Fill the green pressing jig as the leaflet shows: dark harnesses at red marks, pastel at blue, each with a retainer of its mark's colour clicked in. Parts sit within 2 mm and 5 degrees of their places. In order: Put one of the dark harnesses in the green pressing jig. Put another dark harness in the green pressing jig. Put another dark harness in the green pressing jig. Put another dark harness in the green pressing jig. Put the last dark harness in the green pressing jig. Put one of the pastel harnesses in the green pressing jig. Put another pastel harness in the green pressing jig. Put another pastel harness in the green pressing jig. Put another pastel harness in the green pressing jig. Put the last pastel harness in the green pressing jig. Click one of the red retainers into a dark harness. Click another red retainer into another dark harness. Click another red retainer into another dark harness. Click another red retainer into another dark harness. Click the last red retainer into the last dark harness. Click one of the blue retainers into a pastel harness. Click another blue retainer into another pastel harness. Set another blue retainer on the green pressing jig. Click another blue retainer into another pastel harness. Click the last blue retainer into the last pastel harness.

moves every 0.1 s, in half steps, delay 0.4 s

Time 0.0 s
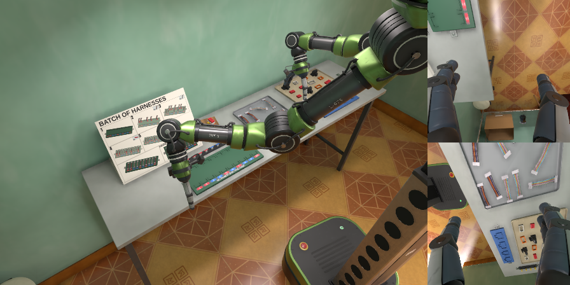C545 R595712549500600500459500591126t500425646i512574647m488574647e648630508 L468713401500600500541500409126t500575645i512426647m488426647e547654411

R506498497 L504498499
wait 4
R504496496
hold
hold
hold
R506500497t500501500i500499500m500499500
R510512493503502500500t500509500i500491500m500491500
R517528489506502500500t500512500i500488500m500488500
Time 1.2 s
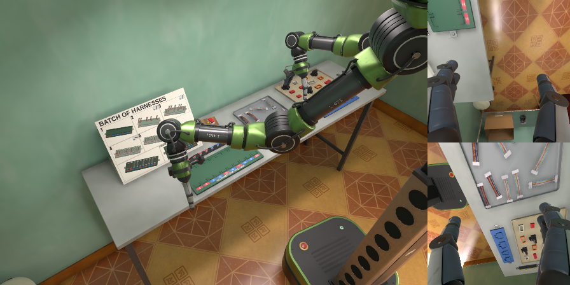C545 R595712549500600500459500591126t500425646i512574647m488574647e648630508 L468713401500600500541500409126t500575645i512426647m488426647e547654411

R532554478511504500500t500511500i500489500m500489500
R547578466517506500500t500510499i500490499m500490499
R572600445523508500500t500511500i500489500m500489500
R593608427527512502500t500511500i500489500m500489500
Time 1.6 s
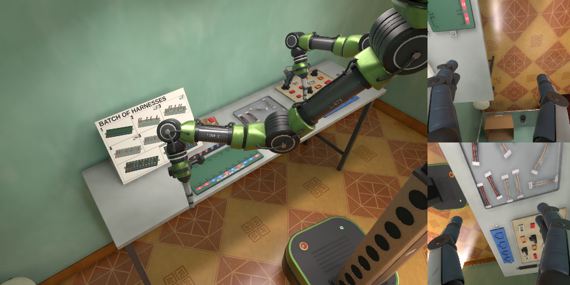C545 R596715548500600501460499591111t500435646i512563647m488563647e649632507 L468713401500600500541500409126t500575645i512426647m488426647e547654411

R616602410531514503500t500512500i500488500m500488500
R632586398531514503500t500511497i500489496m500489496
R642564388530514505500t500511492i500489491m500489491
R644544381525512509500t500513485i500487485m500487485
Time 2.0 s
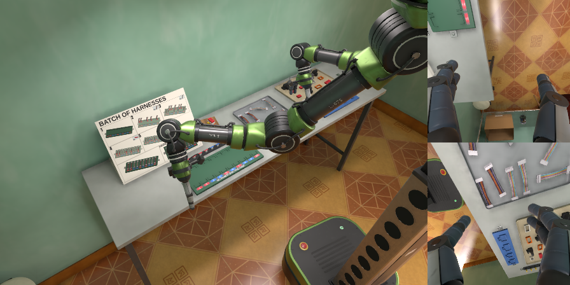C545 R604728542501599511463490592089t500446646i512552647m488552647e660650495 L468713401500600500541500409126t500575645i512426647m488426647e547654411

R635536370514510514500t500512487i500489488m500489488
R623534357504504521500t500511491i500489492m500489492
R610532346494500525500t500510496i500490497m500490497
R601526339490498530500t500510499i500489499m500489499
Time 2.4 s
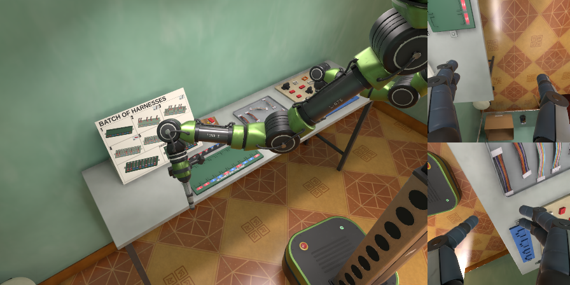C545 R627740524499596527471473592053t500464635i512534635m488534635e684669472 L468713401500600500541500409126t500575645i512426647m488426647e547654411

R592514336484498532500t500503500i500499500m500499500
R588502338482498534500t500507497i500496498m500496498
R578488353484498532500t500505500i500495500m500495500
R566480372487500529500i500495500m500495500
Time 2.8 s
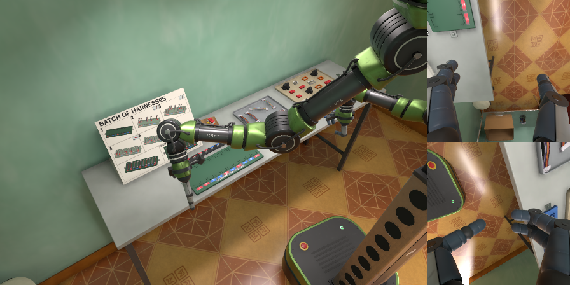C545 R642745505488596526475471592031t500475629i512523630m488523630e709674450 L468713401500600500541500409126t500575645i512426647m488426647e547654411

R548476403488500522500t500503502i500496501m500496501
R535480430491502517500t500503498i500498499m500498499
R522486459t500509495i500494497m500494497 L500498500
Rt500502499i500499500m500499500
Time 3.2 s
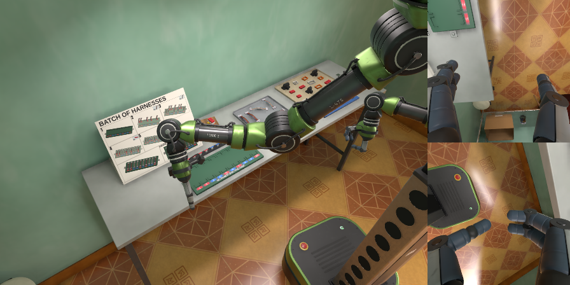C545 R654744481472594518478475594021t500481629i512519630m488519630e729669432 L468713401500600500541500409126t500575645i512426647m488426647e547654411

Rt500503500i500498500m500498500
Rt500496503i500502502m500502502
hold
Ri500501501m500501501
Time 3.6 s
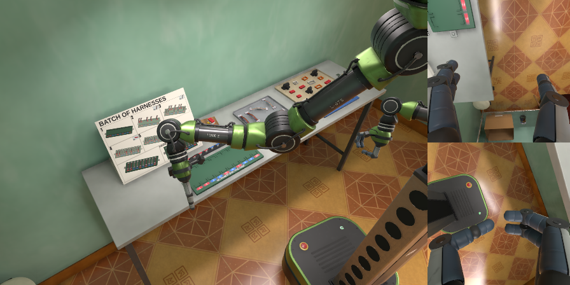C545 R658742472466593515481477596010t500487626i512514629m488514629e736664426 L468713401500600500541500409126t500575645i512426647m488426647e547654411

hold
hold
hold
R504500499
hold
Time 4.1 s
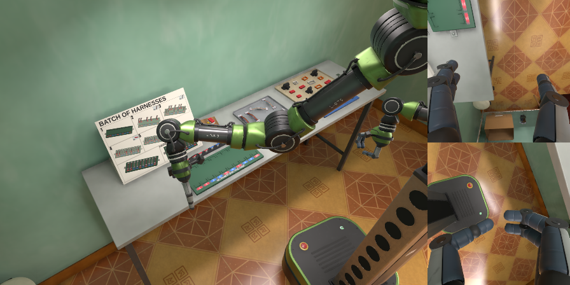C545 R658741472466593515481478596015t500483629i512516630m488516630e737664425 L468713401500600500541500409126t500575645i512426647m488426647e547654411

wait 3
B502504501
B507511503
B512520506
B517529509
L493506501 B522537511
B526544513
B530550515
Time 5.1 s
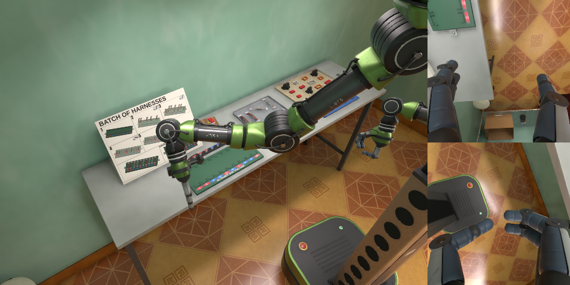C545 R654741472465593515480477595016t500483629i512516630m488516630e732664426 L465712400500600500542500409126t500575645i512426647m488426647e542654411

B532555517
B534558518
B536561518
B537563519
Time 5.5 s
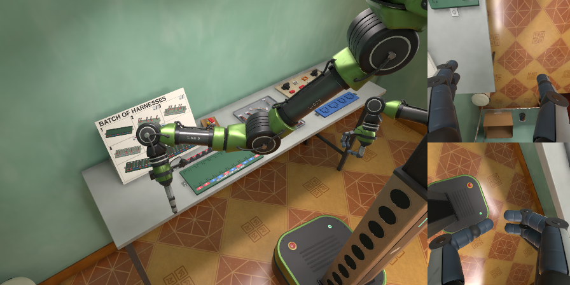C545 R635741474465593514477478595016t500483629i512516630m488516630e712664431 L448712396500600500545500411126t500575645i512426647m488426647e523654409

B537564519
B536563519
B536561518
B534557517
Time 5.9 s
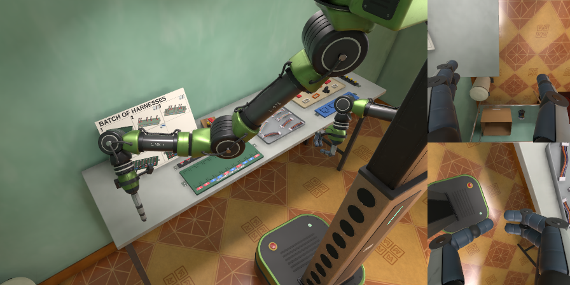C545 R600741475464593512472478593016t500483629i512516630m488516630e682664436 L417712387500600500550500413126t500575645i512426647m488426647e494654404

B531553516
B528547515
B524541513
B520533510
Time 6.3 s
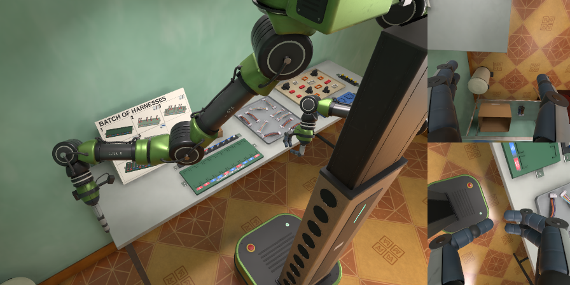C545 R571741475464593510467478592016t500483629i512516630m488516630e652664440 L392713378501600500554500416126t500575645i512426647m488426647e466654398

B515526507
B511517505
B505509503
hold
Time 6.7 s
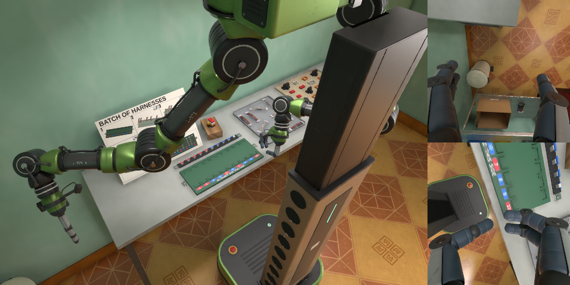C545 R547742473464593508464478591016t500483629i512516630m488516630e631664441 L372713369501600500557500418126t500575645i512426647m488426647e447654393

hold
hold
hold
hold
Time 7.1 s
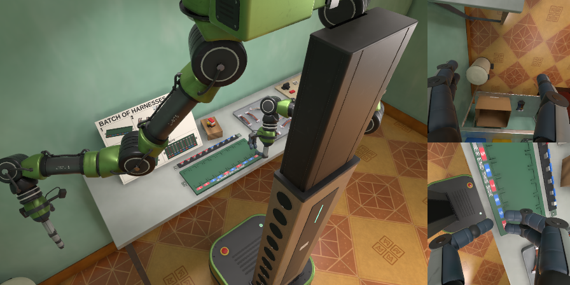C545 R539742473464593508463478590016t500483629i512516630m488516630e625664441 L366713366501600500558500419126t500575645i512426647m488426647e442654391

hold
hold
hold
hold
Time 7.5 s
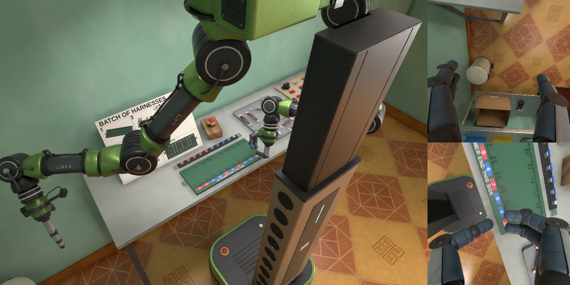C545 R540741473463593508463478590016t500483629i512516630m488516630e625664442 L367712366500600500558500419126t500575645i512426647m488426647e442654391

hold
hold
hold
hold
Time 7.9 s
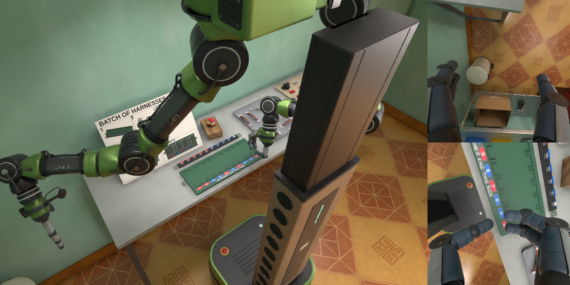C545 R539741473464593508463478590016t500483629i512516630m488516630e625664442 L366713366500600500558500419126t500575645i512426647m488426647e442654391

R503496501 L503494501
R503488501e500488500 L504486500e500488500
R504482500e500482500 L504480500e500482500
hold
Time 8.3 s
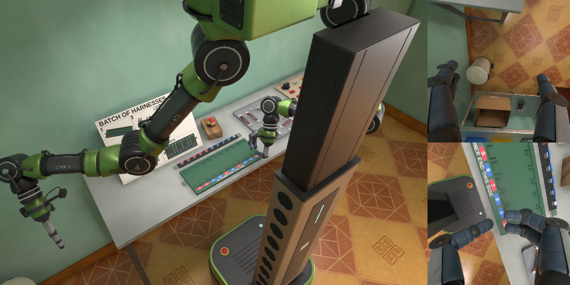C545 R539741473464593508463478590016t500483629i512516630m488516630e625664442 L366713366500600500558500419126t500575645i512426647m488426647e442654391

hold
R502496499
L502496499
hold
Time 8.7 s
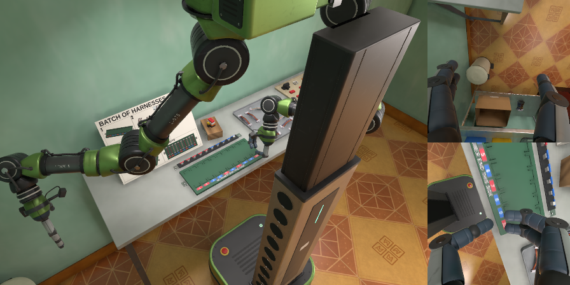C545 R539740473463593508463478590016t500483629i512516630m488516630e625662442 L366711366500600500558500419126t500575645i512426647m488426647e442652391

hold
hold
E499500
E484504
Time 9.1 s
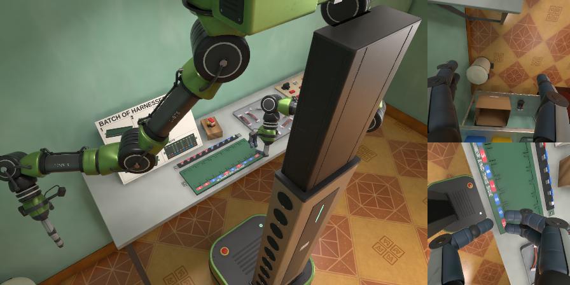C545 R539739472464593508463478590016t500483629i512516630m488516630e625662442 L366710366500600500558500419126t500575645i512426647m488426647e442652391

L503498501 E457510
E427517
E411521
E417519
E443513
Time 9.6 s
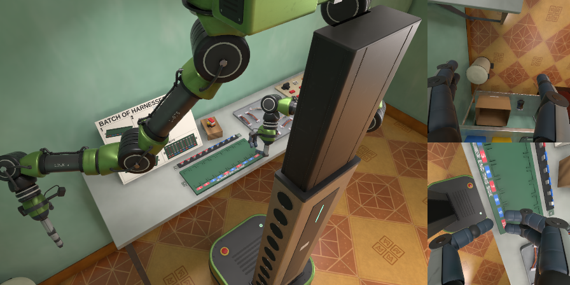C545 R539739472464593508463478590016t500483629i512516630m488516630e625662442 L366710366500600500558500419126t500575645i512426647m488426647e442652391

hold
hold
hold
hold
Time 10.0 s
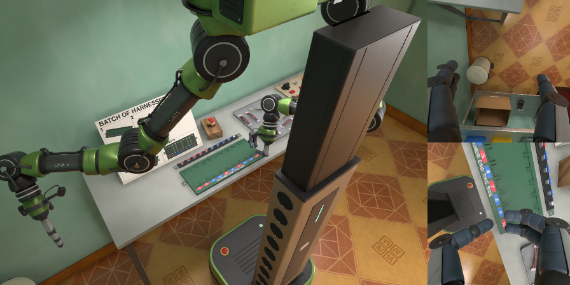C545 R539739473464593508463478590016t500483629i512516630m488516630e625662442 L366710366500600500558500419126t500575645i512426647m488426647e442652391

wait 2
R504502512498504499500
R507504530496510500500
R509508563492522497500
R512512593491536496500
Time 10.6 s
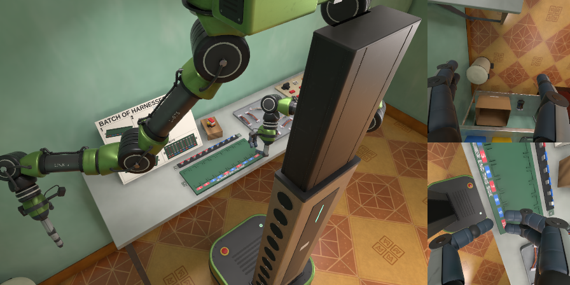C545 R539739473464593508463478590016t500483629i512516630m488516630e625662442 L366710366500600500558500419126t500575645i512426647m488426647e442652391

R514518626484554495500
R518522649483568494500
R522524666479580491500
R525524673479586491500
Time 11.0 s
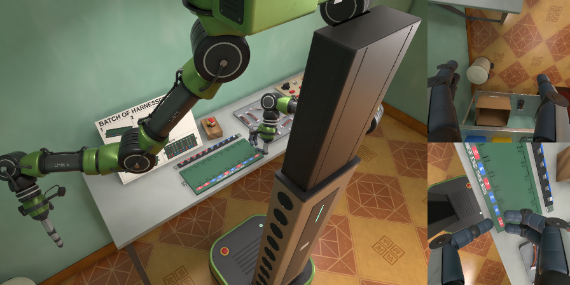C545 R540740480465593508471481594016t500483629i512516630m488516630e619664438 L366710366500600500558500419126t500575645i512426647m488426647e442652391

R525524675481590493500
R525524675484592492500
R523524674485592493500
R523522672488588492500
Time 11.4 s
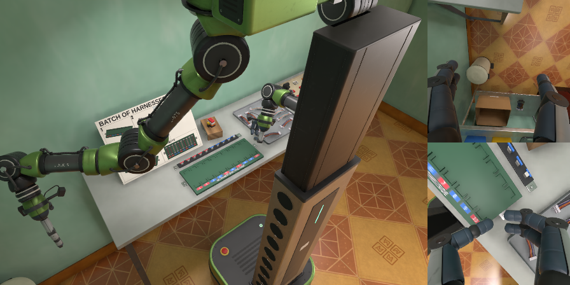C545 R543744507473596510513493599016t500483629i512516630m488516630e601669442 L366710366500600500558500419126t500575645i512426647m488426647e442652391

R521522663490580494500
R519520648493568496500
R517516618497550498500
R514512585498534499500
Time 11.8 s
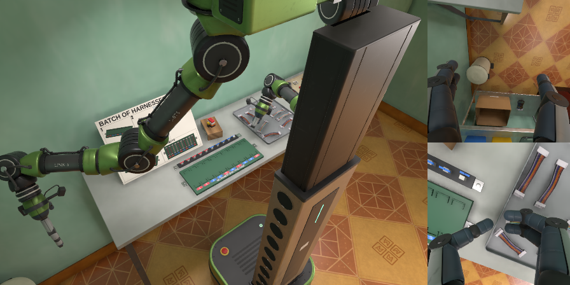C545 R546748533483598513557499582016t500483629i512516630m488516630e591672459 L366710366500600500558500419126t500575645i512426647m488426647e442652391

R508506550500520500500
R505502525
hold
hold
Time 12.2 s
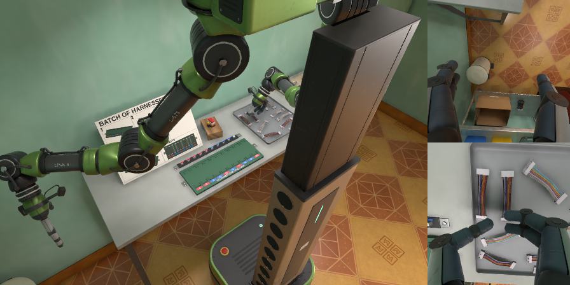C545 R548751550488598514576500565016t500483629i512516630m488516630e587671473 L366710366500600500558500419126t500575645i512426647m488426647e442652391

hold
R504512498
R504526493
R506540490
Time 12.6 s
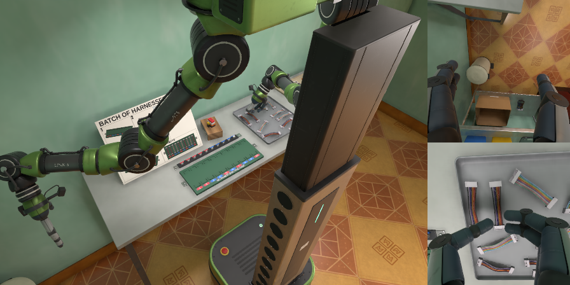C545 R548751553488598514579500561016t500483629i512516630m488516630e586671476 L366710366500600500558500419126t500575645i512426647m488426647e442652391

R506544490
R505540492501502498500
R503532495
R501524498
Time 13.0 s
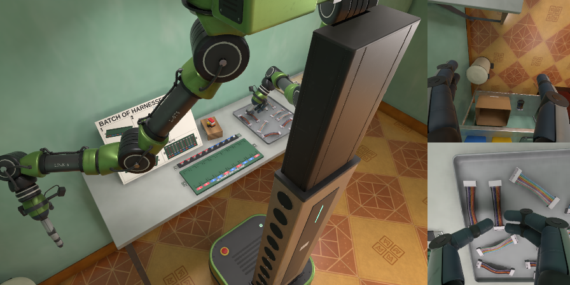C545 R548754553488598514579500562016t500483629i512516630m488516630e586671476 L366710366500600500558500419126t500575645i512426647m488426647e442652391

R503518499500500500500
R502512501
hold
hold
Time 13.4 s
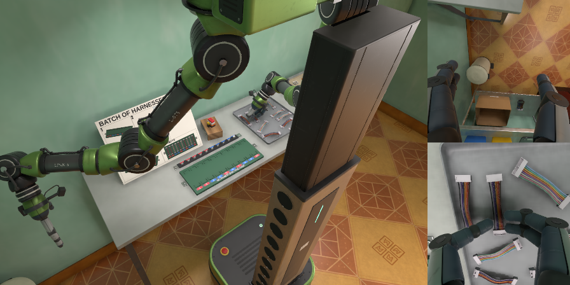C545 R549760552489598515579499561016t500483629i512516630m488516630e586671477 L366710366500600500558500419126t500575645i512426647m488426647e442652391

hold
hold
Rt500505500i500495500m500495500
hold
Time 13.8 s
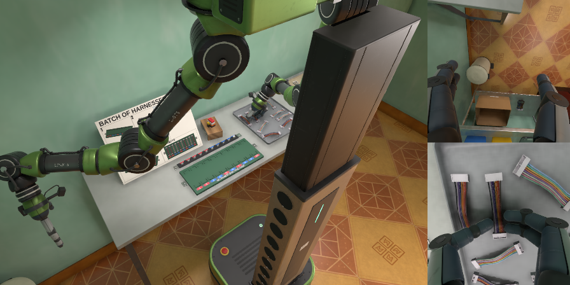C545 R549761552489598515579500561016t500483629i512516630m488516630e586670478 L366710366500600500558500419126t500575645i512426647m488426647e442652391

Ri500495500m500495500
Rt500501499i500499499m500499499
Rt500503498i500498499m500498499
hold
R503494499t500503499i500497499m500497499
R503480499
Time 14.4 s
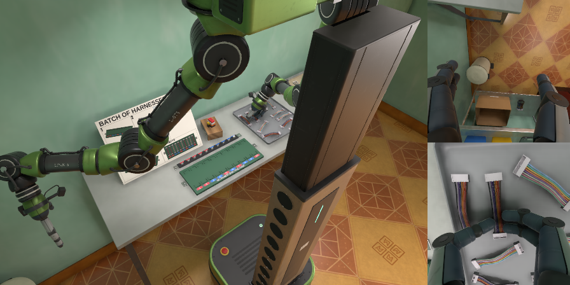C545 R549761552489598515579500561008t500487628i512512630m488513631e586670478 L366710366500600500558500419126t500575645i512426647m488426647e442652391

R496460488
R486440467t500504498i500497499m500497499
R468438432499500502500t500505497
R449454394i500496498m500496498
R433474364499502502500t500506497
R422490348499502502500t500506496
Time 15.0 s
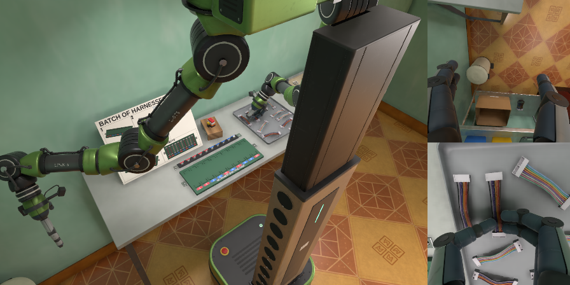C545 R548758552489598515579500561007t500488629i512512630m488512630e587671475 L366710366500600500558500419126t500575645i512426647m488426647e442652391

R415496343t500507496i500495497m500495497
R411498343498502503500
R408498343
R404498346
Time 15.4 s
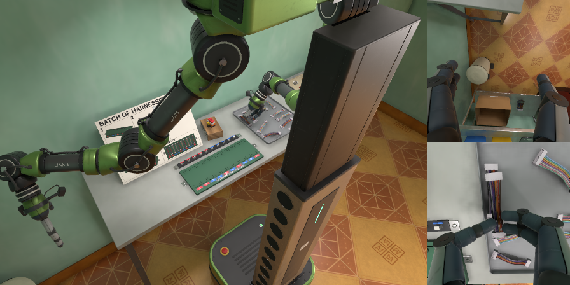C545 R539751533489598515580500560007t500488629i512512631m488512631e591672459 L366710366500600500558500419126t500575645i512426647m488426647e442652391

R399500350498502506500
R394500351
R390500353
R385500357497502505500
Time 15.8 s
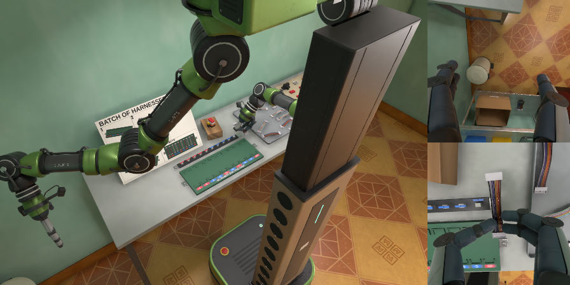C545 R527751512489598514580500560007t500488629i512512631m488512631e600670451 L366710366500600500558500419126t500575645i512426647m488426647e442652391

R381498359
R379500358
R378498360
R378498360497500505500
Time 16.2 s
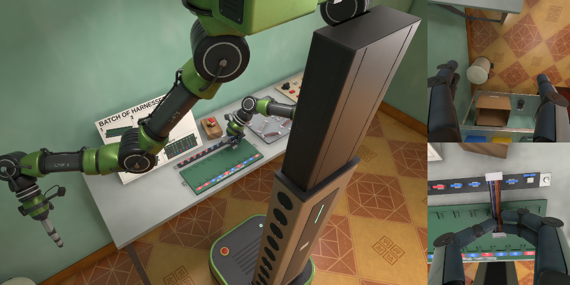C545 R511751490488598515581501559007t500488629i512512631m488512631e605670456 L366710366500600500558500419126t500575645i512426647m488426647e442652391

R382500362
R390504372
R407512393498502503500
R434520422
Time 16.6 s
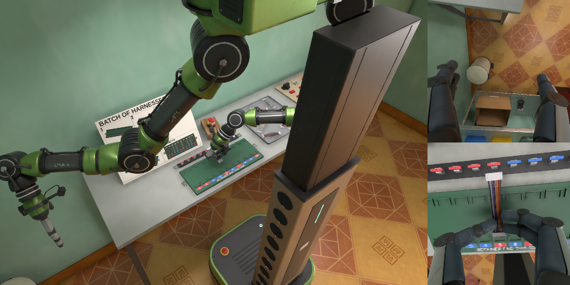C545 R490751466488598514581502558007t500488629i512512630m488512631e594672462 L366710366500600500558500419126t500575645i512426647m488426647e442652391

R462522452
R483516475
hold
hold
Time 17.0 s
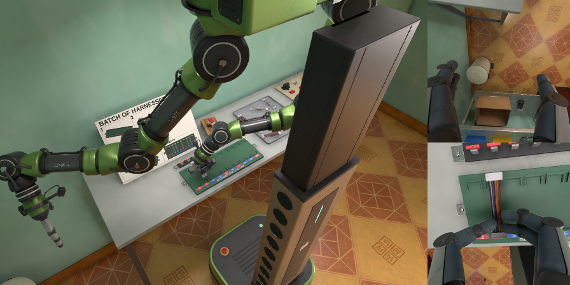C545 R476752450487598513582503558007t500488629i512512631m488512631e579671462 L366710366500600500558500419126t500575645i512426647m488426647e442652391

hold
hold
hold
hold
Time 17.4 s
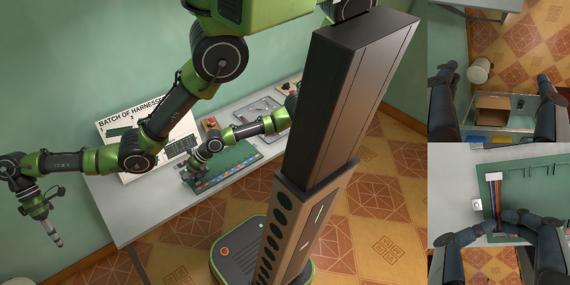C545 R473755446486598513582504557007t500488629i512512631m488512631e575671461 L366710366500600500558500419126t500575645i512426647m488426647e442652392

R500504504
R497510508499500502500
R496516509
R497518505
R501516503
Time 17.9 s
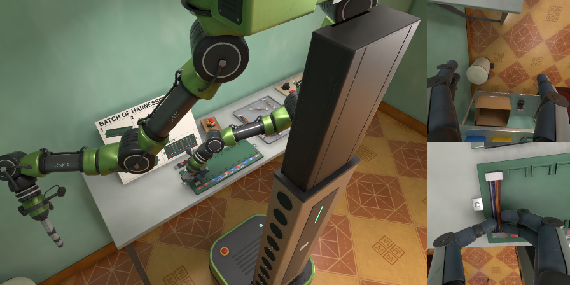C545 R472755446486598513582504557007t500488629i512512631m488512631e575671461 L366710366500600500558500419126t500575645i512426647m488426647e442652391

R502512501
R503510499
R503508499
hold
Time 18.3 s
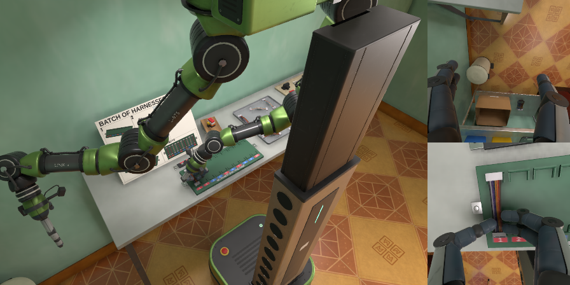C545 R472758447485598512582505557007t500488629i512512631m488512631e573670461 L366710366500600500558500419126t500575645i512426647m488426647e442652391

hold
hold
Rt500507495i500495498m500495498
hold
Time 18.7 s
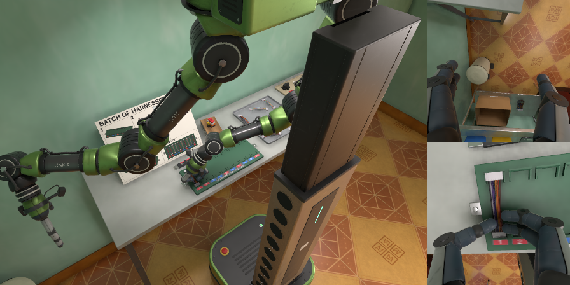C545 R472759447485598512582505557007t500488629i512512630m488512631e573670461 L366710366500600500558500419126t500575645i512426647m488426647e442652391

hold
Rt500504498i500498499m500498499
Rt500500501i500500501m500499500
Rt500498500i500502500m500502500
Rt500497500i500503500m500503500
Rt500496500i500503500
Rt500497501m500502500
R503492499t500498501
R507478497m500501500
R521464509499504502500
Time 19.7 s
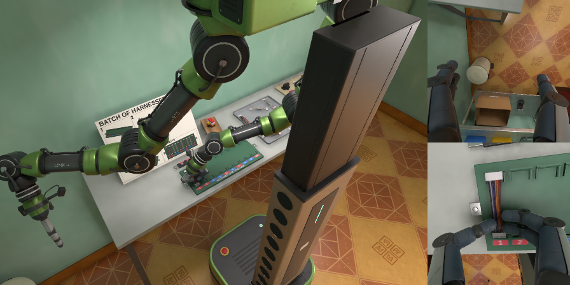C545 R472759447485598512582505557010t500487627i512514630m488514630e573670461 L366710366500600500558500419126t500575645i512426647m488426647e442652391

R543454530496510502500t500499501
R569458563493518503500
R593470596492526502500
R610484618489534502500i500501500
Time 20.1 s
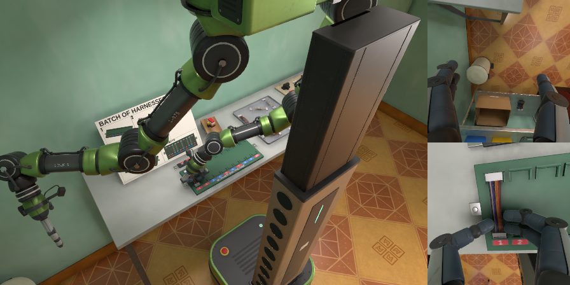C545 R472757447485598512582505557014t500484628i512515630m488515631e574670461 L366710366500600500558500419126t500575645i512426647m488426647e442652391

R619492629487538501500t500499500
R622496633486542503500
R622498633486544503500
R623500634487546501500
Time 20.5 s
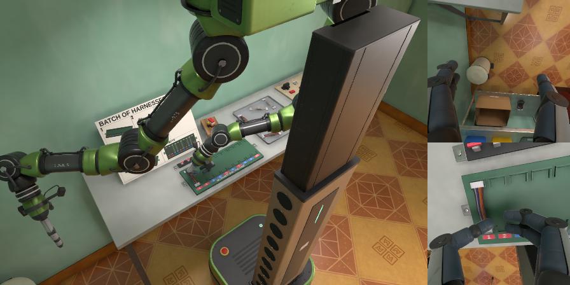C545 R482752456485598510587508549015t500484629i512515630m488516631e590672463 L366710366500600500558500419126t500575645i512426647m488426647e442652391

R624500632487548501500
R628500630487548501500
R633500626486550500500
R638500622486550500500
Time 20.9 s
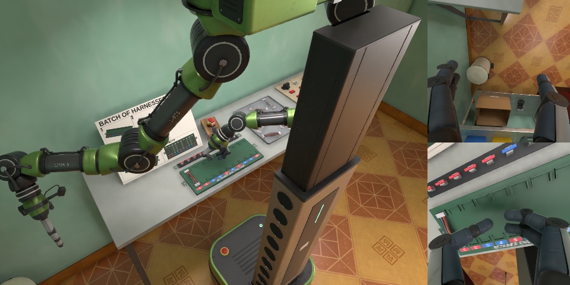C545 R499751477486599505595512529016t500483629i512516630m488516631e605670458 L366710366500600500558500419126t500575645i512426647m488426647e442652391

R641500617485550497500
R643502614485550497500
R647502608486550496500
R652502605486550496500
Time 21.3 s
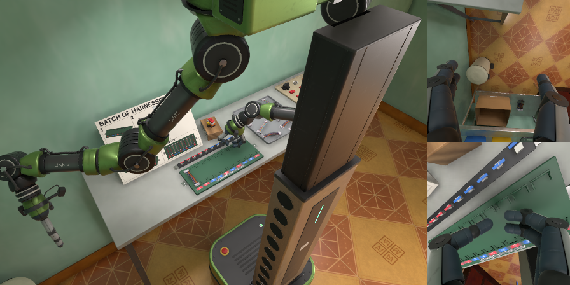C545 R518751496486599501599514503016t500483629i512516630m488516631e608668447 L366710366500600500558500419126t500575645i512426647m488426647e442652391

R655500599486548496500
R660500595485546493500
R661500594485546493500
R662502592485544493500
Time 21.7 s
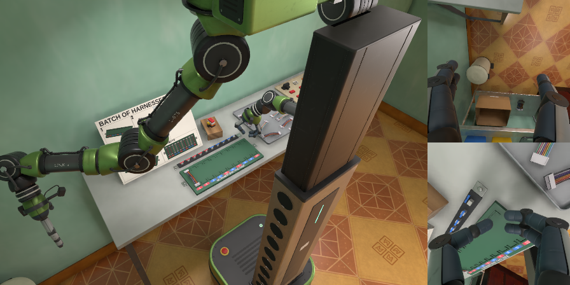C545 R542751516486599495595513473016t500483629i512516630m488516631e599668439 L366710366500600500558500419126t500575645i512426647m488426647e442652391

R662500592488542492500
R658504587488538492500
R650506582488534492500
R623514567490526494500
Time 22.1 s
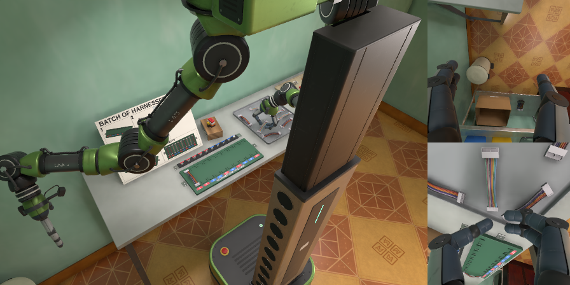C545 R565751530486599491586508450016t500483629i512516630m488516631e589670445 L366710366500600500558500419126t500575645i512426647m488426647e442652391

R590522548493518496500
R555524528
R531518515
hold
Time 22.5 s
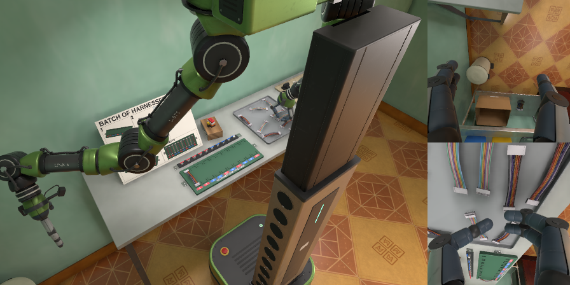C545 R585752542486598488576503435016t500483629i512516630m488516631e588672459 L366710366500600500558500419126t500575645i512426647m488426647e442652391

hold
hold
R503500499
hold
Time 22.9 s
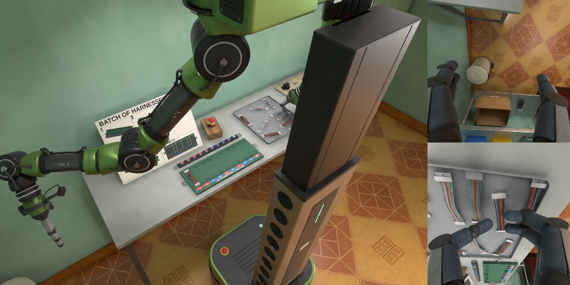C545 R594755546487598487572500431016t500483629i512516630m488516631e590672464 L366710366500600500558500419126t500575645i512426647m488426647e442652391

R501506498
R499516494500502500500
R498524492
R498528492
R497526493
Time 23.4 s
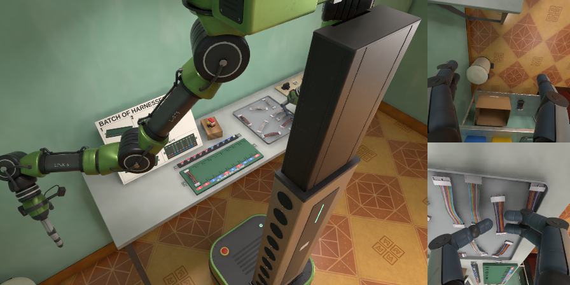C545 R594756546487598487572500431016t500483629i512516630m488516631e590672464 L366710366500600500558500419126t500575645i512426647m488426647e442652391

R498522496
R499516497
hold
hold
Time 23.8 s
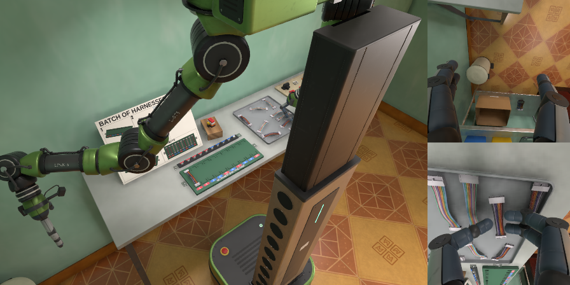C545 R594759545487598487572500430016t500483629i512516630m488516631e590672465 L366710366500600500558500419126t500575645i512426647m488426647e442652391

hold
hold
Rt500505500i500495500m500495500
hold
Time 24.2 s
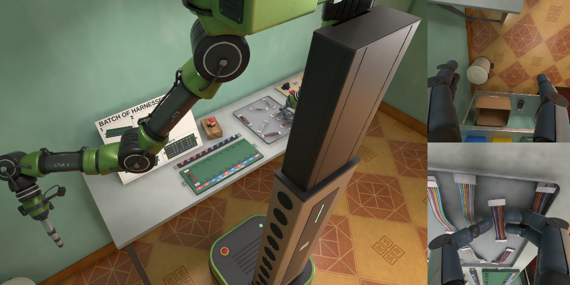C545 R593761545487598487572500430016t500483629i512516630m488516631e590672465 L366710366500600500558500419126t500575645i512426647m488426647e442652391

Rt500505500m500495500
Rt500501500i500499500m500499500
Rt500503498i500498499m500498498
hold
R503494499t500504498i500497499m500497499
R503482499m500497499
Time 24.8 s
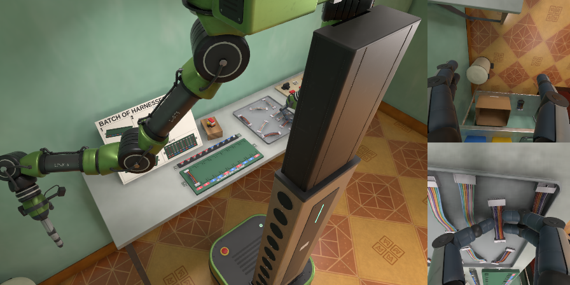C545 R594761545487598487572500430009t500487629i512513631m488512630e590672465 L366710366500600500558500419126t500575645i512426647m488426647e442652391

R494464494500496500500
R479442484501490498500t500504498m500496498
R448440462503482499500i500497498
R414454438503472499500t500505497m500495498
R387474418502466501500t500506497i500496498
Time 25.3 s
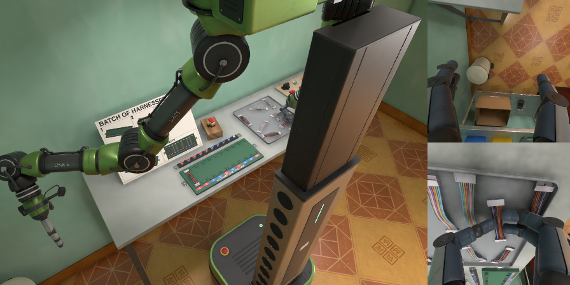C545 R593759545487598487572500431007t500488629i512512630m488512630e590672464 L366710366500600500558500419126t500575645i512426647m488426647e442652391

R371488405502460501500t500506496
R364496401502458501500
R362498400502456501500
R362500400502454501500
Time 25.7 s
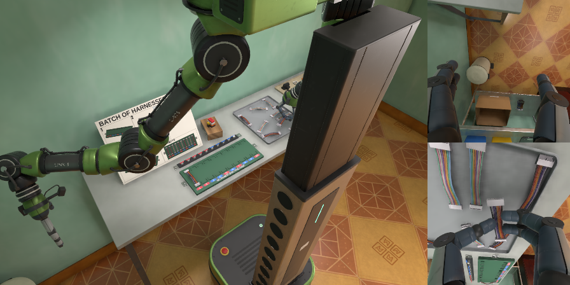C545 R583752538490599487580500440007t500488629i512512630m488512630e587671454 L366710366500600500558500419126t500575645i512426647m488426647e442652391

R362500400501452503500
R362500397501450503500
R361500399500448504500
R362500397500448504500
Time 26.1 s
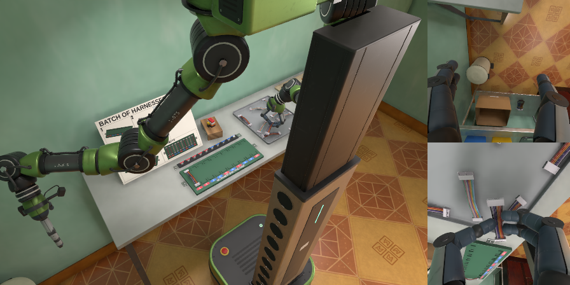C545 R562751523494599486591500459007t500488629i512512630m488512631e592669442 L366710366500600500558500419126t500575645i512426647m488426647e442652391

R361500399500448504500
R359500398500448504500
R359500398498448503500
R359500398497450505500
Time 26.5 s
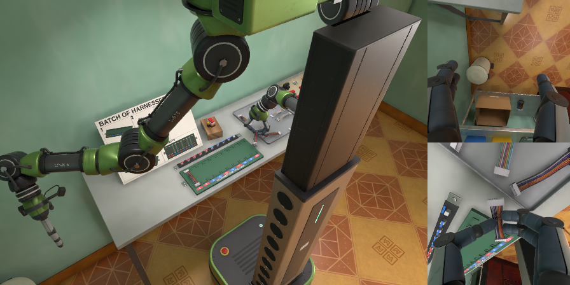C545 R538751505498599485599500488007t500488629i512512630m488512631e601669442 L366710366500600500558500419126t500575645i512426647m488426647e442652391

R359500398495450504500
R359500398495452504500m500494497
R357498396495452504500
R357498396495456504500
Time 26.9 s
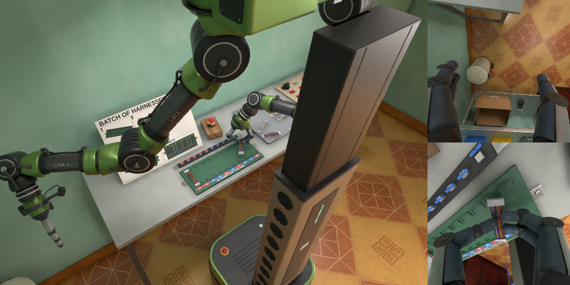C545 R517751490502599485599501516007t500488629i512512630m488512631e602670453 L366710366500600500558500419126t500575645i512426647m488426647e442652391

R356498398495458504500
R365502404496462502500
R375510410496466502500
R402522427496472502500
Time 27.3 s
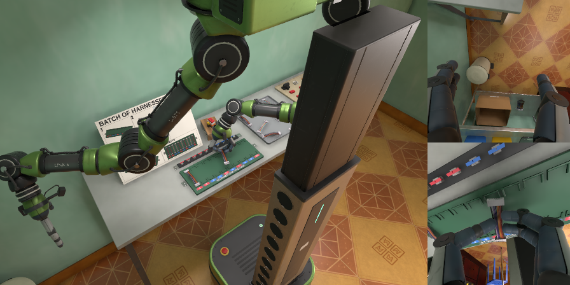C545 R498751476504599484593502537007t500488629i512512630m488512631e590672463 L366710366500600500558500419126t500575645i512426647m488426647e442652391

R434532451496482502500
R465530473
R486520489
hold
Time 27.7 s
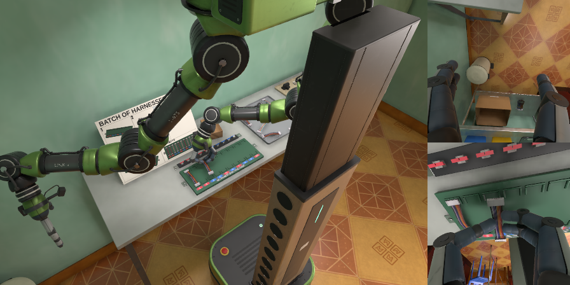C545 R479753462507598484584503554007t500488629i512512630m488512631e570670466 L366710366500600500558500419126t500575645i512426647m488426647e442652391

R498502499
hold
hold
hold
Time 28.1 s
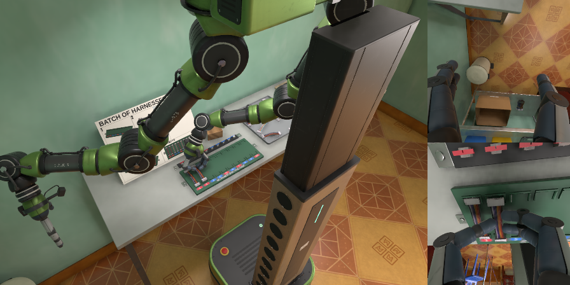C545 R474757459507598483582504557007t500488629i512512630m488512631e563668467 L366710366500600500558500419126t500575645i512426647m488426647e442652391

hold
R504502500499500497500
R506504499499500494500
R506506499
R504508498500500496500
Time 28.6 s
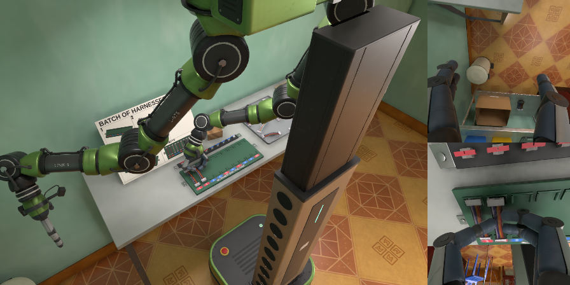C545 R474757459507598483582504557007t500488629i512512630m488512631e563668467 L366710366500600500558500419126t500575645i512426647m488426647e442652391

R503508499
R503508499
hold
hold
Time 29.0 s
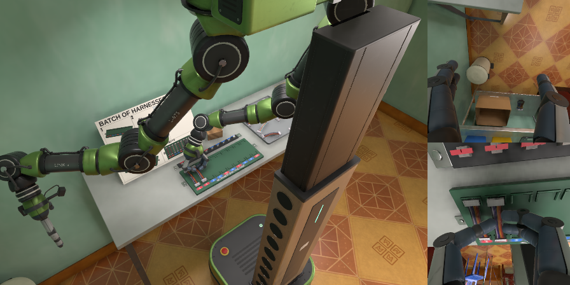C545 R474758459510598482582502557007t500488629i512512630m488512631e562667467 L366710366500600500558500419126t500575645i512426647m488426647e442652391

R503502499
hold
hold
hold
Rt500505497i500497499m500495497
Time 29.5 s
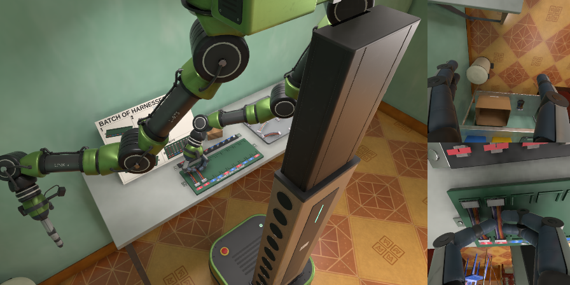C545 R474759459510598483582502557007t500488628i512512630m488512631e561667467 L366710366500600500558500419126t500575645i512426647m488426647e442652391

Rt500502499i500499500m500498499
Rt500499500i500501500m500501500
Rt500497500i500502500m500502500
Rt500496500i500504500m500504500
Ri500503500m500503500
hold
Rm500501500
R503496499t500499501
R502484504500498500500
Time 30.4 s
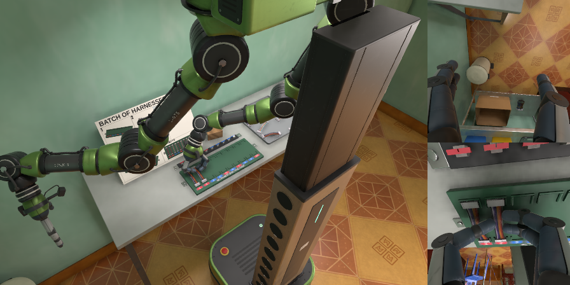C545 R474759459510598483582502557012t500485628i512514631m488514631e561667467 L366710366500600500558500419126t500575645i512426647m488426647e442652391

R505470508499492502500
R521458523497468505500
R541454536496442509500
R567464550494414513500
R585476557493396515500
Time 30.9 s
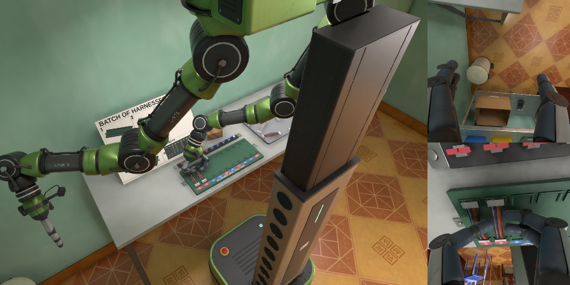C545 R474758459510598483582502557015t500483629i512515631m488516631e561667467 L366710366500600500558500419126t500575645i512426647m488426647e442652391

R593488559493384515500
R591494558492378516500
R590498556491376513500
R589498555491376513500
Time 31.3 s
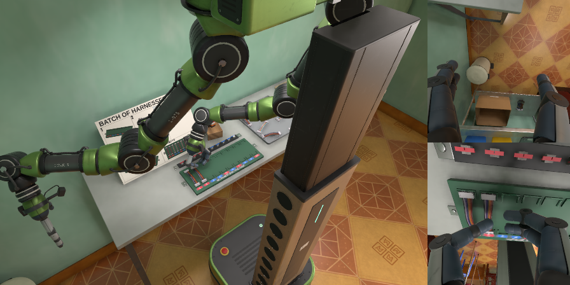C545 R481752464511598484561506579015t500483629i512515631m488516631e565668469 L366710366500600500558500419126t500575645i512426647m488426647e442652391

R588498552503380518500
R589498550514386526500
R587498546523390534500
R583498544527390539500
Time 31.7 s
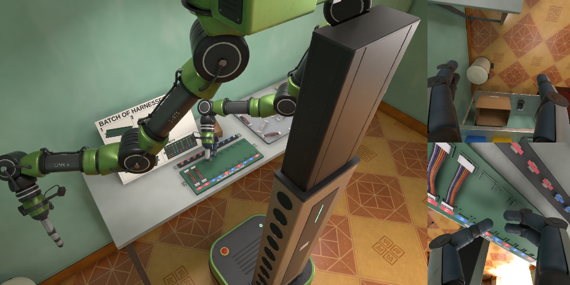C545 R494752474511599488502512599015t500483629i512515631m488516631e565668472 L366710366500600500558500419126t500575645i512426647m488426647e442652391

R578498541525386535500
R574498540522380526500
R568498542516378512500
R566498542511376498500
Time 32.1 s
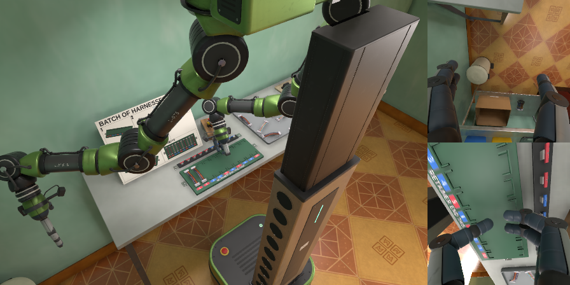C545 R506752482500600498444502583015t500483629i512515631m488516631e576671468 L366710366500600500558500419126t500575645i512426647m488426647e442652391

R566500542505378484500
R566500545501378472500
R572500546497382457500
R576500551496386447500
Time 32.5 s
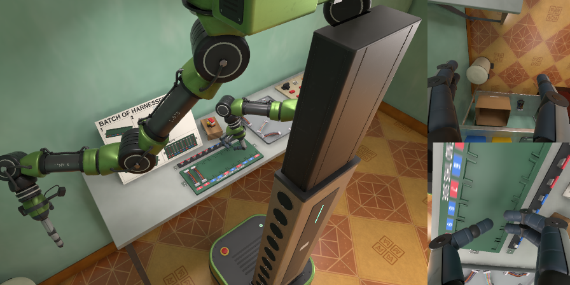C545 R517751488484599503408484535015t500483629i512515631m488516631e588672463 L366710366500600500558500419126t500575645i512426647m488426647e442652391

R580498554498386456500
R583500556497382472500
R588500556493378486500
R592500557490376494500
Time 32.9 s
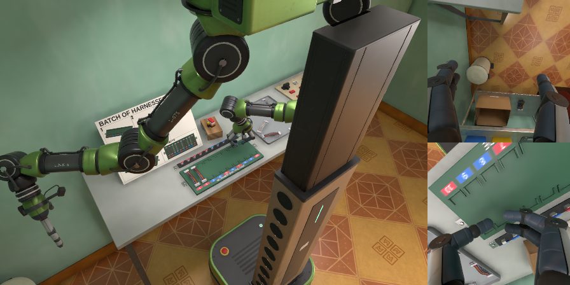C545 R528751496502600496406501466015t500483629i512515631m488516631e589672463 L366710366500600500558500419126t500575645i512426647m488426647e442652391

R595498559489374495500
R599498561491374496500
R596502562491380496500
R592508557492392497500
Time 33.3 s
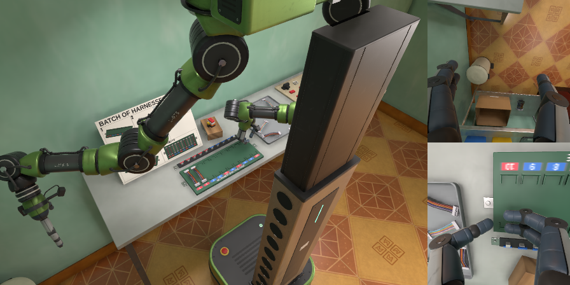C545 R539752503515599498437508423015t500483629i512515631m488516631e598671459 L366710366500600500558500419126t500575645i512426647m488426647e442652391

R574516548497418498500
R554522535500446500500
R534520522
hold
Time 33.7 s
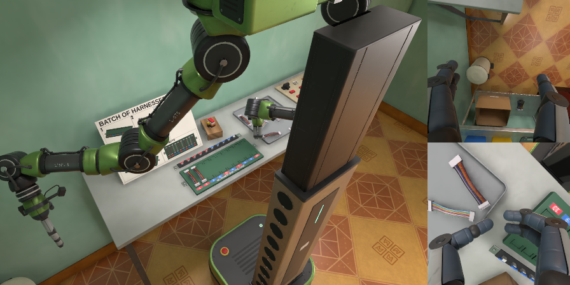C545 R554752513518598500496501400015t500483629i512515631m488516631e611668447 L367710366500600500558500419126t500575645i512426647m488426647e442652391

hold
hold
hold
hold
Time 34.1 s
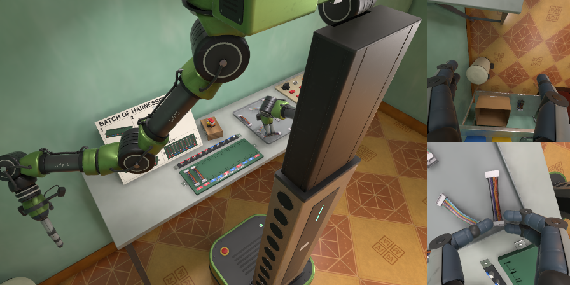C545 R562755518518598504525499403015t500483629i512515631m488516631e610666440 L366710366500600500558500419126t500575645i512426647m488426647e442652391

R503512499
R504524500
R504530500
R505528503
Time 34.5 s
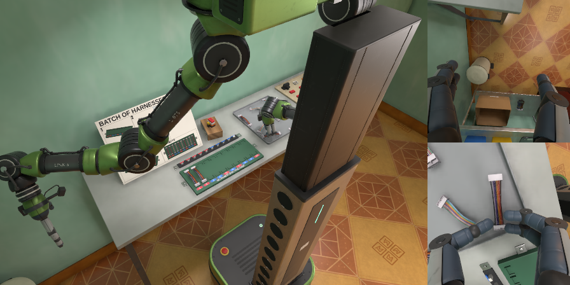C545 R562755518518598505526500403015t500483629i512515631m488516631e610666439 L366710366500600500558500419126t500575645i512426647m488426647e442652391

R505522503
R506518502500502500500
R504512500
hold
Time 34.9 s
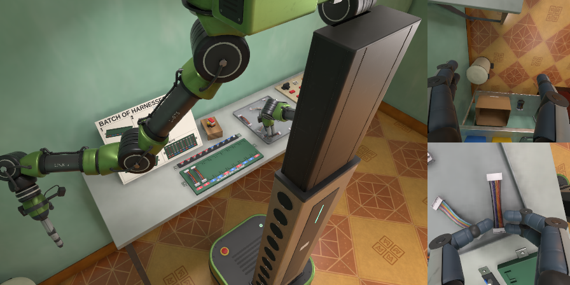C545 R563759518518598505526500403015t500483629i512515631m488516631e609667440 L366710366500600500558500419126t500575645i512426647m488426647e442652391

hold
hold
hold
Rt500505500i500495500m500495500
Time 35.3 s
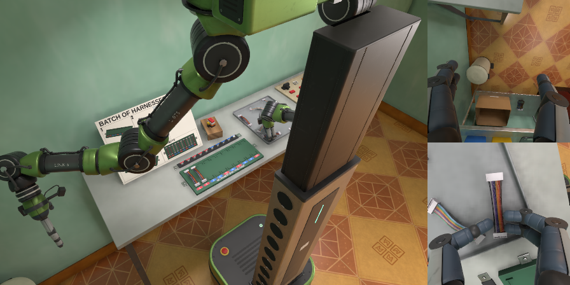C545 R563761519518598505525500403015t500483629i512515631m488516631e608667441 L366710366500600500558500419126t500575645i512426647m488426647e442652391

hold
Rt500505500i500495500m500495500
Rt500501499i500499499m500499499
Rt500503497i500498498m500498498
Rt500502498
R503494499t500503499i500497499m500497499
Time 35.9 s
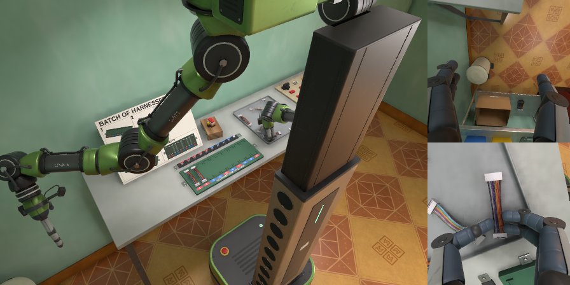C545 R563761519518598505525500403009t500486630i512512631m488513631e608667441 L366710366500600500558500419126t500575645i512426647m488426647e442652391

R503482499t500503499
R501464498502512501500t500504499i500497499m500496499
R499446497507534504500t500505498i500496499
R489438488512562508500t500505497i500496498m500496498
R471442474517588511500t500506497i500495498m500495498
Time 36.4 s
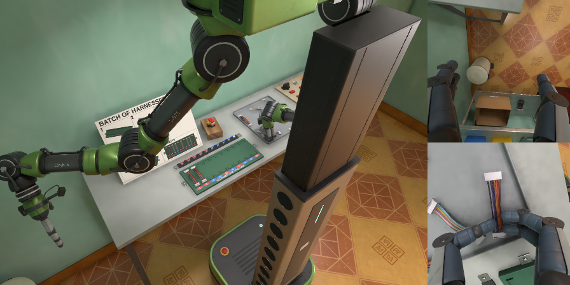C545 R563761519518598505525500403007t500488629i512512630m488512630e608667441 L366710366500600500558500419126t500575645i512426647m488426647e442652391

R452454460517606514500t500507496i500495497m500495497
R440470452519616515500
R435484449519620515500
R435494446517622514500
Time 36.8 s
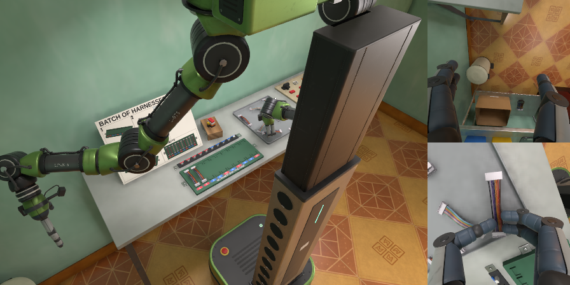C545 R562754518516599504507503400007t500488629i512512631m488512631e611667442 L366710366500600500558500419126t500575645i512426647m488426647e442652391

R436496447515622514500
R439498447514622516500
R442498446508620524500
R445500448505616537500
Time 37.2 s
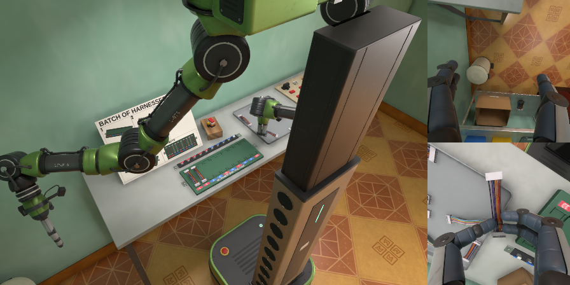C545 R553749511511599506449511415007t500488629i512512631m488512630e608669452 L366710366500600500558500419126t500575645i512426647m488426647e442652391

R447500449504614545500
R449500450504614545500
R450500451501618539500
R449498453498620529500
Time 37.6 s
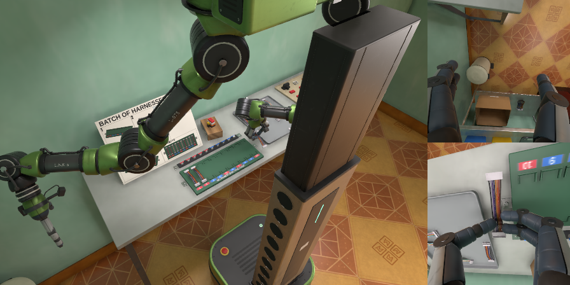C545 R543749502505600508408507463007t500488629i512512630m488512630e601671458 L366710366500600500558500419126t500575645i512426647m488426647e442652391

R447498454491622518500
R442498453484622506500
R440500452479622503500
R440500449478622505500
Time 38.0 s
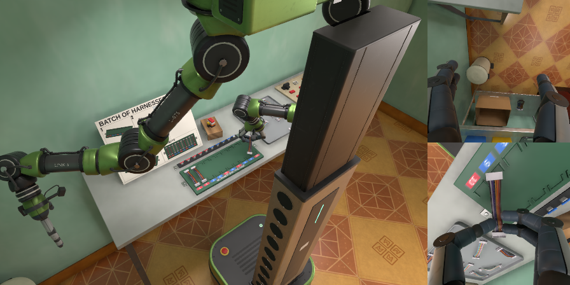C545 R534749494488598515406484529007t500488629i512511630m488511630e601671458 L367710366500600500558500419126t500575645i512426647m488426647e442652391

R440500449481622511500
R439498447485622516500
R437498446489622521500
R437498443489622524500
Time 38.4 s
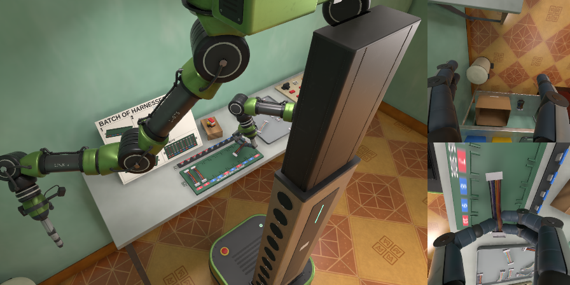C545 R525749487494599514442485580007t500488629i512511630m488511630e596671460 L366710366500600500558500419126t500575645i512426647m488426647e442652391

R435500442488624526500
R431502441487624527500
R432510442487620527500
R437524446488612526500
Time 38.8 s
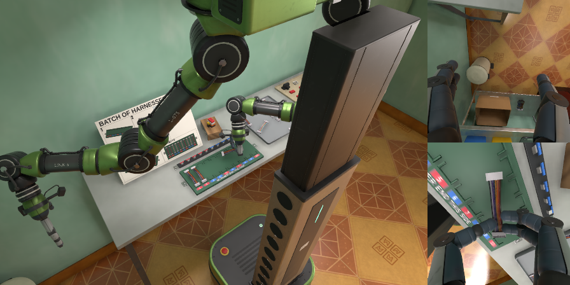C545 R517749480495599513495487599007t500488629i512511630m488511630e598671459 L366710366500600500558500419126t500575645i512426647m488426647e442652391

R452534457489592524500
R468544472493564519500
R485538486496538514500
R494526494497518508500
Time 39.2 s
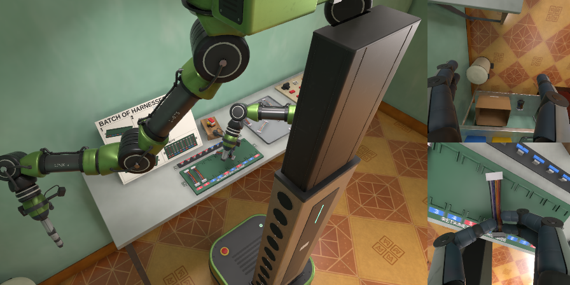C545 R507750472491599513556495583007t500488629i512511630m488511630e603671460 L366710366500600500558500419126t500575645i512426647m488426647e442652391

hold
Rt500507495i500495498m500496498
hold
hold
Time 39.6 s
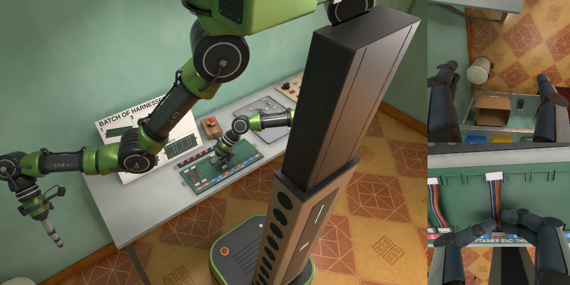C545 R501756467487598513581503559006t500488629i512511630m488511630e603671461 L366710366500600500558500419126t500575645i512426647m488426647e442652391

R504502500501498506500
R506506502501498510500
R506508502
R504508500
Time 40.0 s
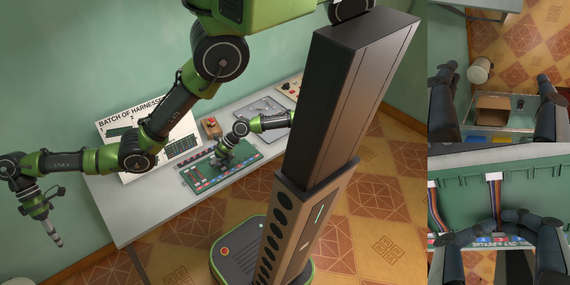C545 R501757467486598512582504557006t500488628i512512631m488512631e603671461 L366710366500600500558500419126t500575645i512426647m488426647e442652391

R502508501
R502508501
hold
hold
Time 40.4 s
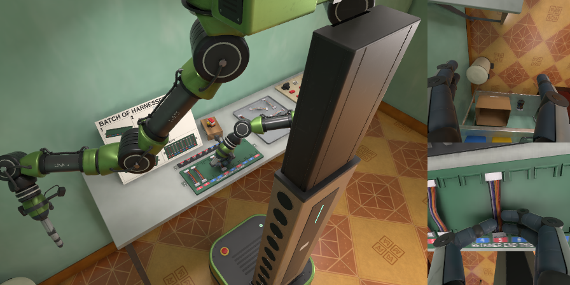C545 R502758467482598513581507558006t500489628i512512631m488512631e605670461 L366710366500600500558500419126t500575645i512426647m488426647e442652391

R503502499
hold
hold
Rt500503498i500497498m500497499
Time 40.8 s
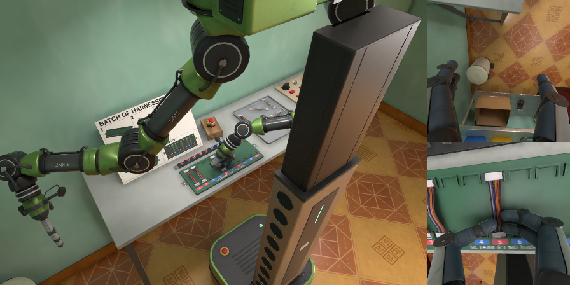C545 R501759467482598512581508558006t500488628i512512631m488512631e604670461 L366710366500600500558500419126t500575645i512426647m488426647e442652391

Rt500501500i500499500m500499500
Rt500499500i500502500m500502500
Rt500497500i500503500m500503500
Rt500497500i500504500m500504500
Ri500503500
Rt500498501
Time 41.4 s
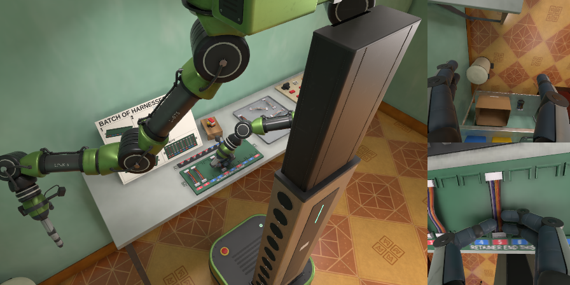C545 R502759467482598512581508558007t500488628i512512631m488512631e604670461 L366710366500600500558500419126t500575645i512426647m488426647e442652391

Rt500498501
R503492499
R506482499
R512468510500496500500
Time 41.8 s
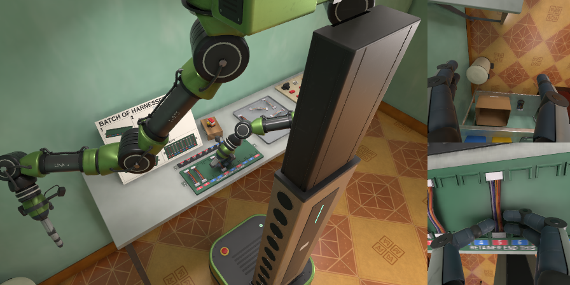C545 R502759467482598512581508558014t500484629i512516631m488516631e604670461 L366710366500600500558500419126t500575645i512426647m488426647e442652391

R523456534501492498500
R533456571502484494500
R540468609504476491500
R545482638506470487500
R546492653507466485500
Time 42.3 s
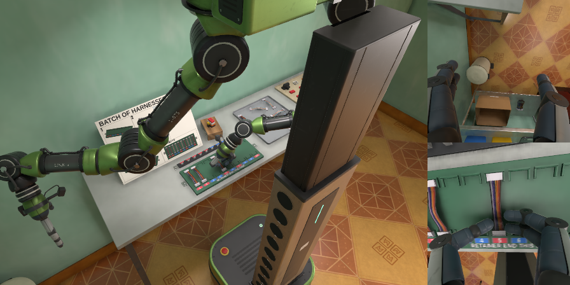C545 R502756468482598512581508559015t500484629i512516631m488516631e606670460 L366710366500600500558500419126t500575645i512426647m488426647e442652391

R549496660506464483500
R550498663506462483500
R552498664505460482500
R551498666505458482500
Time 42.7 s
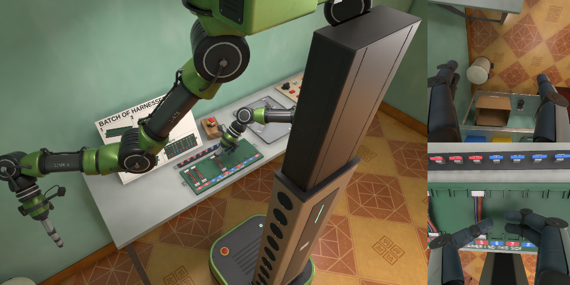C545 R508752484485598512573503568015t500483629i512516631m488516631e603670456 L366710366500600500558500419126t500575645i512426647m488426647e442652391

R551498666503458481500
R551498666504460479500
R551498666503460481500
R551498666503462481500
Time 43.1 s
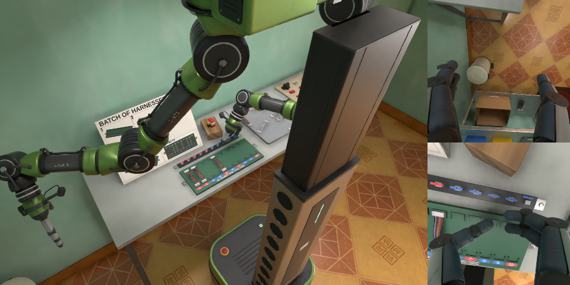C545 R515751508490599513558495581015t500483629i512516631m488516631e591672462 L366710366500600500558500419126t500575645i512426647m488426647e442652391

R548500659502466482500
R545506645503470485500
R538514619500478488500
R527522584500486493500
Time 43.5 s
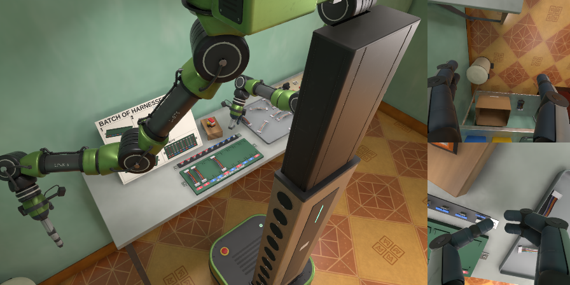C545 R523752537497599513536489593015t500483629i512516631m488516631e579670478 L366710366500600500558500419126t500575645i512426647m488426647e442652391

R518522550500492496500
R511516524
hold
hold
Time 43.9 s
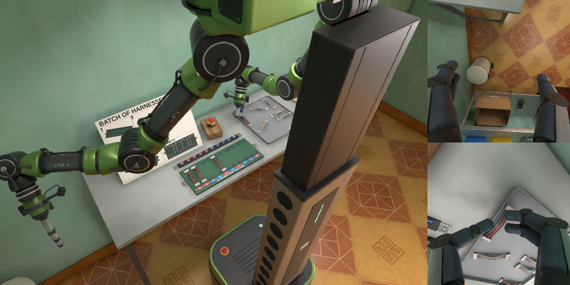C545 R528753555502599513523487596015t500483629i512516631m488516631e571664496 L366710366500600500558500419126t500575645i512426647m488426647e442652391

hold
hold
R501490498t500502500i500497500m500497500
R501484498t500502499i500498499m500498499
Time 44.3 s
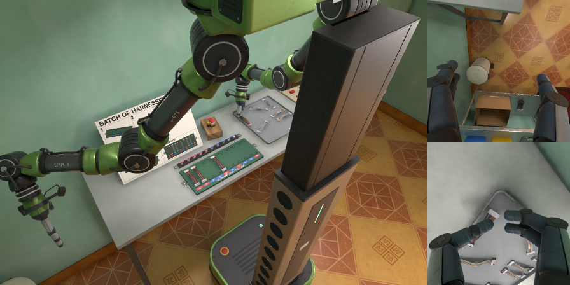C545 R530756560503599513521486597015t500483629i512516631m488516631e569662500 L366710366500600500558500419126t500575645i512426647m488426647e442652391

R501492498t500502500i500497500m500498500
R503504499t500502499i500498499m500499499
Rt500499501i500500501m500500501
Rt500501499i500499499m500498499
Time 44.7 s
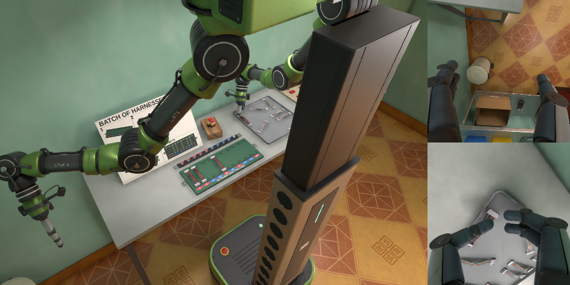C545 R529755560503599513521486597013t500485629i512514631m488514631e569662500 L366710366500600500558500419126t500575645i512426647m488426647e442652391

R502502501t500500501i500500501m500499500
hold
hold
hold
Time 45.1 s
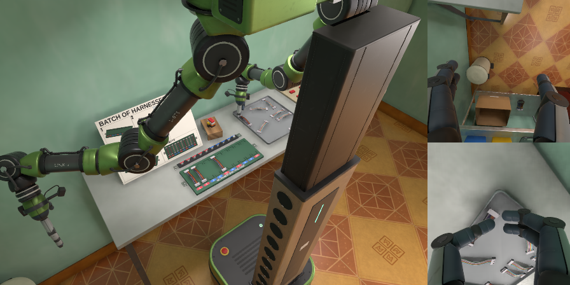C545 R529755560503599514521486597011t500485629i512513631m488514630e569662500 L366710366500600500558500419126t500575645i512426647m488426647e442652391

R504510500i500500499
R505520503
R504528505
R504528505
R503522502
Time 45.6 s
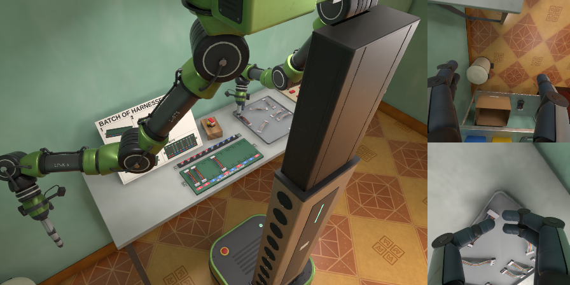C545 R529756560503599514521486597010t500486630i512513631m488513630e569661500 L366710366500600500558500419126t500575645i512426647m488426647e442652391

R506516502
R509510504
R513504506
R517502506
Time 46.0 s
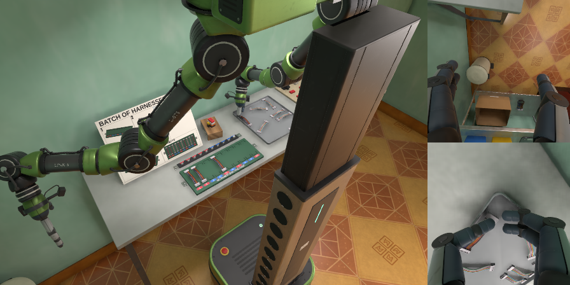C545 R530760561503599513521486597010t500486630i512513630m488513630e567659504 L366710366500600500558500419126t500575645i512426647m488426647e442652391

R520500506500502500500
R516490501
R512478496500506500500
R506468490493522500500t500499501
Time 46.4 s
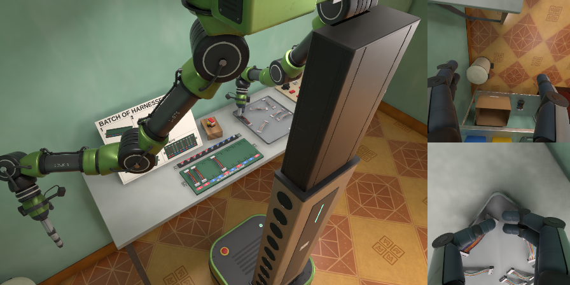C545 R531761561503599514521486597009t500487629i512513630m488513630e567659505 L366710366500600500558500419126t500575645i512426647m488426647e442652391

R507464485486546500500
R509468479478572498500
R510476473472588496500
R513486468471594493500
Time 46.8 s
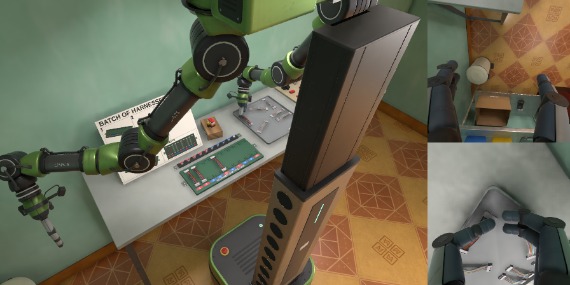C545 R532759561503599513524487596010t500486630i512513630m488513630e569660503 L366710366500600500558500419126t500575645i512426647m488426647e442652391

R514494466473590490500
R513500468479572491500
R512502474487552491500
R509504482492530495500
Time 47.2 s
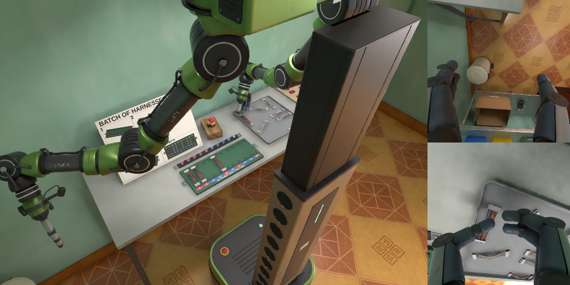C545 R534755557508600496565498576010t500486630i512513630m488513630e572662501 L366710366500600500558500419126t500575645i512426647m488426647e442652391

hold
hold
hold
R503498499
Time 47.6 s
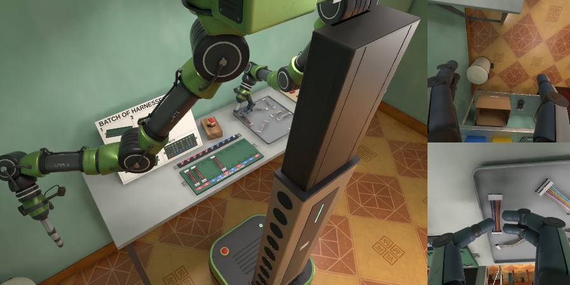C545 R535755553510599486583500556010t500486630i512513630m488513630e575663498 L366710366500600500558500419126t500575645i512426647m488426647e442652391

hold
hold
R501510498494504510500t500497499i500503500m500503500
R500520500487506520500
R499528502486508522500t500498500
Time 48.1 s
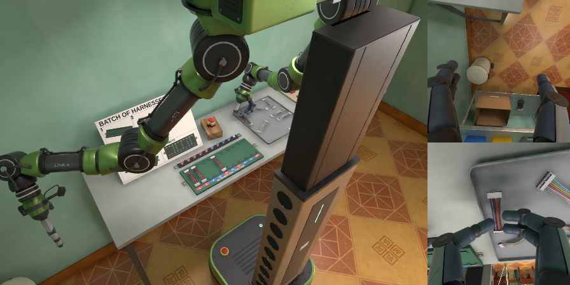C545 R536755553510598485584500554010t500486630i512513630m488513630e575664498 L366710366500600500558500419126t500575645i512426647m488426647e442652391

R499528502490506520500
R499524497
R500518496
R500510496
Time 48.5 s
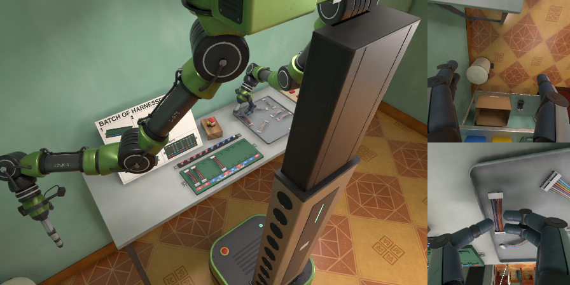C545 R535758553502598479585510552015t500483629i512516630m488515630e575662502 L366710366500600500558500419126t500575645i512426647m488426647e442652391

hold
hold
hold
hold
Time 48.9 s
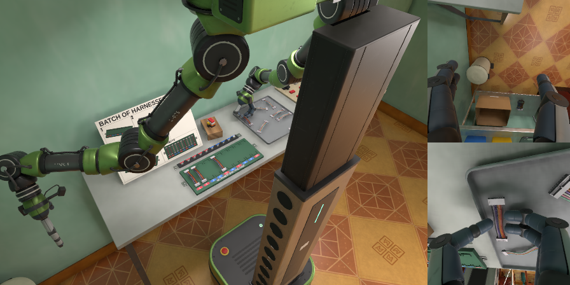C545 R535761552498597478585513550016t500483630i512516630m488516630e574660506 L366710366500600500558500419126t500575645i512426647m488426647e442652391

Rt500505500i500495500m500495500
hold
Rt500505500
Rt500500499m500501500
Rt500502498i500499499m500499499
Rt500503498i500498499m500498499
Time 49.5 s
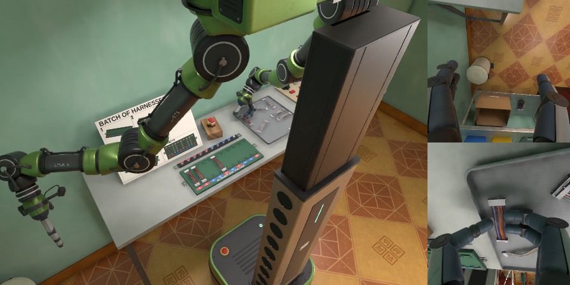C545 R534761552498597478585513550011t500485630i512514630m488514630e574660507 L366710366500600500558500419126t500575645i512426647m488426647e442652391

R503492499
R503480499i500498499
R498460489t500504498i500497499m500497499
R492442469i500497498
R479440432501498498500t500505497i500496498m500496498
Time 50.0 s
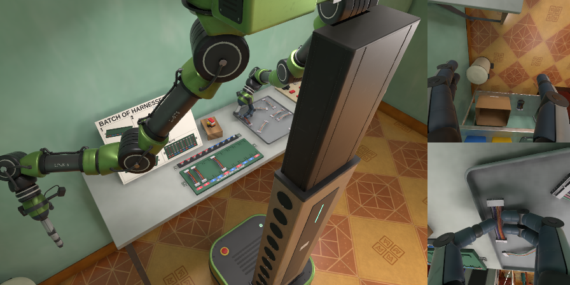C545 R534761552498597478585513550007t500488629i512512630m488512630e574660506 L366710366500600500558500419126t500575645i512426647m488426647e442652391

R466454390502496497500t500506497
R453472358503496495500i500495498m500495498
R445486338503494495500
R443494330503494495500
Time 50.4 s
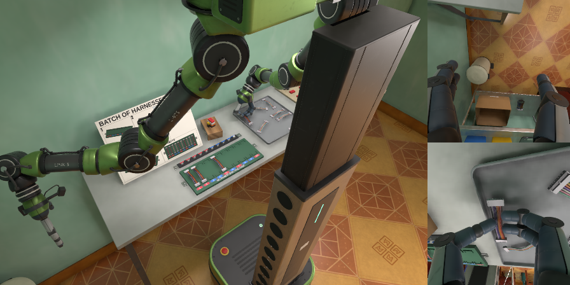C545 R534755550498598478585513550007t500488629i512512630m488512630e577664497 L366710366500600500558500419126t500575645i512426647m488426647e442652391

R443498330503494495500
R444500331502494497500
R444500331502494497500
R447504338502496497500
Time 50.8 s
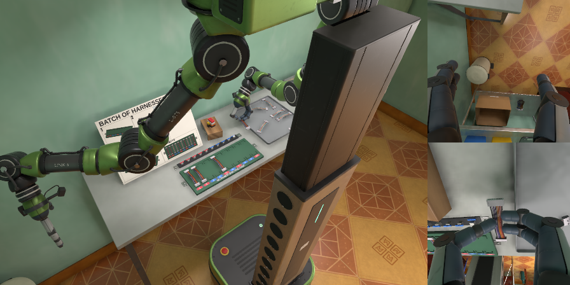C545 R525751527502598480584509553007t500488629i512512630m488512630e581670477 L366710366500600500558500419126t500575645i512426647m488426647e442652391

R450512349501496498500
R460522377499498497500
R473534416
R485534453
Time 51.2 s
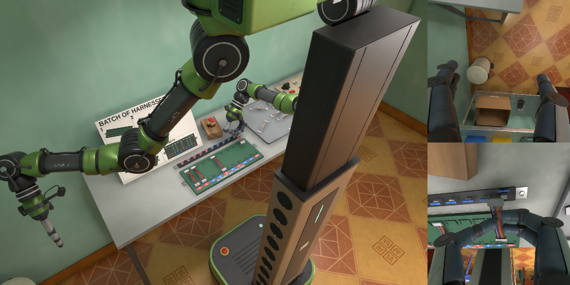C545 R518751504505598482583506556007t500488629i512511630m488512630e588672464 L366710366500600500558500419126t500575645i512426647m488426647e442652391

R495524478499500502500
hold
R502504497
hold
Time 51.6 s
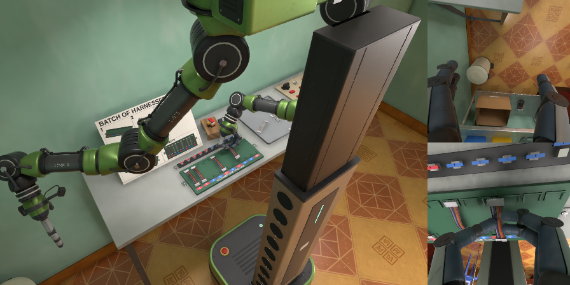C545 R511755485508598483582504557007t500488629i512511630m488511630e591672462 L366710366500600500558500419126t500575645i512426647m488426647e442652391

hold
hold
R504502500493502503500
R506504502488504504500
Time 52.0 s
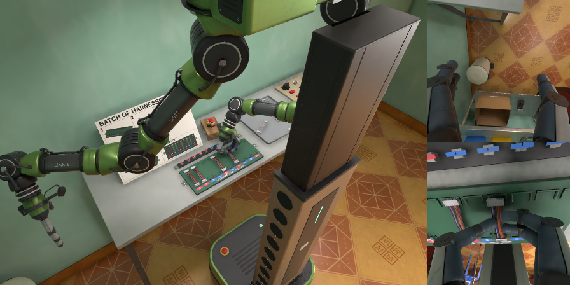C545 R511757484507598483582504557007t500488629i512511630m488511630e591672462 L366710366500600500558500419126t500575645i512426647m488426647e442652391

R506506502488504504500t500507496
R503506502
R502506501
R502508501499500502500
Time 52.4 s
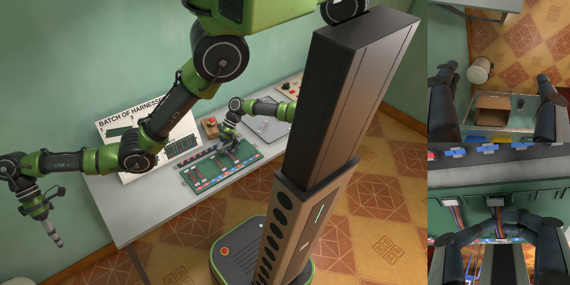C545 R511757484506598480582506556007t500488629i512511630m488511630e590672462 L366710366500600500558500419126t500575645i512426647m488426647e442652391

R502508501
R503508499
hold
hold
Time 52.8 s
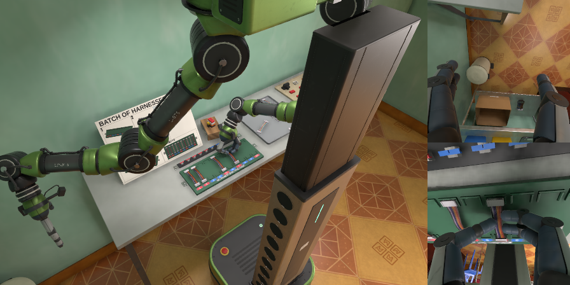C545 R511758484505597477583509555007t500488629i512512630m488512630e590672463 L366710366500600500558500419126t500575645i512426647m488426647e442652391

hold
Rt500505497i500497498m500496498
Rt500502499i500499499m500499499
Rt500499500i500501500m500501500
Rt500497500i500502500m500502500
Rt500496500i500504500m500504500
hold
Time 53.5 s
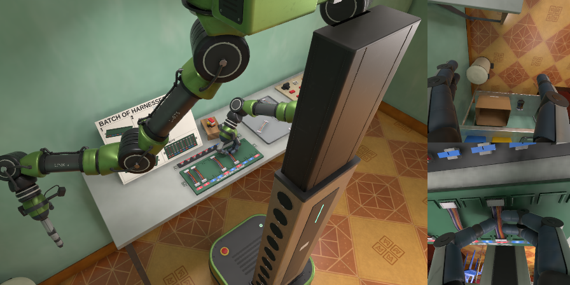C545 R511759485504597477583510555007t500488629i512512630m488512630e589672463 L366710366500600500558500419126t500575645i512426647m488426647e442652391

hold
Rt500499500
R502496501
R502486504
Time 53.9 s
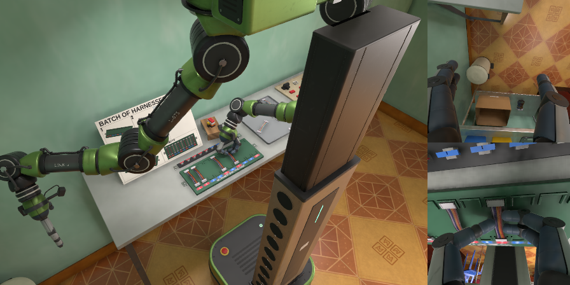C545 R512759484504597477583510555013t500485629i512515630m488515630e589672463 L366710366500600500558500419126t500575645i512426647m488426647e442652391

R506472509501496503500
R528460523502476508500
R553452539503452514500
R587462556505424522500
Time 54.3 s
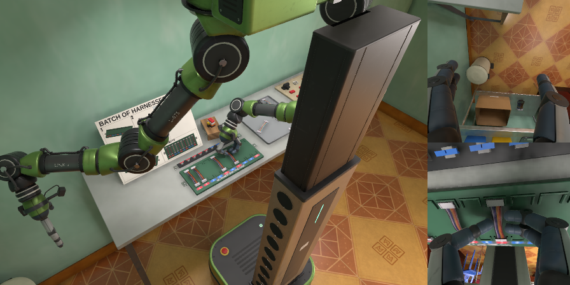C545 R512758485504597477583510555015t500484629i512516630m488516630e589672463 L366710366500600500558500419126t500575645i512426647m488426647e442652391

R611476564507404526500
R626490567510392528500t500499500
R628496563516386527500
R624496558529388526500
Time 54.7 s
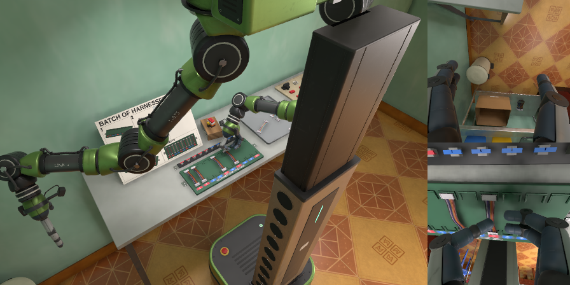C545 R517753490503598479570513570015t500484629i512516630m488516630e591672461 L366710366500600500558500419126t500575645i512426647m488426647e442652391

R620498553543392525500
R613498549546394525500
R610498547544390521500
R606498549532384513500
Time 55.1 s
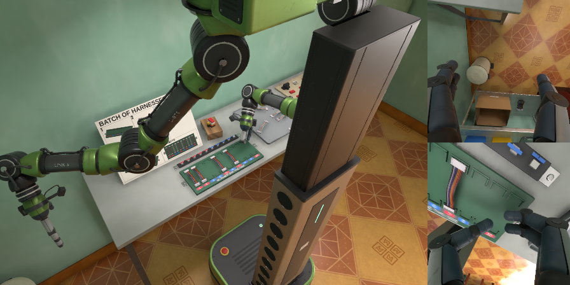C545 R538752501496599490512510599016t500483629i512516630m488516630e592672460 L366710366500600500558500419126t500575645i512426647m488426647e442652391

R607498552519380503500
R610500559504380493500
R616500563493380486500
R624500566497380486500
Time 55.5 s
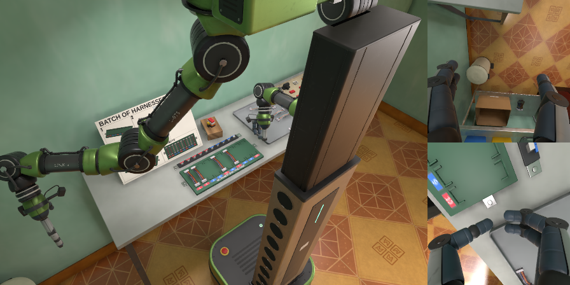C545 R552751509485599506464489592016t500483629i512516630m488516630e596671451 L366710366500600500558500419126t500575645i512426647m488426647e442652391

R632500568507382493500
R634504565514388500500
R629508559518400502500
R600518548516424501500
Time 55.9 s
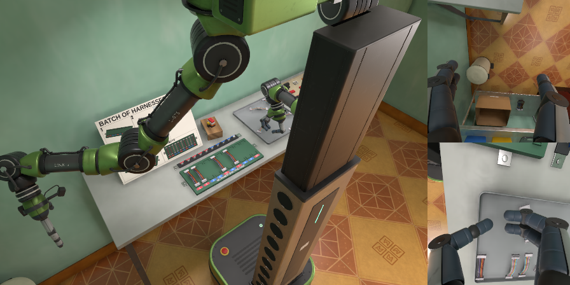C545 R568752518486599497416489553016t500483629i512516630m488516630e594671452 L366710366500600500558500419126t500575645i512426647m488426647e442652391

R569526533513452499500
R537524519508474498500
R520516510
hold
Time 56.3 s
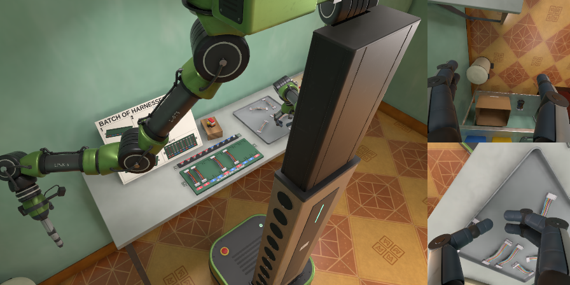C545 R588753528485599497401485498016t500483629i512516630m488516630e592671448 L367710366500600500558500419126t500575645i512426647m488426647e442652391

hold
hold
hold
R501510498
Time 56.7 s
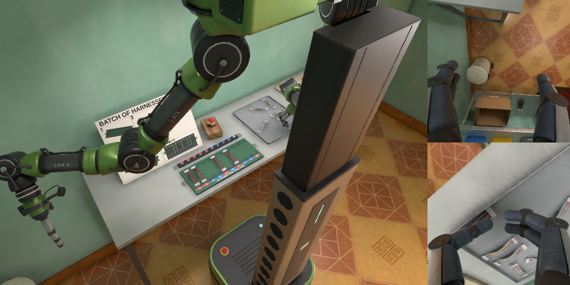C545 R591755530486599498401486490016t500483629i512516630m488516630e591671448 L366710366500600500558500419126t500575645i512426647m488426647e442652391

R499520497
R498528496
R498530496
R499526497
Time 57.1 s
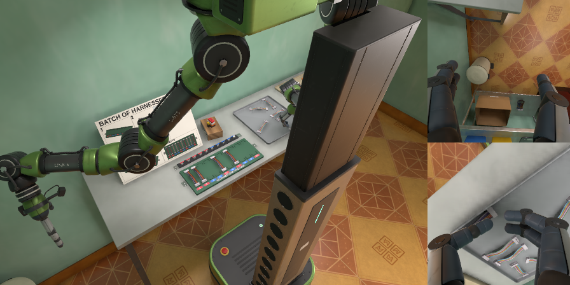C545 R591756530486599499401486490016t500483629i512516630m488516630e591670448 L366710366500600500558500419126t500575645i512426647m488426647e442652391

R500520500
R496512507
R490506515t500500501
R485504524
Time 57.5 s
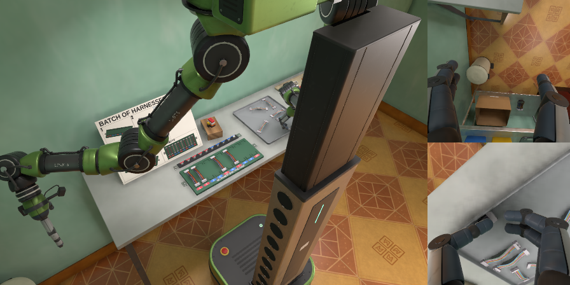C545 R591760530486599498401486490016t500483629i512516630m488516630e591671449 L366710366500600500558500419126t500575645i512426647m488426647e442652391

R482502529
R482502529t500498502
R484500525
R493490519500502500500t500497503
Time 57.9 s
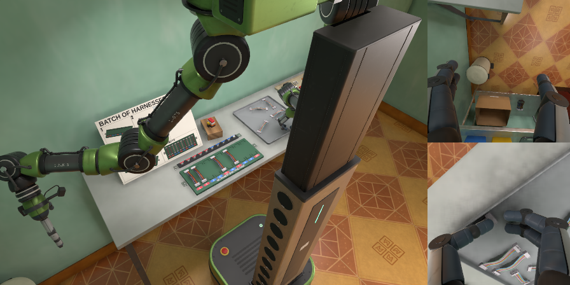C545 R589761531486599499401486490014t500484628i512516630m488516630e591671451 L366710366500600500558500419126t500575645i512426647m488426647e442652391

R501478510500506500500
R507470504500524496500
R511468502500546488500t500499500
R515472503502572482500t500501499
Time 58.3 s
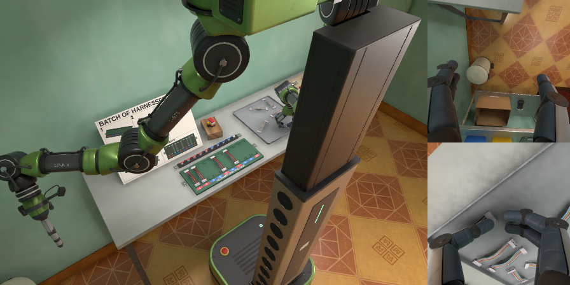C545 R587761535487599499401487490015t500484629i512516630m488516630e591671455 L366710366500600500558500419126t500575645i512426647m488426647e442652391

R518478505505590477500
R525484506508600477500t500501499
R527490506511604476500
R530496505513598480500
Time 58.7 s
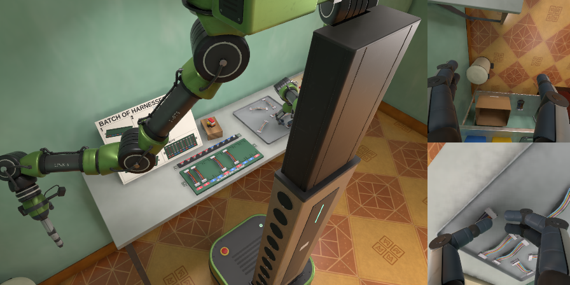C545 R588756536491600501401491509017t500482630i512516630m488516630e590671457 L366710366500600500558500419126t500575645i512426647m488426647e442652391

R528500504514588483500
R527504503511568486500
R524506503508548491500
hold
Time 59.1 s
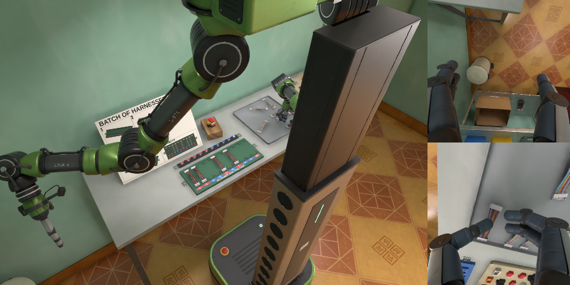C545 R592755537507599509422500563016t500483630i512516630m488516630e589672462 L366710366500600500558500419126t500575645i512426647m488426647e442652391

hold
hold
R503502499500502500500
hold
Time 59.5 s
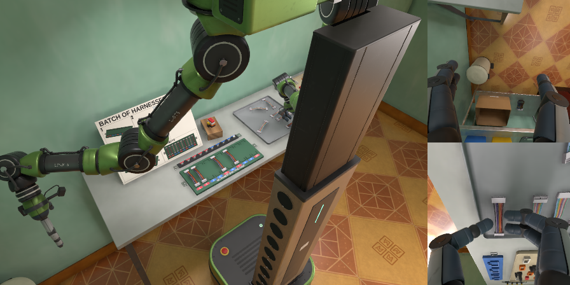C545 R595755538514598510440500580016t500483630i512516630m488516630e589672466 L366710366500600500558500419126t500575645i512426647m488426647e442652391

R503500499
R503502499
R503510502500502500500
R505522503500504500500
R507528504
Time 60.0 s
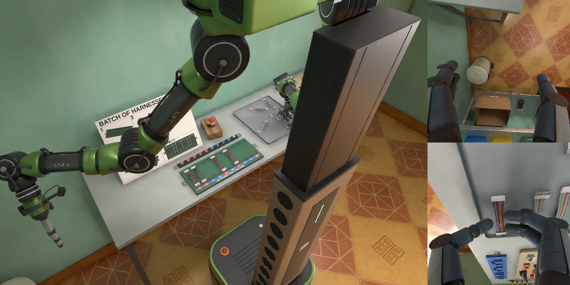C545 R595756538515598510442500582016t500483630i512516630m488516630e589672466 L366710366500600500558500419126t500575645i512426647m488426647e442652391

R507528504
R507522504
R505518503
hold
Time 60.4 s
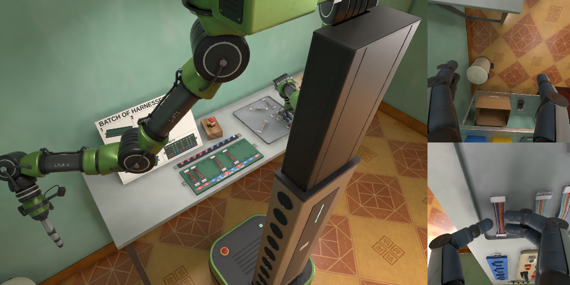C545 R596759538515598510443501582016t500483630i512516630m488516630e589672468 L366710366500600500558500419126t500575645i512426647m488426647e442652391

hold
hold
hold
Rt500504500i500496500m500496500
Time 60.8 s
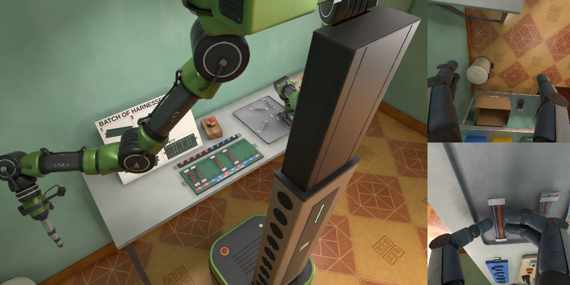C545 R596761539515598510444501583016t500483630i512516630m488516630e588671470 L366710366500600500558500419126t500575645i512426647m488426647e442652391

Rt500505500
Rt500505500i500495500m500496500
Rt500501500i500500501m500500501
Rt500502498i500499499m500499499
Rt500503497i500498498m500498498
R503500499t500504497i500497498m500497498
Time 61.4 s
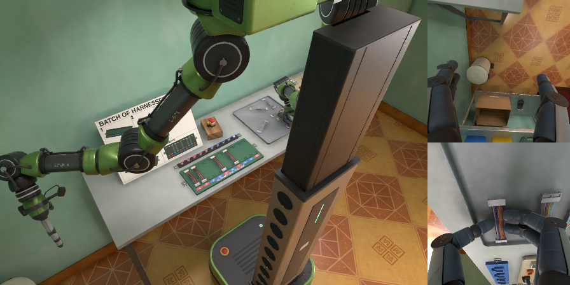C545 R596761539515598510444500583010t500486630i512513630m488513630e588671470 L366710366500600500558500419126t500575645i512426647m488426647e442652391

R503490499t500503499i500497499m500497499
R501476498502502501500
R491454492505512503500t500503499i500497499m500497499
R474440481509524508500t500504498
R439446461519544515500t500505497i500497499m500497499
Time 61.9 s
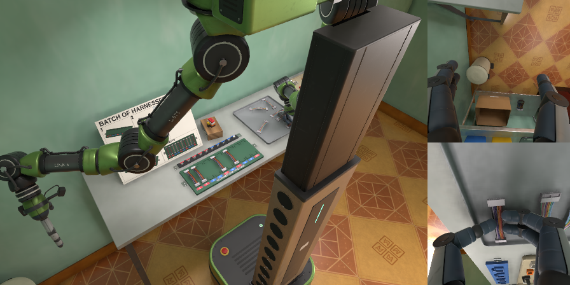C545 R596761539515598510444500583007t500488628i512512630m488512630e588671470 L366710366500600500558500419126t500575645i512426647m488426647e442652391

R407462441525564521500t500506497i500496499m500496499
R384480425519584522500i500496498m500496498
R374490419510596521500i500495498m500495498
R371496420492604516500t500506496
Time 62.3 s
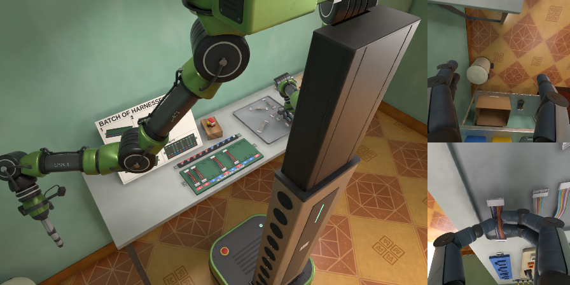C545 R593754537513598513452495588007t500488629i512512630m488512630e589672464 L366710366500600500558500419126t500575645i512426647m488426647e442652391

R370498421478606512500
R368500420466604509500
R367500419462600507500
R363500417469596504500
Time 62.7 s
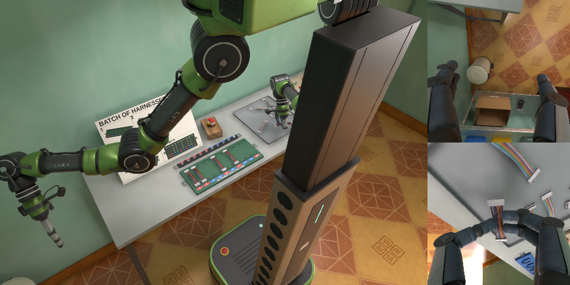C545 R572751524511598514504485599007t500488629i512512631m488512631e592671454 L366710366500600500558500419126t500575645i512426647m488426647e442652391

R364500415476592501500
R374508419484582499500
R392520428488570500500
R424530449493550500500
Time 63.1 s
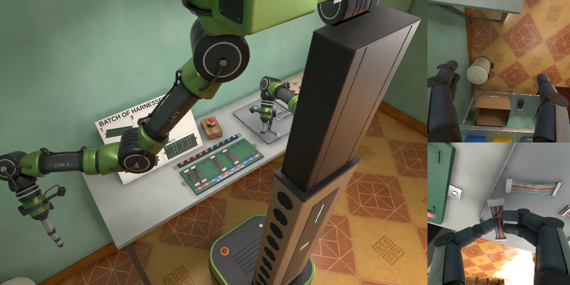C545 R551751512511599493554500584007t500489628i512512631m488512631e592671457 L366710366500600500558500419126t500575645i512426647m488426647e442652391

R453536470
R478528486499516502500
hold
hold
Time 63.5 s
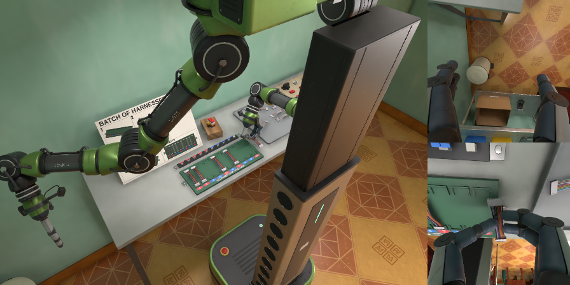C545 R536753502509598484578503563007t500489628i512512631m488512631e594671456 L366710366500600500558500419126t500575645i512426647m488426647e442652391

hold
hold
R503504499499500497500
R503508499502500494500
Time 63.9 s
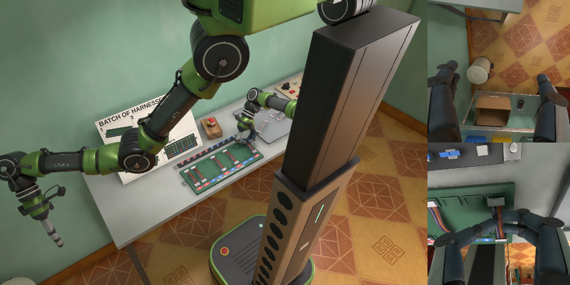C545 R533757500507598483582504557007t500489628i512512631m488512631e594671457 L366710366500600500558500419126t500575645i512426647m488426647e442652391

R503510499503500492500
R501510498502500494500
R503510499
R503508499
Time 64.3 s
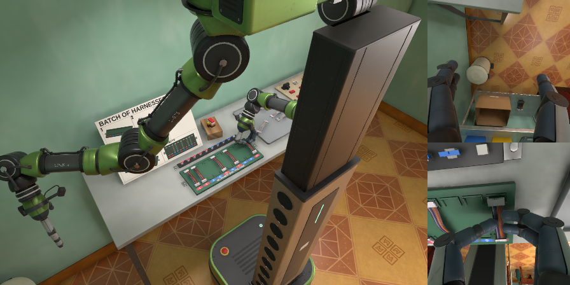C545 R533757500508598483582503557007t500489628i512512631m488512631e594671457 L366710366500600500558500419126t500575645i512426647m488426647e442652391

R503506499
hold
hold
hold
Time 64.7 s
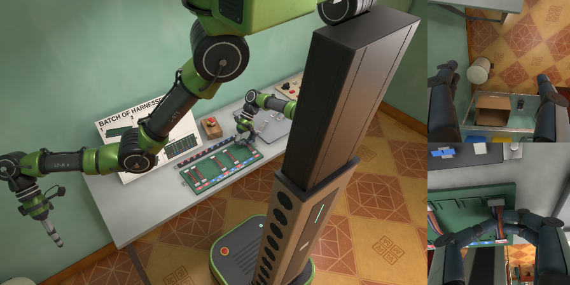C545 R533759500511598483582500557007t500489628i512512631m488512631e593671458 L366710366500600500558500419126t500575645i512426647m488426647e442652391

Rt500503499i500497499m500497499
Rt500500501i500499500m500499500
Rt500498500i500502500m500502500
Rt500497500i500503500m500503500
Rt500496500i500504500m500504500
Rm500502500
Rm500501500
hold
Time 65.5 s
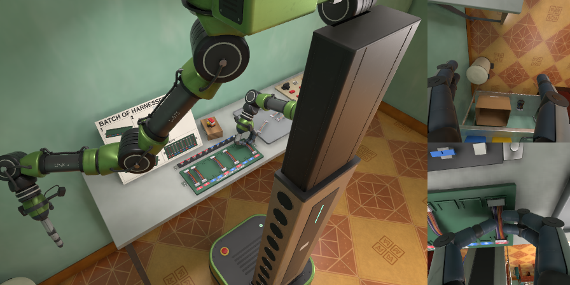C545 R533759500511598483582500557009t500488627i512514631m488514631e593671458 L366710366500600500558500419126t500575645i512426647m488426647e442652391

R502492501
R501480503
R511466516503510499500
R530456538508526495500t500499501
R558456566514550493500
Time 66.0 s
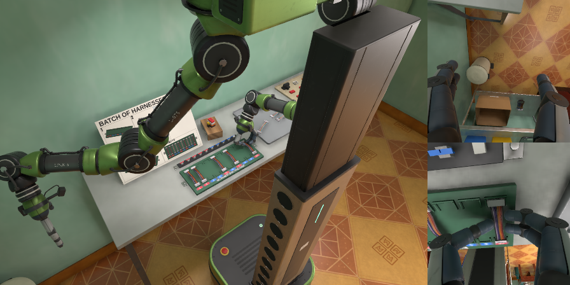C545 R533759500511598483582500557015t500484628i512516631m488516631e593671458 L366710366500600500558500419126t500575645i512426647m488426647e442652391

R588470590522572488500
R608484605528592487500
R620494613530604486500
R625496616534610488500
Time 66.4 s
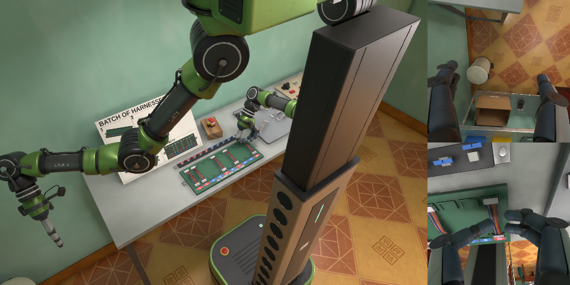C545 R538753506511598486590497544015t500484629i512516631m488516631e595671455 L366710366500600500558500419126t500575645i512426647m488426647e442652391

R627498617535614489500
R627498617536614492500
R628500618537612495500
R623502615534604498500
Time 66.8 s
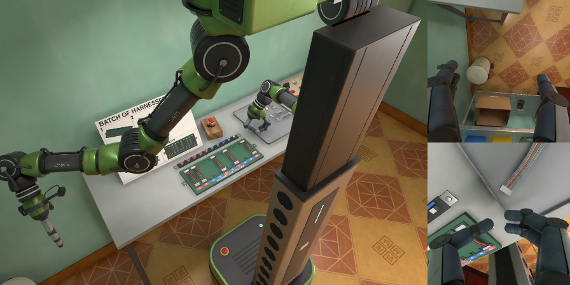C545 R553752521512599493599488499015t500484629i512516631m488516631e595670448 L366710366500600500558500419126t500575645i512426647m488426647e442652391

R618508609533592500500
R599514590526572500500
R574524566519546500500
R545524541512526500500
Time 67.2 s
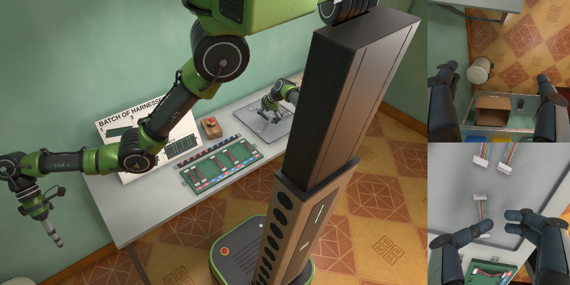C545 R571752539513599503581491442015t500484629i512516631m488516631e592670446 L366710366500600500558500419126t500575645i512426647m488426647e442652391

R525518521
hold
hold
hold
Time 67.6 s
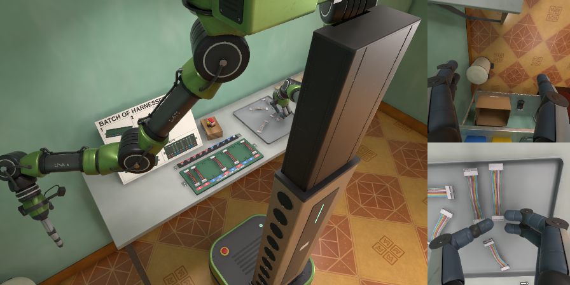C545 R584754551514599510559499419015t500484629i512516631m488516631e590671450 L366710366500600500558500419126t500575645i512426647m488426647e442652391

hold
R506512499
R507524500500502500500
R509530501
R506528502
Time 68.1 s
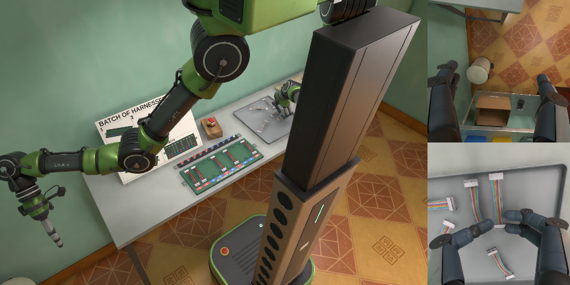C545 R585755553515598511557500418015t500484629i512516631m488516631e590671451 L366710366500600500558500419126t500575645i512426647m488426647e442652391

R506522502
R504518500
R503512502500500500500
hold
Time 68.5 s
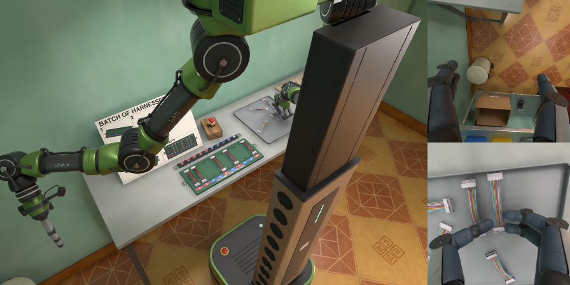C545 R586759553515598511557500418015t500484629i512516631m488516631e589671453 L366710366500600500558500419126t500575645i512426647m488426647e442652391

hold
R503500499
hold
hold
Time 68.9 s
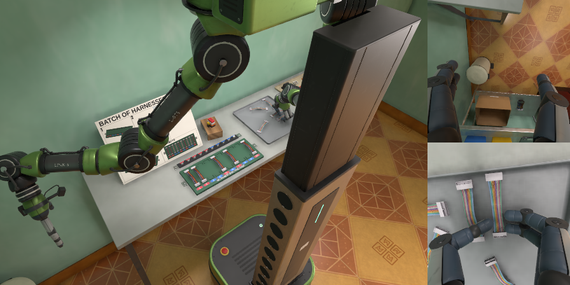C545 R586761553515598510556500417015t500484629i512516631m488516631e589671454 L366710366500600500558500419126t500575645i512426647m488426647e442652391

Rt500504501i500494500m500495500
hold
Rt500505500m500495500
Rt500501499i500499499m500499499
Rt500503497i500498498m500498498
hold
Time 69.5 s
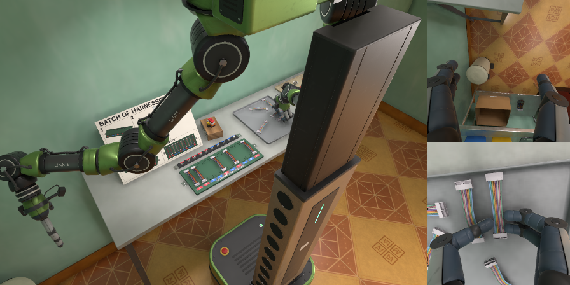C545 R586761553515598510557500418011t500486630i512513631m488513631e589671454 L366710366500600500558500419126t500575645i512426647m488426647e442652391

R503494499t500504498i500496498m500497499
R503482499
R494462491500494500500
R480442480499486502500t500504498
R454438454496476502500m500497499
R423454424495466504500t500505497
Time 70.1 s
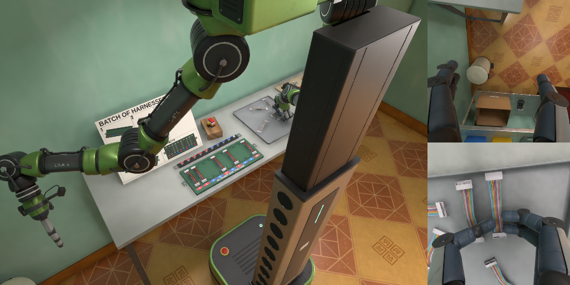C545 R586761553515598510557500418007t500488628i512512630m488512630e589671454 L366710366500600500558500419126t500575645i512426647m488426647e442652391

R398474399495456504500t500506497i500496498m500496498
R384488385495450504500
R378496379495446504500i500495498m500495498
R376498378496442507500
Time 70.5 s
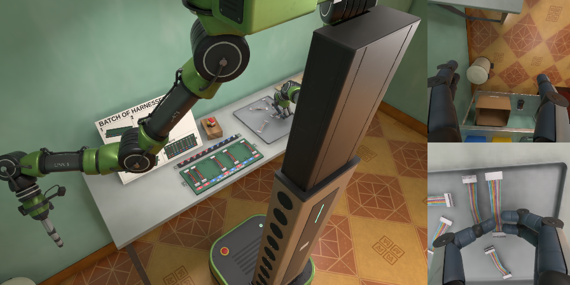C545 R580752548513599511564499423007t500488629i512512630m488512630e590670447 L366710366500600500558500419126t500575645i512426647m488426647e442652391

R375500377496440507500
R376500375496438507500
R376500375496438507500t500507496
R376500375497436508500
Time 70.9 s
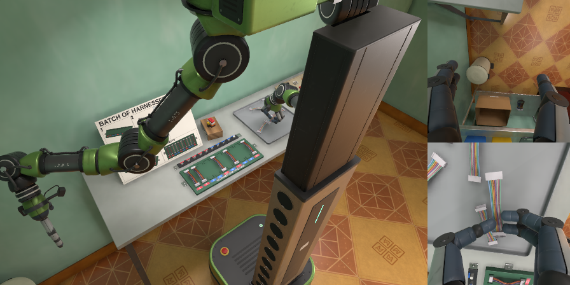C545 R564751532510599511580499440007t500488629i512512630m488512630e598668437 L366710366500600500558500419126t500575645i512426647m488426647e442652391

R376502375498436506500
R373502376500434507500
R373502376500436507500
R373500376500436507500
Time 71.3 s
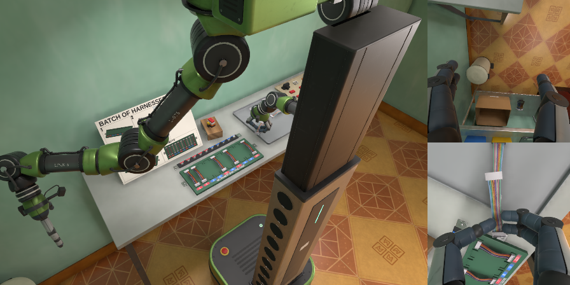C545 R545751514504599512595500469007t500488629i512512631m488511631e610666438 L366710366500600500558500419126t500575645i512426647m488426647e442652391

R372500373501438506500
R372498373501440506500
R372500373501442506500
R372500373502444504500
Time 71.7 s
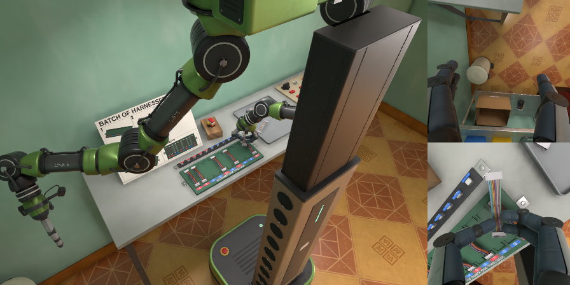C545 R526751495498599513600502502007t500488629i512512631m488512631e615667450 L366710366500600500558500419126t500575645i512426647m488426647e442652391

R378504379502450504500
R387512387502456504500
R409522408502466504500
R438532437501476503500
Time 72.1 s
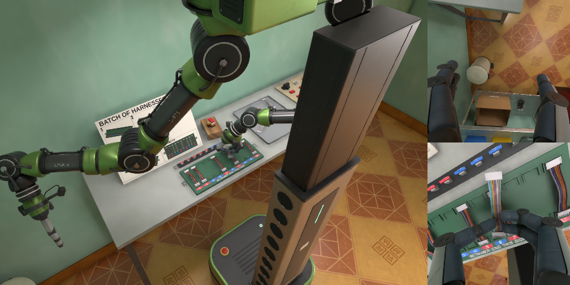C545 R506751476492599513594503533007t500488629i512512631m488512631e607670460 L366710366500600500558500419126t500575645i512426647m488426647e442652391

R466532464
R485522483
hold
hold
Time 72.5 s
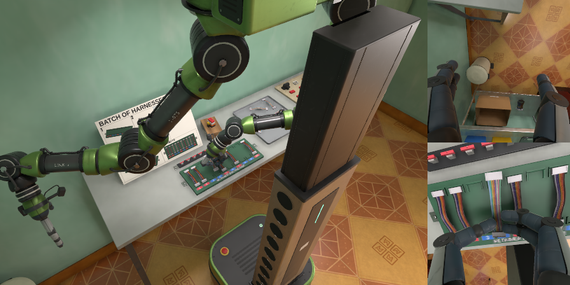C545 R489754459487598513584503555007t500488629i512512631m488512631e593672463 L366710366500600500558500419126t500575645i512426647m488426647e442652391

hold
hold
hold
hold
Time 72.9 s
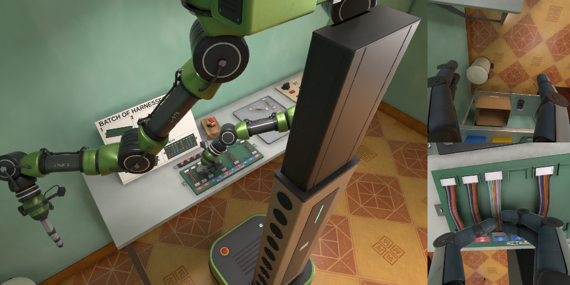C545 R487757457487598513582504557007t500488629i512512631m488512631e589672463 L366710366500600500558500419126t500575645i512426647m488426647e442652391

R503502502
R503506502499498502500
R503508502
R503508502
R503508499
R503508499
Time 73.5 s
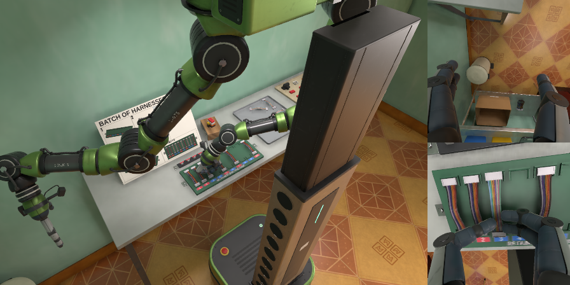C545 R487757457486598512582504557007t500488629i512512631m488512631e589672463 L366710366500600500558500419126t500575645i512426647m488426647e442652391

hold
hold
hold
Rt500506496i500497499m500496498
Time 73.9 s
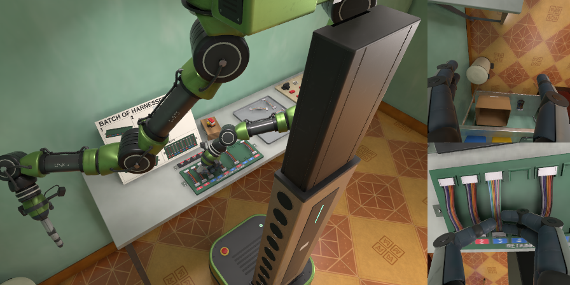C545 R487759457486598512582505558007t500488629i512512631m488512631e589672463 L366710366500600500558500419126t500575645i512426647m488426647e442652391

Rt500502499i500499500m500499500
Rt500499500i500501500m500501500
Rt500498500i500502500m500502500
Rt500496500i500504500m500504500
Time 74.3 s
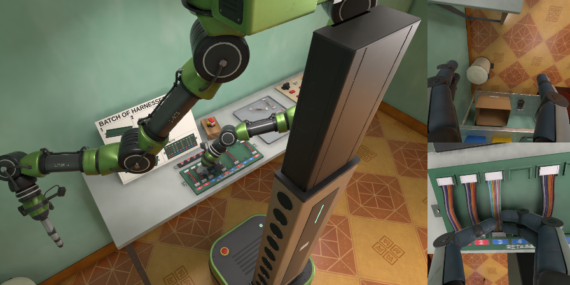C545 R487759457486598512582505558007t500488629i512512631m488512631e589672463 L366710366500600500558500419126t500575645i512426647m488426647e442652391

hold
Rt500497500
Rt500499500m500502500
R503496499m500501500
R506484499
R511470502500498500500t500499501
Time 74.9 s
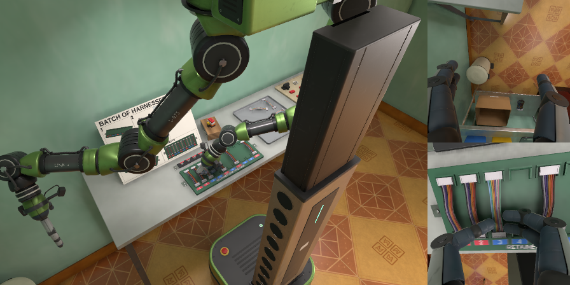C545 R487759457486598512582505558014t500484629i512515631m488515631e589672463 L366710366500600500558500419126t500575645i512426647m488426647e442652391

R532458521501490498500
R557454548501480498500
R586464581500468496500
R606478609500460496500
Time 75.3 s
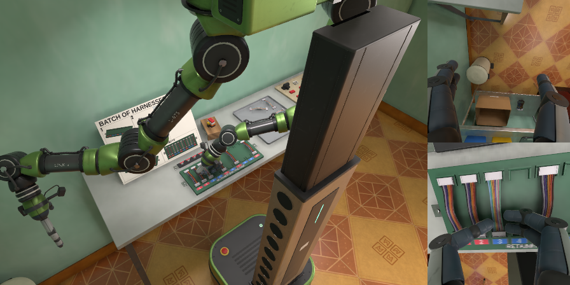C545 R487758457486598512581505558015t500483629i512516631m488516631e590672463 L366710366500600500558500419126t500575645i512426647m488426647e442652391

R616490622500452496500
R621496630499448497500
R623498631499444497500
R624498632499440497500
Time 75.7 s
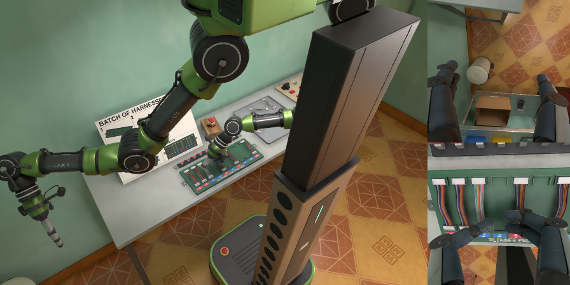C545 R497752467486599510573503568016t500483630i512516631m488516631e600671461 L366710366500600500558500419126t500575645i512426647m488426647e442652391

R626498633500438496500
R625500635500436496500
R627500636500436496500
R628500637502436497500
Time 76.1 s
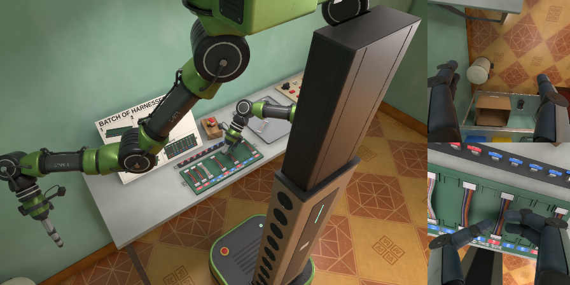C545 R515751487485599506551503586016t500483630i512516631m488516631e602670455 L366710366500600500558500419126t500575645i512426647m488426647e442652391

R629500635511438498500
R630500634520442499500
R630500634527442498500
R630500634530440498500
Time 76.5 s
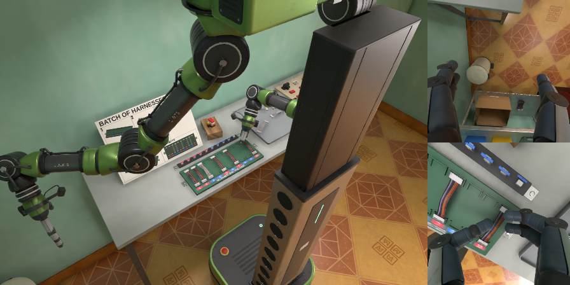C545 R534751508484599501520502598016t500483630i512516631m488516631e593671457 L366710366500600500558500419126t500575645i512426647m488426647e442652391

R629500635525436497500
R629500635517434496500
R629498640502434494500
R627500639489438491500
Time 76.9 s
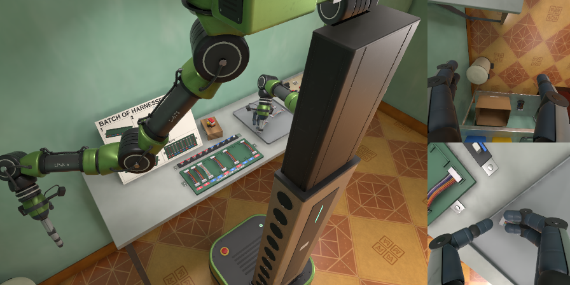C545 R552751528481598507489491599016t500483630i512516631m488516631e589672464 L366710366500600500558500419126t500575645i512426647m488426647e442652391

R620502632479448489500
R607506619474460488500
R582514591479472489500
R557520563
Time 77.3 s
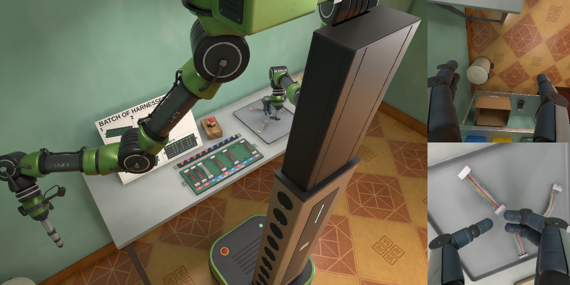C545 R571752549479598505457486589016t500483630i512516631m488516631e587670480 L366710366500600500558500419126t500575645i512426647m488426647e442652391

R533518533494490494500
hold
R507504504
hold
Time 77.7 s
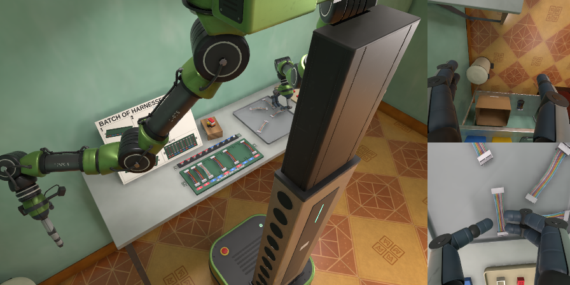C545 R585754564484598490441499581016t500483630i512516631m488516631e587661507 L366710367500600500558500419126t500575645i512426647m488426647e442652391

hold
hold
R500512500500502500500
R498522499
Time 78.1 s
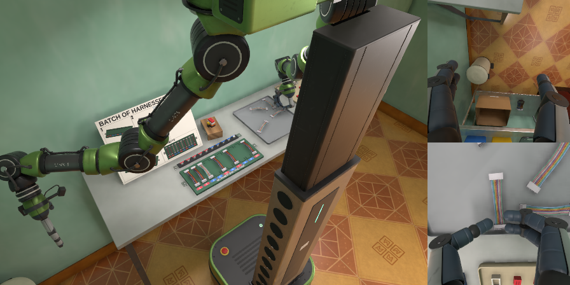C545 R587755566486598489439500580016t500483630i512516631m488516631e587658511 L366710366500600500558500419126t500575645i512426647m488426647e442652391

R497528498
R497526498
R498522496
R499516497
R500510496
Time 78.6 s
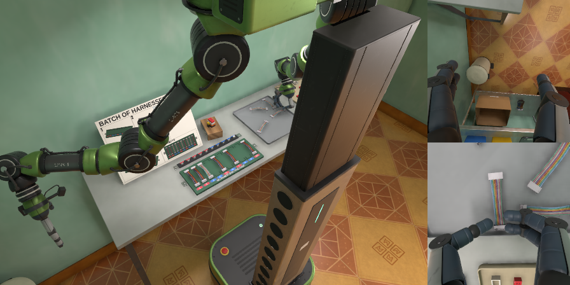C545 R586757566486598489440500580016t500483630i512516631m488516631e587656514 L366710366500600500558500419126t500575645i512426647m488426647e442652391

hold
hold
hold
hold
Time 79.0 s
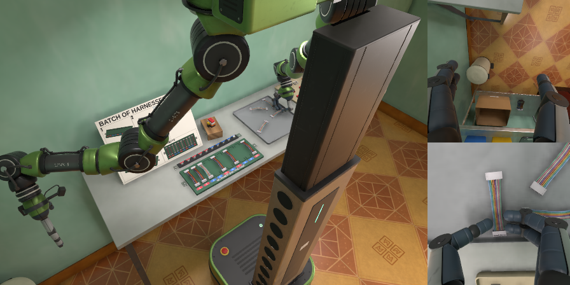C545 R586761566486598489440500580016t500483630i512516631m488516631e587654518 L366710366500600500558500419126t500575645i512426647m488426647e442652391

Rt500505500i500495500m500495500
hold
Rt500505500i500495500m500495500
Rt500501499i500499499m500499499
Rt500504497i500497498m500497498
hold
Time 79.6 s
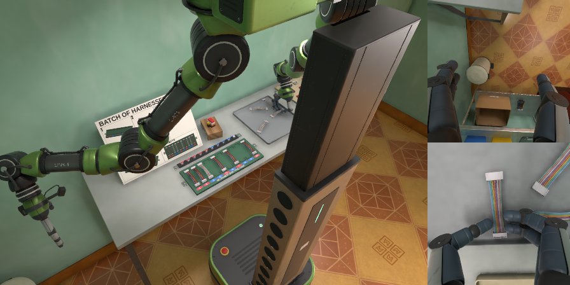C545 R586761566486598489440500580011t500485630i512513631m488513631e587654518 L366710366500600500558500419126t500575645i512426647m488426647e442652391

R501494498
R501480498i500497499
R495462492502504501500t500503499m500497498
R484444478504510500500
R463440455512518503500t500504498i500496498m500497498
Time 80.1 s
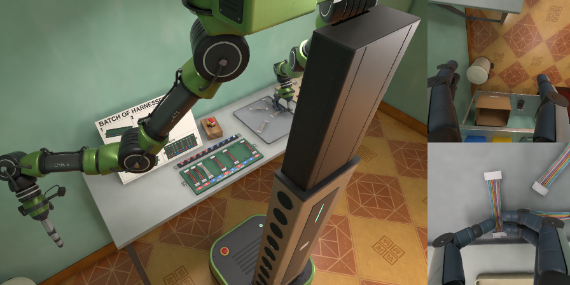C545 R586761566486598489440500580007t500488628i512512630m488512631e587654518 L366710366500600500558500419126t500575645i512426647m488426647e442652391

R440454426525528506500t500505497m500496498
R420470399531538508500t500506497
R402484378526550507500i500495497
R390490368517558506500
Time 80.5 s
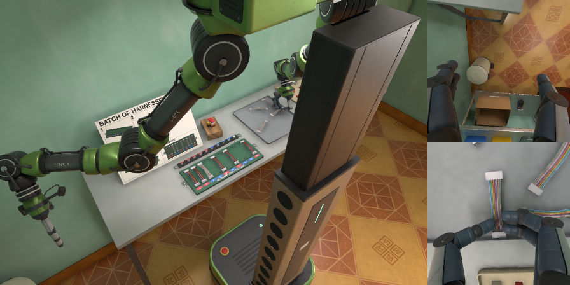C545 R583755564485599492443499582007t500488629i512512630m488512630e587661506 L366710366500600500558500419126t500575645i512426647m488426647e442652391

R385496364502566504500
R382498365489568502500
R382500365476566501500
R382500365471562500500
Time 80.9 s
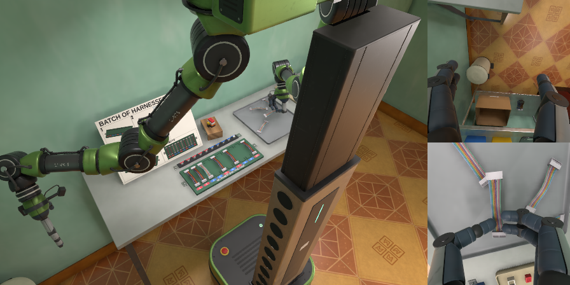C545 R570751548483598509463485592007t500488629i512512630m488512630e587670477 L366710366500600500558500419126t500575645i512426647m488426647e442652391

R381500364474560500500
R382500362483562501500
R383500361492564502500
R384500359495566504500t500507496i500495498m500496499
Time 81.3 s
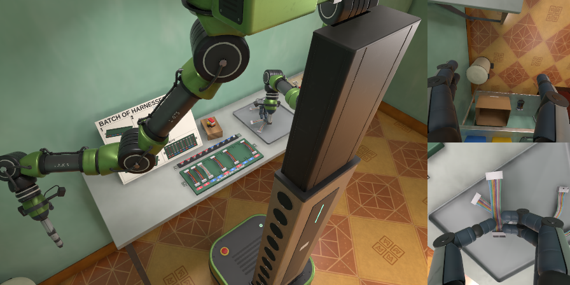C545 R554751531486599509493489599007t500488629i512511630m488512630e589672464 L366710366500600500558500419126t500575645i512426647m488426647e442652391

R384498359498566506500
R383498361500566507500
R383498361500564507500
R382498362502562508500
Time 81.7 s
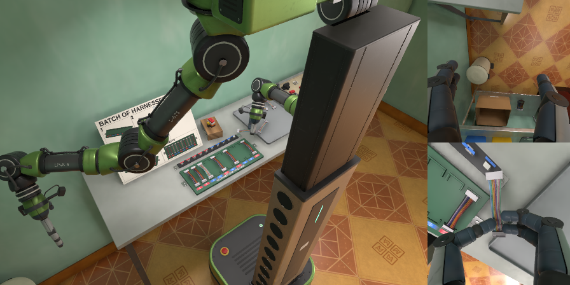C545 R536751510489599506525497597007t500488629i512511630m488512630e595671455 L366710366500600500558500419126t500575645i512426647m488426647e442652391

R383500361502558508500
R383502363501554510500
R391510370501546510500
R408520388499538509500
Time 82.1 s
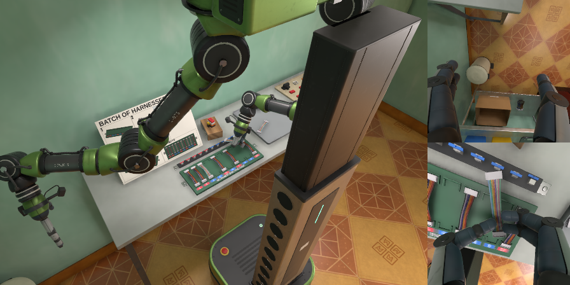C545 R516751487491599512559496581007t500488629i512512631m488512631e603670455 L366710366500600500558500419126t500575645i512426647m488426647e442652391

R433530419499526509500
R460532451
R483526475
hold
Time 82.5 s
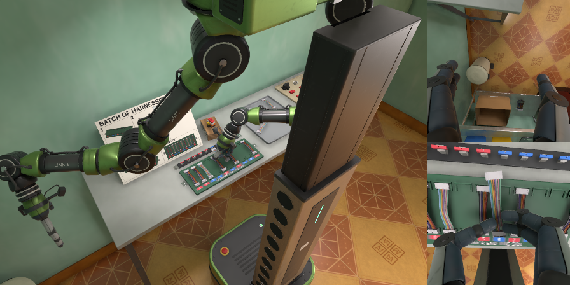C545 R499752468492598516578496563007t500488629i512512631m488512631e599671462 L366710366500600500558500419126t500575645i512426647m488426647e442652391

R500506496499502502500
hold
hold
hold
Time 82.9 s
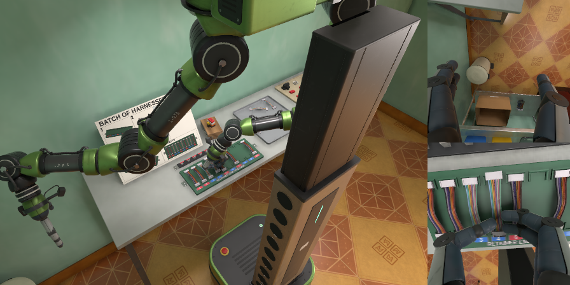C545 R494756462491598516582498558007t500488629i512512631m488512631e595671463 L366710366500600500558500419126t500575645i512426647m488426647e442652391

R503500499501500503500
R504504498500500504500
R506506499
R506508499
R503508499
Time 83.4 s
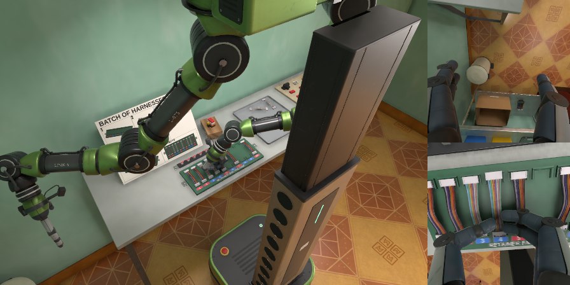C545 R494757462490598516582499557007t500488629i512512631m488512631e595672463 L366710366500600500558500419126t500575645i512426647m488426647e442652391

R503508499
hold
hold
hold
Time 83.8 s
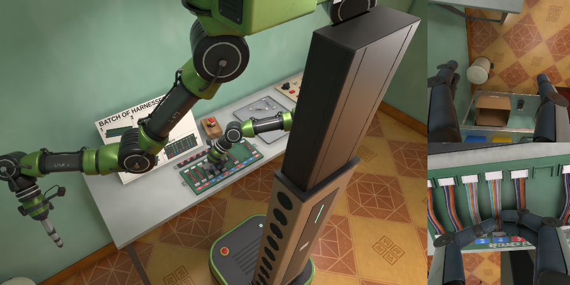C545 R494758462489598515582500557007t500488629i512512631m488512631e595671463 L366710366500600500558500419126t500575645i512426647m488426647e442652391

hold
Rt500503498i500497499m500498499
Rt500500501i500499500m500499500
Rt500498500i500502500m500502500
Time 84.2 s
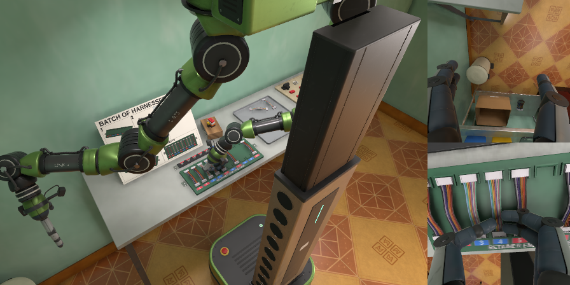C545 R494759462489598515582501557007t500488629i512512631m488512631e595671463 L366710366500600500558500419126t500575645i512426647m488426647e442652391

Rt500497500i500503500m500503500
Rt500496500i500504500m500504500
hold
hold
Rt500499500
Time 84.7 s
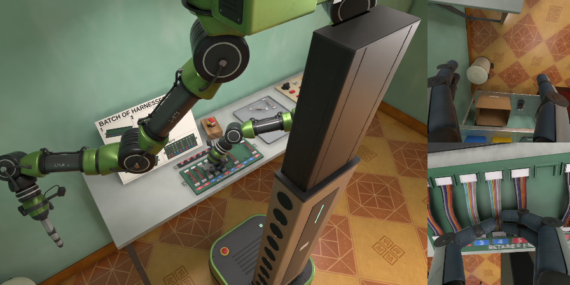C545 R494759462489598515582501557009t500487629i512513631m488513631e595671463 L366710366500600500558500419126t500575645i512426647m488426647e442652391

R503492499m500500499
R504478498
R516466512502484497500
R530456538504460491500
R546458570505430484500
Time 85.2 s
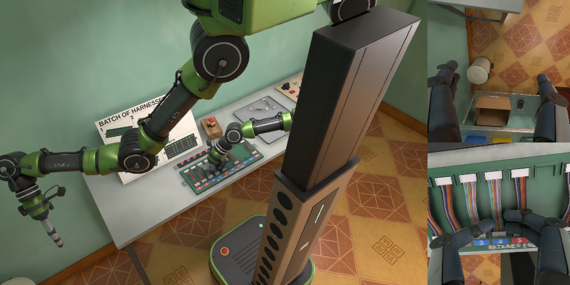C545 R494759462489598515582501557015t500484629i512516631m488516631e595671463 L366710366500600500558500419126t500575645i512426647m488426647e442652391

R556470598506406480500
R561482613502390478500
R560492617502380475500
R559496616502378475500
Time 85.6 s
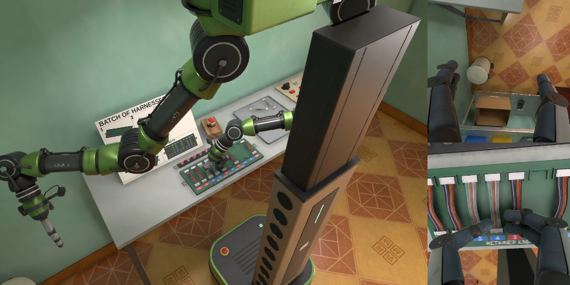C545 R497753466490598516572496569015t500484629i512516631m488516630e598671462 L366710366500600500558500419126t500575645i512426647m488426647e442652391

R560498614502376475500
R559498612502376475500
R558496609503378476500
R558496606507378481500
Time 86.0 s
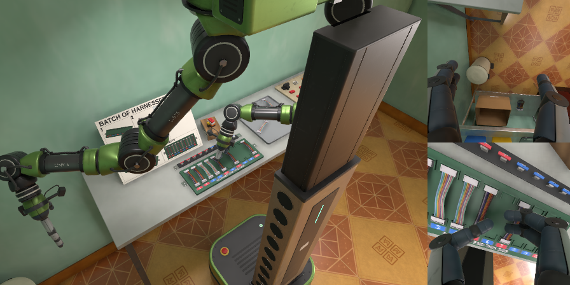C545 R506752484493599513521488597015t500484629i512516631m488516630e591672462 L366710366500600500558500419126t500575645i512426647m488426647e442652391

R558498602515378488500
R556498598514378490500
R554498594510378485500
R551498595499380476500
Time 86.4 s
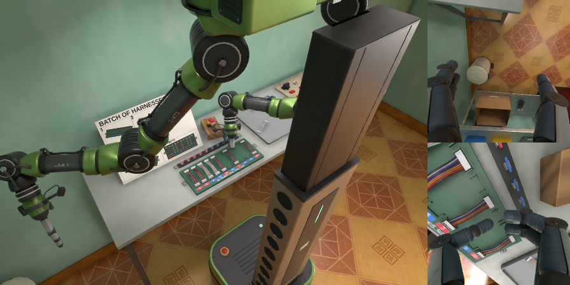C545 R514751500495599512457487589015t500484629i512516631m488516630e582671467 L366710366500600500558500419126t500575645i512426647m488426647e442652391

R549498598490382463500
R549498601487384458500
R552498605487382461500
R555498607489380469500
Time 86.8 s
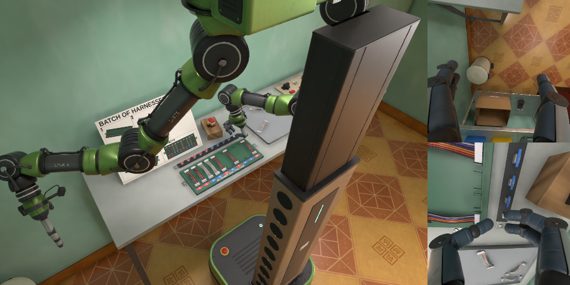C545 R521751513492599513416486552015t500484629i512516631m488516630e580671469 L366710366500600500558500419126t500575645i512426647m488426647e442652391

R558498606486376477500
R560498610486374481500
R561498613486374484500
R562498618485374486500
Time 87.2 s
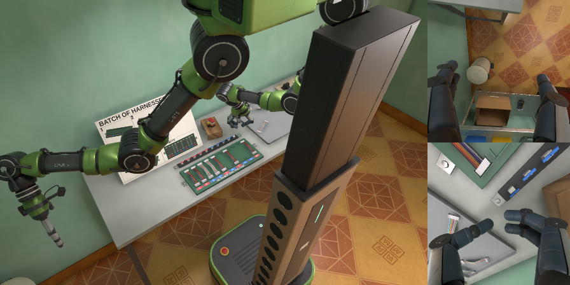C545 R528751529504600505400505493015t500484629i512516631m488516630e574670475 L366710366500600500558500419126t500575645i512426647m488426647e442652391

R563498624484374488500
R565500625483378489500
R566506623482386491500
R558512609488406492500
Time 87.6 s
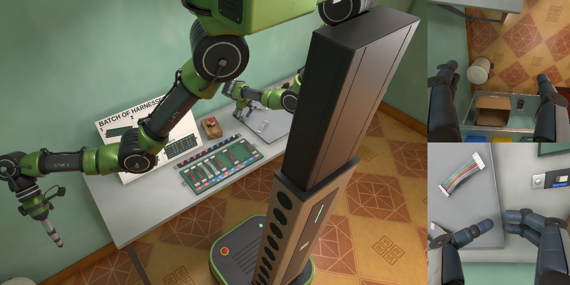C545 R537751545511599501425509434015t500484629i512516631m488516630e577670476 L366710366500600500558500419126t500575645i512426647m488426647e442652391

R549522584493434496500
R532522554498460499500
R519516529
hold
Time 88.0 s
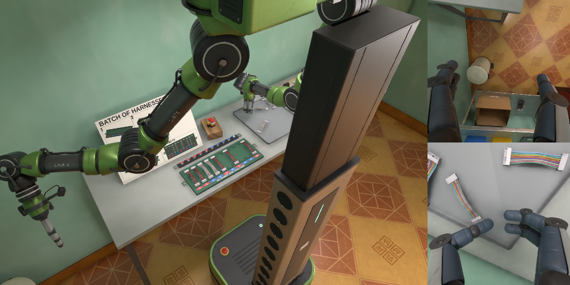C545 R547752565517598498485501401015t500484629i512516631m488516630e579670480 L366710366500600500558500419126t500575645i512426647m488426647e442652391

hold
R502500501
hold
hold
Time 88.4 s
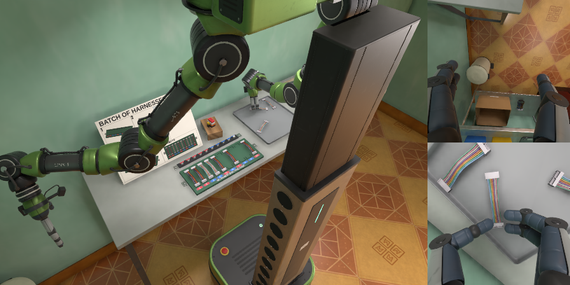C545 R551755572518598500501499400015t500484629i512516631m488516630e579669483 L366710366500600500558500419126t500575645i512426647m488426647e442652391

R504512500
R507522500500502500500
R508530498
R508528498
R507524500
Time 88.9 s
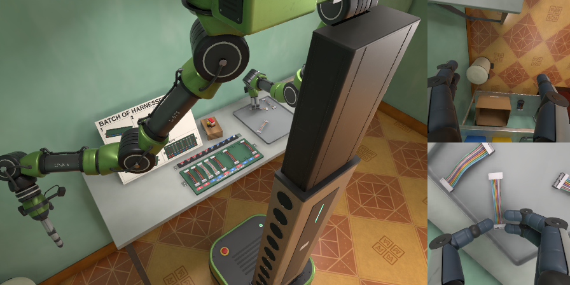C545 R551756572518598500502500400015t500484629i512516631m488516630e579669483 L366710366500600500558500419126t500575645i512426647m488426647e442652391

R507518500
hold
R503506499
hold
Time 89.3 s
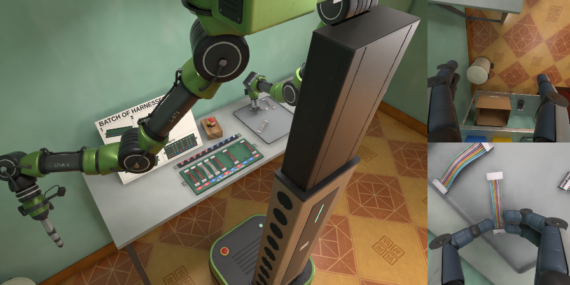C545 R552760572518598500501500400015t500484629i512516631m488516630e578668485 L366710366500600500558500419126t500575645i512426647m488426647e442652391

hold
hold
Rt500504500i500495499m500496500
Ri500494499m500495500
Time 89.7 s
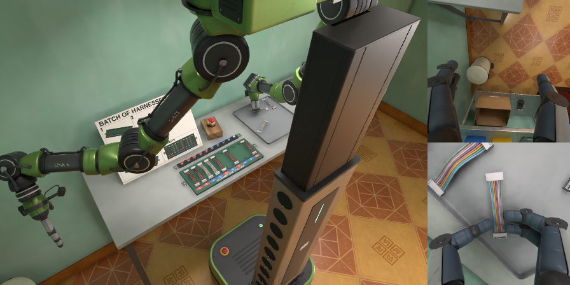C545 R552761572518598500501500400015t500484629i512516631m488516630e578668485 L366710366500600500558500419126t500575645i512426647m488426647e442652391

Rt500504500
Rt500501500i500499500m500500499
Rt500503498i500499499m500499499
hold
R503498499t500503498i500497499m500497499
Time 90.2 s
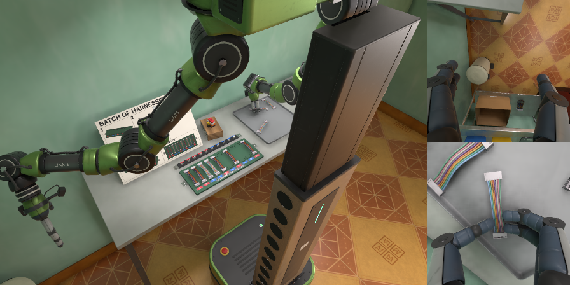C545 R552761572518598500501500400009t500486629i512512631m488513631e578668485 L366710366500600500558500419126t500575645i512426647m488426647e442652391

R503486499
R504470498502506501500i500497499
R499444490506528502500t500503499
R493426474512554503500i500497498
R477432443517584506500t500504498m500497499
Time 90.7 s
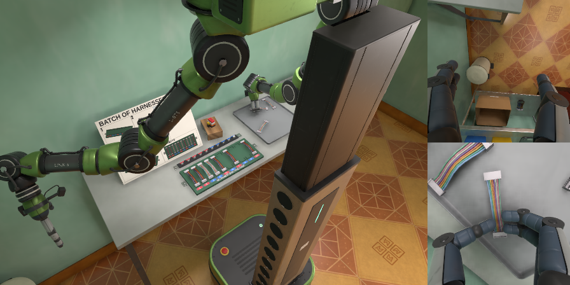C545 R552761572518598500501500400007t500488628i512512630m488512630e578668485 L366710366500600500558500419126t500575645i512426647m488426647e442652391

R462450414521604509500t500505498i500496498
R455474393522616510500t500506497m500496499
R453488389522622510500i500495497m500496498
R454496390520624510500
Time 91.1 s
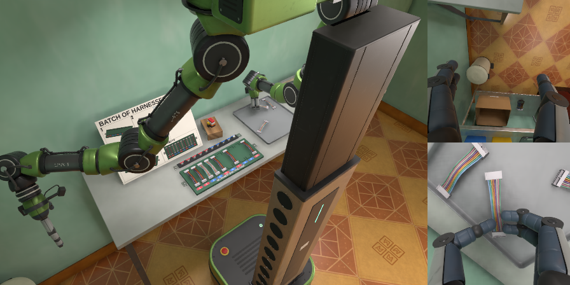C545 R551752569517599501480504402007t500488628i512512630m488512630e579669480 L366710366500600500558500419126t500575645i512426647m488426647e442652391

R455498393519624512500i500495498
R457498394516624512500
R458498395515624514500
R460498396514620526500
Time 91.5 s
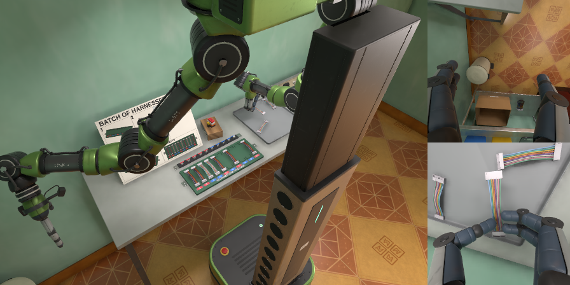C545 R544749553512599504427511433007t500488629i512512630m488512630e578670476 L366710366500600500558500419126t500575645i512426647m488426647e442652391

R462500397517616537500
R465500399518614542500
R466500402513616542500
R466498405506618535500
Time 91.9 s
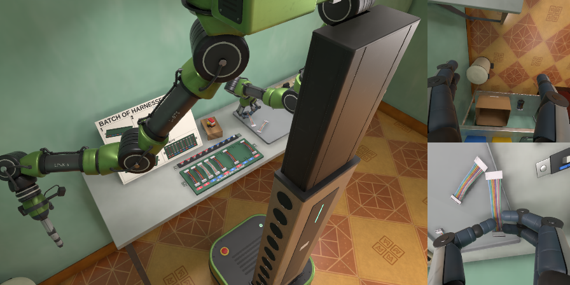C545 R537749539507600507402508484007t500488629i512512631m488512630e577670475 L366710366500600500558500419126t500575645i512426647m488426647e442652391

R462500407498622525500
R459500405485622512500
R456500403476622504500t500507496
R456500398476622508500
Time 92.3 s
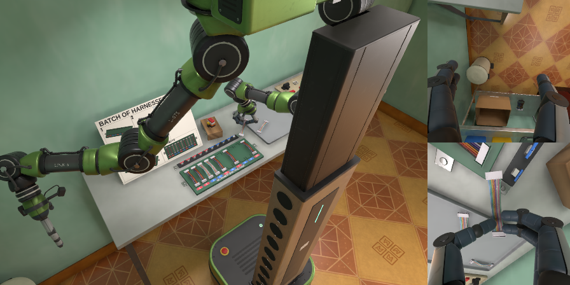C545 R531749524493598517411486542007t500488629i512512631m488512630e584671467 L366710366500600500558500419126t500575645i512426647m488426647e442652391

R456498395483622515500
R457498389490624522500
R455498385494624525500
R454500380494624527500
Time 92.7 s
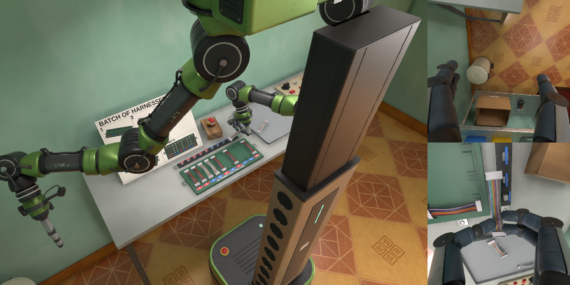C545 R525749510497599516455484588007t500488629i512512631m488512630e586672465 L366710366500600500558500419126t500575645i512426647m488426647e442652391

R450502378494624527500
R452514382494618527500
R457528394494606527500
R469542423495580523500
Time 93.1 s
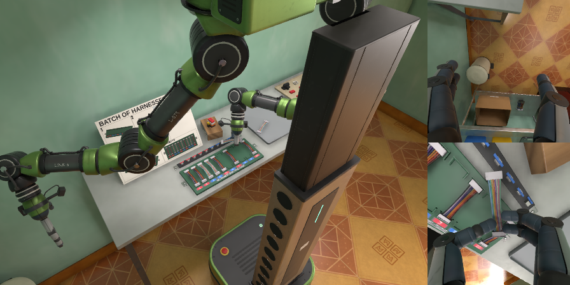C545 R518749494497599514518487598007t500488629i512512631m488512630e596671459 L366710366500600500558500419126t500575645i512426647m488426647e442652391

R481546452495552518500
R492536478
hold
hold
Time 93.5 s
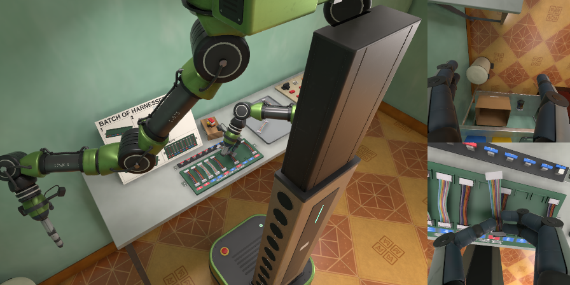C545 R510751477494599516571493570007t500488629i512512631m488512630e607670459 L366710366500600500558500419126t500575645i512426647m488426647e442652391

R501502498
hold
hold
hold
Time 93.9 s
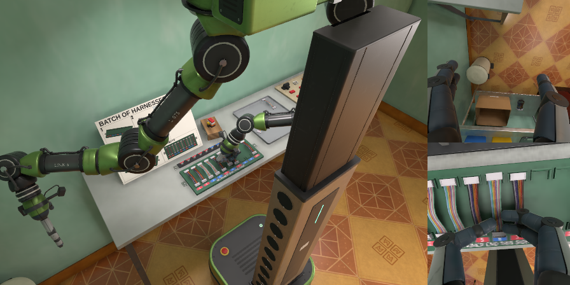C545 R509757472491598516582499557007t500488629i512512631m488512630e607670460 L366710366500600500558500419126t500575645i512426647m488426647e442652391

R504500498505500508500
R507500497509498513500
R507502497510498511500
R507504497
R503508499504500505500
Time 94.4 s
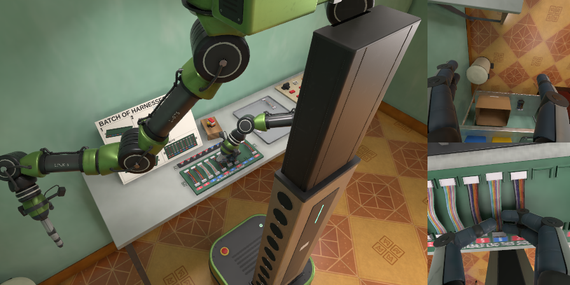C545 R509757472490598516582499557007t500488629i512512631m488512630e608670460 L366710366500600500558500419126t500575645i512426647m488426647e442652391

R503508499
R503508499
R503508499500500500500
hold
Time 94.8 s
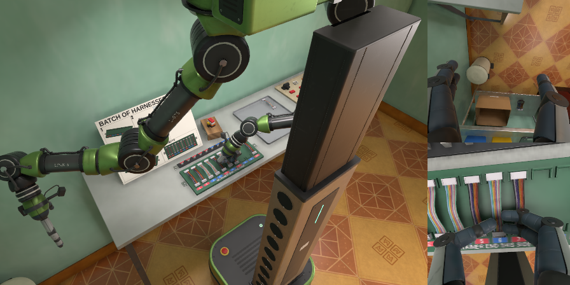C545 R509757472485597520582501558007t500488629i512512631m488512630e610669460 L366710366500600500558500419126t500575645i512426647m488426647e442652391

hold
hold
Rt500505497i500496498m500497499
Rt500502499i500499500m500499500
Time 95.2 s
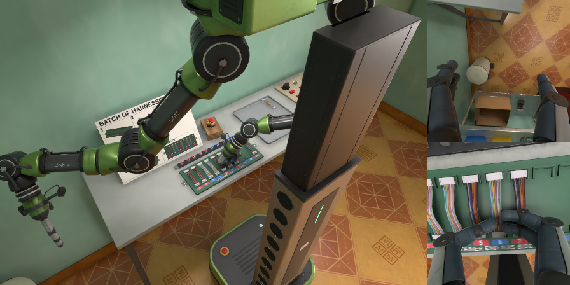C545 R509759472485597520582501558007t500488629i512512631m488512631e610669460 L366710366500600500558500419126t500575645i512426647m488426647e442652391

Rt500499500i500501500m500501500
Rt500497500i500502500m500502500
Rt500496500i500504500m500504500
hold
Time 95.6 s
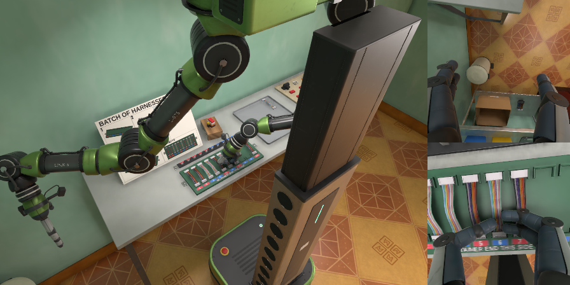C545 R509759472485597520582501558007t500488628i512512631m488512631e610669460 L366710366500600500558500419126t500575645i512426647m488426647e442652391

Rt500498501
Rt500498501
R503498499
R504488498i500500499
R510474499500496500500
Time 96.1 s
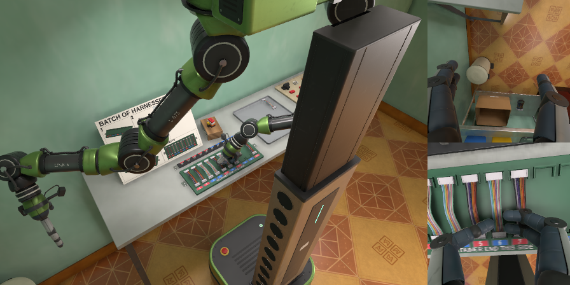C545 R509759472485597520582501558015t500483629i512516631m488516631e610669460 L366710366500600500558500419126t500575645i512426647m488426647e442652391

R524460518503482495500
R541456543505464492500
R561464579509440487500
R576476608511418483500
R583488627513402480500
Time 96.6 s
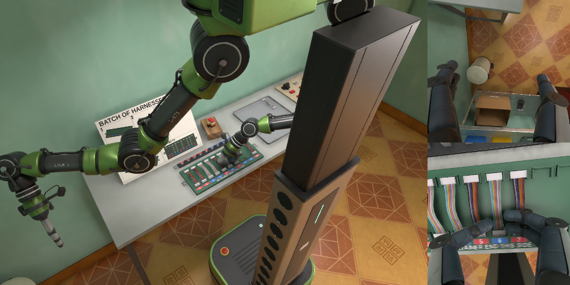C545 R511755473485597520579500561016t500483629i512516630m488516631e612669459 L366710366500600500558500419126t500575645i512426647m488426647e442652391

R584494635512394477500
R586498636513390475500
R585498633513388473500
R585498631513386473500
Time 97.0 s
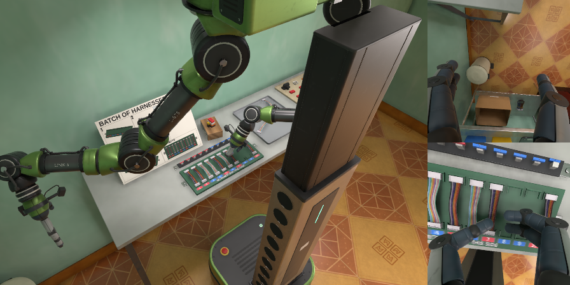C545 R521752489485597520547489587016t500483629i512516630m488516631e610669452 L366710366500600500558500419126t500575645i512426647m488426647e442652391

R584498628513386473500
R581498626513386473500
R582500624515386474500
R579498625515386474500
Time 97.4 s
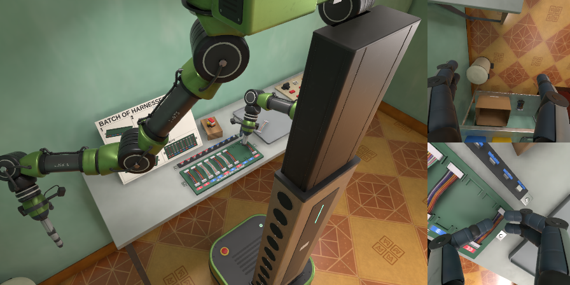C545 R532751507485597519497480598016t500483629i512516630m488516631e598671454 L366710366500600500558500419126t500575645i512426647m488426647e442652391

R579498625515386474500
R581498626515386474500
R583500627515386474500
R585500631515384474500
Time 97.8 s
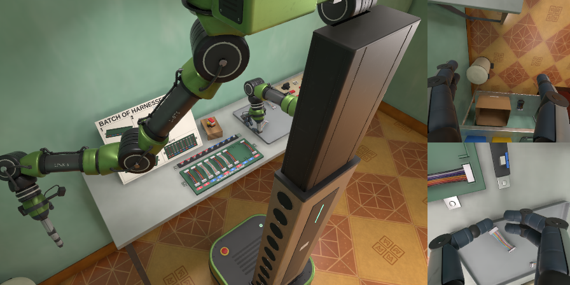C545 R543752526485597517440477577016t500483629i512516630m488516631e590672462 L366710366500600500558500419126t500575645i512426647m488426647e442652391

R587498634515384474500
R590498641513386475500
R591498644515390476500
R586504636513400480500
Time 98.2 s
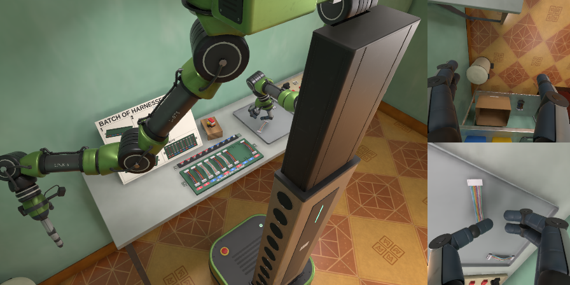C545 R556752548487598515403484520016t500483629i512516630m488516631e586671469 L366710366500600500558500419126t500575645i512426647m488426647e442652391

R576508622512414481500
R557518593509438487500
R536524566508462491500
R518520538
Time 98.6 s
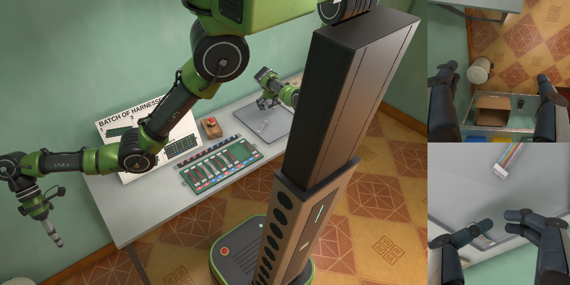C545 R568752567488598514405493470016t500483629i512516630m488516631e585671475 L366710366500600500558500419126t500575645i512426647m488426647e442652391

hold
R505504508
hold
hold
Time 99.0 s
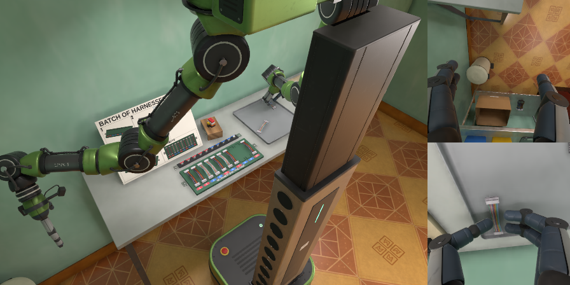C545 R575755579490598514416499446016t500483629i512516630m488516631e585669482 L366710366500600500558500419126t500575645i512426647m488426647e442652391

hold
R502512501
R499522502
R498528503
R498528503
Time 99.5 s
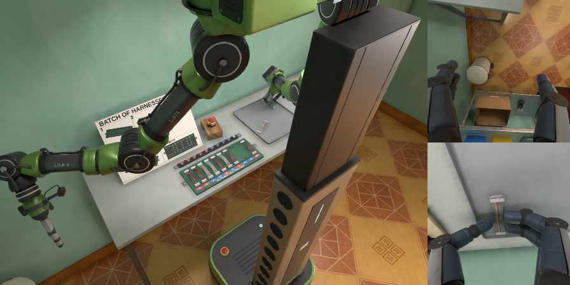C545 R575755580490598515416500445016t500483629i512516630m488516631e585669483 L366710366500600500558500419126t500575645i512426647m488426647e442652391

R500522504
R501518503
hold
hold
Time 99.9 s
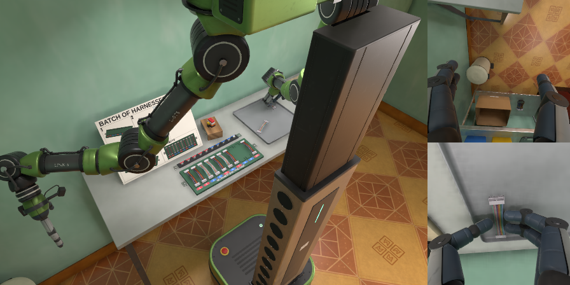C545 R575759580490598515416500445016t500483629i512516630m488516631e584669485 L366710366500600500558500419126t500575645i512426647m488426647e442652391

hold
hold
Rt500504500i500496500m500495500
Rt500505500i500495500
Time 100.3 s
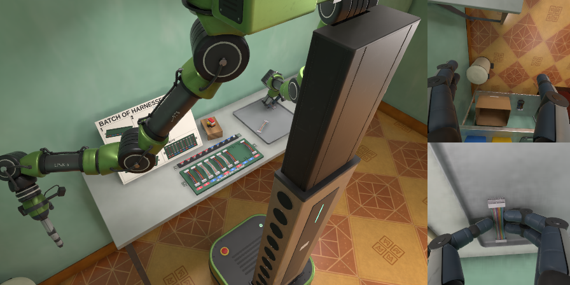C545 R574761580490598515416500445016t500483629i512516630m488516631e584668487 L366710366500600500558500419126t500575645i512426647m488426647e442652391

Rt500505500m500495500
Rt500501500i500499500m500499500
Rt500502498i500499499m500498498
Rt500503498i500498499m500498498
R503500499t500504498i500497499m500497499
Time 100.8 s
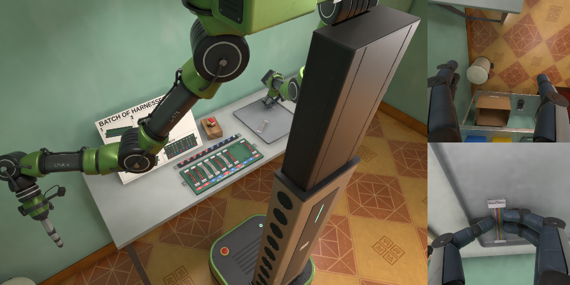C545 R574761581490598516416500445009t500486630i512513631m488512631e584668487 L366710366500600500558500419126t500575645i512426647m488426647e442652391

R502488501m500497499
R499474497t500503499m500496499
R492450483t500504498i500497498m500496498
R481436459t500505497i500497498m500496498
R461444420i500496498m500495498
R443464385t500506496
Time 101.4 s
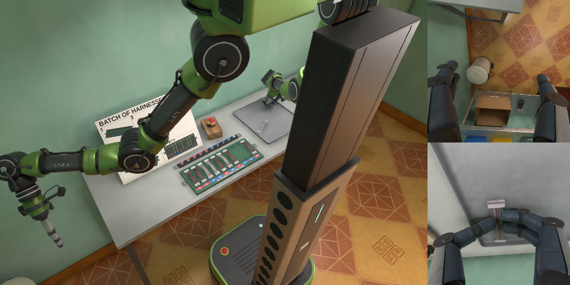C545 R574761580490598515416500445007t500488629i512512631m488512631e584669486 L366710366500600500558500419126t500575645i512426647m488426647e442652391

R429482359499498502500m500494497
R424494349
R421498345
R421500345
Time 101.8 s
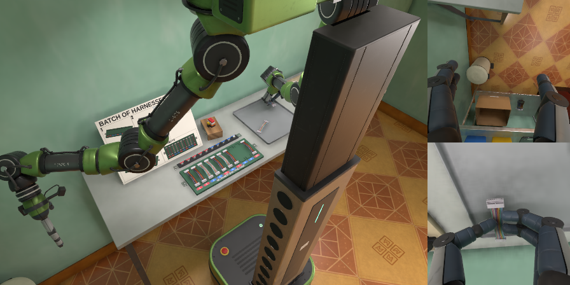C545 R570752571490598516416501445007t500488629i512512630m488511631e586671475 L366710366500600500558500419126t500575645i512426647m488426647e442652391

R421500345
R421500345499498502500
R420500344
R421502342
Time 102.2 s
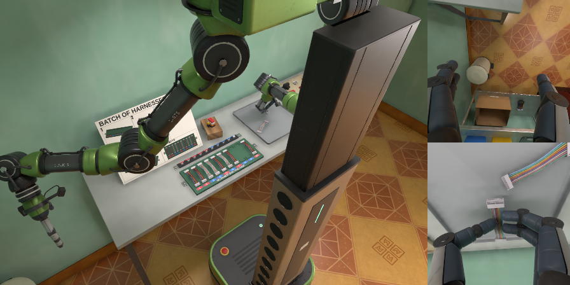C545 R559751551490598516417501444007t500488629i512512630m488512631e592672459 L366710366500600500558500419126t500575645i512426647m488426647e442652391

R421502342
R422502343496498502500
R421500345
R421502345
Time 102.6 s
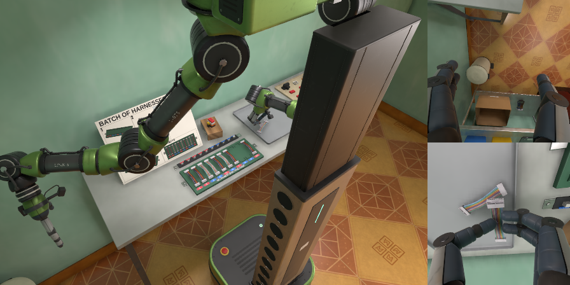C545 R546751528490598516417501444007t500488629i512512630m488512631e600671454 L366710366500600500558500419126t500575645i512426647m488426647e442652391

R427508355497498501500
R436518371
R455530404
R471536438
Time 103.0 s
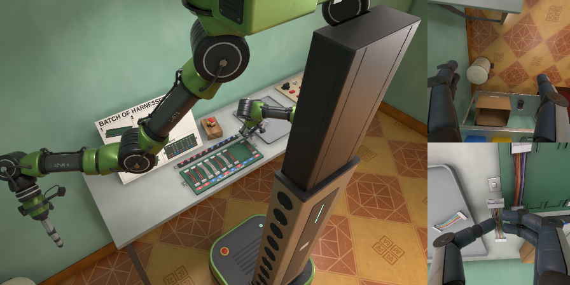C545 R534751504490598516417500443007t500488629i512512630m488512631e603671459 L366710366500600500558500419126t500575645i512426647m488426647e442652391

R484530469
R494518487
hold
hold
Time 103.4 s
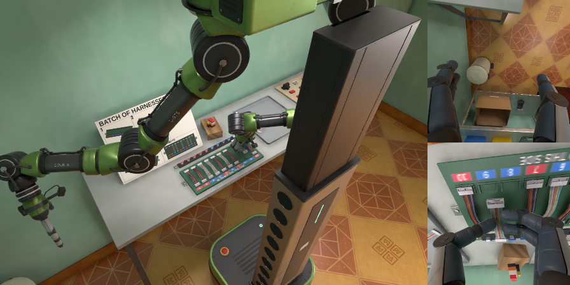C545 R525754485490598516418500443007t500488629i512512630m488512631e597671463 L366710366500600500558500419126t500575645i512426647m488426647e442652391

hold
hold
R501504498501500503500
R499508497502500504500
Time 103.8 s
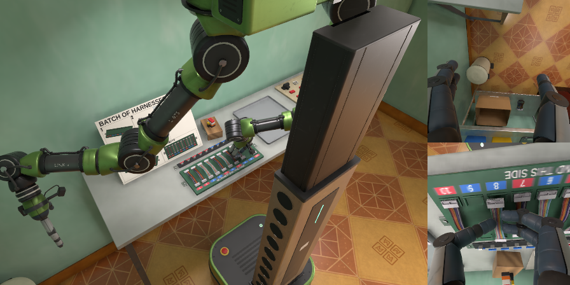C545 R523757483489598515418500443007t500488629i512512630m488512631e596671463 L366710366500600500558500419126t500575645i512426647m488426647e442652391

R499510497
R501510498
R501508498
R503508499
hold
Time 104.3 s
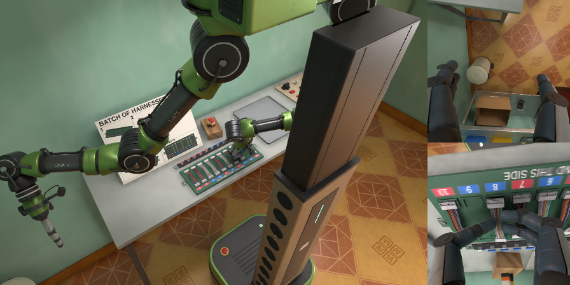C545 R523758482488598515418499443007t500488629i512512630m488512631e596671463 L366710366500600500558500419126t500575645i512426647m488426647e442652391

hold
hold
Rt500505498i500497499m500495497
Rt500502499i500499499m500498499
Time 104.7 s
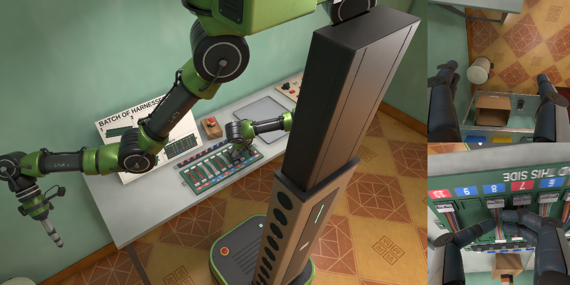C545 R523759482488598516418499443007t500488628i512512631m488512631e595671463 L366710366500600500558500419126t500575645i512426647m488426647e442652391

Rt500499500i500501500m500501500
Rt500497500i500502500m500502500
Rt500496500i500504500m500503500
Ri500503500m500503500
hold
Rt500500501i500501500m500502500
R503498499t500500501
R504486498502502501500
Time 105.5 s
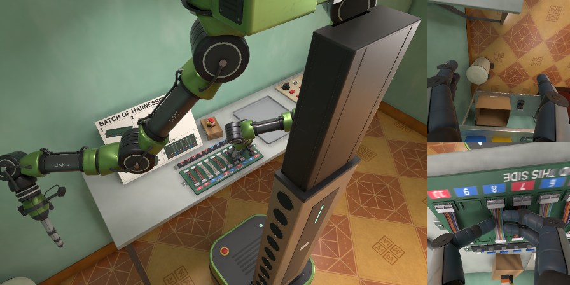C545 R523759482488598515418499443012t500485628i512514631m488514631e595671463 L366710366500600500558500419126t500575645i512426647m488426647e442652391

R507474497499506502500
R514462504495526504500t500499500
R522460517490550508500
R531464534485576512500t500499501
R538474548482596513500
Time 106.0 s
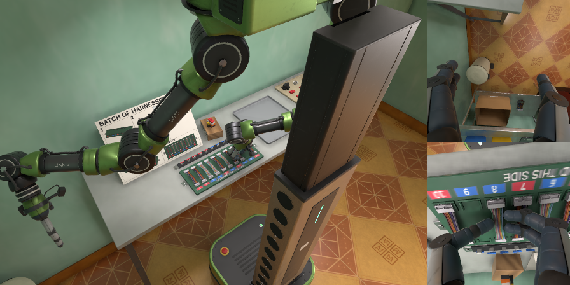C545 R523758482488598516417499444015t500484629i512516631m488516631e596671463 L366710366500600500558500419126t500575645i512426647m488426647e442652391

R541484555480608513500
R541492558477614514500
R540496556479616515500
R540498556479616515500
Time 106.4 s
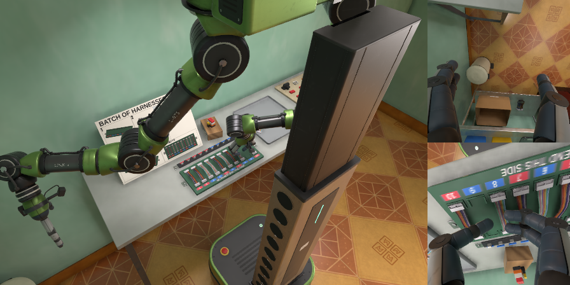C545 R527752486488598513404491473016t500483629i512516631m488516631e599671461 L366710366500600500558500419126t500575645i512426647m488426647e442652391

R538498555480616513500
R536498554481618511500
R536498552478618508500
R534500550478618505500
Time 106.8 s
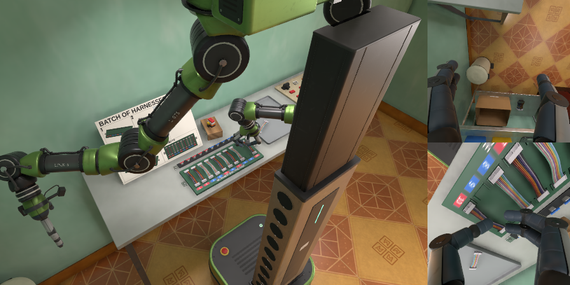C545 R532752494487599510405485526016t500483630i512516631m488516631e598671458 L366710366500600500558500419126t500575645i512426647m488426647e442652391

R534500550475616503500
R534500550474616500500
R534500550474616500500
R534500550475616498500
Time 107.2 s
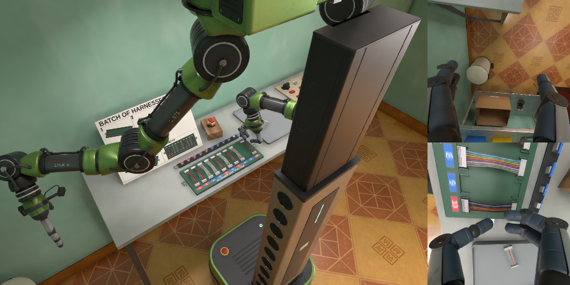C545 R538751503487599506446488583016t500483630i512516631m488516631e596671457 L366710366500600500558500419126t500575645i512426647m488426647e442652391

R534498550478616498500
R534498550479616496500
R537498550479618496500
R536500552480618494500
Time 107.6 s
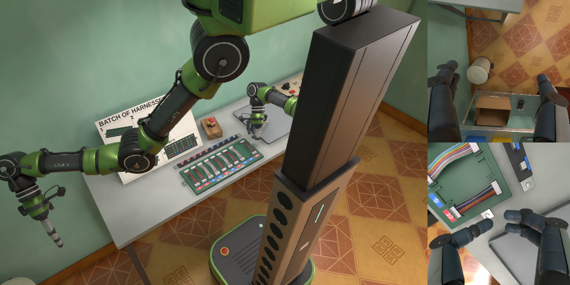C545 R542752510489599501496499600016t500483630i512516631m488516631e592671458 L366710366500600500558500419126t500575645i512426647m488426647e442652391

R536500552478618493500
R538500553479618491500
R538500553480618490500
R539500554481618488500
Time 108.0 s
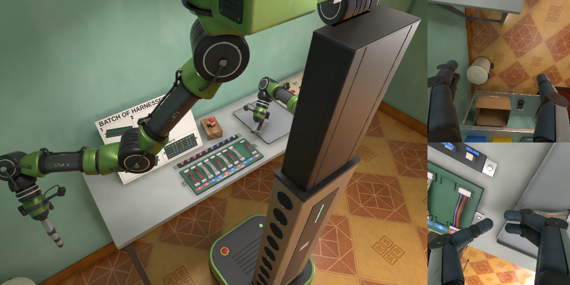C545 R547751518490599496555509583016t500483630i512516631m488516631e591671458 L366710366500600500558500419126t500575645i512426647m488426647e442652391

R540500556481616488500
R542500560483616486500
R539504561483608486500
R537510557485596486500
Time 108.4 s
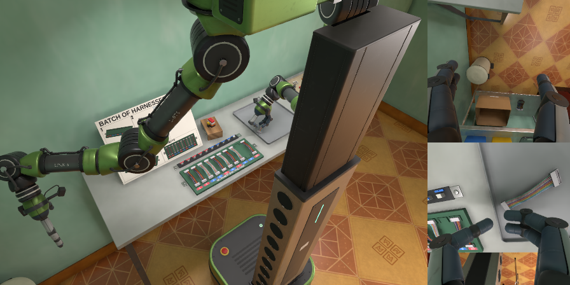C545 R552752526490599490593512533016t500483630i512516631m488516631e590671456 L366710366500600500558500419126t500575645i512426647m488426647e442652391

R530518546490572489500
R523524531493546493500
R514520516498524496500
hold
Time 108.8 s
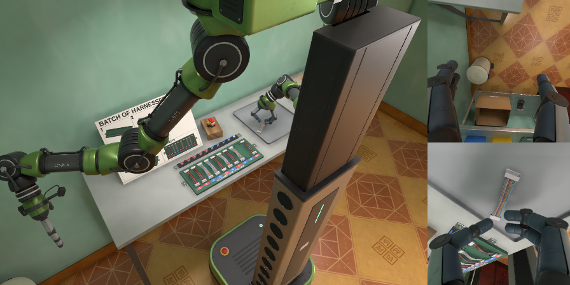C545 R558752536491598485595504468016t500483630i512516631m488516631e590671457 L366710366500600500558500419126t500575645i512426647m488426647e442652391

hold
hold
hold
R501512498500500500500
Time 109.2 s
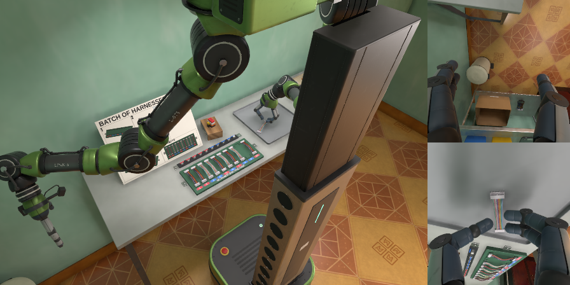C545 R561755539491598484586500450016t500483630i512516631m488516631e590672459 L366710366500600500558500419126t500575645i512426647m488426647e442652391

R501522498500502500500
R499528497
R499528497
R499522497
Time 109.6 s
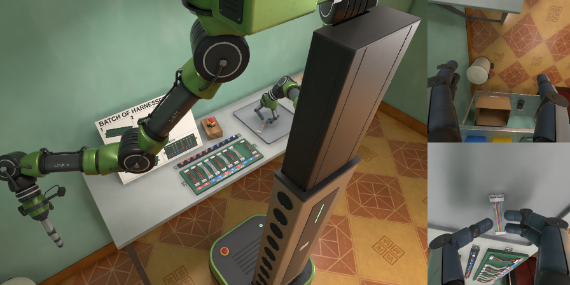C545 R561756539491598484586500449016t500483630i512516631m488516631e590672459 L366710366500600500558500419126t500575645i512426647m488426647e442652391

R499518497
R501512498
hold
hold
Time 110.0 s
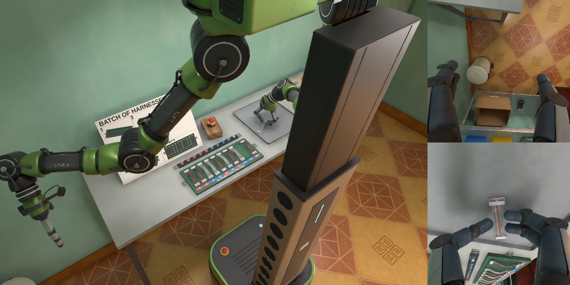C545 R560760539491598484586500448016t500483630i512516631m488516631e590672460 L366710366500600500558500419126t500575645i512426647m488426647e442652391

hold
hold
Rt500505500i500495500m500495500
hold
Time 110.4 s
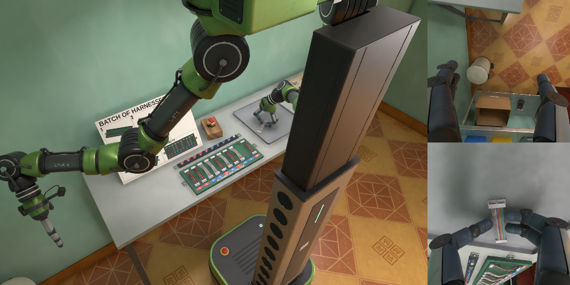C545 R560761539491598485586500448016t500483630i512516631m488516631e590672460 L366710366500600500558500419126t500575645i512426647m488426647e442652391

Rt500505500i500495500m500495500
Rt500502499i500499499m500499499
Rt500504497i500498498m500498498
hold
R503494499t500504498i500497499m500496499
R503480499500498500500m500497499
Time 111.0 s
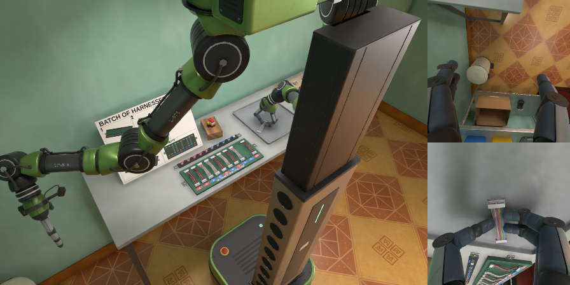C545 R560761539491598485586500448010t500486630i512513631m488513631e590672460 L366710366500600500558500419126t500575645i512426647m488426647e442652391

R501466498502484504500i500497499m500497499
R501450498506462506500t500504498i500497499
R498444492511436509500m500497498
R490444479516412512500t500505497i500496498m500496498
R482454465517396514500t500506497
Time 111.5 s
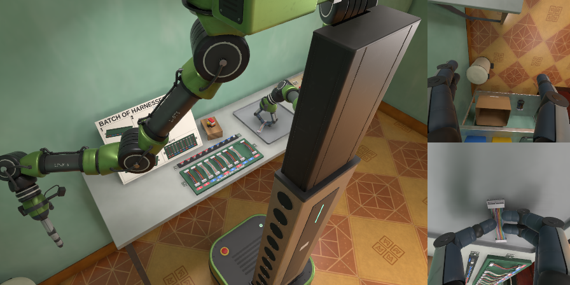C545 R560758539491598485587501451007t500488629i512512630m488512630e590672459 L366710366500600500558500419126t500575645i512426647m488426647e442652391

R475468453518386516500t500506496i500495498m500495498
R471480448517384514500t500507496
R469490444517382514500
R469496444519382512500
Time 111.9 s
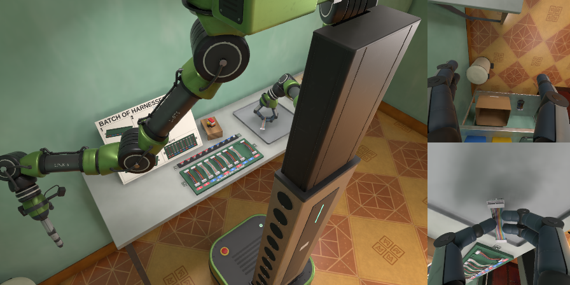C545 R558750536491599489600508494007t500488629i512512630m488512630e590672459 L366710366500600500558500419126t500575645i512426647m488426647e442652391

R471498446517382511500
R472498447518382509500
R471498448517380506500
R471498448523382505500
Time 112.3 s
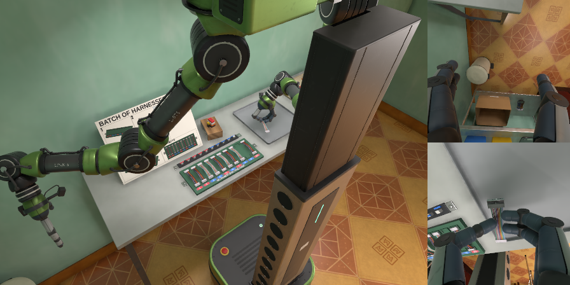C545 R554749529491599493587511547007t500488629i512512631m488512631e590672459 L366710366500600500558500419126t500575645i512426647m488426647e442652391

R472500447527384503500
R474500445531386503500
R474500445531384503500
R474500448529384502500
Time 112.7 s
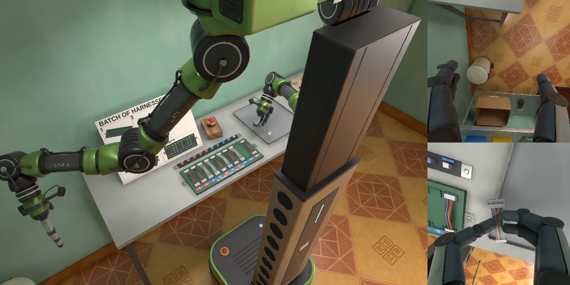C545 R550749521490600498542506590007t500488629i512512631m488512631e590672460 L366710366500600500558500419126t500575645i512426647m488426647e442652391

R473498449526382500500
R475500450524382496500
R473498449520382494500
R473500449518382490500
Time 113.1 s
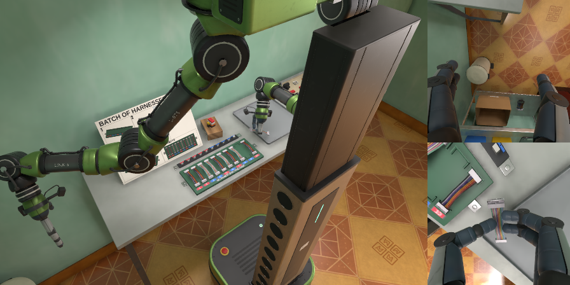C545 R545749513487599508483490598007t500488629i512512631m488512631e594671455 L366710366500600500558500419126t500575645i512426647m488426647e442652391

R471498448516382486500
R470500447516382482500
R469500444516384479500
R468502442516384479500
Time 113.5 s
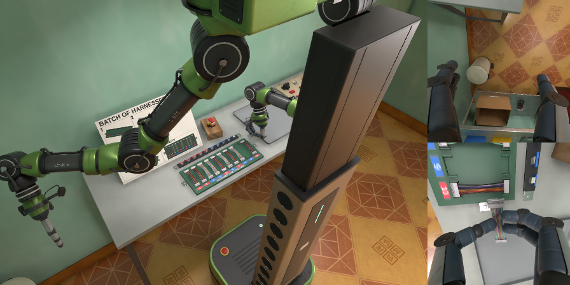C545 R540749504484598510423481561007t500488629i512512631m488512631e599671454 L366710366500600500558500419126t500575645i512426647m488426647e442652391

R467506441519384481500
R470514443520388484500
R473526449519396486500
R482536462514414490500
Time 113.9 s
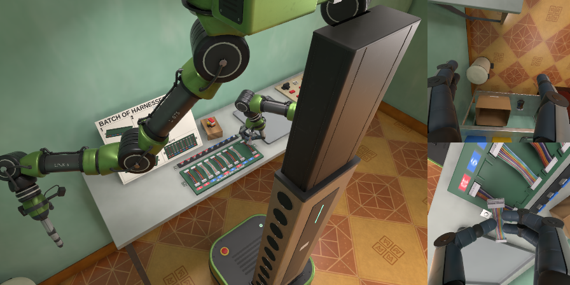C545 R536749497488599510402487511007t500488629i512512631m488512631e601671457 L366710366500600500558500419126t500575645i512426647m488426647e442652391

R489542476510440492500
R496536488507466497500
hold
hold
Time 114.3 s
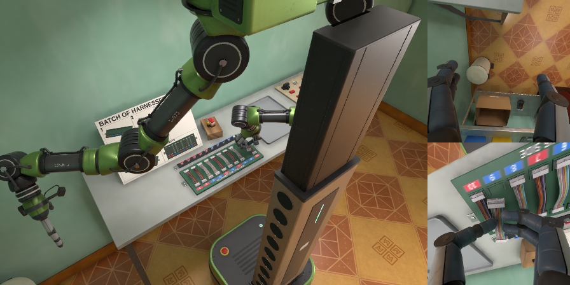C545 R531753489489599514413497452007t500488629i512512631m488512631e603671461 L366710366500600500558500419126t500575645i512426647m488426647e442652391

hold
hold
hold
R503504499499500502500
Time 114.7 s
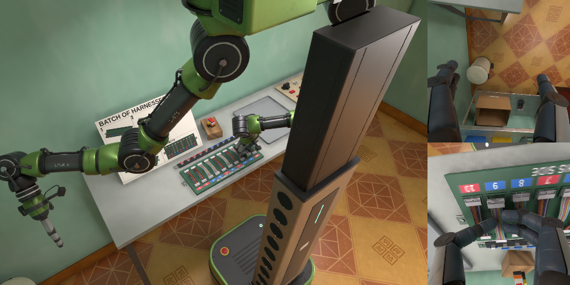C545 R530757488489598515418499443007t500488629i512512631m488512631e603671462 L366710366500600500558500419126t500575645i512426647m488426647e442652391

R503508499
R503512499499502502500
R503510499
R503508499
R503508499
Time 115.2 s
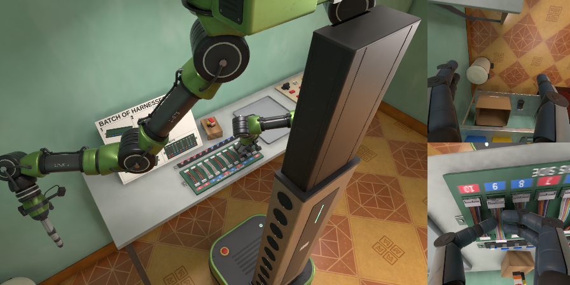C545 R531757488488598514418499443007t500488629i512512631m488512631e603671461 L366710366500600500558500419126t500575645i512426647m488426647e442652391

hold
hold
hold
Rt500505497i500496498m500496498
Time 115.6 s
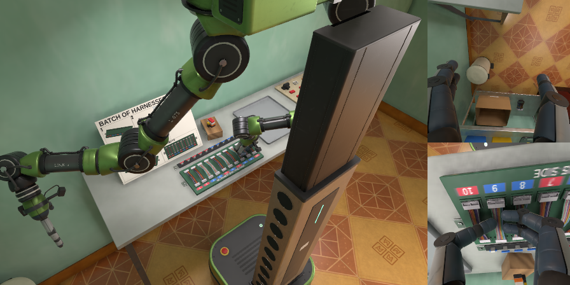C545 R531759488488598514417498444007t500489629i512512631m488512631e602671461 L366710366500600500558500419126t500575645i512426647m488426647e442652391

Rt500502499i500498499m500498499
Rt500499500i500501500m500501500
Rt500497500i500502500m500502500
Rt500496500i500504500m500504500
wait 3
R500498500
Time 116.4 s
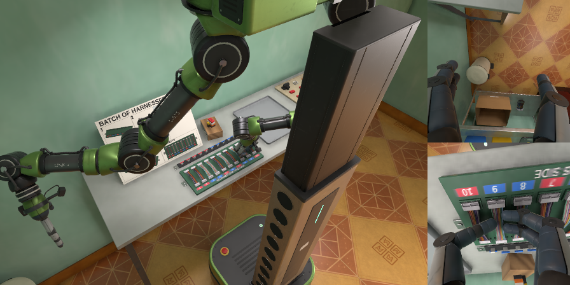C545 R531759488488598514417498444011t500487628i512514631m488515631e602671462 L366710366500600500558500419126t500575645i512426647m488426647e442652391

R498488499
R491478499500496500500t500499500
R472472499502480497500t500499501
R450472501506458494500t500499501m500499500
R427480503508434491500t500499501
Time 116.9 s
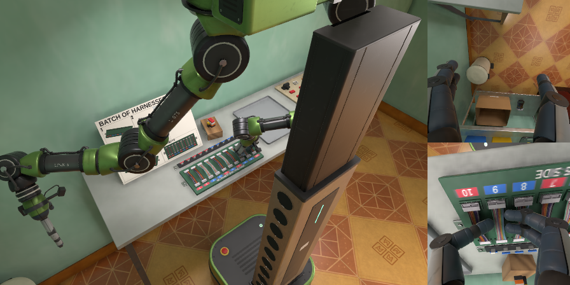C545 R531759488488598514417498444015t500485628i512517631m488517631e602671462 L366710366500600500558500419126t500575645i512426647m488426647e442652391

R413488506512414489500
R407494507514402485500
R407496507515396484500i500499499
R410498507515392484500
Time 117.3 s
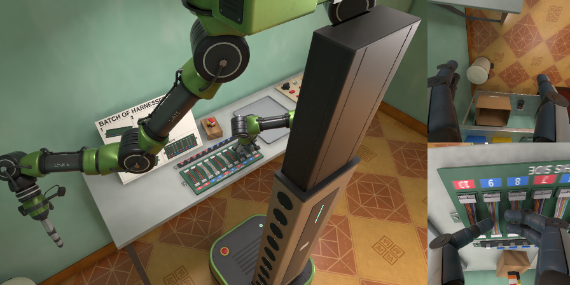C545 R524755488488598514428501431016t500484629i512517631m488516631e599671462 L366710366500600500558500419126t500575645i512426647m488426647e442652391

R410498507515392484500
R407498507517392485500
R406498509517394485500
R408500510514400485500
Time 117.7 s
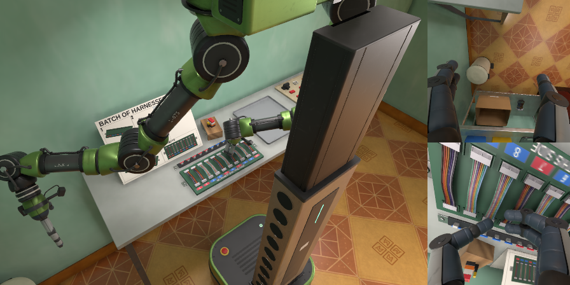C545 R512755489489598515466510406016t500483629i512516631m488516631e592672463 L366710366500600500558500419126t500575645i512426647m488426647e442652391

R414504509513412487500
R428510508510436492500
R448514507505460496500
R469512504
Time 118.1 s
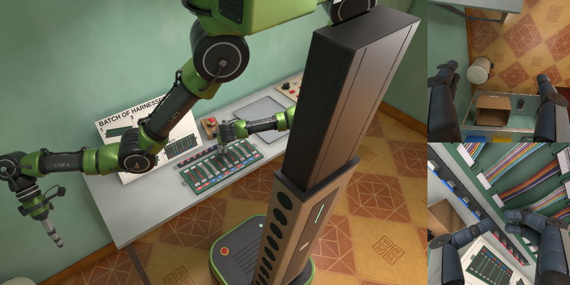C545 R497755490489598516523518404015t500483629i512516630m488516631e587672463 L366710366500600500558500419126t500575645i512426647m488426647e442652391

hold
hold
hold
hold
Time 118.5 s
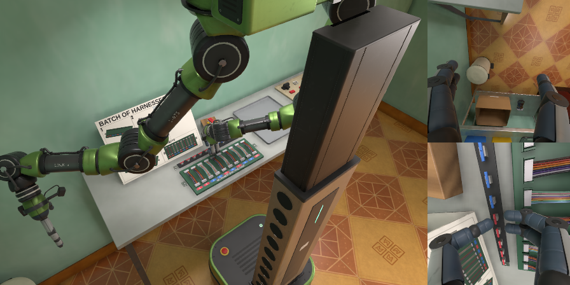C545 R486757491489598517555520419015t500483629i512516630m488516631e581671463 L366710366500600500558500419126t500575645i512426647m488426647e442652391

R502506501t500502500i500497500m500497500
R501514503t500502499i500499499m500498499
R501518503t500502500i500498500m500498500
R501516503t500502499m500498499
R501512503t500501501m500499501
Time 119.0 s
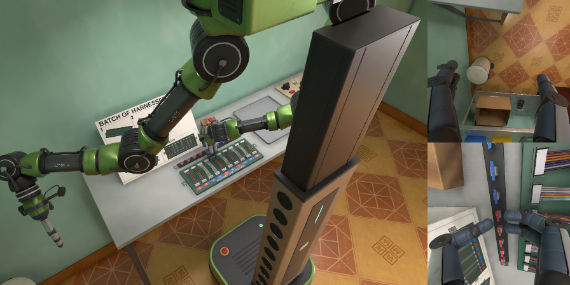C545 R485757491488598517556520420015t500484629i512515630m488515631e580671463 L366710366500600500558500419126t500575645i512426647m488426647e442652391

Rt500502500i500499500m500499500
R502504501t500500501
hold
hold
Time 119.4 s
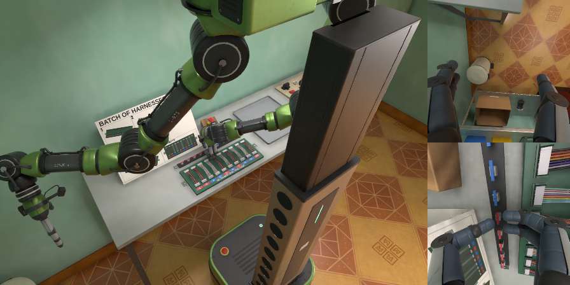C545 R484759492489598517556520420011t500486629i512514630m488513630e579671463 L366710366500600500558500419126t500575645i512426647m488426647e442652391

hold
Rt500504500i500496500m500496500
Rt500505500m500495500
Rt500505500i500496500m500495500
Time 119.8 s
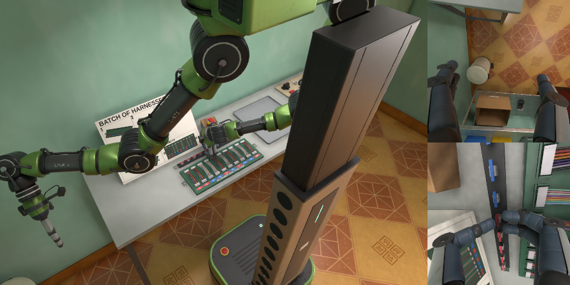C545 R484760492488598517556520420010t500486630i512513630m488513630e578671464 L366710366500600500558500419126t500575645i512426647m488426647e442652391

Rt500505500i500496500m500495500
Rt500504500i500496500m500495500
Rt500501500i500495500
Rt500502498i500500499m500499498
Ri500500499m500499498
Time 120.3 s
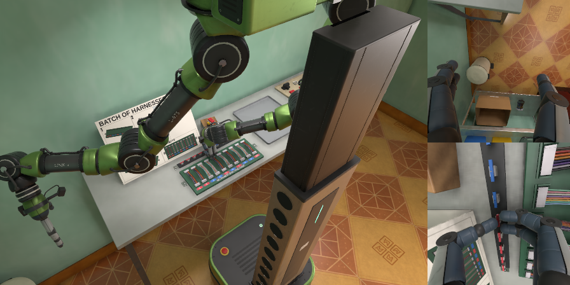C545 R484760492488598517556520420000t500492630i512509630m488508631e578671463 L366710366500600500558500419126t500575645i512426647m488426647e442652391

R501498498
R500486496t500502500i500499500m500499500
R500474486t500502500
R495464456
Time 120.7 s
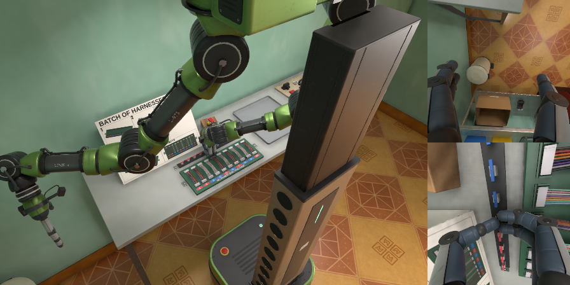C545 R484760492488598517556520420000t500493629i512507630m488506630e578671464 L366710366500600500558500419126t500575645i512426647m488426647e442652391

R490464420m500498499
R482472379
R479484348
R473492331
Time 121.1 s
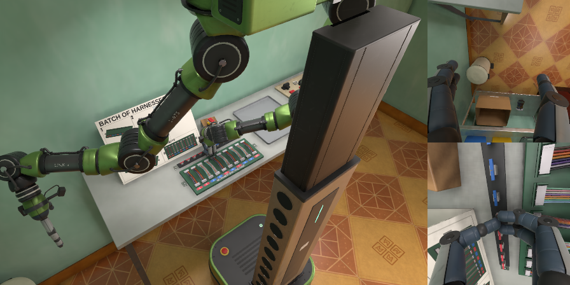C545 R484758491488598517556520420000t500494629i512507630m488506630e579671463 L366710366500600500558500419126t500575645i512426647m488426647e442652391

R473498323
R475504332
R478510346
R485520383
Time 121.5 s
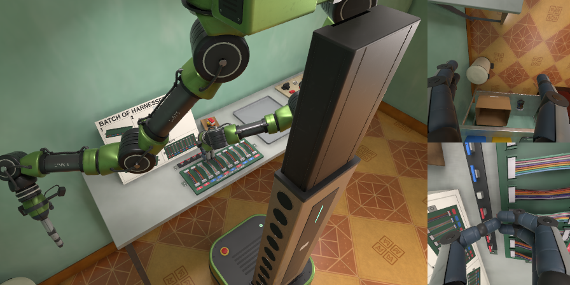C545 R481754470488598517556521420000t500494629i512506630m488506630e576671460 L366710366500600500558500419126t500575645i512426647m488426647e442652391

R491526421
R497524457
R500516478
R500508493
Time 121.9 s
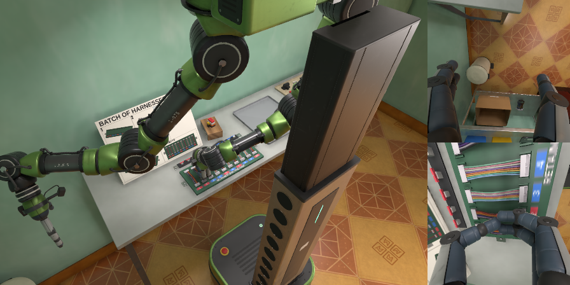C545 R477755448488598518556521420000t500494629i512506630m488506630e566668453 L366710366500600500558500419126t500575645i512426647m488426647e442652391

R502504497
R503504499
hold
hold
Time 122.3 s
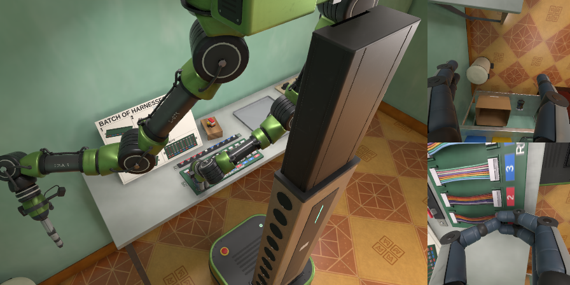C545 R476759441488598517556521420000t500494629i512506630m488506630e561666449 L366710366500600500558500419126t500575645i512426647m488426647e442652392

hold
R504502498500498500500
R505500496
hold
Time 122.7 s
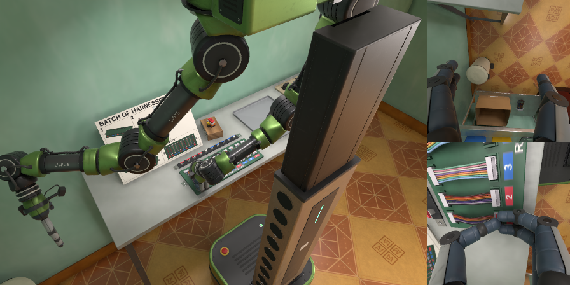C545 R476759440488598517556521420000t500494629i512506630m488506630e561666449 L366710366500600500558500419126t500575645i512426647m488426647e442652392

hold
R502502497
Rt500503499
R499502497m500499500
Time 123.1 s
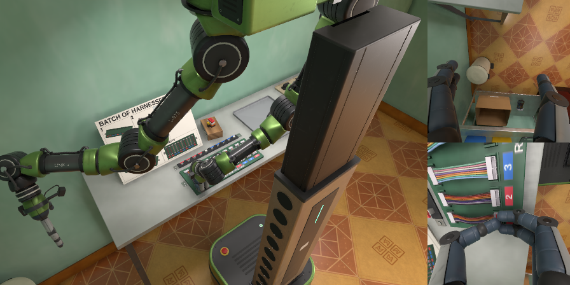C545 R476759440488598517556521420000t500494629i512506630m488506630e562667449 L366710366500600500558500419126t500575645i512426647m488426647e442652392

hold
R499502497
Rm500498499
hold
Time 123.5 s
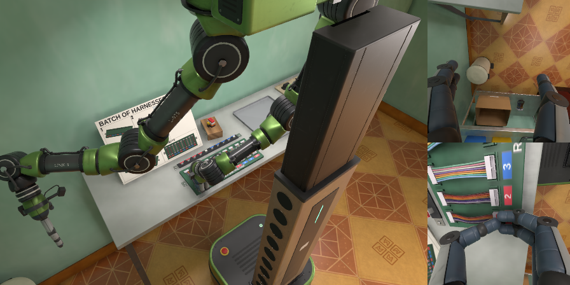C545 R476759440488598517556521420000t500494629i512506630m488506631e561666449 L366710366500600500558500419126t500575645i512426647m488426647e442652391

hold
R502500501
R502502501
hold
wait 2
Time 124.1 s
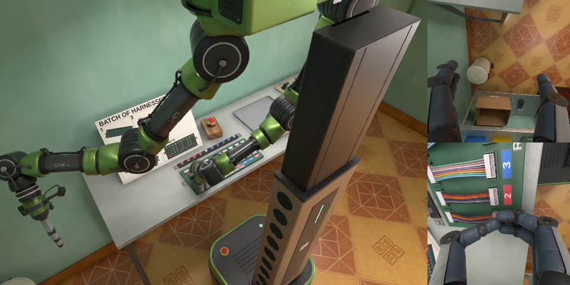C545 R476759440488598517556521420000t500494629i512506630m488506631e561666449 L366710366500600500558500419126t500575645i512426647m488426647e442652392

Rt500501499m500499500
Rt500500501m500499500
Rt500498500i500502500m500502500
Rt500497500i500503500m500503500
Rt500495500i500505500m500505500
Rt500492501i500505500m500505500
Rt500492501m500504500
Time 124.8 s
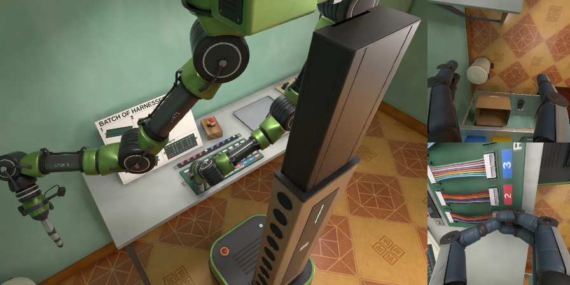C545 R476759440488598517556521420000t500494629i512507630m488507631e561666449 L366710366500600500558500419126t500575645i512426647m488426647e442652391

Rt500493501
Rt500497500
Rt500501500
R502496501
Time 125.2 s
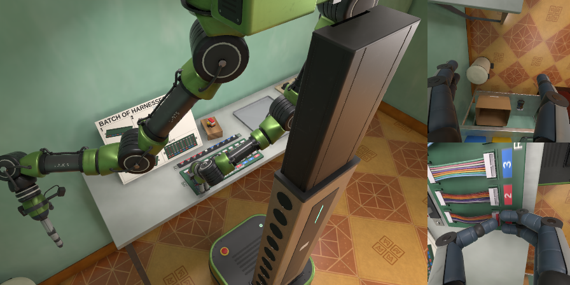C545 R476760440488598517556521420008t500487629i512512630m488512631e561666449 L366710366500600500558500419126t500575645i512426647m488426647e442652392

R501490503
R496486509
R494484517
R491488521
R493498515
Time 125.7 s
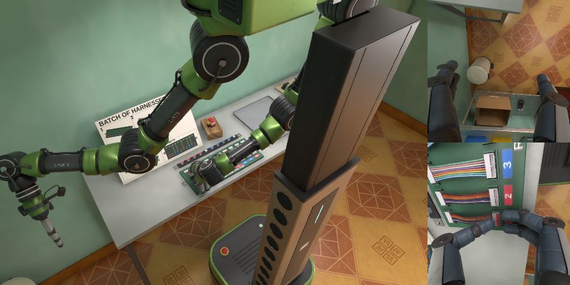C545 R476759440488598517556521420010t500486629i512513630m488513631e561666449 L366710366500600500558500419126t500575645i512426647m488426647e442652392

R497506508
R499514502
R503516499
R503518499i500501501
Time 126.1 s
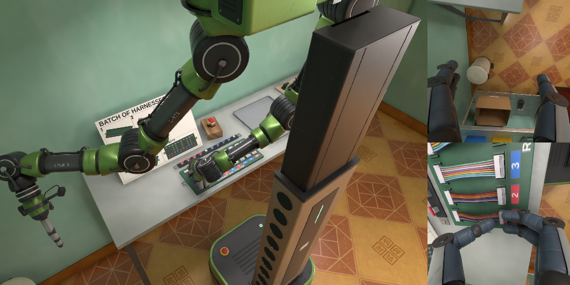C545 R475758443488598517556520420010t500486629i512513630m488513631e561667450 L366710366500600500558500419126t500575645i512426647m488426647e442652392

R504518500
R503516502m500502503
Ri500503504m500503504
Ri500504504m500504504
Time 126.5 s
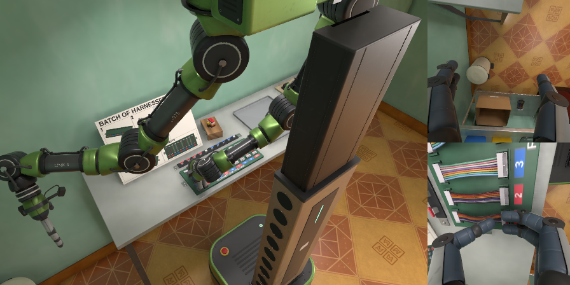C545 R474759442488598517557520420008t500486629i512511628m488511628e560666450 L367710366500600500558500419126t500575645i512426647m488426647e442652391

Ri500505505m500505505
Ri500505506
Rt500499501i500506506m500506506
hold
Ri500507506m500507506
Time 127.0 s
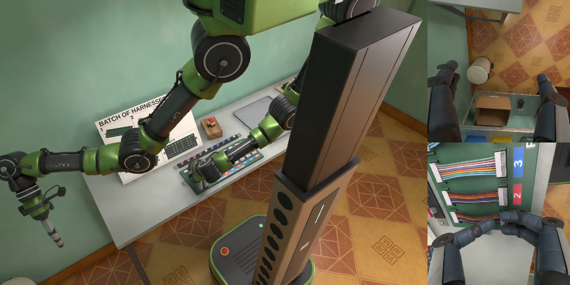C545 R474759442488598516557520420007t500486629i512511628m488511628e560666450 L367710366500600500558500419126t500575645i512426647m488426647e442652391

Ri500507507
R505512503i500508507m500508507
R505502503
R508490510i500509507m500509506
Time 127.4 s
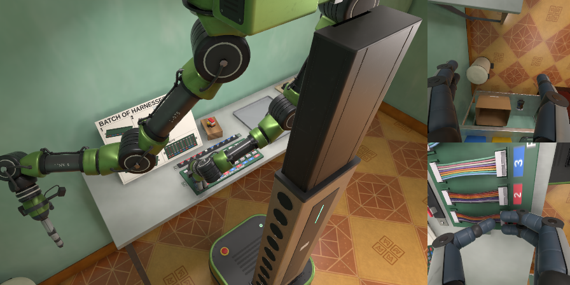C545 R474759442488598516557520420007t500486629i512511629m488511629e559666450 L367710366500600500558500419126t500575645i512426647m488426647e442652391

R513476532m500509506
R517470563
R519474603m500504502
R517482632i500497497m500497497
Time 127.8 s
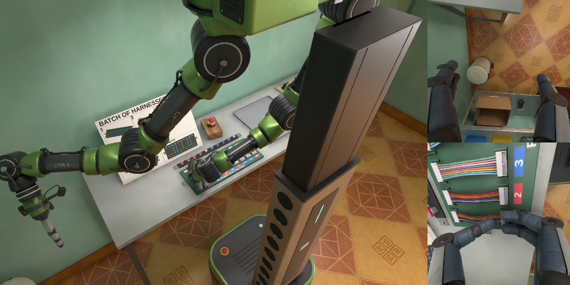C545 R474759443488598516557520420009t500486630i512512631m488512631e560666450 L366710366500600500558500419126t500575645i512426647m488426647e442652391

R516490653i500494495m500494495
R514496656
R513500646
R512504626m500498499
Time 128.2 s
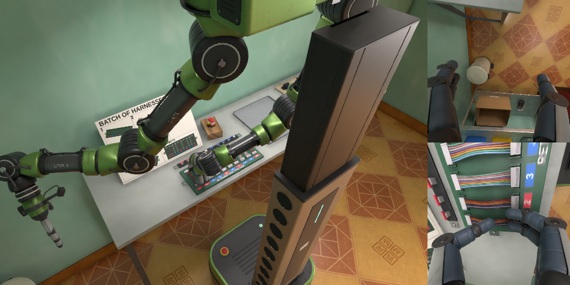C545 R475755452489598516557520420017t500486630i512519636m488519636e568669456 L366710366500600500558500419126t500575645i512426647m488426647e442652392

R509510596
R507514566
hold
hold
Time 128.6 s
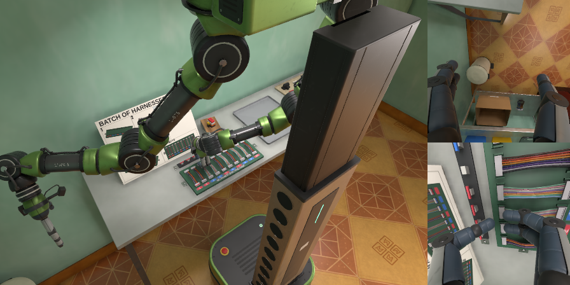C545 R477755478489598516557520420011t500486630i512514631m488514631e573670461 L366710366500600500558500419126t500575645i512426647m488426647e442652391

hold
hold
R502500501
hold
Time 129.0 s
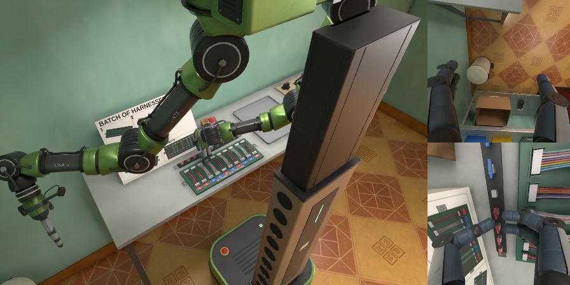C545 R478757486488598516557520420011t500486630i512514631m488513631e573670463 L366710366500600500558500419126t500575645i512426647m488426647e442652391

R502502501
R502508501
R501516503500502500500
R501518503
R501516503
R502512501
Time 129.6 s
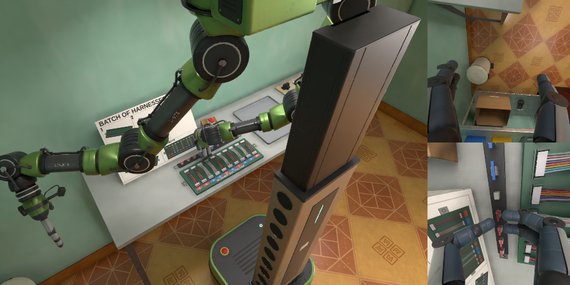C545 R478757486488598517556521420011t500486630i512514631m488513631e573670463 L366710366500600500558500419126t500575645i512426647m488426647e442652391

hold
hold
hold
hold
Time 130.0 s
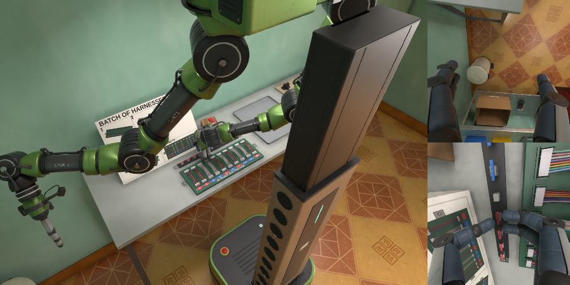C545 R477760487489598517556520420011t500486630i512514631m488513631e571670463 L366710366500600500558500419126t500575645i512426647m488426647e442652391

Rt500506500i500494500m500495500
hold
Rt500506500i500494500m500495500
Rt500505500i500494500m500495500
Rt500502499i500499499m500499500
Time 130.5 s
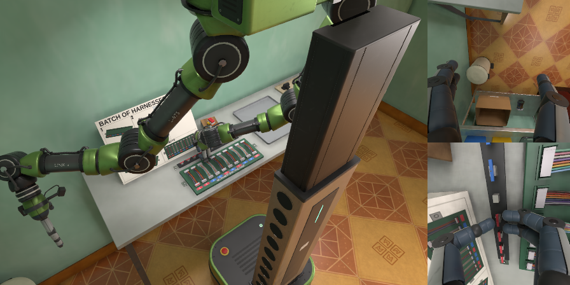C545 R477760487488598517556520420009t500487630i512513631m488512631e571670463 L366710366500600500558500419126t500575645i512426647m488426647e442652391

Rt500502498i500498498m500499499
Ri500499498
Rt500502499i500498499m500498499
R503496499t500502500
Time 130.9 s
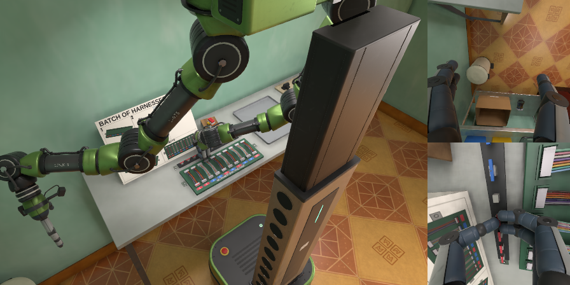C545 R477760487488598517556520420000t500493629i512506631m488507631e571670463 L366710366500600500558500419126t500575645i512426647m488426647e442652391

R502486497
R503476488
R507466464t500502499
R511464435
R517472399
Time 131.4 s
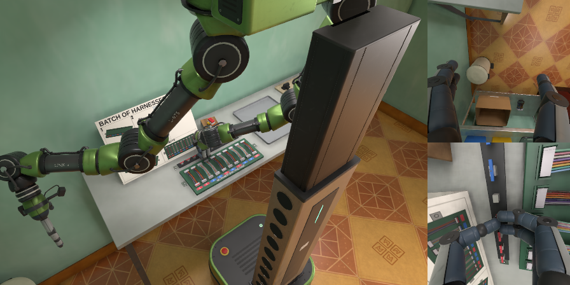C545 R477760487488598517556520420000t500494629i512506630m488506630e571670463 L366710366500600500558500419126t500575645i512426647m488426647e442652391

R520484373
R525492354
R522498350
R521506359500500500500
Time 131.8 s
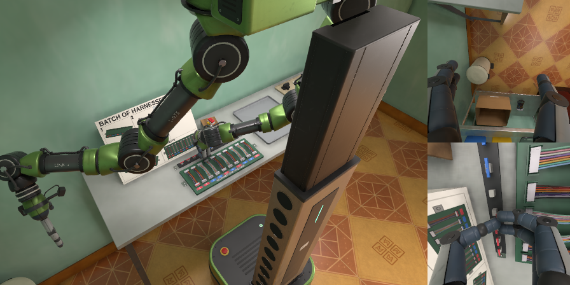C545 R478755481488598517556521420000t500494629i512506630m488506630e574670462 L366710366500600500558500419126t500575645i512426647m488426647e442652391

R520514380
R516522413
R511526445
R507522474
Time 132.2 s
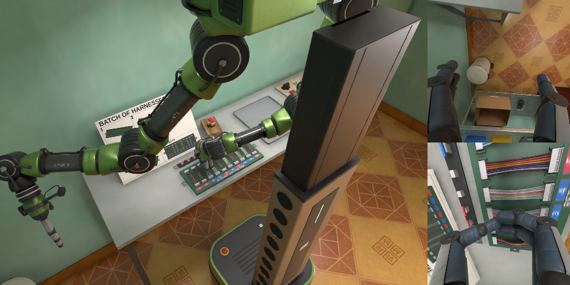C545 R481754460488598517556521420000t500494629i512506630m488506630e574670458 L366710366500600500558500419126t500575645i512426647m488426647e442652391

R503516488
hold
R501504498
hold
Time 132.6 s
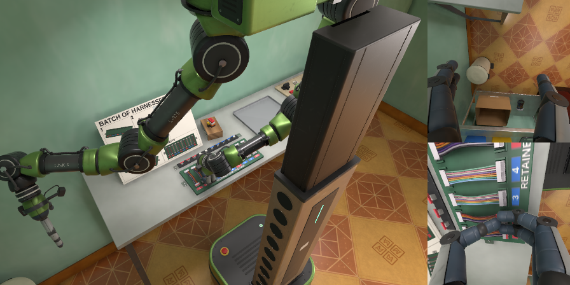C545 R483758447488598518556521420000t500494629i512506630m488506630e571669454 L366710366500600500558500419126t500575645i512426647m488426647e442652392

hold
R504502498500498500500
R505500496
hold
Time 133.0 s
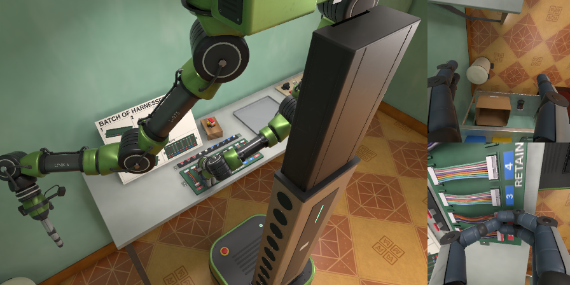C545 R483759446488598517556521420000t500494629i512506630m488506630e570669454 L366710366500600500558500419126t500575645i512426647m488426647e442652392

R505502496
hold
hold
R501502498
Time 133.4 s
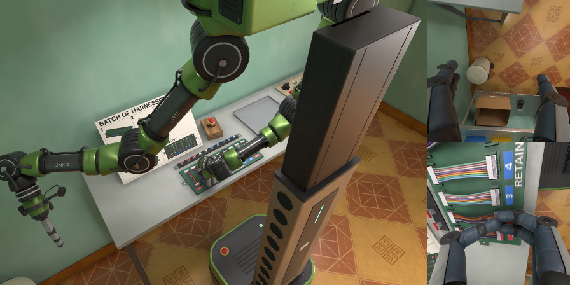C545 R483759445488598517556521420000t500494629i512506630m488506630e570669454 L366710366500600500558500419126t500575645i512426647m488426647e442652391

hold
R499498497
R499498497t500502498m500500501
R499500497
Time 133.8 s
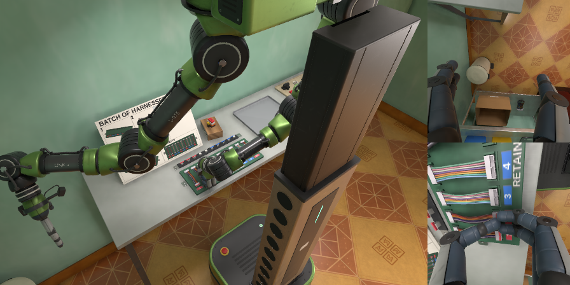C545 R484759445488598517556521420000t500494629i512506630m488506630e570669454 L366710366500600500558500419126t500575645i512426647m488426647e442652391

R502500501
hold
R503502502
hold
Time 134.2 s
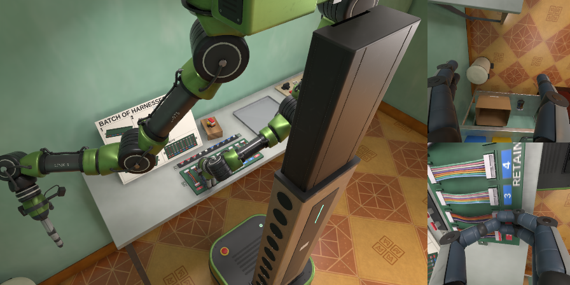C545 R483759445488598517556521420000t500494629i512506630m488506631e570669454 L366710366500600500558500419126t500575645i512426647m488426647e442652392

hold
hold
Rt500502499i500499500m500499499
Rt500501500m500499500
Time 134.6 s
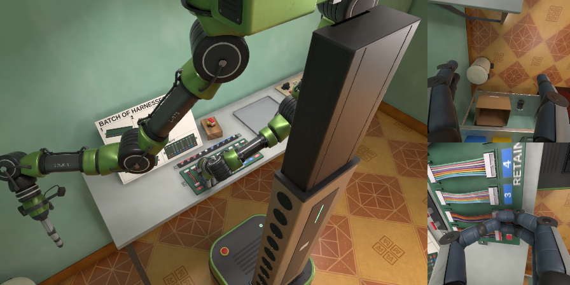C545 R483759445488598517556521420000t500494629i512506630m488507631e570669454 L366710366500600500558500419126t500575645i512426647m488426647e442652391

Rt500499500i500501500m500501500
Rt500497500i500502500m500503500
Rt500496500i500504500m500504500
Rt500495500i500505500m500505500
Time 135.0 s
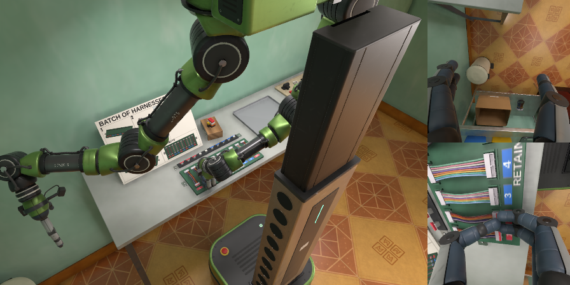C545 R483759445488598517556521420000t500494628i512506631m488507631e570669454 L366710366500600500558500419126t500575645i512426647m488426647e442652391

Rt500493501i500505500m500505500
Rt500494501
Rt500497501m500502500
hold
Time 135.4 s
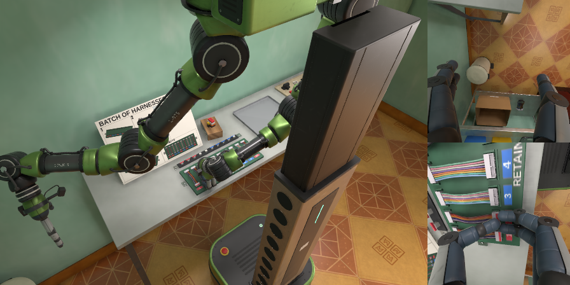C545 R483760445488598517556521420000t500492628i512509631m488509631e570669454 L366710366500600500558500419126t500575645i512426647m488426647e442652392

R502498501
R501494503
R498488506
R494486513
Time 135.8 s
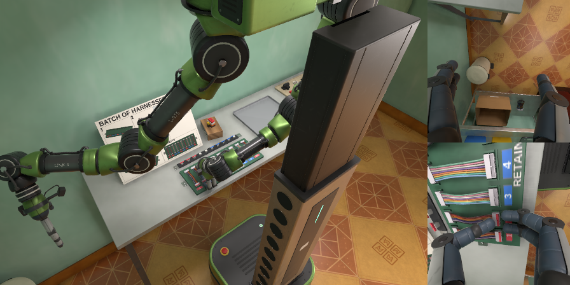C545 R483760445488598517556521420010t500486629i512513631m488513631e570669454 L366710366500600500558500419126t500575645i512426647m488426647e442652392

R493486519
R494492517
R495500511
R500510504
R502516501
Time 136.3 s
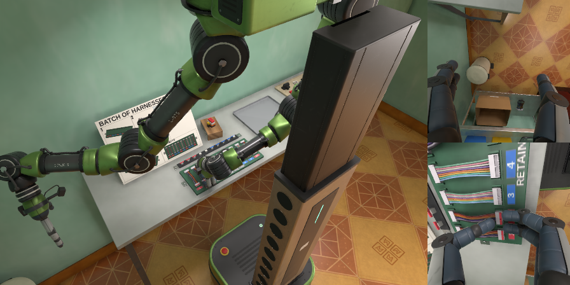C545 R482758447488598517556521420010t500486629i512513631m488513631e570669454 L366710366500600500558500419126t500575645i512426647m488426647e442652392

R503518499
R503520499
R502518501
Ri500503503m500502503
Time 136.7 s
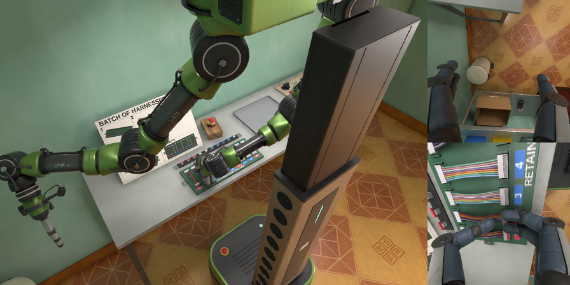C545 R482758448488598517556521420010t500486629i512512630m488513630e570669454 L366710366500600500558500419126t500575645i512426647m488426647e442652392

Ri500503504m500503504
Rt500500501i500504505
R502514504m500504505
Rm500505505
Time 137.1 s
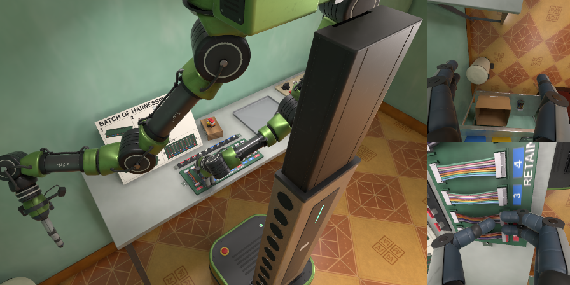C545 R482759447488598517556521420008t500486629i512511628m488511628e569669454 L367710366500600500558500419126t500575645i512426647m488426647e442652391

R502512504i500505506m500505506
R502502504t500499501m500506506
R502488508i500506506m500506506
R496476533i500506506m500506506
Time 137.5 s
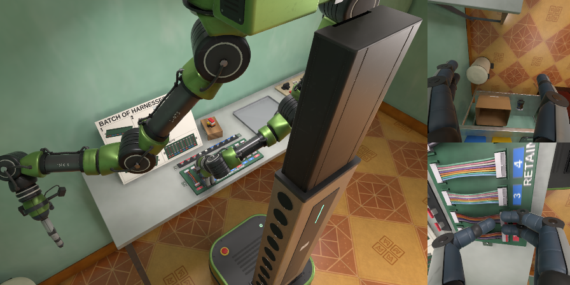C545 R482759447488598517556521420008t500486629i512511628m488511628e569669454 L367710366500600500558500419126t500575645i512426647m488426647e442652391

R485468564i500506505
R471472605t500500499i500503502m500503502
R460480633i500498497m500498497
R458492644i500496496m500497496
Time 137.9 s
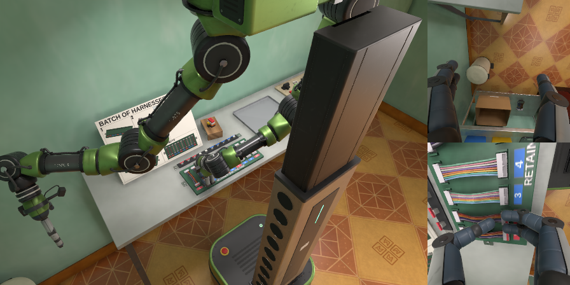C545 R481757450488598517556520420013t500486630i512516634m488516634e570669455 L366710366500600500558500419126t500575645i512426647m488426647e442652391

R459500638
R466508609m500498498
R476512578i500499499
R488512545m500499500
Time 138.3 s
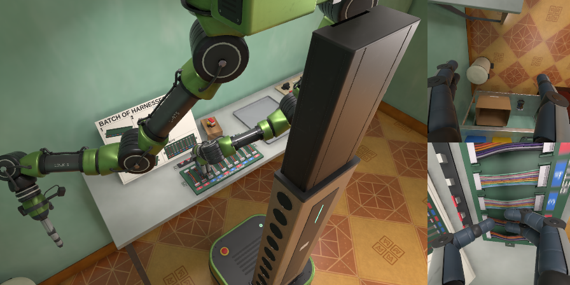C545 R476755466489598517556520420012t500486629i512515632m488515632e570670459 L366710366500600500558500419126t500575645i512426647m488426647e442652392

hold
hold
hold
hold
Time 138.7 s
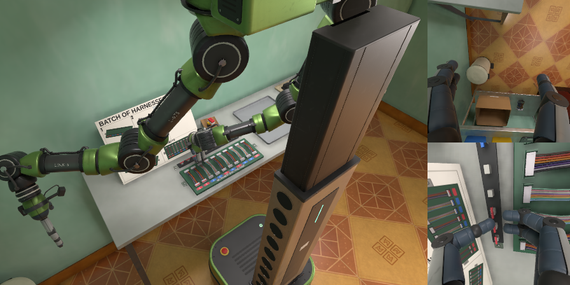C545 R471757481488598517556520420010t500486629i512513631m488513631e566669461 L366710366500600500558500419126t500575645i512426647m488426647e442652391

hold
R502506501500502500500
R501514503
R501516503
R501516503
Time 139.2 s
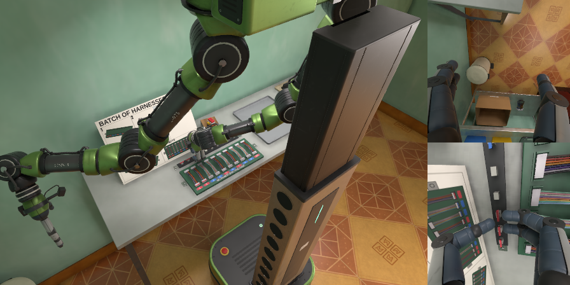C545 R471757481488598517556521420010t500486629i512513631m488513631e565669462 L366710366500600500558500419126t500575645i512426647m488426647e442652391

R499512502
hold
hold
hold
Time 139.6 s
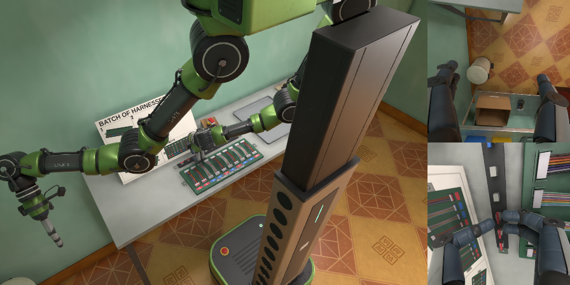C545 R470759482488598517556521420010t500486629i512513631m488513631e564668462 L366710366500600500558500419126t500575645i512426647m488426647e442652391

hold
R503500499t500504500i500496500m500496500
Ri500495500m500495500
Rt500504500i500495500m500495500
Rt500504501i500495500m500495500
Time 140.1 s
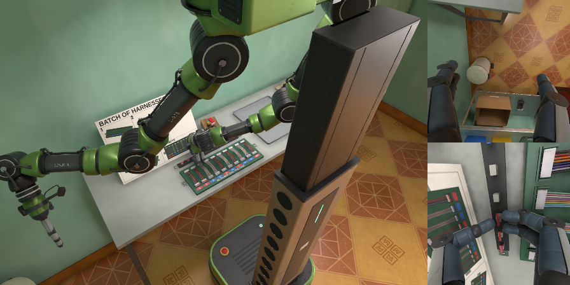C545 R470760482488598517556521420010t500486629i512513631m488513631e563668462 L366710366500600500558500419126t500575645i512426647m488426647e442652391

Rt500504501i500495500m500495500
Rt500505500
Rt500502498i500499499m500498499
hold
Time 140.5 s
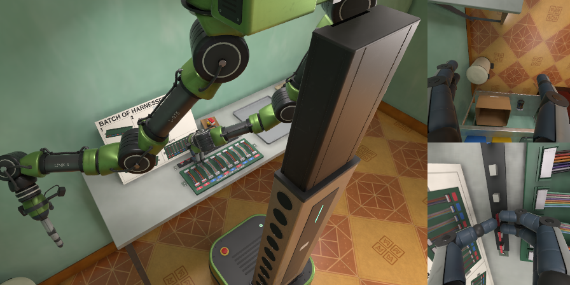C545 R470760482488598517556521420000t500490629i512508631m488508631e562668462 L366710366500600500558500419126t500575645i512426647m488426647e442652391

R504498500t500502499i500497499m500497498
R506488499
R509478497m500498499
R527468484i500498499
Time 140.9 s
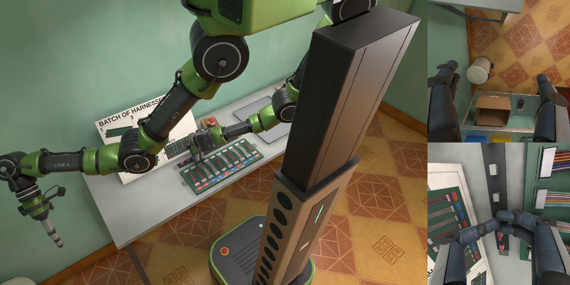C545 R470760482488598517556521420000t500493629i512505630m488505631e563668462 L366710366500600500558500419126t500575645i512426647m488426647e442652391

R551462469
R583470449
R609480434
R626492426
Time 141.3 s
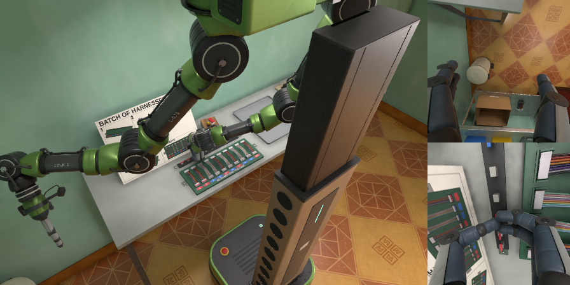C545 R471758481488598517556521420000t500493630i512505631m488505631e565669462 L366710366500600500558500419126t500575645i512426647m488426647e442652391

R631498422
R625504428
R608512436
R580522454
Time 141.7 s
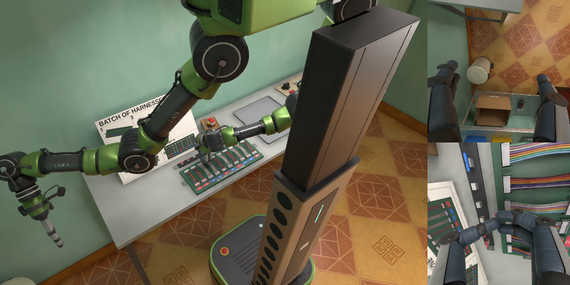C545 R485754473488598517556521420000t500493630i512505631m488505631e581671462 L366710366500600500558500419126t500575645i512426647m488426647e442652391

R553528470
R529524485
R514516493m500499500
R507510497
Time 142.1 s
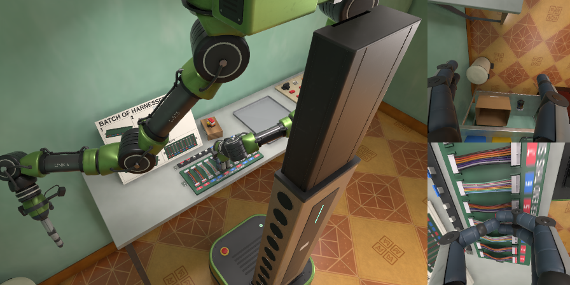C545 R503756462488598518556521420000t500493630i512505631m488505631e594672465 L366710366500600500558500419126t500575645i512426647m488426647e442652391

hold
hold
hold
R505500496
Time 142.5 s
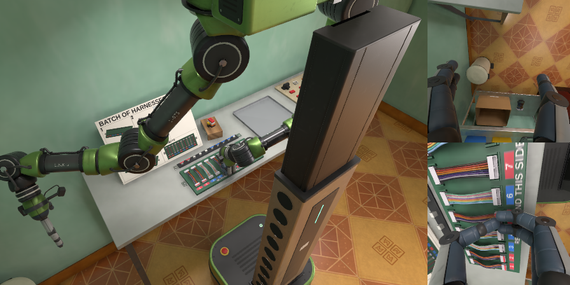C545 R505759461488598517556521420000t500493630i512505631m488505631e595671465 L366710366500600500558500419126t500575645i512426647m488426647e442652391

R506500494
hold
R505500496
R502500497
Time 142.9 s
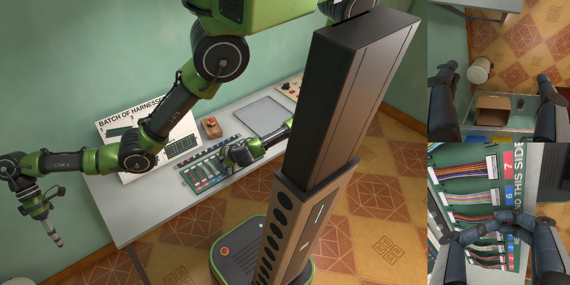C545 R506759461488598517556521420000t500493630i512505631m488505631e595671465 L366710366500600500558500419126t500575645i512426647m488426647e442652391

hold
R499502497
R499502497
R498502496
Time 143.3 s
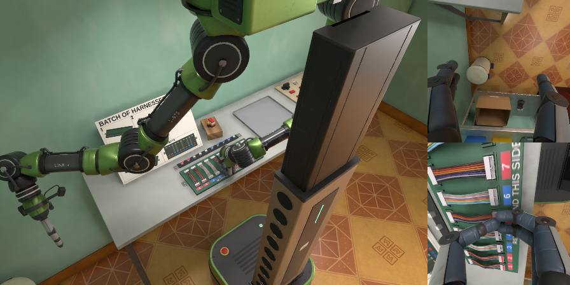C545 R506759460488598517556521420000t500493630i512505631m488505631e595671465 L366710366500600500558500419126t500575645i512426647m488426647e442652391

hold
hold
R502500501
hold
R503502502
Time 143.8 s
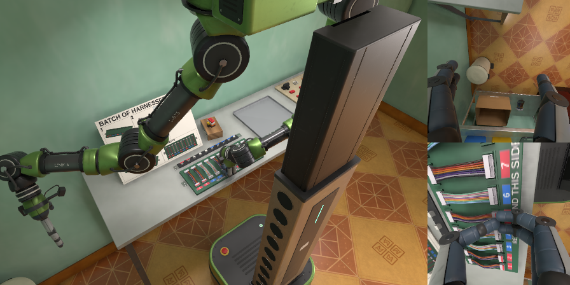C545 R506759460488598517556521420000t500493630i512505631m488505631e595671465 L366710366500600500558500419126t500575645i512426647m488426647e442652391

hold
hold
Rm500499500
Rt500501500i500499500
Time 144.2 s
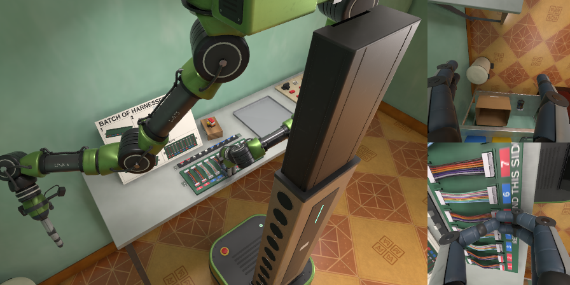C545 R505759460488598517556521420000t500493630i512505631m488505631e595671465 L366710366500600500558500419126t500575645i512426647m488426647e442652391

Rt500499500i500501500m500501500
Rt500497500i500502500m500502500
Rt500496500i500504500m500504500
Rt500495500i500505500m500505500
Rt500493500i500507500m500507500
Rt500493500i500505500
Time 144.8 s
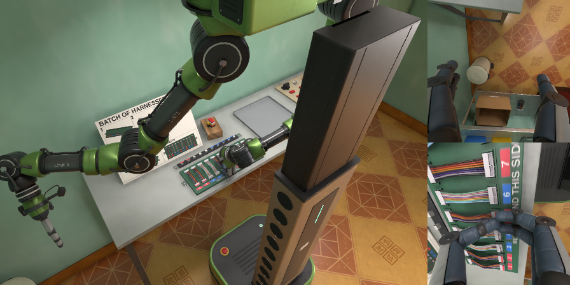C545 R506759460488598517556521420000t500492629i512505631m488506631e595671465 L366710366500600500558500419126t500575645i512426647m488426647e442652391

Rt500497500
Rt500501500
R502498501t500502500m500500499
R501494503
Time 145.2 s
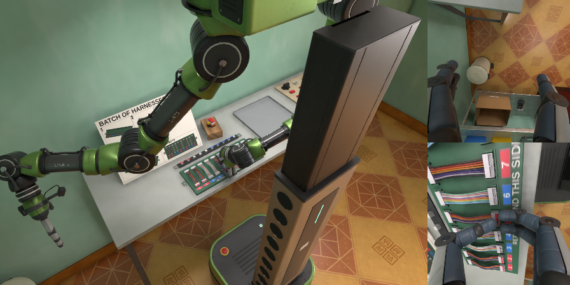C545 R506759460488598517556521420008t500486629i512511631m488511631e595671465 L366710366500600500558500419126t500575645i512426647m488426647e442652391

R498490506
R495486516
R493486522
R493492519
R497500512
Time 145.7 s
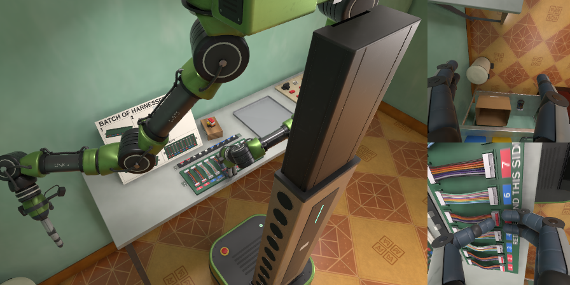C545 R505759460488598517556521420010t500486629i512513631m488513630e595671465 L366710366500600500558500419126t500575645i512426647m488426647e442652391

R498510506
R502516501
R502518501
R503518499
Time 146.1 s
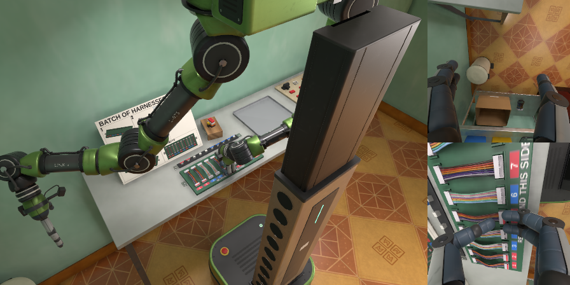C545 R504757463489598517556521420010t500486629i512513631m488513630e595671465 L366710366500600500558500419126t500575645i512426647m488426647e442652391

R502518501m500501502
Ri500502503m500502503
Ri500503504m500503504
Ri500504505m500504505
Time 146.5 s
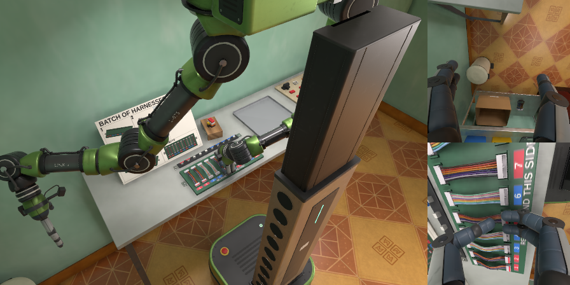C545 R504759463488598517556521420009t500486629i512512629m488512629e595671465 L366710366500600500558500419126t500575645i512426647m488426647e442652391

hold
Rm500505506
Rt500499501i500505505
R502512504
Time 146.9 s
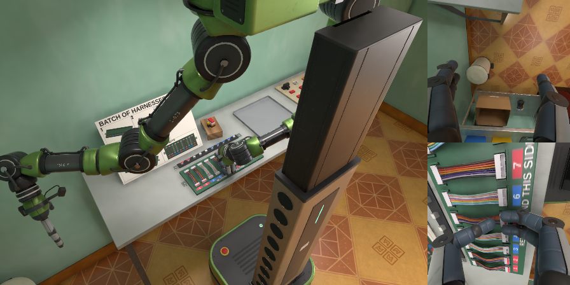C545 R504759463488598517556521420008t500486629i512511628m488511628e594671465 L367710366500600500558500419126t500575645i512426647m488426647e442652391

R502502501i500505506m500506506
R499490502i500506506
R478478505m500507506
R451468514
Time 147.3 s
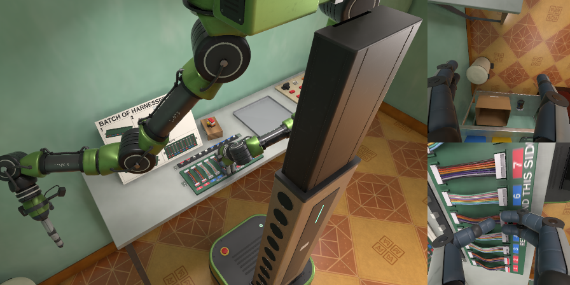C545 R504759463488598517556520420008t500486629i512511629m488511629e594671465 L367710366500600500558500419126t500575645i512426647m488426647e442652391

R414470526
R385478538i500498498m500498498
R365488547i500497497m500496496
R356494550i500497497m500496496
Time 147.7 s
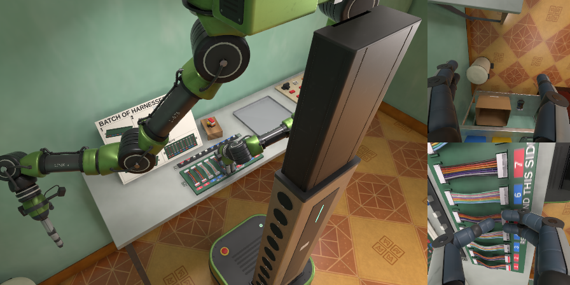C545 R502758464489598517556520420013t500486630i512515634m488516634e593672464 L366710366500600500558500419126t500575645i512426647m488426647e442652391

R364498548i500498498
R379502544
R409508534
R439512525
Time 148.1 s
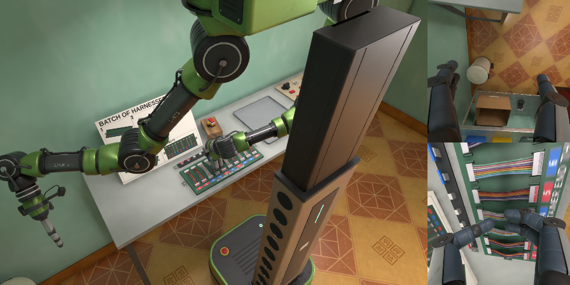C545 R482755470489598517556520419012t500486630i512514632m488514632e577671461 L366710366500600500558500419126t500575645i512426647m488426647e442652391

R467510514
hold
hold
hold
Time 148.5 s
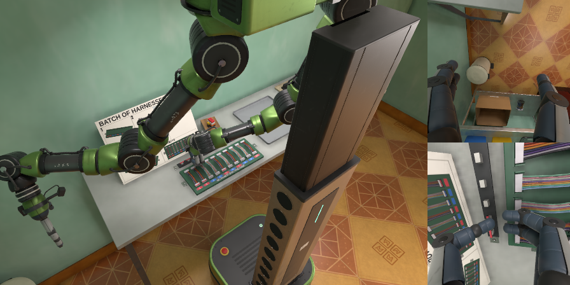C545 R466756476489598517556520419011t500486630i512513631m488514631e560667460 L366710366500600500558500419126t500575645i512426647m488426647e442652391

hold
R502506501
R501514503
R501518503
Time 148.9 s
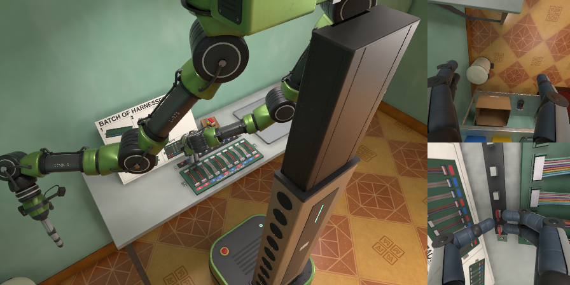C545 R464757477488598517556521420011t500486630i512513631m488514631e557666460 L366710366500600500558500419126t500575645i512426647m488426647e442652391

R501516503
R501512503
R502508501
hold
hold
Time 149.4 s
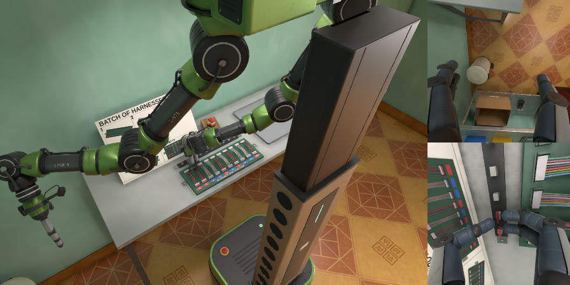C545 R463759477488598517556521420011t500486630i512513631m488514631e555665460 L366710366500600500558500419126t500575645i512426647m488426647e442652391

hold
hold
hold
hold
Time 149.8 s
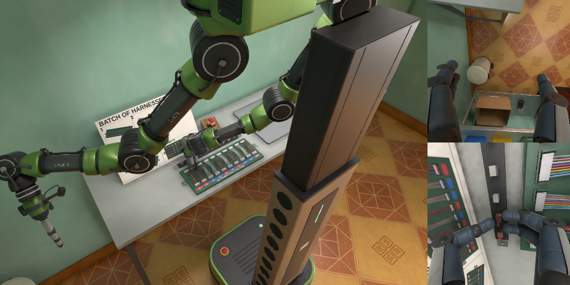C545 R463760477488598517556521420011t500486630i512513631m488514631e554665460 L366710366500600500558500419126t500575645i512426647m488426647e442652391

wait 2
Rt500505500i500495500m500495500
hold
Rt500505500i500495500m500495500
Rt500506500i500494500m500495500
Rt500501499i500499499m500499499
Rt500503498i500498499m500498499
R503498499m500498499
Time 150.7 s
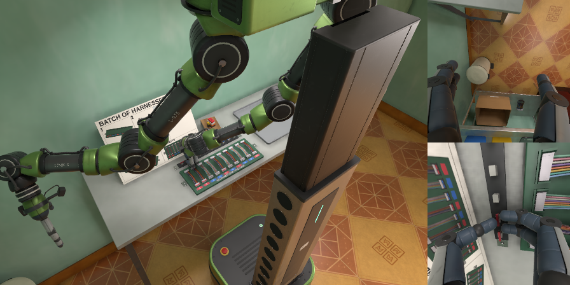C545 R463760477488598517556521420002t500490630i512509631m488509631e554665460 L366710366500600500558500419126t500575645i512426647m488426647e442652391

hold
R503492499
R506480499
R523470498
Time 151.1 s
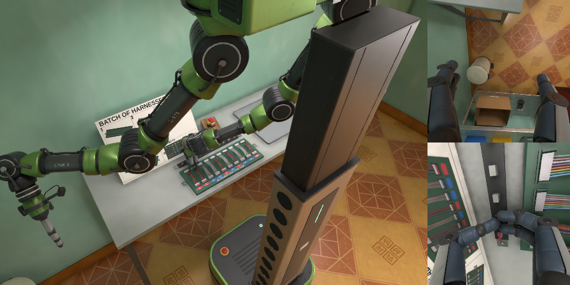C545 R463760477488598517556521420000t500494628i512506630m488506630e554665460 L366710366500600500558500419126t500575645i512426647m488426647e442652391

R551462495
R587466490
R623476486
R648488484
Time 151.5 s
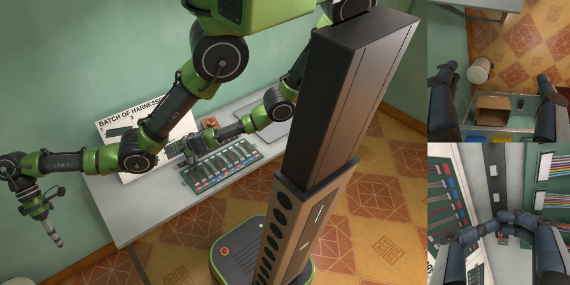C545 R464757477488598517556521420000t500494628i512506630m488506630e556666460 L366710366500600500558500419126t500575645i512426647m488426647e442652391

R664494482
R667498481
R668498482
R661502482
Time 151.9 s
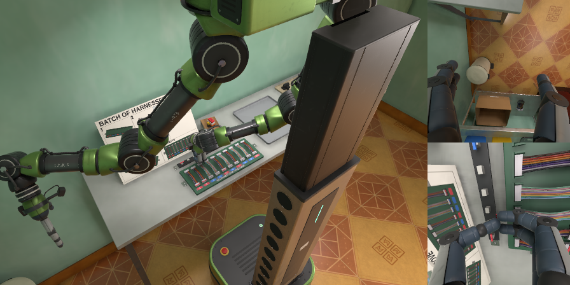C545 R479754475488598517556521420000t500494628i512506630m488506630e575671461 L366710366500600500558500419126t500575645i512426647m488426647e442652391

R648508484
R622518488
R586526491
R551526495
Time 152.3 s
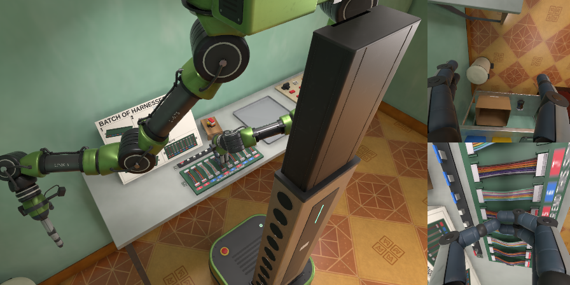C545 R504754473488598517556521420000t500494628i512506630m488506630e599671465 L366710366500600500558500419126t500575645i512426647m488426647e442652391

R525522497
hold
R506508499
hold
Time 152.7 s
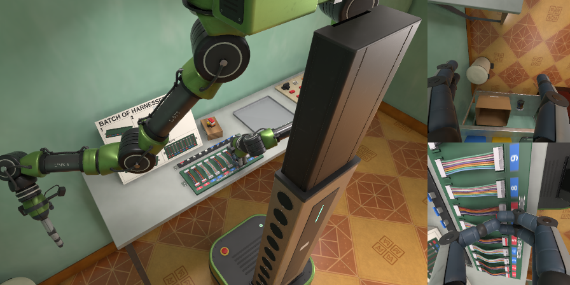C545 R519757471488598517556521420000t500494628i512506630m488506630e611669469 L366710366500600500558500419126t500575645i512426647m488426647e442652391

R503502499
hold
hold
R503498499
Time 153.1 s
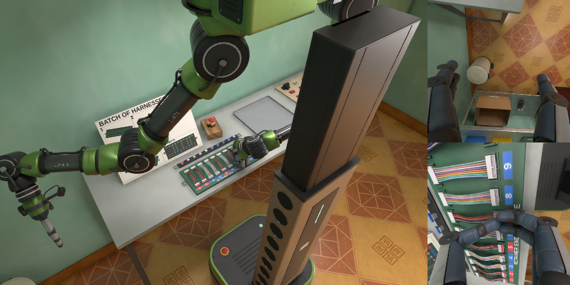C545 R520759471488598517556521420000t500494628i512506630m488506630e611669469 L366710366500600500558500419126t500575645i512426647m488426647e442652391

R504498498500498500500
hold
R504500498
R501500498
hold
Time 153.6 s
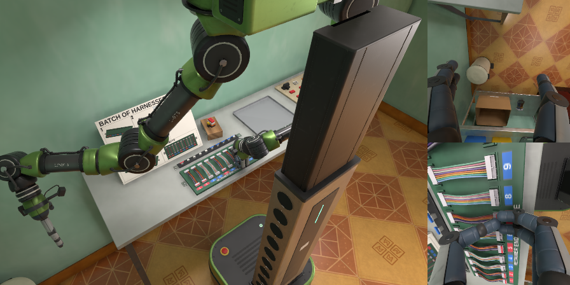C545 R520759471488598517556521420000t500494628i512506630m488506630e611669469 L366710366500600500558500419126t500575645i512426647m488426647e442652391

R499500497
R499500497
R498500496
hold
hold
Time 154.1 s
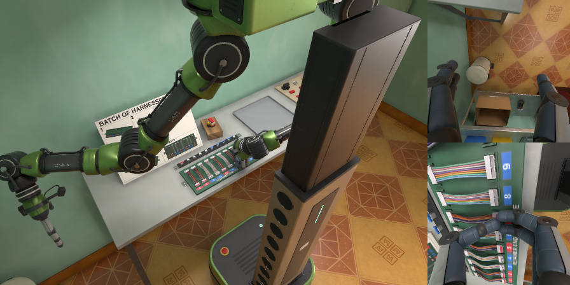C545 R521759471488598517556521420000t500494628i512506630m488506630e611669469 L366710366500600500558500419126t500575645i512426647m488426647e442652391

R502500501
R503500502
R503502502
R503502502
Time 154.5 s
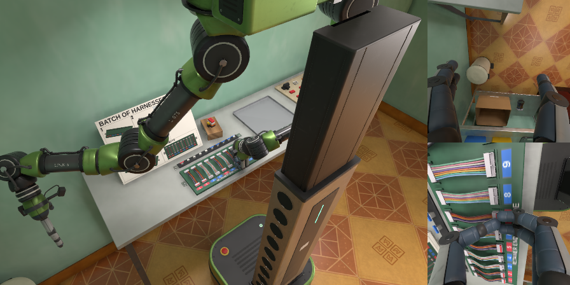C545 R520759470488598517556521420000t500494628i512506630m488506630e610669469 L366710366500600500558500419126t500575645i512426647m488426647e442652391

hold
hold
hold
hold
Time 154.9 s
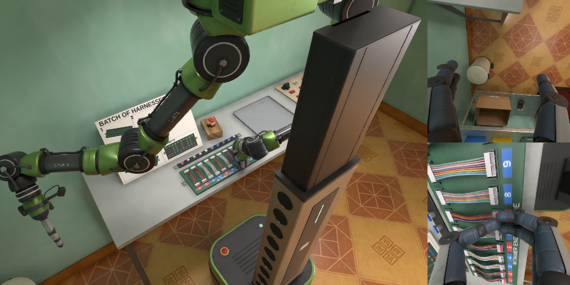C545 R520759470488598517556521420000t500494628i512506630m488506630e610669469 L366710366500600500558500419126t500575645i512426647m488426647e442652391

Rm500499500
Rt500498500i500502500m500502500
Rt500497500i500503500m500503500
Rt500495500i500505500m500505500
Rt500494501i500505500m500505500
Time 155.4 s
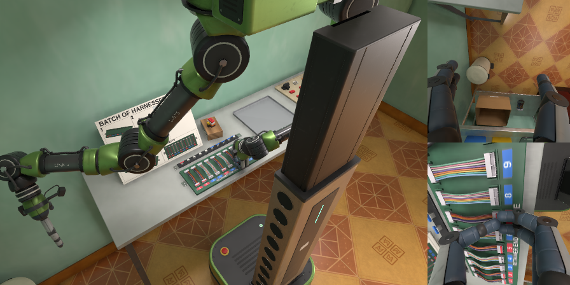C545 R520759471488598517556521420000t500494628i512506630m488506630e610669469 L366710366500600500558500419126t500575645i512426647m488426647e442652391

Rm500504500
hold
R502496501
R501492503i500501500
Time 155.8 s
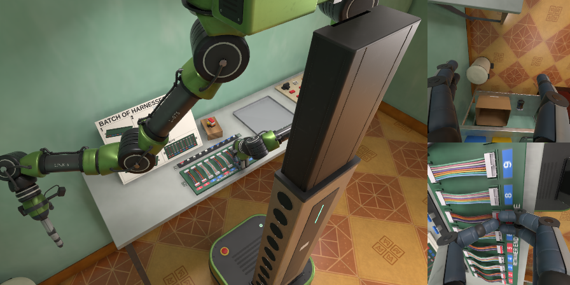C545 R520759471488598517556521420002t500490628i512510630m488510630e610669469 L366710366500600500558500419126t500575645i512426647m488426647e442652391

R497488508
R494486517
R491490521
R495496516
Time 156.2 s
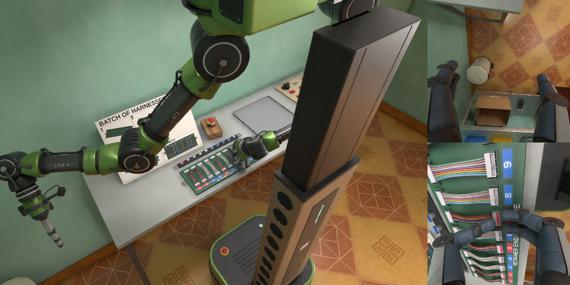C545 R520759471488598517556521420009t500487629i512512630m488512630e611669469 L366710366500600500558500419126t500575645i512426647m488426647e442652391

R497506508
R499514502
R500518500
R503518499
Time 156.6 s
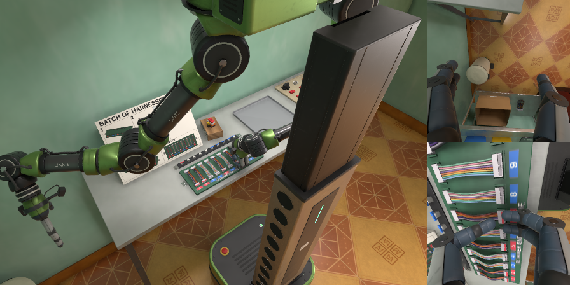C545 R519757473488598517556520420009t500487629i512513630m488513630e611669468 L366710366500600500558500419126t500575645i512426647m488426647e442652391

R503518499i500501502
Rm500502503
Ri500503504m500503504
Rm500504504
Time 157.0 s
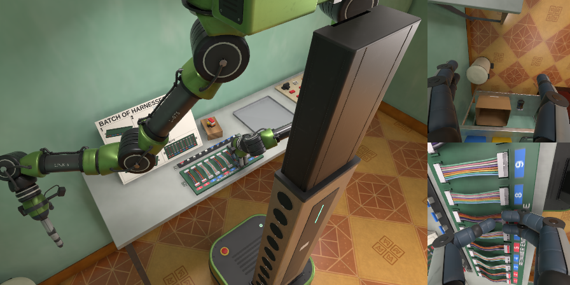C545 R518759473488598517556521420008t500487629i512512628m488511628e610669468 L366710366500600500558500419126t500575645i512426647m488426647e442652391

Rt500499501i500504505m500505505
Ri500505505
Ri500505506m500506506
R502506501t500498501i500506506
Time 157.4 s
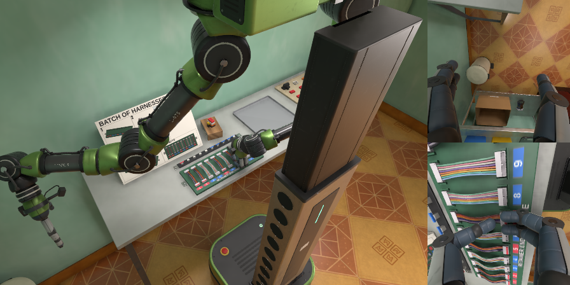C545 R519759473488598517556521420007t500487629i512511628m488510628e610669468 L367710366500600500558500419126t500575645i512426647m488426647e442652391

R503494499m500507506
R485480497i500507506m500507506
R457470494t500501500i500507506m500507506
R414468493t500501500
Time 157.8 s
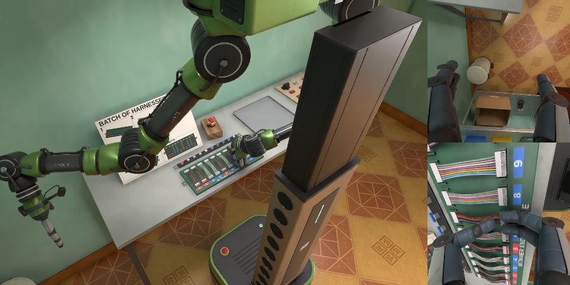C545 R519759473488598517557520420007t500487629i512511628m488511628e610669468 L367710366500600500558500419126t500575645i512426647m488426647e442652391

R377474492i500500499m500499498
R348484495i500496496m500496496
R333492497m500496496
R327496498
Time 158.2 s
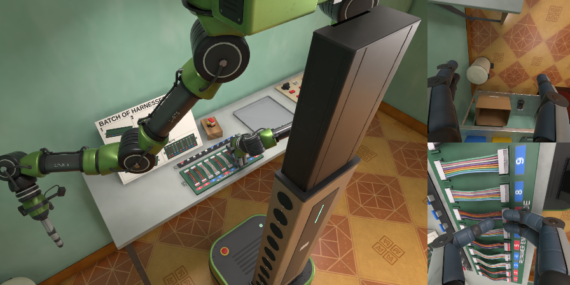C545 R515757473488598517556520420014t500486630i512517635m488517635e607670467 L366710366500600500558500419126t500575645i512426647m488426647e442652391

R327496498
R335496498i500499499
R346498499
R371502501
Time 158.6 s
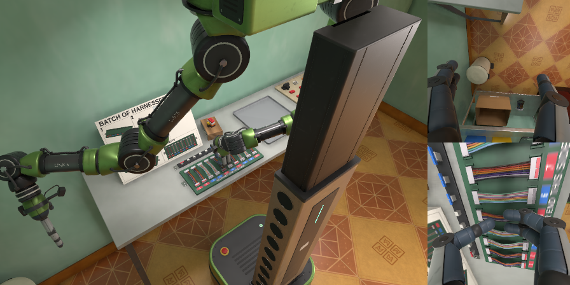C545 R493755472489598517556520420011t500486630i512514632m488514631e585672462 L366710366500600500558500419126t500575645i512426647m488426647e442652391

R405510501
R441510503
R471508500
hold
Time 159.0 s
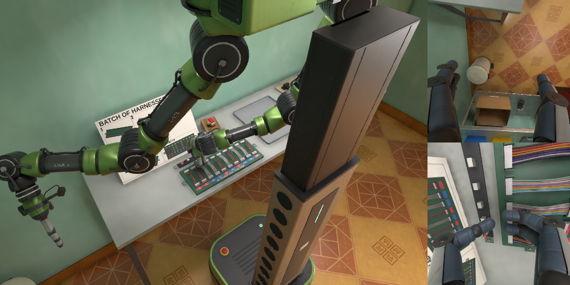C545 R467755472489598517556521420010t500486630i512513631m488513631e558666459 L366710366500600500558500419126t500575645i512426647m488426647e442652391

hold
hold
hold
hold
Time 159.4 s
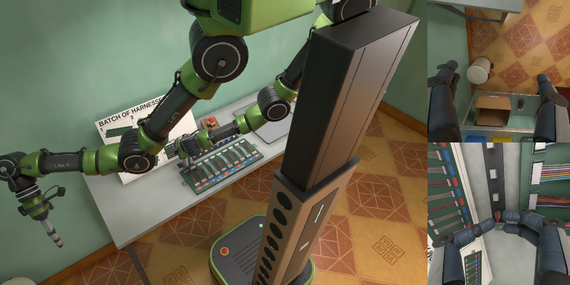C545 R457756472489598517556521420010t500486630i512513631m488513631e548662458 L366710366500600500558500419126t500575645i512426647m488426647e442652392

R499508502
R499516502500502500500
R501518503
R501516503
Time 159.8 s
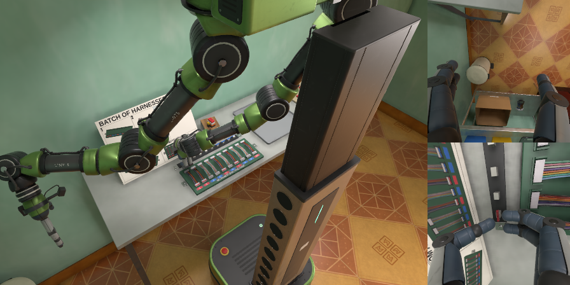C545 R457756472488598517556521420010t500486630i512513631m488513631e548662457 L366710366500600500558500419126t500575645i512426647m488426647e442652391

R502510501
R502508501
hold
hold
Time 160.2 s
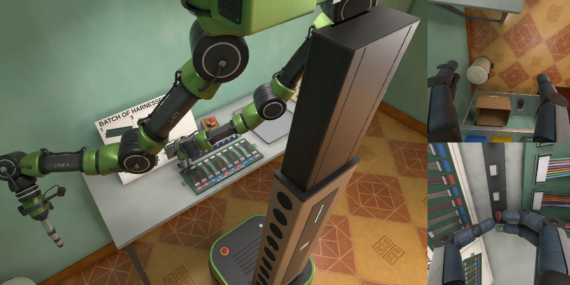C545 R456759472489598517556521420010t500486630i512513631m488513631e544660457 L366710366500600500558500419126t500575645i512426647m488426647e442652391

hold
hold
Rt500505500i500496500m500496500
Ri500495500m500495500
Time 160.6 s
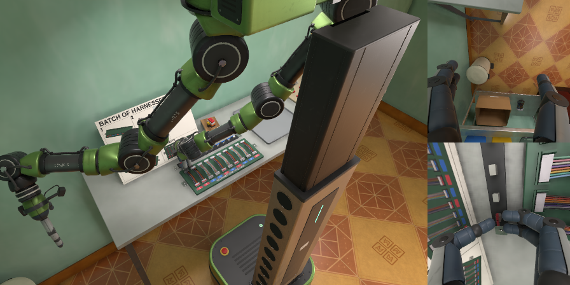C545 R456760472489598517556521420010t500486630i512513631m488513631e543659457 L366710366500600500558500419126t500575645i512426647m488426647e442652391

Rt500505500i500495500m500495500
Rt500505500i500495500m500495500
Rt500504500i500495500m500495500
Rt500502498i500499499m500498499
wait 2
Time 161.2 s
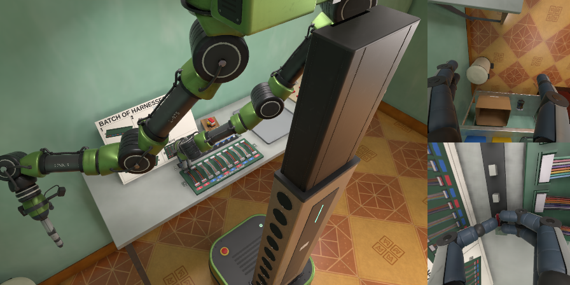C545 R456760472489598517556521420000t500492630i512508631m488508631e543659457 L366710366500600500558500419126t500575645i512426647m488426647e442652391

R503496499t500502500i500498500m500498500
R504486500m500498499
R513474501
R541466507t500502499
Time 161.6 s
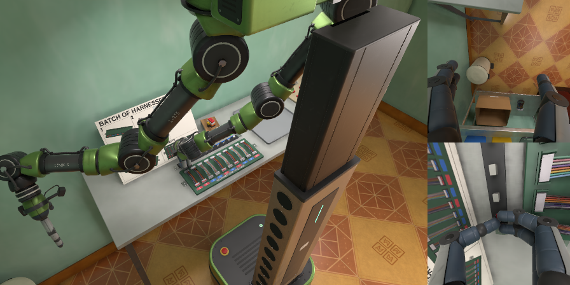C545 R456760472489598517556521420000t500494628i512507630m488506630e543659457 L366710366500600500558500419126t500575645i512426647m488426647e442652391

R576464511
R615472517m500499500
R645482522
R665490525
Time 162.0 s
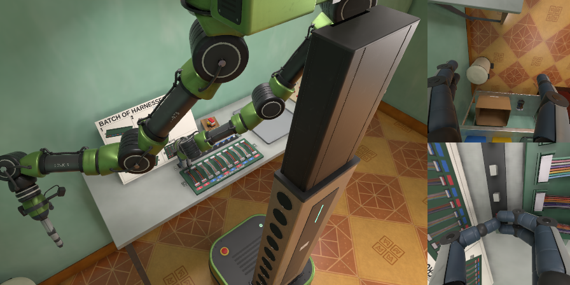C545 R457758472489598517556521420000t500494629i512506631m488506630e547662458 L366710366500600500558500419126t500575645i512426647m488426647e442652391

R672496528
R675498527
R675498527
R675498527
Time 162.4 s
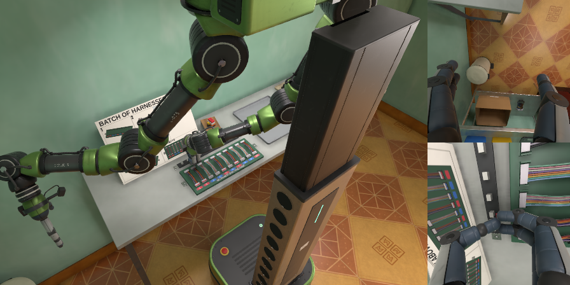C545 R473754475488598517556521420000t500494629i512506631m488506630e572670461 L366710366500600500558500419126t500575645i512426647m488426647e442652391

R675498527
R675500527
R674500526
R660506524
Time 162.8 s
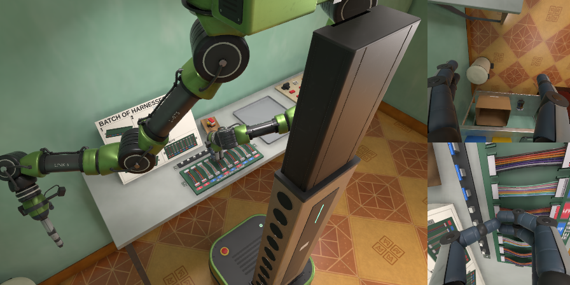C545 R499754479488598517556521420000t500494629i512506631m488506631e599671464 L366710366500600500558500419126t500575645i512426647m488426647e442652391

R643512521
R607520514
R573526509
R539524506
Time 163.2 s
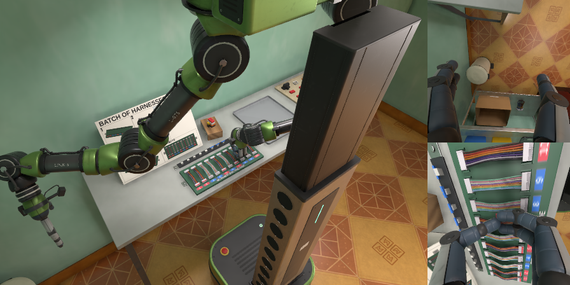C545 R528754484488598517556521420000t500494629i512506631m488506631e622666465 L366710366500600500558500419126t500575645i512426647m488426647e442652391

R519518503
R509510501
R504506500
hold
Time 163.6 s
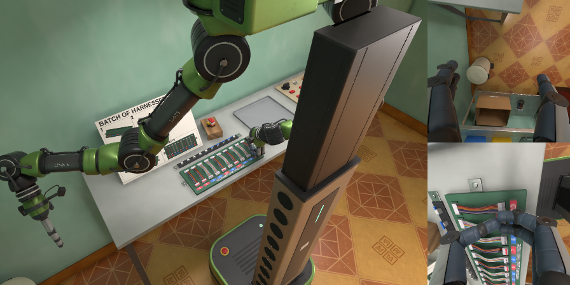C545 R542758486489598517556521420000t500494629i512506631m488506631e632662463 L366710366500600500558500419126t500575645i512426647m488426647e442651391

R503502499
hold
hold
R504500498
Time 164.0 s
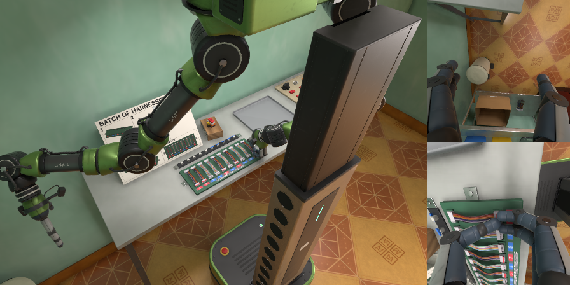C545 R542759486489598517556521420000t500494629i512506631m488506631e632662463 L366710366500600500558500419126t500575645i512426647m488426647e442651391

hold
hold
R504500498
hold
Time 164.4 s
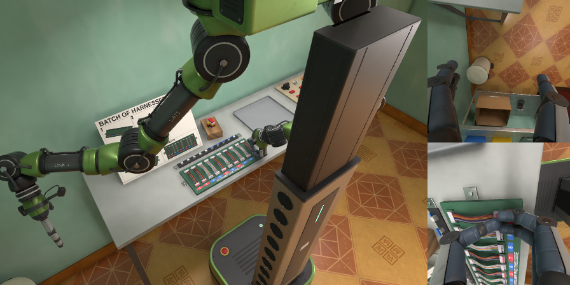C545 R542759486489598517556521420000t500494629i512506631m488506631e632662463 L366710366500600500558500419126t500575645i512426647m488426647e442652391

R501500498
R499500497
hold
R499502497
R499500497
R500500500
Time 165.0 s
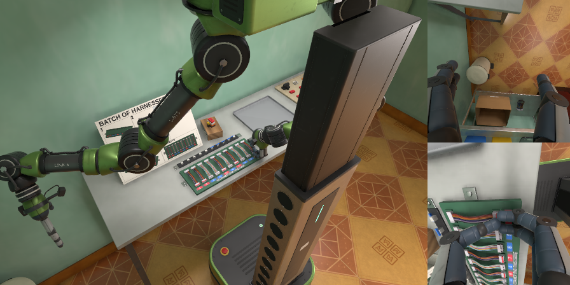C545 R543759486489598517556521420000t500494629i512506631m488506631e632662464 L366710366500600500558500419126t500575645i512426647m488426647e442652391

R502500501
R502502501
R503502502
hold
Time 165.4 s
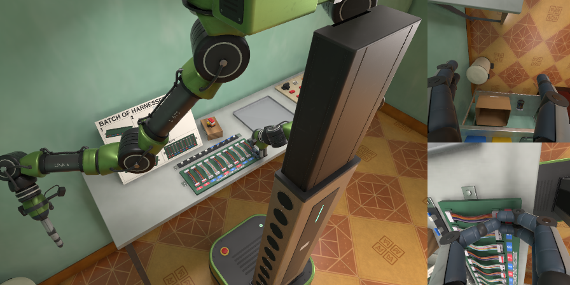C545 R542759486489598517556521420000t500494629i512506631m488506631e631662464 L366710366500600500558500419126t500575645i512426647m488426647e442652391

hold
hold
hold
Ri500499499m500499500
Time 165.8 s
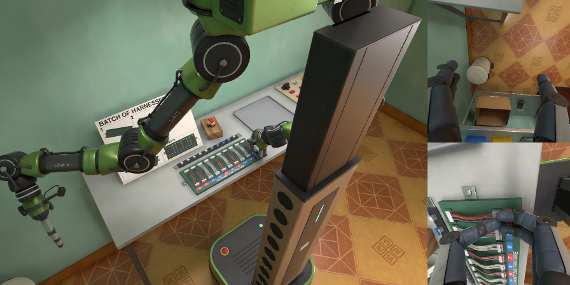C545 R542759486489598517556521420000t500494629i512506631m488506631e631662464 L366710366500600500558500419126t500575645i512426647m488426647e442652391

Rt500499500i500499500m500499500
Rt500498500i500502500m500502500
Rt500497500i500503500m500503500
Rt500495500i500506500m500506500
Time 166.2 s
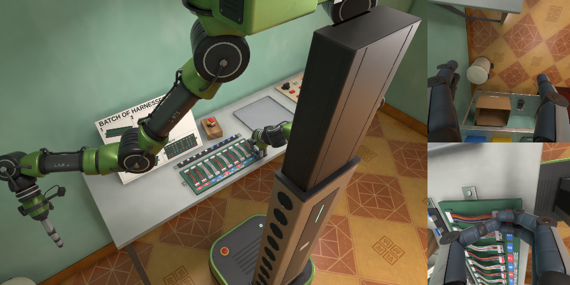C545 R542759486489598517556521420000t500494629i512506631m488506631e631662464 L366710366500600500558500419126t500575645i512426647m488426647e442652391

Rt500494500i500506500m500506500
hold
hold
hold
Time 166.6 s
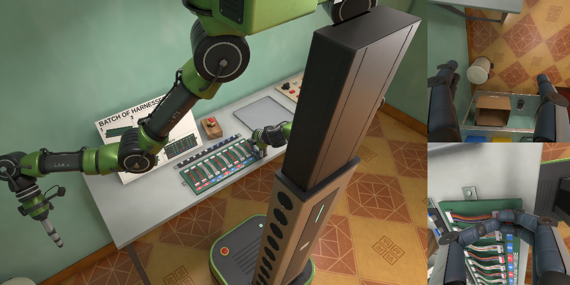C545 R542759486489598517556521420001t500491629i512509631m488509631e631662464 L366710366500600500558500419126t500575645i512426647m488426647e442652391

hold
R502498501
R501492503
R496488509
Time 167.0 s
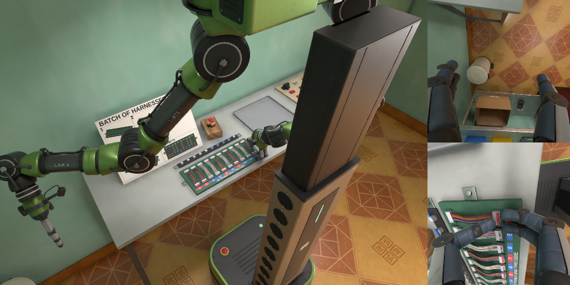C545 R542759486489598517556521420010t500486629i512513631m488513631e631662464 L366710366500600500558500419126t500575645i512426647m488426647e442652391

R494486517
R493490522
R495498516
R499506509
R501514503
R502518501
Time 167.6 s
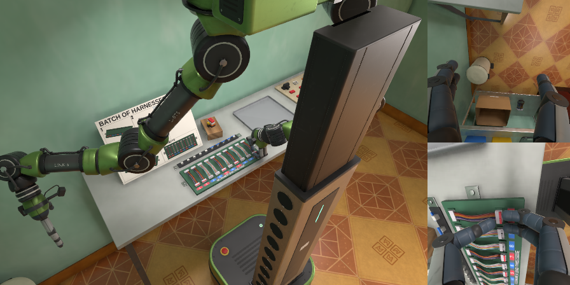C545 R541758488489598517556520419010t500486629i512513631m488513631e631662461 L366710366500600500558500419126t500575645i512426647m488426647e442652391

R502518501
R502518501
hold
R501514503i500502503m500502503
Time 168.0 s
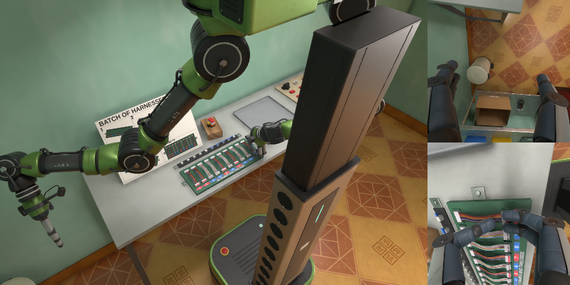C545 R541758489489598517556521420009t500486629i512513630m488513630e630662460 L366710366500600500558500419126t500575645i512426647m488426647e442652391

Ri500503504m500503504
hold
Rt500499501i500504505m500504505
hold
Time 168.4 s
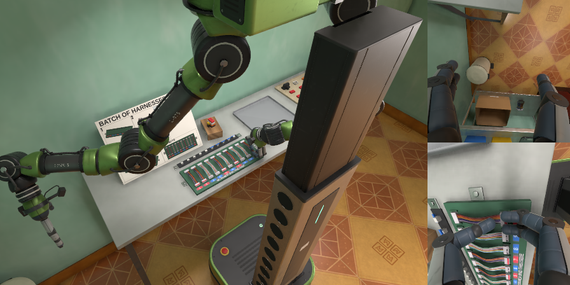C545 R541759489489598517556521420007t500487629i512511628m488511628e630662460 L367710366500600500558500419126t500575645i512426647m488426647e442652391

R501506503i500505506m500505506
R502494501t500499501m500506506
R488482511i500506507
R463470528i500506505m500506505
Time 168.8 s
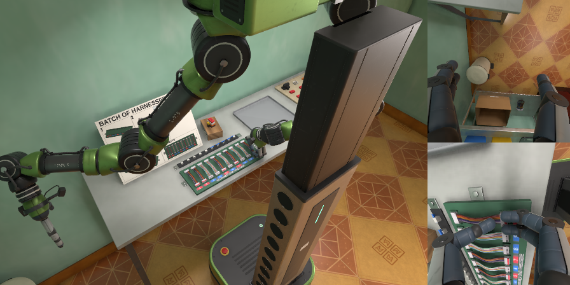C545 R541759489489598517556520420007t500486629i512511628m488511628e630662460 L367710366500600500558500419126t500575645i512426647m488426647e442652391

R430468553
R398474577i500500499m500500499
R385486590i500497497m500497497
R382496595t500500499i500496496m500496496
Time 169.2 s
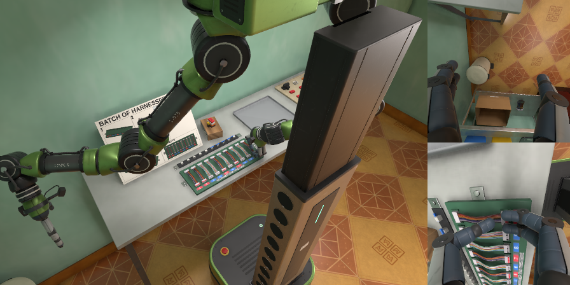C545 R540758489489598517556520420012t500486630i512514633m488514633e630663459 L366710366500600500558500419126t500575645i512426647m488426647e442652391

R400504585
R425510566
R454512542
hold
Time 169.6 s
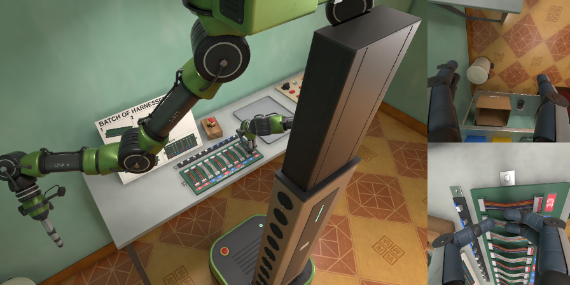C545 R525755500489598517556520419012t500486630i512515633m488515632e614668455 L366710366500600500558500419126t500575645i512426647m488426647e442652391

R492504509
hold
hold
hold
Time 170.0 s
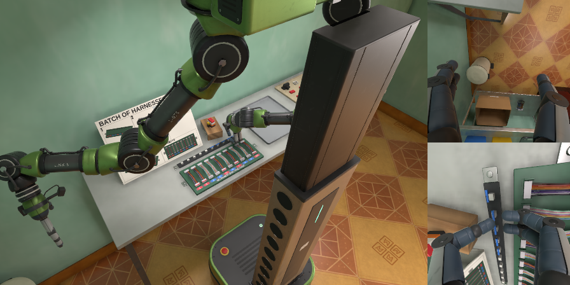C545 R513756510489598517556520420010t500486629i512513631m488513630e603671457 L366710366500600500558500419126t500575645i512426647m488426647e442652391

hold
hold
R503508499
R503516499
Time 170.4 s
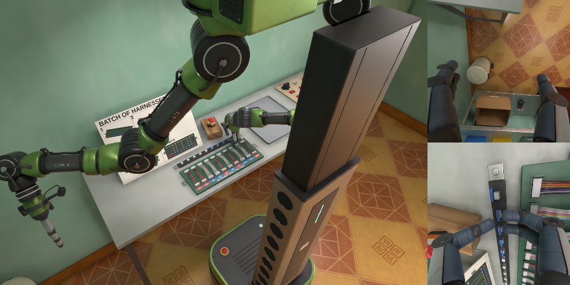C545 R512756511489598517556521420010t500486629i512513631m488513630e602671458 L366710366500600500558500419126t500575645i512426647m488426647e442652391

R502520501
R501518503
R501514503
hold
hold
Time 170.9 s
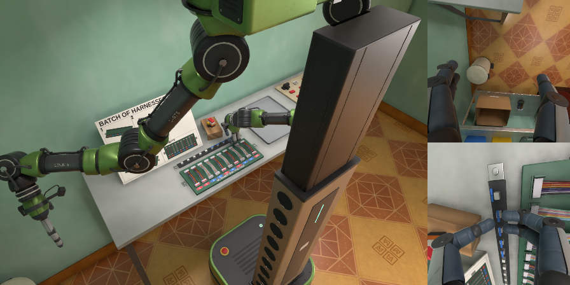C545 R512758511489598517556521420010t500486629i512513631m488513630e601671458 L366710366500600500558500419126t500575645i512426647m488426647e442652391

hold
hold
Rt500505500i500495500m500495500
hold
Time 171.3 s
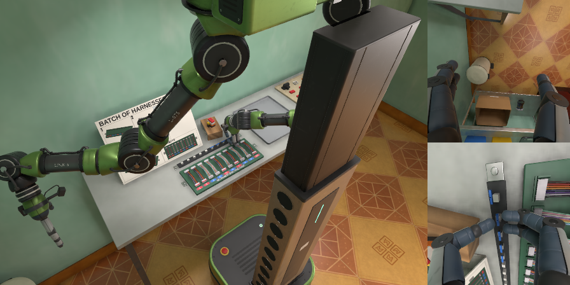C545 R512760511489598517556521420010t500486629i512513631m488513630e600671458 L366710366500600500558500419126t500575645i512426647m488426647e442652391

Ri500495500m500495500
Rt500505500i500495500m500495500
Ri500495500m500495500
Rt500501500i500499500m500499500
Rt500501499i500499499m500499499
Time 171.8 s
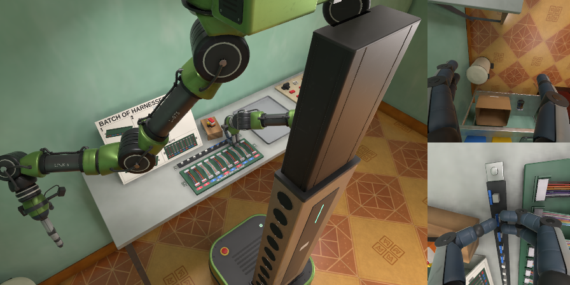C545 R512760511489598517556521420001t500490629i512509631m488509631e600671458 L366710366500600500558500419126t500575645i512426647m488426647e442652391

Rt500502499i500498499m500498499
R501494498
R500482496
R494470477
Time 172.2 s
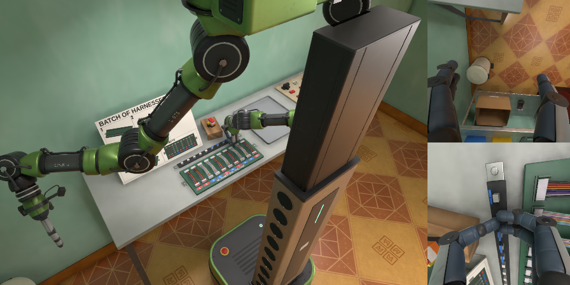C545 R512760511489598517556521420000t500493629i512506631m488506631e600671458 L366710366500600500558500419126t500575645i512426647m488426647e442652391

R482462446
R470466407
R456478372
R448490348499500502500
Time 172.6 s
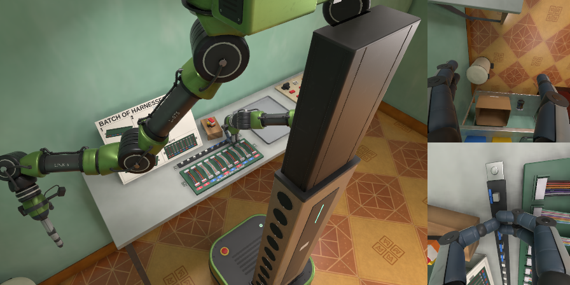C545 R512758510489598517556521420000t500493629i512505631m488505631e601671458 L366710366500600500558500419126t500575645i512426647m488426647e442652391

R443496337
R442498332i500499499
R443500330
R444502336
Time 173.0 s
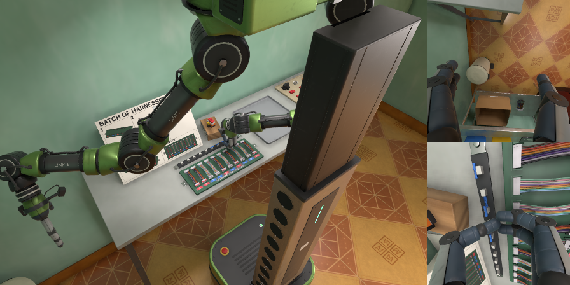C545 R505754491488598518556521420000t500494629i512505630m488505630e602671461 L366710366500600500558500419126t500575645i512426647m488426647e442652391

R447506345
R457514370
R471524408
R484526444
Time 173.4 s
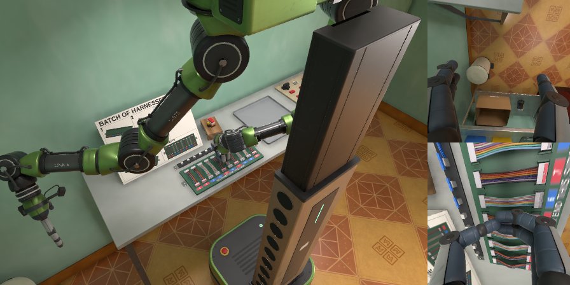C545 R497754469488598518555522420000t500494629i512504630m488505630e592672464 L366710366500600500558500419126t500575645i512426647m488426647e442652391

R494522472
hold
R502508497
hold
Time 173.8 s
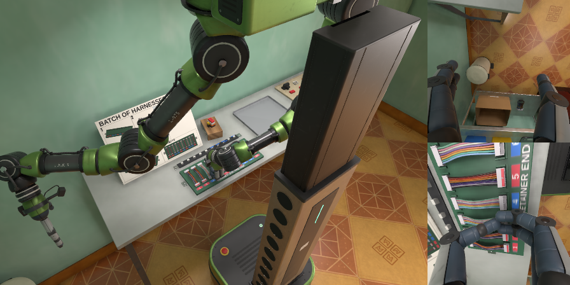C545 R491757452488598518555521420000t500494629i512504630m488505630e581671459 L366710366500600500558500419126t500575645i512426647m488426647e442652391

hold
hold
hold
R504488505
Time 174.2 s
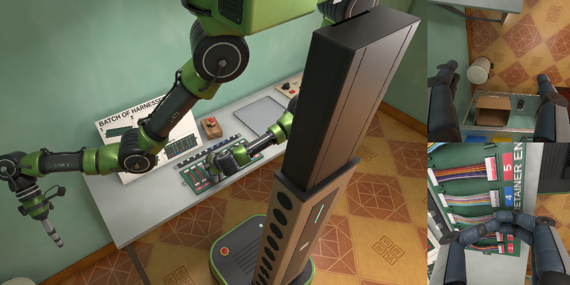C545 R491759451488598517556521419000t500494629i512504630m488505630e579671458 L366710366500600500558500419126t500575645i512426647m488426647e442652392

R507476514t500497500i500503500m500503500
R513470542t500493500i500507500m500507500
R518472576t500492501i500508501m500508500
R524480615
R526488645
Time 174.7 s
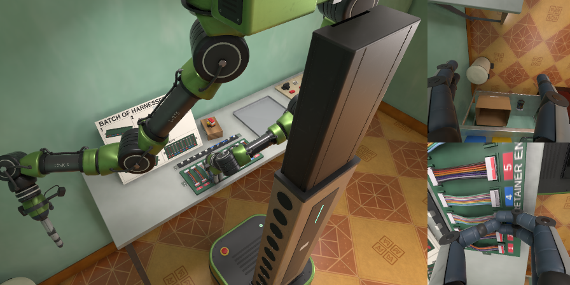C545 R491758451488598517556521419000t500493629i512505630m488505630e580671459 L366710366500600500558500419126t500575645i512426647m488426647e442652391

R528494663
R529498669i500501500
R528500660
R526504645
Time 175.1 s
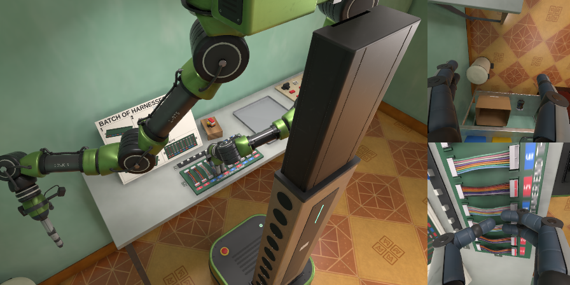C545 R494754469488598516556520419009t500486630i512512631m488513630e588672463 L366710366500600500558500419126t500575645i512426647m488426647e442652391

R520508613
R515514581
R509512546
R504508524
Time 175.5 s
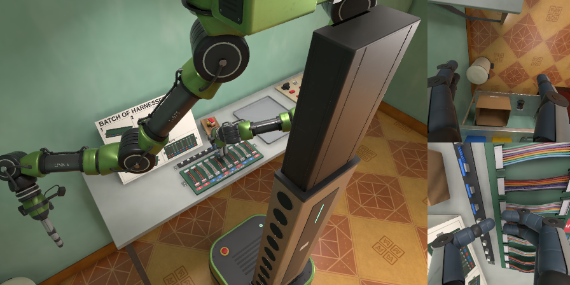C545 R497755493488598516556520419010t500486630i512513631m488513630e594672463 L366710366500600500558500419126t500575645i512426647m488426647e442652391

hold
hold
hold
hold
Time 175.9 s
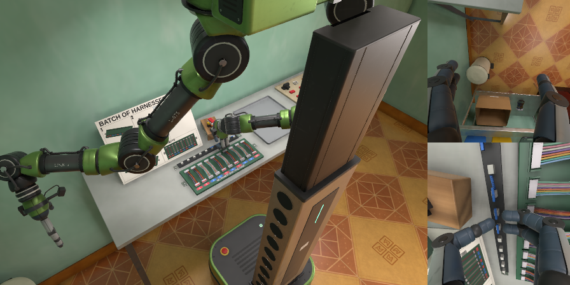C545 R499756500488598516556520419010t500486630i512513631m488513630e593672462 L366710366500600500558500419126t500575645i512426647m488426647e442652391

R502506501
R502514501
R501518503
R501516503
R501512503
R502508501
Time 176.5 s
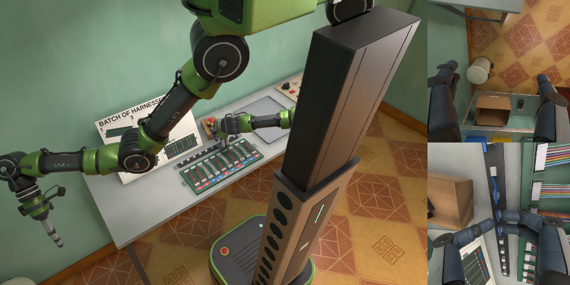C545 R499757501488598517556521419010t500486630i512513631m488513630e593672462 L366710366500600500558500419126t500575645i512426647m488426647e442652391

hold
hold
hold
Rt500504500i500495500m500496500
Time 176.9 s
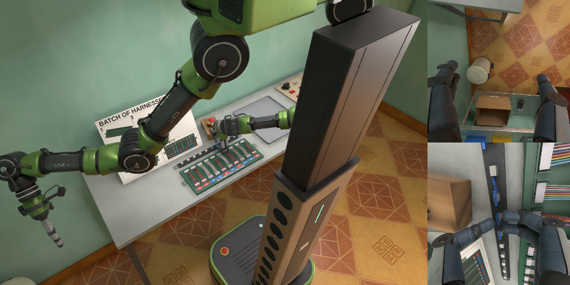C545 R498760501488598517556521419010t500486630i512513631m488513630e591672462 L366710366500600500558500419126t500575645i512426647m488426647e442652391

Rt500505500m500495500
Rt500505500i500495500m500495500
Rt500505500i500495500m500495500
Rt500501500i500499500m500499500
Rt500502499i500498499m500498499
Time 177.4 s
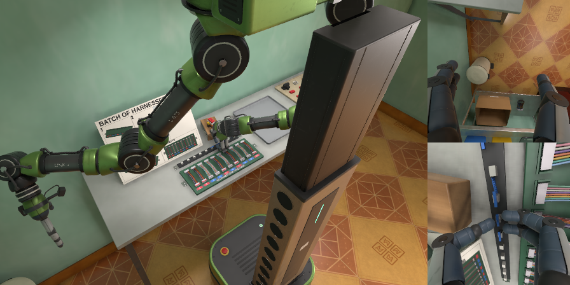C545 R498760501488598517556521419007t500487630i512511631m488511631e591672462 L366710366500600500558500419126t500575645i512426647m488426647e442652391

Rt500502499i500498499
hold
R503498499
R502488497m500499500
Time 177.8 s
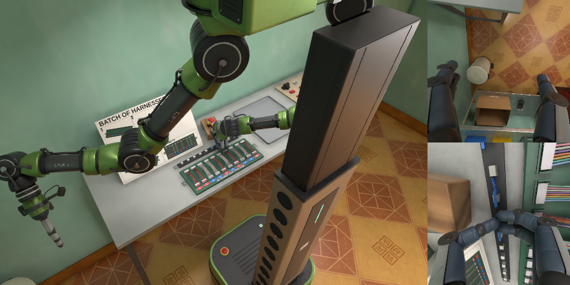C545 R498760501488598517556521419000t500492630i512507631m488507631e591672462 L366710366500600500558500419126t500575645i512426647m488426647e442652391

R501474487
R495464456t500501499
R490464420
R484472380
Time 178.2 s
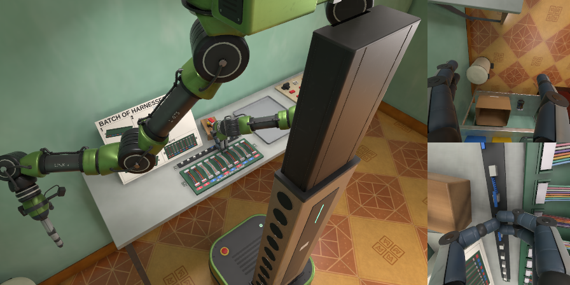C545 R498760501488598517556521419000t500493629i512505630m488506630e591672462 L366710366500600500558500419126t500575645i512426647m488426647e442652391

R479484351
R477494333
R475498325
R478504331
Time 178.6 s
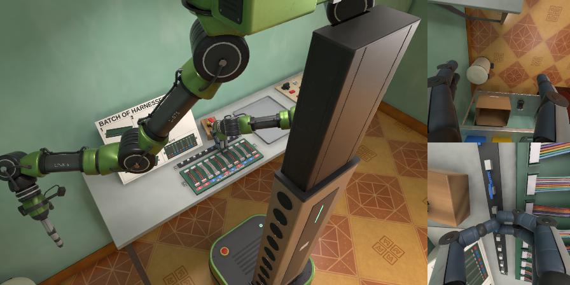C545 R497755492488598517555521420000t500493629i512505630m488506630e594672463 L366710366500600500558500419126t500575645i512426647m488426647e442652391

R480510347
R487520383
R491526421
R497524457
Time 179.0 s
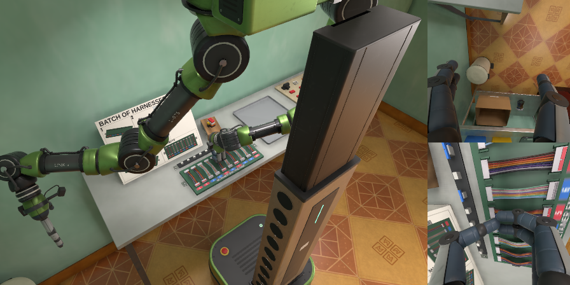C545 R494754470488598518555522420000t500493629i512505630m488506630e588672462 L366710366500600500558500419126t500575645i512426647m488426647e442652391

R499518480
hold
R501506498
hold
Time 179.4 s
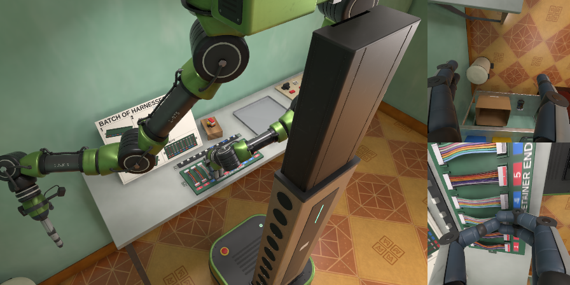C545 R491757452488598518555522420000t500493629i512505630m488506630e580671459 L366710366500600500558500419126t500575645i512426647m488426647e442652391

hold
Rt500501500
R503500499
hold
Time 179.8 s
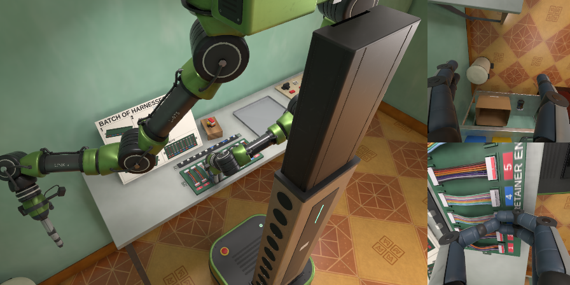C545 R491759451488598517555521419000t500493629i512505630m488506630e579671458 L366710366500600500558500419126t500575645i512426647m488426647e442652392

hold
R504500498500498500500
R505500496m500499499
hold
Ri500498499
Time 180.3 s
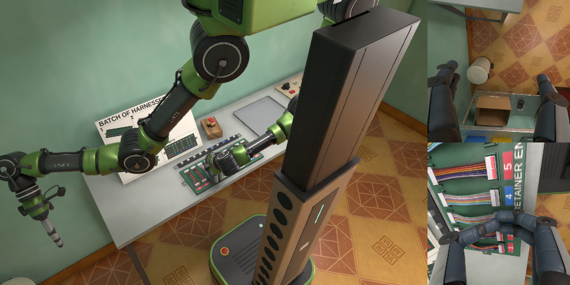C545 R491759451488598517556521419000t500493629i512506630m488506630e579671458 L366710366500600500558500419126t500575645i512426647m488426647e442652391

hold
R501502498m500499500
R499502497
hold
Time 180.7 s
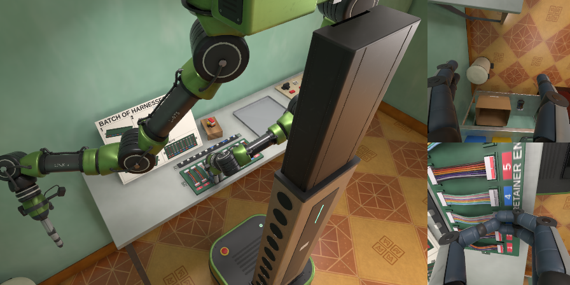C545 R491759450488598517556521420000t500493629i512505630m488505630e579671458 L366710366500600500558500419126t500575645i512426647m488426647e442652391

R498502496
hold
hold
R502500501
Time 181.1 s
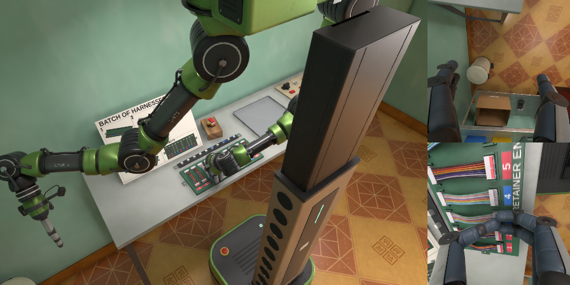C545 R491759450488598517556521420000t500493629i512505630m488505630e579671458 L366710366500600500558500419126t500575645i512426647m488426647e442652391

hold
hold
R503502502
hold
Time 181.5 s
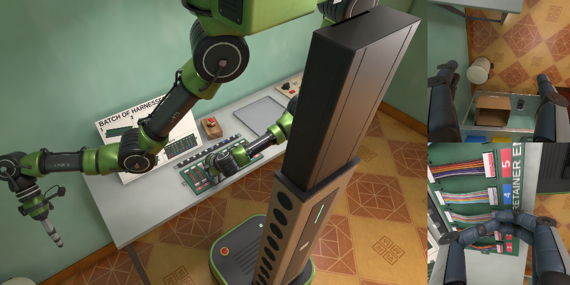C545 R491759450488598517556521420000t500493629i512505630m488505630e579671458 L366710366500600500558500419126t500575645i512426647m488426647e442652391

hold
hold
Ri500499500
Rt500500501i500499500m500499500
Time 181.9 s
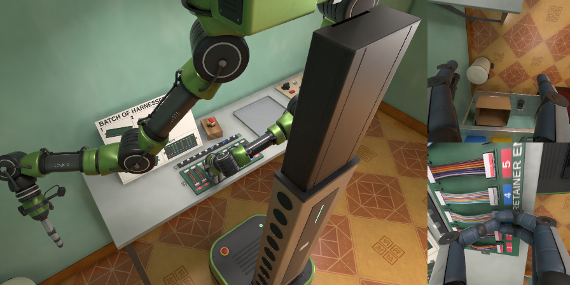C545 R491759450488598517556521420000t500493629i512505630m488505630e579671458 L366710366500600500558500419126t500575645i512426647m488426647e442652391

Rt500498500i500502500m500502500
Rt500497500i500503500m500503500
Rt500495500i500505500m500505500
Rt500493501i500506500m500506500
Rt500493501i500505500
R503498499t500494501
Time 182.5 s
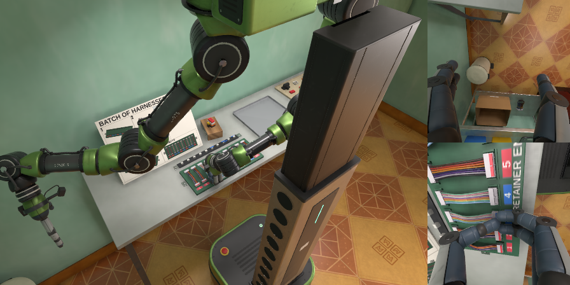C545 R491759450488598517556521420000t500493629i512506630m488506630e579671458 L366710366500600500558500419126t500575645i512426647m488426647e442652391

Rt500498500
hold
R502496501t500502500
R501492503
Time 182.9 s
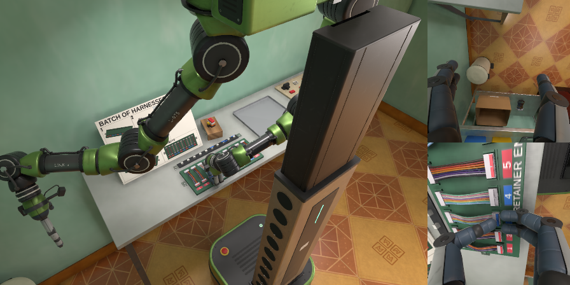C545 R491760450488598517556521420010t500485629i512512630m488512630e579671458 L366710366500600500558500419126t500575645i512426647m488426647e442652391

R496488509
R491486518
R490490520
R493496515
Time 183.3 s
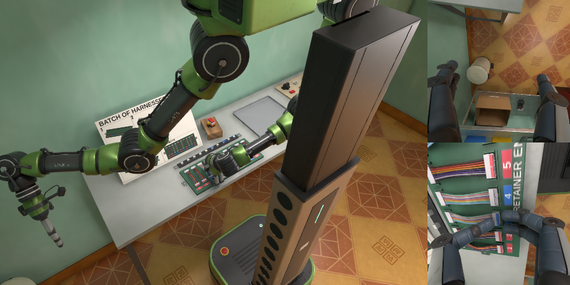C545 R491759450488598517556521420010t500486629i512513631m488512630e579671458 L366710366500600500558500419126t500575645i512426647m488426647e442652391

R497506508
R501512503
R502516501
R503518499m500501501
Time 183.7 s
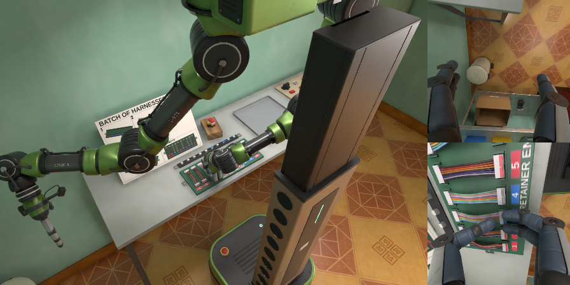C545 R489758453488598517556520420009t500486629i512513631m488512630e579671459 L366710366500600500558500419126t500575645i512426647m488426647e442652391

R503520502
R503518502i500502503
Ri500503504m500503504
Rt500499501m500504505
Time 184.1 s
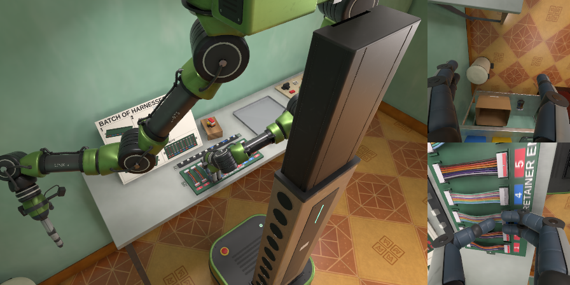C545 R489759453488598517556521420008t500486629i512511628m488511628e578671458 L367710366500600500558500419126t500575645i512426647m488426647e442652391

Ri500504505m500505505
Ri500505506
Ri500506506m500506506
R505508503i500506506
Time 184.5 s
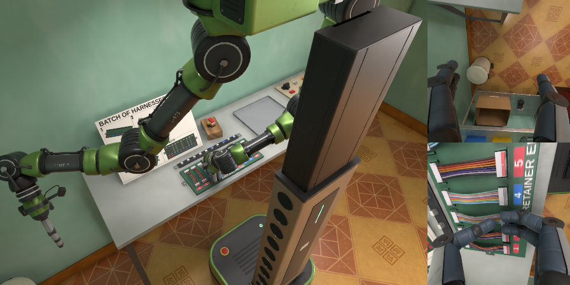C545 R489759453488598517556521420007t500486629i512511628m488510628e578671458 L367710366500600500558500419126t500575645i512426647m488426647e442652391

R506498502i500507506m500507506
R509486515i500507507m500507507
R511472538i500507506m500507506
R515470574i500506504m500506504
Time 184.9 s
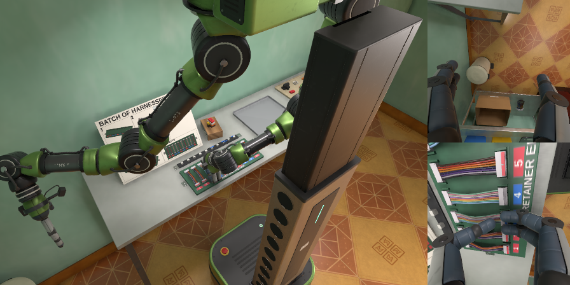C545 R489759453488598516556520420007t500486629i512511628m488511629e578671458 L367710366500600500558500419126t500575645i512426647m488426647e442652391

R515474610i500502501m500503501
R514484637i500497497m500497497
R513492653i500496496m500496496
R511498652i500496496m500496496
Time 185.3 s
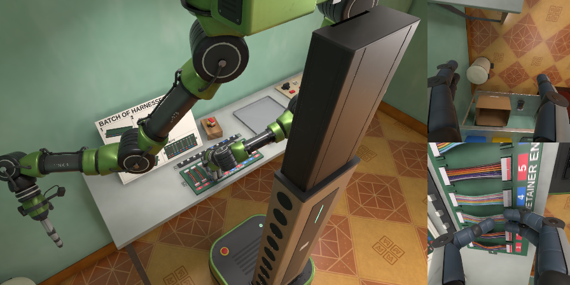C545 R489756457488598516556520420014t500486630i512517635m488517635e582671460 L366710366500600500558500419126t500575645i512426647m488426647e442652391

R511502642
R508506617
R506512587
R505514555
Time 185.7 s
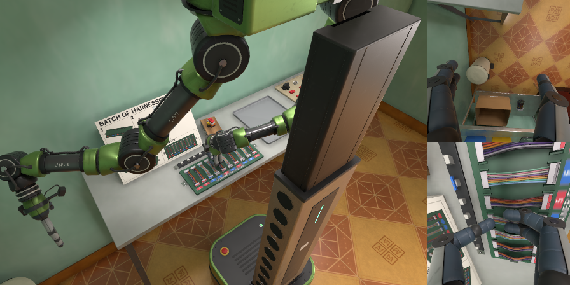C545 R491755479488598516556520420011t500486630i512514631m488514632e588672463 L366710366500600500558500419126t500575645i512426647m488426647e442652391

hold
hold
R502500504
hold
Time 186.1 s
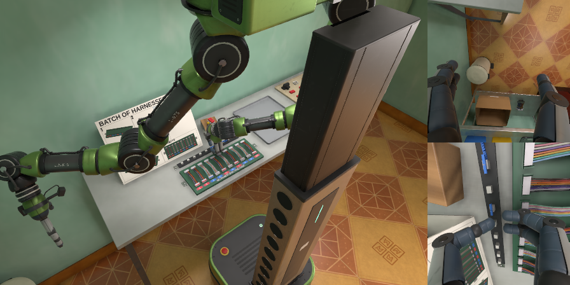C545 R492756495488598516556520420011t500486630i512513631m488513631e588672463 L366710366500600500558500419126t500575645i512426647m488426647e442652391

hold
R502506501
R501514503502502501500
R501518503
R501516503
R501512503500500500500
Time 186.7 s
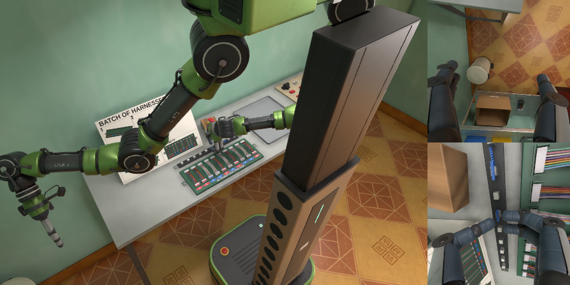C545 R492757496488598517556521420011t500486630i512513631m488513631e587672463 L366710366500600500558500419126t500575645i512426647m488426647e442652391

R502508501
hold
hold
hold
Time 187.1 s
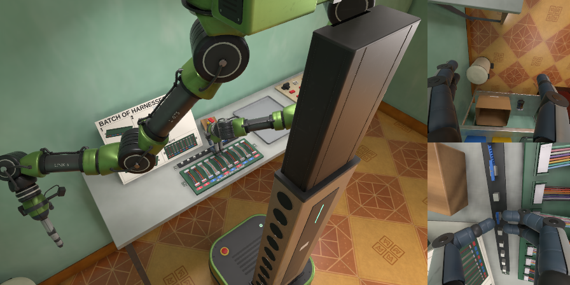C545 R491759496488598517556521420011t500486630i512513631m488513631e586672463 L366710366500600500558500419126t500575645i512426647m488426647e442652391

Rt500505500i500496500m500496500
Ri500495500m500495500
Rt500505500i500495500m500495500
Rt500505500i500495500m500495500
Rt500505500i500495500m500495500
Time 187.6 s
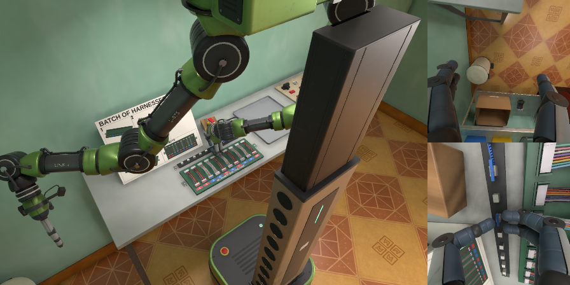C545 R491760497488598517556521420010t500486630i512513631m488513631e585672463 L366710366500600500558500419126t500575645i512426647m488426647e442652391

Rt500502499i500499500m500499500
Rt500502498i500499499m500499499
Rt500503499i500498499m500498499
Rt500502499
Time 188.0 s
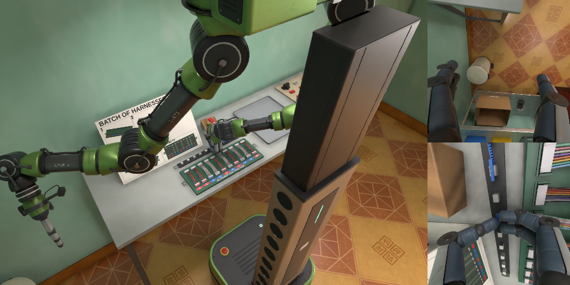C545 R491760496488598517556521420000t500492630i512507631m488507631e585672463 L366710366500600500558500419126t500575645i512426647m488426647e442652391

R501490498
R504480491
R508468469
R513464442
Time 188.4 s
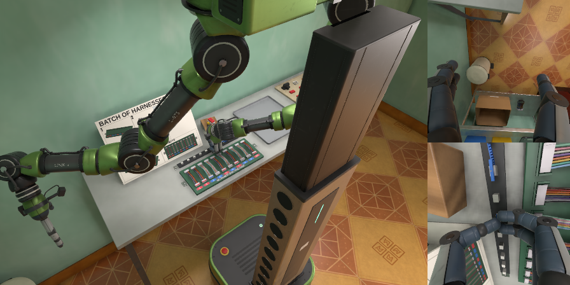C545 R491760496488598517556521420000t500494629i512506631m488506631e585672463 L366710366500600500558500419126t500575645i512426647m488426647e442652391

R517470407
R521480378
R527490358
R527498351
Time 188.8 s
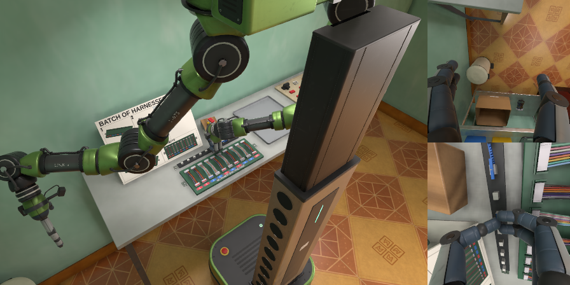C545 R492756493488598517556521420000t500494629i512506631m488506631e588672463 L366710366500600500558500419126t500575645i512426647m488426647e442652391

R526506360
R525514376
R519522408
R513526439
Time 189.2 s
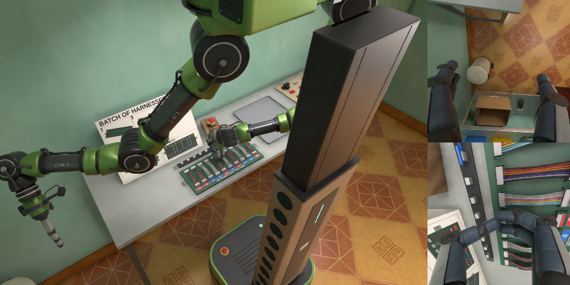C545 R495754474488598518556522420000t500494629i512506631m488506631e591672463 L366710366500600500558500419126t500575645i512426647m488426647e442652391

R506522468
R504516486
R503510495
hold
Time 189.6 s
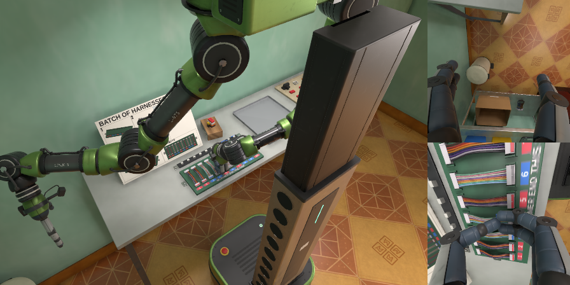C545 R498756458488598518556522420000t500494629i512506631m488506631e589672463 L366710366500600500558500419126t500575645i512426647m488426647e442652391

hold
hold
R504500498
hold
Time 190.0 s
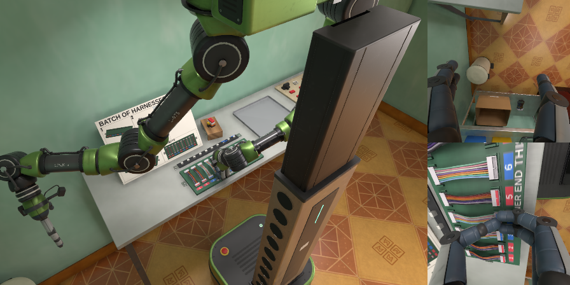C545 R498759456488598517556521420000t500494629i512506631m488506631e588672462 L366710366500600500558500419126t500575645i512426647m488426647e442652391

R503500495
hold
hold
R501500498
R498500499
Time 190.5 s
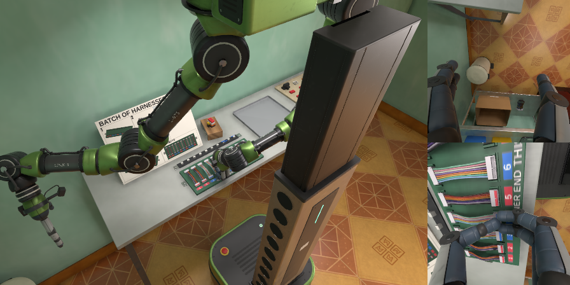C545 R499759456488598517556521420000t500494629i512506631m488506631e588672462 L366710366500600500558500419126t500575645i512426647m488426647e442652391

hold
R498500499
R499500497
R501500498
hold
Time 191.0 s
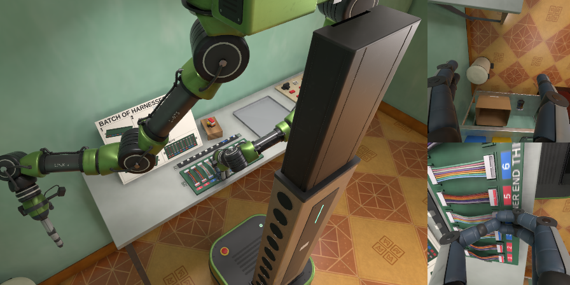C545 R498759455488598517556521420000t500494629i512506631m488506631e587672462 L366710366500600500558500419126t500575645i512426647m488426647e442652391

R502502501
hold
R503502502
hold
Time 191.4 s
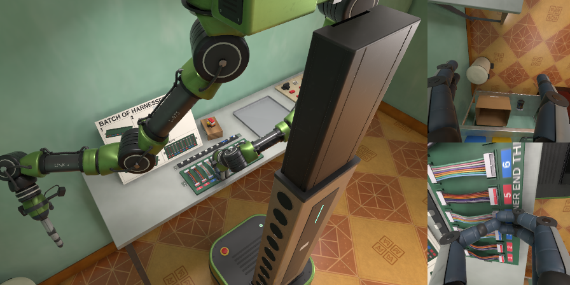C545 R498759455488598517556521420000t500494629i512506631m488506631e587672462 L366710366500600500558500419126t500575645i512426647m488426647e442652391

hold
Rt500501500i500499500m500499500
Rt500500501i500499500m500499500
Rt500498500i500502500m500502500
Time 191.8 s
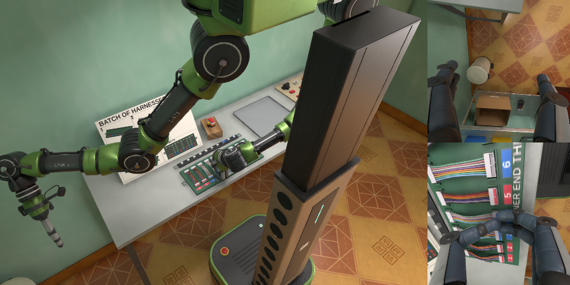C545 R498759455488598517556521420000t500494629i512506631m488506631e587672462 L366710366500600500558500419126t500575645i512426647m488426647e442652391

Rt500497500i500503500m500503500
Rt500495500i500505500m500505500
Rt500493500i500506500m500506500
Rt500493501
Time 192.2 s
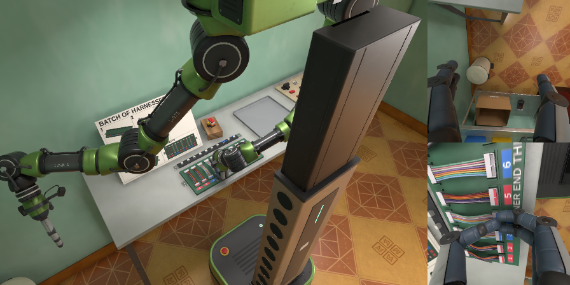C545 R498759455488598517556521420000t500494629i512506631m488506631e587672462 L366710366500600500558500419126t500575645i512426647m488426647e442652391

Rt500496500
Rt500499500
hold
R500496500
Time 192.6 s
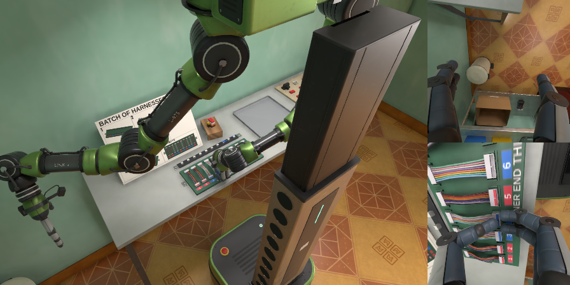C545 R498759455488598517556521420006t500488629i512511631m488511631e587672462 L366710366500600500558500419126t500575645i512426647m488426647e442652391

R501492503
R496488509
R494486517
R491488521
R495496516
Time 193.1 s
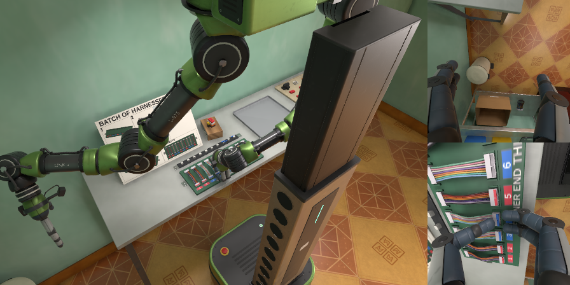C545 R498759455488598517556521420010t500486629i512513631m488513631e587672462 L366710366500600500558500419126t500575645i512426647m488426647e442652391

R497506508
R501514503
R500518500
R503518499
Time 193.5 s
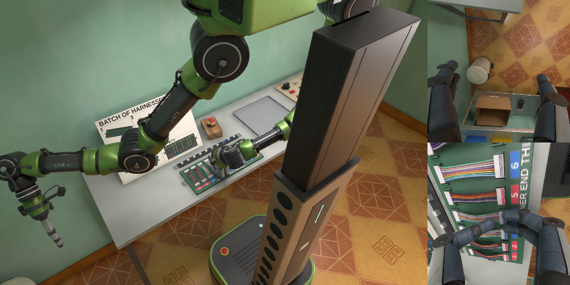C545 R497757458488598517556521420010t500486629i512513631m488513631e587672462 L366710366500600500558500419126t500575645i512426647m488426647e442652391

R503518499
R502516501
hold
Ri500503504m500503504
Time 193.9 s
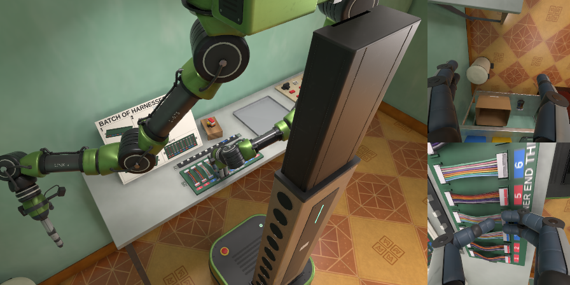C545 R496759458488598517556521420009t500486629i512512629m488512629e587672462 L367710366500600500558500419126t500575645i512426647m488426647e442652391

Ri500504505m500504505
hold
Ri500505506m500505506
hold
Ri500506506m500506506
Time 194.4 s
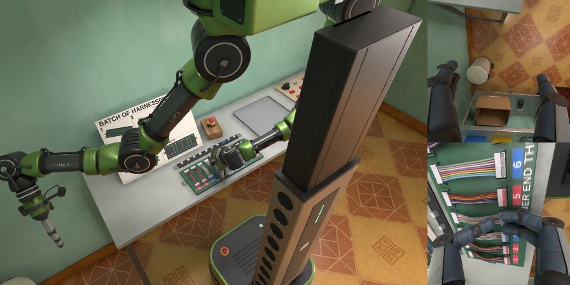C545 R497759458488598517556521420008t500486629i512511628m488511628e586672462 L367710366500600500558500419126t500575645i512426647m488426647e442652391

hold
R503512502t500497500i500510505m500510505
R505502503i500511505m500511505
R508488505500506500500i500511506m500512506
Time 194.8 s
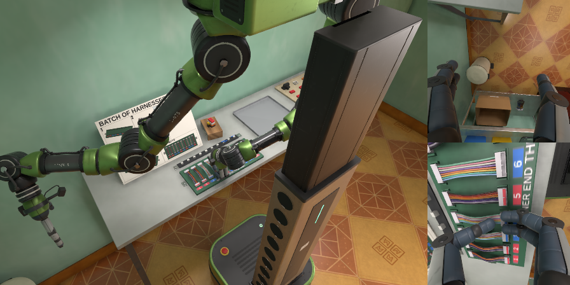C545 R496759458488598517556521420008t500486629i512511629m488511629e586672462 L367710366500600500558500419126t500575645i512426647m488426647e442652391

R515478514497528505500i500511505
R520472527493556507500i500509504m500509504
R522474543488584511500
R522480555486604515500i500496498m500497498
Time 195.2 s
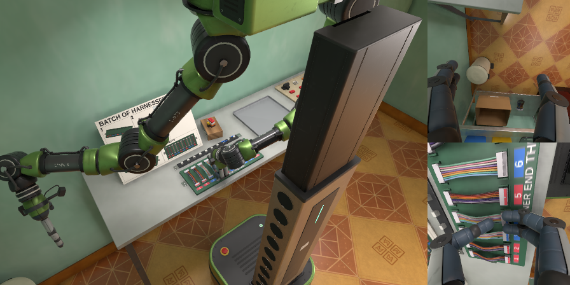C545 R496758458488598517555520419017t500483629i512517632m488517632e587672462 L366710366500600500558500419126t500575645i512426647m488426647e442652391

R522488559483614515500i500493496m500494496
R522494562483620515500m500493496
R520496561484622514500
R519498560484622511500
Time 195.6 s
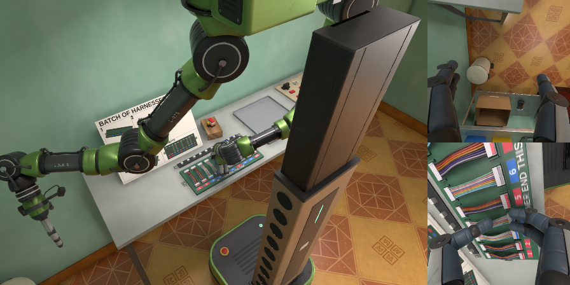C545 R499755463489598515523517404023t500483629i512523634m488523634e586672462 L366710366500600500558500419126t500575645i512426647m488426647e442652391

R520498558484622511500i500499500
R518498557485622509500
R519498555485622509500
R518498554486622507500
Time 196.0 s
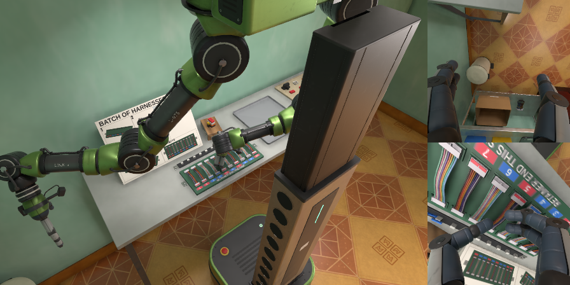C545 R502754473490599513460508409016t500483629i512517631m488516631e581671462 L366710366500600500558500419126t500575645i512426647m488426647e442652391

R519498552486622507500
R519498552486622507500
R519498552486622510500
R520498553486620510500
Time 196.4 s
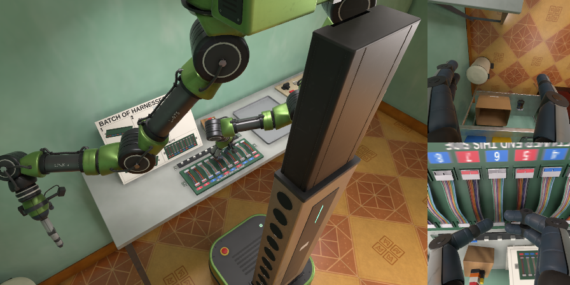C545 R504754481492599510413497451016t500483629i512516631m488516631e576671463 L366710366500600500558500419126t500575645i512426647m488426647e442652391

R519498552487622509500
R518498554486622503500
R518500554486622500500
R519500555486622500500
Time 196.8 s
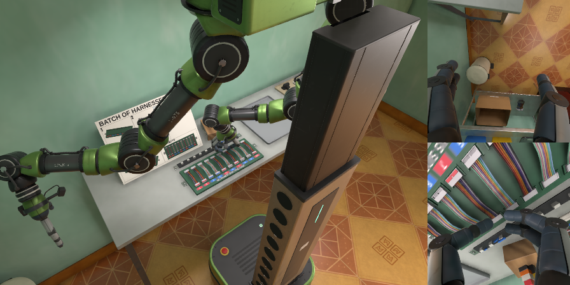C545 R507754490492599507403491521016t500483629i512516631m488516631e573670467 L366710366500600500558500419126t500575645i512426647m488426647e442652391

R519500555487622501500
R521498556488622500500
R521498556488622500500
R522498559488622500500
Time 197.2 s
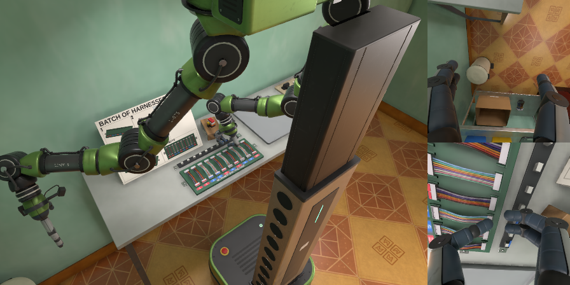C545 R509754499495600504436494576016t500483629i512516631m488516631e573670471 L366710366500600500558500419126t500575645i512426647m488426647e442652391

R522500562491624499500
R521502563491622499500
R522506562492616497500
R521512556494604498500
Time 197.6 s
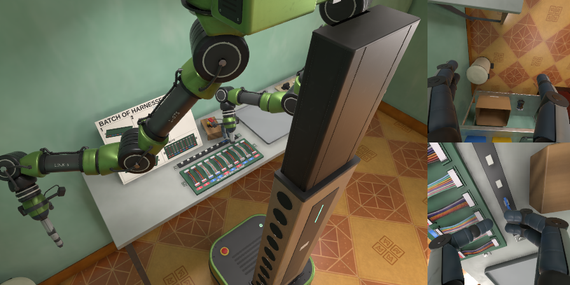C545 R512754506497600501487499599016t500483629i512516631m488516631e576670473 L366710366500600500558500419126t500575645i512426647m488426647e442652391

R517520547497578498500
R513524535498552499500
R509520520
R505512510
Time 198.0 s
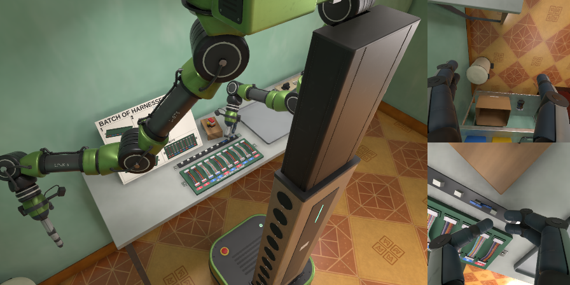C545 R514755516498600498547503588016t500483629i512516631m488516631e580671473 L366710366500600500558500419126t500575645i512426647m488426647e442652391

hold
hold
hold
R507508497495500497500t500498500i500502500m500502500
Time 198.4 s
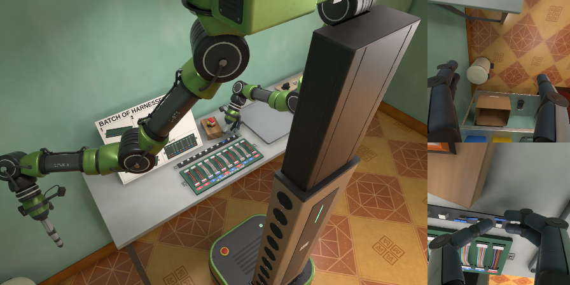C545 R516758520498600498566503575016t500483629i512516631m488516631e580671474 L366710366500600500558500419126t500575645i512426647m488426647e442652391

R509516494490500494500
R510522495488500492500
R508522495
R507520497495500497500
R504514498
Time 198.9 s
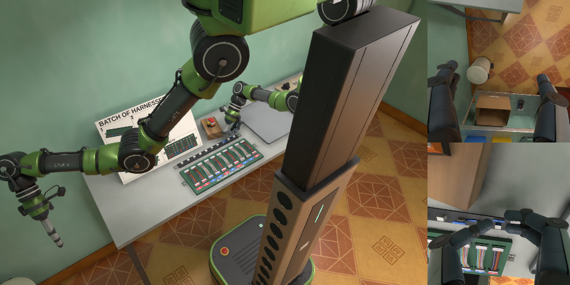C545 R516759520499600496566504575018t500482629i512517631m488517631e579670475 L366710366500600500558500419126t500575645i512426647m488426647e442652391

R504510498
hold
hold
Rt500499501
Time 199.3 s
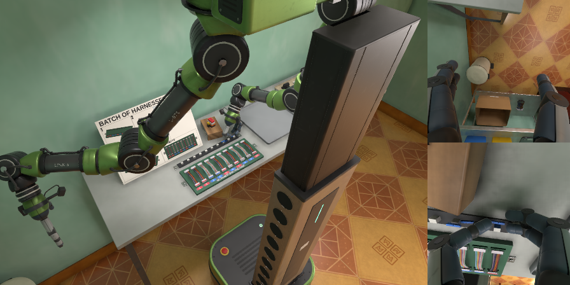C545 R517763519502600492566505575020t500481629i512518631m488518631e577670477 L366710366500600500558500419126t500575645i512426647m488426647e442652391

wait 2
R503500499
R503498499
Rt500498502
hold
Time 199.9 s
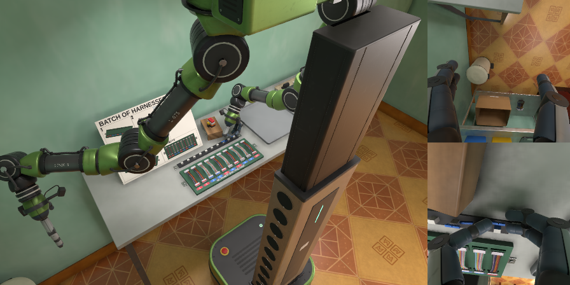C545 R517763519502600492566505575020t500481630i512518631m488518630e577670478 L366710366500600500558500419126t500575645i512426647m488426647e442652391

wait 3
R503500499
hold
hold
Rt500505500i500495500m500495500
hold
Rt500506500i500495500m500495500
Rt500502498i500499499m500499499
Ri500499499m500499499
Rt500502499i500498499m500497499
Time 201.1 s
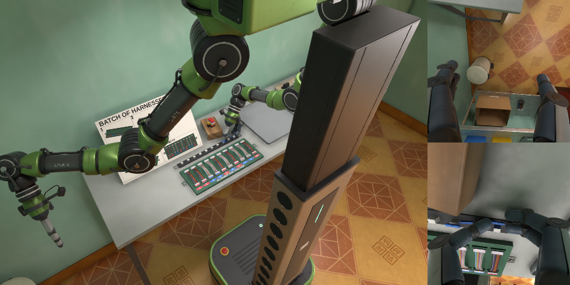C545 R517763519502600492566505575014t500484630i512515631m488515631e577670477 L366710366500600500558500419126t500575645i512426647m488426647e442652391

Rt500502500
Ri500499500
hold
hold
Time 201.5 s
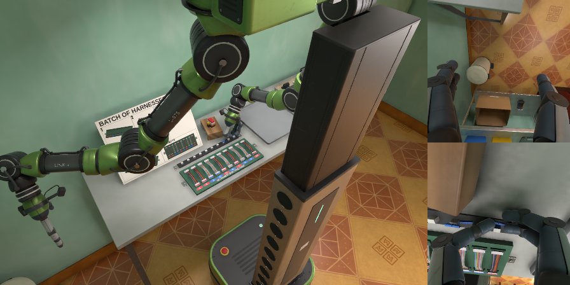C545 R517763519502600492566505575010t500486628i512512630m488514631e577670477 L366710366500600500558500419126t500575645i512426647m488426647e442652391

R503498499
R503494499
R503488499
R503482499
R503482499t500500501i500500501m500499500
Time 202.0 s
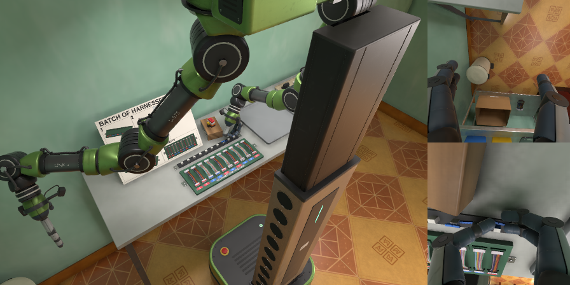C545 R517763519502600492566505575010t500486629i512512630m488514631e577670477 L366710366500600500558500419126t500575645i512426647m488426647e442652391

R504484498
R507488493
R510492488
R510498488
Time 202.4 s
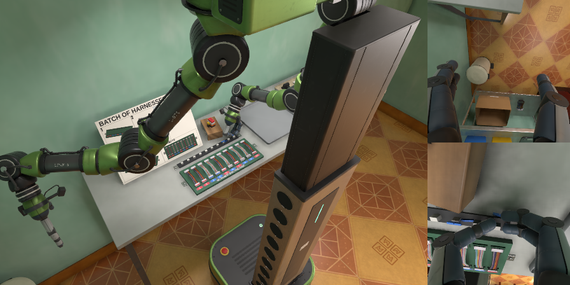C545 R517761519502600492566505575007t500487629i512512630m488512630e578670476 L366710366500600500558500419126t500575645i512426647m488426647e442652391

R508502491
R506504494
R504506498
hold
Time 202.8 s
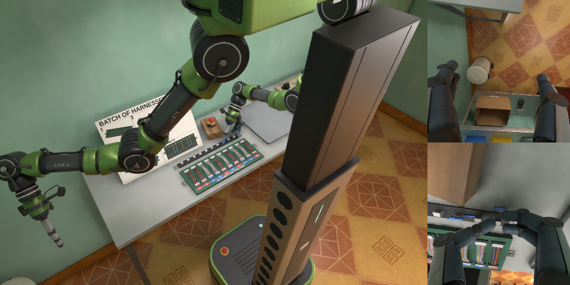C545 R518759518502600492566505575008t500487630i512512631m488512630e579670475 L366710366500600500558500419126t500575645i512426647m488426647e442652391

hold
hold
hold
Rt500496500i500504500m500504500
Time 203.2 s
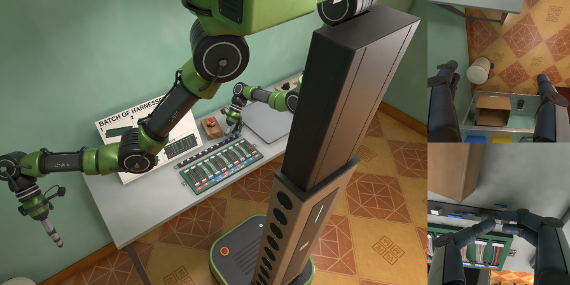C545 R518760517502600492566505575008t500487630i512512631m488512630e580670474 L366710366500600500558500419126t500575645i512426647m488426647e442652391

hold
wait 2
R502494501
R502486501
R497478508
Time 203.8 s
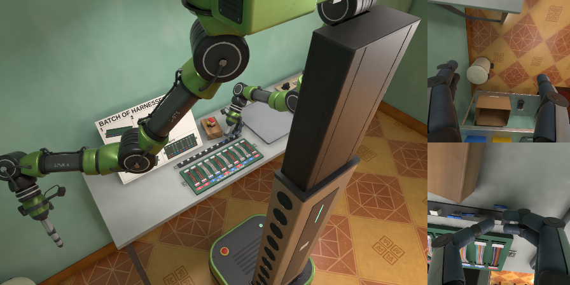C545 R518760517502600492566505575014t500484630i512515631m488515630e580670474 L366710366500600500558500419126t500575645i512426647m488426647e442652391

R490474515
R485484519
R488502516
R493516507
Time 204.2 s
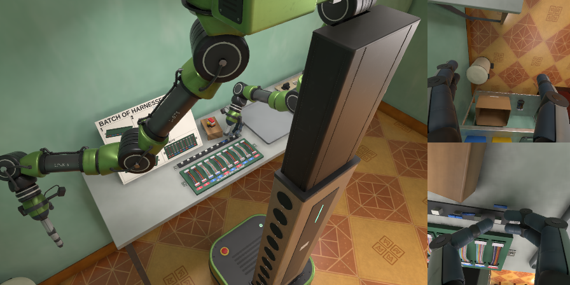C545 R518759518502600492566505575016t500483630i512516631m488516630e580670474 L366710366500600500558500419126t500575645i512426647m488426647e442652391

hold
hold
hold
hold
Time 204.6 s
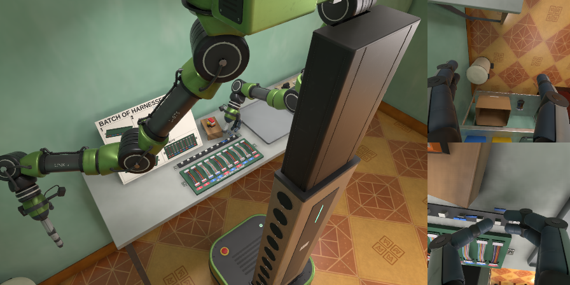C545 R516758520502600492566505575016t500483630i512516631m488516630e578670477 L366710366500600500558500419126t500575645i512426647m488426647e442652391

R503488499
R502476501504502498500
R502472501515510488500
R500478500528518475500
R498490499542528465500
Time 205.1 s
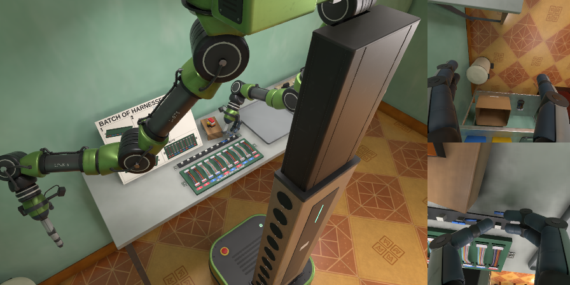C545 R516759520502600492566505575016t500483630i512516631m488516630e577670477 L366710366500600500558500419126t500575645i512426647m488426647e442652391

R498502499548530462500
R502514501543526470500
R503520502532518480500
R505518503
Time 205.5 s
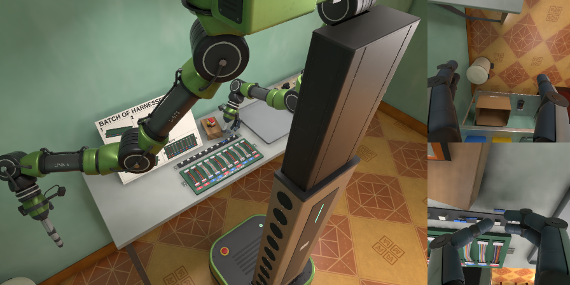C545 R516756521509600500570494571016t500483630i512516631m488516630e579671473 L366710366500600500558500419126t500575645i512426647m488426647e442652391

R506512502
hold
hold
hold
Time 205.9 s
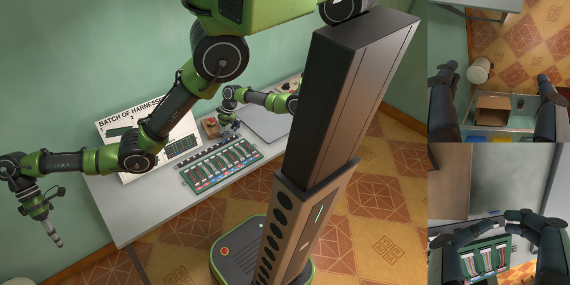C545 R516758521526595518575468558016t500483630i512516631m488516630e579671471 L366710366500600500558500419126t500575645i512426647m488426647e442652391

hold
R499508497
R498516496500502500500
R498520496
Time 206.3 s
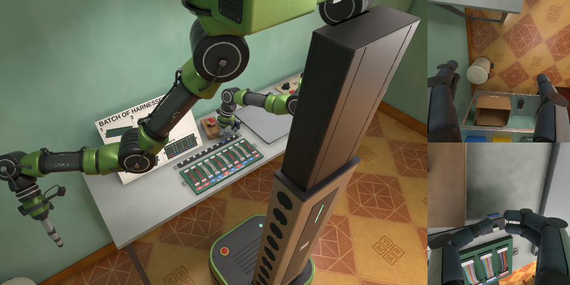C545 R517759521527594520576466556016t500483630i512516631m488516630e579671471 L366710366500600500558500419126t500575645i512426647m488426647e442652391

R500518500
R505512503
R510506506
R515502510
R520500510
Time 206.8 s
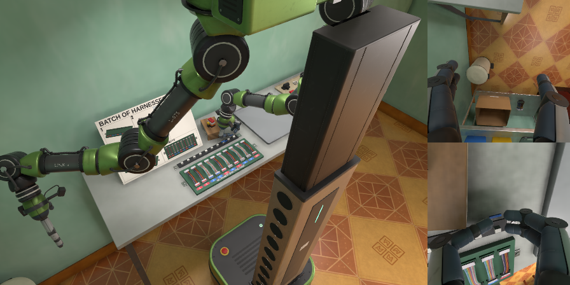C545 R516761521528594520576466556016t500483630i512516631m488516630e578671471 L366710366500600500558500419126t500575645i512426647m488426647e442652391

R520500513
R520500513
R520500513
R520500513
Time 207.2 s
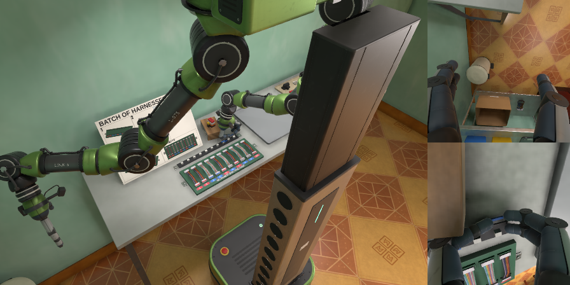C545 R517762522528594520576466555016t500483630i512516631m488516630e578671471 L366710366500600500558500419126t500575645i512426647m488426647e442652391

R521500511
R521500511
R521500511
R520500513
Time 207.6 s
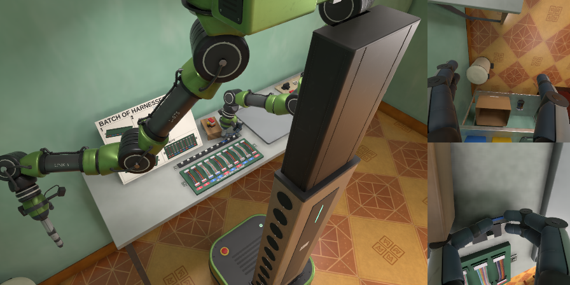C545 R520762524527594520576466555016t500483630i512516631m488516630e579671471 L366710366500600500558500419126t500575645i512426647m488426647e442652391

R520500513
R520498513
R520498513
R520500513
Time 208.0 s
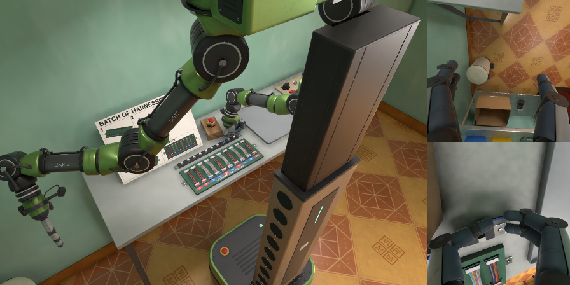C545 R523762526527594520576466555016t500483630i512516631m488516630e580671471 L366710366500600500558500419126t500575645i512426647m488426647e442652391

R519500512
R519500512
R519498512
R517498511
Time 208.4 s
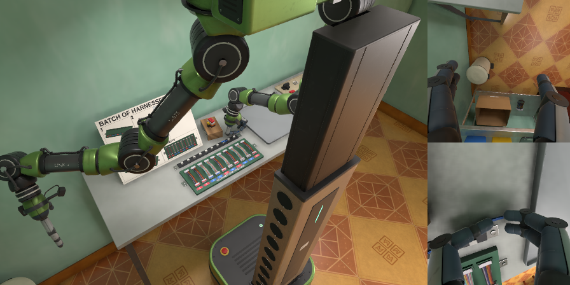C545 R526762528527594520576466555016t500483630i512516631m488516630e581671471 L366710366500600500558500419126t500575645i512426647m488426647e442652391

hold
R506498502
hold
R501498498
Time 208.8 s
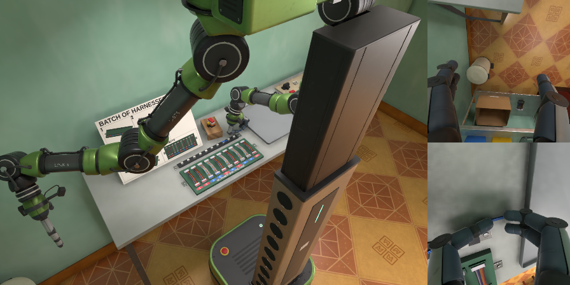C545 R528762530527594520576466555016t500483630i512516631m488516630e582671471 L366710366500600500558500419126t500575645i512426647m488426647e442652391

hold
hold
R499486497
R496474495500494500500
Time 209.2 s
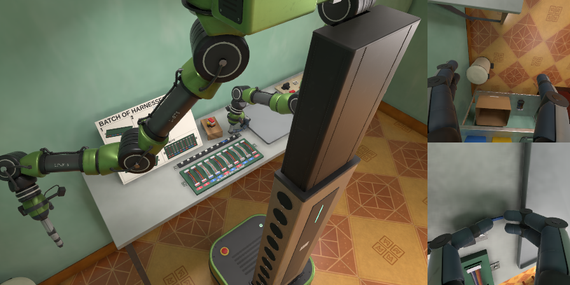C545 R529762530528594520576466555016t500483630i512516631m488516630e582671471 L366710366500600500558500419126t500575645i512426647m488426647e442652391

R494472494492474497500
R496478495485448493500
R499486497476420489500
R500490500473402487500
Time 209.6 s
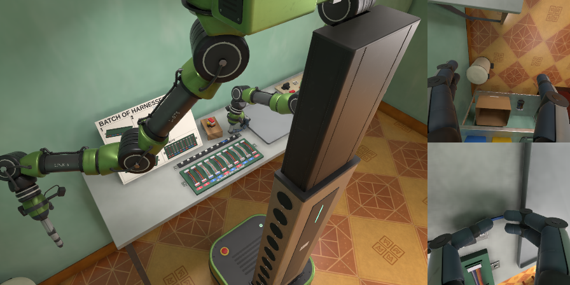C545 R528761530527594520576466556016t500483630i512516631m488516630e582671470 L366710366500600500558500419126t500575645i512426647m488426647e442652391

R501492498468390487500
R501490498468386487500
R501490498468382487500
R502490497469382485500
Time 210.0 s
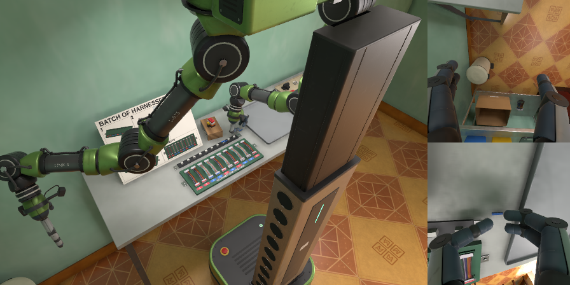C545 R528758530525595520551469580016t500483630i512516631m488516630e579670474 L366710366500600500558500419126t500575645i512426647m488426647e442652391

R502490497474382485500
R502490497477382488500
R502490497482380491500
R504492498484380492500
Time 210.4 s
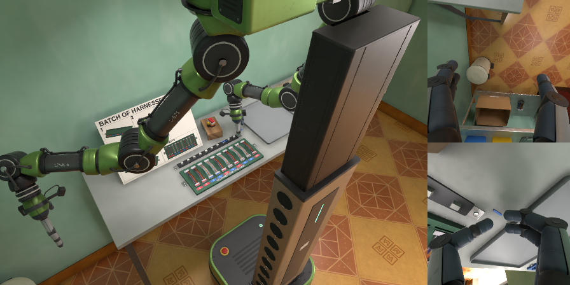C545 R528757530520596519492482598016t500483630i512516631m488516630e573669479 L366710366500600500558500419126t500575645i512426647m488426647e442652391

R504492498483380489500
R506492499479380484500
R506492499479380482500
R507494500480380480500
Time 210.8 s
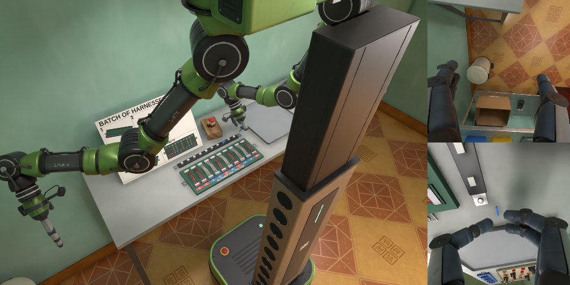C545 R527756529513597519435494575016t500483630i512516631m488516630e570668480 L366710366500600500558500419126t500575645i512426647m488426647e442652391

R507496500484380485500
R509496501485380486500
R510498499488378490500
R512500500489378491500
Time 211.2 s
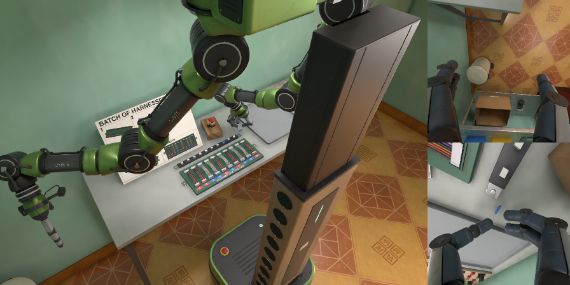C545 R528755529509598516403506522016t500483630i512516631m488516630e570669477 L366710366500600500558500419126t500575645i512426647m488426647e442652391

R512502500491378492500
R511502502494378491500
R509502501497378493500
R508504503497376493500
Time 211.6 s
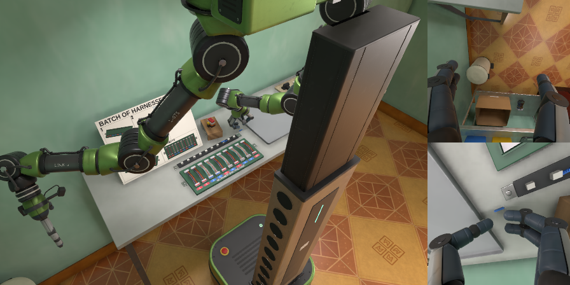C545 R528755530506599513409511459016t500483630i512516631m488516630e577671471 L366710366500600500558500419126t500575645i512426647m488426647e442652391

R507506500498376496500
R506506502499376497500
R507506500501378498500
R504506500501382498500
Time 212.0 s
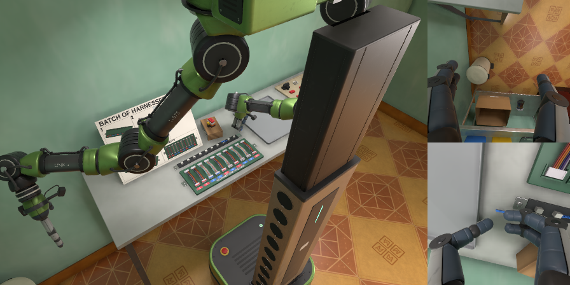C545 R529755530502599512460511409016t500483630i512516631m488516630e588672464 L366710366500600500558500419126t500575645i512426647m488426647e442652391

R504506500503392499500
R502506504504406500500
R503512507506432502500
R502518508506456502500
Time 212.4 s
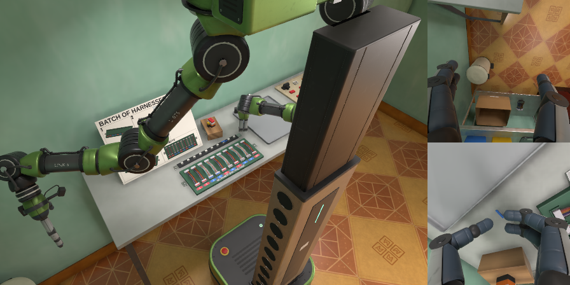C545 R530756530498600510516510402016t500483630i512516631m488516630e597671457 L366710366500600500558500419126t500575645i512426647m488426647e442652391

R503516507
hold
R502504501
hold
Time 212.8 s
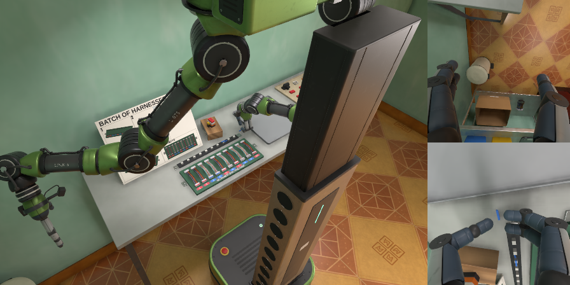C545 R530758530494599510555511417016t500483630i512516631m488516630e598671453 L366710366500600500558500419126t500575645i512426647m488426647e442652391

hold
hold
R499508497499500502500t500503500i500497500m500497500
R497518493499498502500t500502499i500498499m500499500
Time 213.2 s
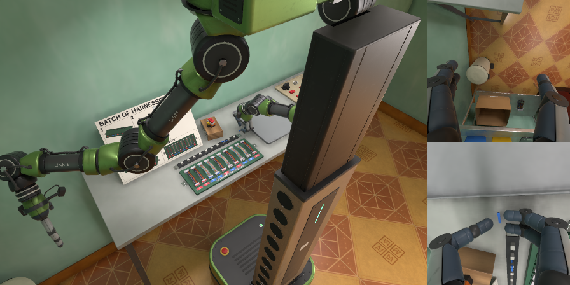C545 R530760531493599510558512420016t500483630i512516631m488516630e598671454 L366710366500600500558500419126t500575645i512426647m488426647e442652391

R497522493t500502500i500498500m500498500
R498520496t500502499i500498499
Rt500500501i500500501m500500501
Rt500501500i500499500m500499500
hold
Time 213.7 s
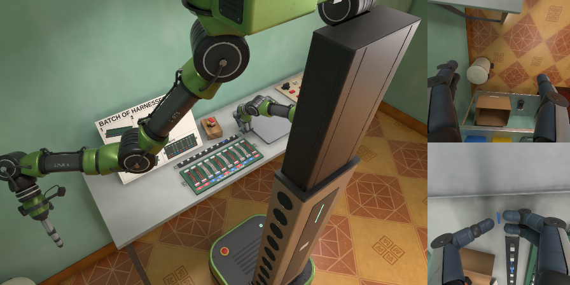C545 R529762530493599510559512420012t500485629i512514630m488514630e597671454 L366710366500600500558500419126t500575645i512426647m488426647e442652391

hold
Rt500504500i500496500m500496500
Rt500505500i500495500m500495500
Rt500505500i500495500m500495500
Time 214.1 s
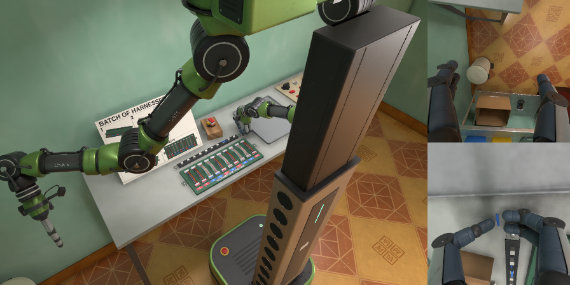C545 R529763530493599510559512420010t500486629i512513631m488513631e597671455 L366710366500600500558500419126t500575645i512426647m488426647e442652391

Rt500505500i500495500m500495500
Rt500504500i500495500m500495500
Rt500502499i500498499m500498499
R503500499t500502499i500498499m500498499
Rt500502499
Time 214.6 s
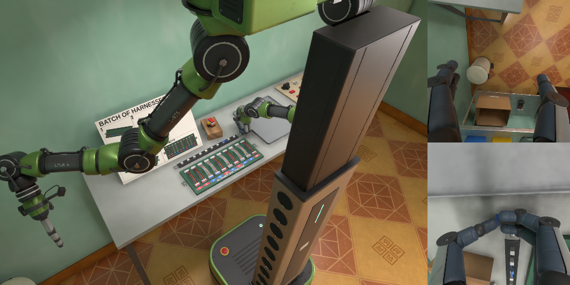C545 R529763530493599510559512420000t500492629i512507631m488508631e597671455 L366710366500600500558500419126t500575645i512426647m488426647e442652391

hold
R503500499
R503498499
R503488499
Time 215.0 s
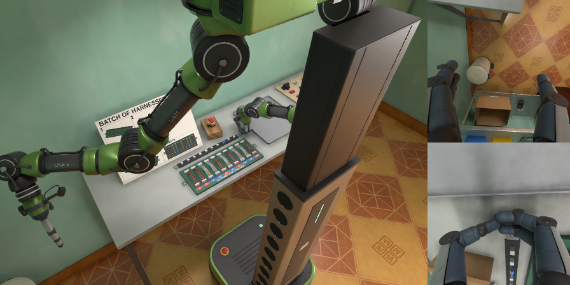C545 R529763530493599510559512420000t500494629i512505630m488506630e597671455 L366710366500600500558500419126t500575645i512426647m488426647e442652391

R504474498500504500500
R507458493495522504500
R512450481491544506500
R522454466485570509500
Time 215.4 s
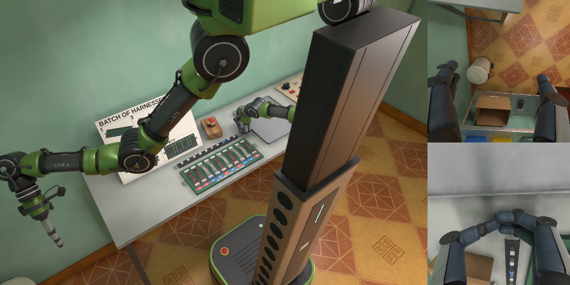C545 R529763530493599510559512420000t500494630i512505630m488506630e597671455 L366710366500600500558500419126t500575645i512426647m488426647e442652391

R530464453481588511500
R537476446478602512500
R540486442476608511500
R541494441474610507500
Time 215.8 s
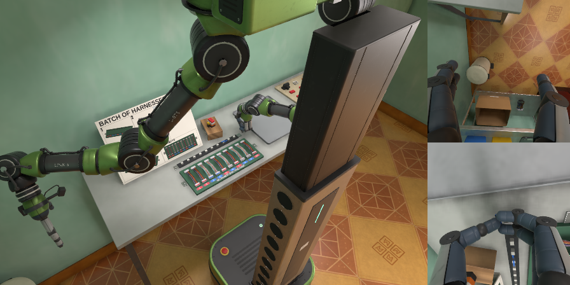C545 R530757527492599507544510411000t500494629i512505630m488505630e600670452 L366710366500600500558500419126t500575645i512426647m488426647e442652391

R542498439473610504500
R543500437470608502500
R542504434471606500500
R540512438471600498500
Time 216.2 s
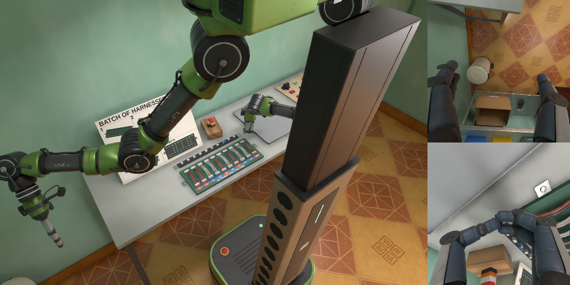C545 R537754518487599499484497401000t500494629i512505630m488505630e605670450 L366710366500600500558500419126t500575645i512426647m488426647e442652391

R538522441473588497500
R528530456478564498500
R518534471487540499500
R510528485
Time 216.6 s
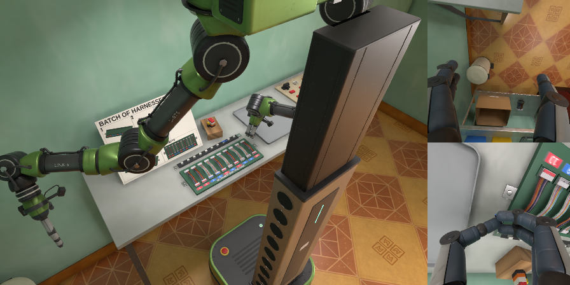C545 R542754509484599493440485421000t500494629i512505630m488505630e606669450 L366710366500600500558500419126t500575645i512426647m488426647e442652391

R505518492496508500500
hold
hold
R503500499
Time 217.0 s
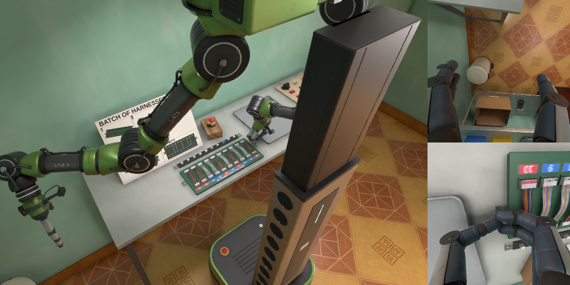C545 R545759504483598489420480443000t500494629i512505630m488505630e605670451 L366710366500600500558500419126t500575645i512426647m488426647e442652391

hold
hold
R500504500
R498510499
R498514499
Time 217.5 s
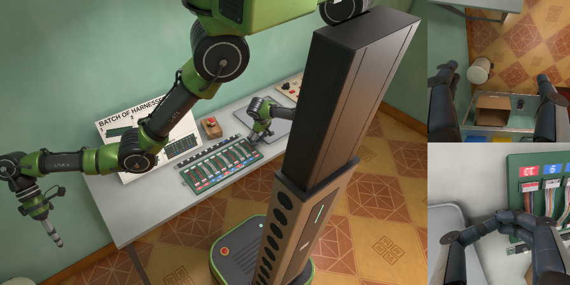C545 R546760503483598488420479444000t500494629i512505630m488505630e605670451 L366710366500600500558500419126t500575645i512426647m488426647e442652391

R498512499
R500508500
hold
hold
hold
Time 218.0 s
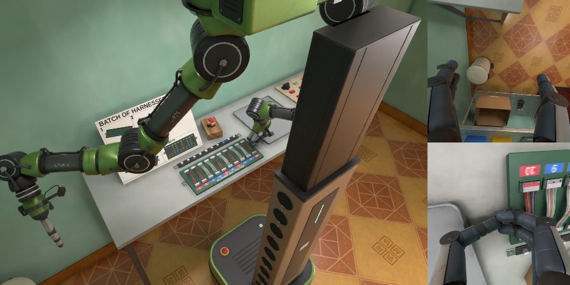C545 R545762503483598488420479444000t500494629i512505630m488505630e604670452 L366710366500600500558500419126t500575645i512426647m488426647e442652391

hold
Rt500501499
Rt500500499i500500501
Rt500498500i500502500m500502500
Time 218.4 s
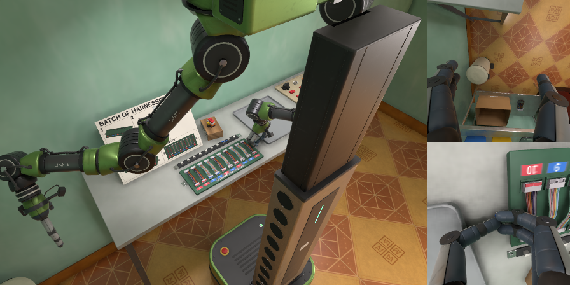C545 R545762503483598488420479444000t500494630i512505630m488505630e604670452 L366710366500600500558500419126t500575645i512426647m488426647e442652391

Rt500497500i500504500m500503500
Rt500496500i500505500m500505500
R503500499
Rt500498500i500502500
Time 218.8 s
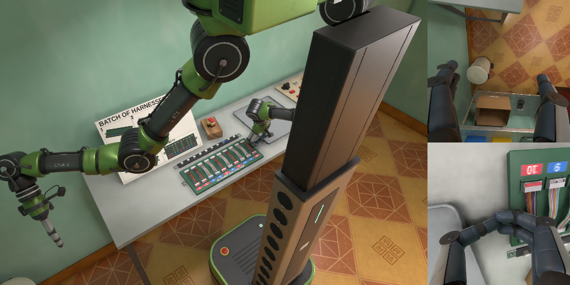C545 R545762503483598488420479444000t500493629i512505630m488505630e604670452 L366710366500600500558500419126t500575645i512426647m488426647e442652391

hold
hold
hold
hold
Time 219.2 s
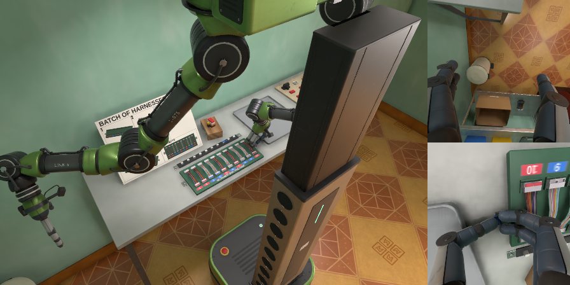C545 R545762503483598488420479444003t500489629i512510630m488509629e604670452 L366710366500600500558500419126t500575645i512426647m488426647e442652391

hold
R504502500
R506504502
R506506502
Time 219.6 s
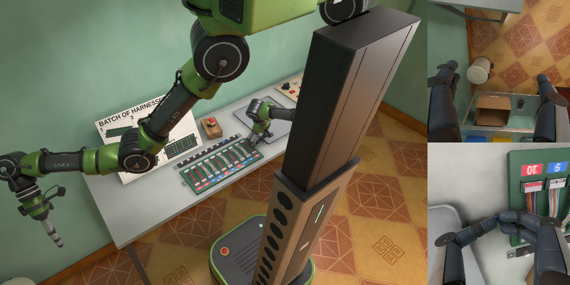C545 R545762503483598488420479444004t500489629i512510630m488509629e604670452 L366710366500600500558500419126t500575645i512426647m488426647e442652391

R506504502
R506504502m500500501
hold
R506502502m500501501
Rm500501502
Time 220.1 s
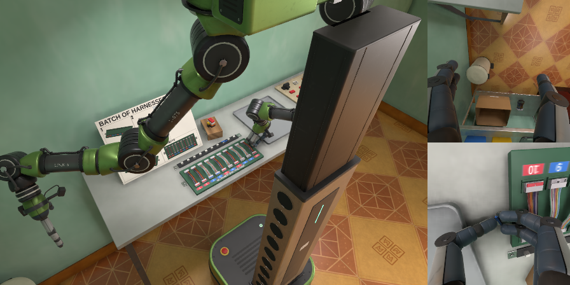C545 R545763503483598488420479444004t500489629i512510630m488509629e604670452 L366710366500600500558500419126t500575645i512426647m488426647e442652391

R506500502
hold
hold
R504502500
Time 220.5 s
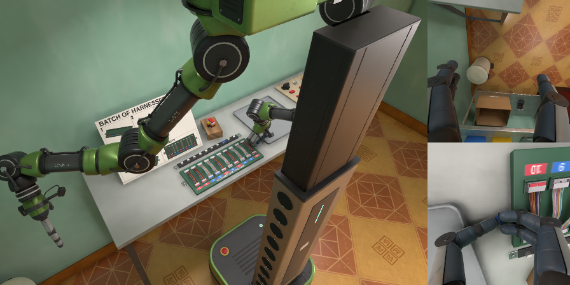C545 R546763504483598488420479444004t500489629i512510630m488509629e604670452 L366710366500600500558500419126t500575645i512426647m488426647e442652391

R504502500t500499500
R506502502
hold
R506502502
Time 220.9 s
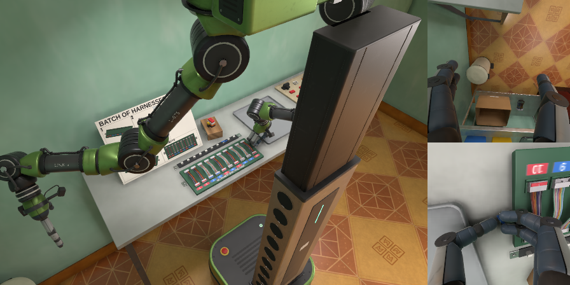C545 R546763504483598488420479444004t500489629i512510630m488510630e604670451 L366710366500600500558500419126t500575645i512426647m488426647e442652391

Rt500499501
R506502502500500500500
R504498500
R504494500t500498501
R505484496
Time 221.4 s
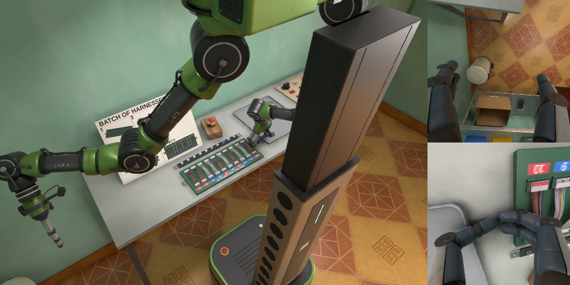C545 R547763504483598488420479444004t500489629i512510630m488510630e604670451 L366710366500600500558500419126t500575645i512426647m488426647e442652391

R508470491
R510468488t500501500m500500499
R509476489
hold
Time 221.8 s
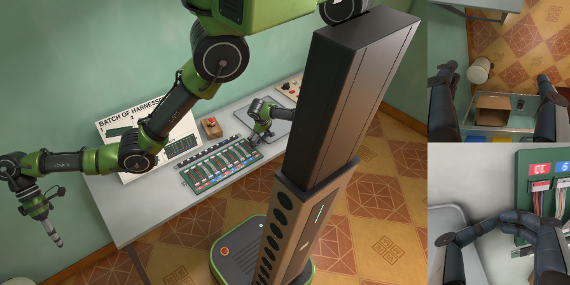C545 R547762504483598488420480444005t500488630i512510630m488510631e604670451 L366710366500600500558500419126t500575645i512426647m488426647e442652391

hold
Rm500500501
hold
hold
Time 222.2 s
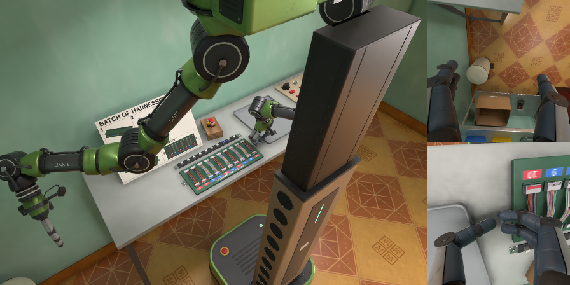C545 R548758503483598488420479444005t500488630i512510630m488510630e606669449 L366710366500600500558500419126t500575645i512426647m488426647e442652391

R505488503t500494500i500506501m500506500
R508476505503494499500
R509474508508474498500i500505500
R507480507514448497500m500502500
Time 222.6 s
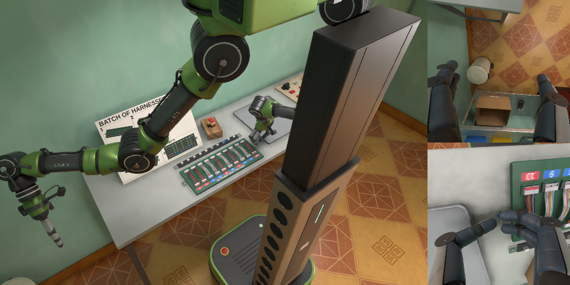C545 R548758503483598488420479444005t500488630i512510630m488510631e606669449 L366710366500600500558500419126t500575645i512426647m488426647e442652391

R506490506519422496500
R503494507523402494500
R504500505524390492500
R504502505525384490500
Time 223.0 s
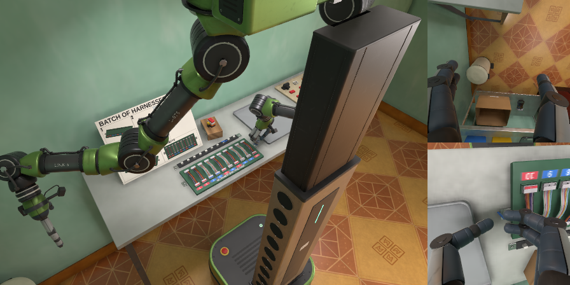C545 R549755504485598490426482436016t500483630i512516631m488516631e608668448 L366710366500600500558500419126t500575645i512426647m488426647e442652391

R504504505522382488500
R502504504521382485500
R503506502518382483500
R503508502515382481500
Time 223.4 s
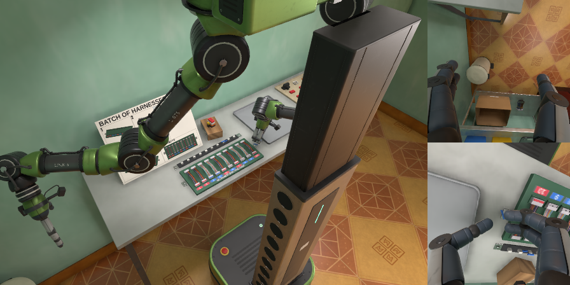C545 R549754505492600494462492408016t500483630i512516630m488516631e614667446 L366710366500600500558500419126t500575645i512426647m488426647e442652391

R503508502510390480500
R502508504509402482500
R503514507506428487500
R506520506505452492500
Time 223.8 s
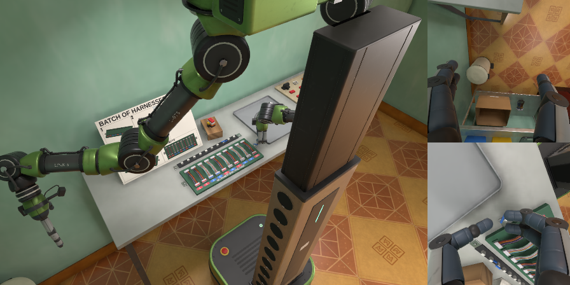C545 R549755505502600502523502403016t500483630i512516630m488516631e619665443 L366710366500600500558500419126t500575645i512426647m488426647e442652391

R504518505
R503512502501488498500
hold
hold
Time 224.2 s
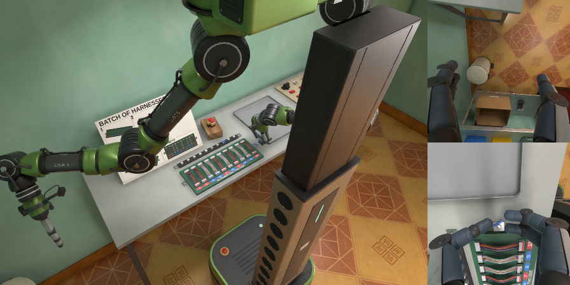C545 R550758506509599509569501427016t500483630i512516630m488516631e618664440 L366710366500600500558500419126t500575645i512426647m488426647e442652391

hold
hold
hold
hold
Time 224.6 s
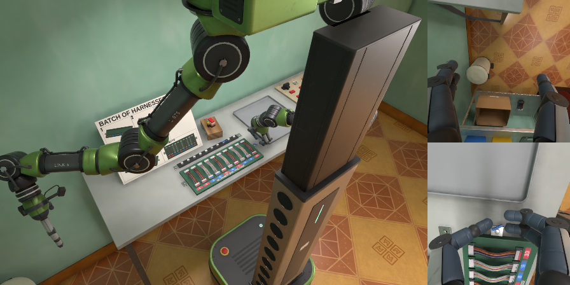C545 R550759506509599510572501431016t500483630i512516630m488516631e617664440 L366710366500600500558500419126t500575645i512426647m488426647e442652391

R499486497500502500500
R499474494499506502500
R497472493494528506500
R499478494488554511500
R498484496483582515500
R496490495479602515500
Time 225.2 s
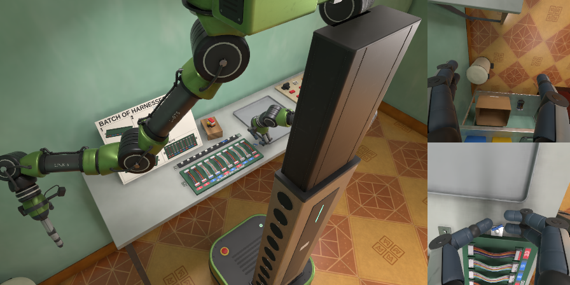C545 R550758506509599510572500431016t500483630i512516630m488516631e618664440 L366710366500600500558500419126t500575645i512426647m488426647e442652391

R495494497475614513500
R493498496472618510500
R495502497471614505500
R496508495473602502500
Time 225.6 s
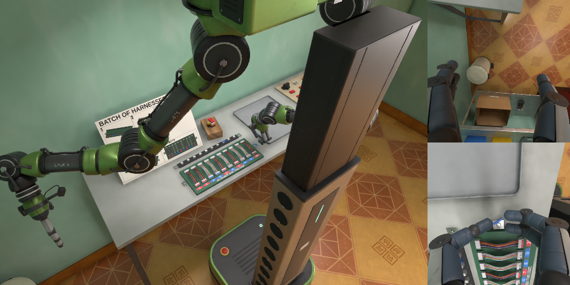C545 R549755505505600502551499414016t500483630i512516630m488516631e618665441 L366710366500600500558500419126t500575645i512426647m488426647e442652391

R497516493477578499500
R497520493485550497500
R497518493491526499500
hold
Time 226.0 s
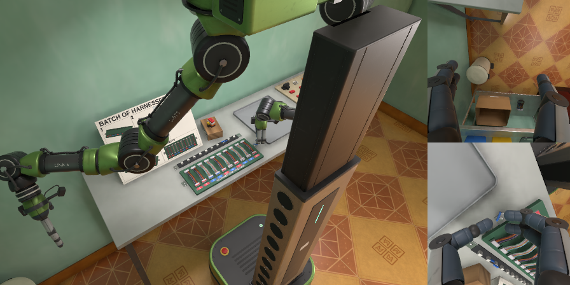C545 R548755504495599484486484402016t500483630i512516630m488516631e612667445 L366710366500600500558500419126t500575645i512426647m488426647e442652391

hold
hold
hold
hold
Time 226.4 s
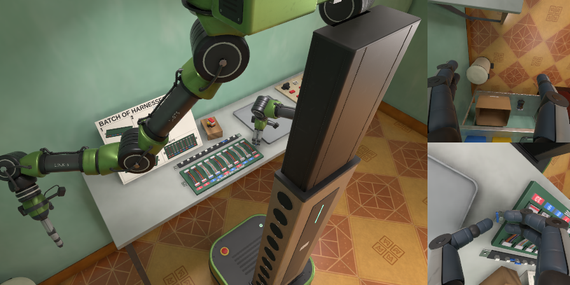C545 R547758503492597479465478409016t500483630i512516630m488516631e608668447 L366710366500600500558500419126t500575645i512426647m488426647e442652391

hold
R502500501
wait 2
R496502495493500503500
R490504489484500506500
R487508487480500509500
R487510487481500507500
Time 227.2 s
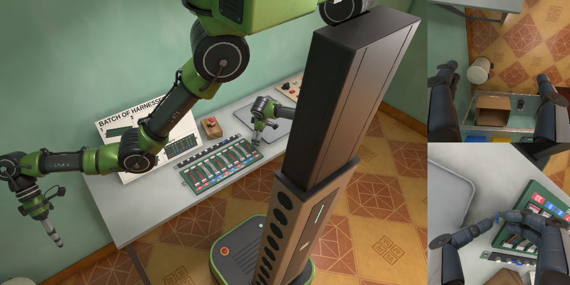C545 R547758503492597479465478409016t500483630i512516630m488516631e608669448 L366710366500600500558500419126t500575645i512426647m488426647e442652391

R492512490487500506500
R496512495
hold
hold
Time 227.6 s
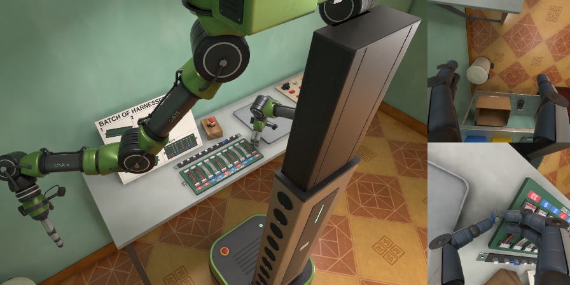C545 R545759501489595470466468411016t500483630i512516630m488516631e606669448 L366710366500600500558500419126t500575645i512426647m488426647e442652391

hold
hold
R501502498
R502504497
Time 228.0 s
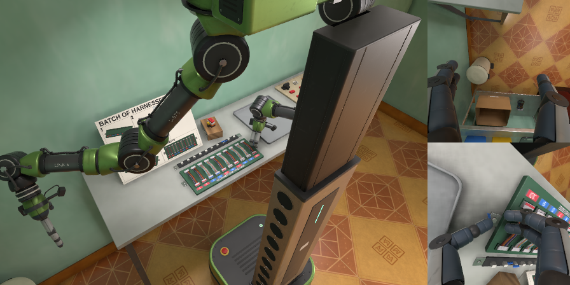C545 R544760500487594468466466412016t500483629i512516630m488516631e605669449 L366710366500600500558500419126t500575645i512426647m488426647e442652391

hold
hold
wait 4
Rt500498501
hold
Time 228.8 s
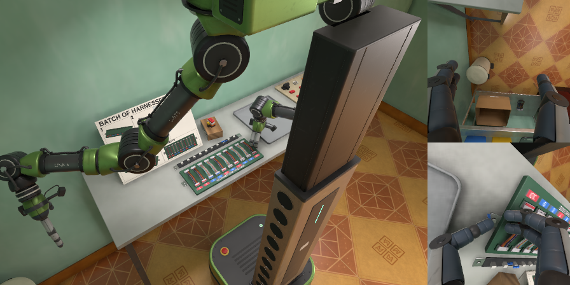C545 R544761500487594468466466412015t500484629i512516630m488516631e605669449 L366710366500600500558500419126t500575645i512426647m488426647e442652391

Rt500498502
hold
Rt500497502
hold
hold
hold
R503502499t500497502
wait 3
R503504502
hold
R505504503t500496502
R504504505
Rt500495503
R504504505
R506504506
R506502506t500494503
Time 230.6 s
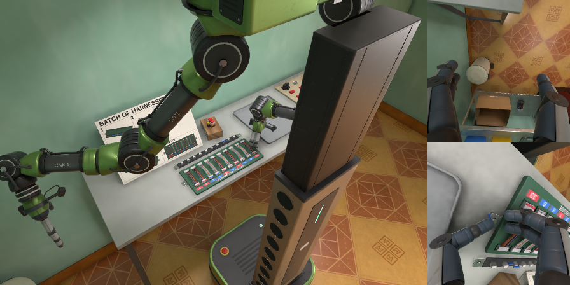C545 R544761501488594468466466412015t500484629i512516630m488516631e604669449 L366710366500600500558500419126t500575645i512426647m488426647e442652391

R506502506
R505498503t500496502
R505490503t500502499
R507480497t500504498
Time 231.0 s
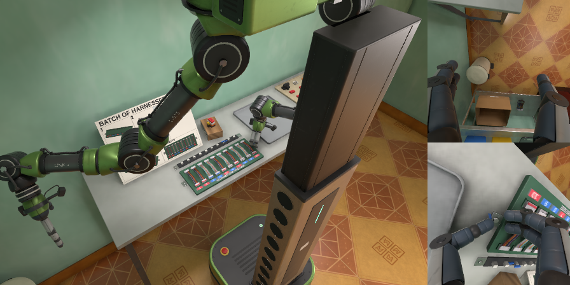C545 R545761502487594468466466412016t500483629i512516630m488516631e604670449 L366710366500600500558500419126t500575645i512426647m488426647e442652391

R511474490
R511478490
hold
R504494498
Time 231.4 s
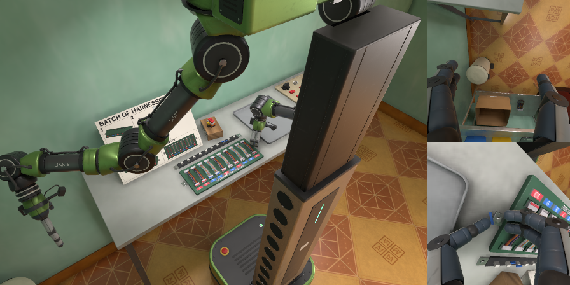C545 R545760502488594468466466412019t500480631i512516630m488516631e604669449 L366710366500600500558500419126t500575645i512426647m488426647e442652391

hold
hold
R490506501
R482512503
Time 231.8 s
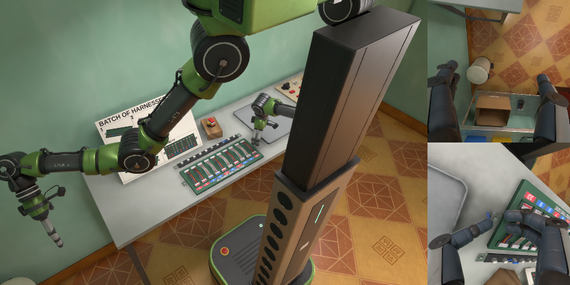C545 R546757501487594468466466412016t500483630i512516630m488516631e606669447 L366710366500600500558500419126t500575645i512426647m488426647e442652391

R482516503
R489516502
R496514502
R500510500
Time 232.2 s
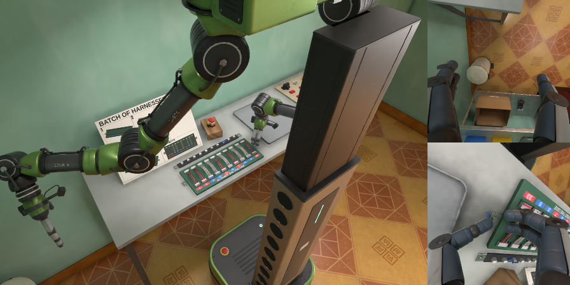C545 R545758501487594468466466412016t500483630i512516630m488516631e605669448 L366710366500600500558500419126t500575645i512426647m488426647e442652391

R502508501
R503504502
R505504503
R506502506
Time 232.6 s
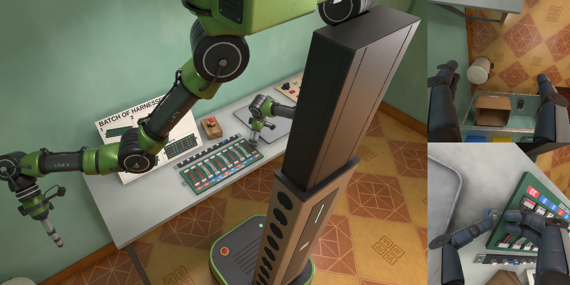C545 R543760501488594468466466412016t500483630i512516630m488516631e604670450 L366710366500600500558500419126t500575645i512426647m488426647e442652391

R506502506
R505502508t500498501
R505502508
R505502508t500497502
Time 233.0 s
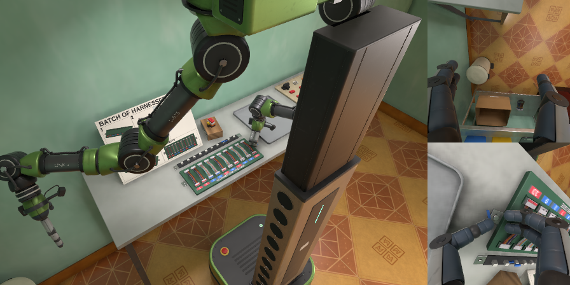C545 R543761502488594468466466412015t500484629i512516630m488516631e603670450 L366710366500600500558500419126t500575645i512426647m488426647e442652391

R505502508
R505500508t500499501
R505494508t500501500
R507488507t500501499
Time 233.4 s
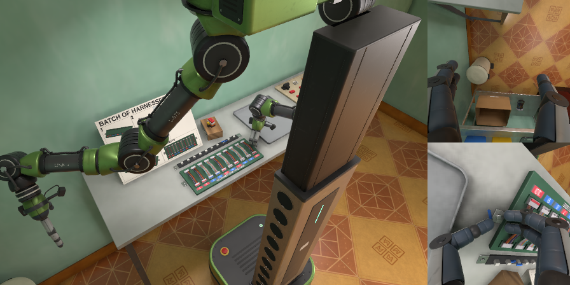C545 R544761503488594468466466412016t500483629i512516630m488516631e603670450 L366710366500600500558500419126t500575645i512426647m488426647e442652391

R516478505
R524474503
R522476500
hold
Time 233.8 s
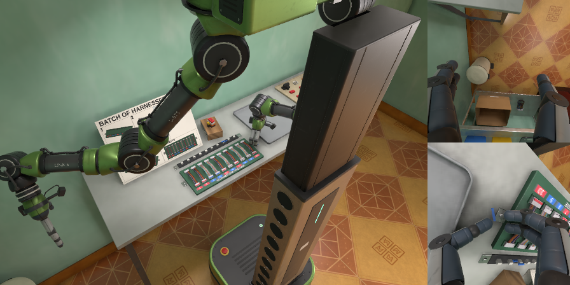C545 R544761504487594468466466412016t500483630i512516630m488516631e602670450 L366710366500600500558500419126t500575645i512426647m488426647e442652391

hold
R504498500
hold
hold
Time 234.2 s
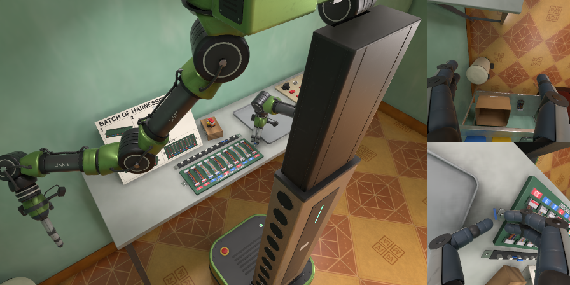C545 R547757505487594468466466412016t500483629i512516630m488516631e603669448 L366710366500600500558500419126t500575645i512426647m488426647e442652391

R493492503500498500500t500503500i500497500m500497500
R481486504504494500500t500502499i500499499m500498499
R452482505516478505500t500502500i500497500m500498500
R427484503528460511500t500501499i500499499m500499499
R403490499542436515500t500501501i500499501m500499501
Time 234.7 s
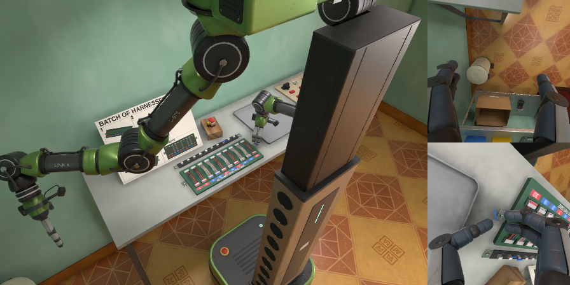C545 R547757505488594468467466412014t500484629i512515630m488515631e603669447 L366710366500600500558500419126t500575645i512426647m488426647e442652391

R388494497552420515500t500501500i500499500m500499500
R380496494559408512500t500501500m500499500
R376498494561404508500
R378500493557408503500
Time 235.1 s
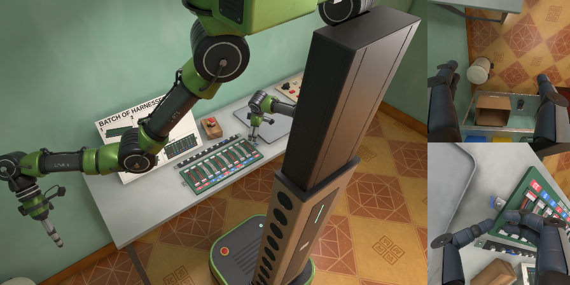C545 R538755506489597477483476405011t500485629i512514630m488514630e605669450 L366710366500600500558500419126t500575645i512426647m488426647e442652391

R385504495550418499500
R405510496538438496500
R430514498525460497500
R460512500
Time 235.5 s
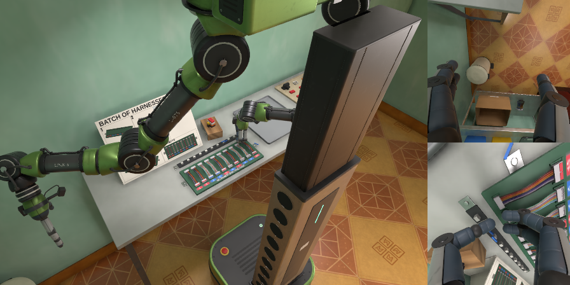C545 R517755506489599506536509407010t500486629i512513630m488513630e605670456 L366710366500600500558500419126t500575645i512426647m488426647e442652391

hold
hold
R500500500
hold
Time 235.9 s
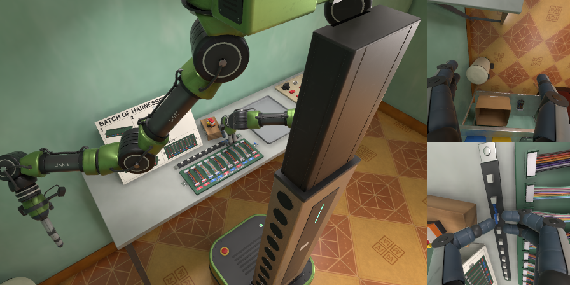C545 R506756506489598517556520419010t500486629i512513630m488513630e599671460 L366710366500600500558500419126t500575645i512426647m488426647e442652391

hold
R502508501
R502516501
R502520501
R502518501
R502512501
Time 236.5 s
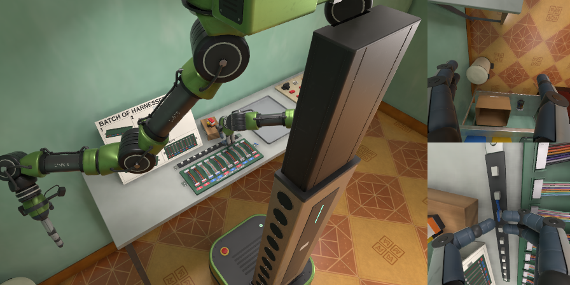C545 R505757506488598517556521420010t500486629i512513630m488513630e598671460 L366710366500600500558500419126t500575645i512426647m488426647e442652391

R502508501
hold
hold
hold
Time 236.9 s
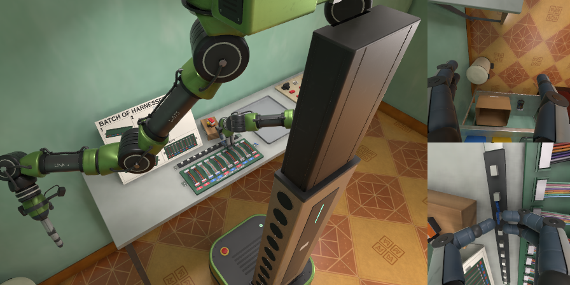C545 R505760506488598517556521420010t500486629i512513630m488513630e597671461 L366710366500600500558500419126t500575645i512426647m488426647e442652391

hold
Rt500504500i500495500m500495500
hold
Rt500504500m500495500
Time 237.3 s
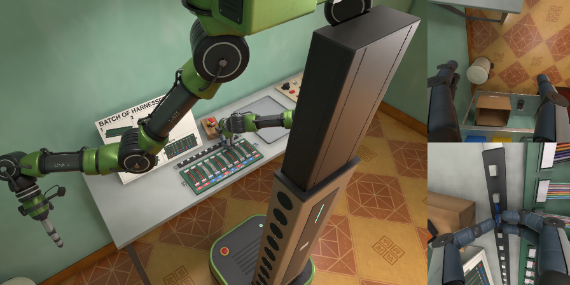C545 R505760506488598517556521420009t500486629i512513630m488513630e596671461 L366710366500600500558500419126t500575645i512426647m488426647e442652391

Rt500504500i500495500m500495500
Rt500504500i500495500m500496500
Rt500500501i500499500m500499500
R503500499t500501499i500500499m500499499
hold
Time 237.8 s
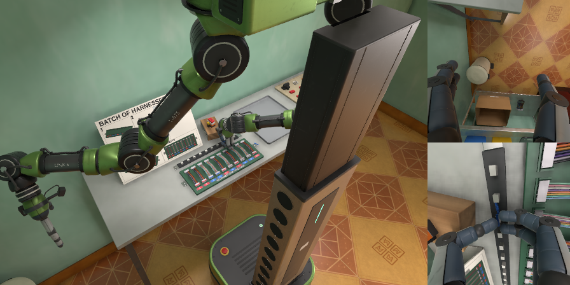C545 R505760506488598517556521420000t500491629i512508630m488507631e596671461 L366710366500600500558500419126t500575645i512426647m488426647e442652391

Rt500502499i500499499m500498499
hold
R503494499
R502484497i500499500
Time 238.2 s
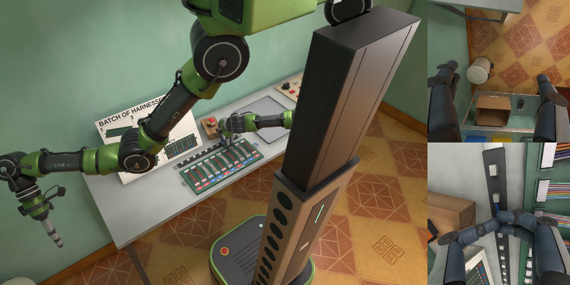C545 R505760506488598517556521420000t500493628i512506630m488506630e596671461 L366710366500600500558500419126t500575645i512426647m488426647e442652391

R505472482
R510464459
R517466425
R523476391
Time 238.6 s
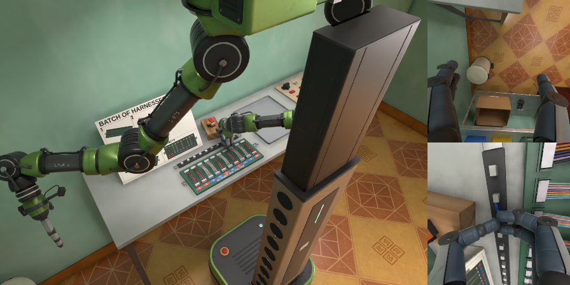C545 R505760506488598517556521420000t500493629i512506630m488505630e597671461 L366710366500600500558500419126t500575645i512426647m488426647e442652391

R528486368
R530494353
R531502356
R528508368m500499500
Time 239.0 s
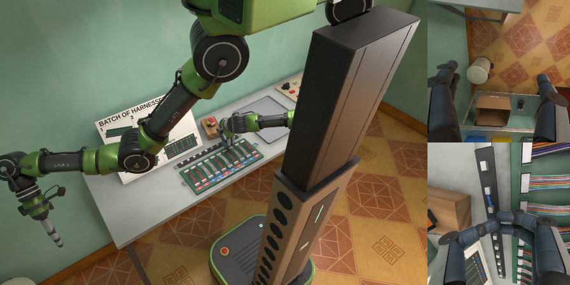C545 R507755495488598517556521420000t500493629i512505630m488505630e602671461 L366710366500600500558500419126t500575645i512426647m488426647e442652391

R523518394
R517526425
R509526456
R505520477
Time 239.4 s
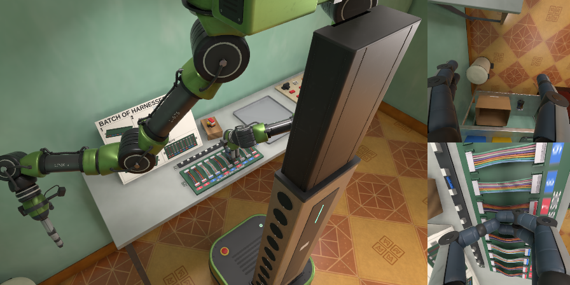C545 R511755474488598518556522420000t500493629i512505630m488505630e606670466 L366710366500600500558500419126t500575645i512426647m488426647e442652391

R504512491
R502508497
R503504499
hold
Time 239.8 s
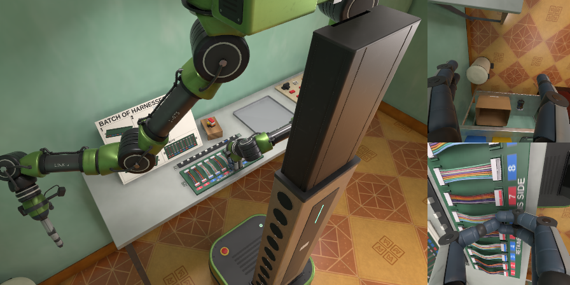C545 R513758466488598518556521420000t500493629i512505630m488505631e603670468 L366710366500600500558500419126t500575645i512426647m488426647e442652391

hold
R504502498
R507500497
R508500495
R507502497
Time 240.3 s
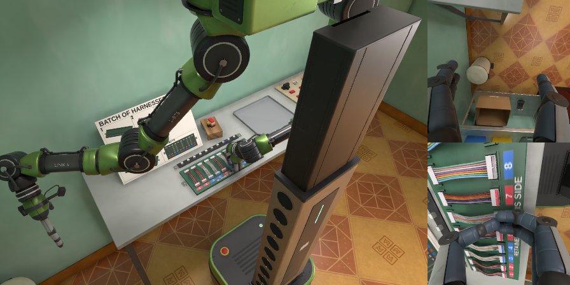C545 R513759466488598517556521420000t500493628i512505630m488505631e603671468 L366710366500600500558500419126t500575645i512426647m488426647e442652391

R504502498
R501502498
R499502497
hold
R498502496
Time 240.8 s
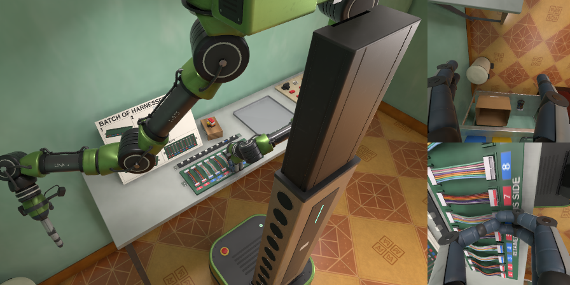C545 R513759465488598517556521420000t500493628i512505630m488505631e603670468 L366710366500600500558500419126t500575645i512426647m488426647e442652391

hold
hold
R502500501
R503500502
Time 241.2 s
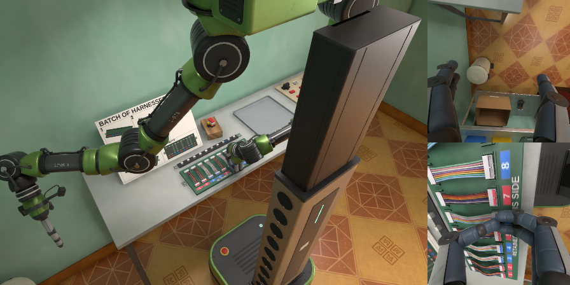C545 R513759465488598517556521420000t500493629i512505630m488505631e603671468 L366710366500600500558500419126t500575645i512426647m488426647e442652391

R503502502
R503502502
hold
Rm500498499
hold
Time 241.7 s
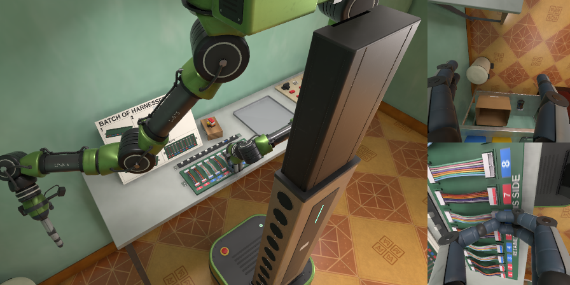C545 R513759465488598517556521420000t500493629i512505630m488505631e603671468 L366710366500600500558500419126t500575645i512426647m488426647e442652391

hold
Rm500499500
Rt500500501m500499500
Rt500498500i500502500m500502500
Rt500497500i500503500m500503500
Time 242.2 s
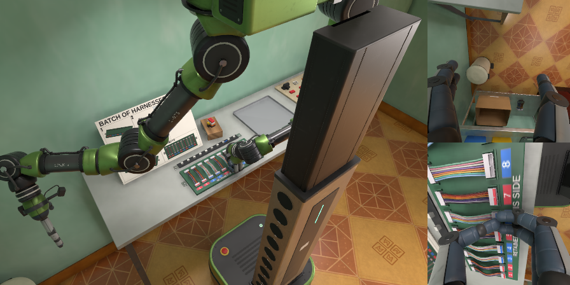C545 R513759465488598517556521420000t500493628i512505630m488505631e603671468 L366710366500600500558500419126t500575645i512426647m488426647e442652391

Rt500495500i500505500m500505500
Rt500493501i500506500m500507500
Rt500493501m500505500
Rt500494501i500503501
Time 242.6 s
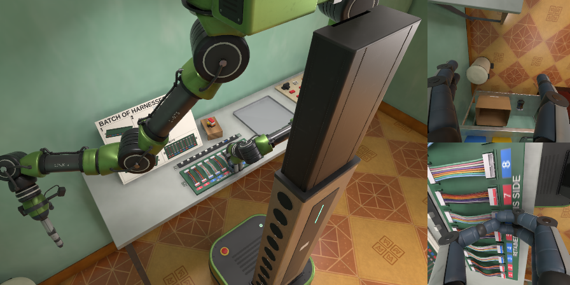C545 R513760465488598517556521420000t500492628i512507630m488506631e603671468 L366710366500600500558500419126t500575645i512426647m488426647e442652391

R502496501t500498501
R501492503t500501501
R496488509t500502500
R493486519
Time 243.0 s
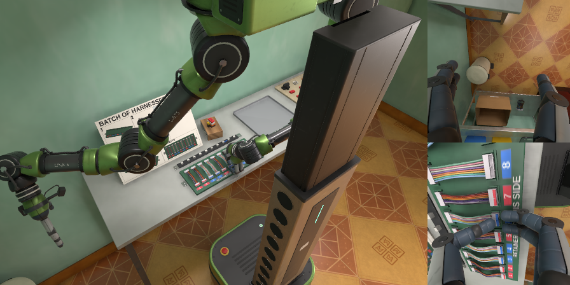C545 R513760465488598517556521420011t500485629i512512630m488512631e603671468 L366710366500600500558500419126t500575645i512426647m488426647e442652391

R491490521
R495496516
R497506508
R499514502
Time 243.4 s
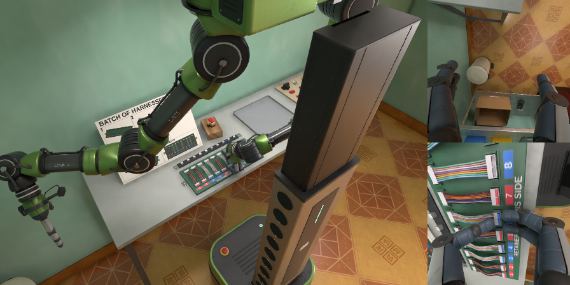C545 R512758467488598517556521420010t500485630i512513631m488513631e603671467 L366710366500600500558500419126t500575645i512426647m488426647e442652391

R502518501
R502520501
R502520501
Ri500503503m500502503
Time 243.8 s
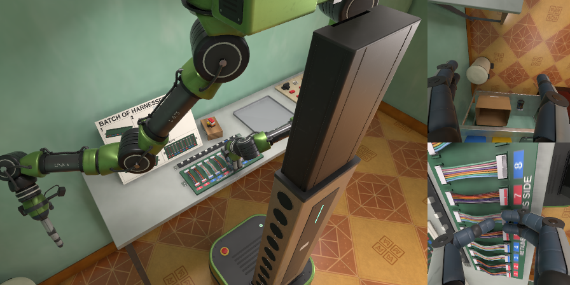C545 R511759468488598517556521420009t500486629i512512630m488512630e603671467 L366710366500600500558500419126t500575645i512426647m488426647e442652391

Rm500503504
Ri500504504m500504504
Ri500505505m500505505
Rt500500501i500505506
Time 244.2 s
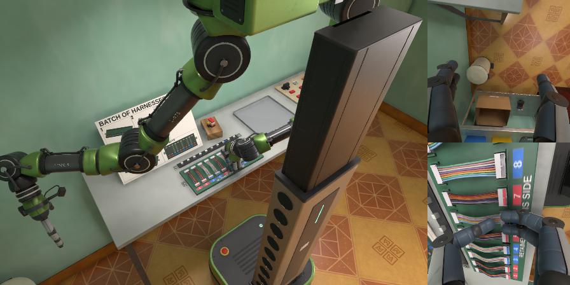C545 R511759468488598517556521420008t500486629i512511628m488511628e602671467 L367710366500600500558500419126t500575645i512426647m488426647e442652391

Rm500506506
R503510502i500506506
R504500500t500499501i500507507m500507506
R505484508500500500500m500507506
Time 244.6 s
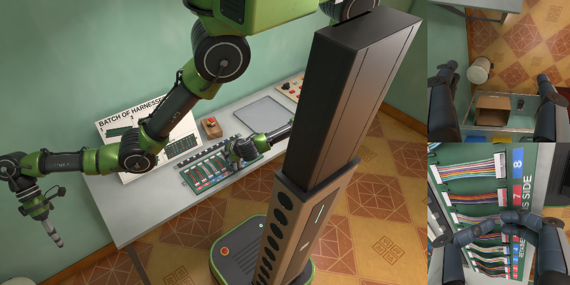C545 R511759468488598517556521420007t500486629i512511628m488511628e602671467 L367710366500600500558500419126t500575645i512426647m488426647e442652391

R505464525498500499500i500507506m500507506
R505456555495500497500i500507505m500506505
R500456593492500495500i500501500m500501500
R497466624490500494500i500497497m500497497
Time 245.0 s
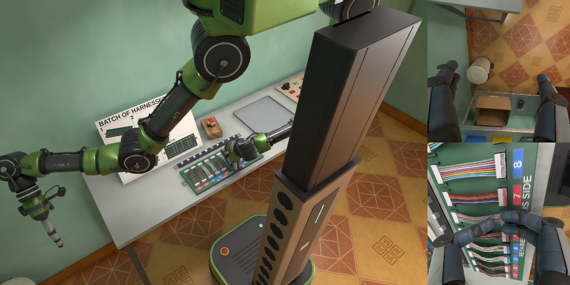C545 R511758469488598517556520420011t500486630i512514632m488514632e603671467 L366710366500600500558500419126t500575645i512426647m488426647e442652391

R494476646488500492500i500495496m500496496
R493484648490500494500t500500499
R491486639492500495500i500498498
R494490617493500496500m500499499
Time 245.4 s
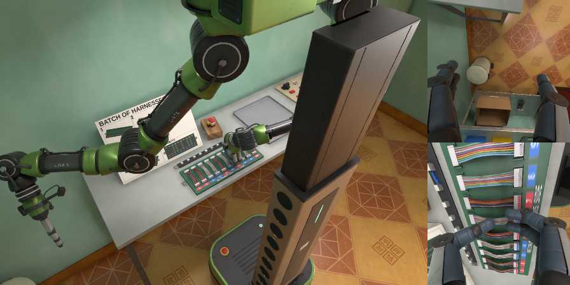C545 R511752482492599512557514419013t500485630i512516633m488516633e607670464 L366710366500600500558500419126t500575645i512426647m488426647e442652391

R495492589
R500494559
hold
hold
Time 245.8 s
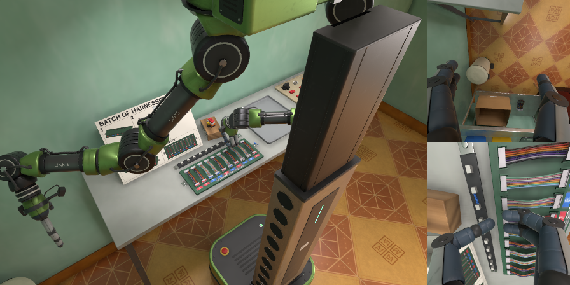C545 R509751502495600506557507418011t500486629i512513631m488514631e602671459 L366710366500600500558500419126t500575645i512426647m488426647e442652391

hold
R502498501500500500500
hold
hold
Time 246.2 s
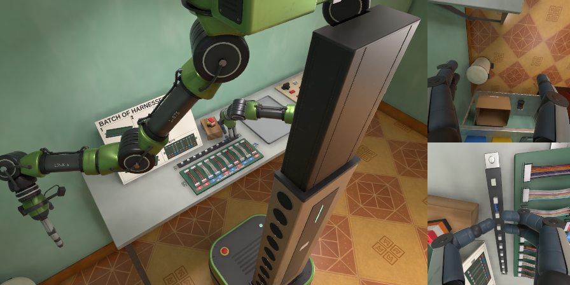C545 R509750508496600506557507418010t500486629i512513631m488513631e599671459 L366710366500600500558500419126t500575645i512426647m488426647e442652391

hold
Rt500503502i500500502m500499502
Rt500516508i500500511m500500511
Rt500532509i500501520m500496520
Rt500544501i500500521m500495520
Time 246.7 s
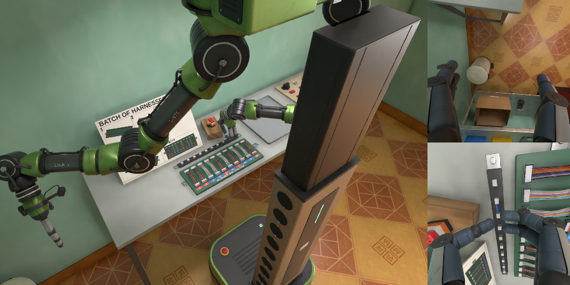C545 R509750508496600506557507418010t500486629i512513631m488513631e599671459 L366710366500600500558500419126t500575645i512426647m488426647e442652391

Rt500540493i500494513
Rm500494504
Rt500518489i500490500m500492500
Rt500509494i500491498m500494499
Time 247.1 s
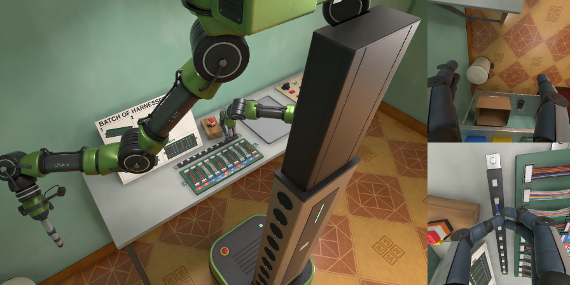C545 R509750508496600506557507418000t500517642i512519654m488518654e599671459 L366710366500600500558500419126t500575645i512426647m488426647e442652391

Rt500505494i500481491m500479490
Rt500492499i500484475m500482476
Rt500483501i500488459m500488459
Rt500480502i500497459m500495462
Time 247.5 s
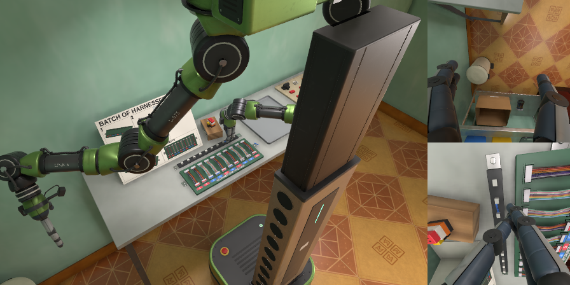C545 R509750508496600506557507418000t500521643i512521657m488522657e599671459 L366710366500600500558500419126t500575645i512426647m488426647e442652391

Rt500479506i500503476m500502472
Rt500481508i500502487m500502483
Rt500478513i500501491
Rt500476515i500502493m500500489
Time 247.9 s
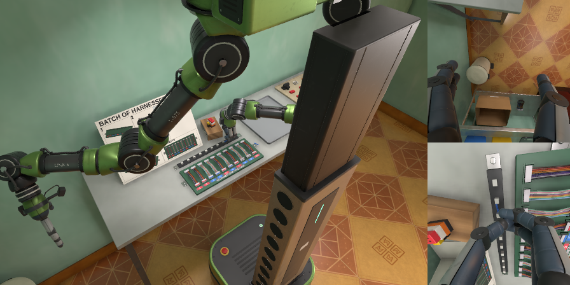C545 R509750508496600506557507418000t500522631i512510623m488512624e599671459 L366710366500600500558500419126t500575645i512426647m488426647e442652391

R507500493498500499500t500476517
R515500481495500497500t500478516i500502495m500500491
R527502462488500492500i500502495m500500491
R540502445484500488500i500503495m500501491
R544502438481500485500t500477517
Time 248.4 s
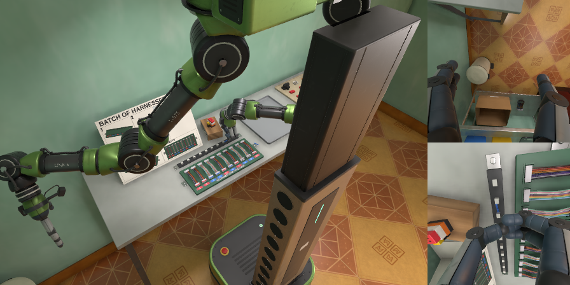C545 R509750508496600506557507418000t500524625i512512618m488514619e599671459 L366710366500600500558500419126t500575645i512426647m488426647e442652391

R542502442483500486500
R531500456487500491500t500476518m500501492
Ri500503495
R510500488t500475518
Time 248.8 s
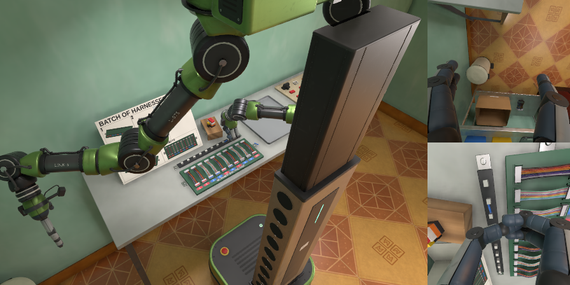C545 R513750502500600500557500418000t500525624i512513618m488515618e602671458 L366710366500600500558500419126t500575645i512426647m488426647e442652391

hold
Rm500501492
Rm500501492
hold
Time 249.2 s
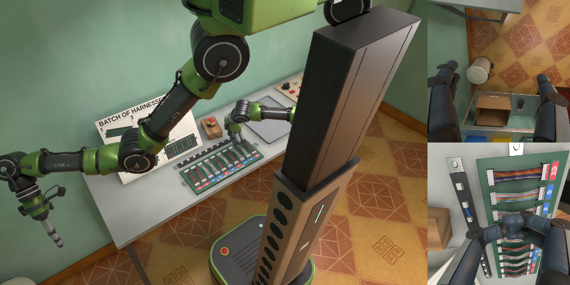C545 R518750495505600494557492418000t500525624i512513617m488515618e604670458 L366710366500600500558500419126t500575645i512426647m488426647e442652391

Rt500477515i500498503m500498503
Rt500479515i500497503m500497503
Rt500479515i500496502m500496503
Rt500478515i500495502m500496502
Rt500478514i500495502m500495502
Rt500478514i500494502m500495502
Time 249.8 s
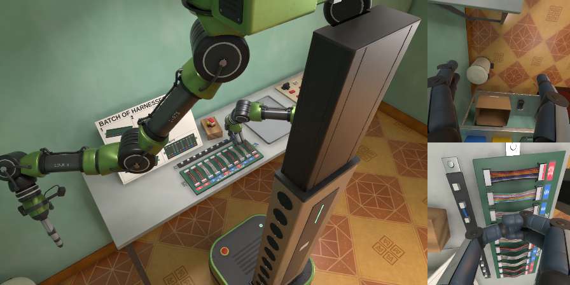C545 R518751495505600493557491418000t500521626i512510620m488511620e604670458 L366710366500600500558500419126t500575645i512426647m488426647e442652391

Rt500478513i500494501m500494501
Rt500478513i500494501m500494501
Rt500478512i500493501m500494501
Rt500478512i500493501m500493501
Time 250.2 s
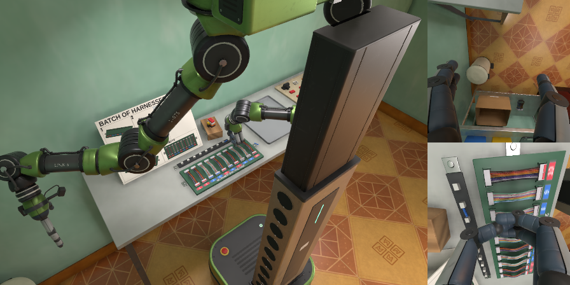C545 R518751495505600493557491418000t500514631i512502624m488503624e604670458 L366710366500600500558500419126t500575645i512426647m488426647e442652391

Rt500477511i500493500m500493500
Rt500477511i500495501m500494501
Rt500477510i500498503m500497502
Rt500477510i500501504m500500503
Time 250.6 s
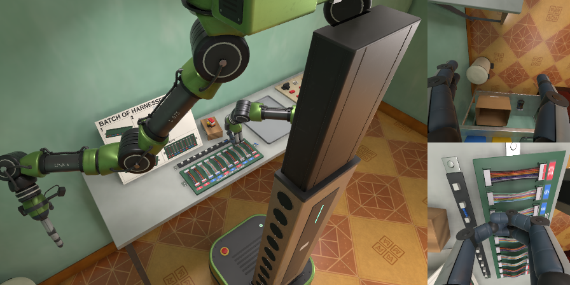C545 R518751495505600493557491418000t500506636i512494627m488495628e604670458 L366710366500600500558500419126t500575645i512426647m488426647e442652391

Rt500477509
Rt500491507
Rt500482506
Rt500478508
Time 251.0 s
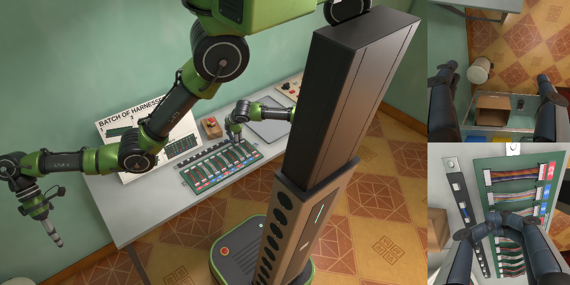C545 R518751495505600493557491418000t500500639i512488630m488489631e604670458 L366710366500600500558500419126t500575645i512426647m488426647e442652391

Rt500476509
Rt500476509
hold
hold
hold
hold
hold
Rt500490506i500513509m500514509
Rt500482506i500514509
Rt500478508i500514509m500514509
Rt500476509i500514509m500514509
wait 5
Rt500475508i500518510m500517509
Rt500461511i500527515m500527515
Rt500443511i500550519m500550518
Rt500436509i500580515m500579514
Rt500427506i500581513m500577513
Ri500572510m500576510
Rt500455494i500540495m500544496
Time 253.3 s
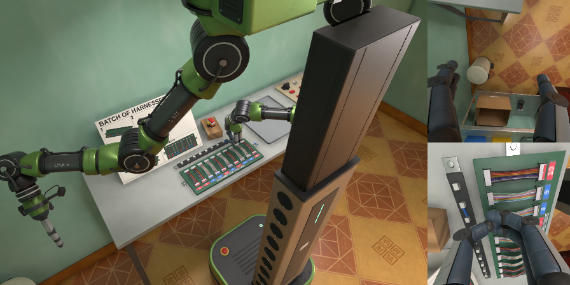C545 R518751495505600493557491418000t500500642i512490635m488491636e604670458 L366710366500600500558500419126t500575645i512426647m488426647e442652391

Rt500485494i500517494m500519494
hold
R504500500497498498500
R506500502490496494500i500502499
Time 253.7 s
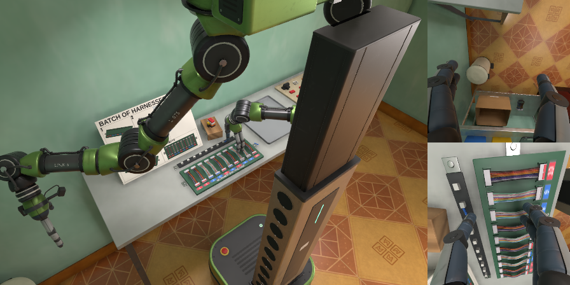C545 R518751495505600493557491418118t500430649i512564650m488565650e604670458 L366710366500600500558500419126t500575645i512426647m488426647e442652391

R508504503485492490500
R508510503483492489500
R506516502485492490500t500501500
R504518500m500499500
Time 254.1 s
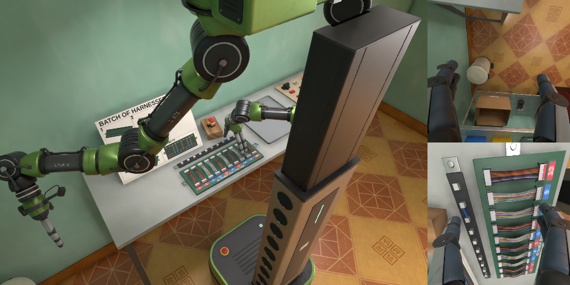C545 R518751495506600492557491419126t500424646i512574646m488574646e604670458 L366710366500600500558500419126t500575645i512426647m488426647e442652391

R503514499
hold
hold
R503500499500500500500
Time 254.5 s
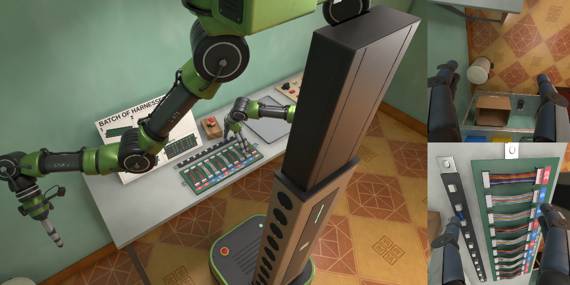C545 R519753495512598484560480422126t500425646i512574646m488574646e600671458 L366710366500600500558500419126t500575645i512426647m488426647e442652391

hold
hold
R502502501
R501504503
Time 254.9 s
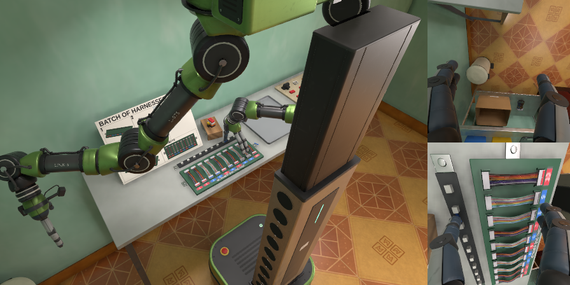C545 R519754495513598483560479423126t500425646i512574646m488573646e599671459 L366710366500600500558500419126t500575645i512426647m488426647e442652391

R501506503
R502506501
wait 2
R503502499
hold
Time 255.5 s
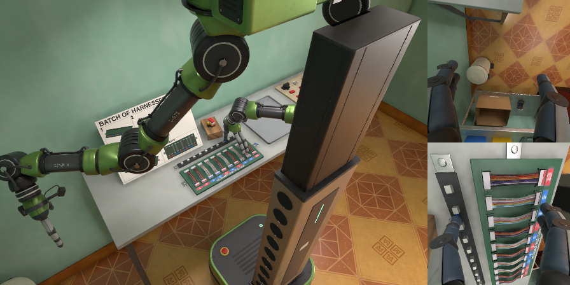C545 R519754496513598483560479423126t500425646i512574646m488573646e599671459 L366710366500600500558500419126t500575645i512426647m488426647e442652391

hold
hold
R502502501
R499502502
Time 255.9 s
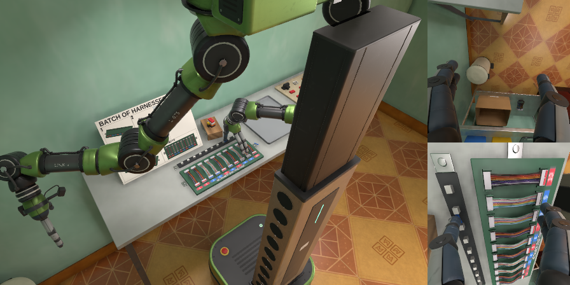C545 R519755496512598484560480423126t500425645i512574646m488573646e599671459 L366710366500600500558500419126t500575645i512426647m488426647e442652391

R498502503
R498502503
R500502504
R500500504
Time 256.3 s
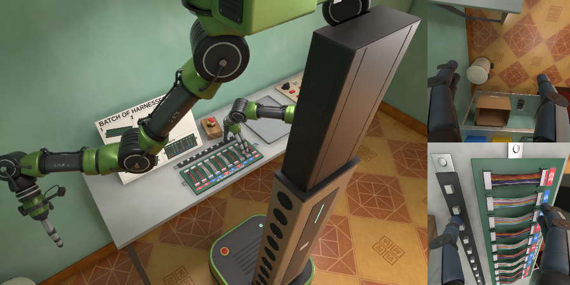C545 R519755496512598484560480423126t500425645i512574646m488573646e598671459 L366710366500600500558500419126t500575645i512426647m488426647e442652391

R500500504
hold
hold
hold
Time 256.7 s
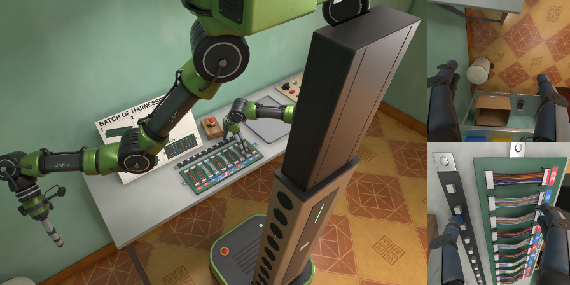C545 R518755496512598484560479423126t500425645i512574646m488573646e598671459 L366710366500600500558500419126t500575645i512426647m488426647e442652391

hold
R500500500
R499498502
R498498503
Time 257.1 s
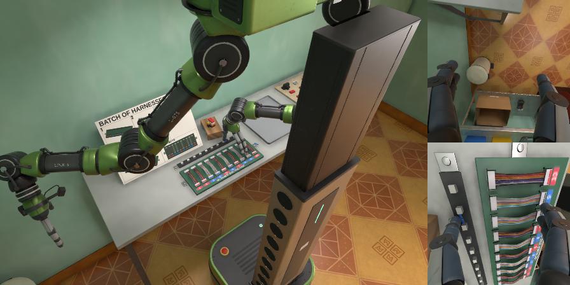C545 R518755497513598483560479423126t500425646i512574646m488573646e597671459 L366710366500600500558500419126t500575645i512426647m488426647e442652391

R500496504
R501494503
R502492501
R502492501
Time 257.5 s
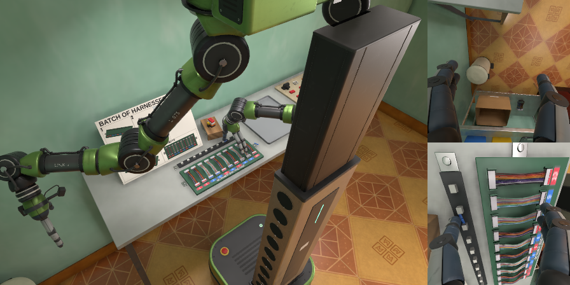C545 R517755497513598483560479423126t500425646i512574646m488573646e597671460 L366710366500600500558500419126t500575645i512426647m488426647e442652391

hold
hold
hold
R506500494
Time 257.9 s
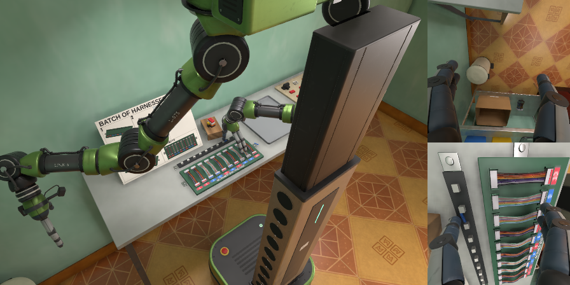C545 R517754498513598483560479423126t500425646i512574646m488573646e597671460 L366710366500600500558500419126t500575645i512426647m488426647e442652391

R511500490
R511504490
R509506494
R504506498
R500504500
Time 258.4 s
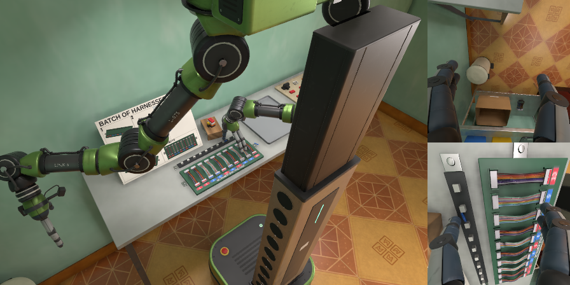C545 R517754497513598483560479423126t500425646i512574646m488573646e597671459 L366710366500600500558500419126t500575645i512426647m488426647e442652391

R499500502
R498500503
hold
R500500504
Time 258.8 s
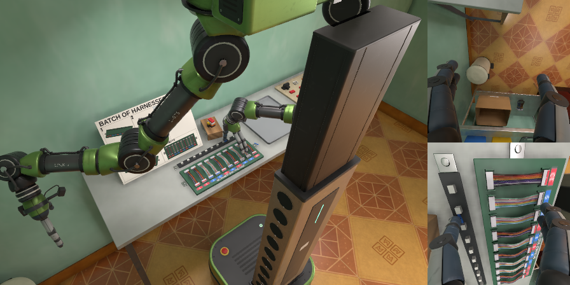C545 R518755496513598483560479423126t500425646i512574646m488573646e598671459 L366710366500600500558500419126t500575645i512426647m488426647e442652391

R500500504
R498500506
R497500505
R497498505
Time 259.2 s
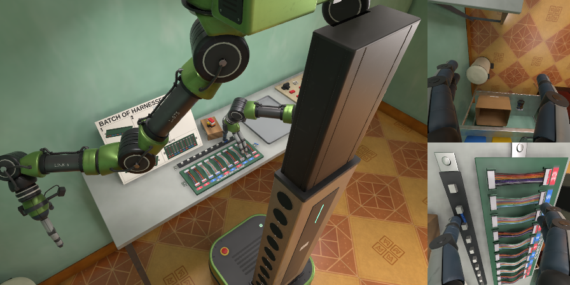C545 R518755497513598483560479423126t500425646i512574646m488573646e597671459 L366710366500600500558500419126t500575645i512426647m488426647e442652391

R498494503
R499490502
hold
R502494501
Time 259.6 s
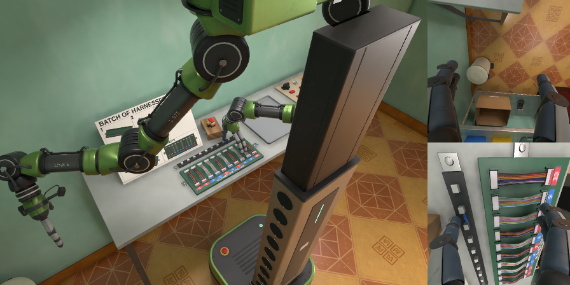C545 R517755498513598483560479423126t500425646i512574646m488573646e596671460 L366710366500600500558500419126t500575645i512426647m488426647e442652391

hold
R502498501
hold
hold
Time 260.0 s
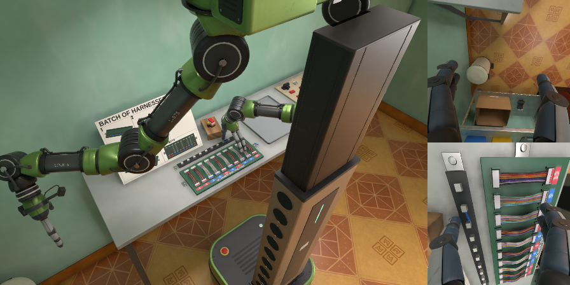C545 R516754498513598483560479423126t500425646i512574646m488573646e596671460 L366710366500600500558500419126t500575645i512426647m488426647e442652391

R513498487
R522498476
R523500475
hold
R508502491
R505504496
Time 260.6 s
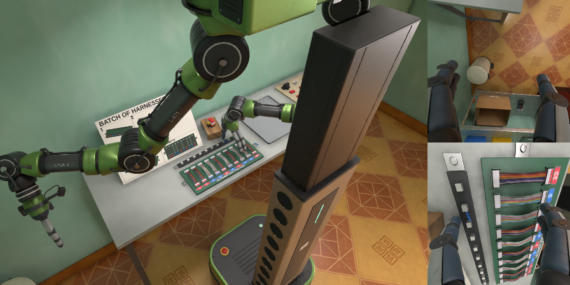C545 R517754498513598483560479423126t500425646i512574646m488573646e597671459 L366710366500600500558500419126t500575645i512426647m488426647e442652391

R503506499
hold
hold
hold
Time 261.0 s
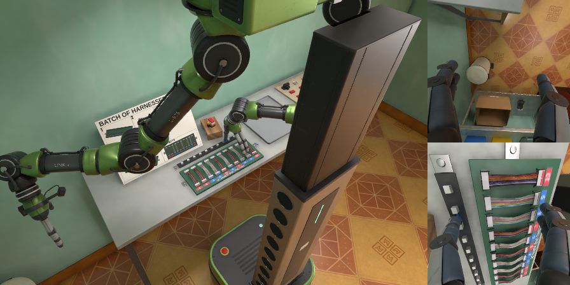C545 R519754495513598484560479423126t500425646i512574646m488573646e599671459 L366710366500600500558500419126t500575645i512426647m488426647e442652391

R504502498
hold
hold
hold
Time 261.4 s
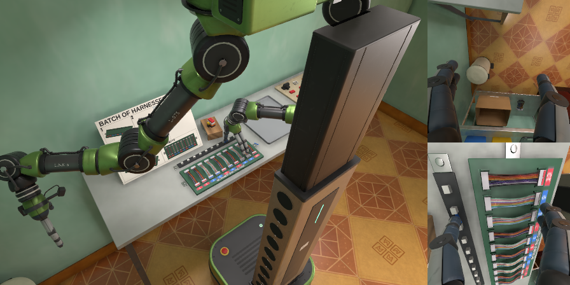C545 R519755495512598484560479423126t500425646i512574646m488573646e599671459 L366710366500600500558500419126t500575645i512426647m488426647e442652391

R502500501
R501500503
hold
R500502504
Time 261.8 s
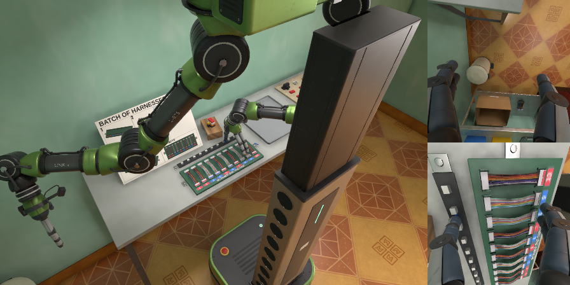C545 R519755495512598484560480423126t500425645i512574646m488573646e599671459 L366710366500600500558500419126t500575645i512426647m488426647e442652391

R500502504
R500502504
R500502504
R498502503
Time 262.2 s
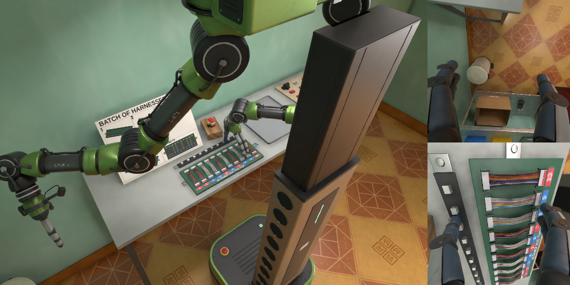C545 R519755495512598484560480423126t500425645i512574646m488573646e599671459 L366710366500600500558500419126t500575645i512426647m488426647e442652391

R498500503
R498500503
R498498506
hold
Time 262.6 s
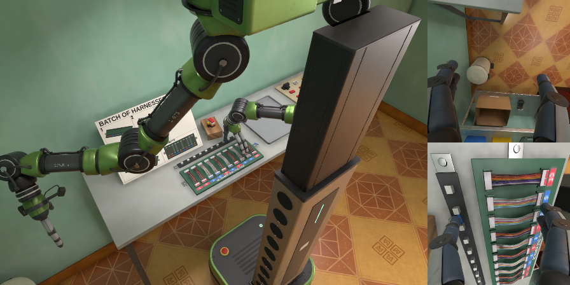C545 R519755496512598484560479423126t500425645i512574646m488573646e598671459 L366710366500600500558500419126t500575645i512426647m488426647e442652391

R500494504
R501490503
hold
hold
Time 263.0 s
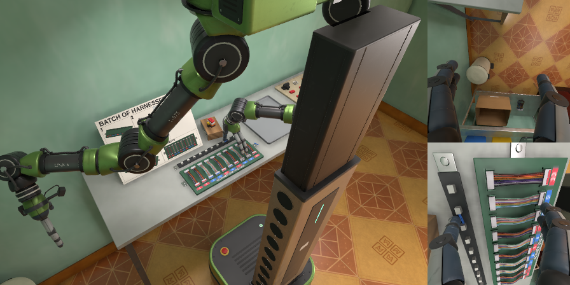C545 R518755497513598483560479423126t500425646i512574646m488573646e597671459 L366710366500600500558500419126t500575645i512426647m488426647e442652391

hold
hold
R500502500
R497506501
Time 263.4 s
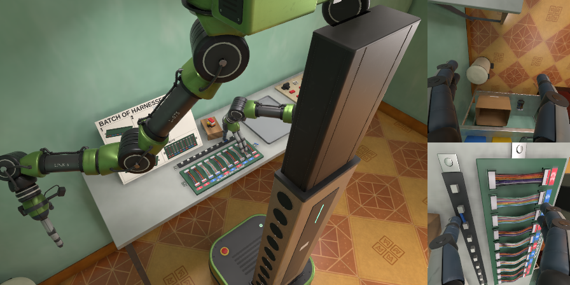C545 R518754497513598483560479423126t500425646i512574646m488573646e597671459 L366710366500600500558500419126t500575645i512426647m488426647e442652391

R497508501
R498508499
R503504495
R508502491
R511500490
R511500490
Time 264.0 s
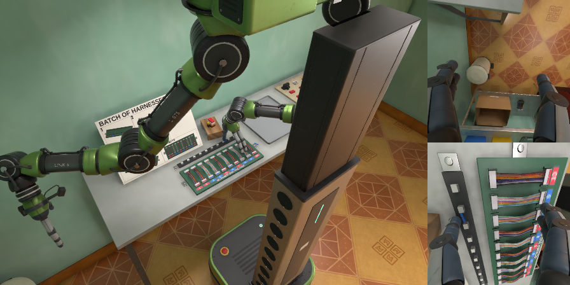C545 R517755497513598483560479423126t500425646i512574646m488573646e596671460 L366710366500600500558500419126t500575645i512426647m488426647e442652391

hold
hold
hold
hold
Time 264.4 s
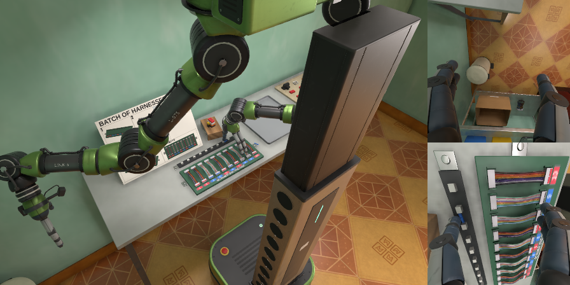C545 R518755496513598484560479423126t500425646i512574646m488573646e598671459 L366710366500600500558500419126t500575645i512426647m488426647e442652391

hold
R504500500
R505500503
R506500502
R507500500
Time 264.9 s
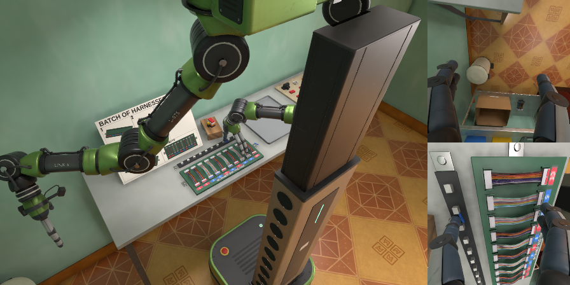C545 R518755496513598484560479423126t500425646i512574646m488573646e598671459 L366710366500600500558500419126t500575645i512426647m488426647e442652391

R508500495
R507500493
R507500493
R507500493
hold
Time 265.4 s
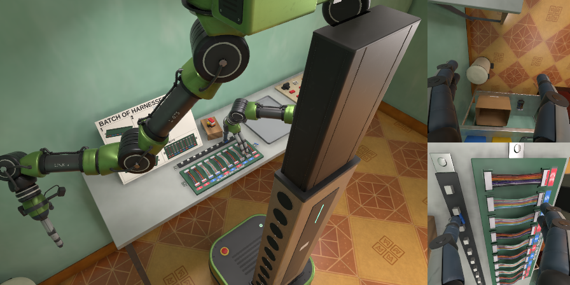C545 R519755496513598483560479423126t500425646i512574646m488573646e598671459 L366710366500600500558500419126t500575645i512426647m488426647e442652391

hold
hold
hold
hold
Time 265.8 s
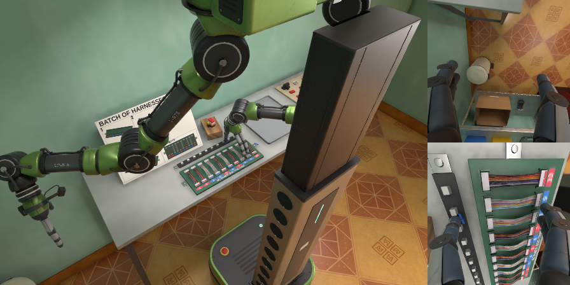C545 R520755495512598484560479423126t500425645i512574646m488573646e599671459 L366710366500600500558500419126t500575645i512426647m488426647e442652391

hold
hold
R502486501
R505474503500504500500
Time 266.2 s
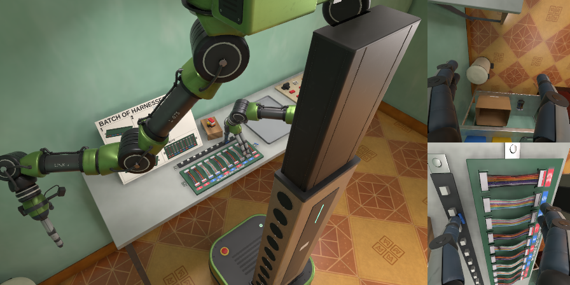C545 R520755495513598484560479423126t500425645i512574646m488573646e599671459 L366710366500600500558500419126t500575645i512426647m488426647e442652391

R516464512504520498500
R528464523509542494500
R538472529515570491500
R540482530520594487500
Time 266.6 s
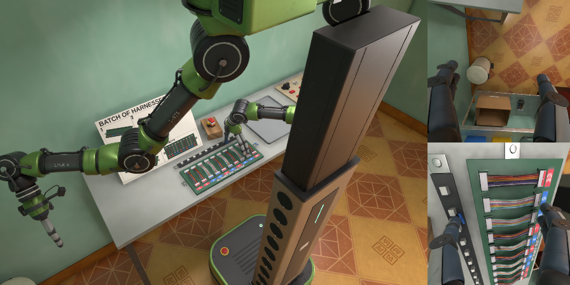C545 R520754495513598483560479423126t500425646i512574646m488573646e600671458 L366710366500600500558500419126t500575645i512426647m488426647e442652391

R538490529525610487500
R535494530526618488500
R534496529526620488500
R533498526525620490500
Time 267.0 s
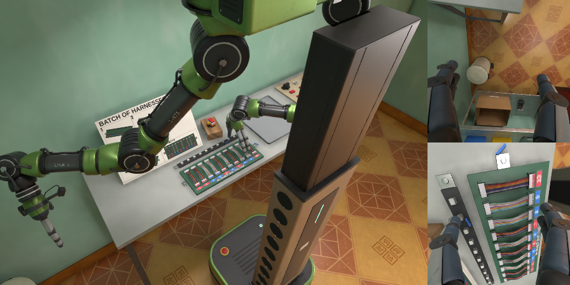C545 R524750498512598485534482408126t500425646i512574646m488573646e601671458 L366710366500600500558500419126t500575645i512426647m488426647e442652391

R531498525524622492500
R533498523526622493500
R531498525525622495500
R533500523523620498500
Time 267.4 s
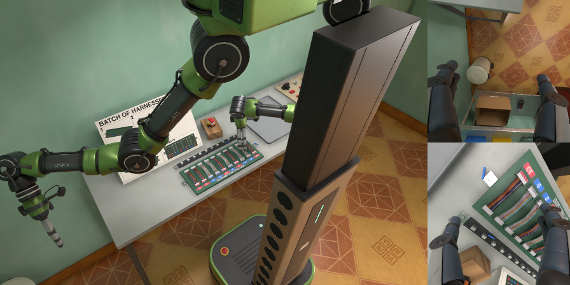C545 R529749503510599491472494404126t500425646i512574646m488573646e597671460 L366710366500600500558500419126t500575645i512426647m488426647e442652391

R533500523521618509500
R535500523521616518500
R535498523522616528500
R536498521524616532500
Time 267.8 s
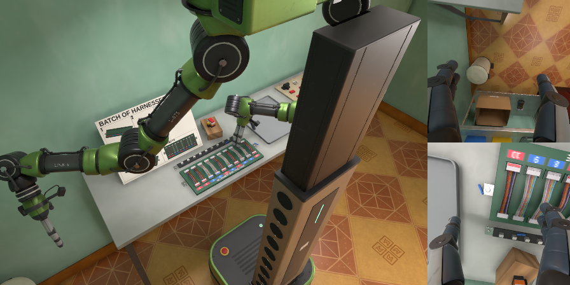C545 R533749506509600497425505434126t500425646i512574646m488573646e591672462 L366710366500600500558500419126t500575645i512426647m488426647e442652391

R535498520523618531500
R532498521520618527500
R532500521515620521500
R529500521511622516500
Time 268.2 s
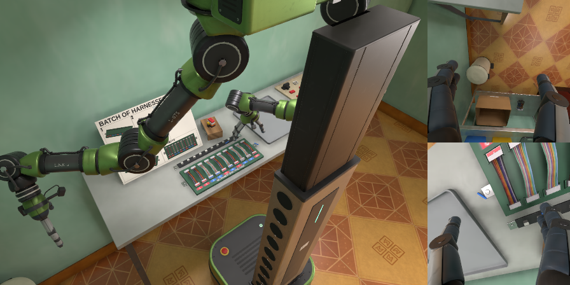C545 R538749510499600506400500490126t500425646i512574646m488573646e593672461 L366710366500600500558500419126t500575645i512426647m488426647e442652391

R531500522504622512500
R533500523499624509500
R535498527496622507500
R537500528493622507500
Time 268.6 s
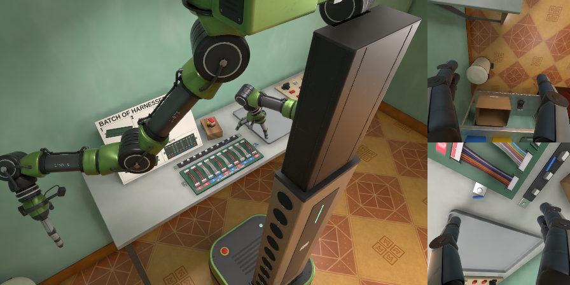C545 R542749513492598519415484549126t500425646i512574646m488573646e596671457 L366710366500600500558500419126t500575645i512426647m488426647e442652391

R537502528497614512500
R537504528502604516500
R533510523505578515500
R527514517505550510500
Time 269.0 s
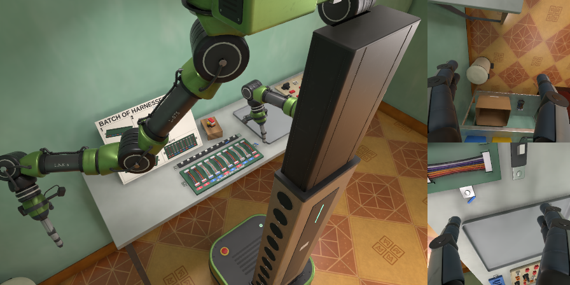C545 R547749517501598521463481591126t500425646i512574646m488573646e594671457 L366710366500600500558500419126t500575645i512426647m488426647e442652391

R518512509
hold
R505502503502504501500
hold
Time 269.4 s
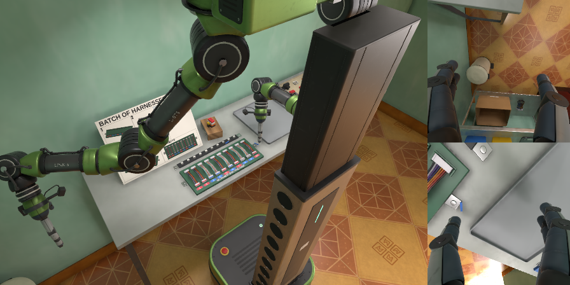C545 R552750522505598520515480597126t500425646i512574646m488573646e594671455 L366710366500600500558500419126t500575645i512426647m488426647e442652391

hold
R503500499
R501502498
R499508494
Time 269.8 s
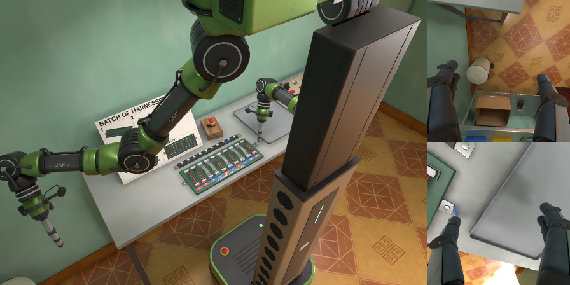C545 R553751523505598520522479595126t500425646i512574646m488573646e594671454 L366710366500600500558500419126t500575645i512426647m488426647e442652391

R494516491
R495518492
R496518495
R501514498
R501510498
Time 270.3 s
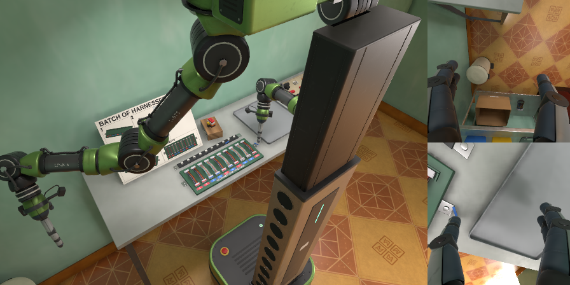C545 R553752522505598521522479595126t500425646i512574646m488573646e594671454 L366710366500600500558500419126t500575645i512426647m488426647e442652391

R503508499
hold
hold
R503502499
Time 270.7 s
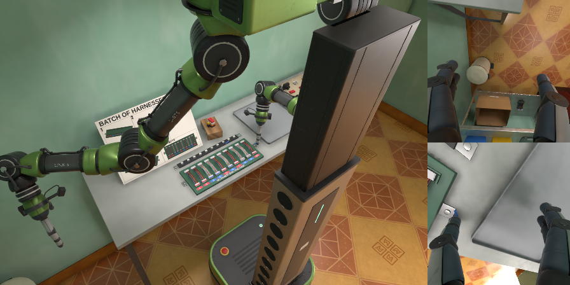C545 R552755522505598521522479595126t500425646i512574646m488573646e594671455 L366710366500600500558500419126t500575645i512426647m488426647e442652391

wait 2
R506502499
R507502497
R509502497
R512504496
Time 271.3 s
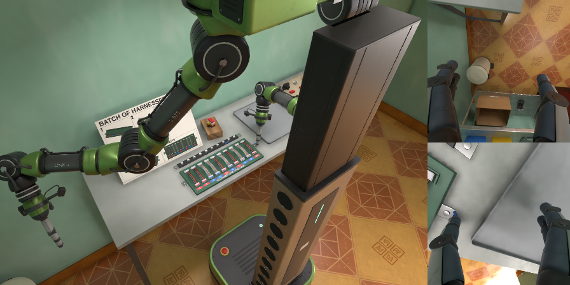C545 R552755522505598520522479595126t500425646i512574646m488573646e594671455 L366710366500600500558500419126t500575645i512426647m488426647e442652391

R515504495
R516502494
R516502494
R516502494
R516500494
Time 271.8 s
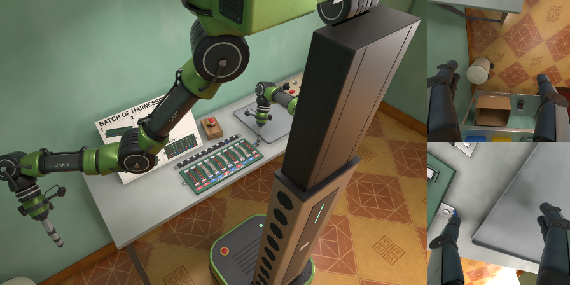C545 R553756521505598520522479595126t500425646i512574646m488573646e594671454 L366710366500600500558500419126t500575645i512426647m488426647e442652391

R516500494
hold
R509498497
R506496499
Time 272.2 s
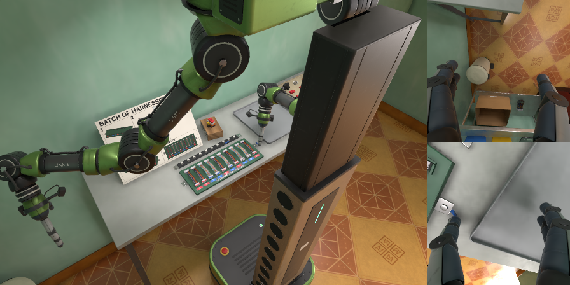C545 R555756520505598520522479595126t500425646i512574646m488573646e594671453 L366710366500600500558500419126t500575645i512426647m488426647e442652391

R506492499
R508488498
R512486496
hold
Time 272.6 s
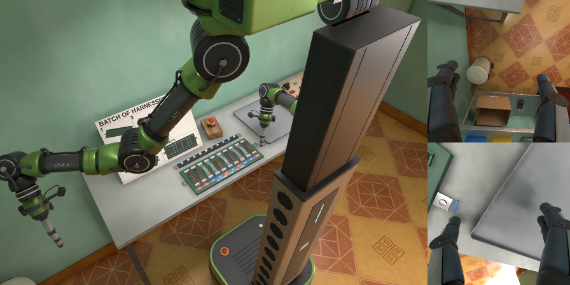C545 R557756520505598521522479595126t500425646i512574646m488573646e595671452 L366710366500600500558500419126t500575645i512426647m488426647e442652391

R509494497
hold
hold
hold
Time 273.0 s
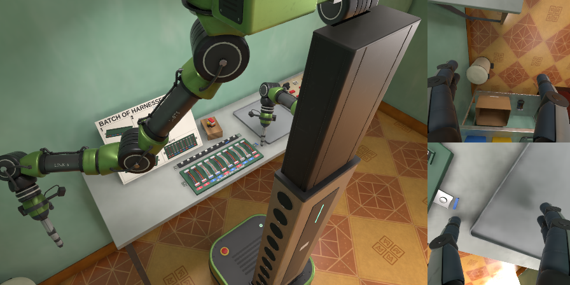C545 R558754519505598521522479595126t500425646i512574646m488573646e595671450 L366710366500600500558500419126t500575645i512426647m488426647e442652391

R492500505
R480502509
R471504512
R468504513
R474504512
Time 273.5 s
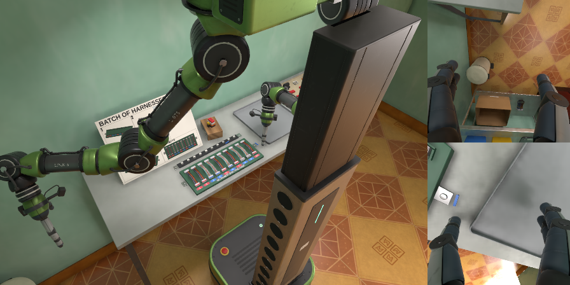C545 R558754519505598521522479595126t500425646i512574646m488573646e595671450 L366710366500600500558500419126t500575645i512426647m488426647e442652391

R482502510
R490504505
R496504502
R500506500
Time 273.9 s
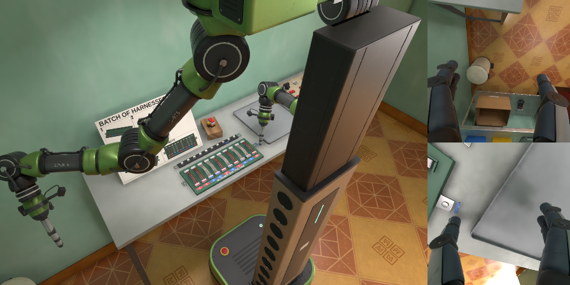C545 R554754521505598521522479595126t500425646i512574646m488573646e594671454 L366710366500600500558500419126t500575645i512426647m488426647e442652391

R502506501
R502506501
hold
R503504499
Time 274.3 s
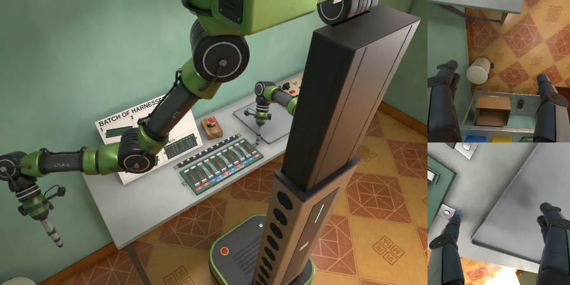C545 R552755522505598521522479595126t500425646i512574646m488573646e594671455 L366710366500600500558500419126t500575645i512426647m488426647e442652391

hold
hold
R504504498
R506502494
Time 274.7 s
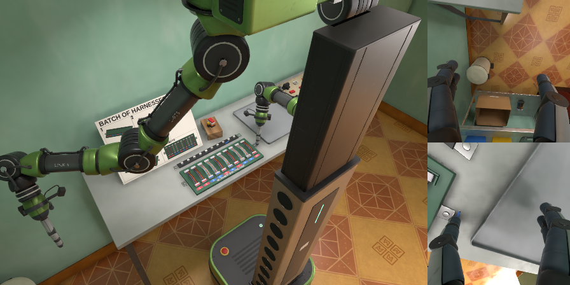C545 R552756522505598520522479595126t500425645i512574646m488573646e593671456 L366710366500600500558500419126t500575645i512426647m488426647e442652391

R510502492
R512502489
R515502488
R516502486
R517502485
R517502485
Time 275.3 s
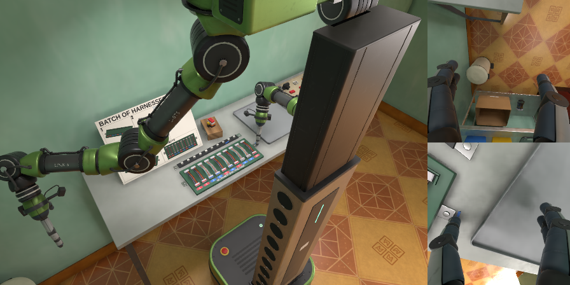C545 R552756521505598520522480595126t500425645i512574646m488573646e594671455 L366710366500600500558500419126t500575645i512426647m488426647e442652391

R517502485
R514502485
R511502490
hold
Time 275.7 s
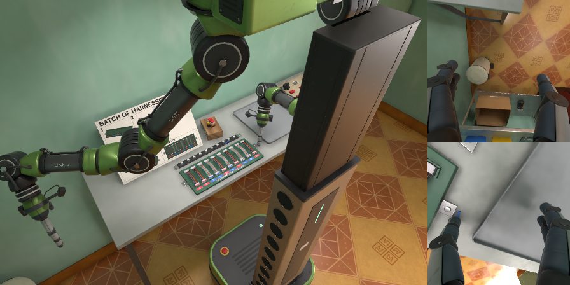C545 R554756519505598520523479595126t500425645i512574646m488573646e595671453 L366710366500600500558500419126t500575645i512426647m488426647e442652391

hold
R504502498
hold
hold
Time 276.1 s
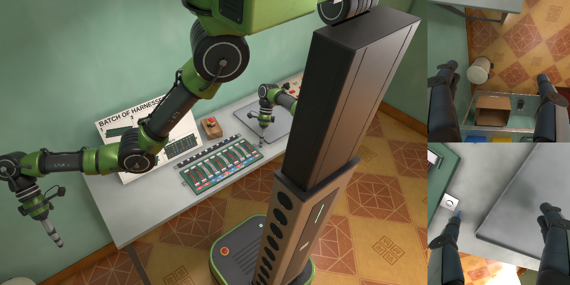C545 R556756518505598520522479595126t500425645i512574646m488573646e596671451 L366710366500600500558500419126t500575645i512426647m488426647e442652391

R504498498
R503496499
R498496499
R493496500
R493500500
R496502502
R499504502
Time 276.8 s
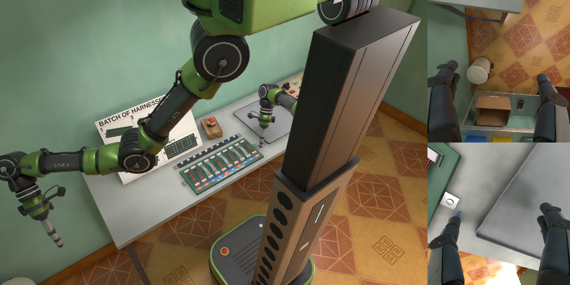C545 R556755517505598520522479595126t500425646i512574646m488573646e596671451 L366710366500600500558500419126t500575645i512426647m488426647e442652391

R502504501
hold
hold
hold
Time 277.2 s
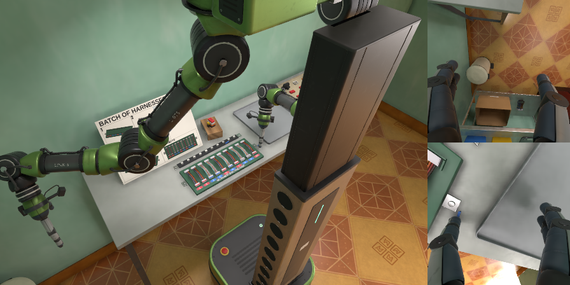C545 R555755517505598520522479595126t500425646i512574646m488573646e596671451 L366710366500600500558500419126t500575645i512426647m488426647e442652391

R504502498
R505502496
R509502494
R511502490
R512502489
R511502490
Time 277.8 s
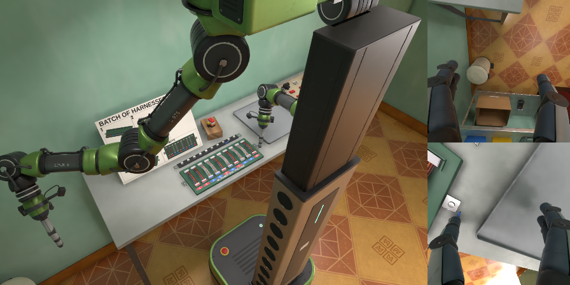C545 R555756517505598520522479595126t500425646i512574646m488573646e596671451 L366710366500600500558500419126t500575645i512426647m488426647e442652391

R509500494
R508498495
R506492499
R504490498
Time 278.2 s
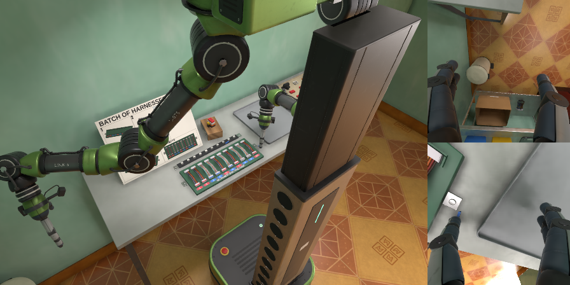C545 R556756516505598520522479595126t500425646i512574646m488573646e596670450 L366710366500600500558500419126t500575645i512426647m488426647e442652391

R499488497
R498492496
hold
R499498497
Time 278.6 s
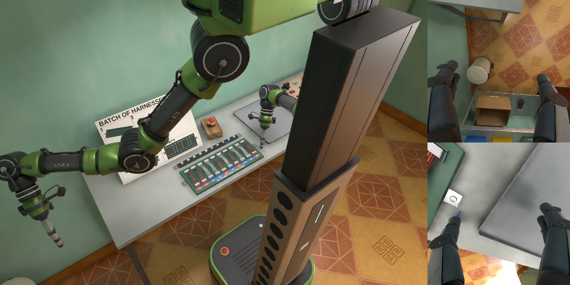C545 R556755516505598520522479595126t500425646i512574646m488573646e597670449 L366710366500600500558500419126t500575645i512426647m488426647e442652391

hold
hold
hold
R501502503
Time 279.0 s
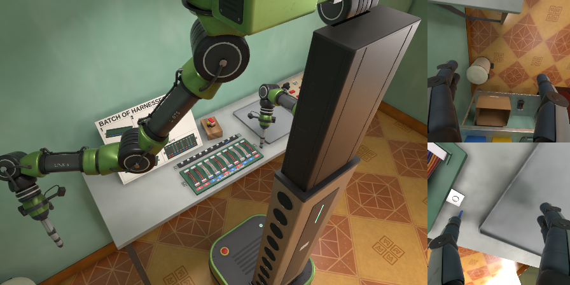C545 R556754515505598521522479595126t500425646i512574646m488573646e597670449 L366710366500600500558500419126t500575645i512426647m488426647e442652391

R498506506
R498508506
R500508504
R501508503
R502506501
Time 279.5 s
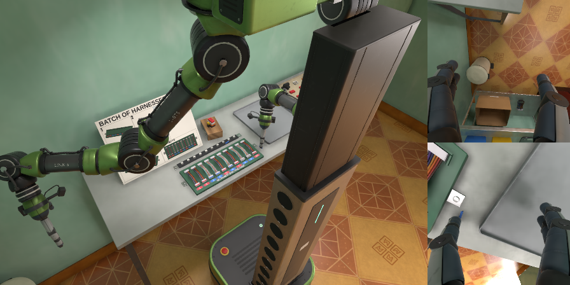C545 R555754515505598521522479595126t500425646i512574646m488573646e597670449 L366710366500600500558500419126t500575645i512426647m488426647e442652391

hold
hold
R503502499
hold
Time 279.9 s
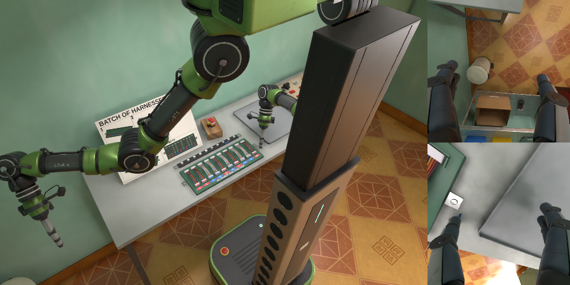C545 R555755516505598521522479595126t500425646i512574646m488573646e596670450 L366710366500600500558500419126t500575645i512426647m488426647e442652391

hold
R501502498
R499502497
hold
R498502496
hold
R499502494
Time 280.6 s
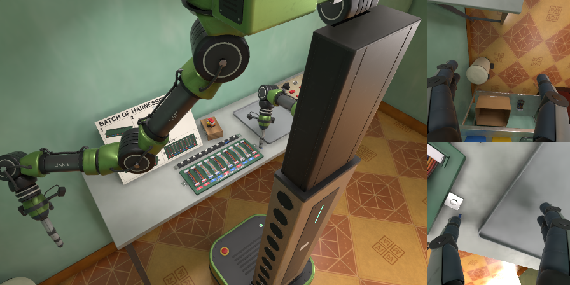C545 R555756516505598520522479595126t500425646i512574646m488573646e596671450 L366710366500600500558500419126t500575645i512426647m488426647e442652391

R499502494
R499502494
R498502496
R498500496
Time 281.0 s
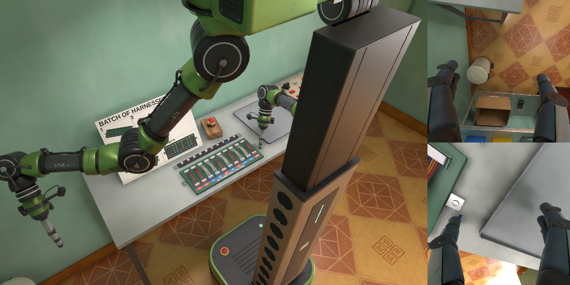C545 R554756516505598520522479595126t500425645i512574646m488573646e597671450 L366710366500600500558500419126t500575645i512426647m488426647e442652391

R498500496
R498498496
R499494497
R501490498
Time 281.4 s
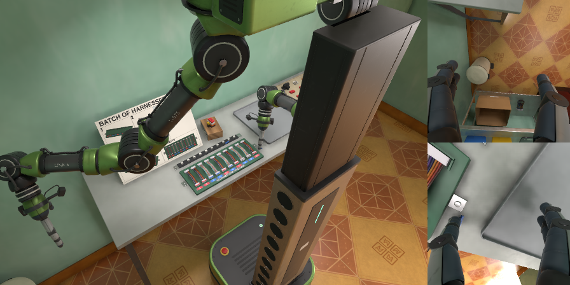C545 R554756515505598520522479595126t500425645i512574646m488573646e597670450 L366710366500600500558500419126t500575645i512426647m488426647e442652391

hold
hold
hold
hold
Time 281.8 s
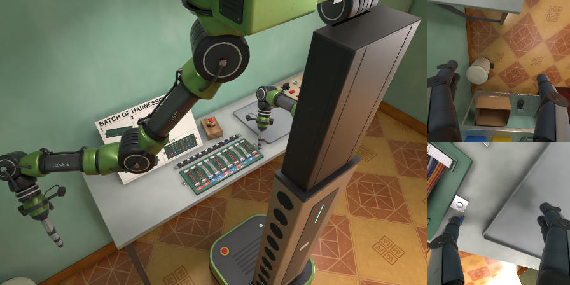C545 R553756514505598521522479595126t500425646i512574646m488573646e597670450 L366710366500600500558500419126t500575645i512426647m488426647e442652391

R507500493
R510504488
R511506486
R508508491
hold
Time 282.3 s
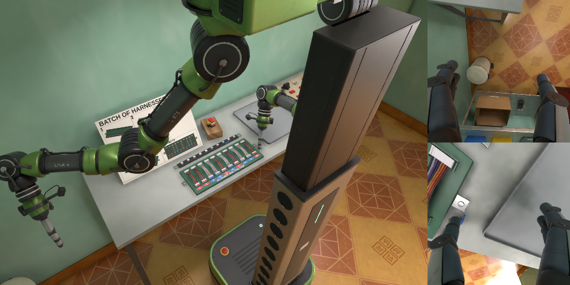C545 R553755514505598521522479595126t500425646i512574646m488573646e597670449 L366710366500600500558500419126t500575645i512426647m488426647e442652391

R506504499
R508502503
R510502506
R511500509
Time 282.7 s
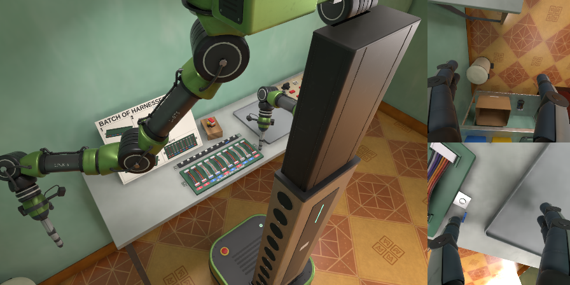C545 R554756513505598521522479595126t500425646i512574646m488573646e598670448 L366710366500600500558500419126t500575645i512426647m488426647e442652391

R512500510
R511500512
R510500511
R509500513
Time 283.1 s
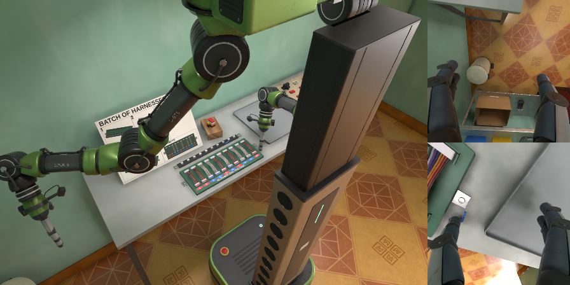C545 R555756513505598520522479595126t500425646i512574646m488573646e598670448 L366710366500600500558500419126t500575645i512426647m488426647e442652391

R507500512
hold
R503498502
R501492498
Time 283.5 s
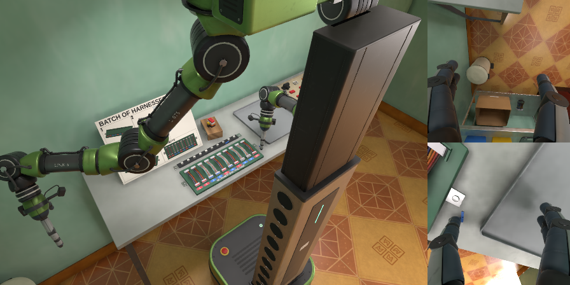C545 R556756515505598520522479595126t500425646i512574646m488573646e597670449 L366710366500600500558500419126t500575645i512426647m488426647e442652391

R502488497
R501488498
hold
hold
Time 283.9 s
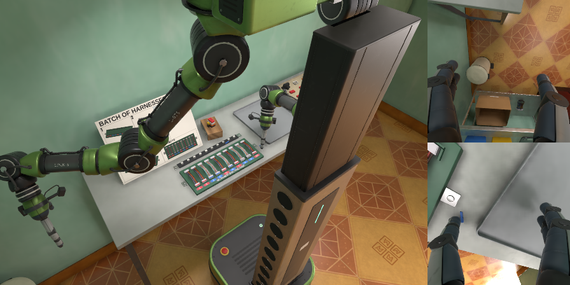C545 R557756516505598520522479595126t500425646i512574646m488573646e597670449 L366710366500600500558500419126t500575645i512426647m488426647e442652391

hold
hold
R495498508500488500500
R486498517499476502500
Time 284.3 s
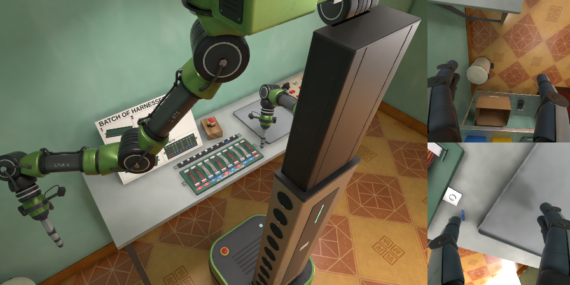C545 R557755516505598521522479595126t500425646i512574646m488573646e597670449 L366710366500600500558500419126t500575645i512426647m488426647e442652391

R478498526499462502500
R473498530500454500500
R473500530500452500500
R474500529500458500500
R483500520500470500500
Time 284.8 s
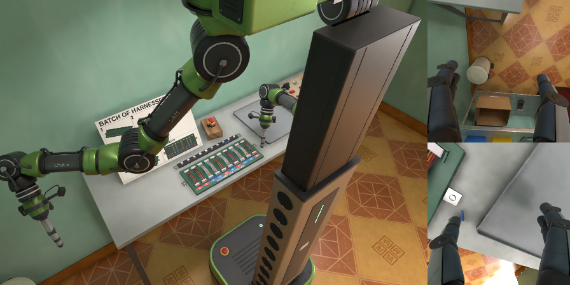C545 R555754517503598521516479596126t500425646i512574646m488573646e596671451 L366710366500600500558500419126t500575645i512426647m488426647e442652391

R492502512
R497504505
R502508501
R503508499
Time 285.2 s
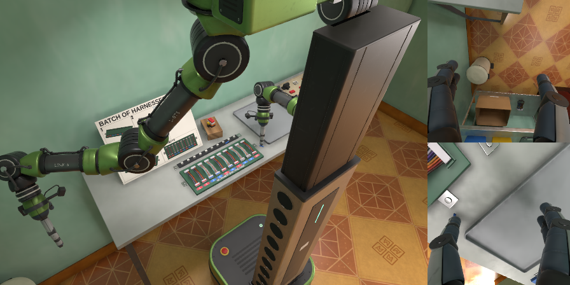C545 R551754522498598521491479597126t500425646i512574646m488573646e593671457 L366710366500600500558500419126t500575645i512426647m488426647e442652391

R503508499
R501506498
R500504496
R498502492
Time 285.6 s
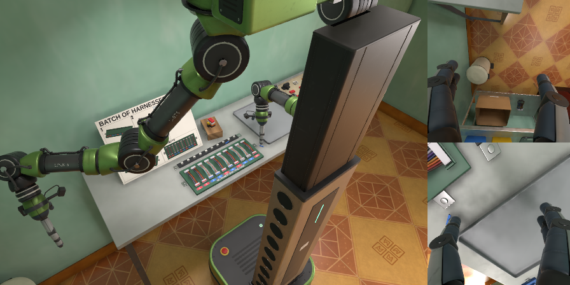C545 R550755523498598521488479597126t500425646i512574646m488573646e592671458 L366710366500600500558500419126t500575645i512426647m488426647e442652391

R498500489
R498500489
R498500489
R499500490
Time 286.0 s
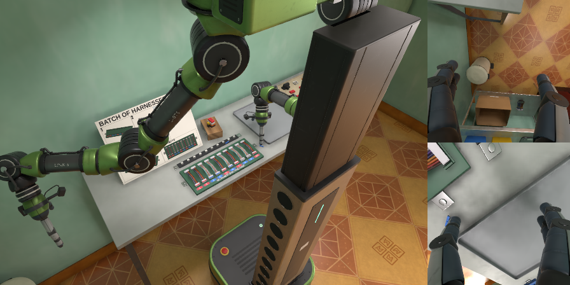C545 R550756522498598521488479597126t500425646i512574646m488573646e592671458 L366710366500600500558500419126t500575645i512426647m488426647e442652391

R500500488
R500500488
R500500488
R503500488
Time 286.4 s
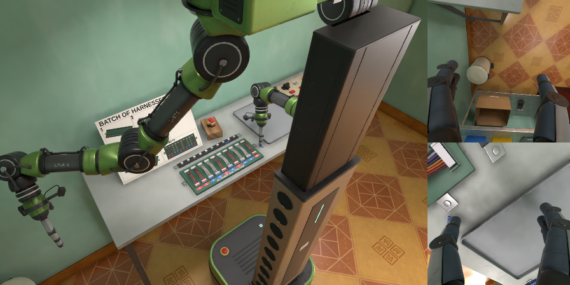C545 R549756521498598521488479597126t500425646i512574646m488573646e593671457 L366710366500600500558500419126t500575645i512426647m488426647e442652391

R503500488
Rt500499499
R502498497
R502492501
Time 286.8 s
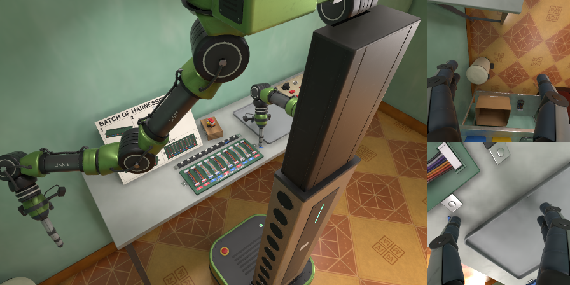C545 R549756519498598521488479597126t500425646i512574646m488573646e594671456 L366710366500600500558500419126t500575645i512426647m488426647e442652391

R503486502
R509480504
R516480501t500500501
R516484501
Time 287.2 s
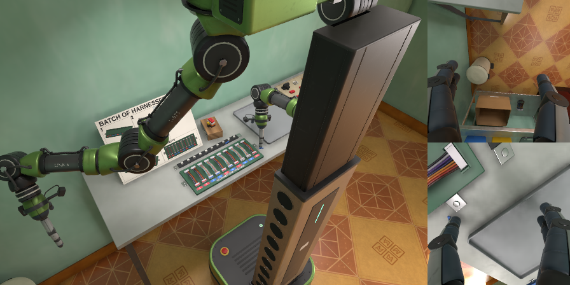C545 R549756518498598521488479597126t500425645i512574646m488573646e594671455 L366710366500600500558500419126t500575645i512426647m488426647e442652391

hold
Rt500501500
hold
hold
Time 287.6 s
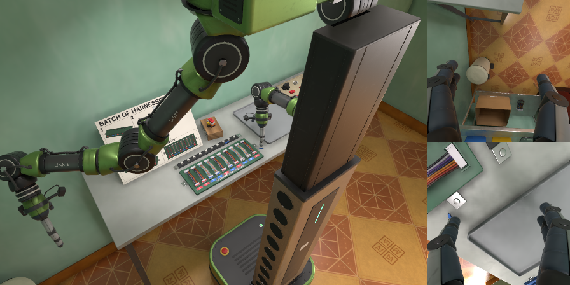C545 R550754518497598521488479597126t500424645i512574646m488573646e595671454 L366710366500600500558500419126t500575645i512426647m488426647e442652391

R505502489
R508504477
R510506466
R510508462
R508508472
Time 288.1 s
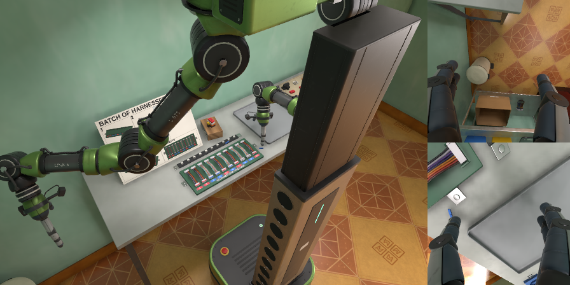C545 R551753519498598521488479597126t500425645i512574646m488573646e595671454 L366710366500600500558500419126t500575645i512426647m488426647e442652391

R504508483
R502508494
R501510498
R503510499
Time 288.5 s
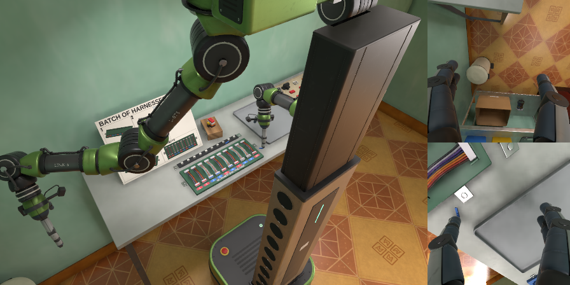C545 R552754514498598521488479597126t500425645i512574646m488573646e598670450 L366710366500600500558500419126t500575645i512426647m488426647e442652391

R503508499
R503506502
R502504504
R502502508
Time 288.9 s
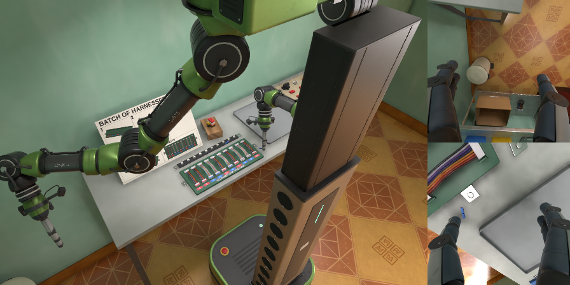C545 R552755513498598521488479597126t500425645i512574646m488573646e598670450 L366710366500600500558500419126t500575645i512426647m488426647e442652391

R502500511
R501500513
R500500514
R499500513
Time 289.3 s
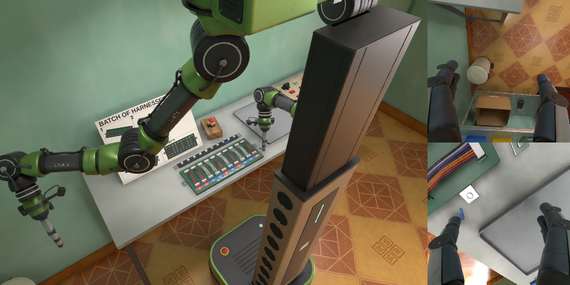C545 R552756513498598521488479597126t500425645i512574646m488573646e597671451 L366710366500600500558500419126t500575645i512426647m488426647e442652391

R499500513
R500498507
hold
R503492499
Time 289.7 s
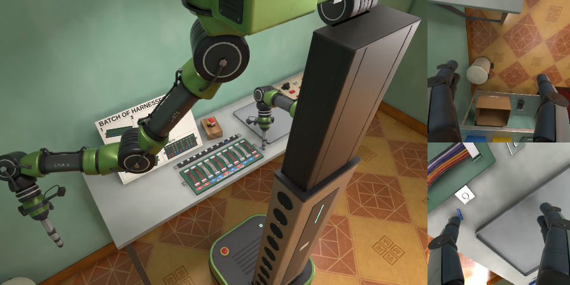C545 R552756515498598521488479597126t500425645i512574646m488573646e596671452 L366710366500600500558500419126t500575645i512426647m488426647e442652391

R504486498
R504486498
hold
hold
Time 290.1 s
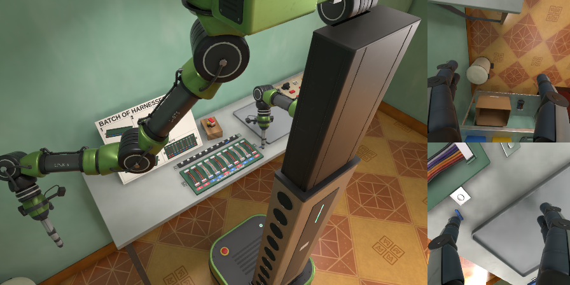C545 R552756516498598521488479597126t500425645i512574646m488573646e596671453 L366710366500600500558500419126t500575645i512426647m488426647e442652391

hold
hold
R502488497t500509500i500491500m500491500
R503478492500498500500t500513500i500487500m500487500
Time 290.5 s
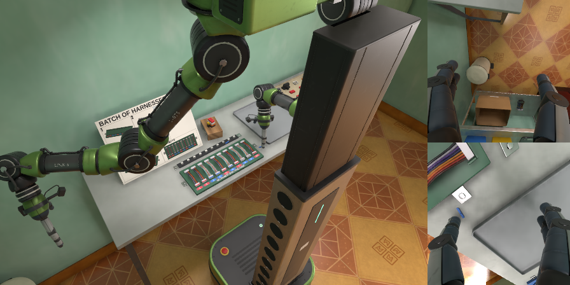C545 R552754516498598521488479597126t500425645i512574646m488573646e596671452 L366710366500600500558500419126t500575645i512426647m488426647e442652391

R503472485499484497500t500512500i500488500m500488500
R504476479497468493500t500511500i500488500m500489500
R503484476498448489500t500512500i500488500m500488500
R504490479499436487500t500511500i500488500m500488500
R505494482500428488500t500511500i500488499m500488499
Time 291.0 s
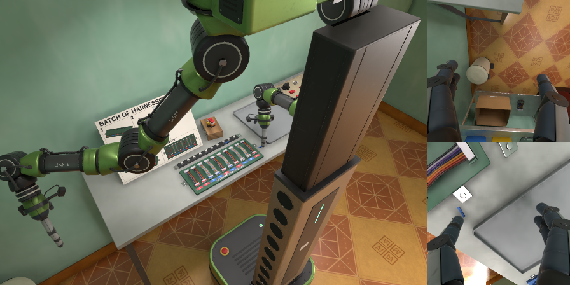C545 R552753515497598521488479597111t500435646i512564647m488563647e597671451 L366710366500600500558500419126t500575645i512426647m488426647e442652391

R504496483502424489500t500511495i500488494m500488493
R504496486502422489500t500511492i500488490m500488489
R504498486502422489500t500513485i500487486m500487486
R503498488500422488500t500512488i500489489m500489490
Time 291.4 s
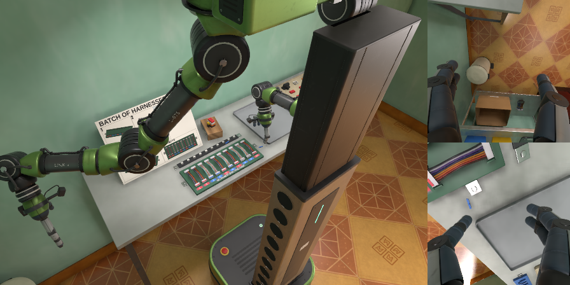C545 R552750512497598520462481590084t500448646i512550647m488549647e598670451 L366710366500600500558500419126t500575645i512426647m488426647e442652391

R503498488497424486500t500511492i500490494m500490495
R502498489495424485500t500511497i500490498m500491498
R502500489492424483500t500510499i500488499m500488499
R502500489492424483500t500503499i500499499m500498499
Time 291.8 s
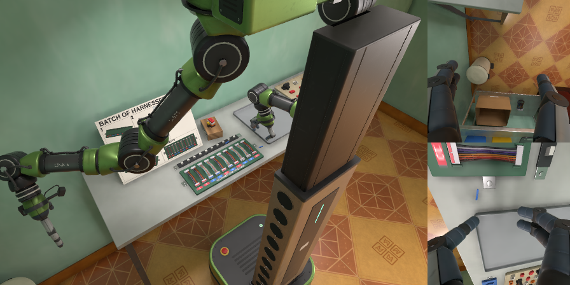C545 R552750510495598519428483567052t500464635i512533634m488532634e601670451 L366710366500600500558500419126t500575645i512426647m488426647e442652391

R502500489492424483500t500507497i500495498m500495498
R503500488494424484500t500505500i500495500m500496500
R503500488494424487500t500504501i500496501
R505500489495424490500t500499501i500500501m500500501
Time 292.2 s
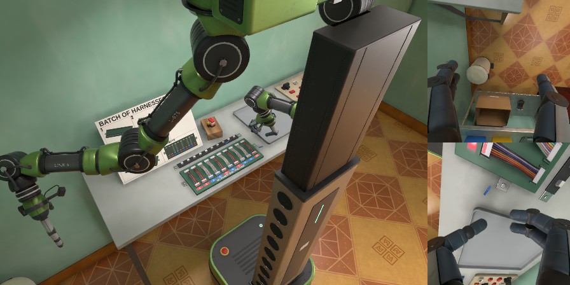C545 R552749508496599514406491533027t500477630i512521630m488521631e602670452 L366710366500600500558500419126t500575645i512426647m488426647e442652391

R505500489495422492500t500506497i500496498m500496498
R505500489495422492500t500502500i500498500m500499500
R503500488497422493500t500503499i500497499m500497499
R503502488496422495500t500505498i500496499m500495499
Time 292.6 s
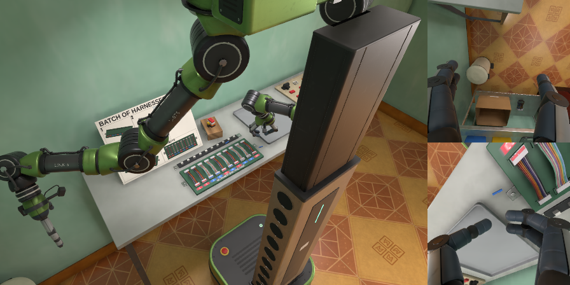C545 R552750506499600509400500494019t500481629i512517630m488517630e604670453 L366710366500600500558500419126t500575645i512426647m488426647e442652391

R503502488496422495500t500499501i500501501m500501501
R504502491495422497500m500502501
R504502491495422497500
R505504489495422497500
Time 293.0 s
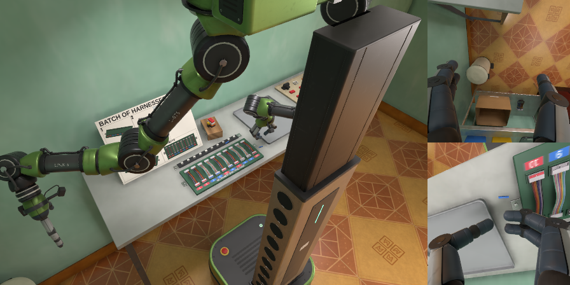C545 R553750505500600507411503454014t500484628i512515630m488515630e609669452 L366710366500600500558500419126t500575645i512426647m488426647e442652391

R503504488495422497500
R503506488495422497500
R502506489496422500500
R504508491496422500500
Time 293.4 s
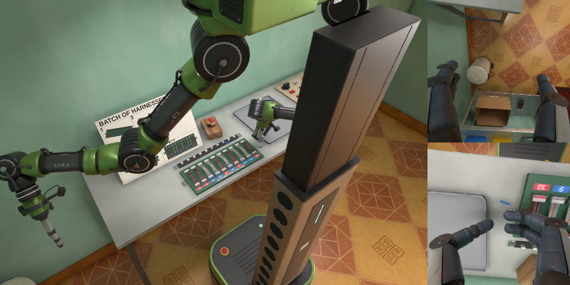C545 R553750503500600503437503422015t500483629i512516631m488516630e615667450 L366710366500600500558500419126t500575645i512426647m488426647e442652391

R503510492494422501500
R503512495494422501500
R502514497493424503500
R504524498496434502500
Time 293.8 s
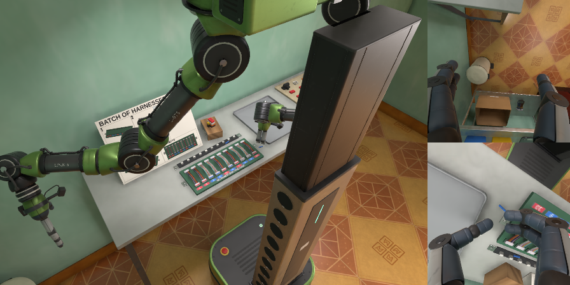C545 R553751501501600501474501403016t500483629i512516631m488516630e620665447 L366710366500600500558500419126t500575645i512426647m488426647e442652391

R503534499498448503500
R503536499499468502500
R503532499
R502524501
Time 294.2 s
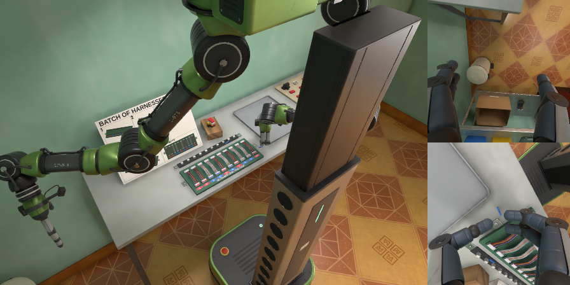C545 R553753500502600497515497401016t500483629i512516631m488516630e622663442 L366710366500600500558500419126t500575645i512426647m488426647e442652391

R503516499
R502510501
hold
hold
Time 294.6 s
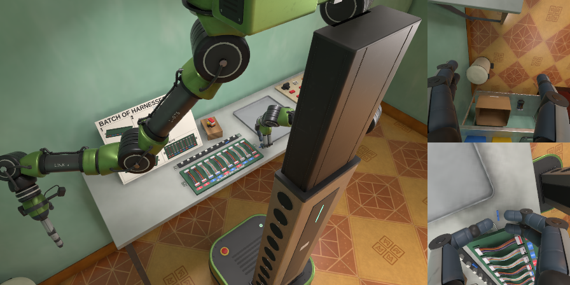C545 R553758500501600497532497405016t500483629i512516631m488516630e621663440 L366710366500600500558500419126t500575645i512426647m488426647e442652391

R503500499
hold
hold
R499506497t500501500i500499500
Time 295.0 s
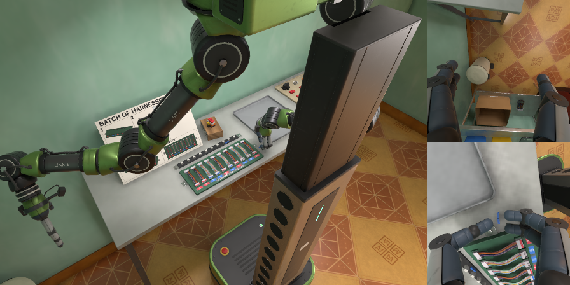C545 R553760500501600497533497406016t500483629i512516631m488516630e620664441 L366710366500600500558500419126t500575645i512426647m488426647e442652391

R494514494t500504498i500497499m500497499
R492522495t500501500i500499500m500499500
R493524496t500504498i500496499m500496499
R497522498t500500501i500499500m500500501
R501516498t500503499i500497499m500498500
Rt500500501i500499500m500499500
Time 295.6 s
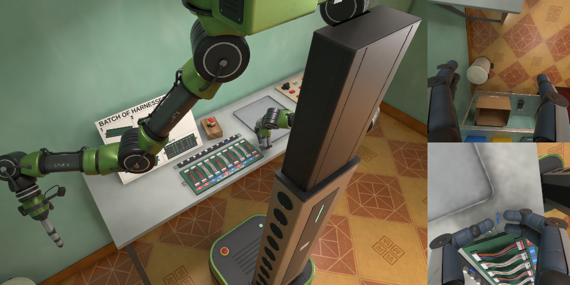C545 R552762500501600497533497406012t500485628i512514630m488515630e620664442 L366710366500600500558500419126t500575645i512426647m488426647e442652391

Rt500502499i500498499m500497499
Rt500498503i500501501m500500501
hold
Rt500497504m500501501
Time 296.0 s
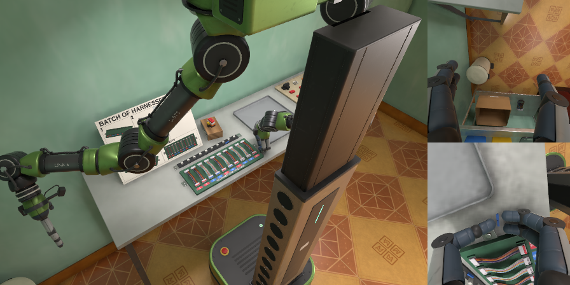C545 R551764500501600497533497405008t500488627i512512630m488513630e619665443 L366710366500600500558500419126t500575645i512426647m488426647e442652391

Rt500496503
Rt500496504
R503500499t500495504
R503496499
Rt500494504
hold
R503502499
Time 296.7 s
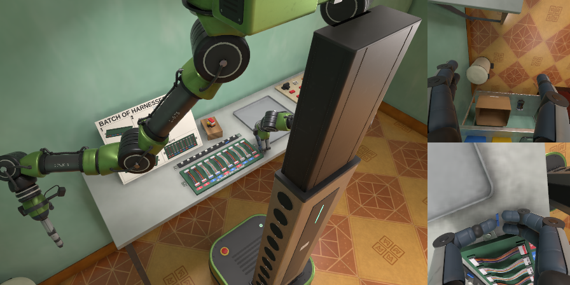C545 R551764499501600497533497405008t500488628i512513631m488513631e619665443 L366710366500600500558500419126t500575645i512426647m488426647e442652391

R503504499
hold
hold
R503500499t500497501
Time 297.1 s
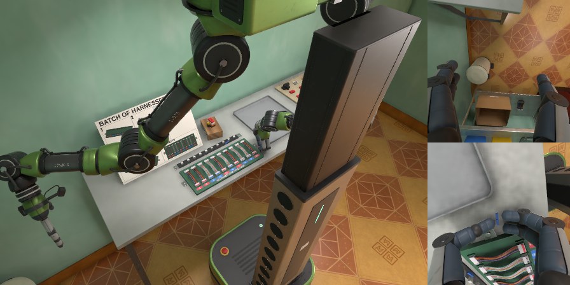C545 R551763499501600497533497405010t500485630i512513631m488513631e619665443 L366710366500600500558500419126t500575645i512426647m488426647e442652391

R503496499
hold
Rt500499501
Rt500501499
R503502499t500503498
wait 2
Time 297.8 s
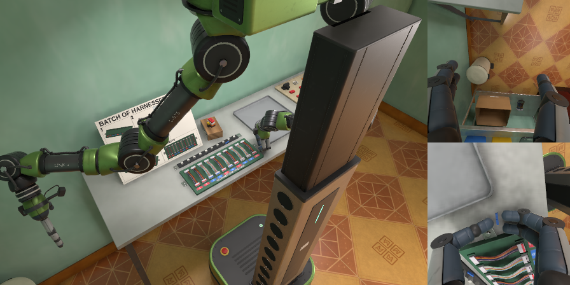C545 R551763499501600497533497406013t500483631i512513631m488513631e619664443 L366710366500600500558500419126t500575645i512426647m488426647e442652391

R502500501
hold
hold
hold
hold
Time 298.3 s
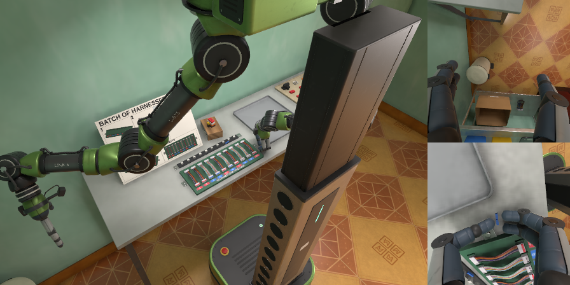C545 R551763499501600497533497406010t500485629i512513631m488513631e619665443 L366710366500600500558500419126t500575645i512426647m488426647e442652391

R503502499
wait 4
R503498499
hold
R504498500
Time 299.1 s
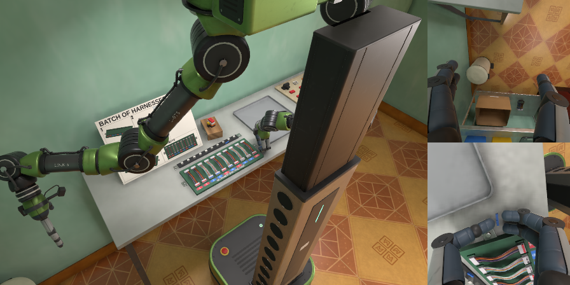C545 R551763499501600497533497406010t500485629i512513631m488513631e619665443 L366710366500600500558500419126t500575645i512426647m488426647e442652391

hold
hold
R503502499
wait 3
Rt500504500i500496500m500496500
Rt500505500i500495500m500495500
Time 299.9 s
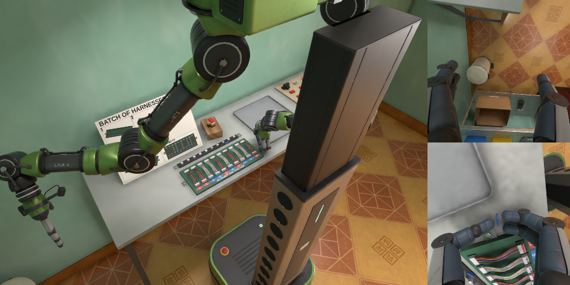C545 R552764499501600497533497406010t500486629i512513631m488513631e619664443 L366710366500600500558500419126t500575645i512426647m488426647e442652391

Ri500495500m500495500
Rt500505500i500495500m500495500
Rt500505500i500495500m500495500
Rt500501499i500499499m500499499
Rt500501499i500499499m500499499
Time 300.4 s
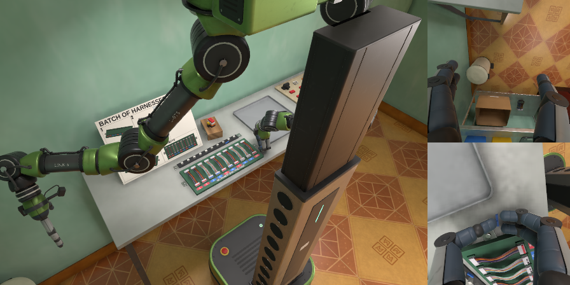C545 R552764499501600497533497406002t500490629i512509631m488509631e619665443 L366710366500600500558500419126t500575645i512426647m488426647e442652391

R503502499
Rt500502499i500498499m500498499
Rt500502500
hold
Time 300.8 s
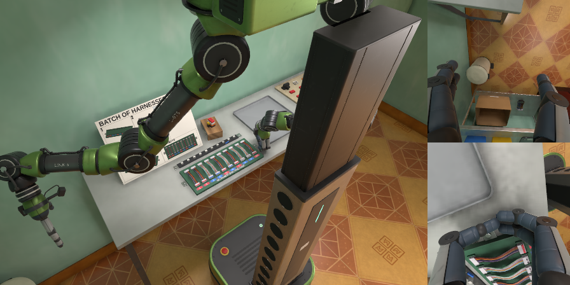C545 R552764499501600497533497406000t500493629i512506630m488506630e619664443 L366710366500600500558500419126t500575645i512426647m488426647e442652391

hold
R503498499
R503496499
R503490499
R502484501
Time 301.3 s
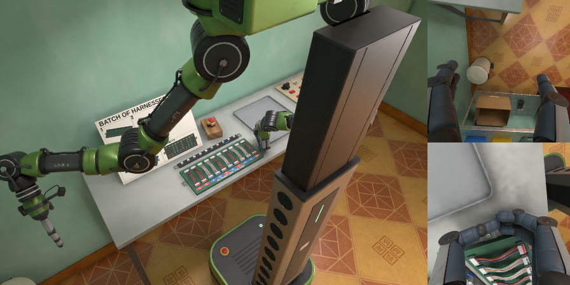C545 R552764499501600497533497406000t500494629i512506630m488506631e619665443 L366710366500600500558500419126t500575645i512426647m488426647e442652391

R502476501
R499470497500498500500
R491462485505492503500
R477456469510486506500
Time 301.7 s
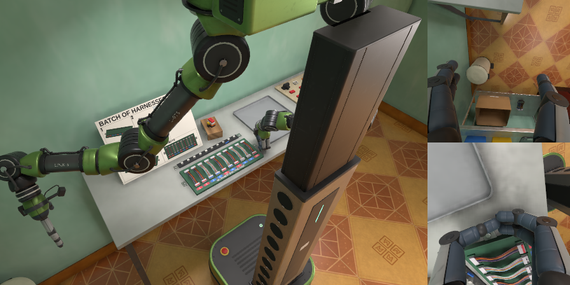C545 R552763499501600497533497406000t500493629i512505630m488505630e620664442 L366710366500600500558500419126t500575645i512426647m488426647e442652391

R458464447519476512500
R443476430524468515500
R434492422528464516500
R432506421528466516500
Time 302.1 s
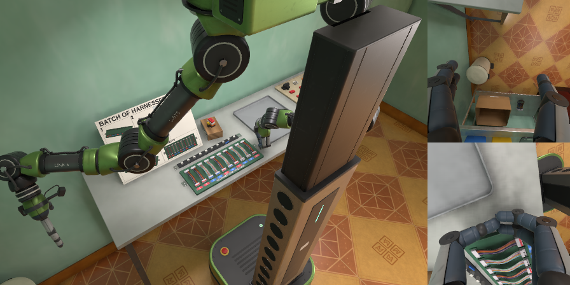C545 R550757498500600499535499406000t500493629i512505630m488505630e623663443 L366710366500600500558500419126t500575645i512426647m488426647e442652391

R443516433521472511500
R459524452513482509500t500502498i500499500m500499500
R476524470
R491518485
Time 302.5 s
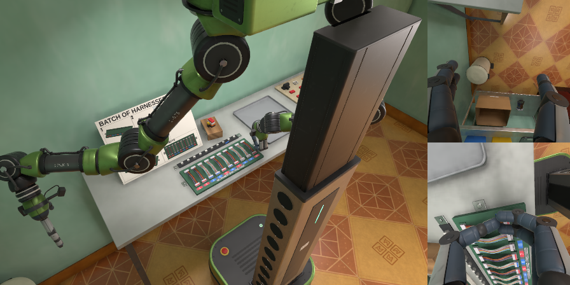C545 R543755489494599510548512413000t500493629i512505630m488505630e630662459 L366710366500600500558500419126t500575645i512426647m488426647e442652391

R497510493
R502506497
R503504499
hold
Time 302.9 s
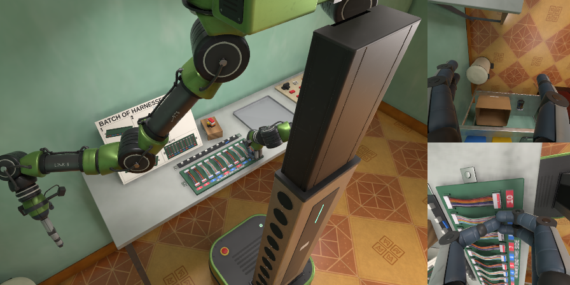C545 R536758482488598517556521420000t500493629i512505630m488505631e626664468 L366710366500600500558500419126t500575645i512426647m488426647e442652391

hold
hold
R504500498
hold
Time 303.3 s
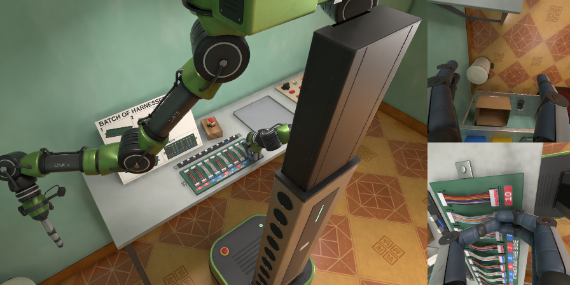C545 R535759481488598517556521420000t500493629i512505630m488505631e626664468 L366710366500600500558500419126t500575645i512426647m488426647e442652391

hold
R504500498
hold
R501500498
hold
R499500497
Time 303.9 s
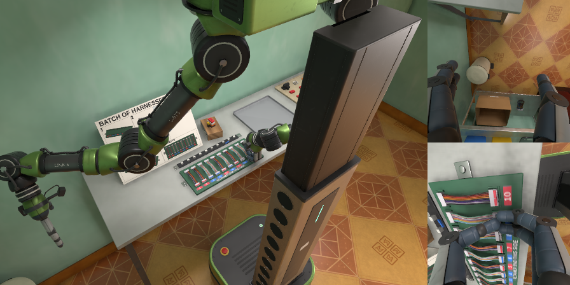C545 R536759481488598517556521420000t500493628i512505630m488505631e626664468 L366710366500600500558500419126t500575645i512426647m488426647e442652391

R499500497
R498502496
R500502500
hold
R502500501
R503502502
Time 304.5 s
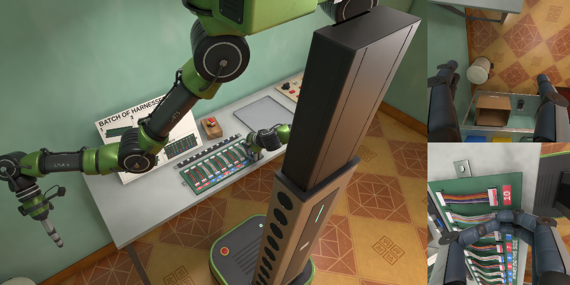C545 R535759481488598517556521420000t500493628i512505630m488505631e625664469 L366710366500600500558500419126t500575645i512426647m488426647e442652391

hold
hold
hold
Ri500499500
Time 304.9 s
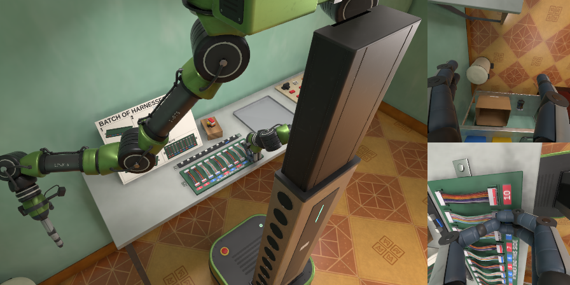C545 R535759481488598517556521420000t500493628i512506631m488506631e625664468 L366710366500600500558500419126t500575645i512426647m488426647e442652391

Rt500501500m500499500
Rt500499500i500501500m500501500
Rt500497500i500502500m500502500
Rt500496500i500504500m500504500
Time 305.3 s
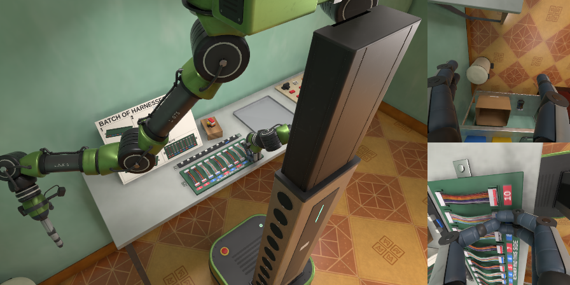C545 R535759481488598517556521420000t500493628i512506631m488506631e625664468 L366710366500600500558500419126t500575645i512426647m488426647e442652391

Rt500495500i500505500m500505500
Rt500494501i500506500m500506500
Rt500496501i500504500
hold
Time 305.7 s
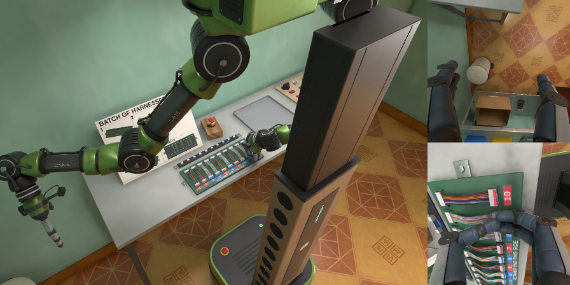C545 R535759481488598517556521420000t500492628i512507631m488507631e625664468 L366710366500600500558500419126t500575645i512426647m488426647e442652391

hold
hold
R501494503
R498490506
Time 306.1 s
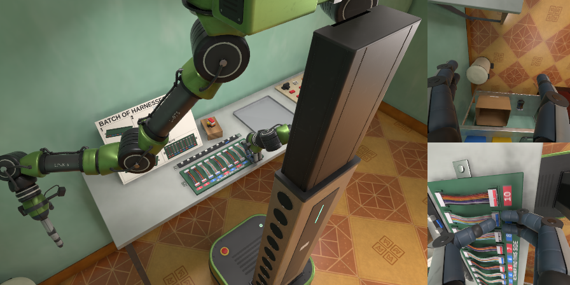C545 R535760481488598517556521420009t500486629i512513631m488513631e625664468 L366710366500600500558500419126t500575645i512426647m488426647e442652391

R494486513
R490486520
R491494518
R494502513
R498510506
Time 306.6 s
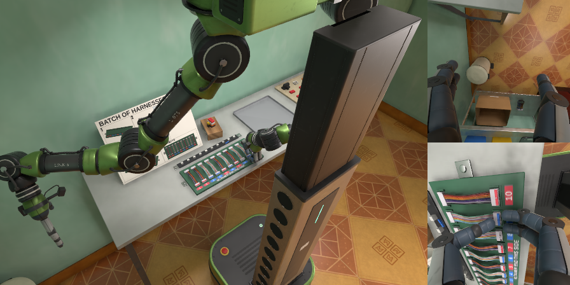C545 R535758482488598517556521420010t500486629i512513631m488513631e626664467 L366710366500600500558500419126t500575645i512426647m488426647e442652391

R502516501
R503518499
R503520499
R502518501i500502502
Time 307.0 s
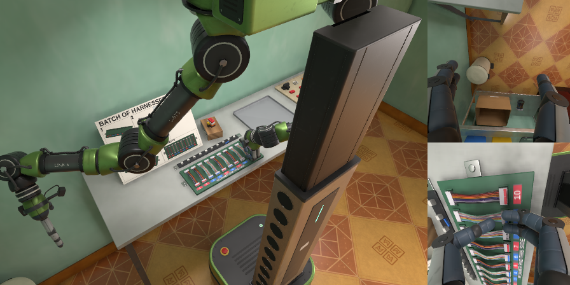C545 R533758484488598517556520420010t500486629i512512630m488513630e625665465 L366710366500600500558500419126t500575645i512426647m488426647e442652391

Ri500503503
R502514504i500504504m500503504
hold
Ri500505505m500504505
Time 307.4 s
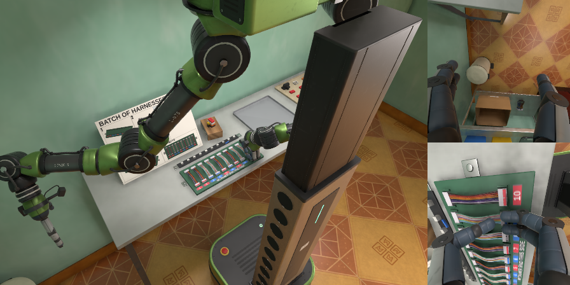C545 R533759484488598517556521420008t500486629i512511628m488511628e624665465 L367710366500600500558500419126t500575645i512426647m488426647e442651391

Ri500505506m500505505
R502512504t500496501i500509506m500508506
R502500501i500510506m500510506
R502488501500506500500t500495501i500511506m500510506
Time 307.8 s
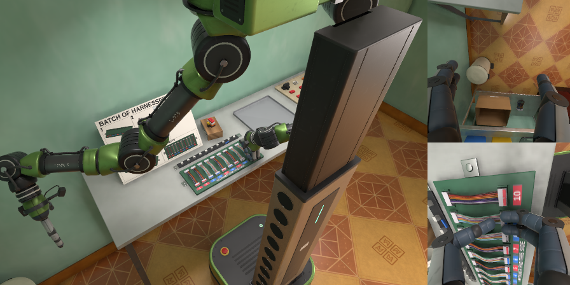C545 R533759484488598517556520420008t500486629i512511628m488511628e624665465 L367710366500600500558500419126t500575645i512426647m488426647e442652391

R498482503499528502500t500498500i500511506m500510505
R496480507498554503500t500500499i500510505m500509505
R488480511496582507500t500501499m500505502
R484482514495602508500t500501500i500499499m500498498
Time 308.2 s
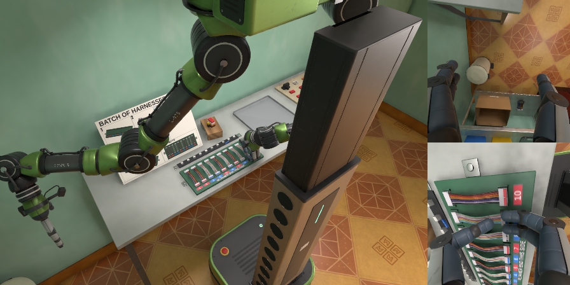C545 R533759484488598516556520419015t500483630i512514630m488514630e625665465 L366710366500600500558500419126t500575645i512426647m488426647e442652391

R479486518495614508500i500494497m500495497
R478490519496620509500i500493496m500495496
R478492519499622509500m500496498
R480494520501622510500m500498499
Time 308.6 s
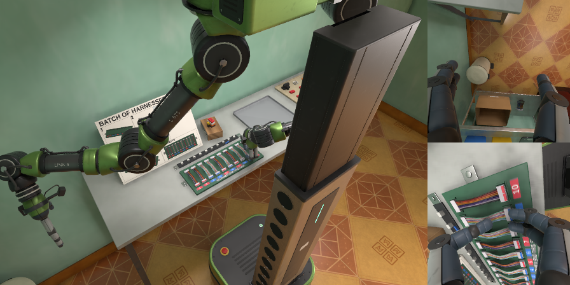C545 R532756485491598518525519405023t500482629i512523635m488522634e618667465 L366710366500600500558500419126t500575645i512426647m488426647e442652391

R481496519503622509500
R483496520503622509500
R483496520504620517500
R483496520504618524500
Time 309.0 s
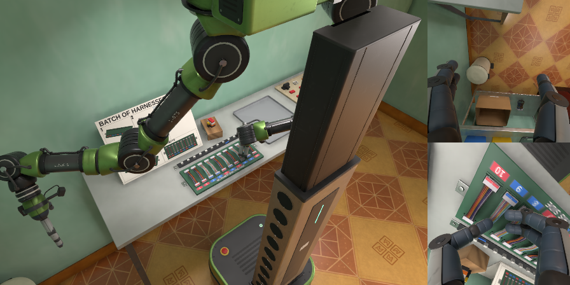C545 R528755488498598519463517409017t500483629i512516631m488516631e603671463 L366710366500600500558500419126t500575645i512426647m488426647e442652391

R484498518504616534500
R486500517506614539500
R486500517508616539500
R486498517512616534500
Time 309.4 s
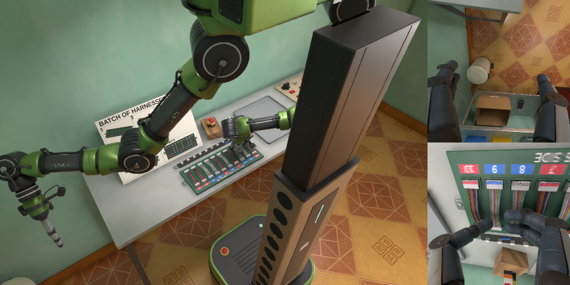C545 R525754491502598521415512450016t500483629i512516631m488516631e590672463 L366710366500600500558500419126t500575645i512426647m488426647e442652391

R485498516513618525500
R485498516511620516500
R482500517508620505500
R481500519507622497500
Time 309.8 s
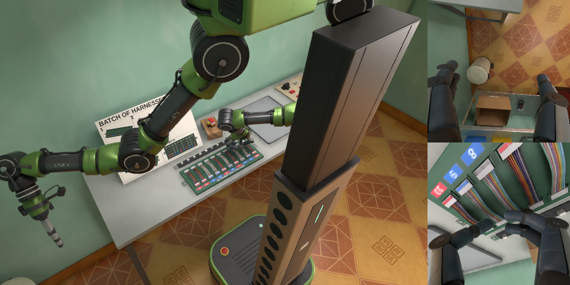C545 R522755494496597525401494508016t500483629i512516631m488516631e587672463 L366710366500600500558500419126t500575645i512426647m488426647e442652391

R481498519506620494500
R480498520509620497500
R483498520516618505500
R483498520524618511500
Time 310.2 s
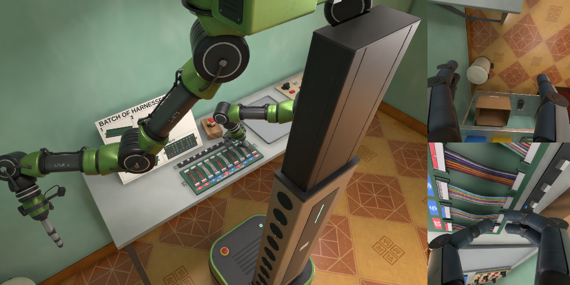C545 R520755497508595530425486565016t500483629i512516631m488516631e580671466 L366710366500600500558500419126t500575645i512426647m488426647e442652391

R483498520531616515500
R481500519534616517500
R480502520538614519500
R480502520539612520500
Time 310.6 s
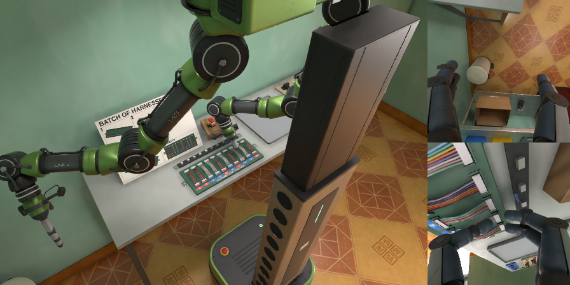C545 R517755500525593526477480595016t500483629i512516631m488516631e574670470 L366710366500600500558500419126t500575645i512426647m488426647e442652391

R482504521540606519500
R482506521537594517500
R486510522529570514500
R489514521520544510500
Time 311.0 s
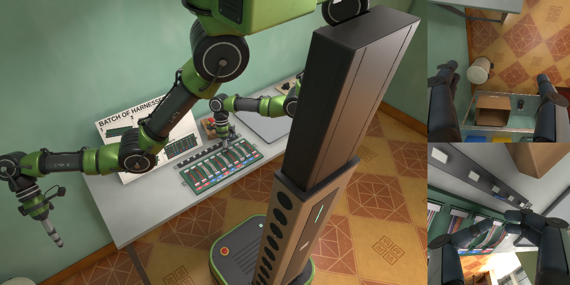C545 R513755503533591526537463585016t500483629i512516631m488516631e576671469 L366710366500600500558500419126t500575645i512426647m488426647e442652391

R495512516510522506500
hold
hold
hold
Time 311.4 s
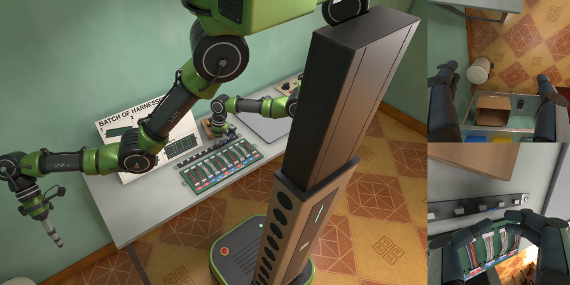C545 R511756506537589526570455555016t500483629i512516631m488516631e577671468 L366710366500600500558500419126t500575645i512426647m488426647e442652391

hold
R504508493
R506518490
R506522490
R506520494
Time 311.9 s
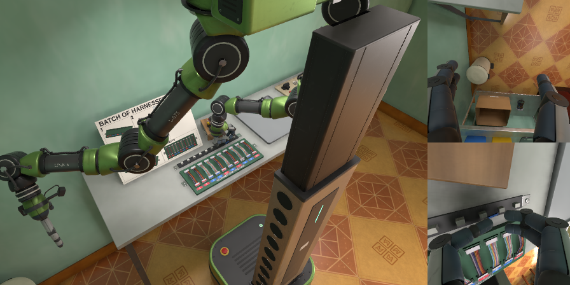C545 R510757508537589526573455551016t500483629i512516631m488516631e577671469 L366710366500600500558500419126t500575645i512426647m488426647e442652391

R507514500
R509508504
R513502506
R516500508
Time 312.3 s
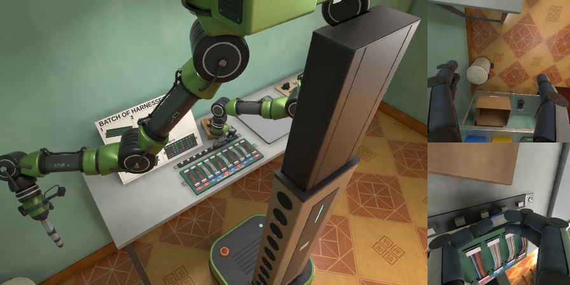C545 R511760506537589526573455551016t500483629i512516631m488516631e577671468 L366710366500600500558500419126t500575645i512426647m488426647e442652391

R516500508
R516500508
hold
hold
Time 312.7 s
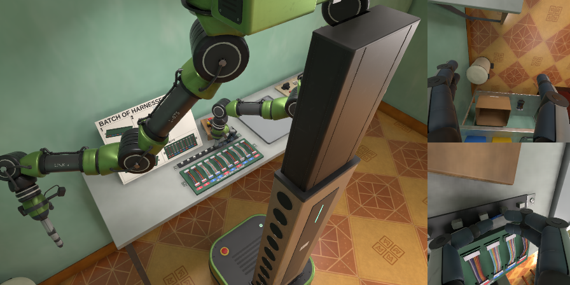C545 R512761507537589526573455551016t500483629i512516631m488516631e577671468 L366710366500600500558500419126t500575645i512426647m488426647e442652391

hold
hold
R505500503
R507500504
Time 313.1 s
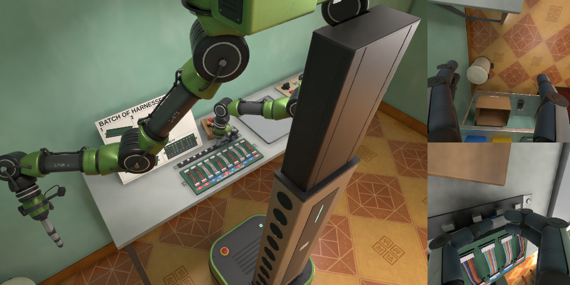C545 R514761508537589526573455551016t500483629i512516631m488516631e578671468 L366710366500600500558500419126t500575645i512426647m488426647e442652391

R510500506
R512500508
R513500506
R511500505t500499501
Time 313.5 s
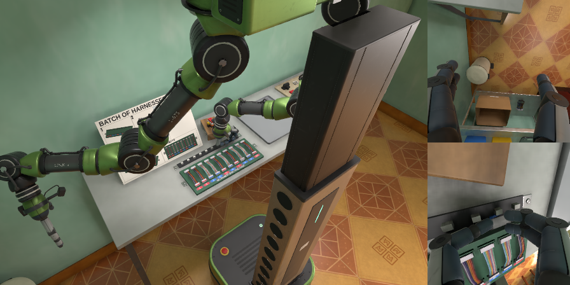C545 R514761509537589526573455551016t500483629i512516631m488516631e578671468 L366710366500600500558500419126t500575645i512426647m488426647e442652391

hold
hold
R503500502
hold
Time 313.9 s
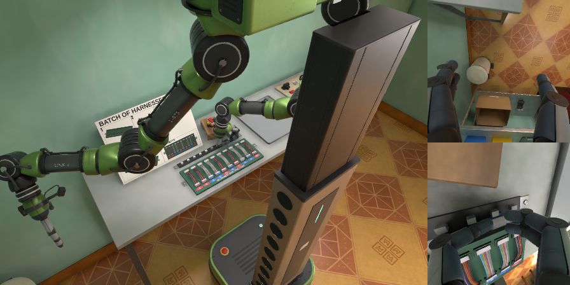C545 R515761510537589526573455551016t500483629i512516631m488516631e579671468 L366710366500600500558500419126t500575645i512426647m488426647e442652391

hold
hold
hold
R506500502
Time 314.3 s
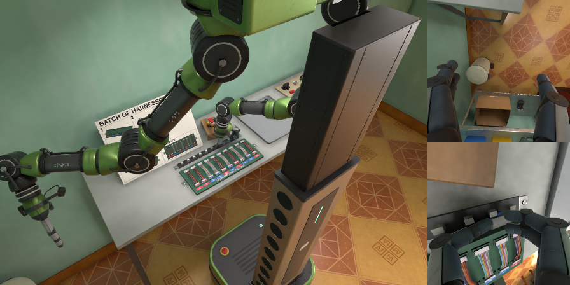C545 R516761510537589526573455551016t500483629i512516631m488516631e579671468 L366710366500600500558500419126t500575645i512426647m488426647e442652391

R509500504
R513500506
R513500506
R513500506
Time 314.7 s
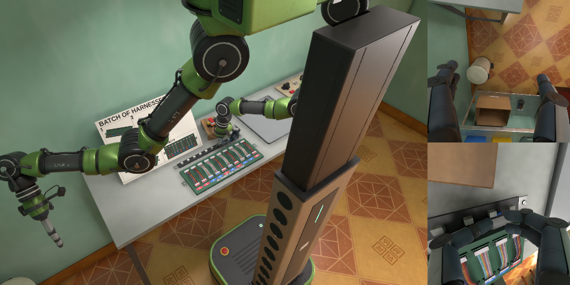C545 R516761510537589526573455551016t500483629i512516631m488516631e579671468 L366710366500600500558500419126t500575645i512426647m488426647e442652391

R513500506
hold
hold
hold
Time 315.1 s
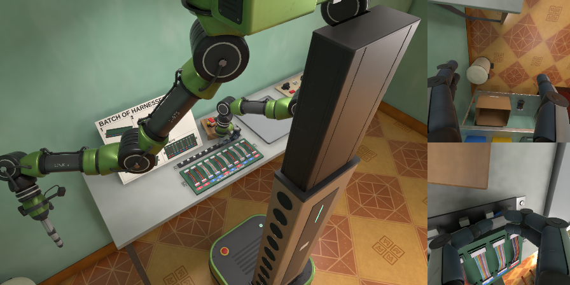C545 R517761511537589526573455551016t500483630i512516631m488516631e580671468 L366710366500600500558500419126t500575645i512426647m488426647e442652391

hold
hold
R503496499
R502490497
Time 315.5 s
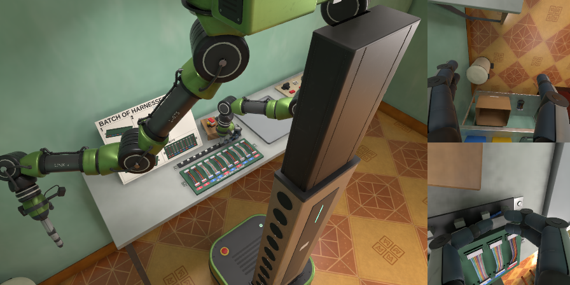C545 R518761511537589526573455551016t500483630i512516631m488516631e581671467 L366710366500600500558500419126t500575645i512426647m488426647e442652391

R498478492
R496470488498496499500
R497470486489480495500t500500499
R499478487476458489500
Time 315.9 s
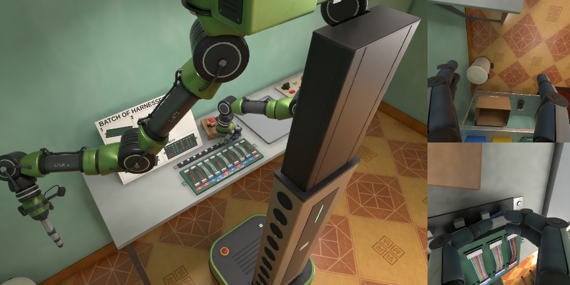C545 R518760511537589526573455551017t500482630i512516631m488516631e581671467 L366710366500600500558500419126t500575645i512426647m488426647e442652391

R503484488462432485500
R506488490453414481500
R509490489448402481500
R510490488445398482500
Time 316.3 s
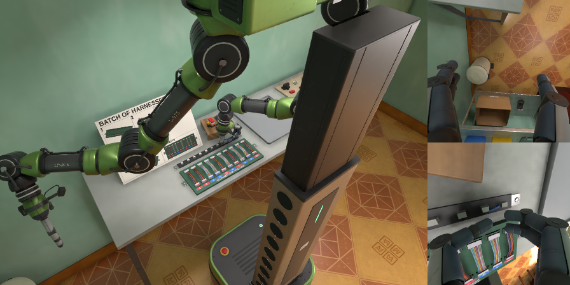C545 R517756509537590525565456562017t500482629i512516631m488516631e581671467 L366710366500600500558500419126t500575645i512426647m488426647e442652391

R510492488444396483500
R510494488447394487500
R513496487463392498500
R517496485479390510500
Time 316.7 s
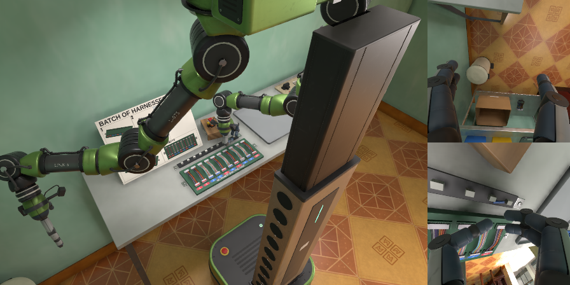C545 R518755508535591520527470591017t500482629i512516631m488516631e574670472 L366710366500600500558500419126t500575645i512426647m488426647e442652391

R520498484490388522500
R519496486493386526500
R518498487490384522500
R515498491486384515500
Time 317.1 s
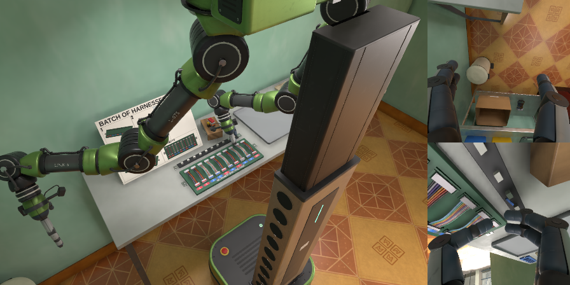C545 R520755506525595519465490593017t500482629i512516631m488516631e570669474 L366710366500600500558500419126t500575645i512426647m488426647e442652391

R512498493481382504500
R510498495477382495500
R510498495474384485500
R509498497469388478500
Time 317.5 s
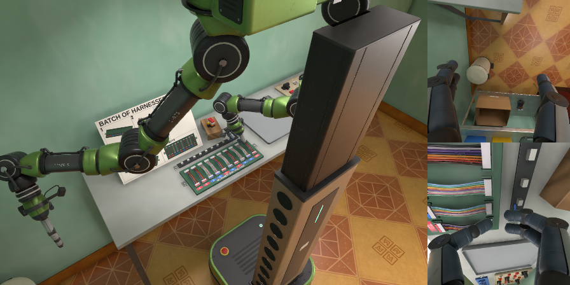C545 R522754504503597522423488563017t500482629i512516631m488516631e581671467 L367710366500600500558500419126t500575645i512426647m488426647e442652391

R503500502464392467500
R497500508462394459500
R495500511460398458500
R491498513460398462500
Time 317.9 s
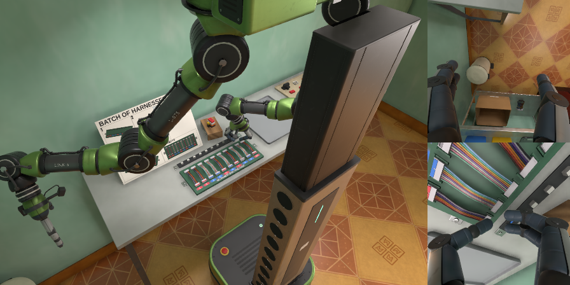C545 R523754503498600506400498501017t500482629i512516631m488516631e582671466 L366710366500600500558500419126t500575645i512426647m488426647e442652391

R493498515462396478500
R494498513462392497500
R497498512460390510500
R499498513459390519500
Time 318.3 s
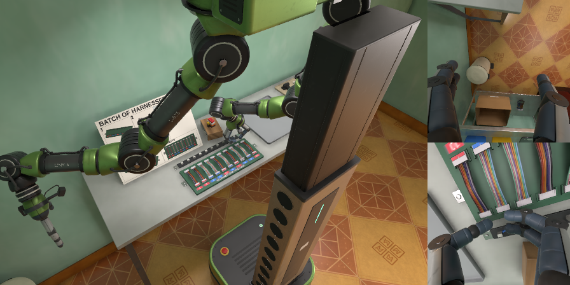C545 R522755505520597491416512448017t500482629i512516631m488516631e571670470 L366710366500600500558500419126t500575645i512426647m488426647e442652391

R496498514460390525500
R496500514461390527500
R495500516463390531500
R493502515464392534500
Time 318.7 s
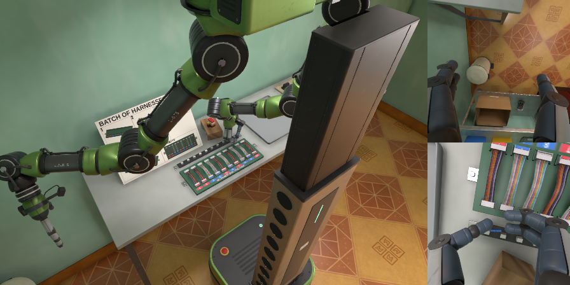C545 R521755507524595482458494409017t500482629i512516631m488516631e573670469 L366710366500600500558500419126t500575645i512426647m488426647e442652391

R494502517467398533500
R495504516471408531500
R496510514479432525500
R497518512488458516500
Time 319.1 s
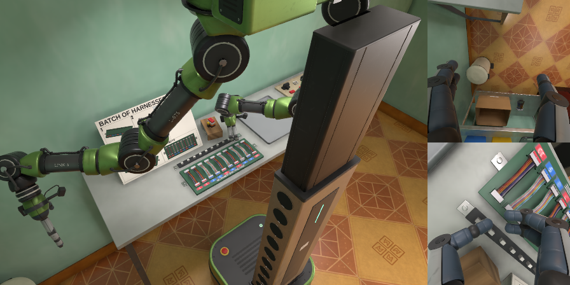C545 R519755508522595476509474404017t500482629i512516631m488516631e582671467 L366710366500600500558500419126t500575645i512426647m488426647e442652391

R497516508494478510500
hold
hold
hold
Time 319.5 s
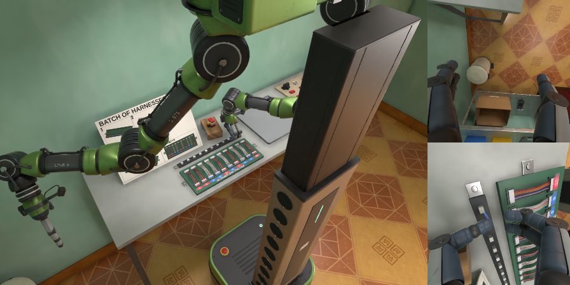C545 R518756510520594472550465420017t500482629i512516631m488516631e584671466 L366710366500600500558500419126t500575645i512426647m488426647e442652391

hold
hold
R503510499
R503518499
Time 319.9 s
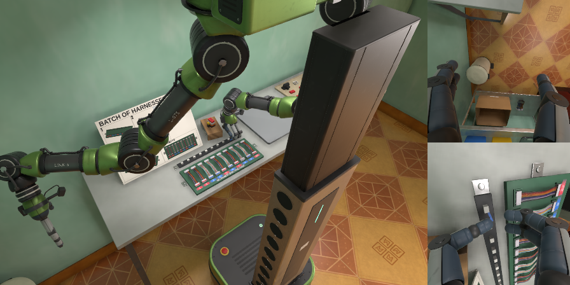C545 R518757511519594472554466423017t500482629i512516631m488516631e584671467 L366710366500600500558500419126t500575645i512426647m488426647e442652391

R501522498
R501520498
R502514497
R506508494
R507502493
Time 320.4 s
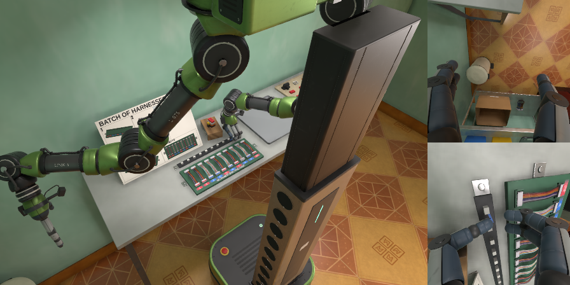C545 R518760511520594471554465423017t500482629i512516631m488516631e583671467 L366710366500600500558500419126t500575645i512426647m488426647e442652391

R507500493
R506498494
hold
R503498499
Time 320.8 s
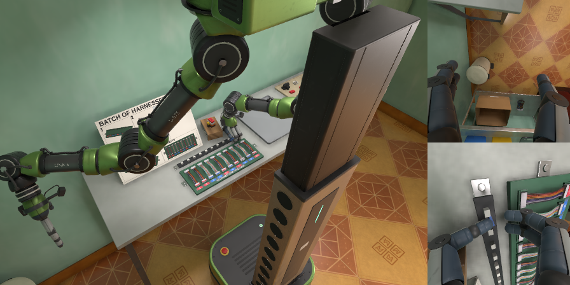C545 R518761510519594471554465423016t500483629i512516631m488516631e583671467 L366710366500600500558500419126t500575645i512426647m488426647e442652391

hold
hold
R502494501508500505500
R502492501517498511500
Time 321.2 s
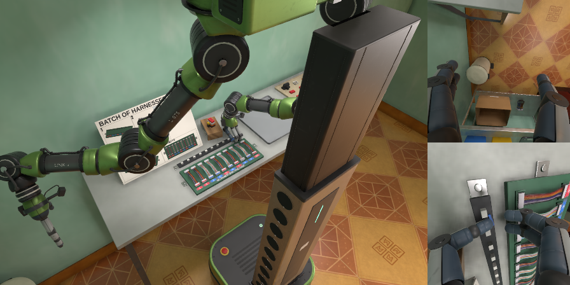C545 R518761510519594472554466423016t500483629i512516631m488516631e584671467 L366710366500600500558500419126t500575645i512426647m488426647e442652391

R500496504527496517500
R497500508531496522500
R497504508524496518500
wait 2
R502500501503500502500
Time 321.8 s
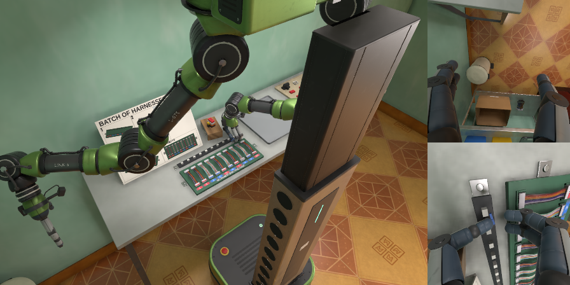C545 R518761510515597480556475421016t500483629i512516631m488516631e589672463 L366710366500600500558500419126t500575645i512426647m488426647e442652391

hold
hold
hold
Rt500504500i500496500m500496500
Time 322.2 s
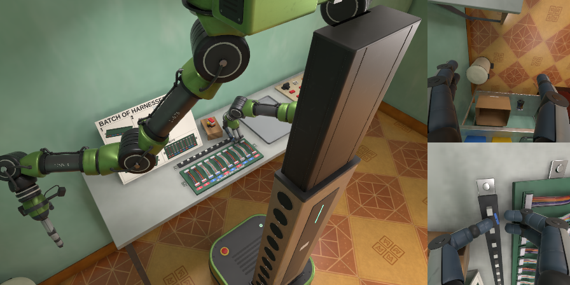C545 R517761511509599488559486420016t500483629i512516631m488516631e591672462 L366710366500600500558500419126t500575645i512426647m488426647e442652391

Ri500495500m500495500
Rt500502500i500499500m500499500
Rt500502499i500498499m500498499
Rt500502501i500499500m500499500
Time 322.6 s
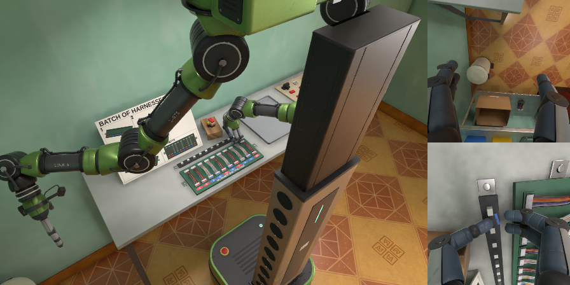C545 R517761511508599489558486420015t500483629i512515631m488515631e592672461 L366710366500600500558500419126t500575645i512426647m488426647e442652391

R503502499t500501499i500498499m500498499
R503504499t500501500
R503508499i500499500m500500501
R502508501t500500501i500500501m500500501
hold
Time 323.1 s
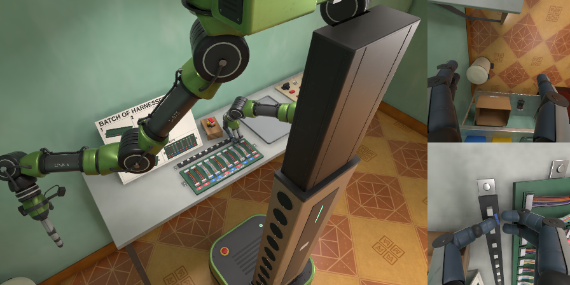C545 R517761511508599489558486420008t500487629i512512630m488512630e592672461 L366710366500600500558500419126t500575645i512426647m488426647e442652391

hold
R503502499
hold
hold
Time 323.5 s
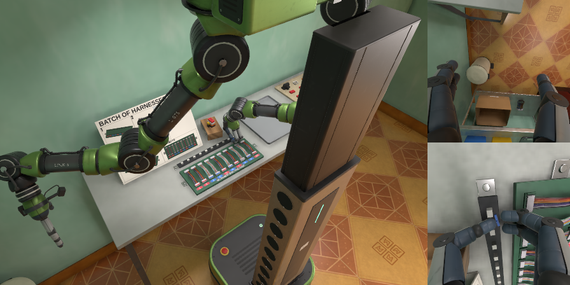C545 R517762511508599489558486420007t500488629i512512631m488512631e591672462 L366710366500600500558500419126t500575645i512426647m488426647e442652391

R501502498
hold
Rt500498502
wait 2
Rt500504501i500495500m500495500
hold
Rt500504501i500495500m500495500
Rt500501500i500499499m500499499
R504502498t500501499i500498499m500498499
Rt500501499
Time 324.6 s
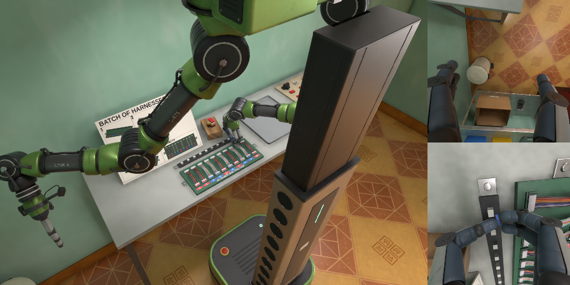C545 R517763512508599489558486420000t500491629i512509631m488509631e591672462 L366710366500600500558500419126t500575645i512426647m488426647e442652391

hold
hold
hold
hold
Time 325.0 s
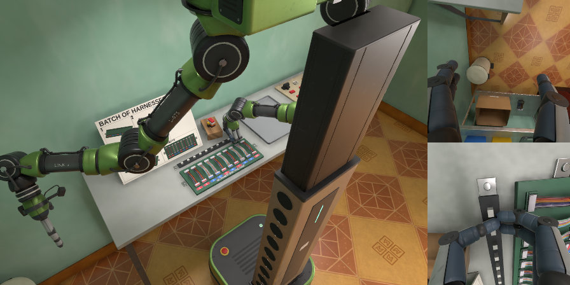C545 R517763511508599489558486420000t500493629i512507630m488507630e591672462 L366710366500600500558500419126t500575645i512426647m488426647e442652391

R503498499
R503496499
R503490499
R503484499
R502474497t500501500
R505464489502500501500
R514460459508500505500
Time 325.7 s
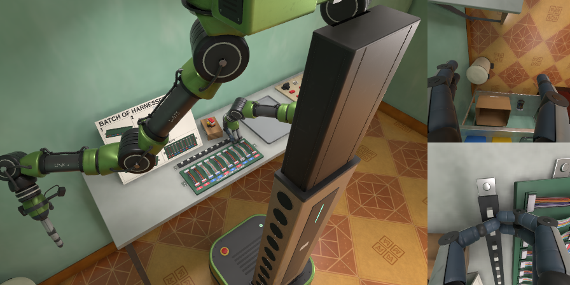C545 R517762511508599489558486420000t500493628i512506630m488506630e591672462 L366710366500600500558500419126t500575645i512426647m488426647e442652391

R524460425517502511500
R538472389524502518500
R545482367531502522500
R546496361533502526500
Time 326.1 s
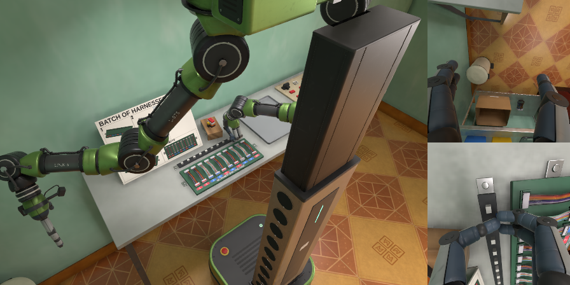C545 R517758510508599490559487420000t500494629i512506630m488506630e594672460 L366710366500600500558500419126t500575645i512426647m488426647e442652391

R544504364533502526500
R536514388526502522500
R526522419518500516500
R515526450510500511500
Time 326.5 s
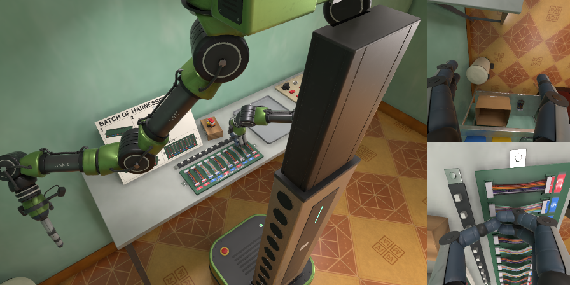C545 R523755492499600504558504419000t500494629i512506630m488506630e613669458 L366710366500600500558500419126t500575645i512426647m488426647e442652391

R507522474
hold
R503508495
R504504498
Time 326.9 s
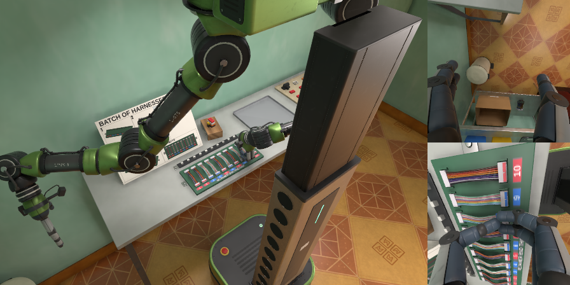C545 R528757478489598517556520420000t500494629i512506630m488506630e619667469 L366710366500600500558500419126t500575645i512426647m488426647e442652391

hold
hold
hold
R502502497
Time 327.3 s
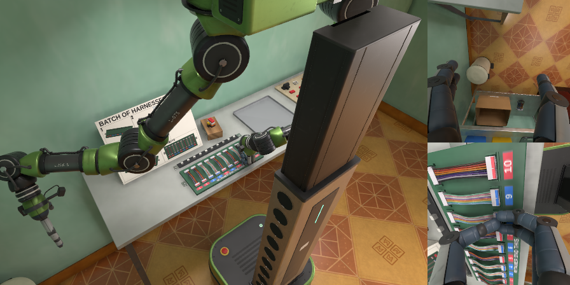C545 R528759476488598517556521420000t500494629i512506630m488506630e618667470 L366710366500600500558500419126t500575645i512426647m488426647e442652391

R502500497
hold
R502502497
hold
R499502497
hold
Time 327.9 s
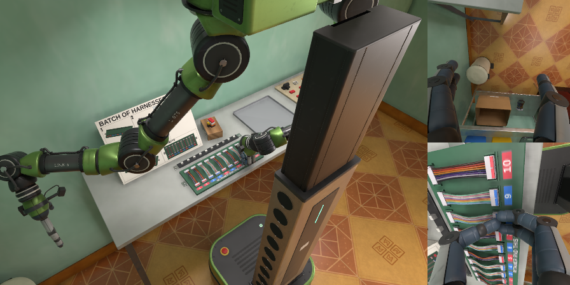C545 R528759476488598517556521420000t500494629i512506630m488506630e618667470 L366710366500600500558500419126t500575645i512426647m488426647e442652391

R499502497
R499502497
R499500497t500501499
hold
R502500501
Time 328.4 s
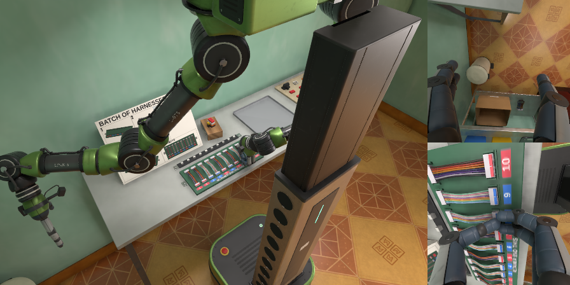C545 R528759475488598517556521420000t500494629i512506630m488506630e618667470 L366710366500600500558500419126t500575645i512426647m488426647e442652391

R503500502
R503502502
hold
hold
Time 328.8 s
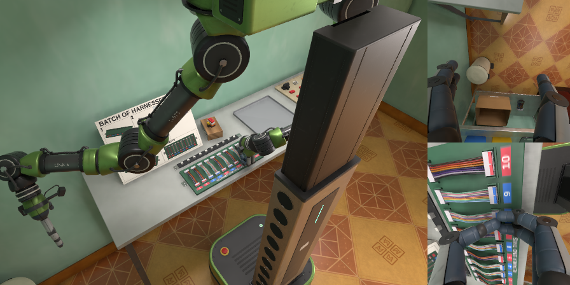C545 R527759475488598517556521420000t500494628i512506630m488506630e617667470 L366710366500600500558500419126t500575645i512426647m488426647e442652391

hold
Rt500501500
Rt500500501
Rt500498500i500502500m500502500
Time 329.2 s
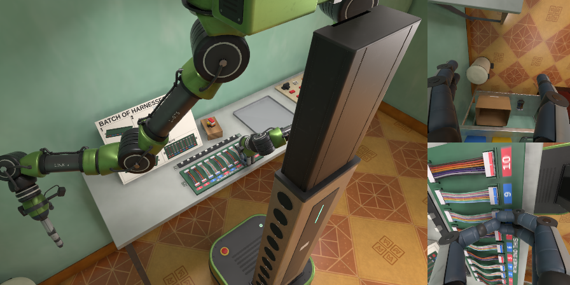C545 R527759475488598517556521420000t500494628i512506630m488506630e618667470 L366710366500600500558500419126t500575645i512426647m488426647e442652391

Rt500497500i500503500m500503500
Rt500495500i500505500m500505500
Rt500494501i500505500m500505500
Rt500493501i500504500m500504500
Rt500496501
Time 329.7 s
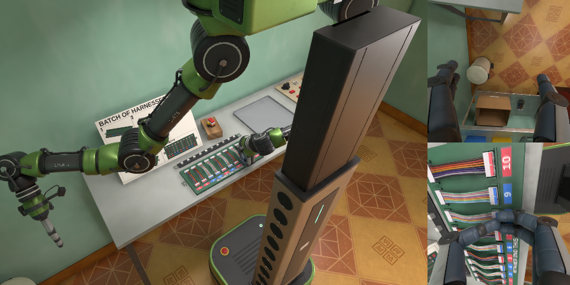C545 R527760476488598517556521420000t500492628i512508630m488508630e618667470 L366710366500600500558500419126t500575645i512426647m488426647e442652391

R502496501
R500492504
R498488511
R494486517t500501500
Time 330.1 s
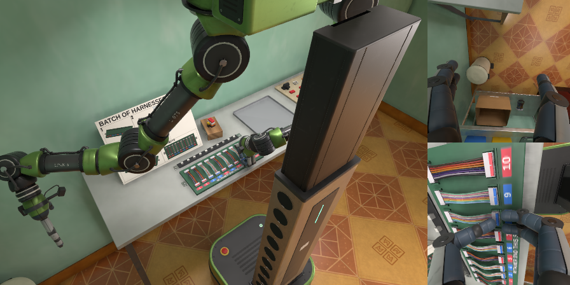C545 R527760476488598517556521420010t500485629i512512630m488512630e618667470 L366710366500600500558500419126t500575645i512426647m488426647e442652391

R493490519
R495496516
R499506509
R501514503
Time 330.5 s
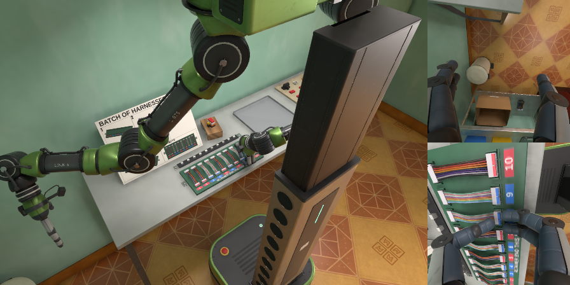C545 R527758477488598517556521420010t500486629i512512630m488512630e618667469 L366710366500600500558500419126t500575645i512426647m488426647e442652391

R502518501
R502518501i500501501m500501501
R502518501
hold
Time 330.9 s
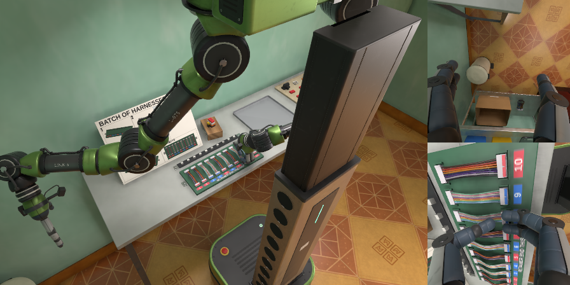C545 R526758479488598517556521420009t500486629i512512630m488512630e618667468 L366710366500600500558500419126t500575645i512426647m488426647e442652391

Ri500503504m500503504
hold
Rt500499501i500504505m500504505
Ri500505505m500505505
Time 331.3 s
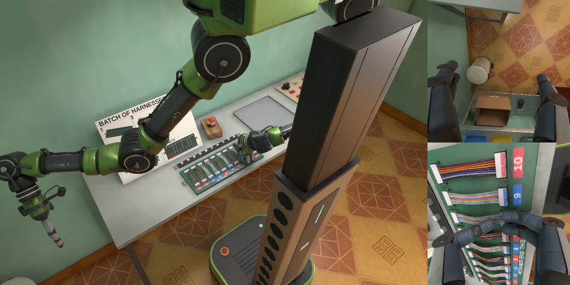C545 R526759478488598517556521420007t500487629i512511628m488511628e617667467 L367710366500600500558500419126t500575645i512426647m488426647e442651391

Ri500505506m500505506
R503508502t500489501i500516506m500516506
R504498500t500480501i500528505m500527505
R511476498500504500500t500470506i500534510m500533510
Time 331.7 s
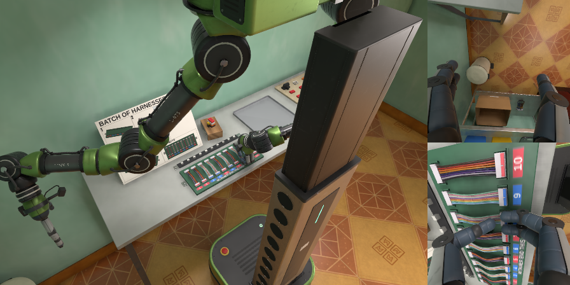C545 R526759478488598517556521420007t500486629i512511628m488511628e617667468 L367710366500600500558500419126t500575645i512426647m488426647e442652391

R524450496500510500500t500479507i500535508m500535508
R549430505500518500500t500490506i500515505m500516505
R586430525500526500500t500500503i500502502m500502502
R621442545500532500500t500503501i500492501m500492501
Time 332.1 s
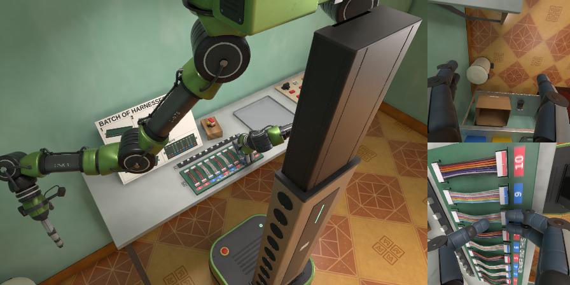C545 R526759478488598517556520420045t500469631i512531634m488530634e618667468 L366710366500600500558500419126t500575645i512426647m488426647e442652391

R640456559500536500500i500492500m500492500
R643468563502536501500
R634474562503534499500t500501500
R612480551503528499500i500498500
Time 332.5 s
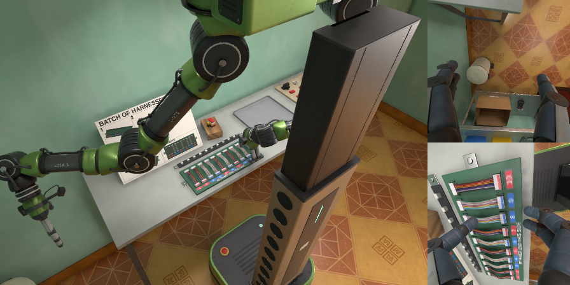C545 R539748482491598518544520413066t500460637i512543639m488542639e628663470 L366710366500600500558500419126t500575645i512426647m488426647e442652391

R587484539501520498500i500499500m500499500
R559490523500512500500
R535494513
hold
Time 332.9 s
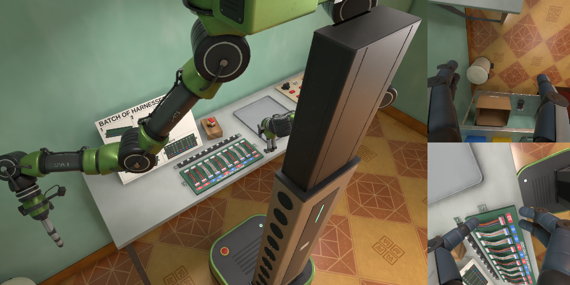C545 R556744491494598519530520407061t500460637i512539639m488539639e643655461 L366710366500600500558500419126t500575645i512426647m488426647e442651391

hold
hold
hold
hold
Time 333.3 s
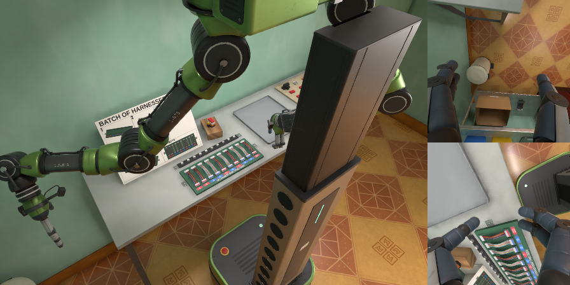C545 R564743494495598520525520405061t500461637i512538639m488538639e646652452 L366710366500600500558500419126t500575645i512426647m488426647e442652391

hold
hold
R502500501
hold
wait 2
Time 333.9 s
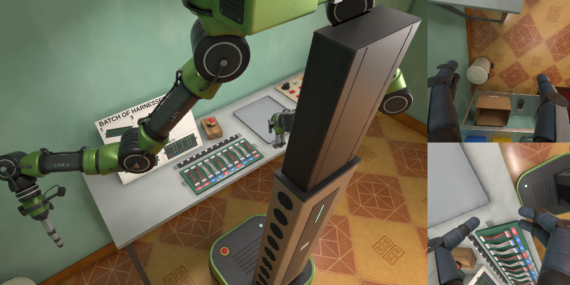C545 R564743494495598520525520405061t500461637i512538639m488538639e646652452 L366710366500600500558500419126t500575645i512426647m488426647e442652391

hold
hold
hold
hold
hold
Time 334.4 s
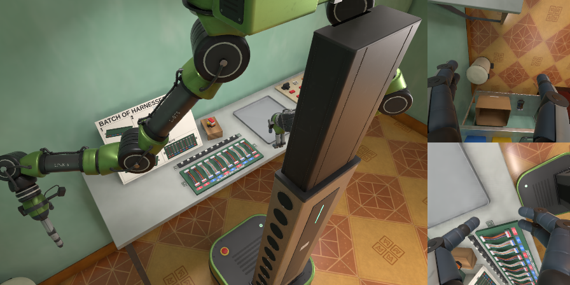C545 R564743494495598520525520405061t500461637i512538639m488538639e646652451 L366710366500600500558500419126t500575645i512426647m488426647e442652391

hold
hold
hold
hold
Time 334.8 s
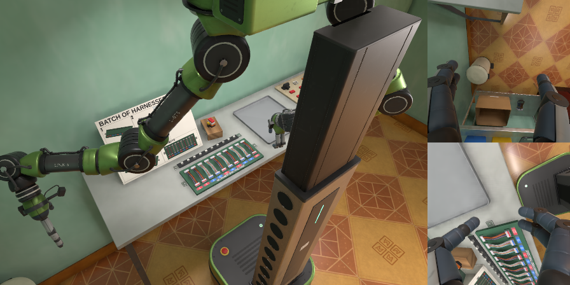C545 R564743494495598520525520405061t500461637i512538639m488538639e646652451 L366710366500600500558500419126t500575645i512426647m488426647e442652391

hold
hold
hold
hold
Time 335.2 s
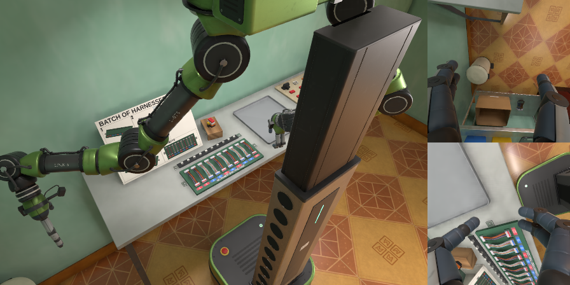C545 R564743494495598520525520405061t500461637i512538639m488538639e646652451 L366710366500600500558500419126t500575645i512426647m488426647e442652391

done
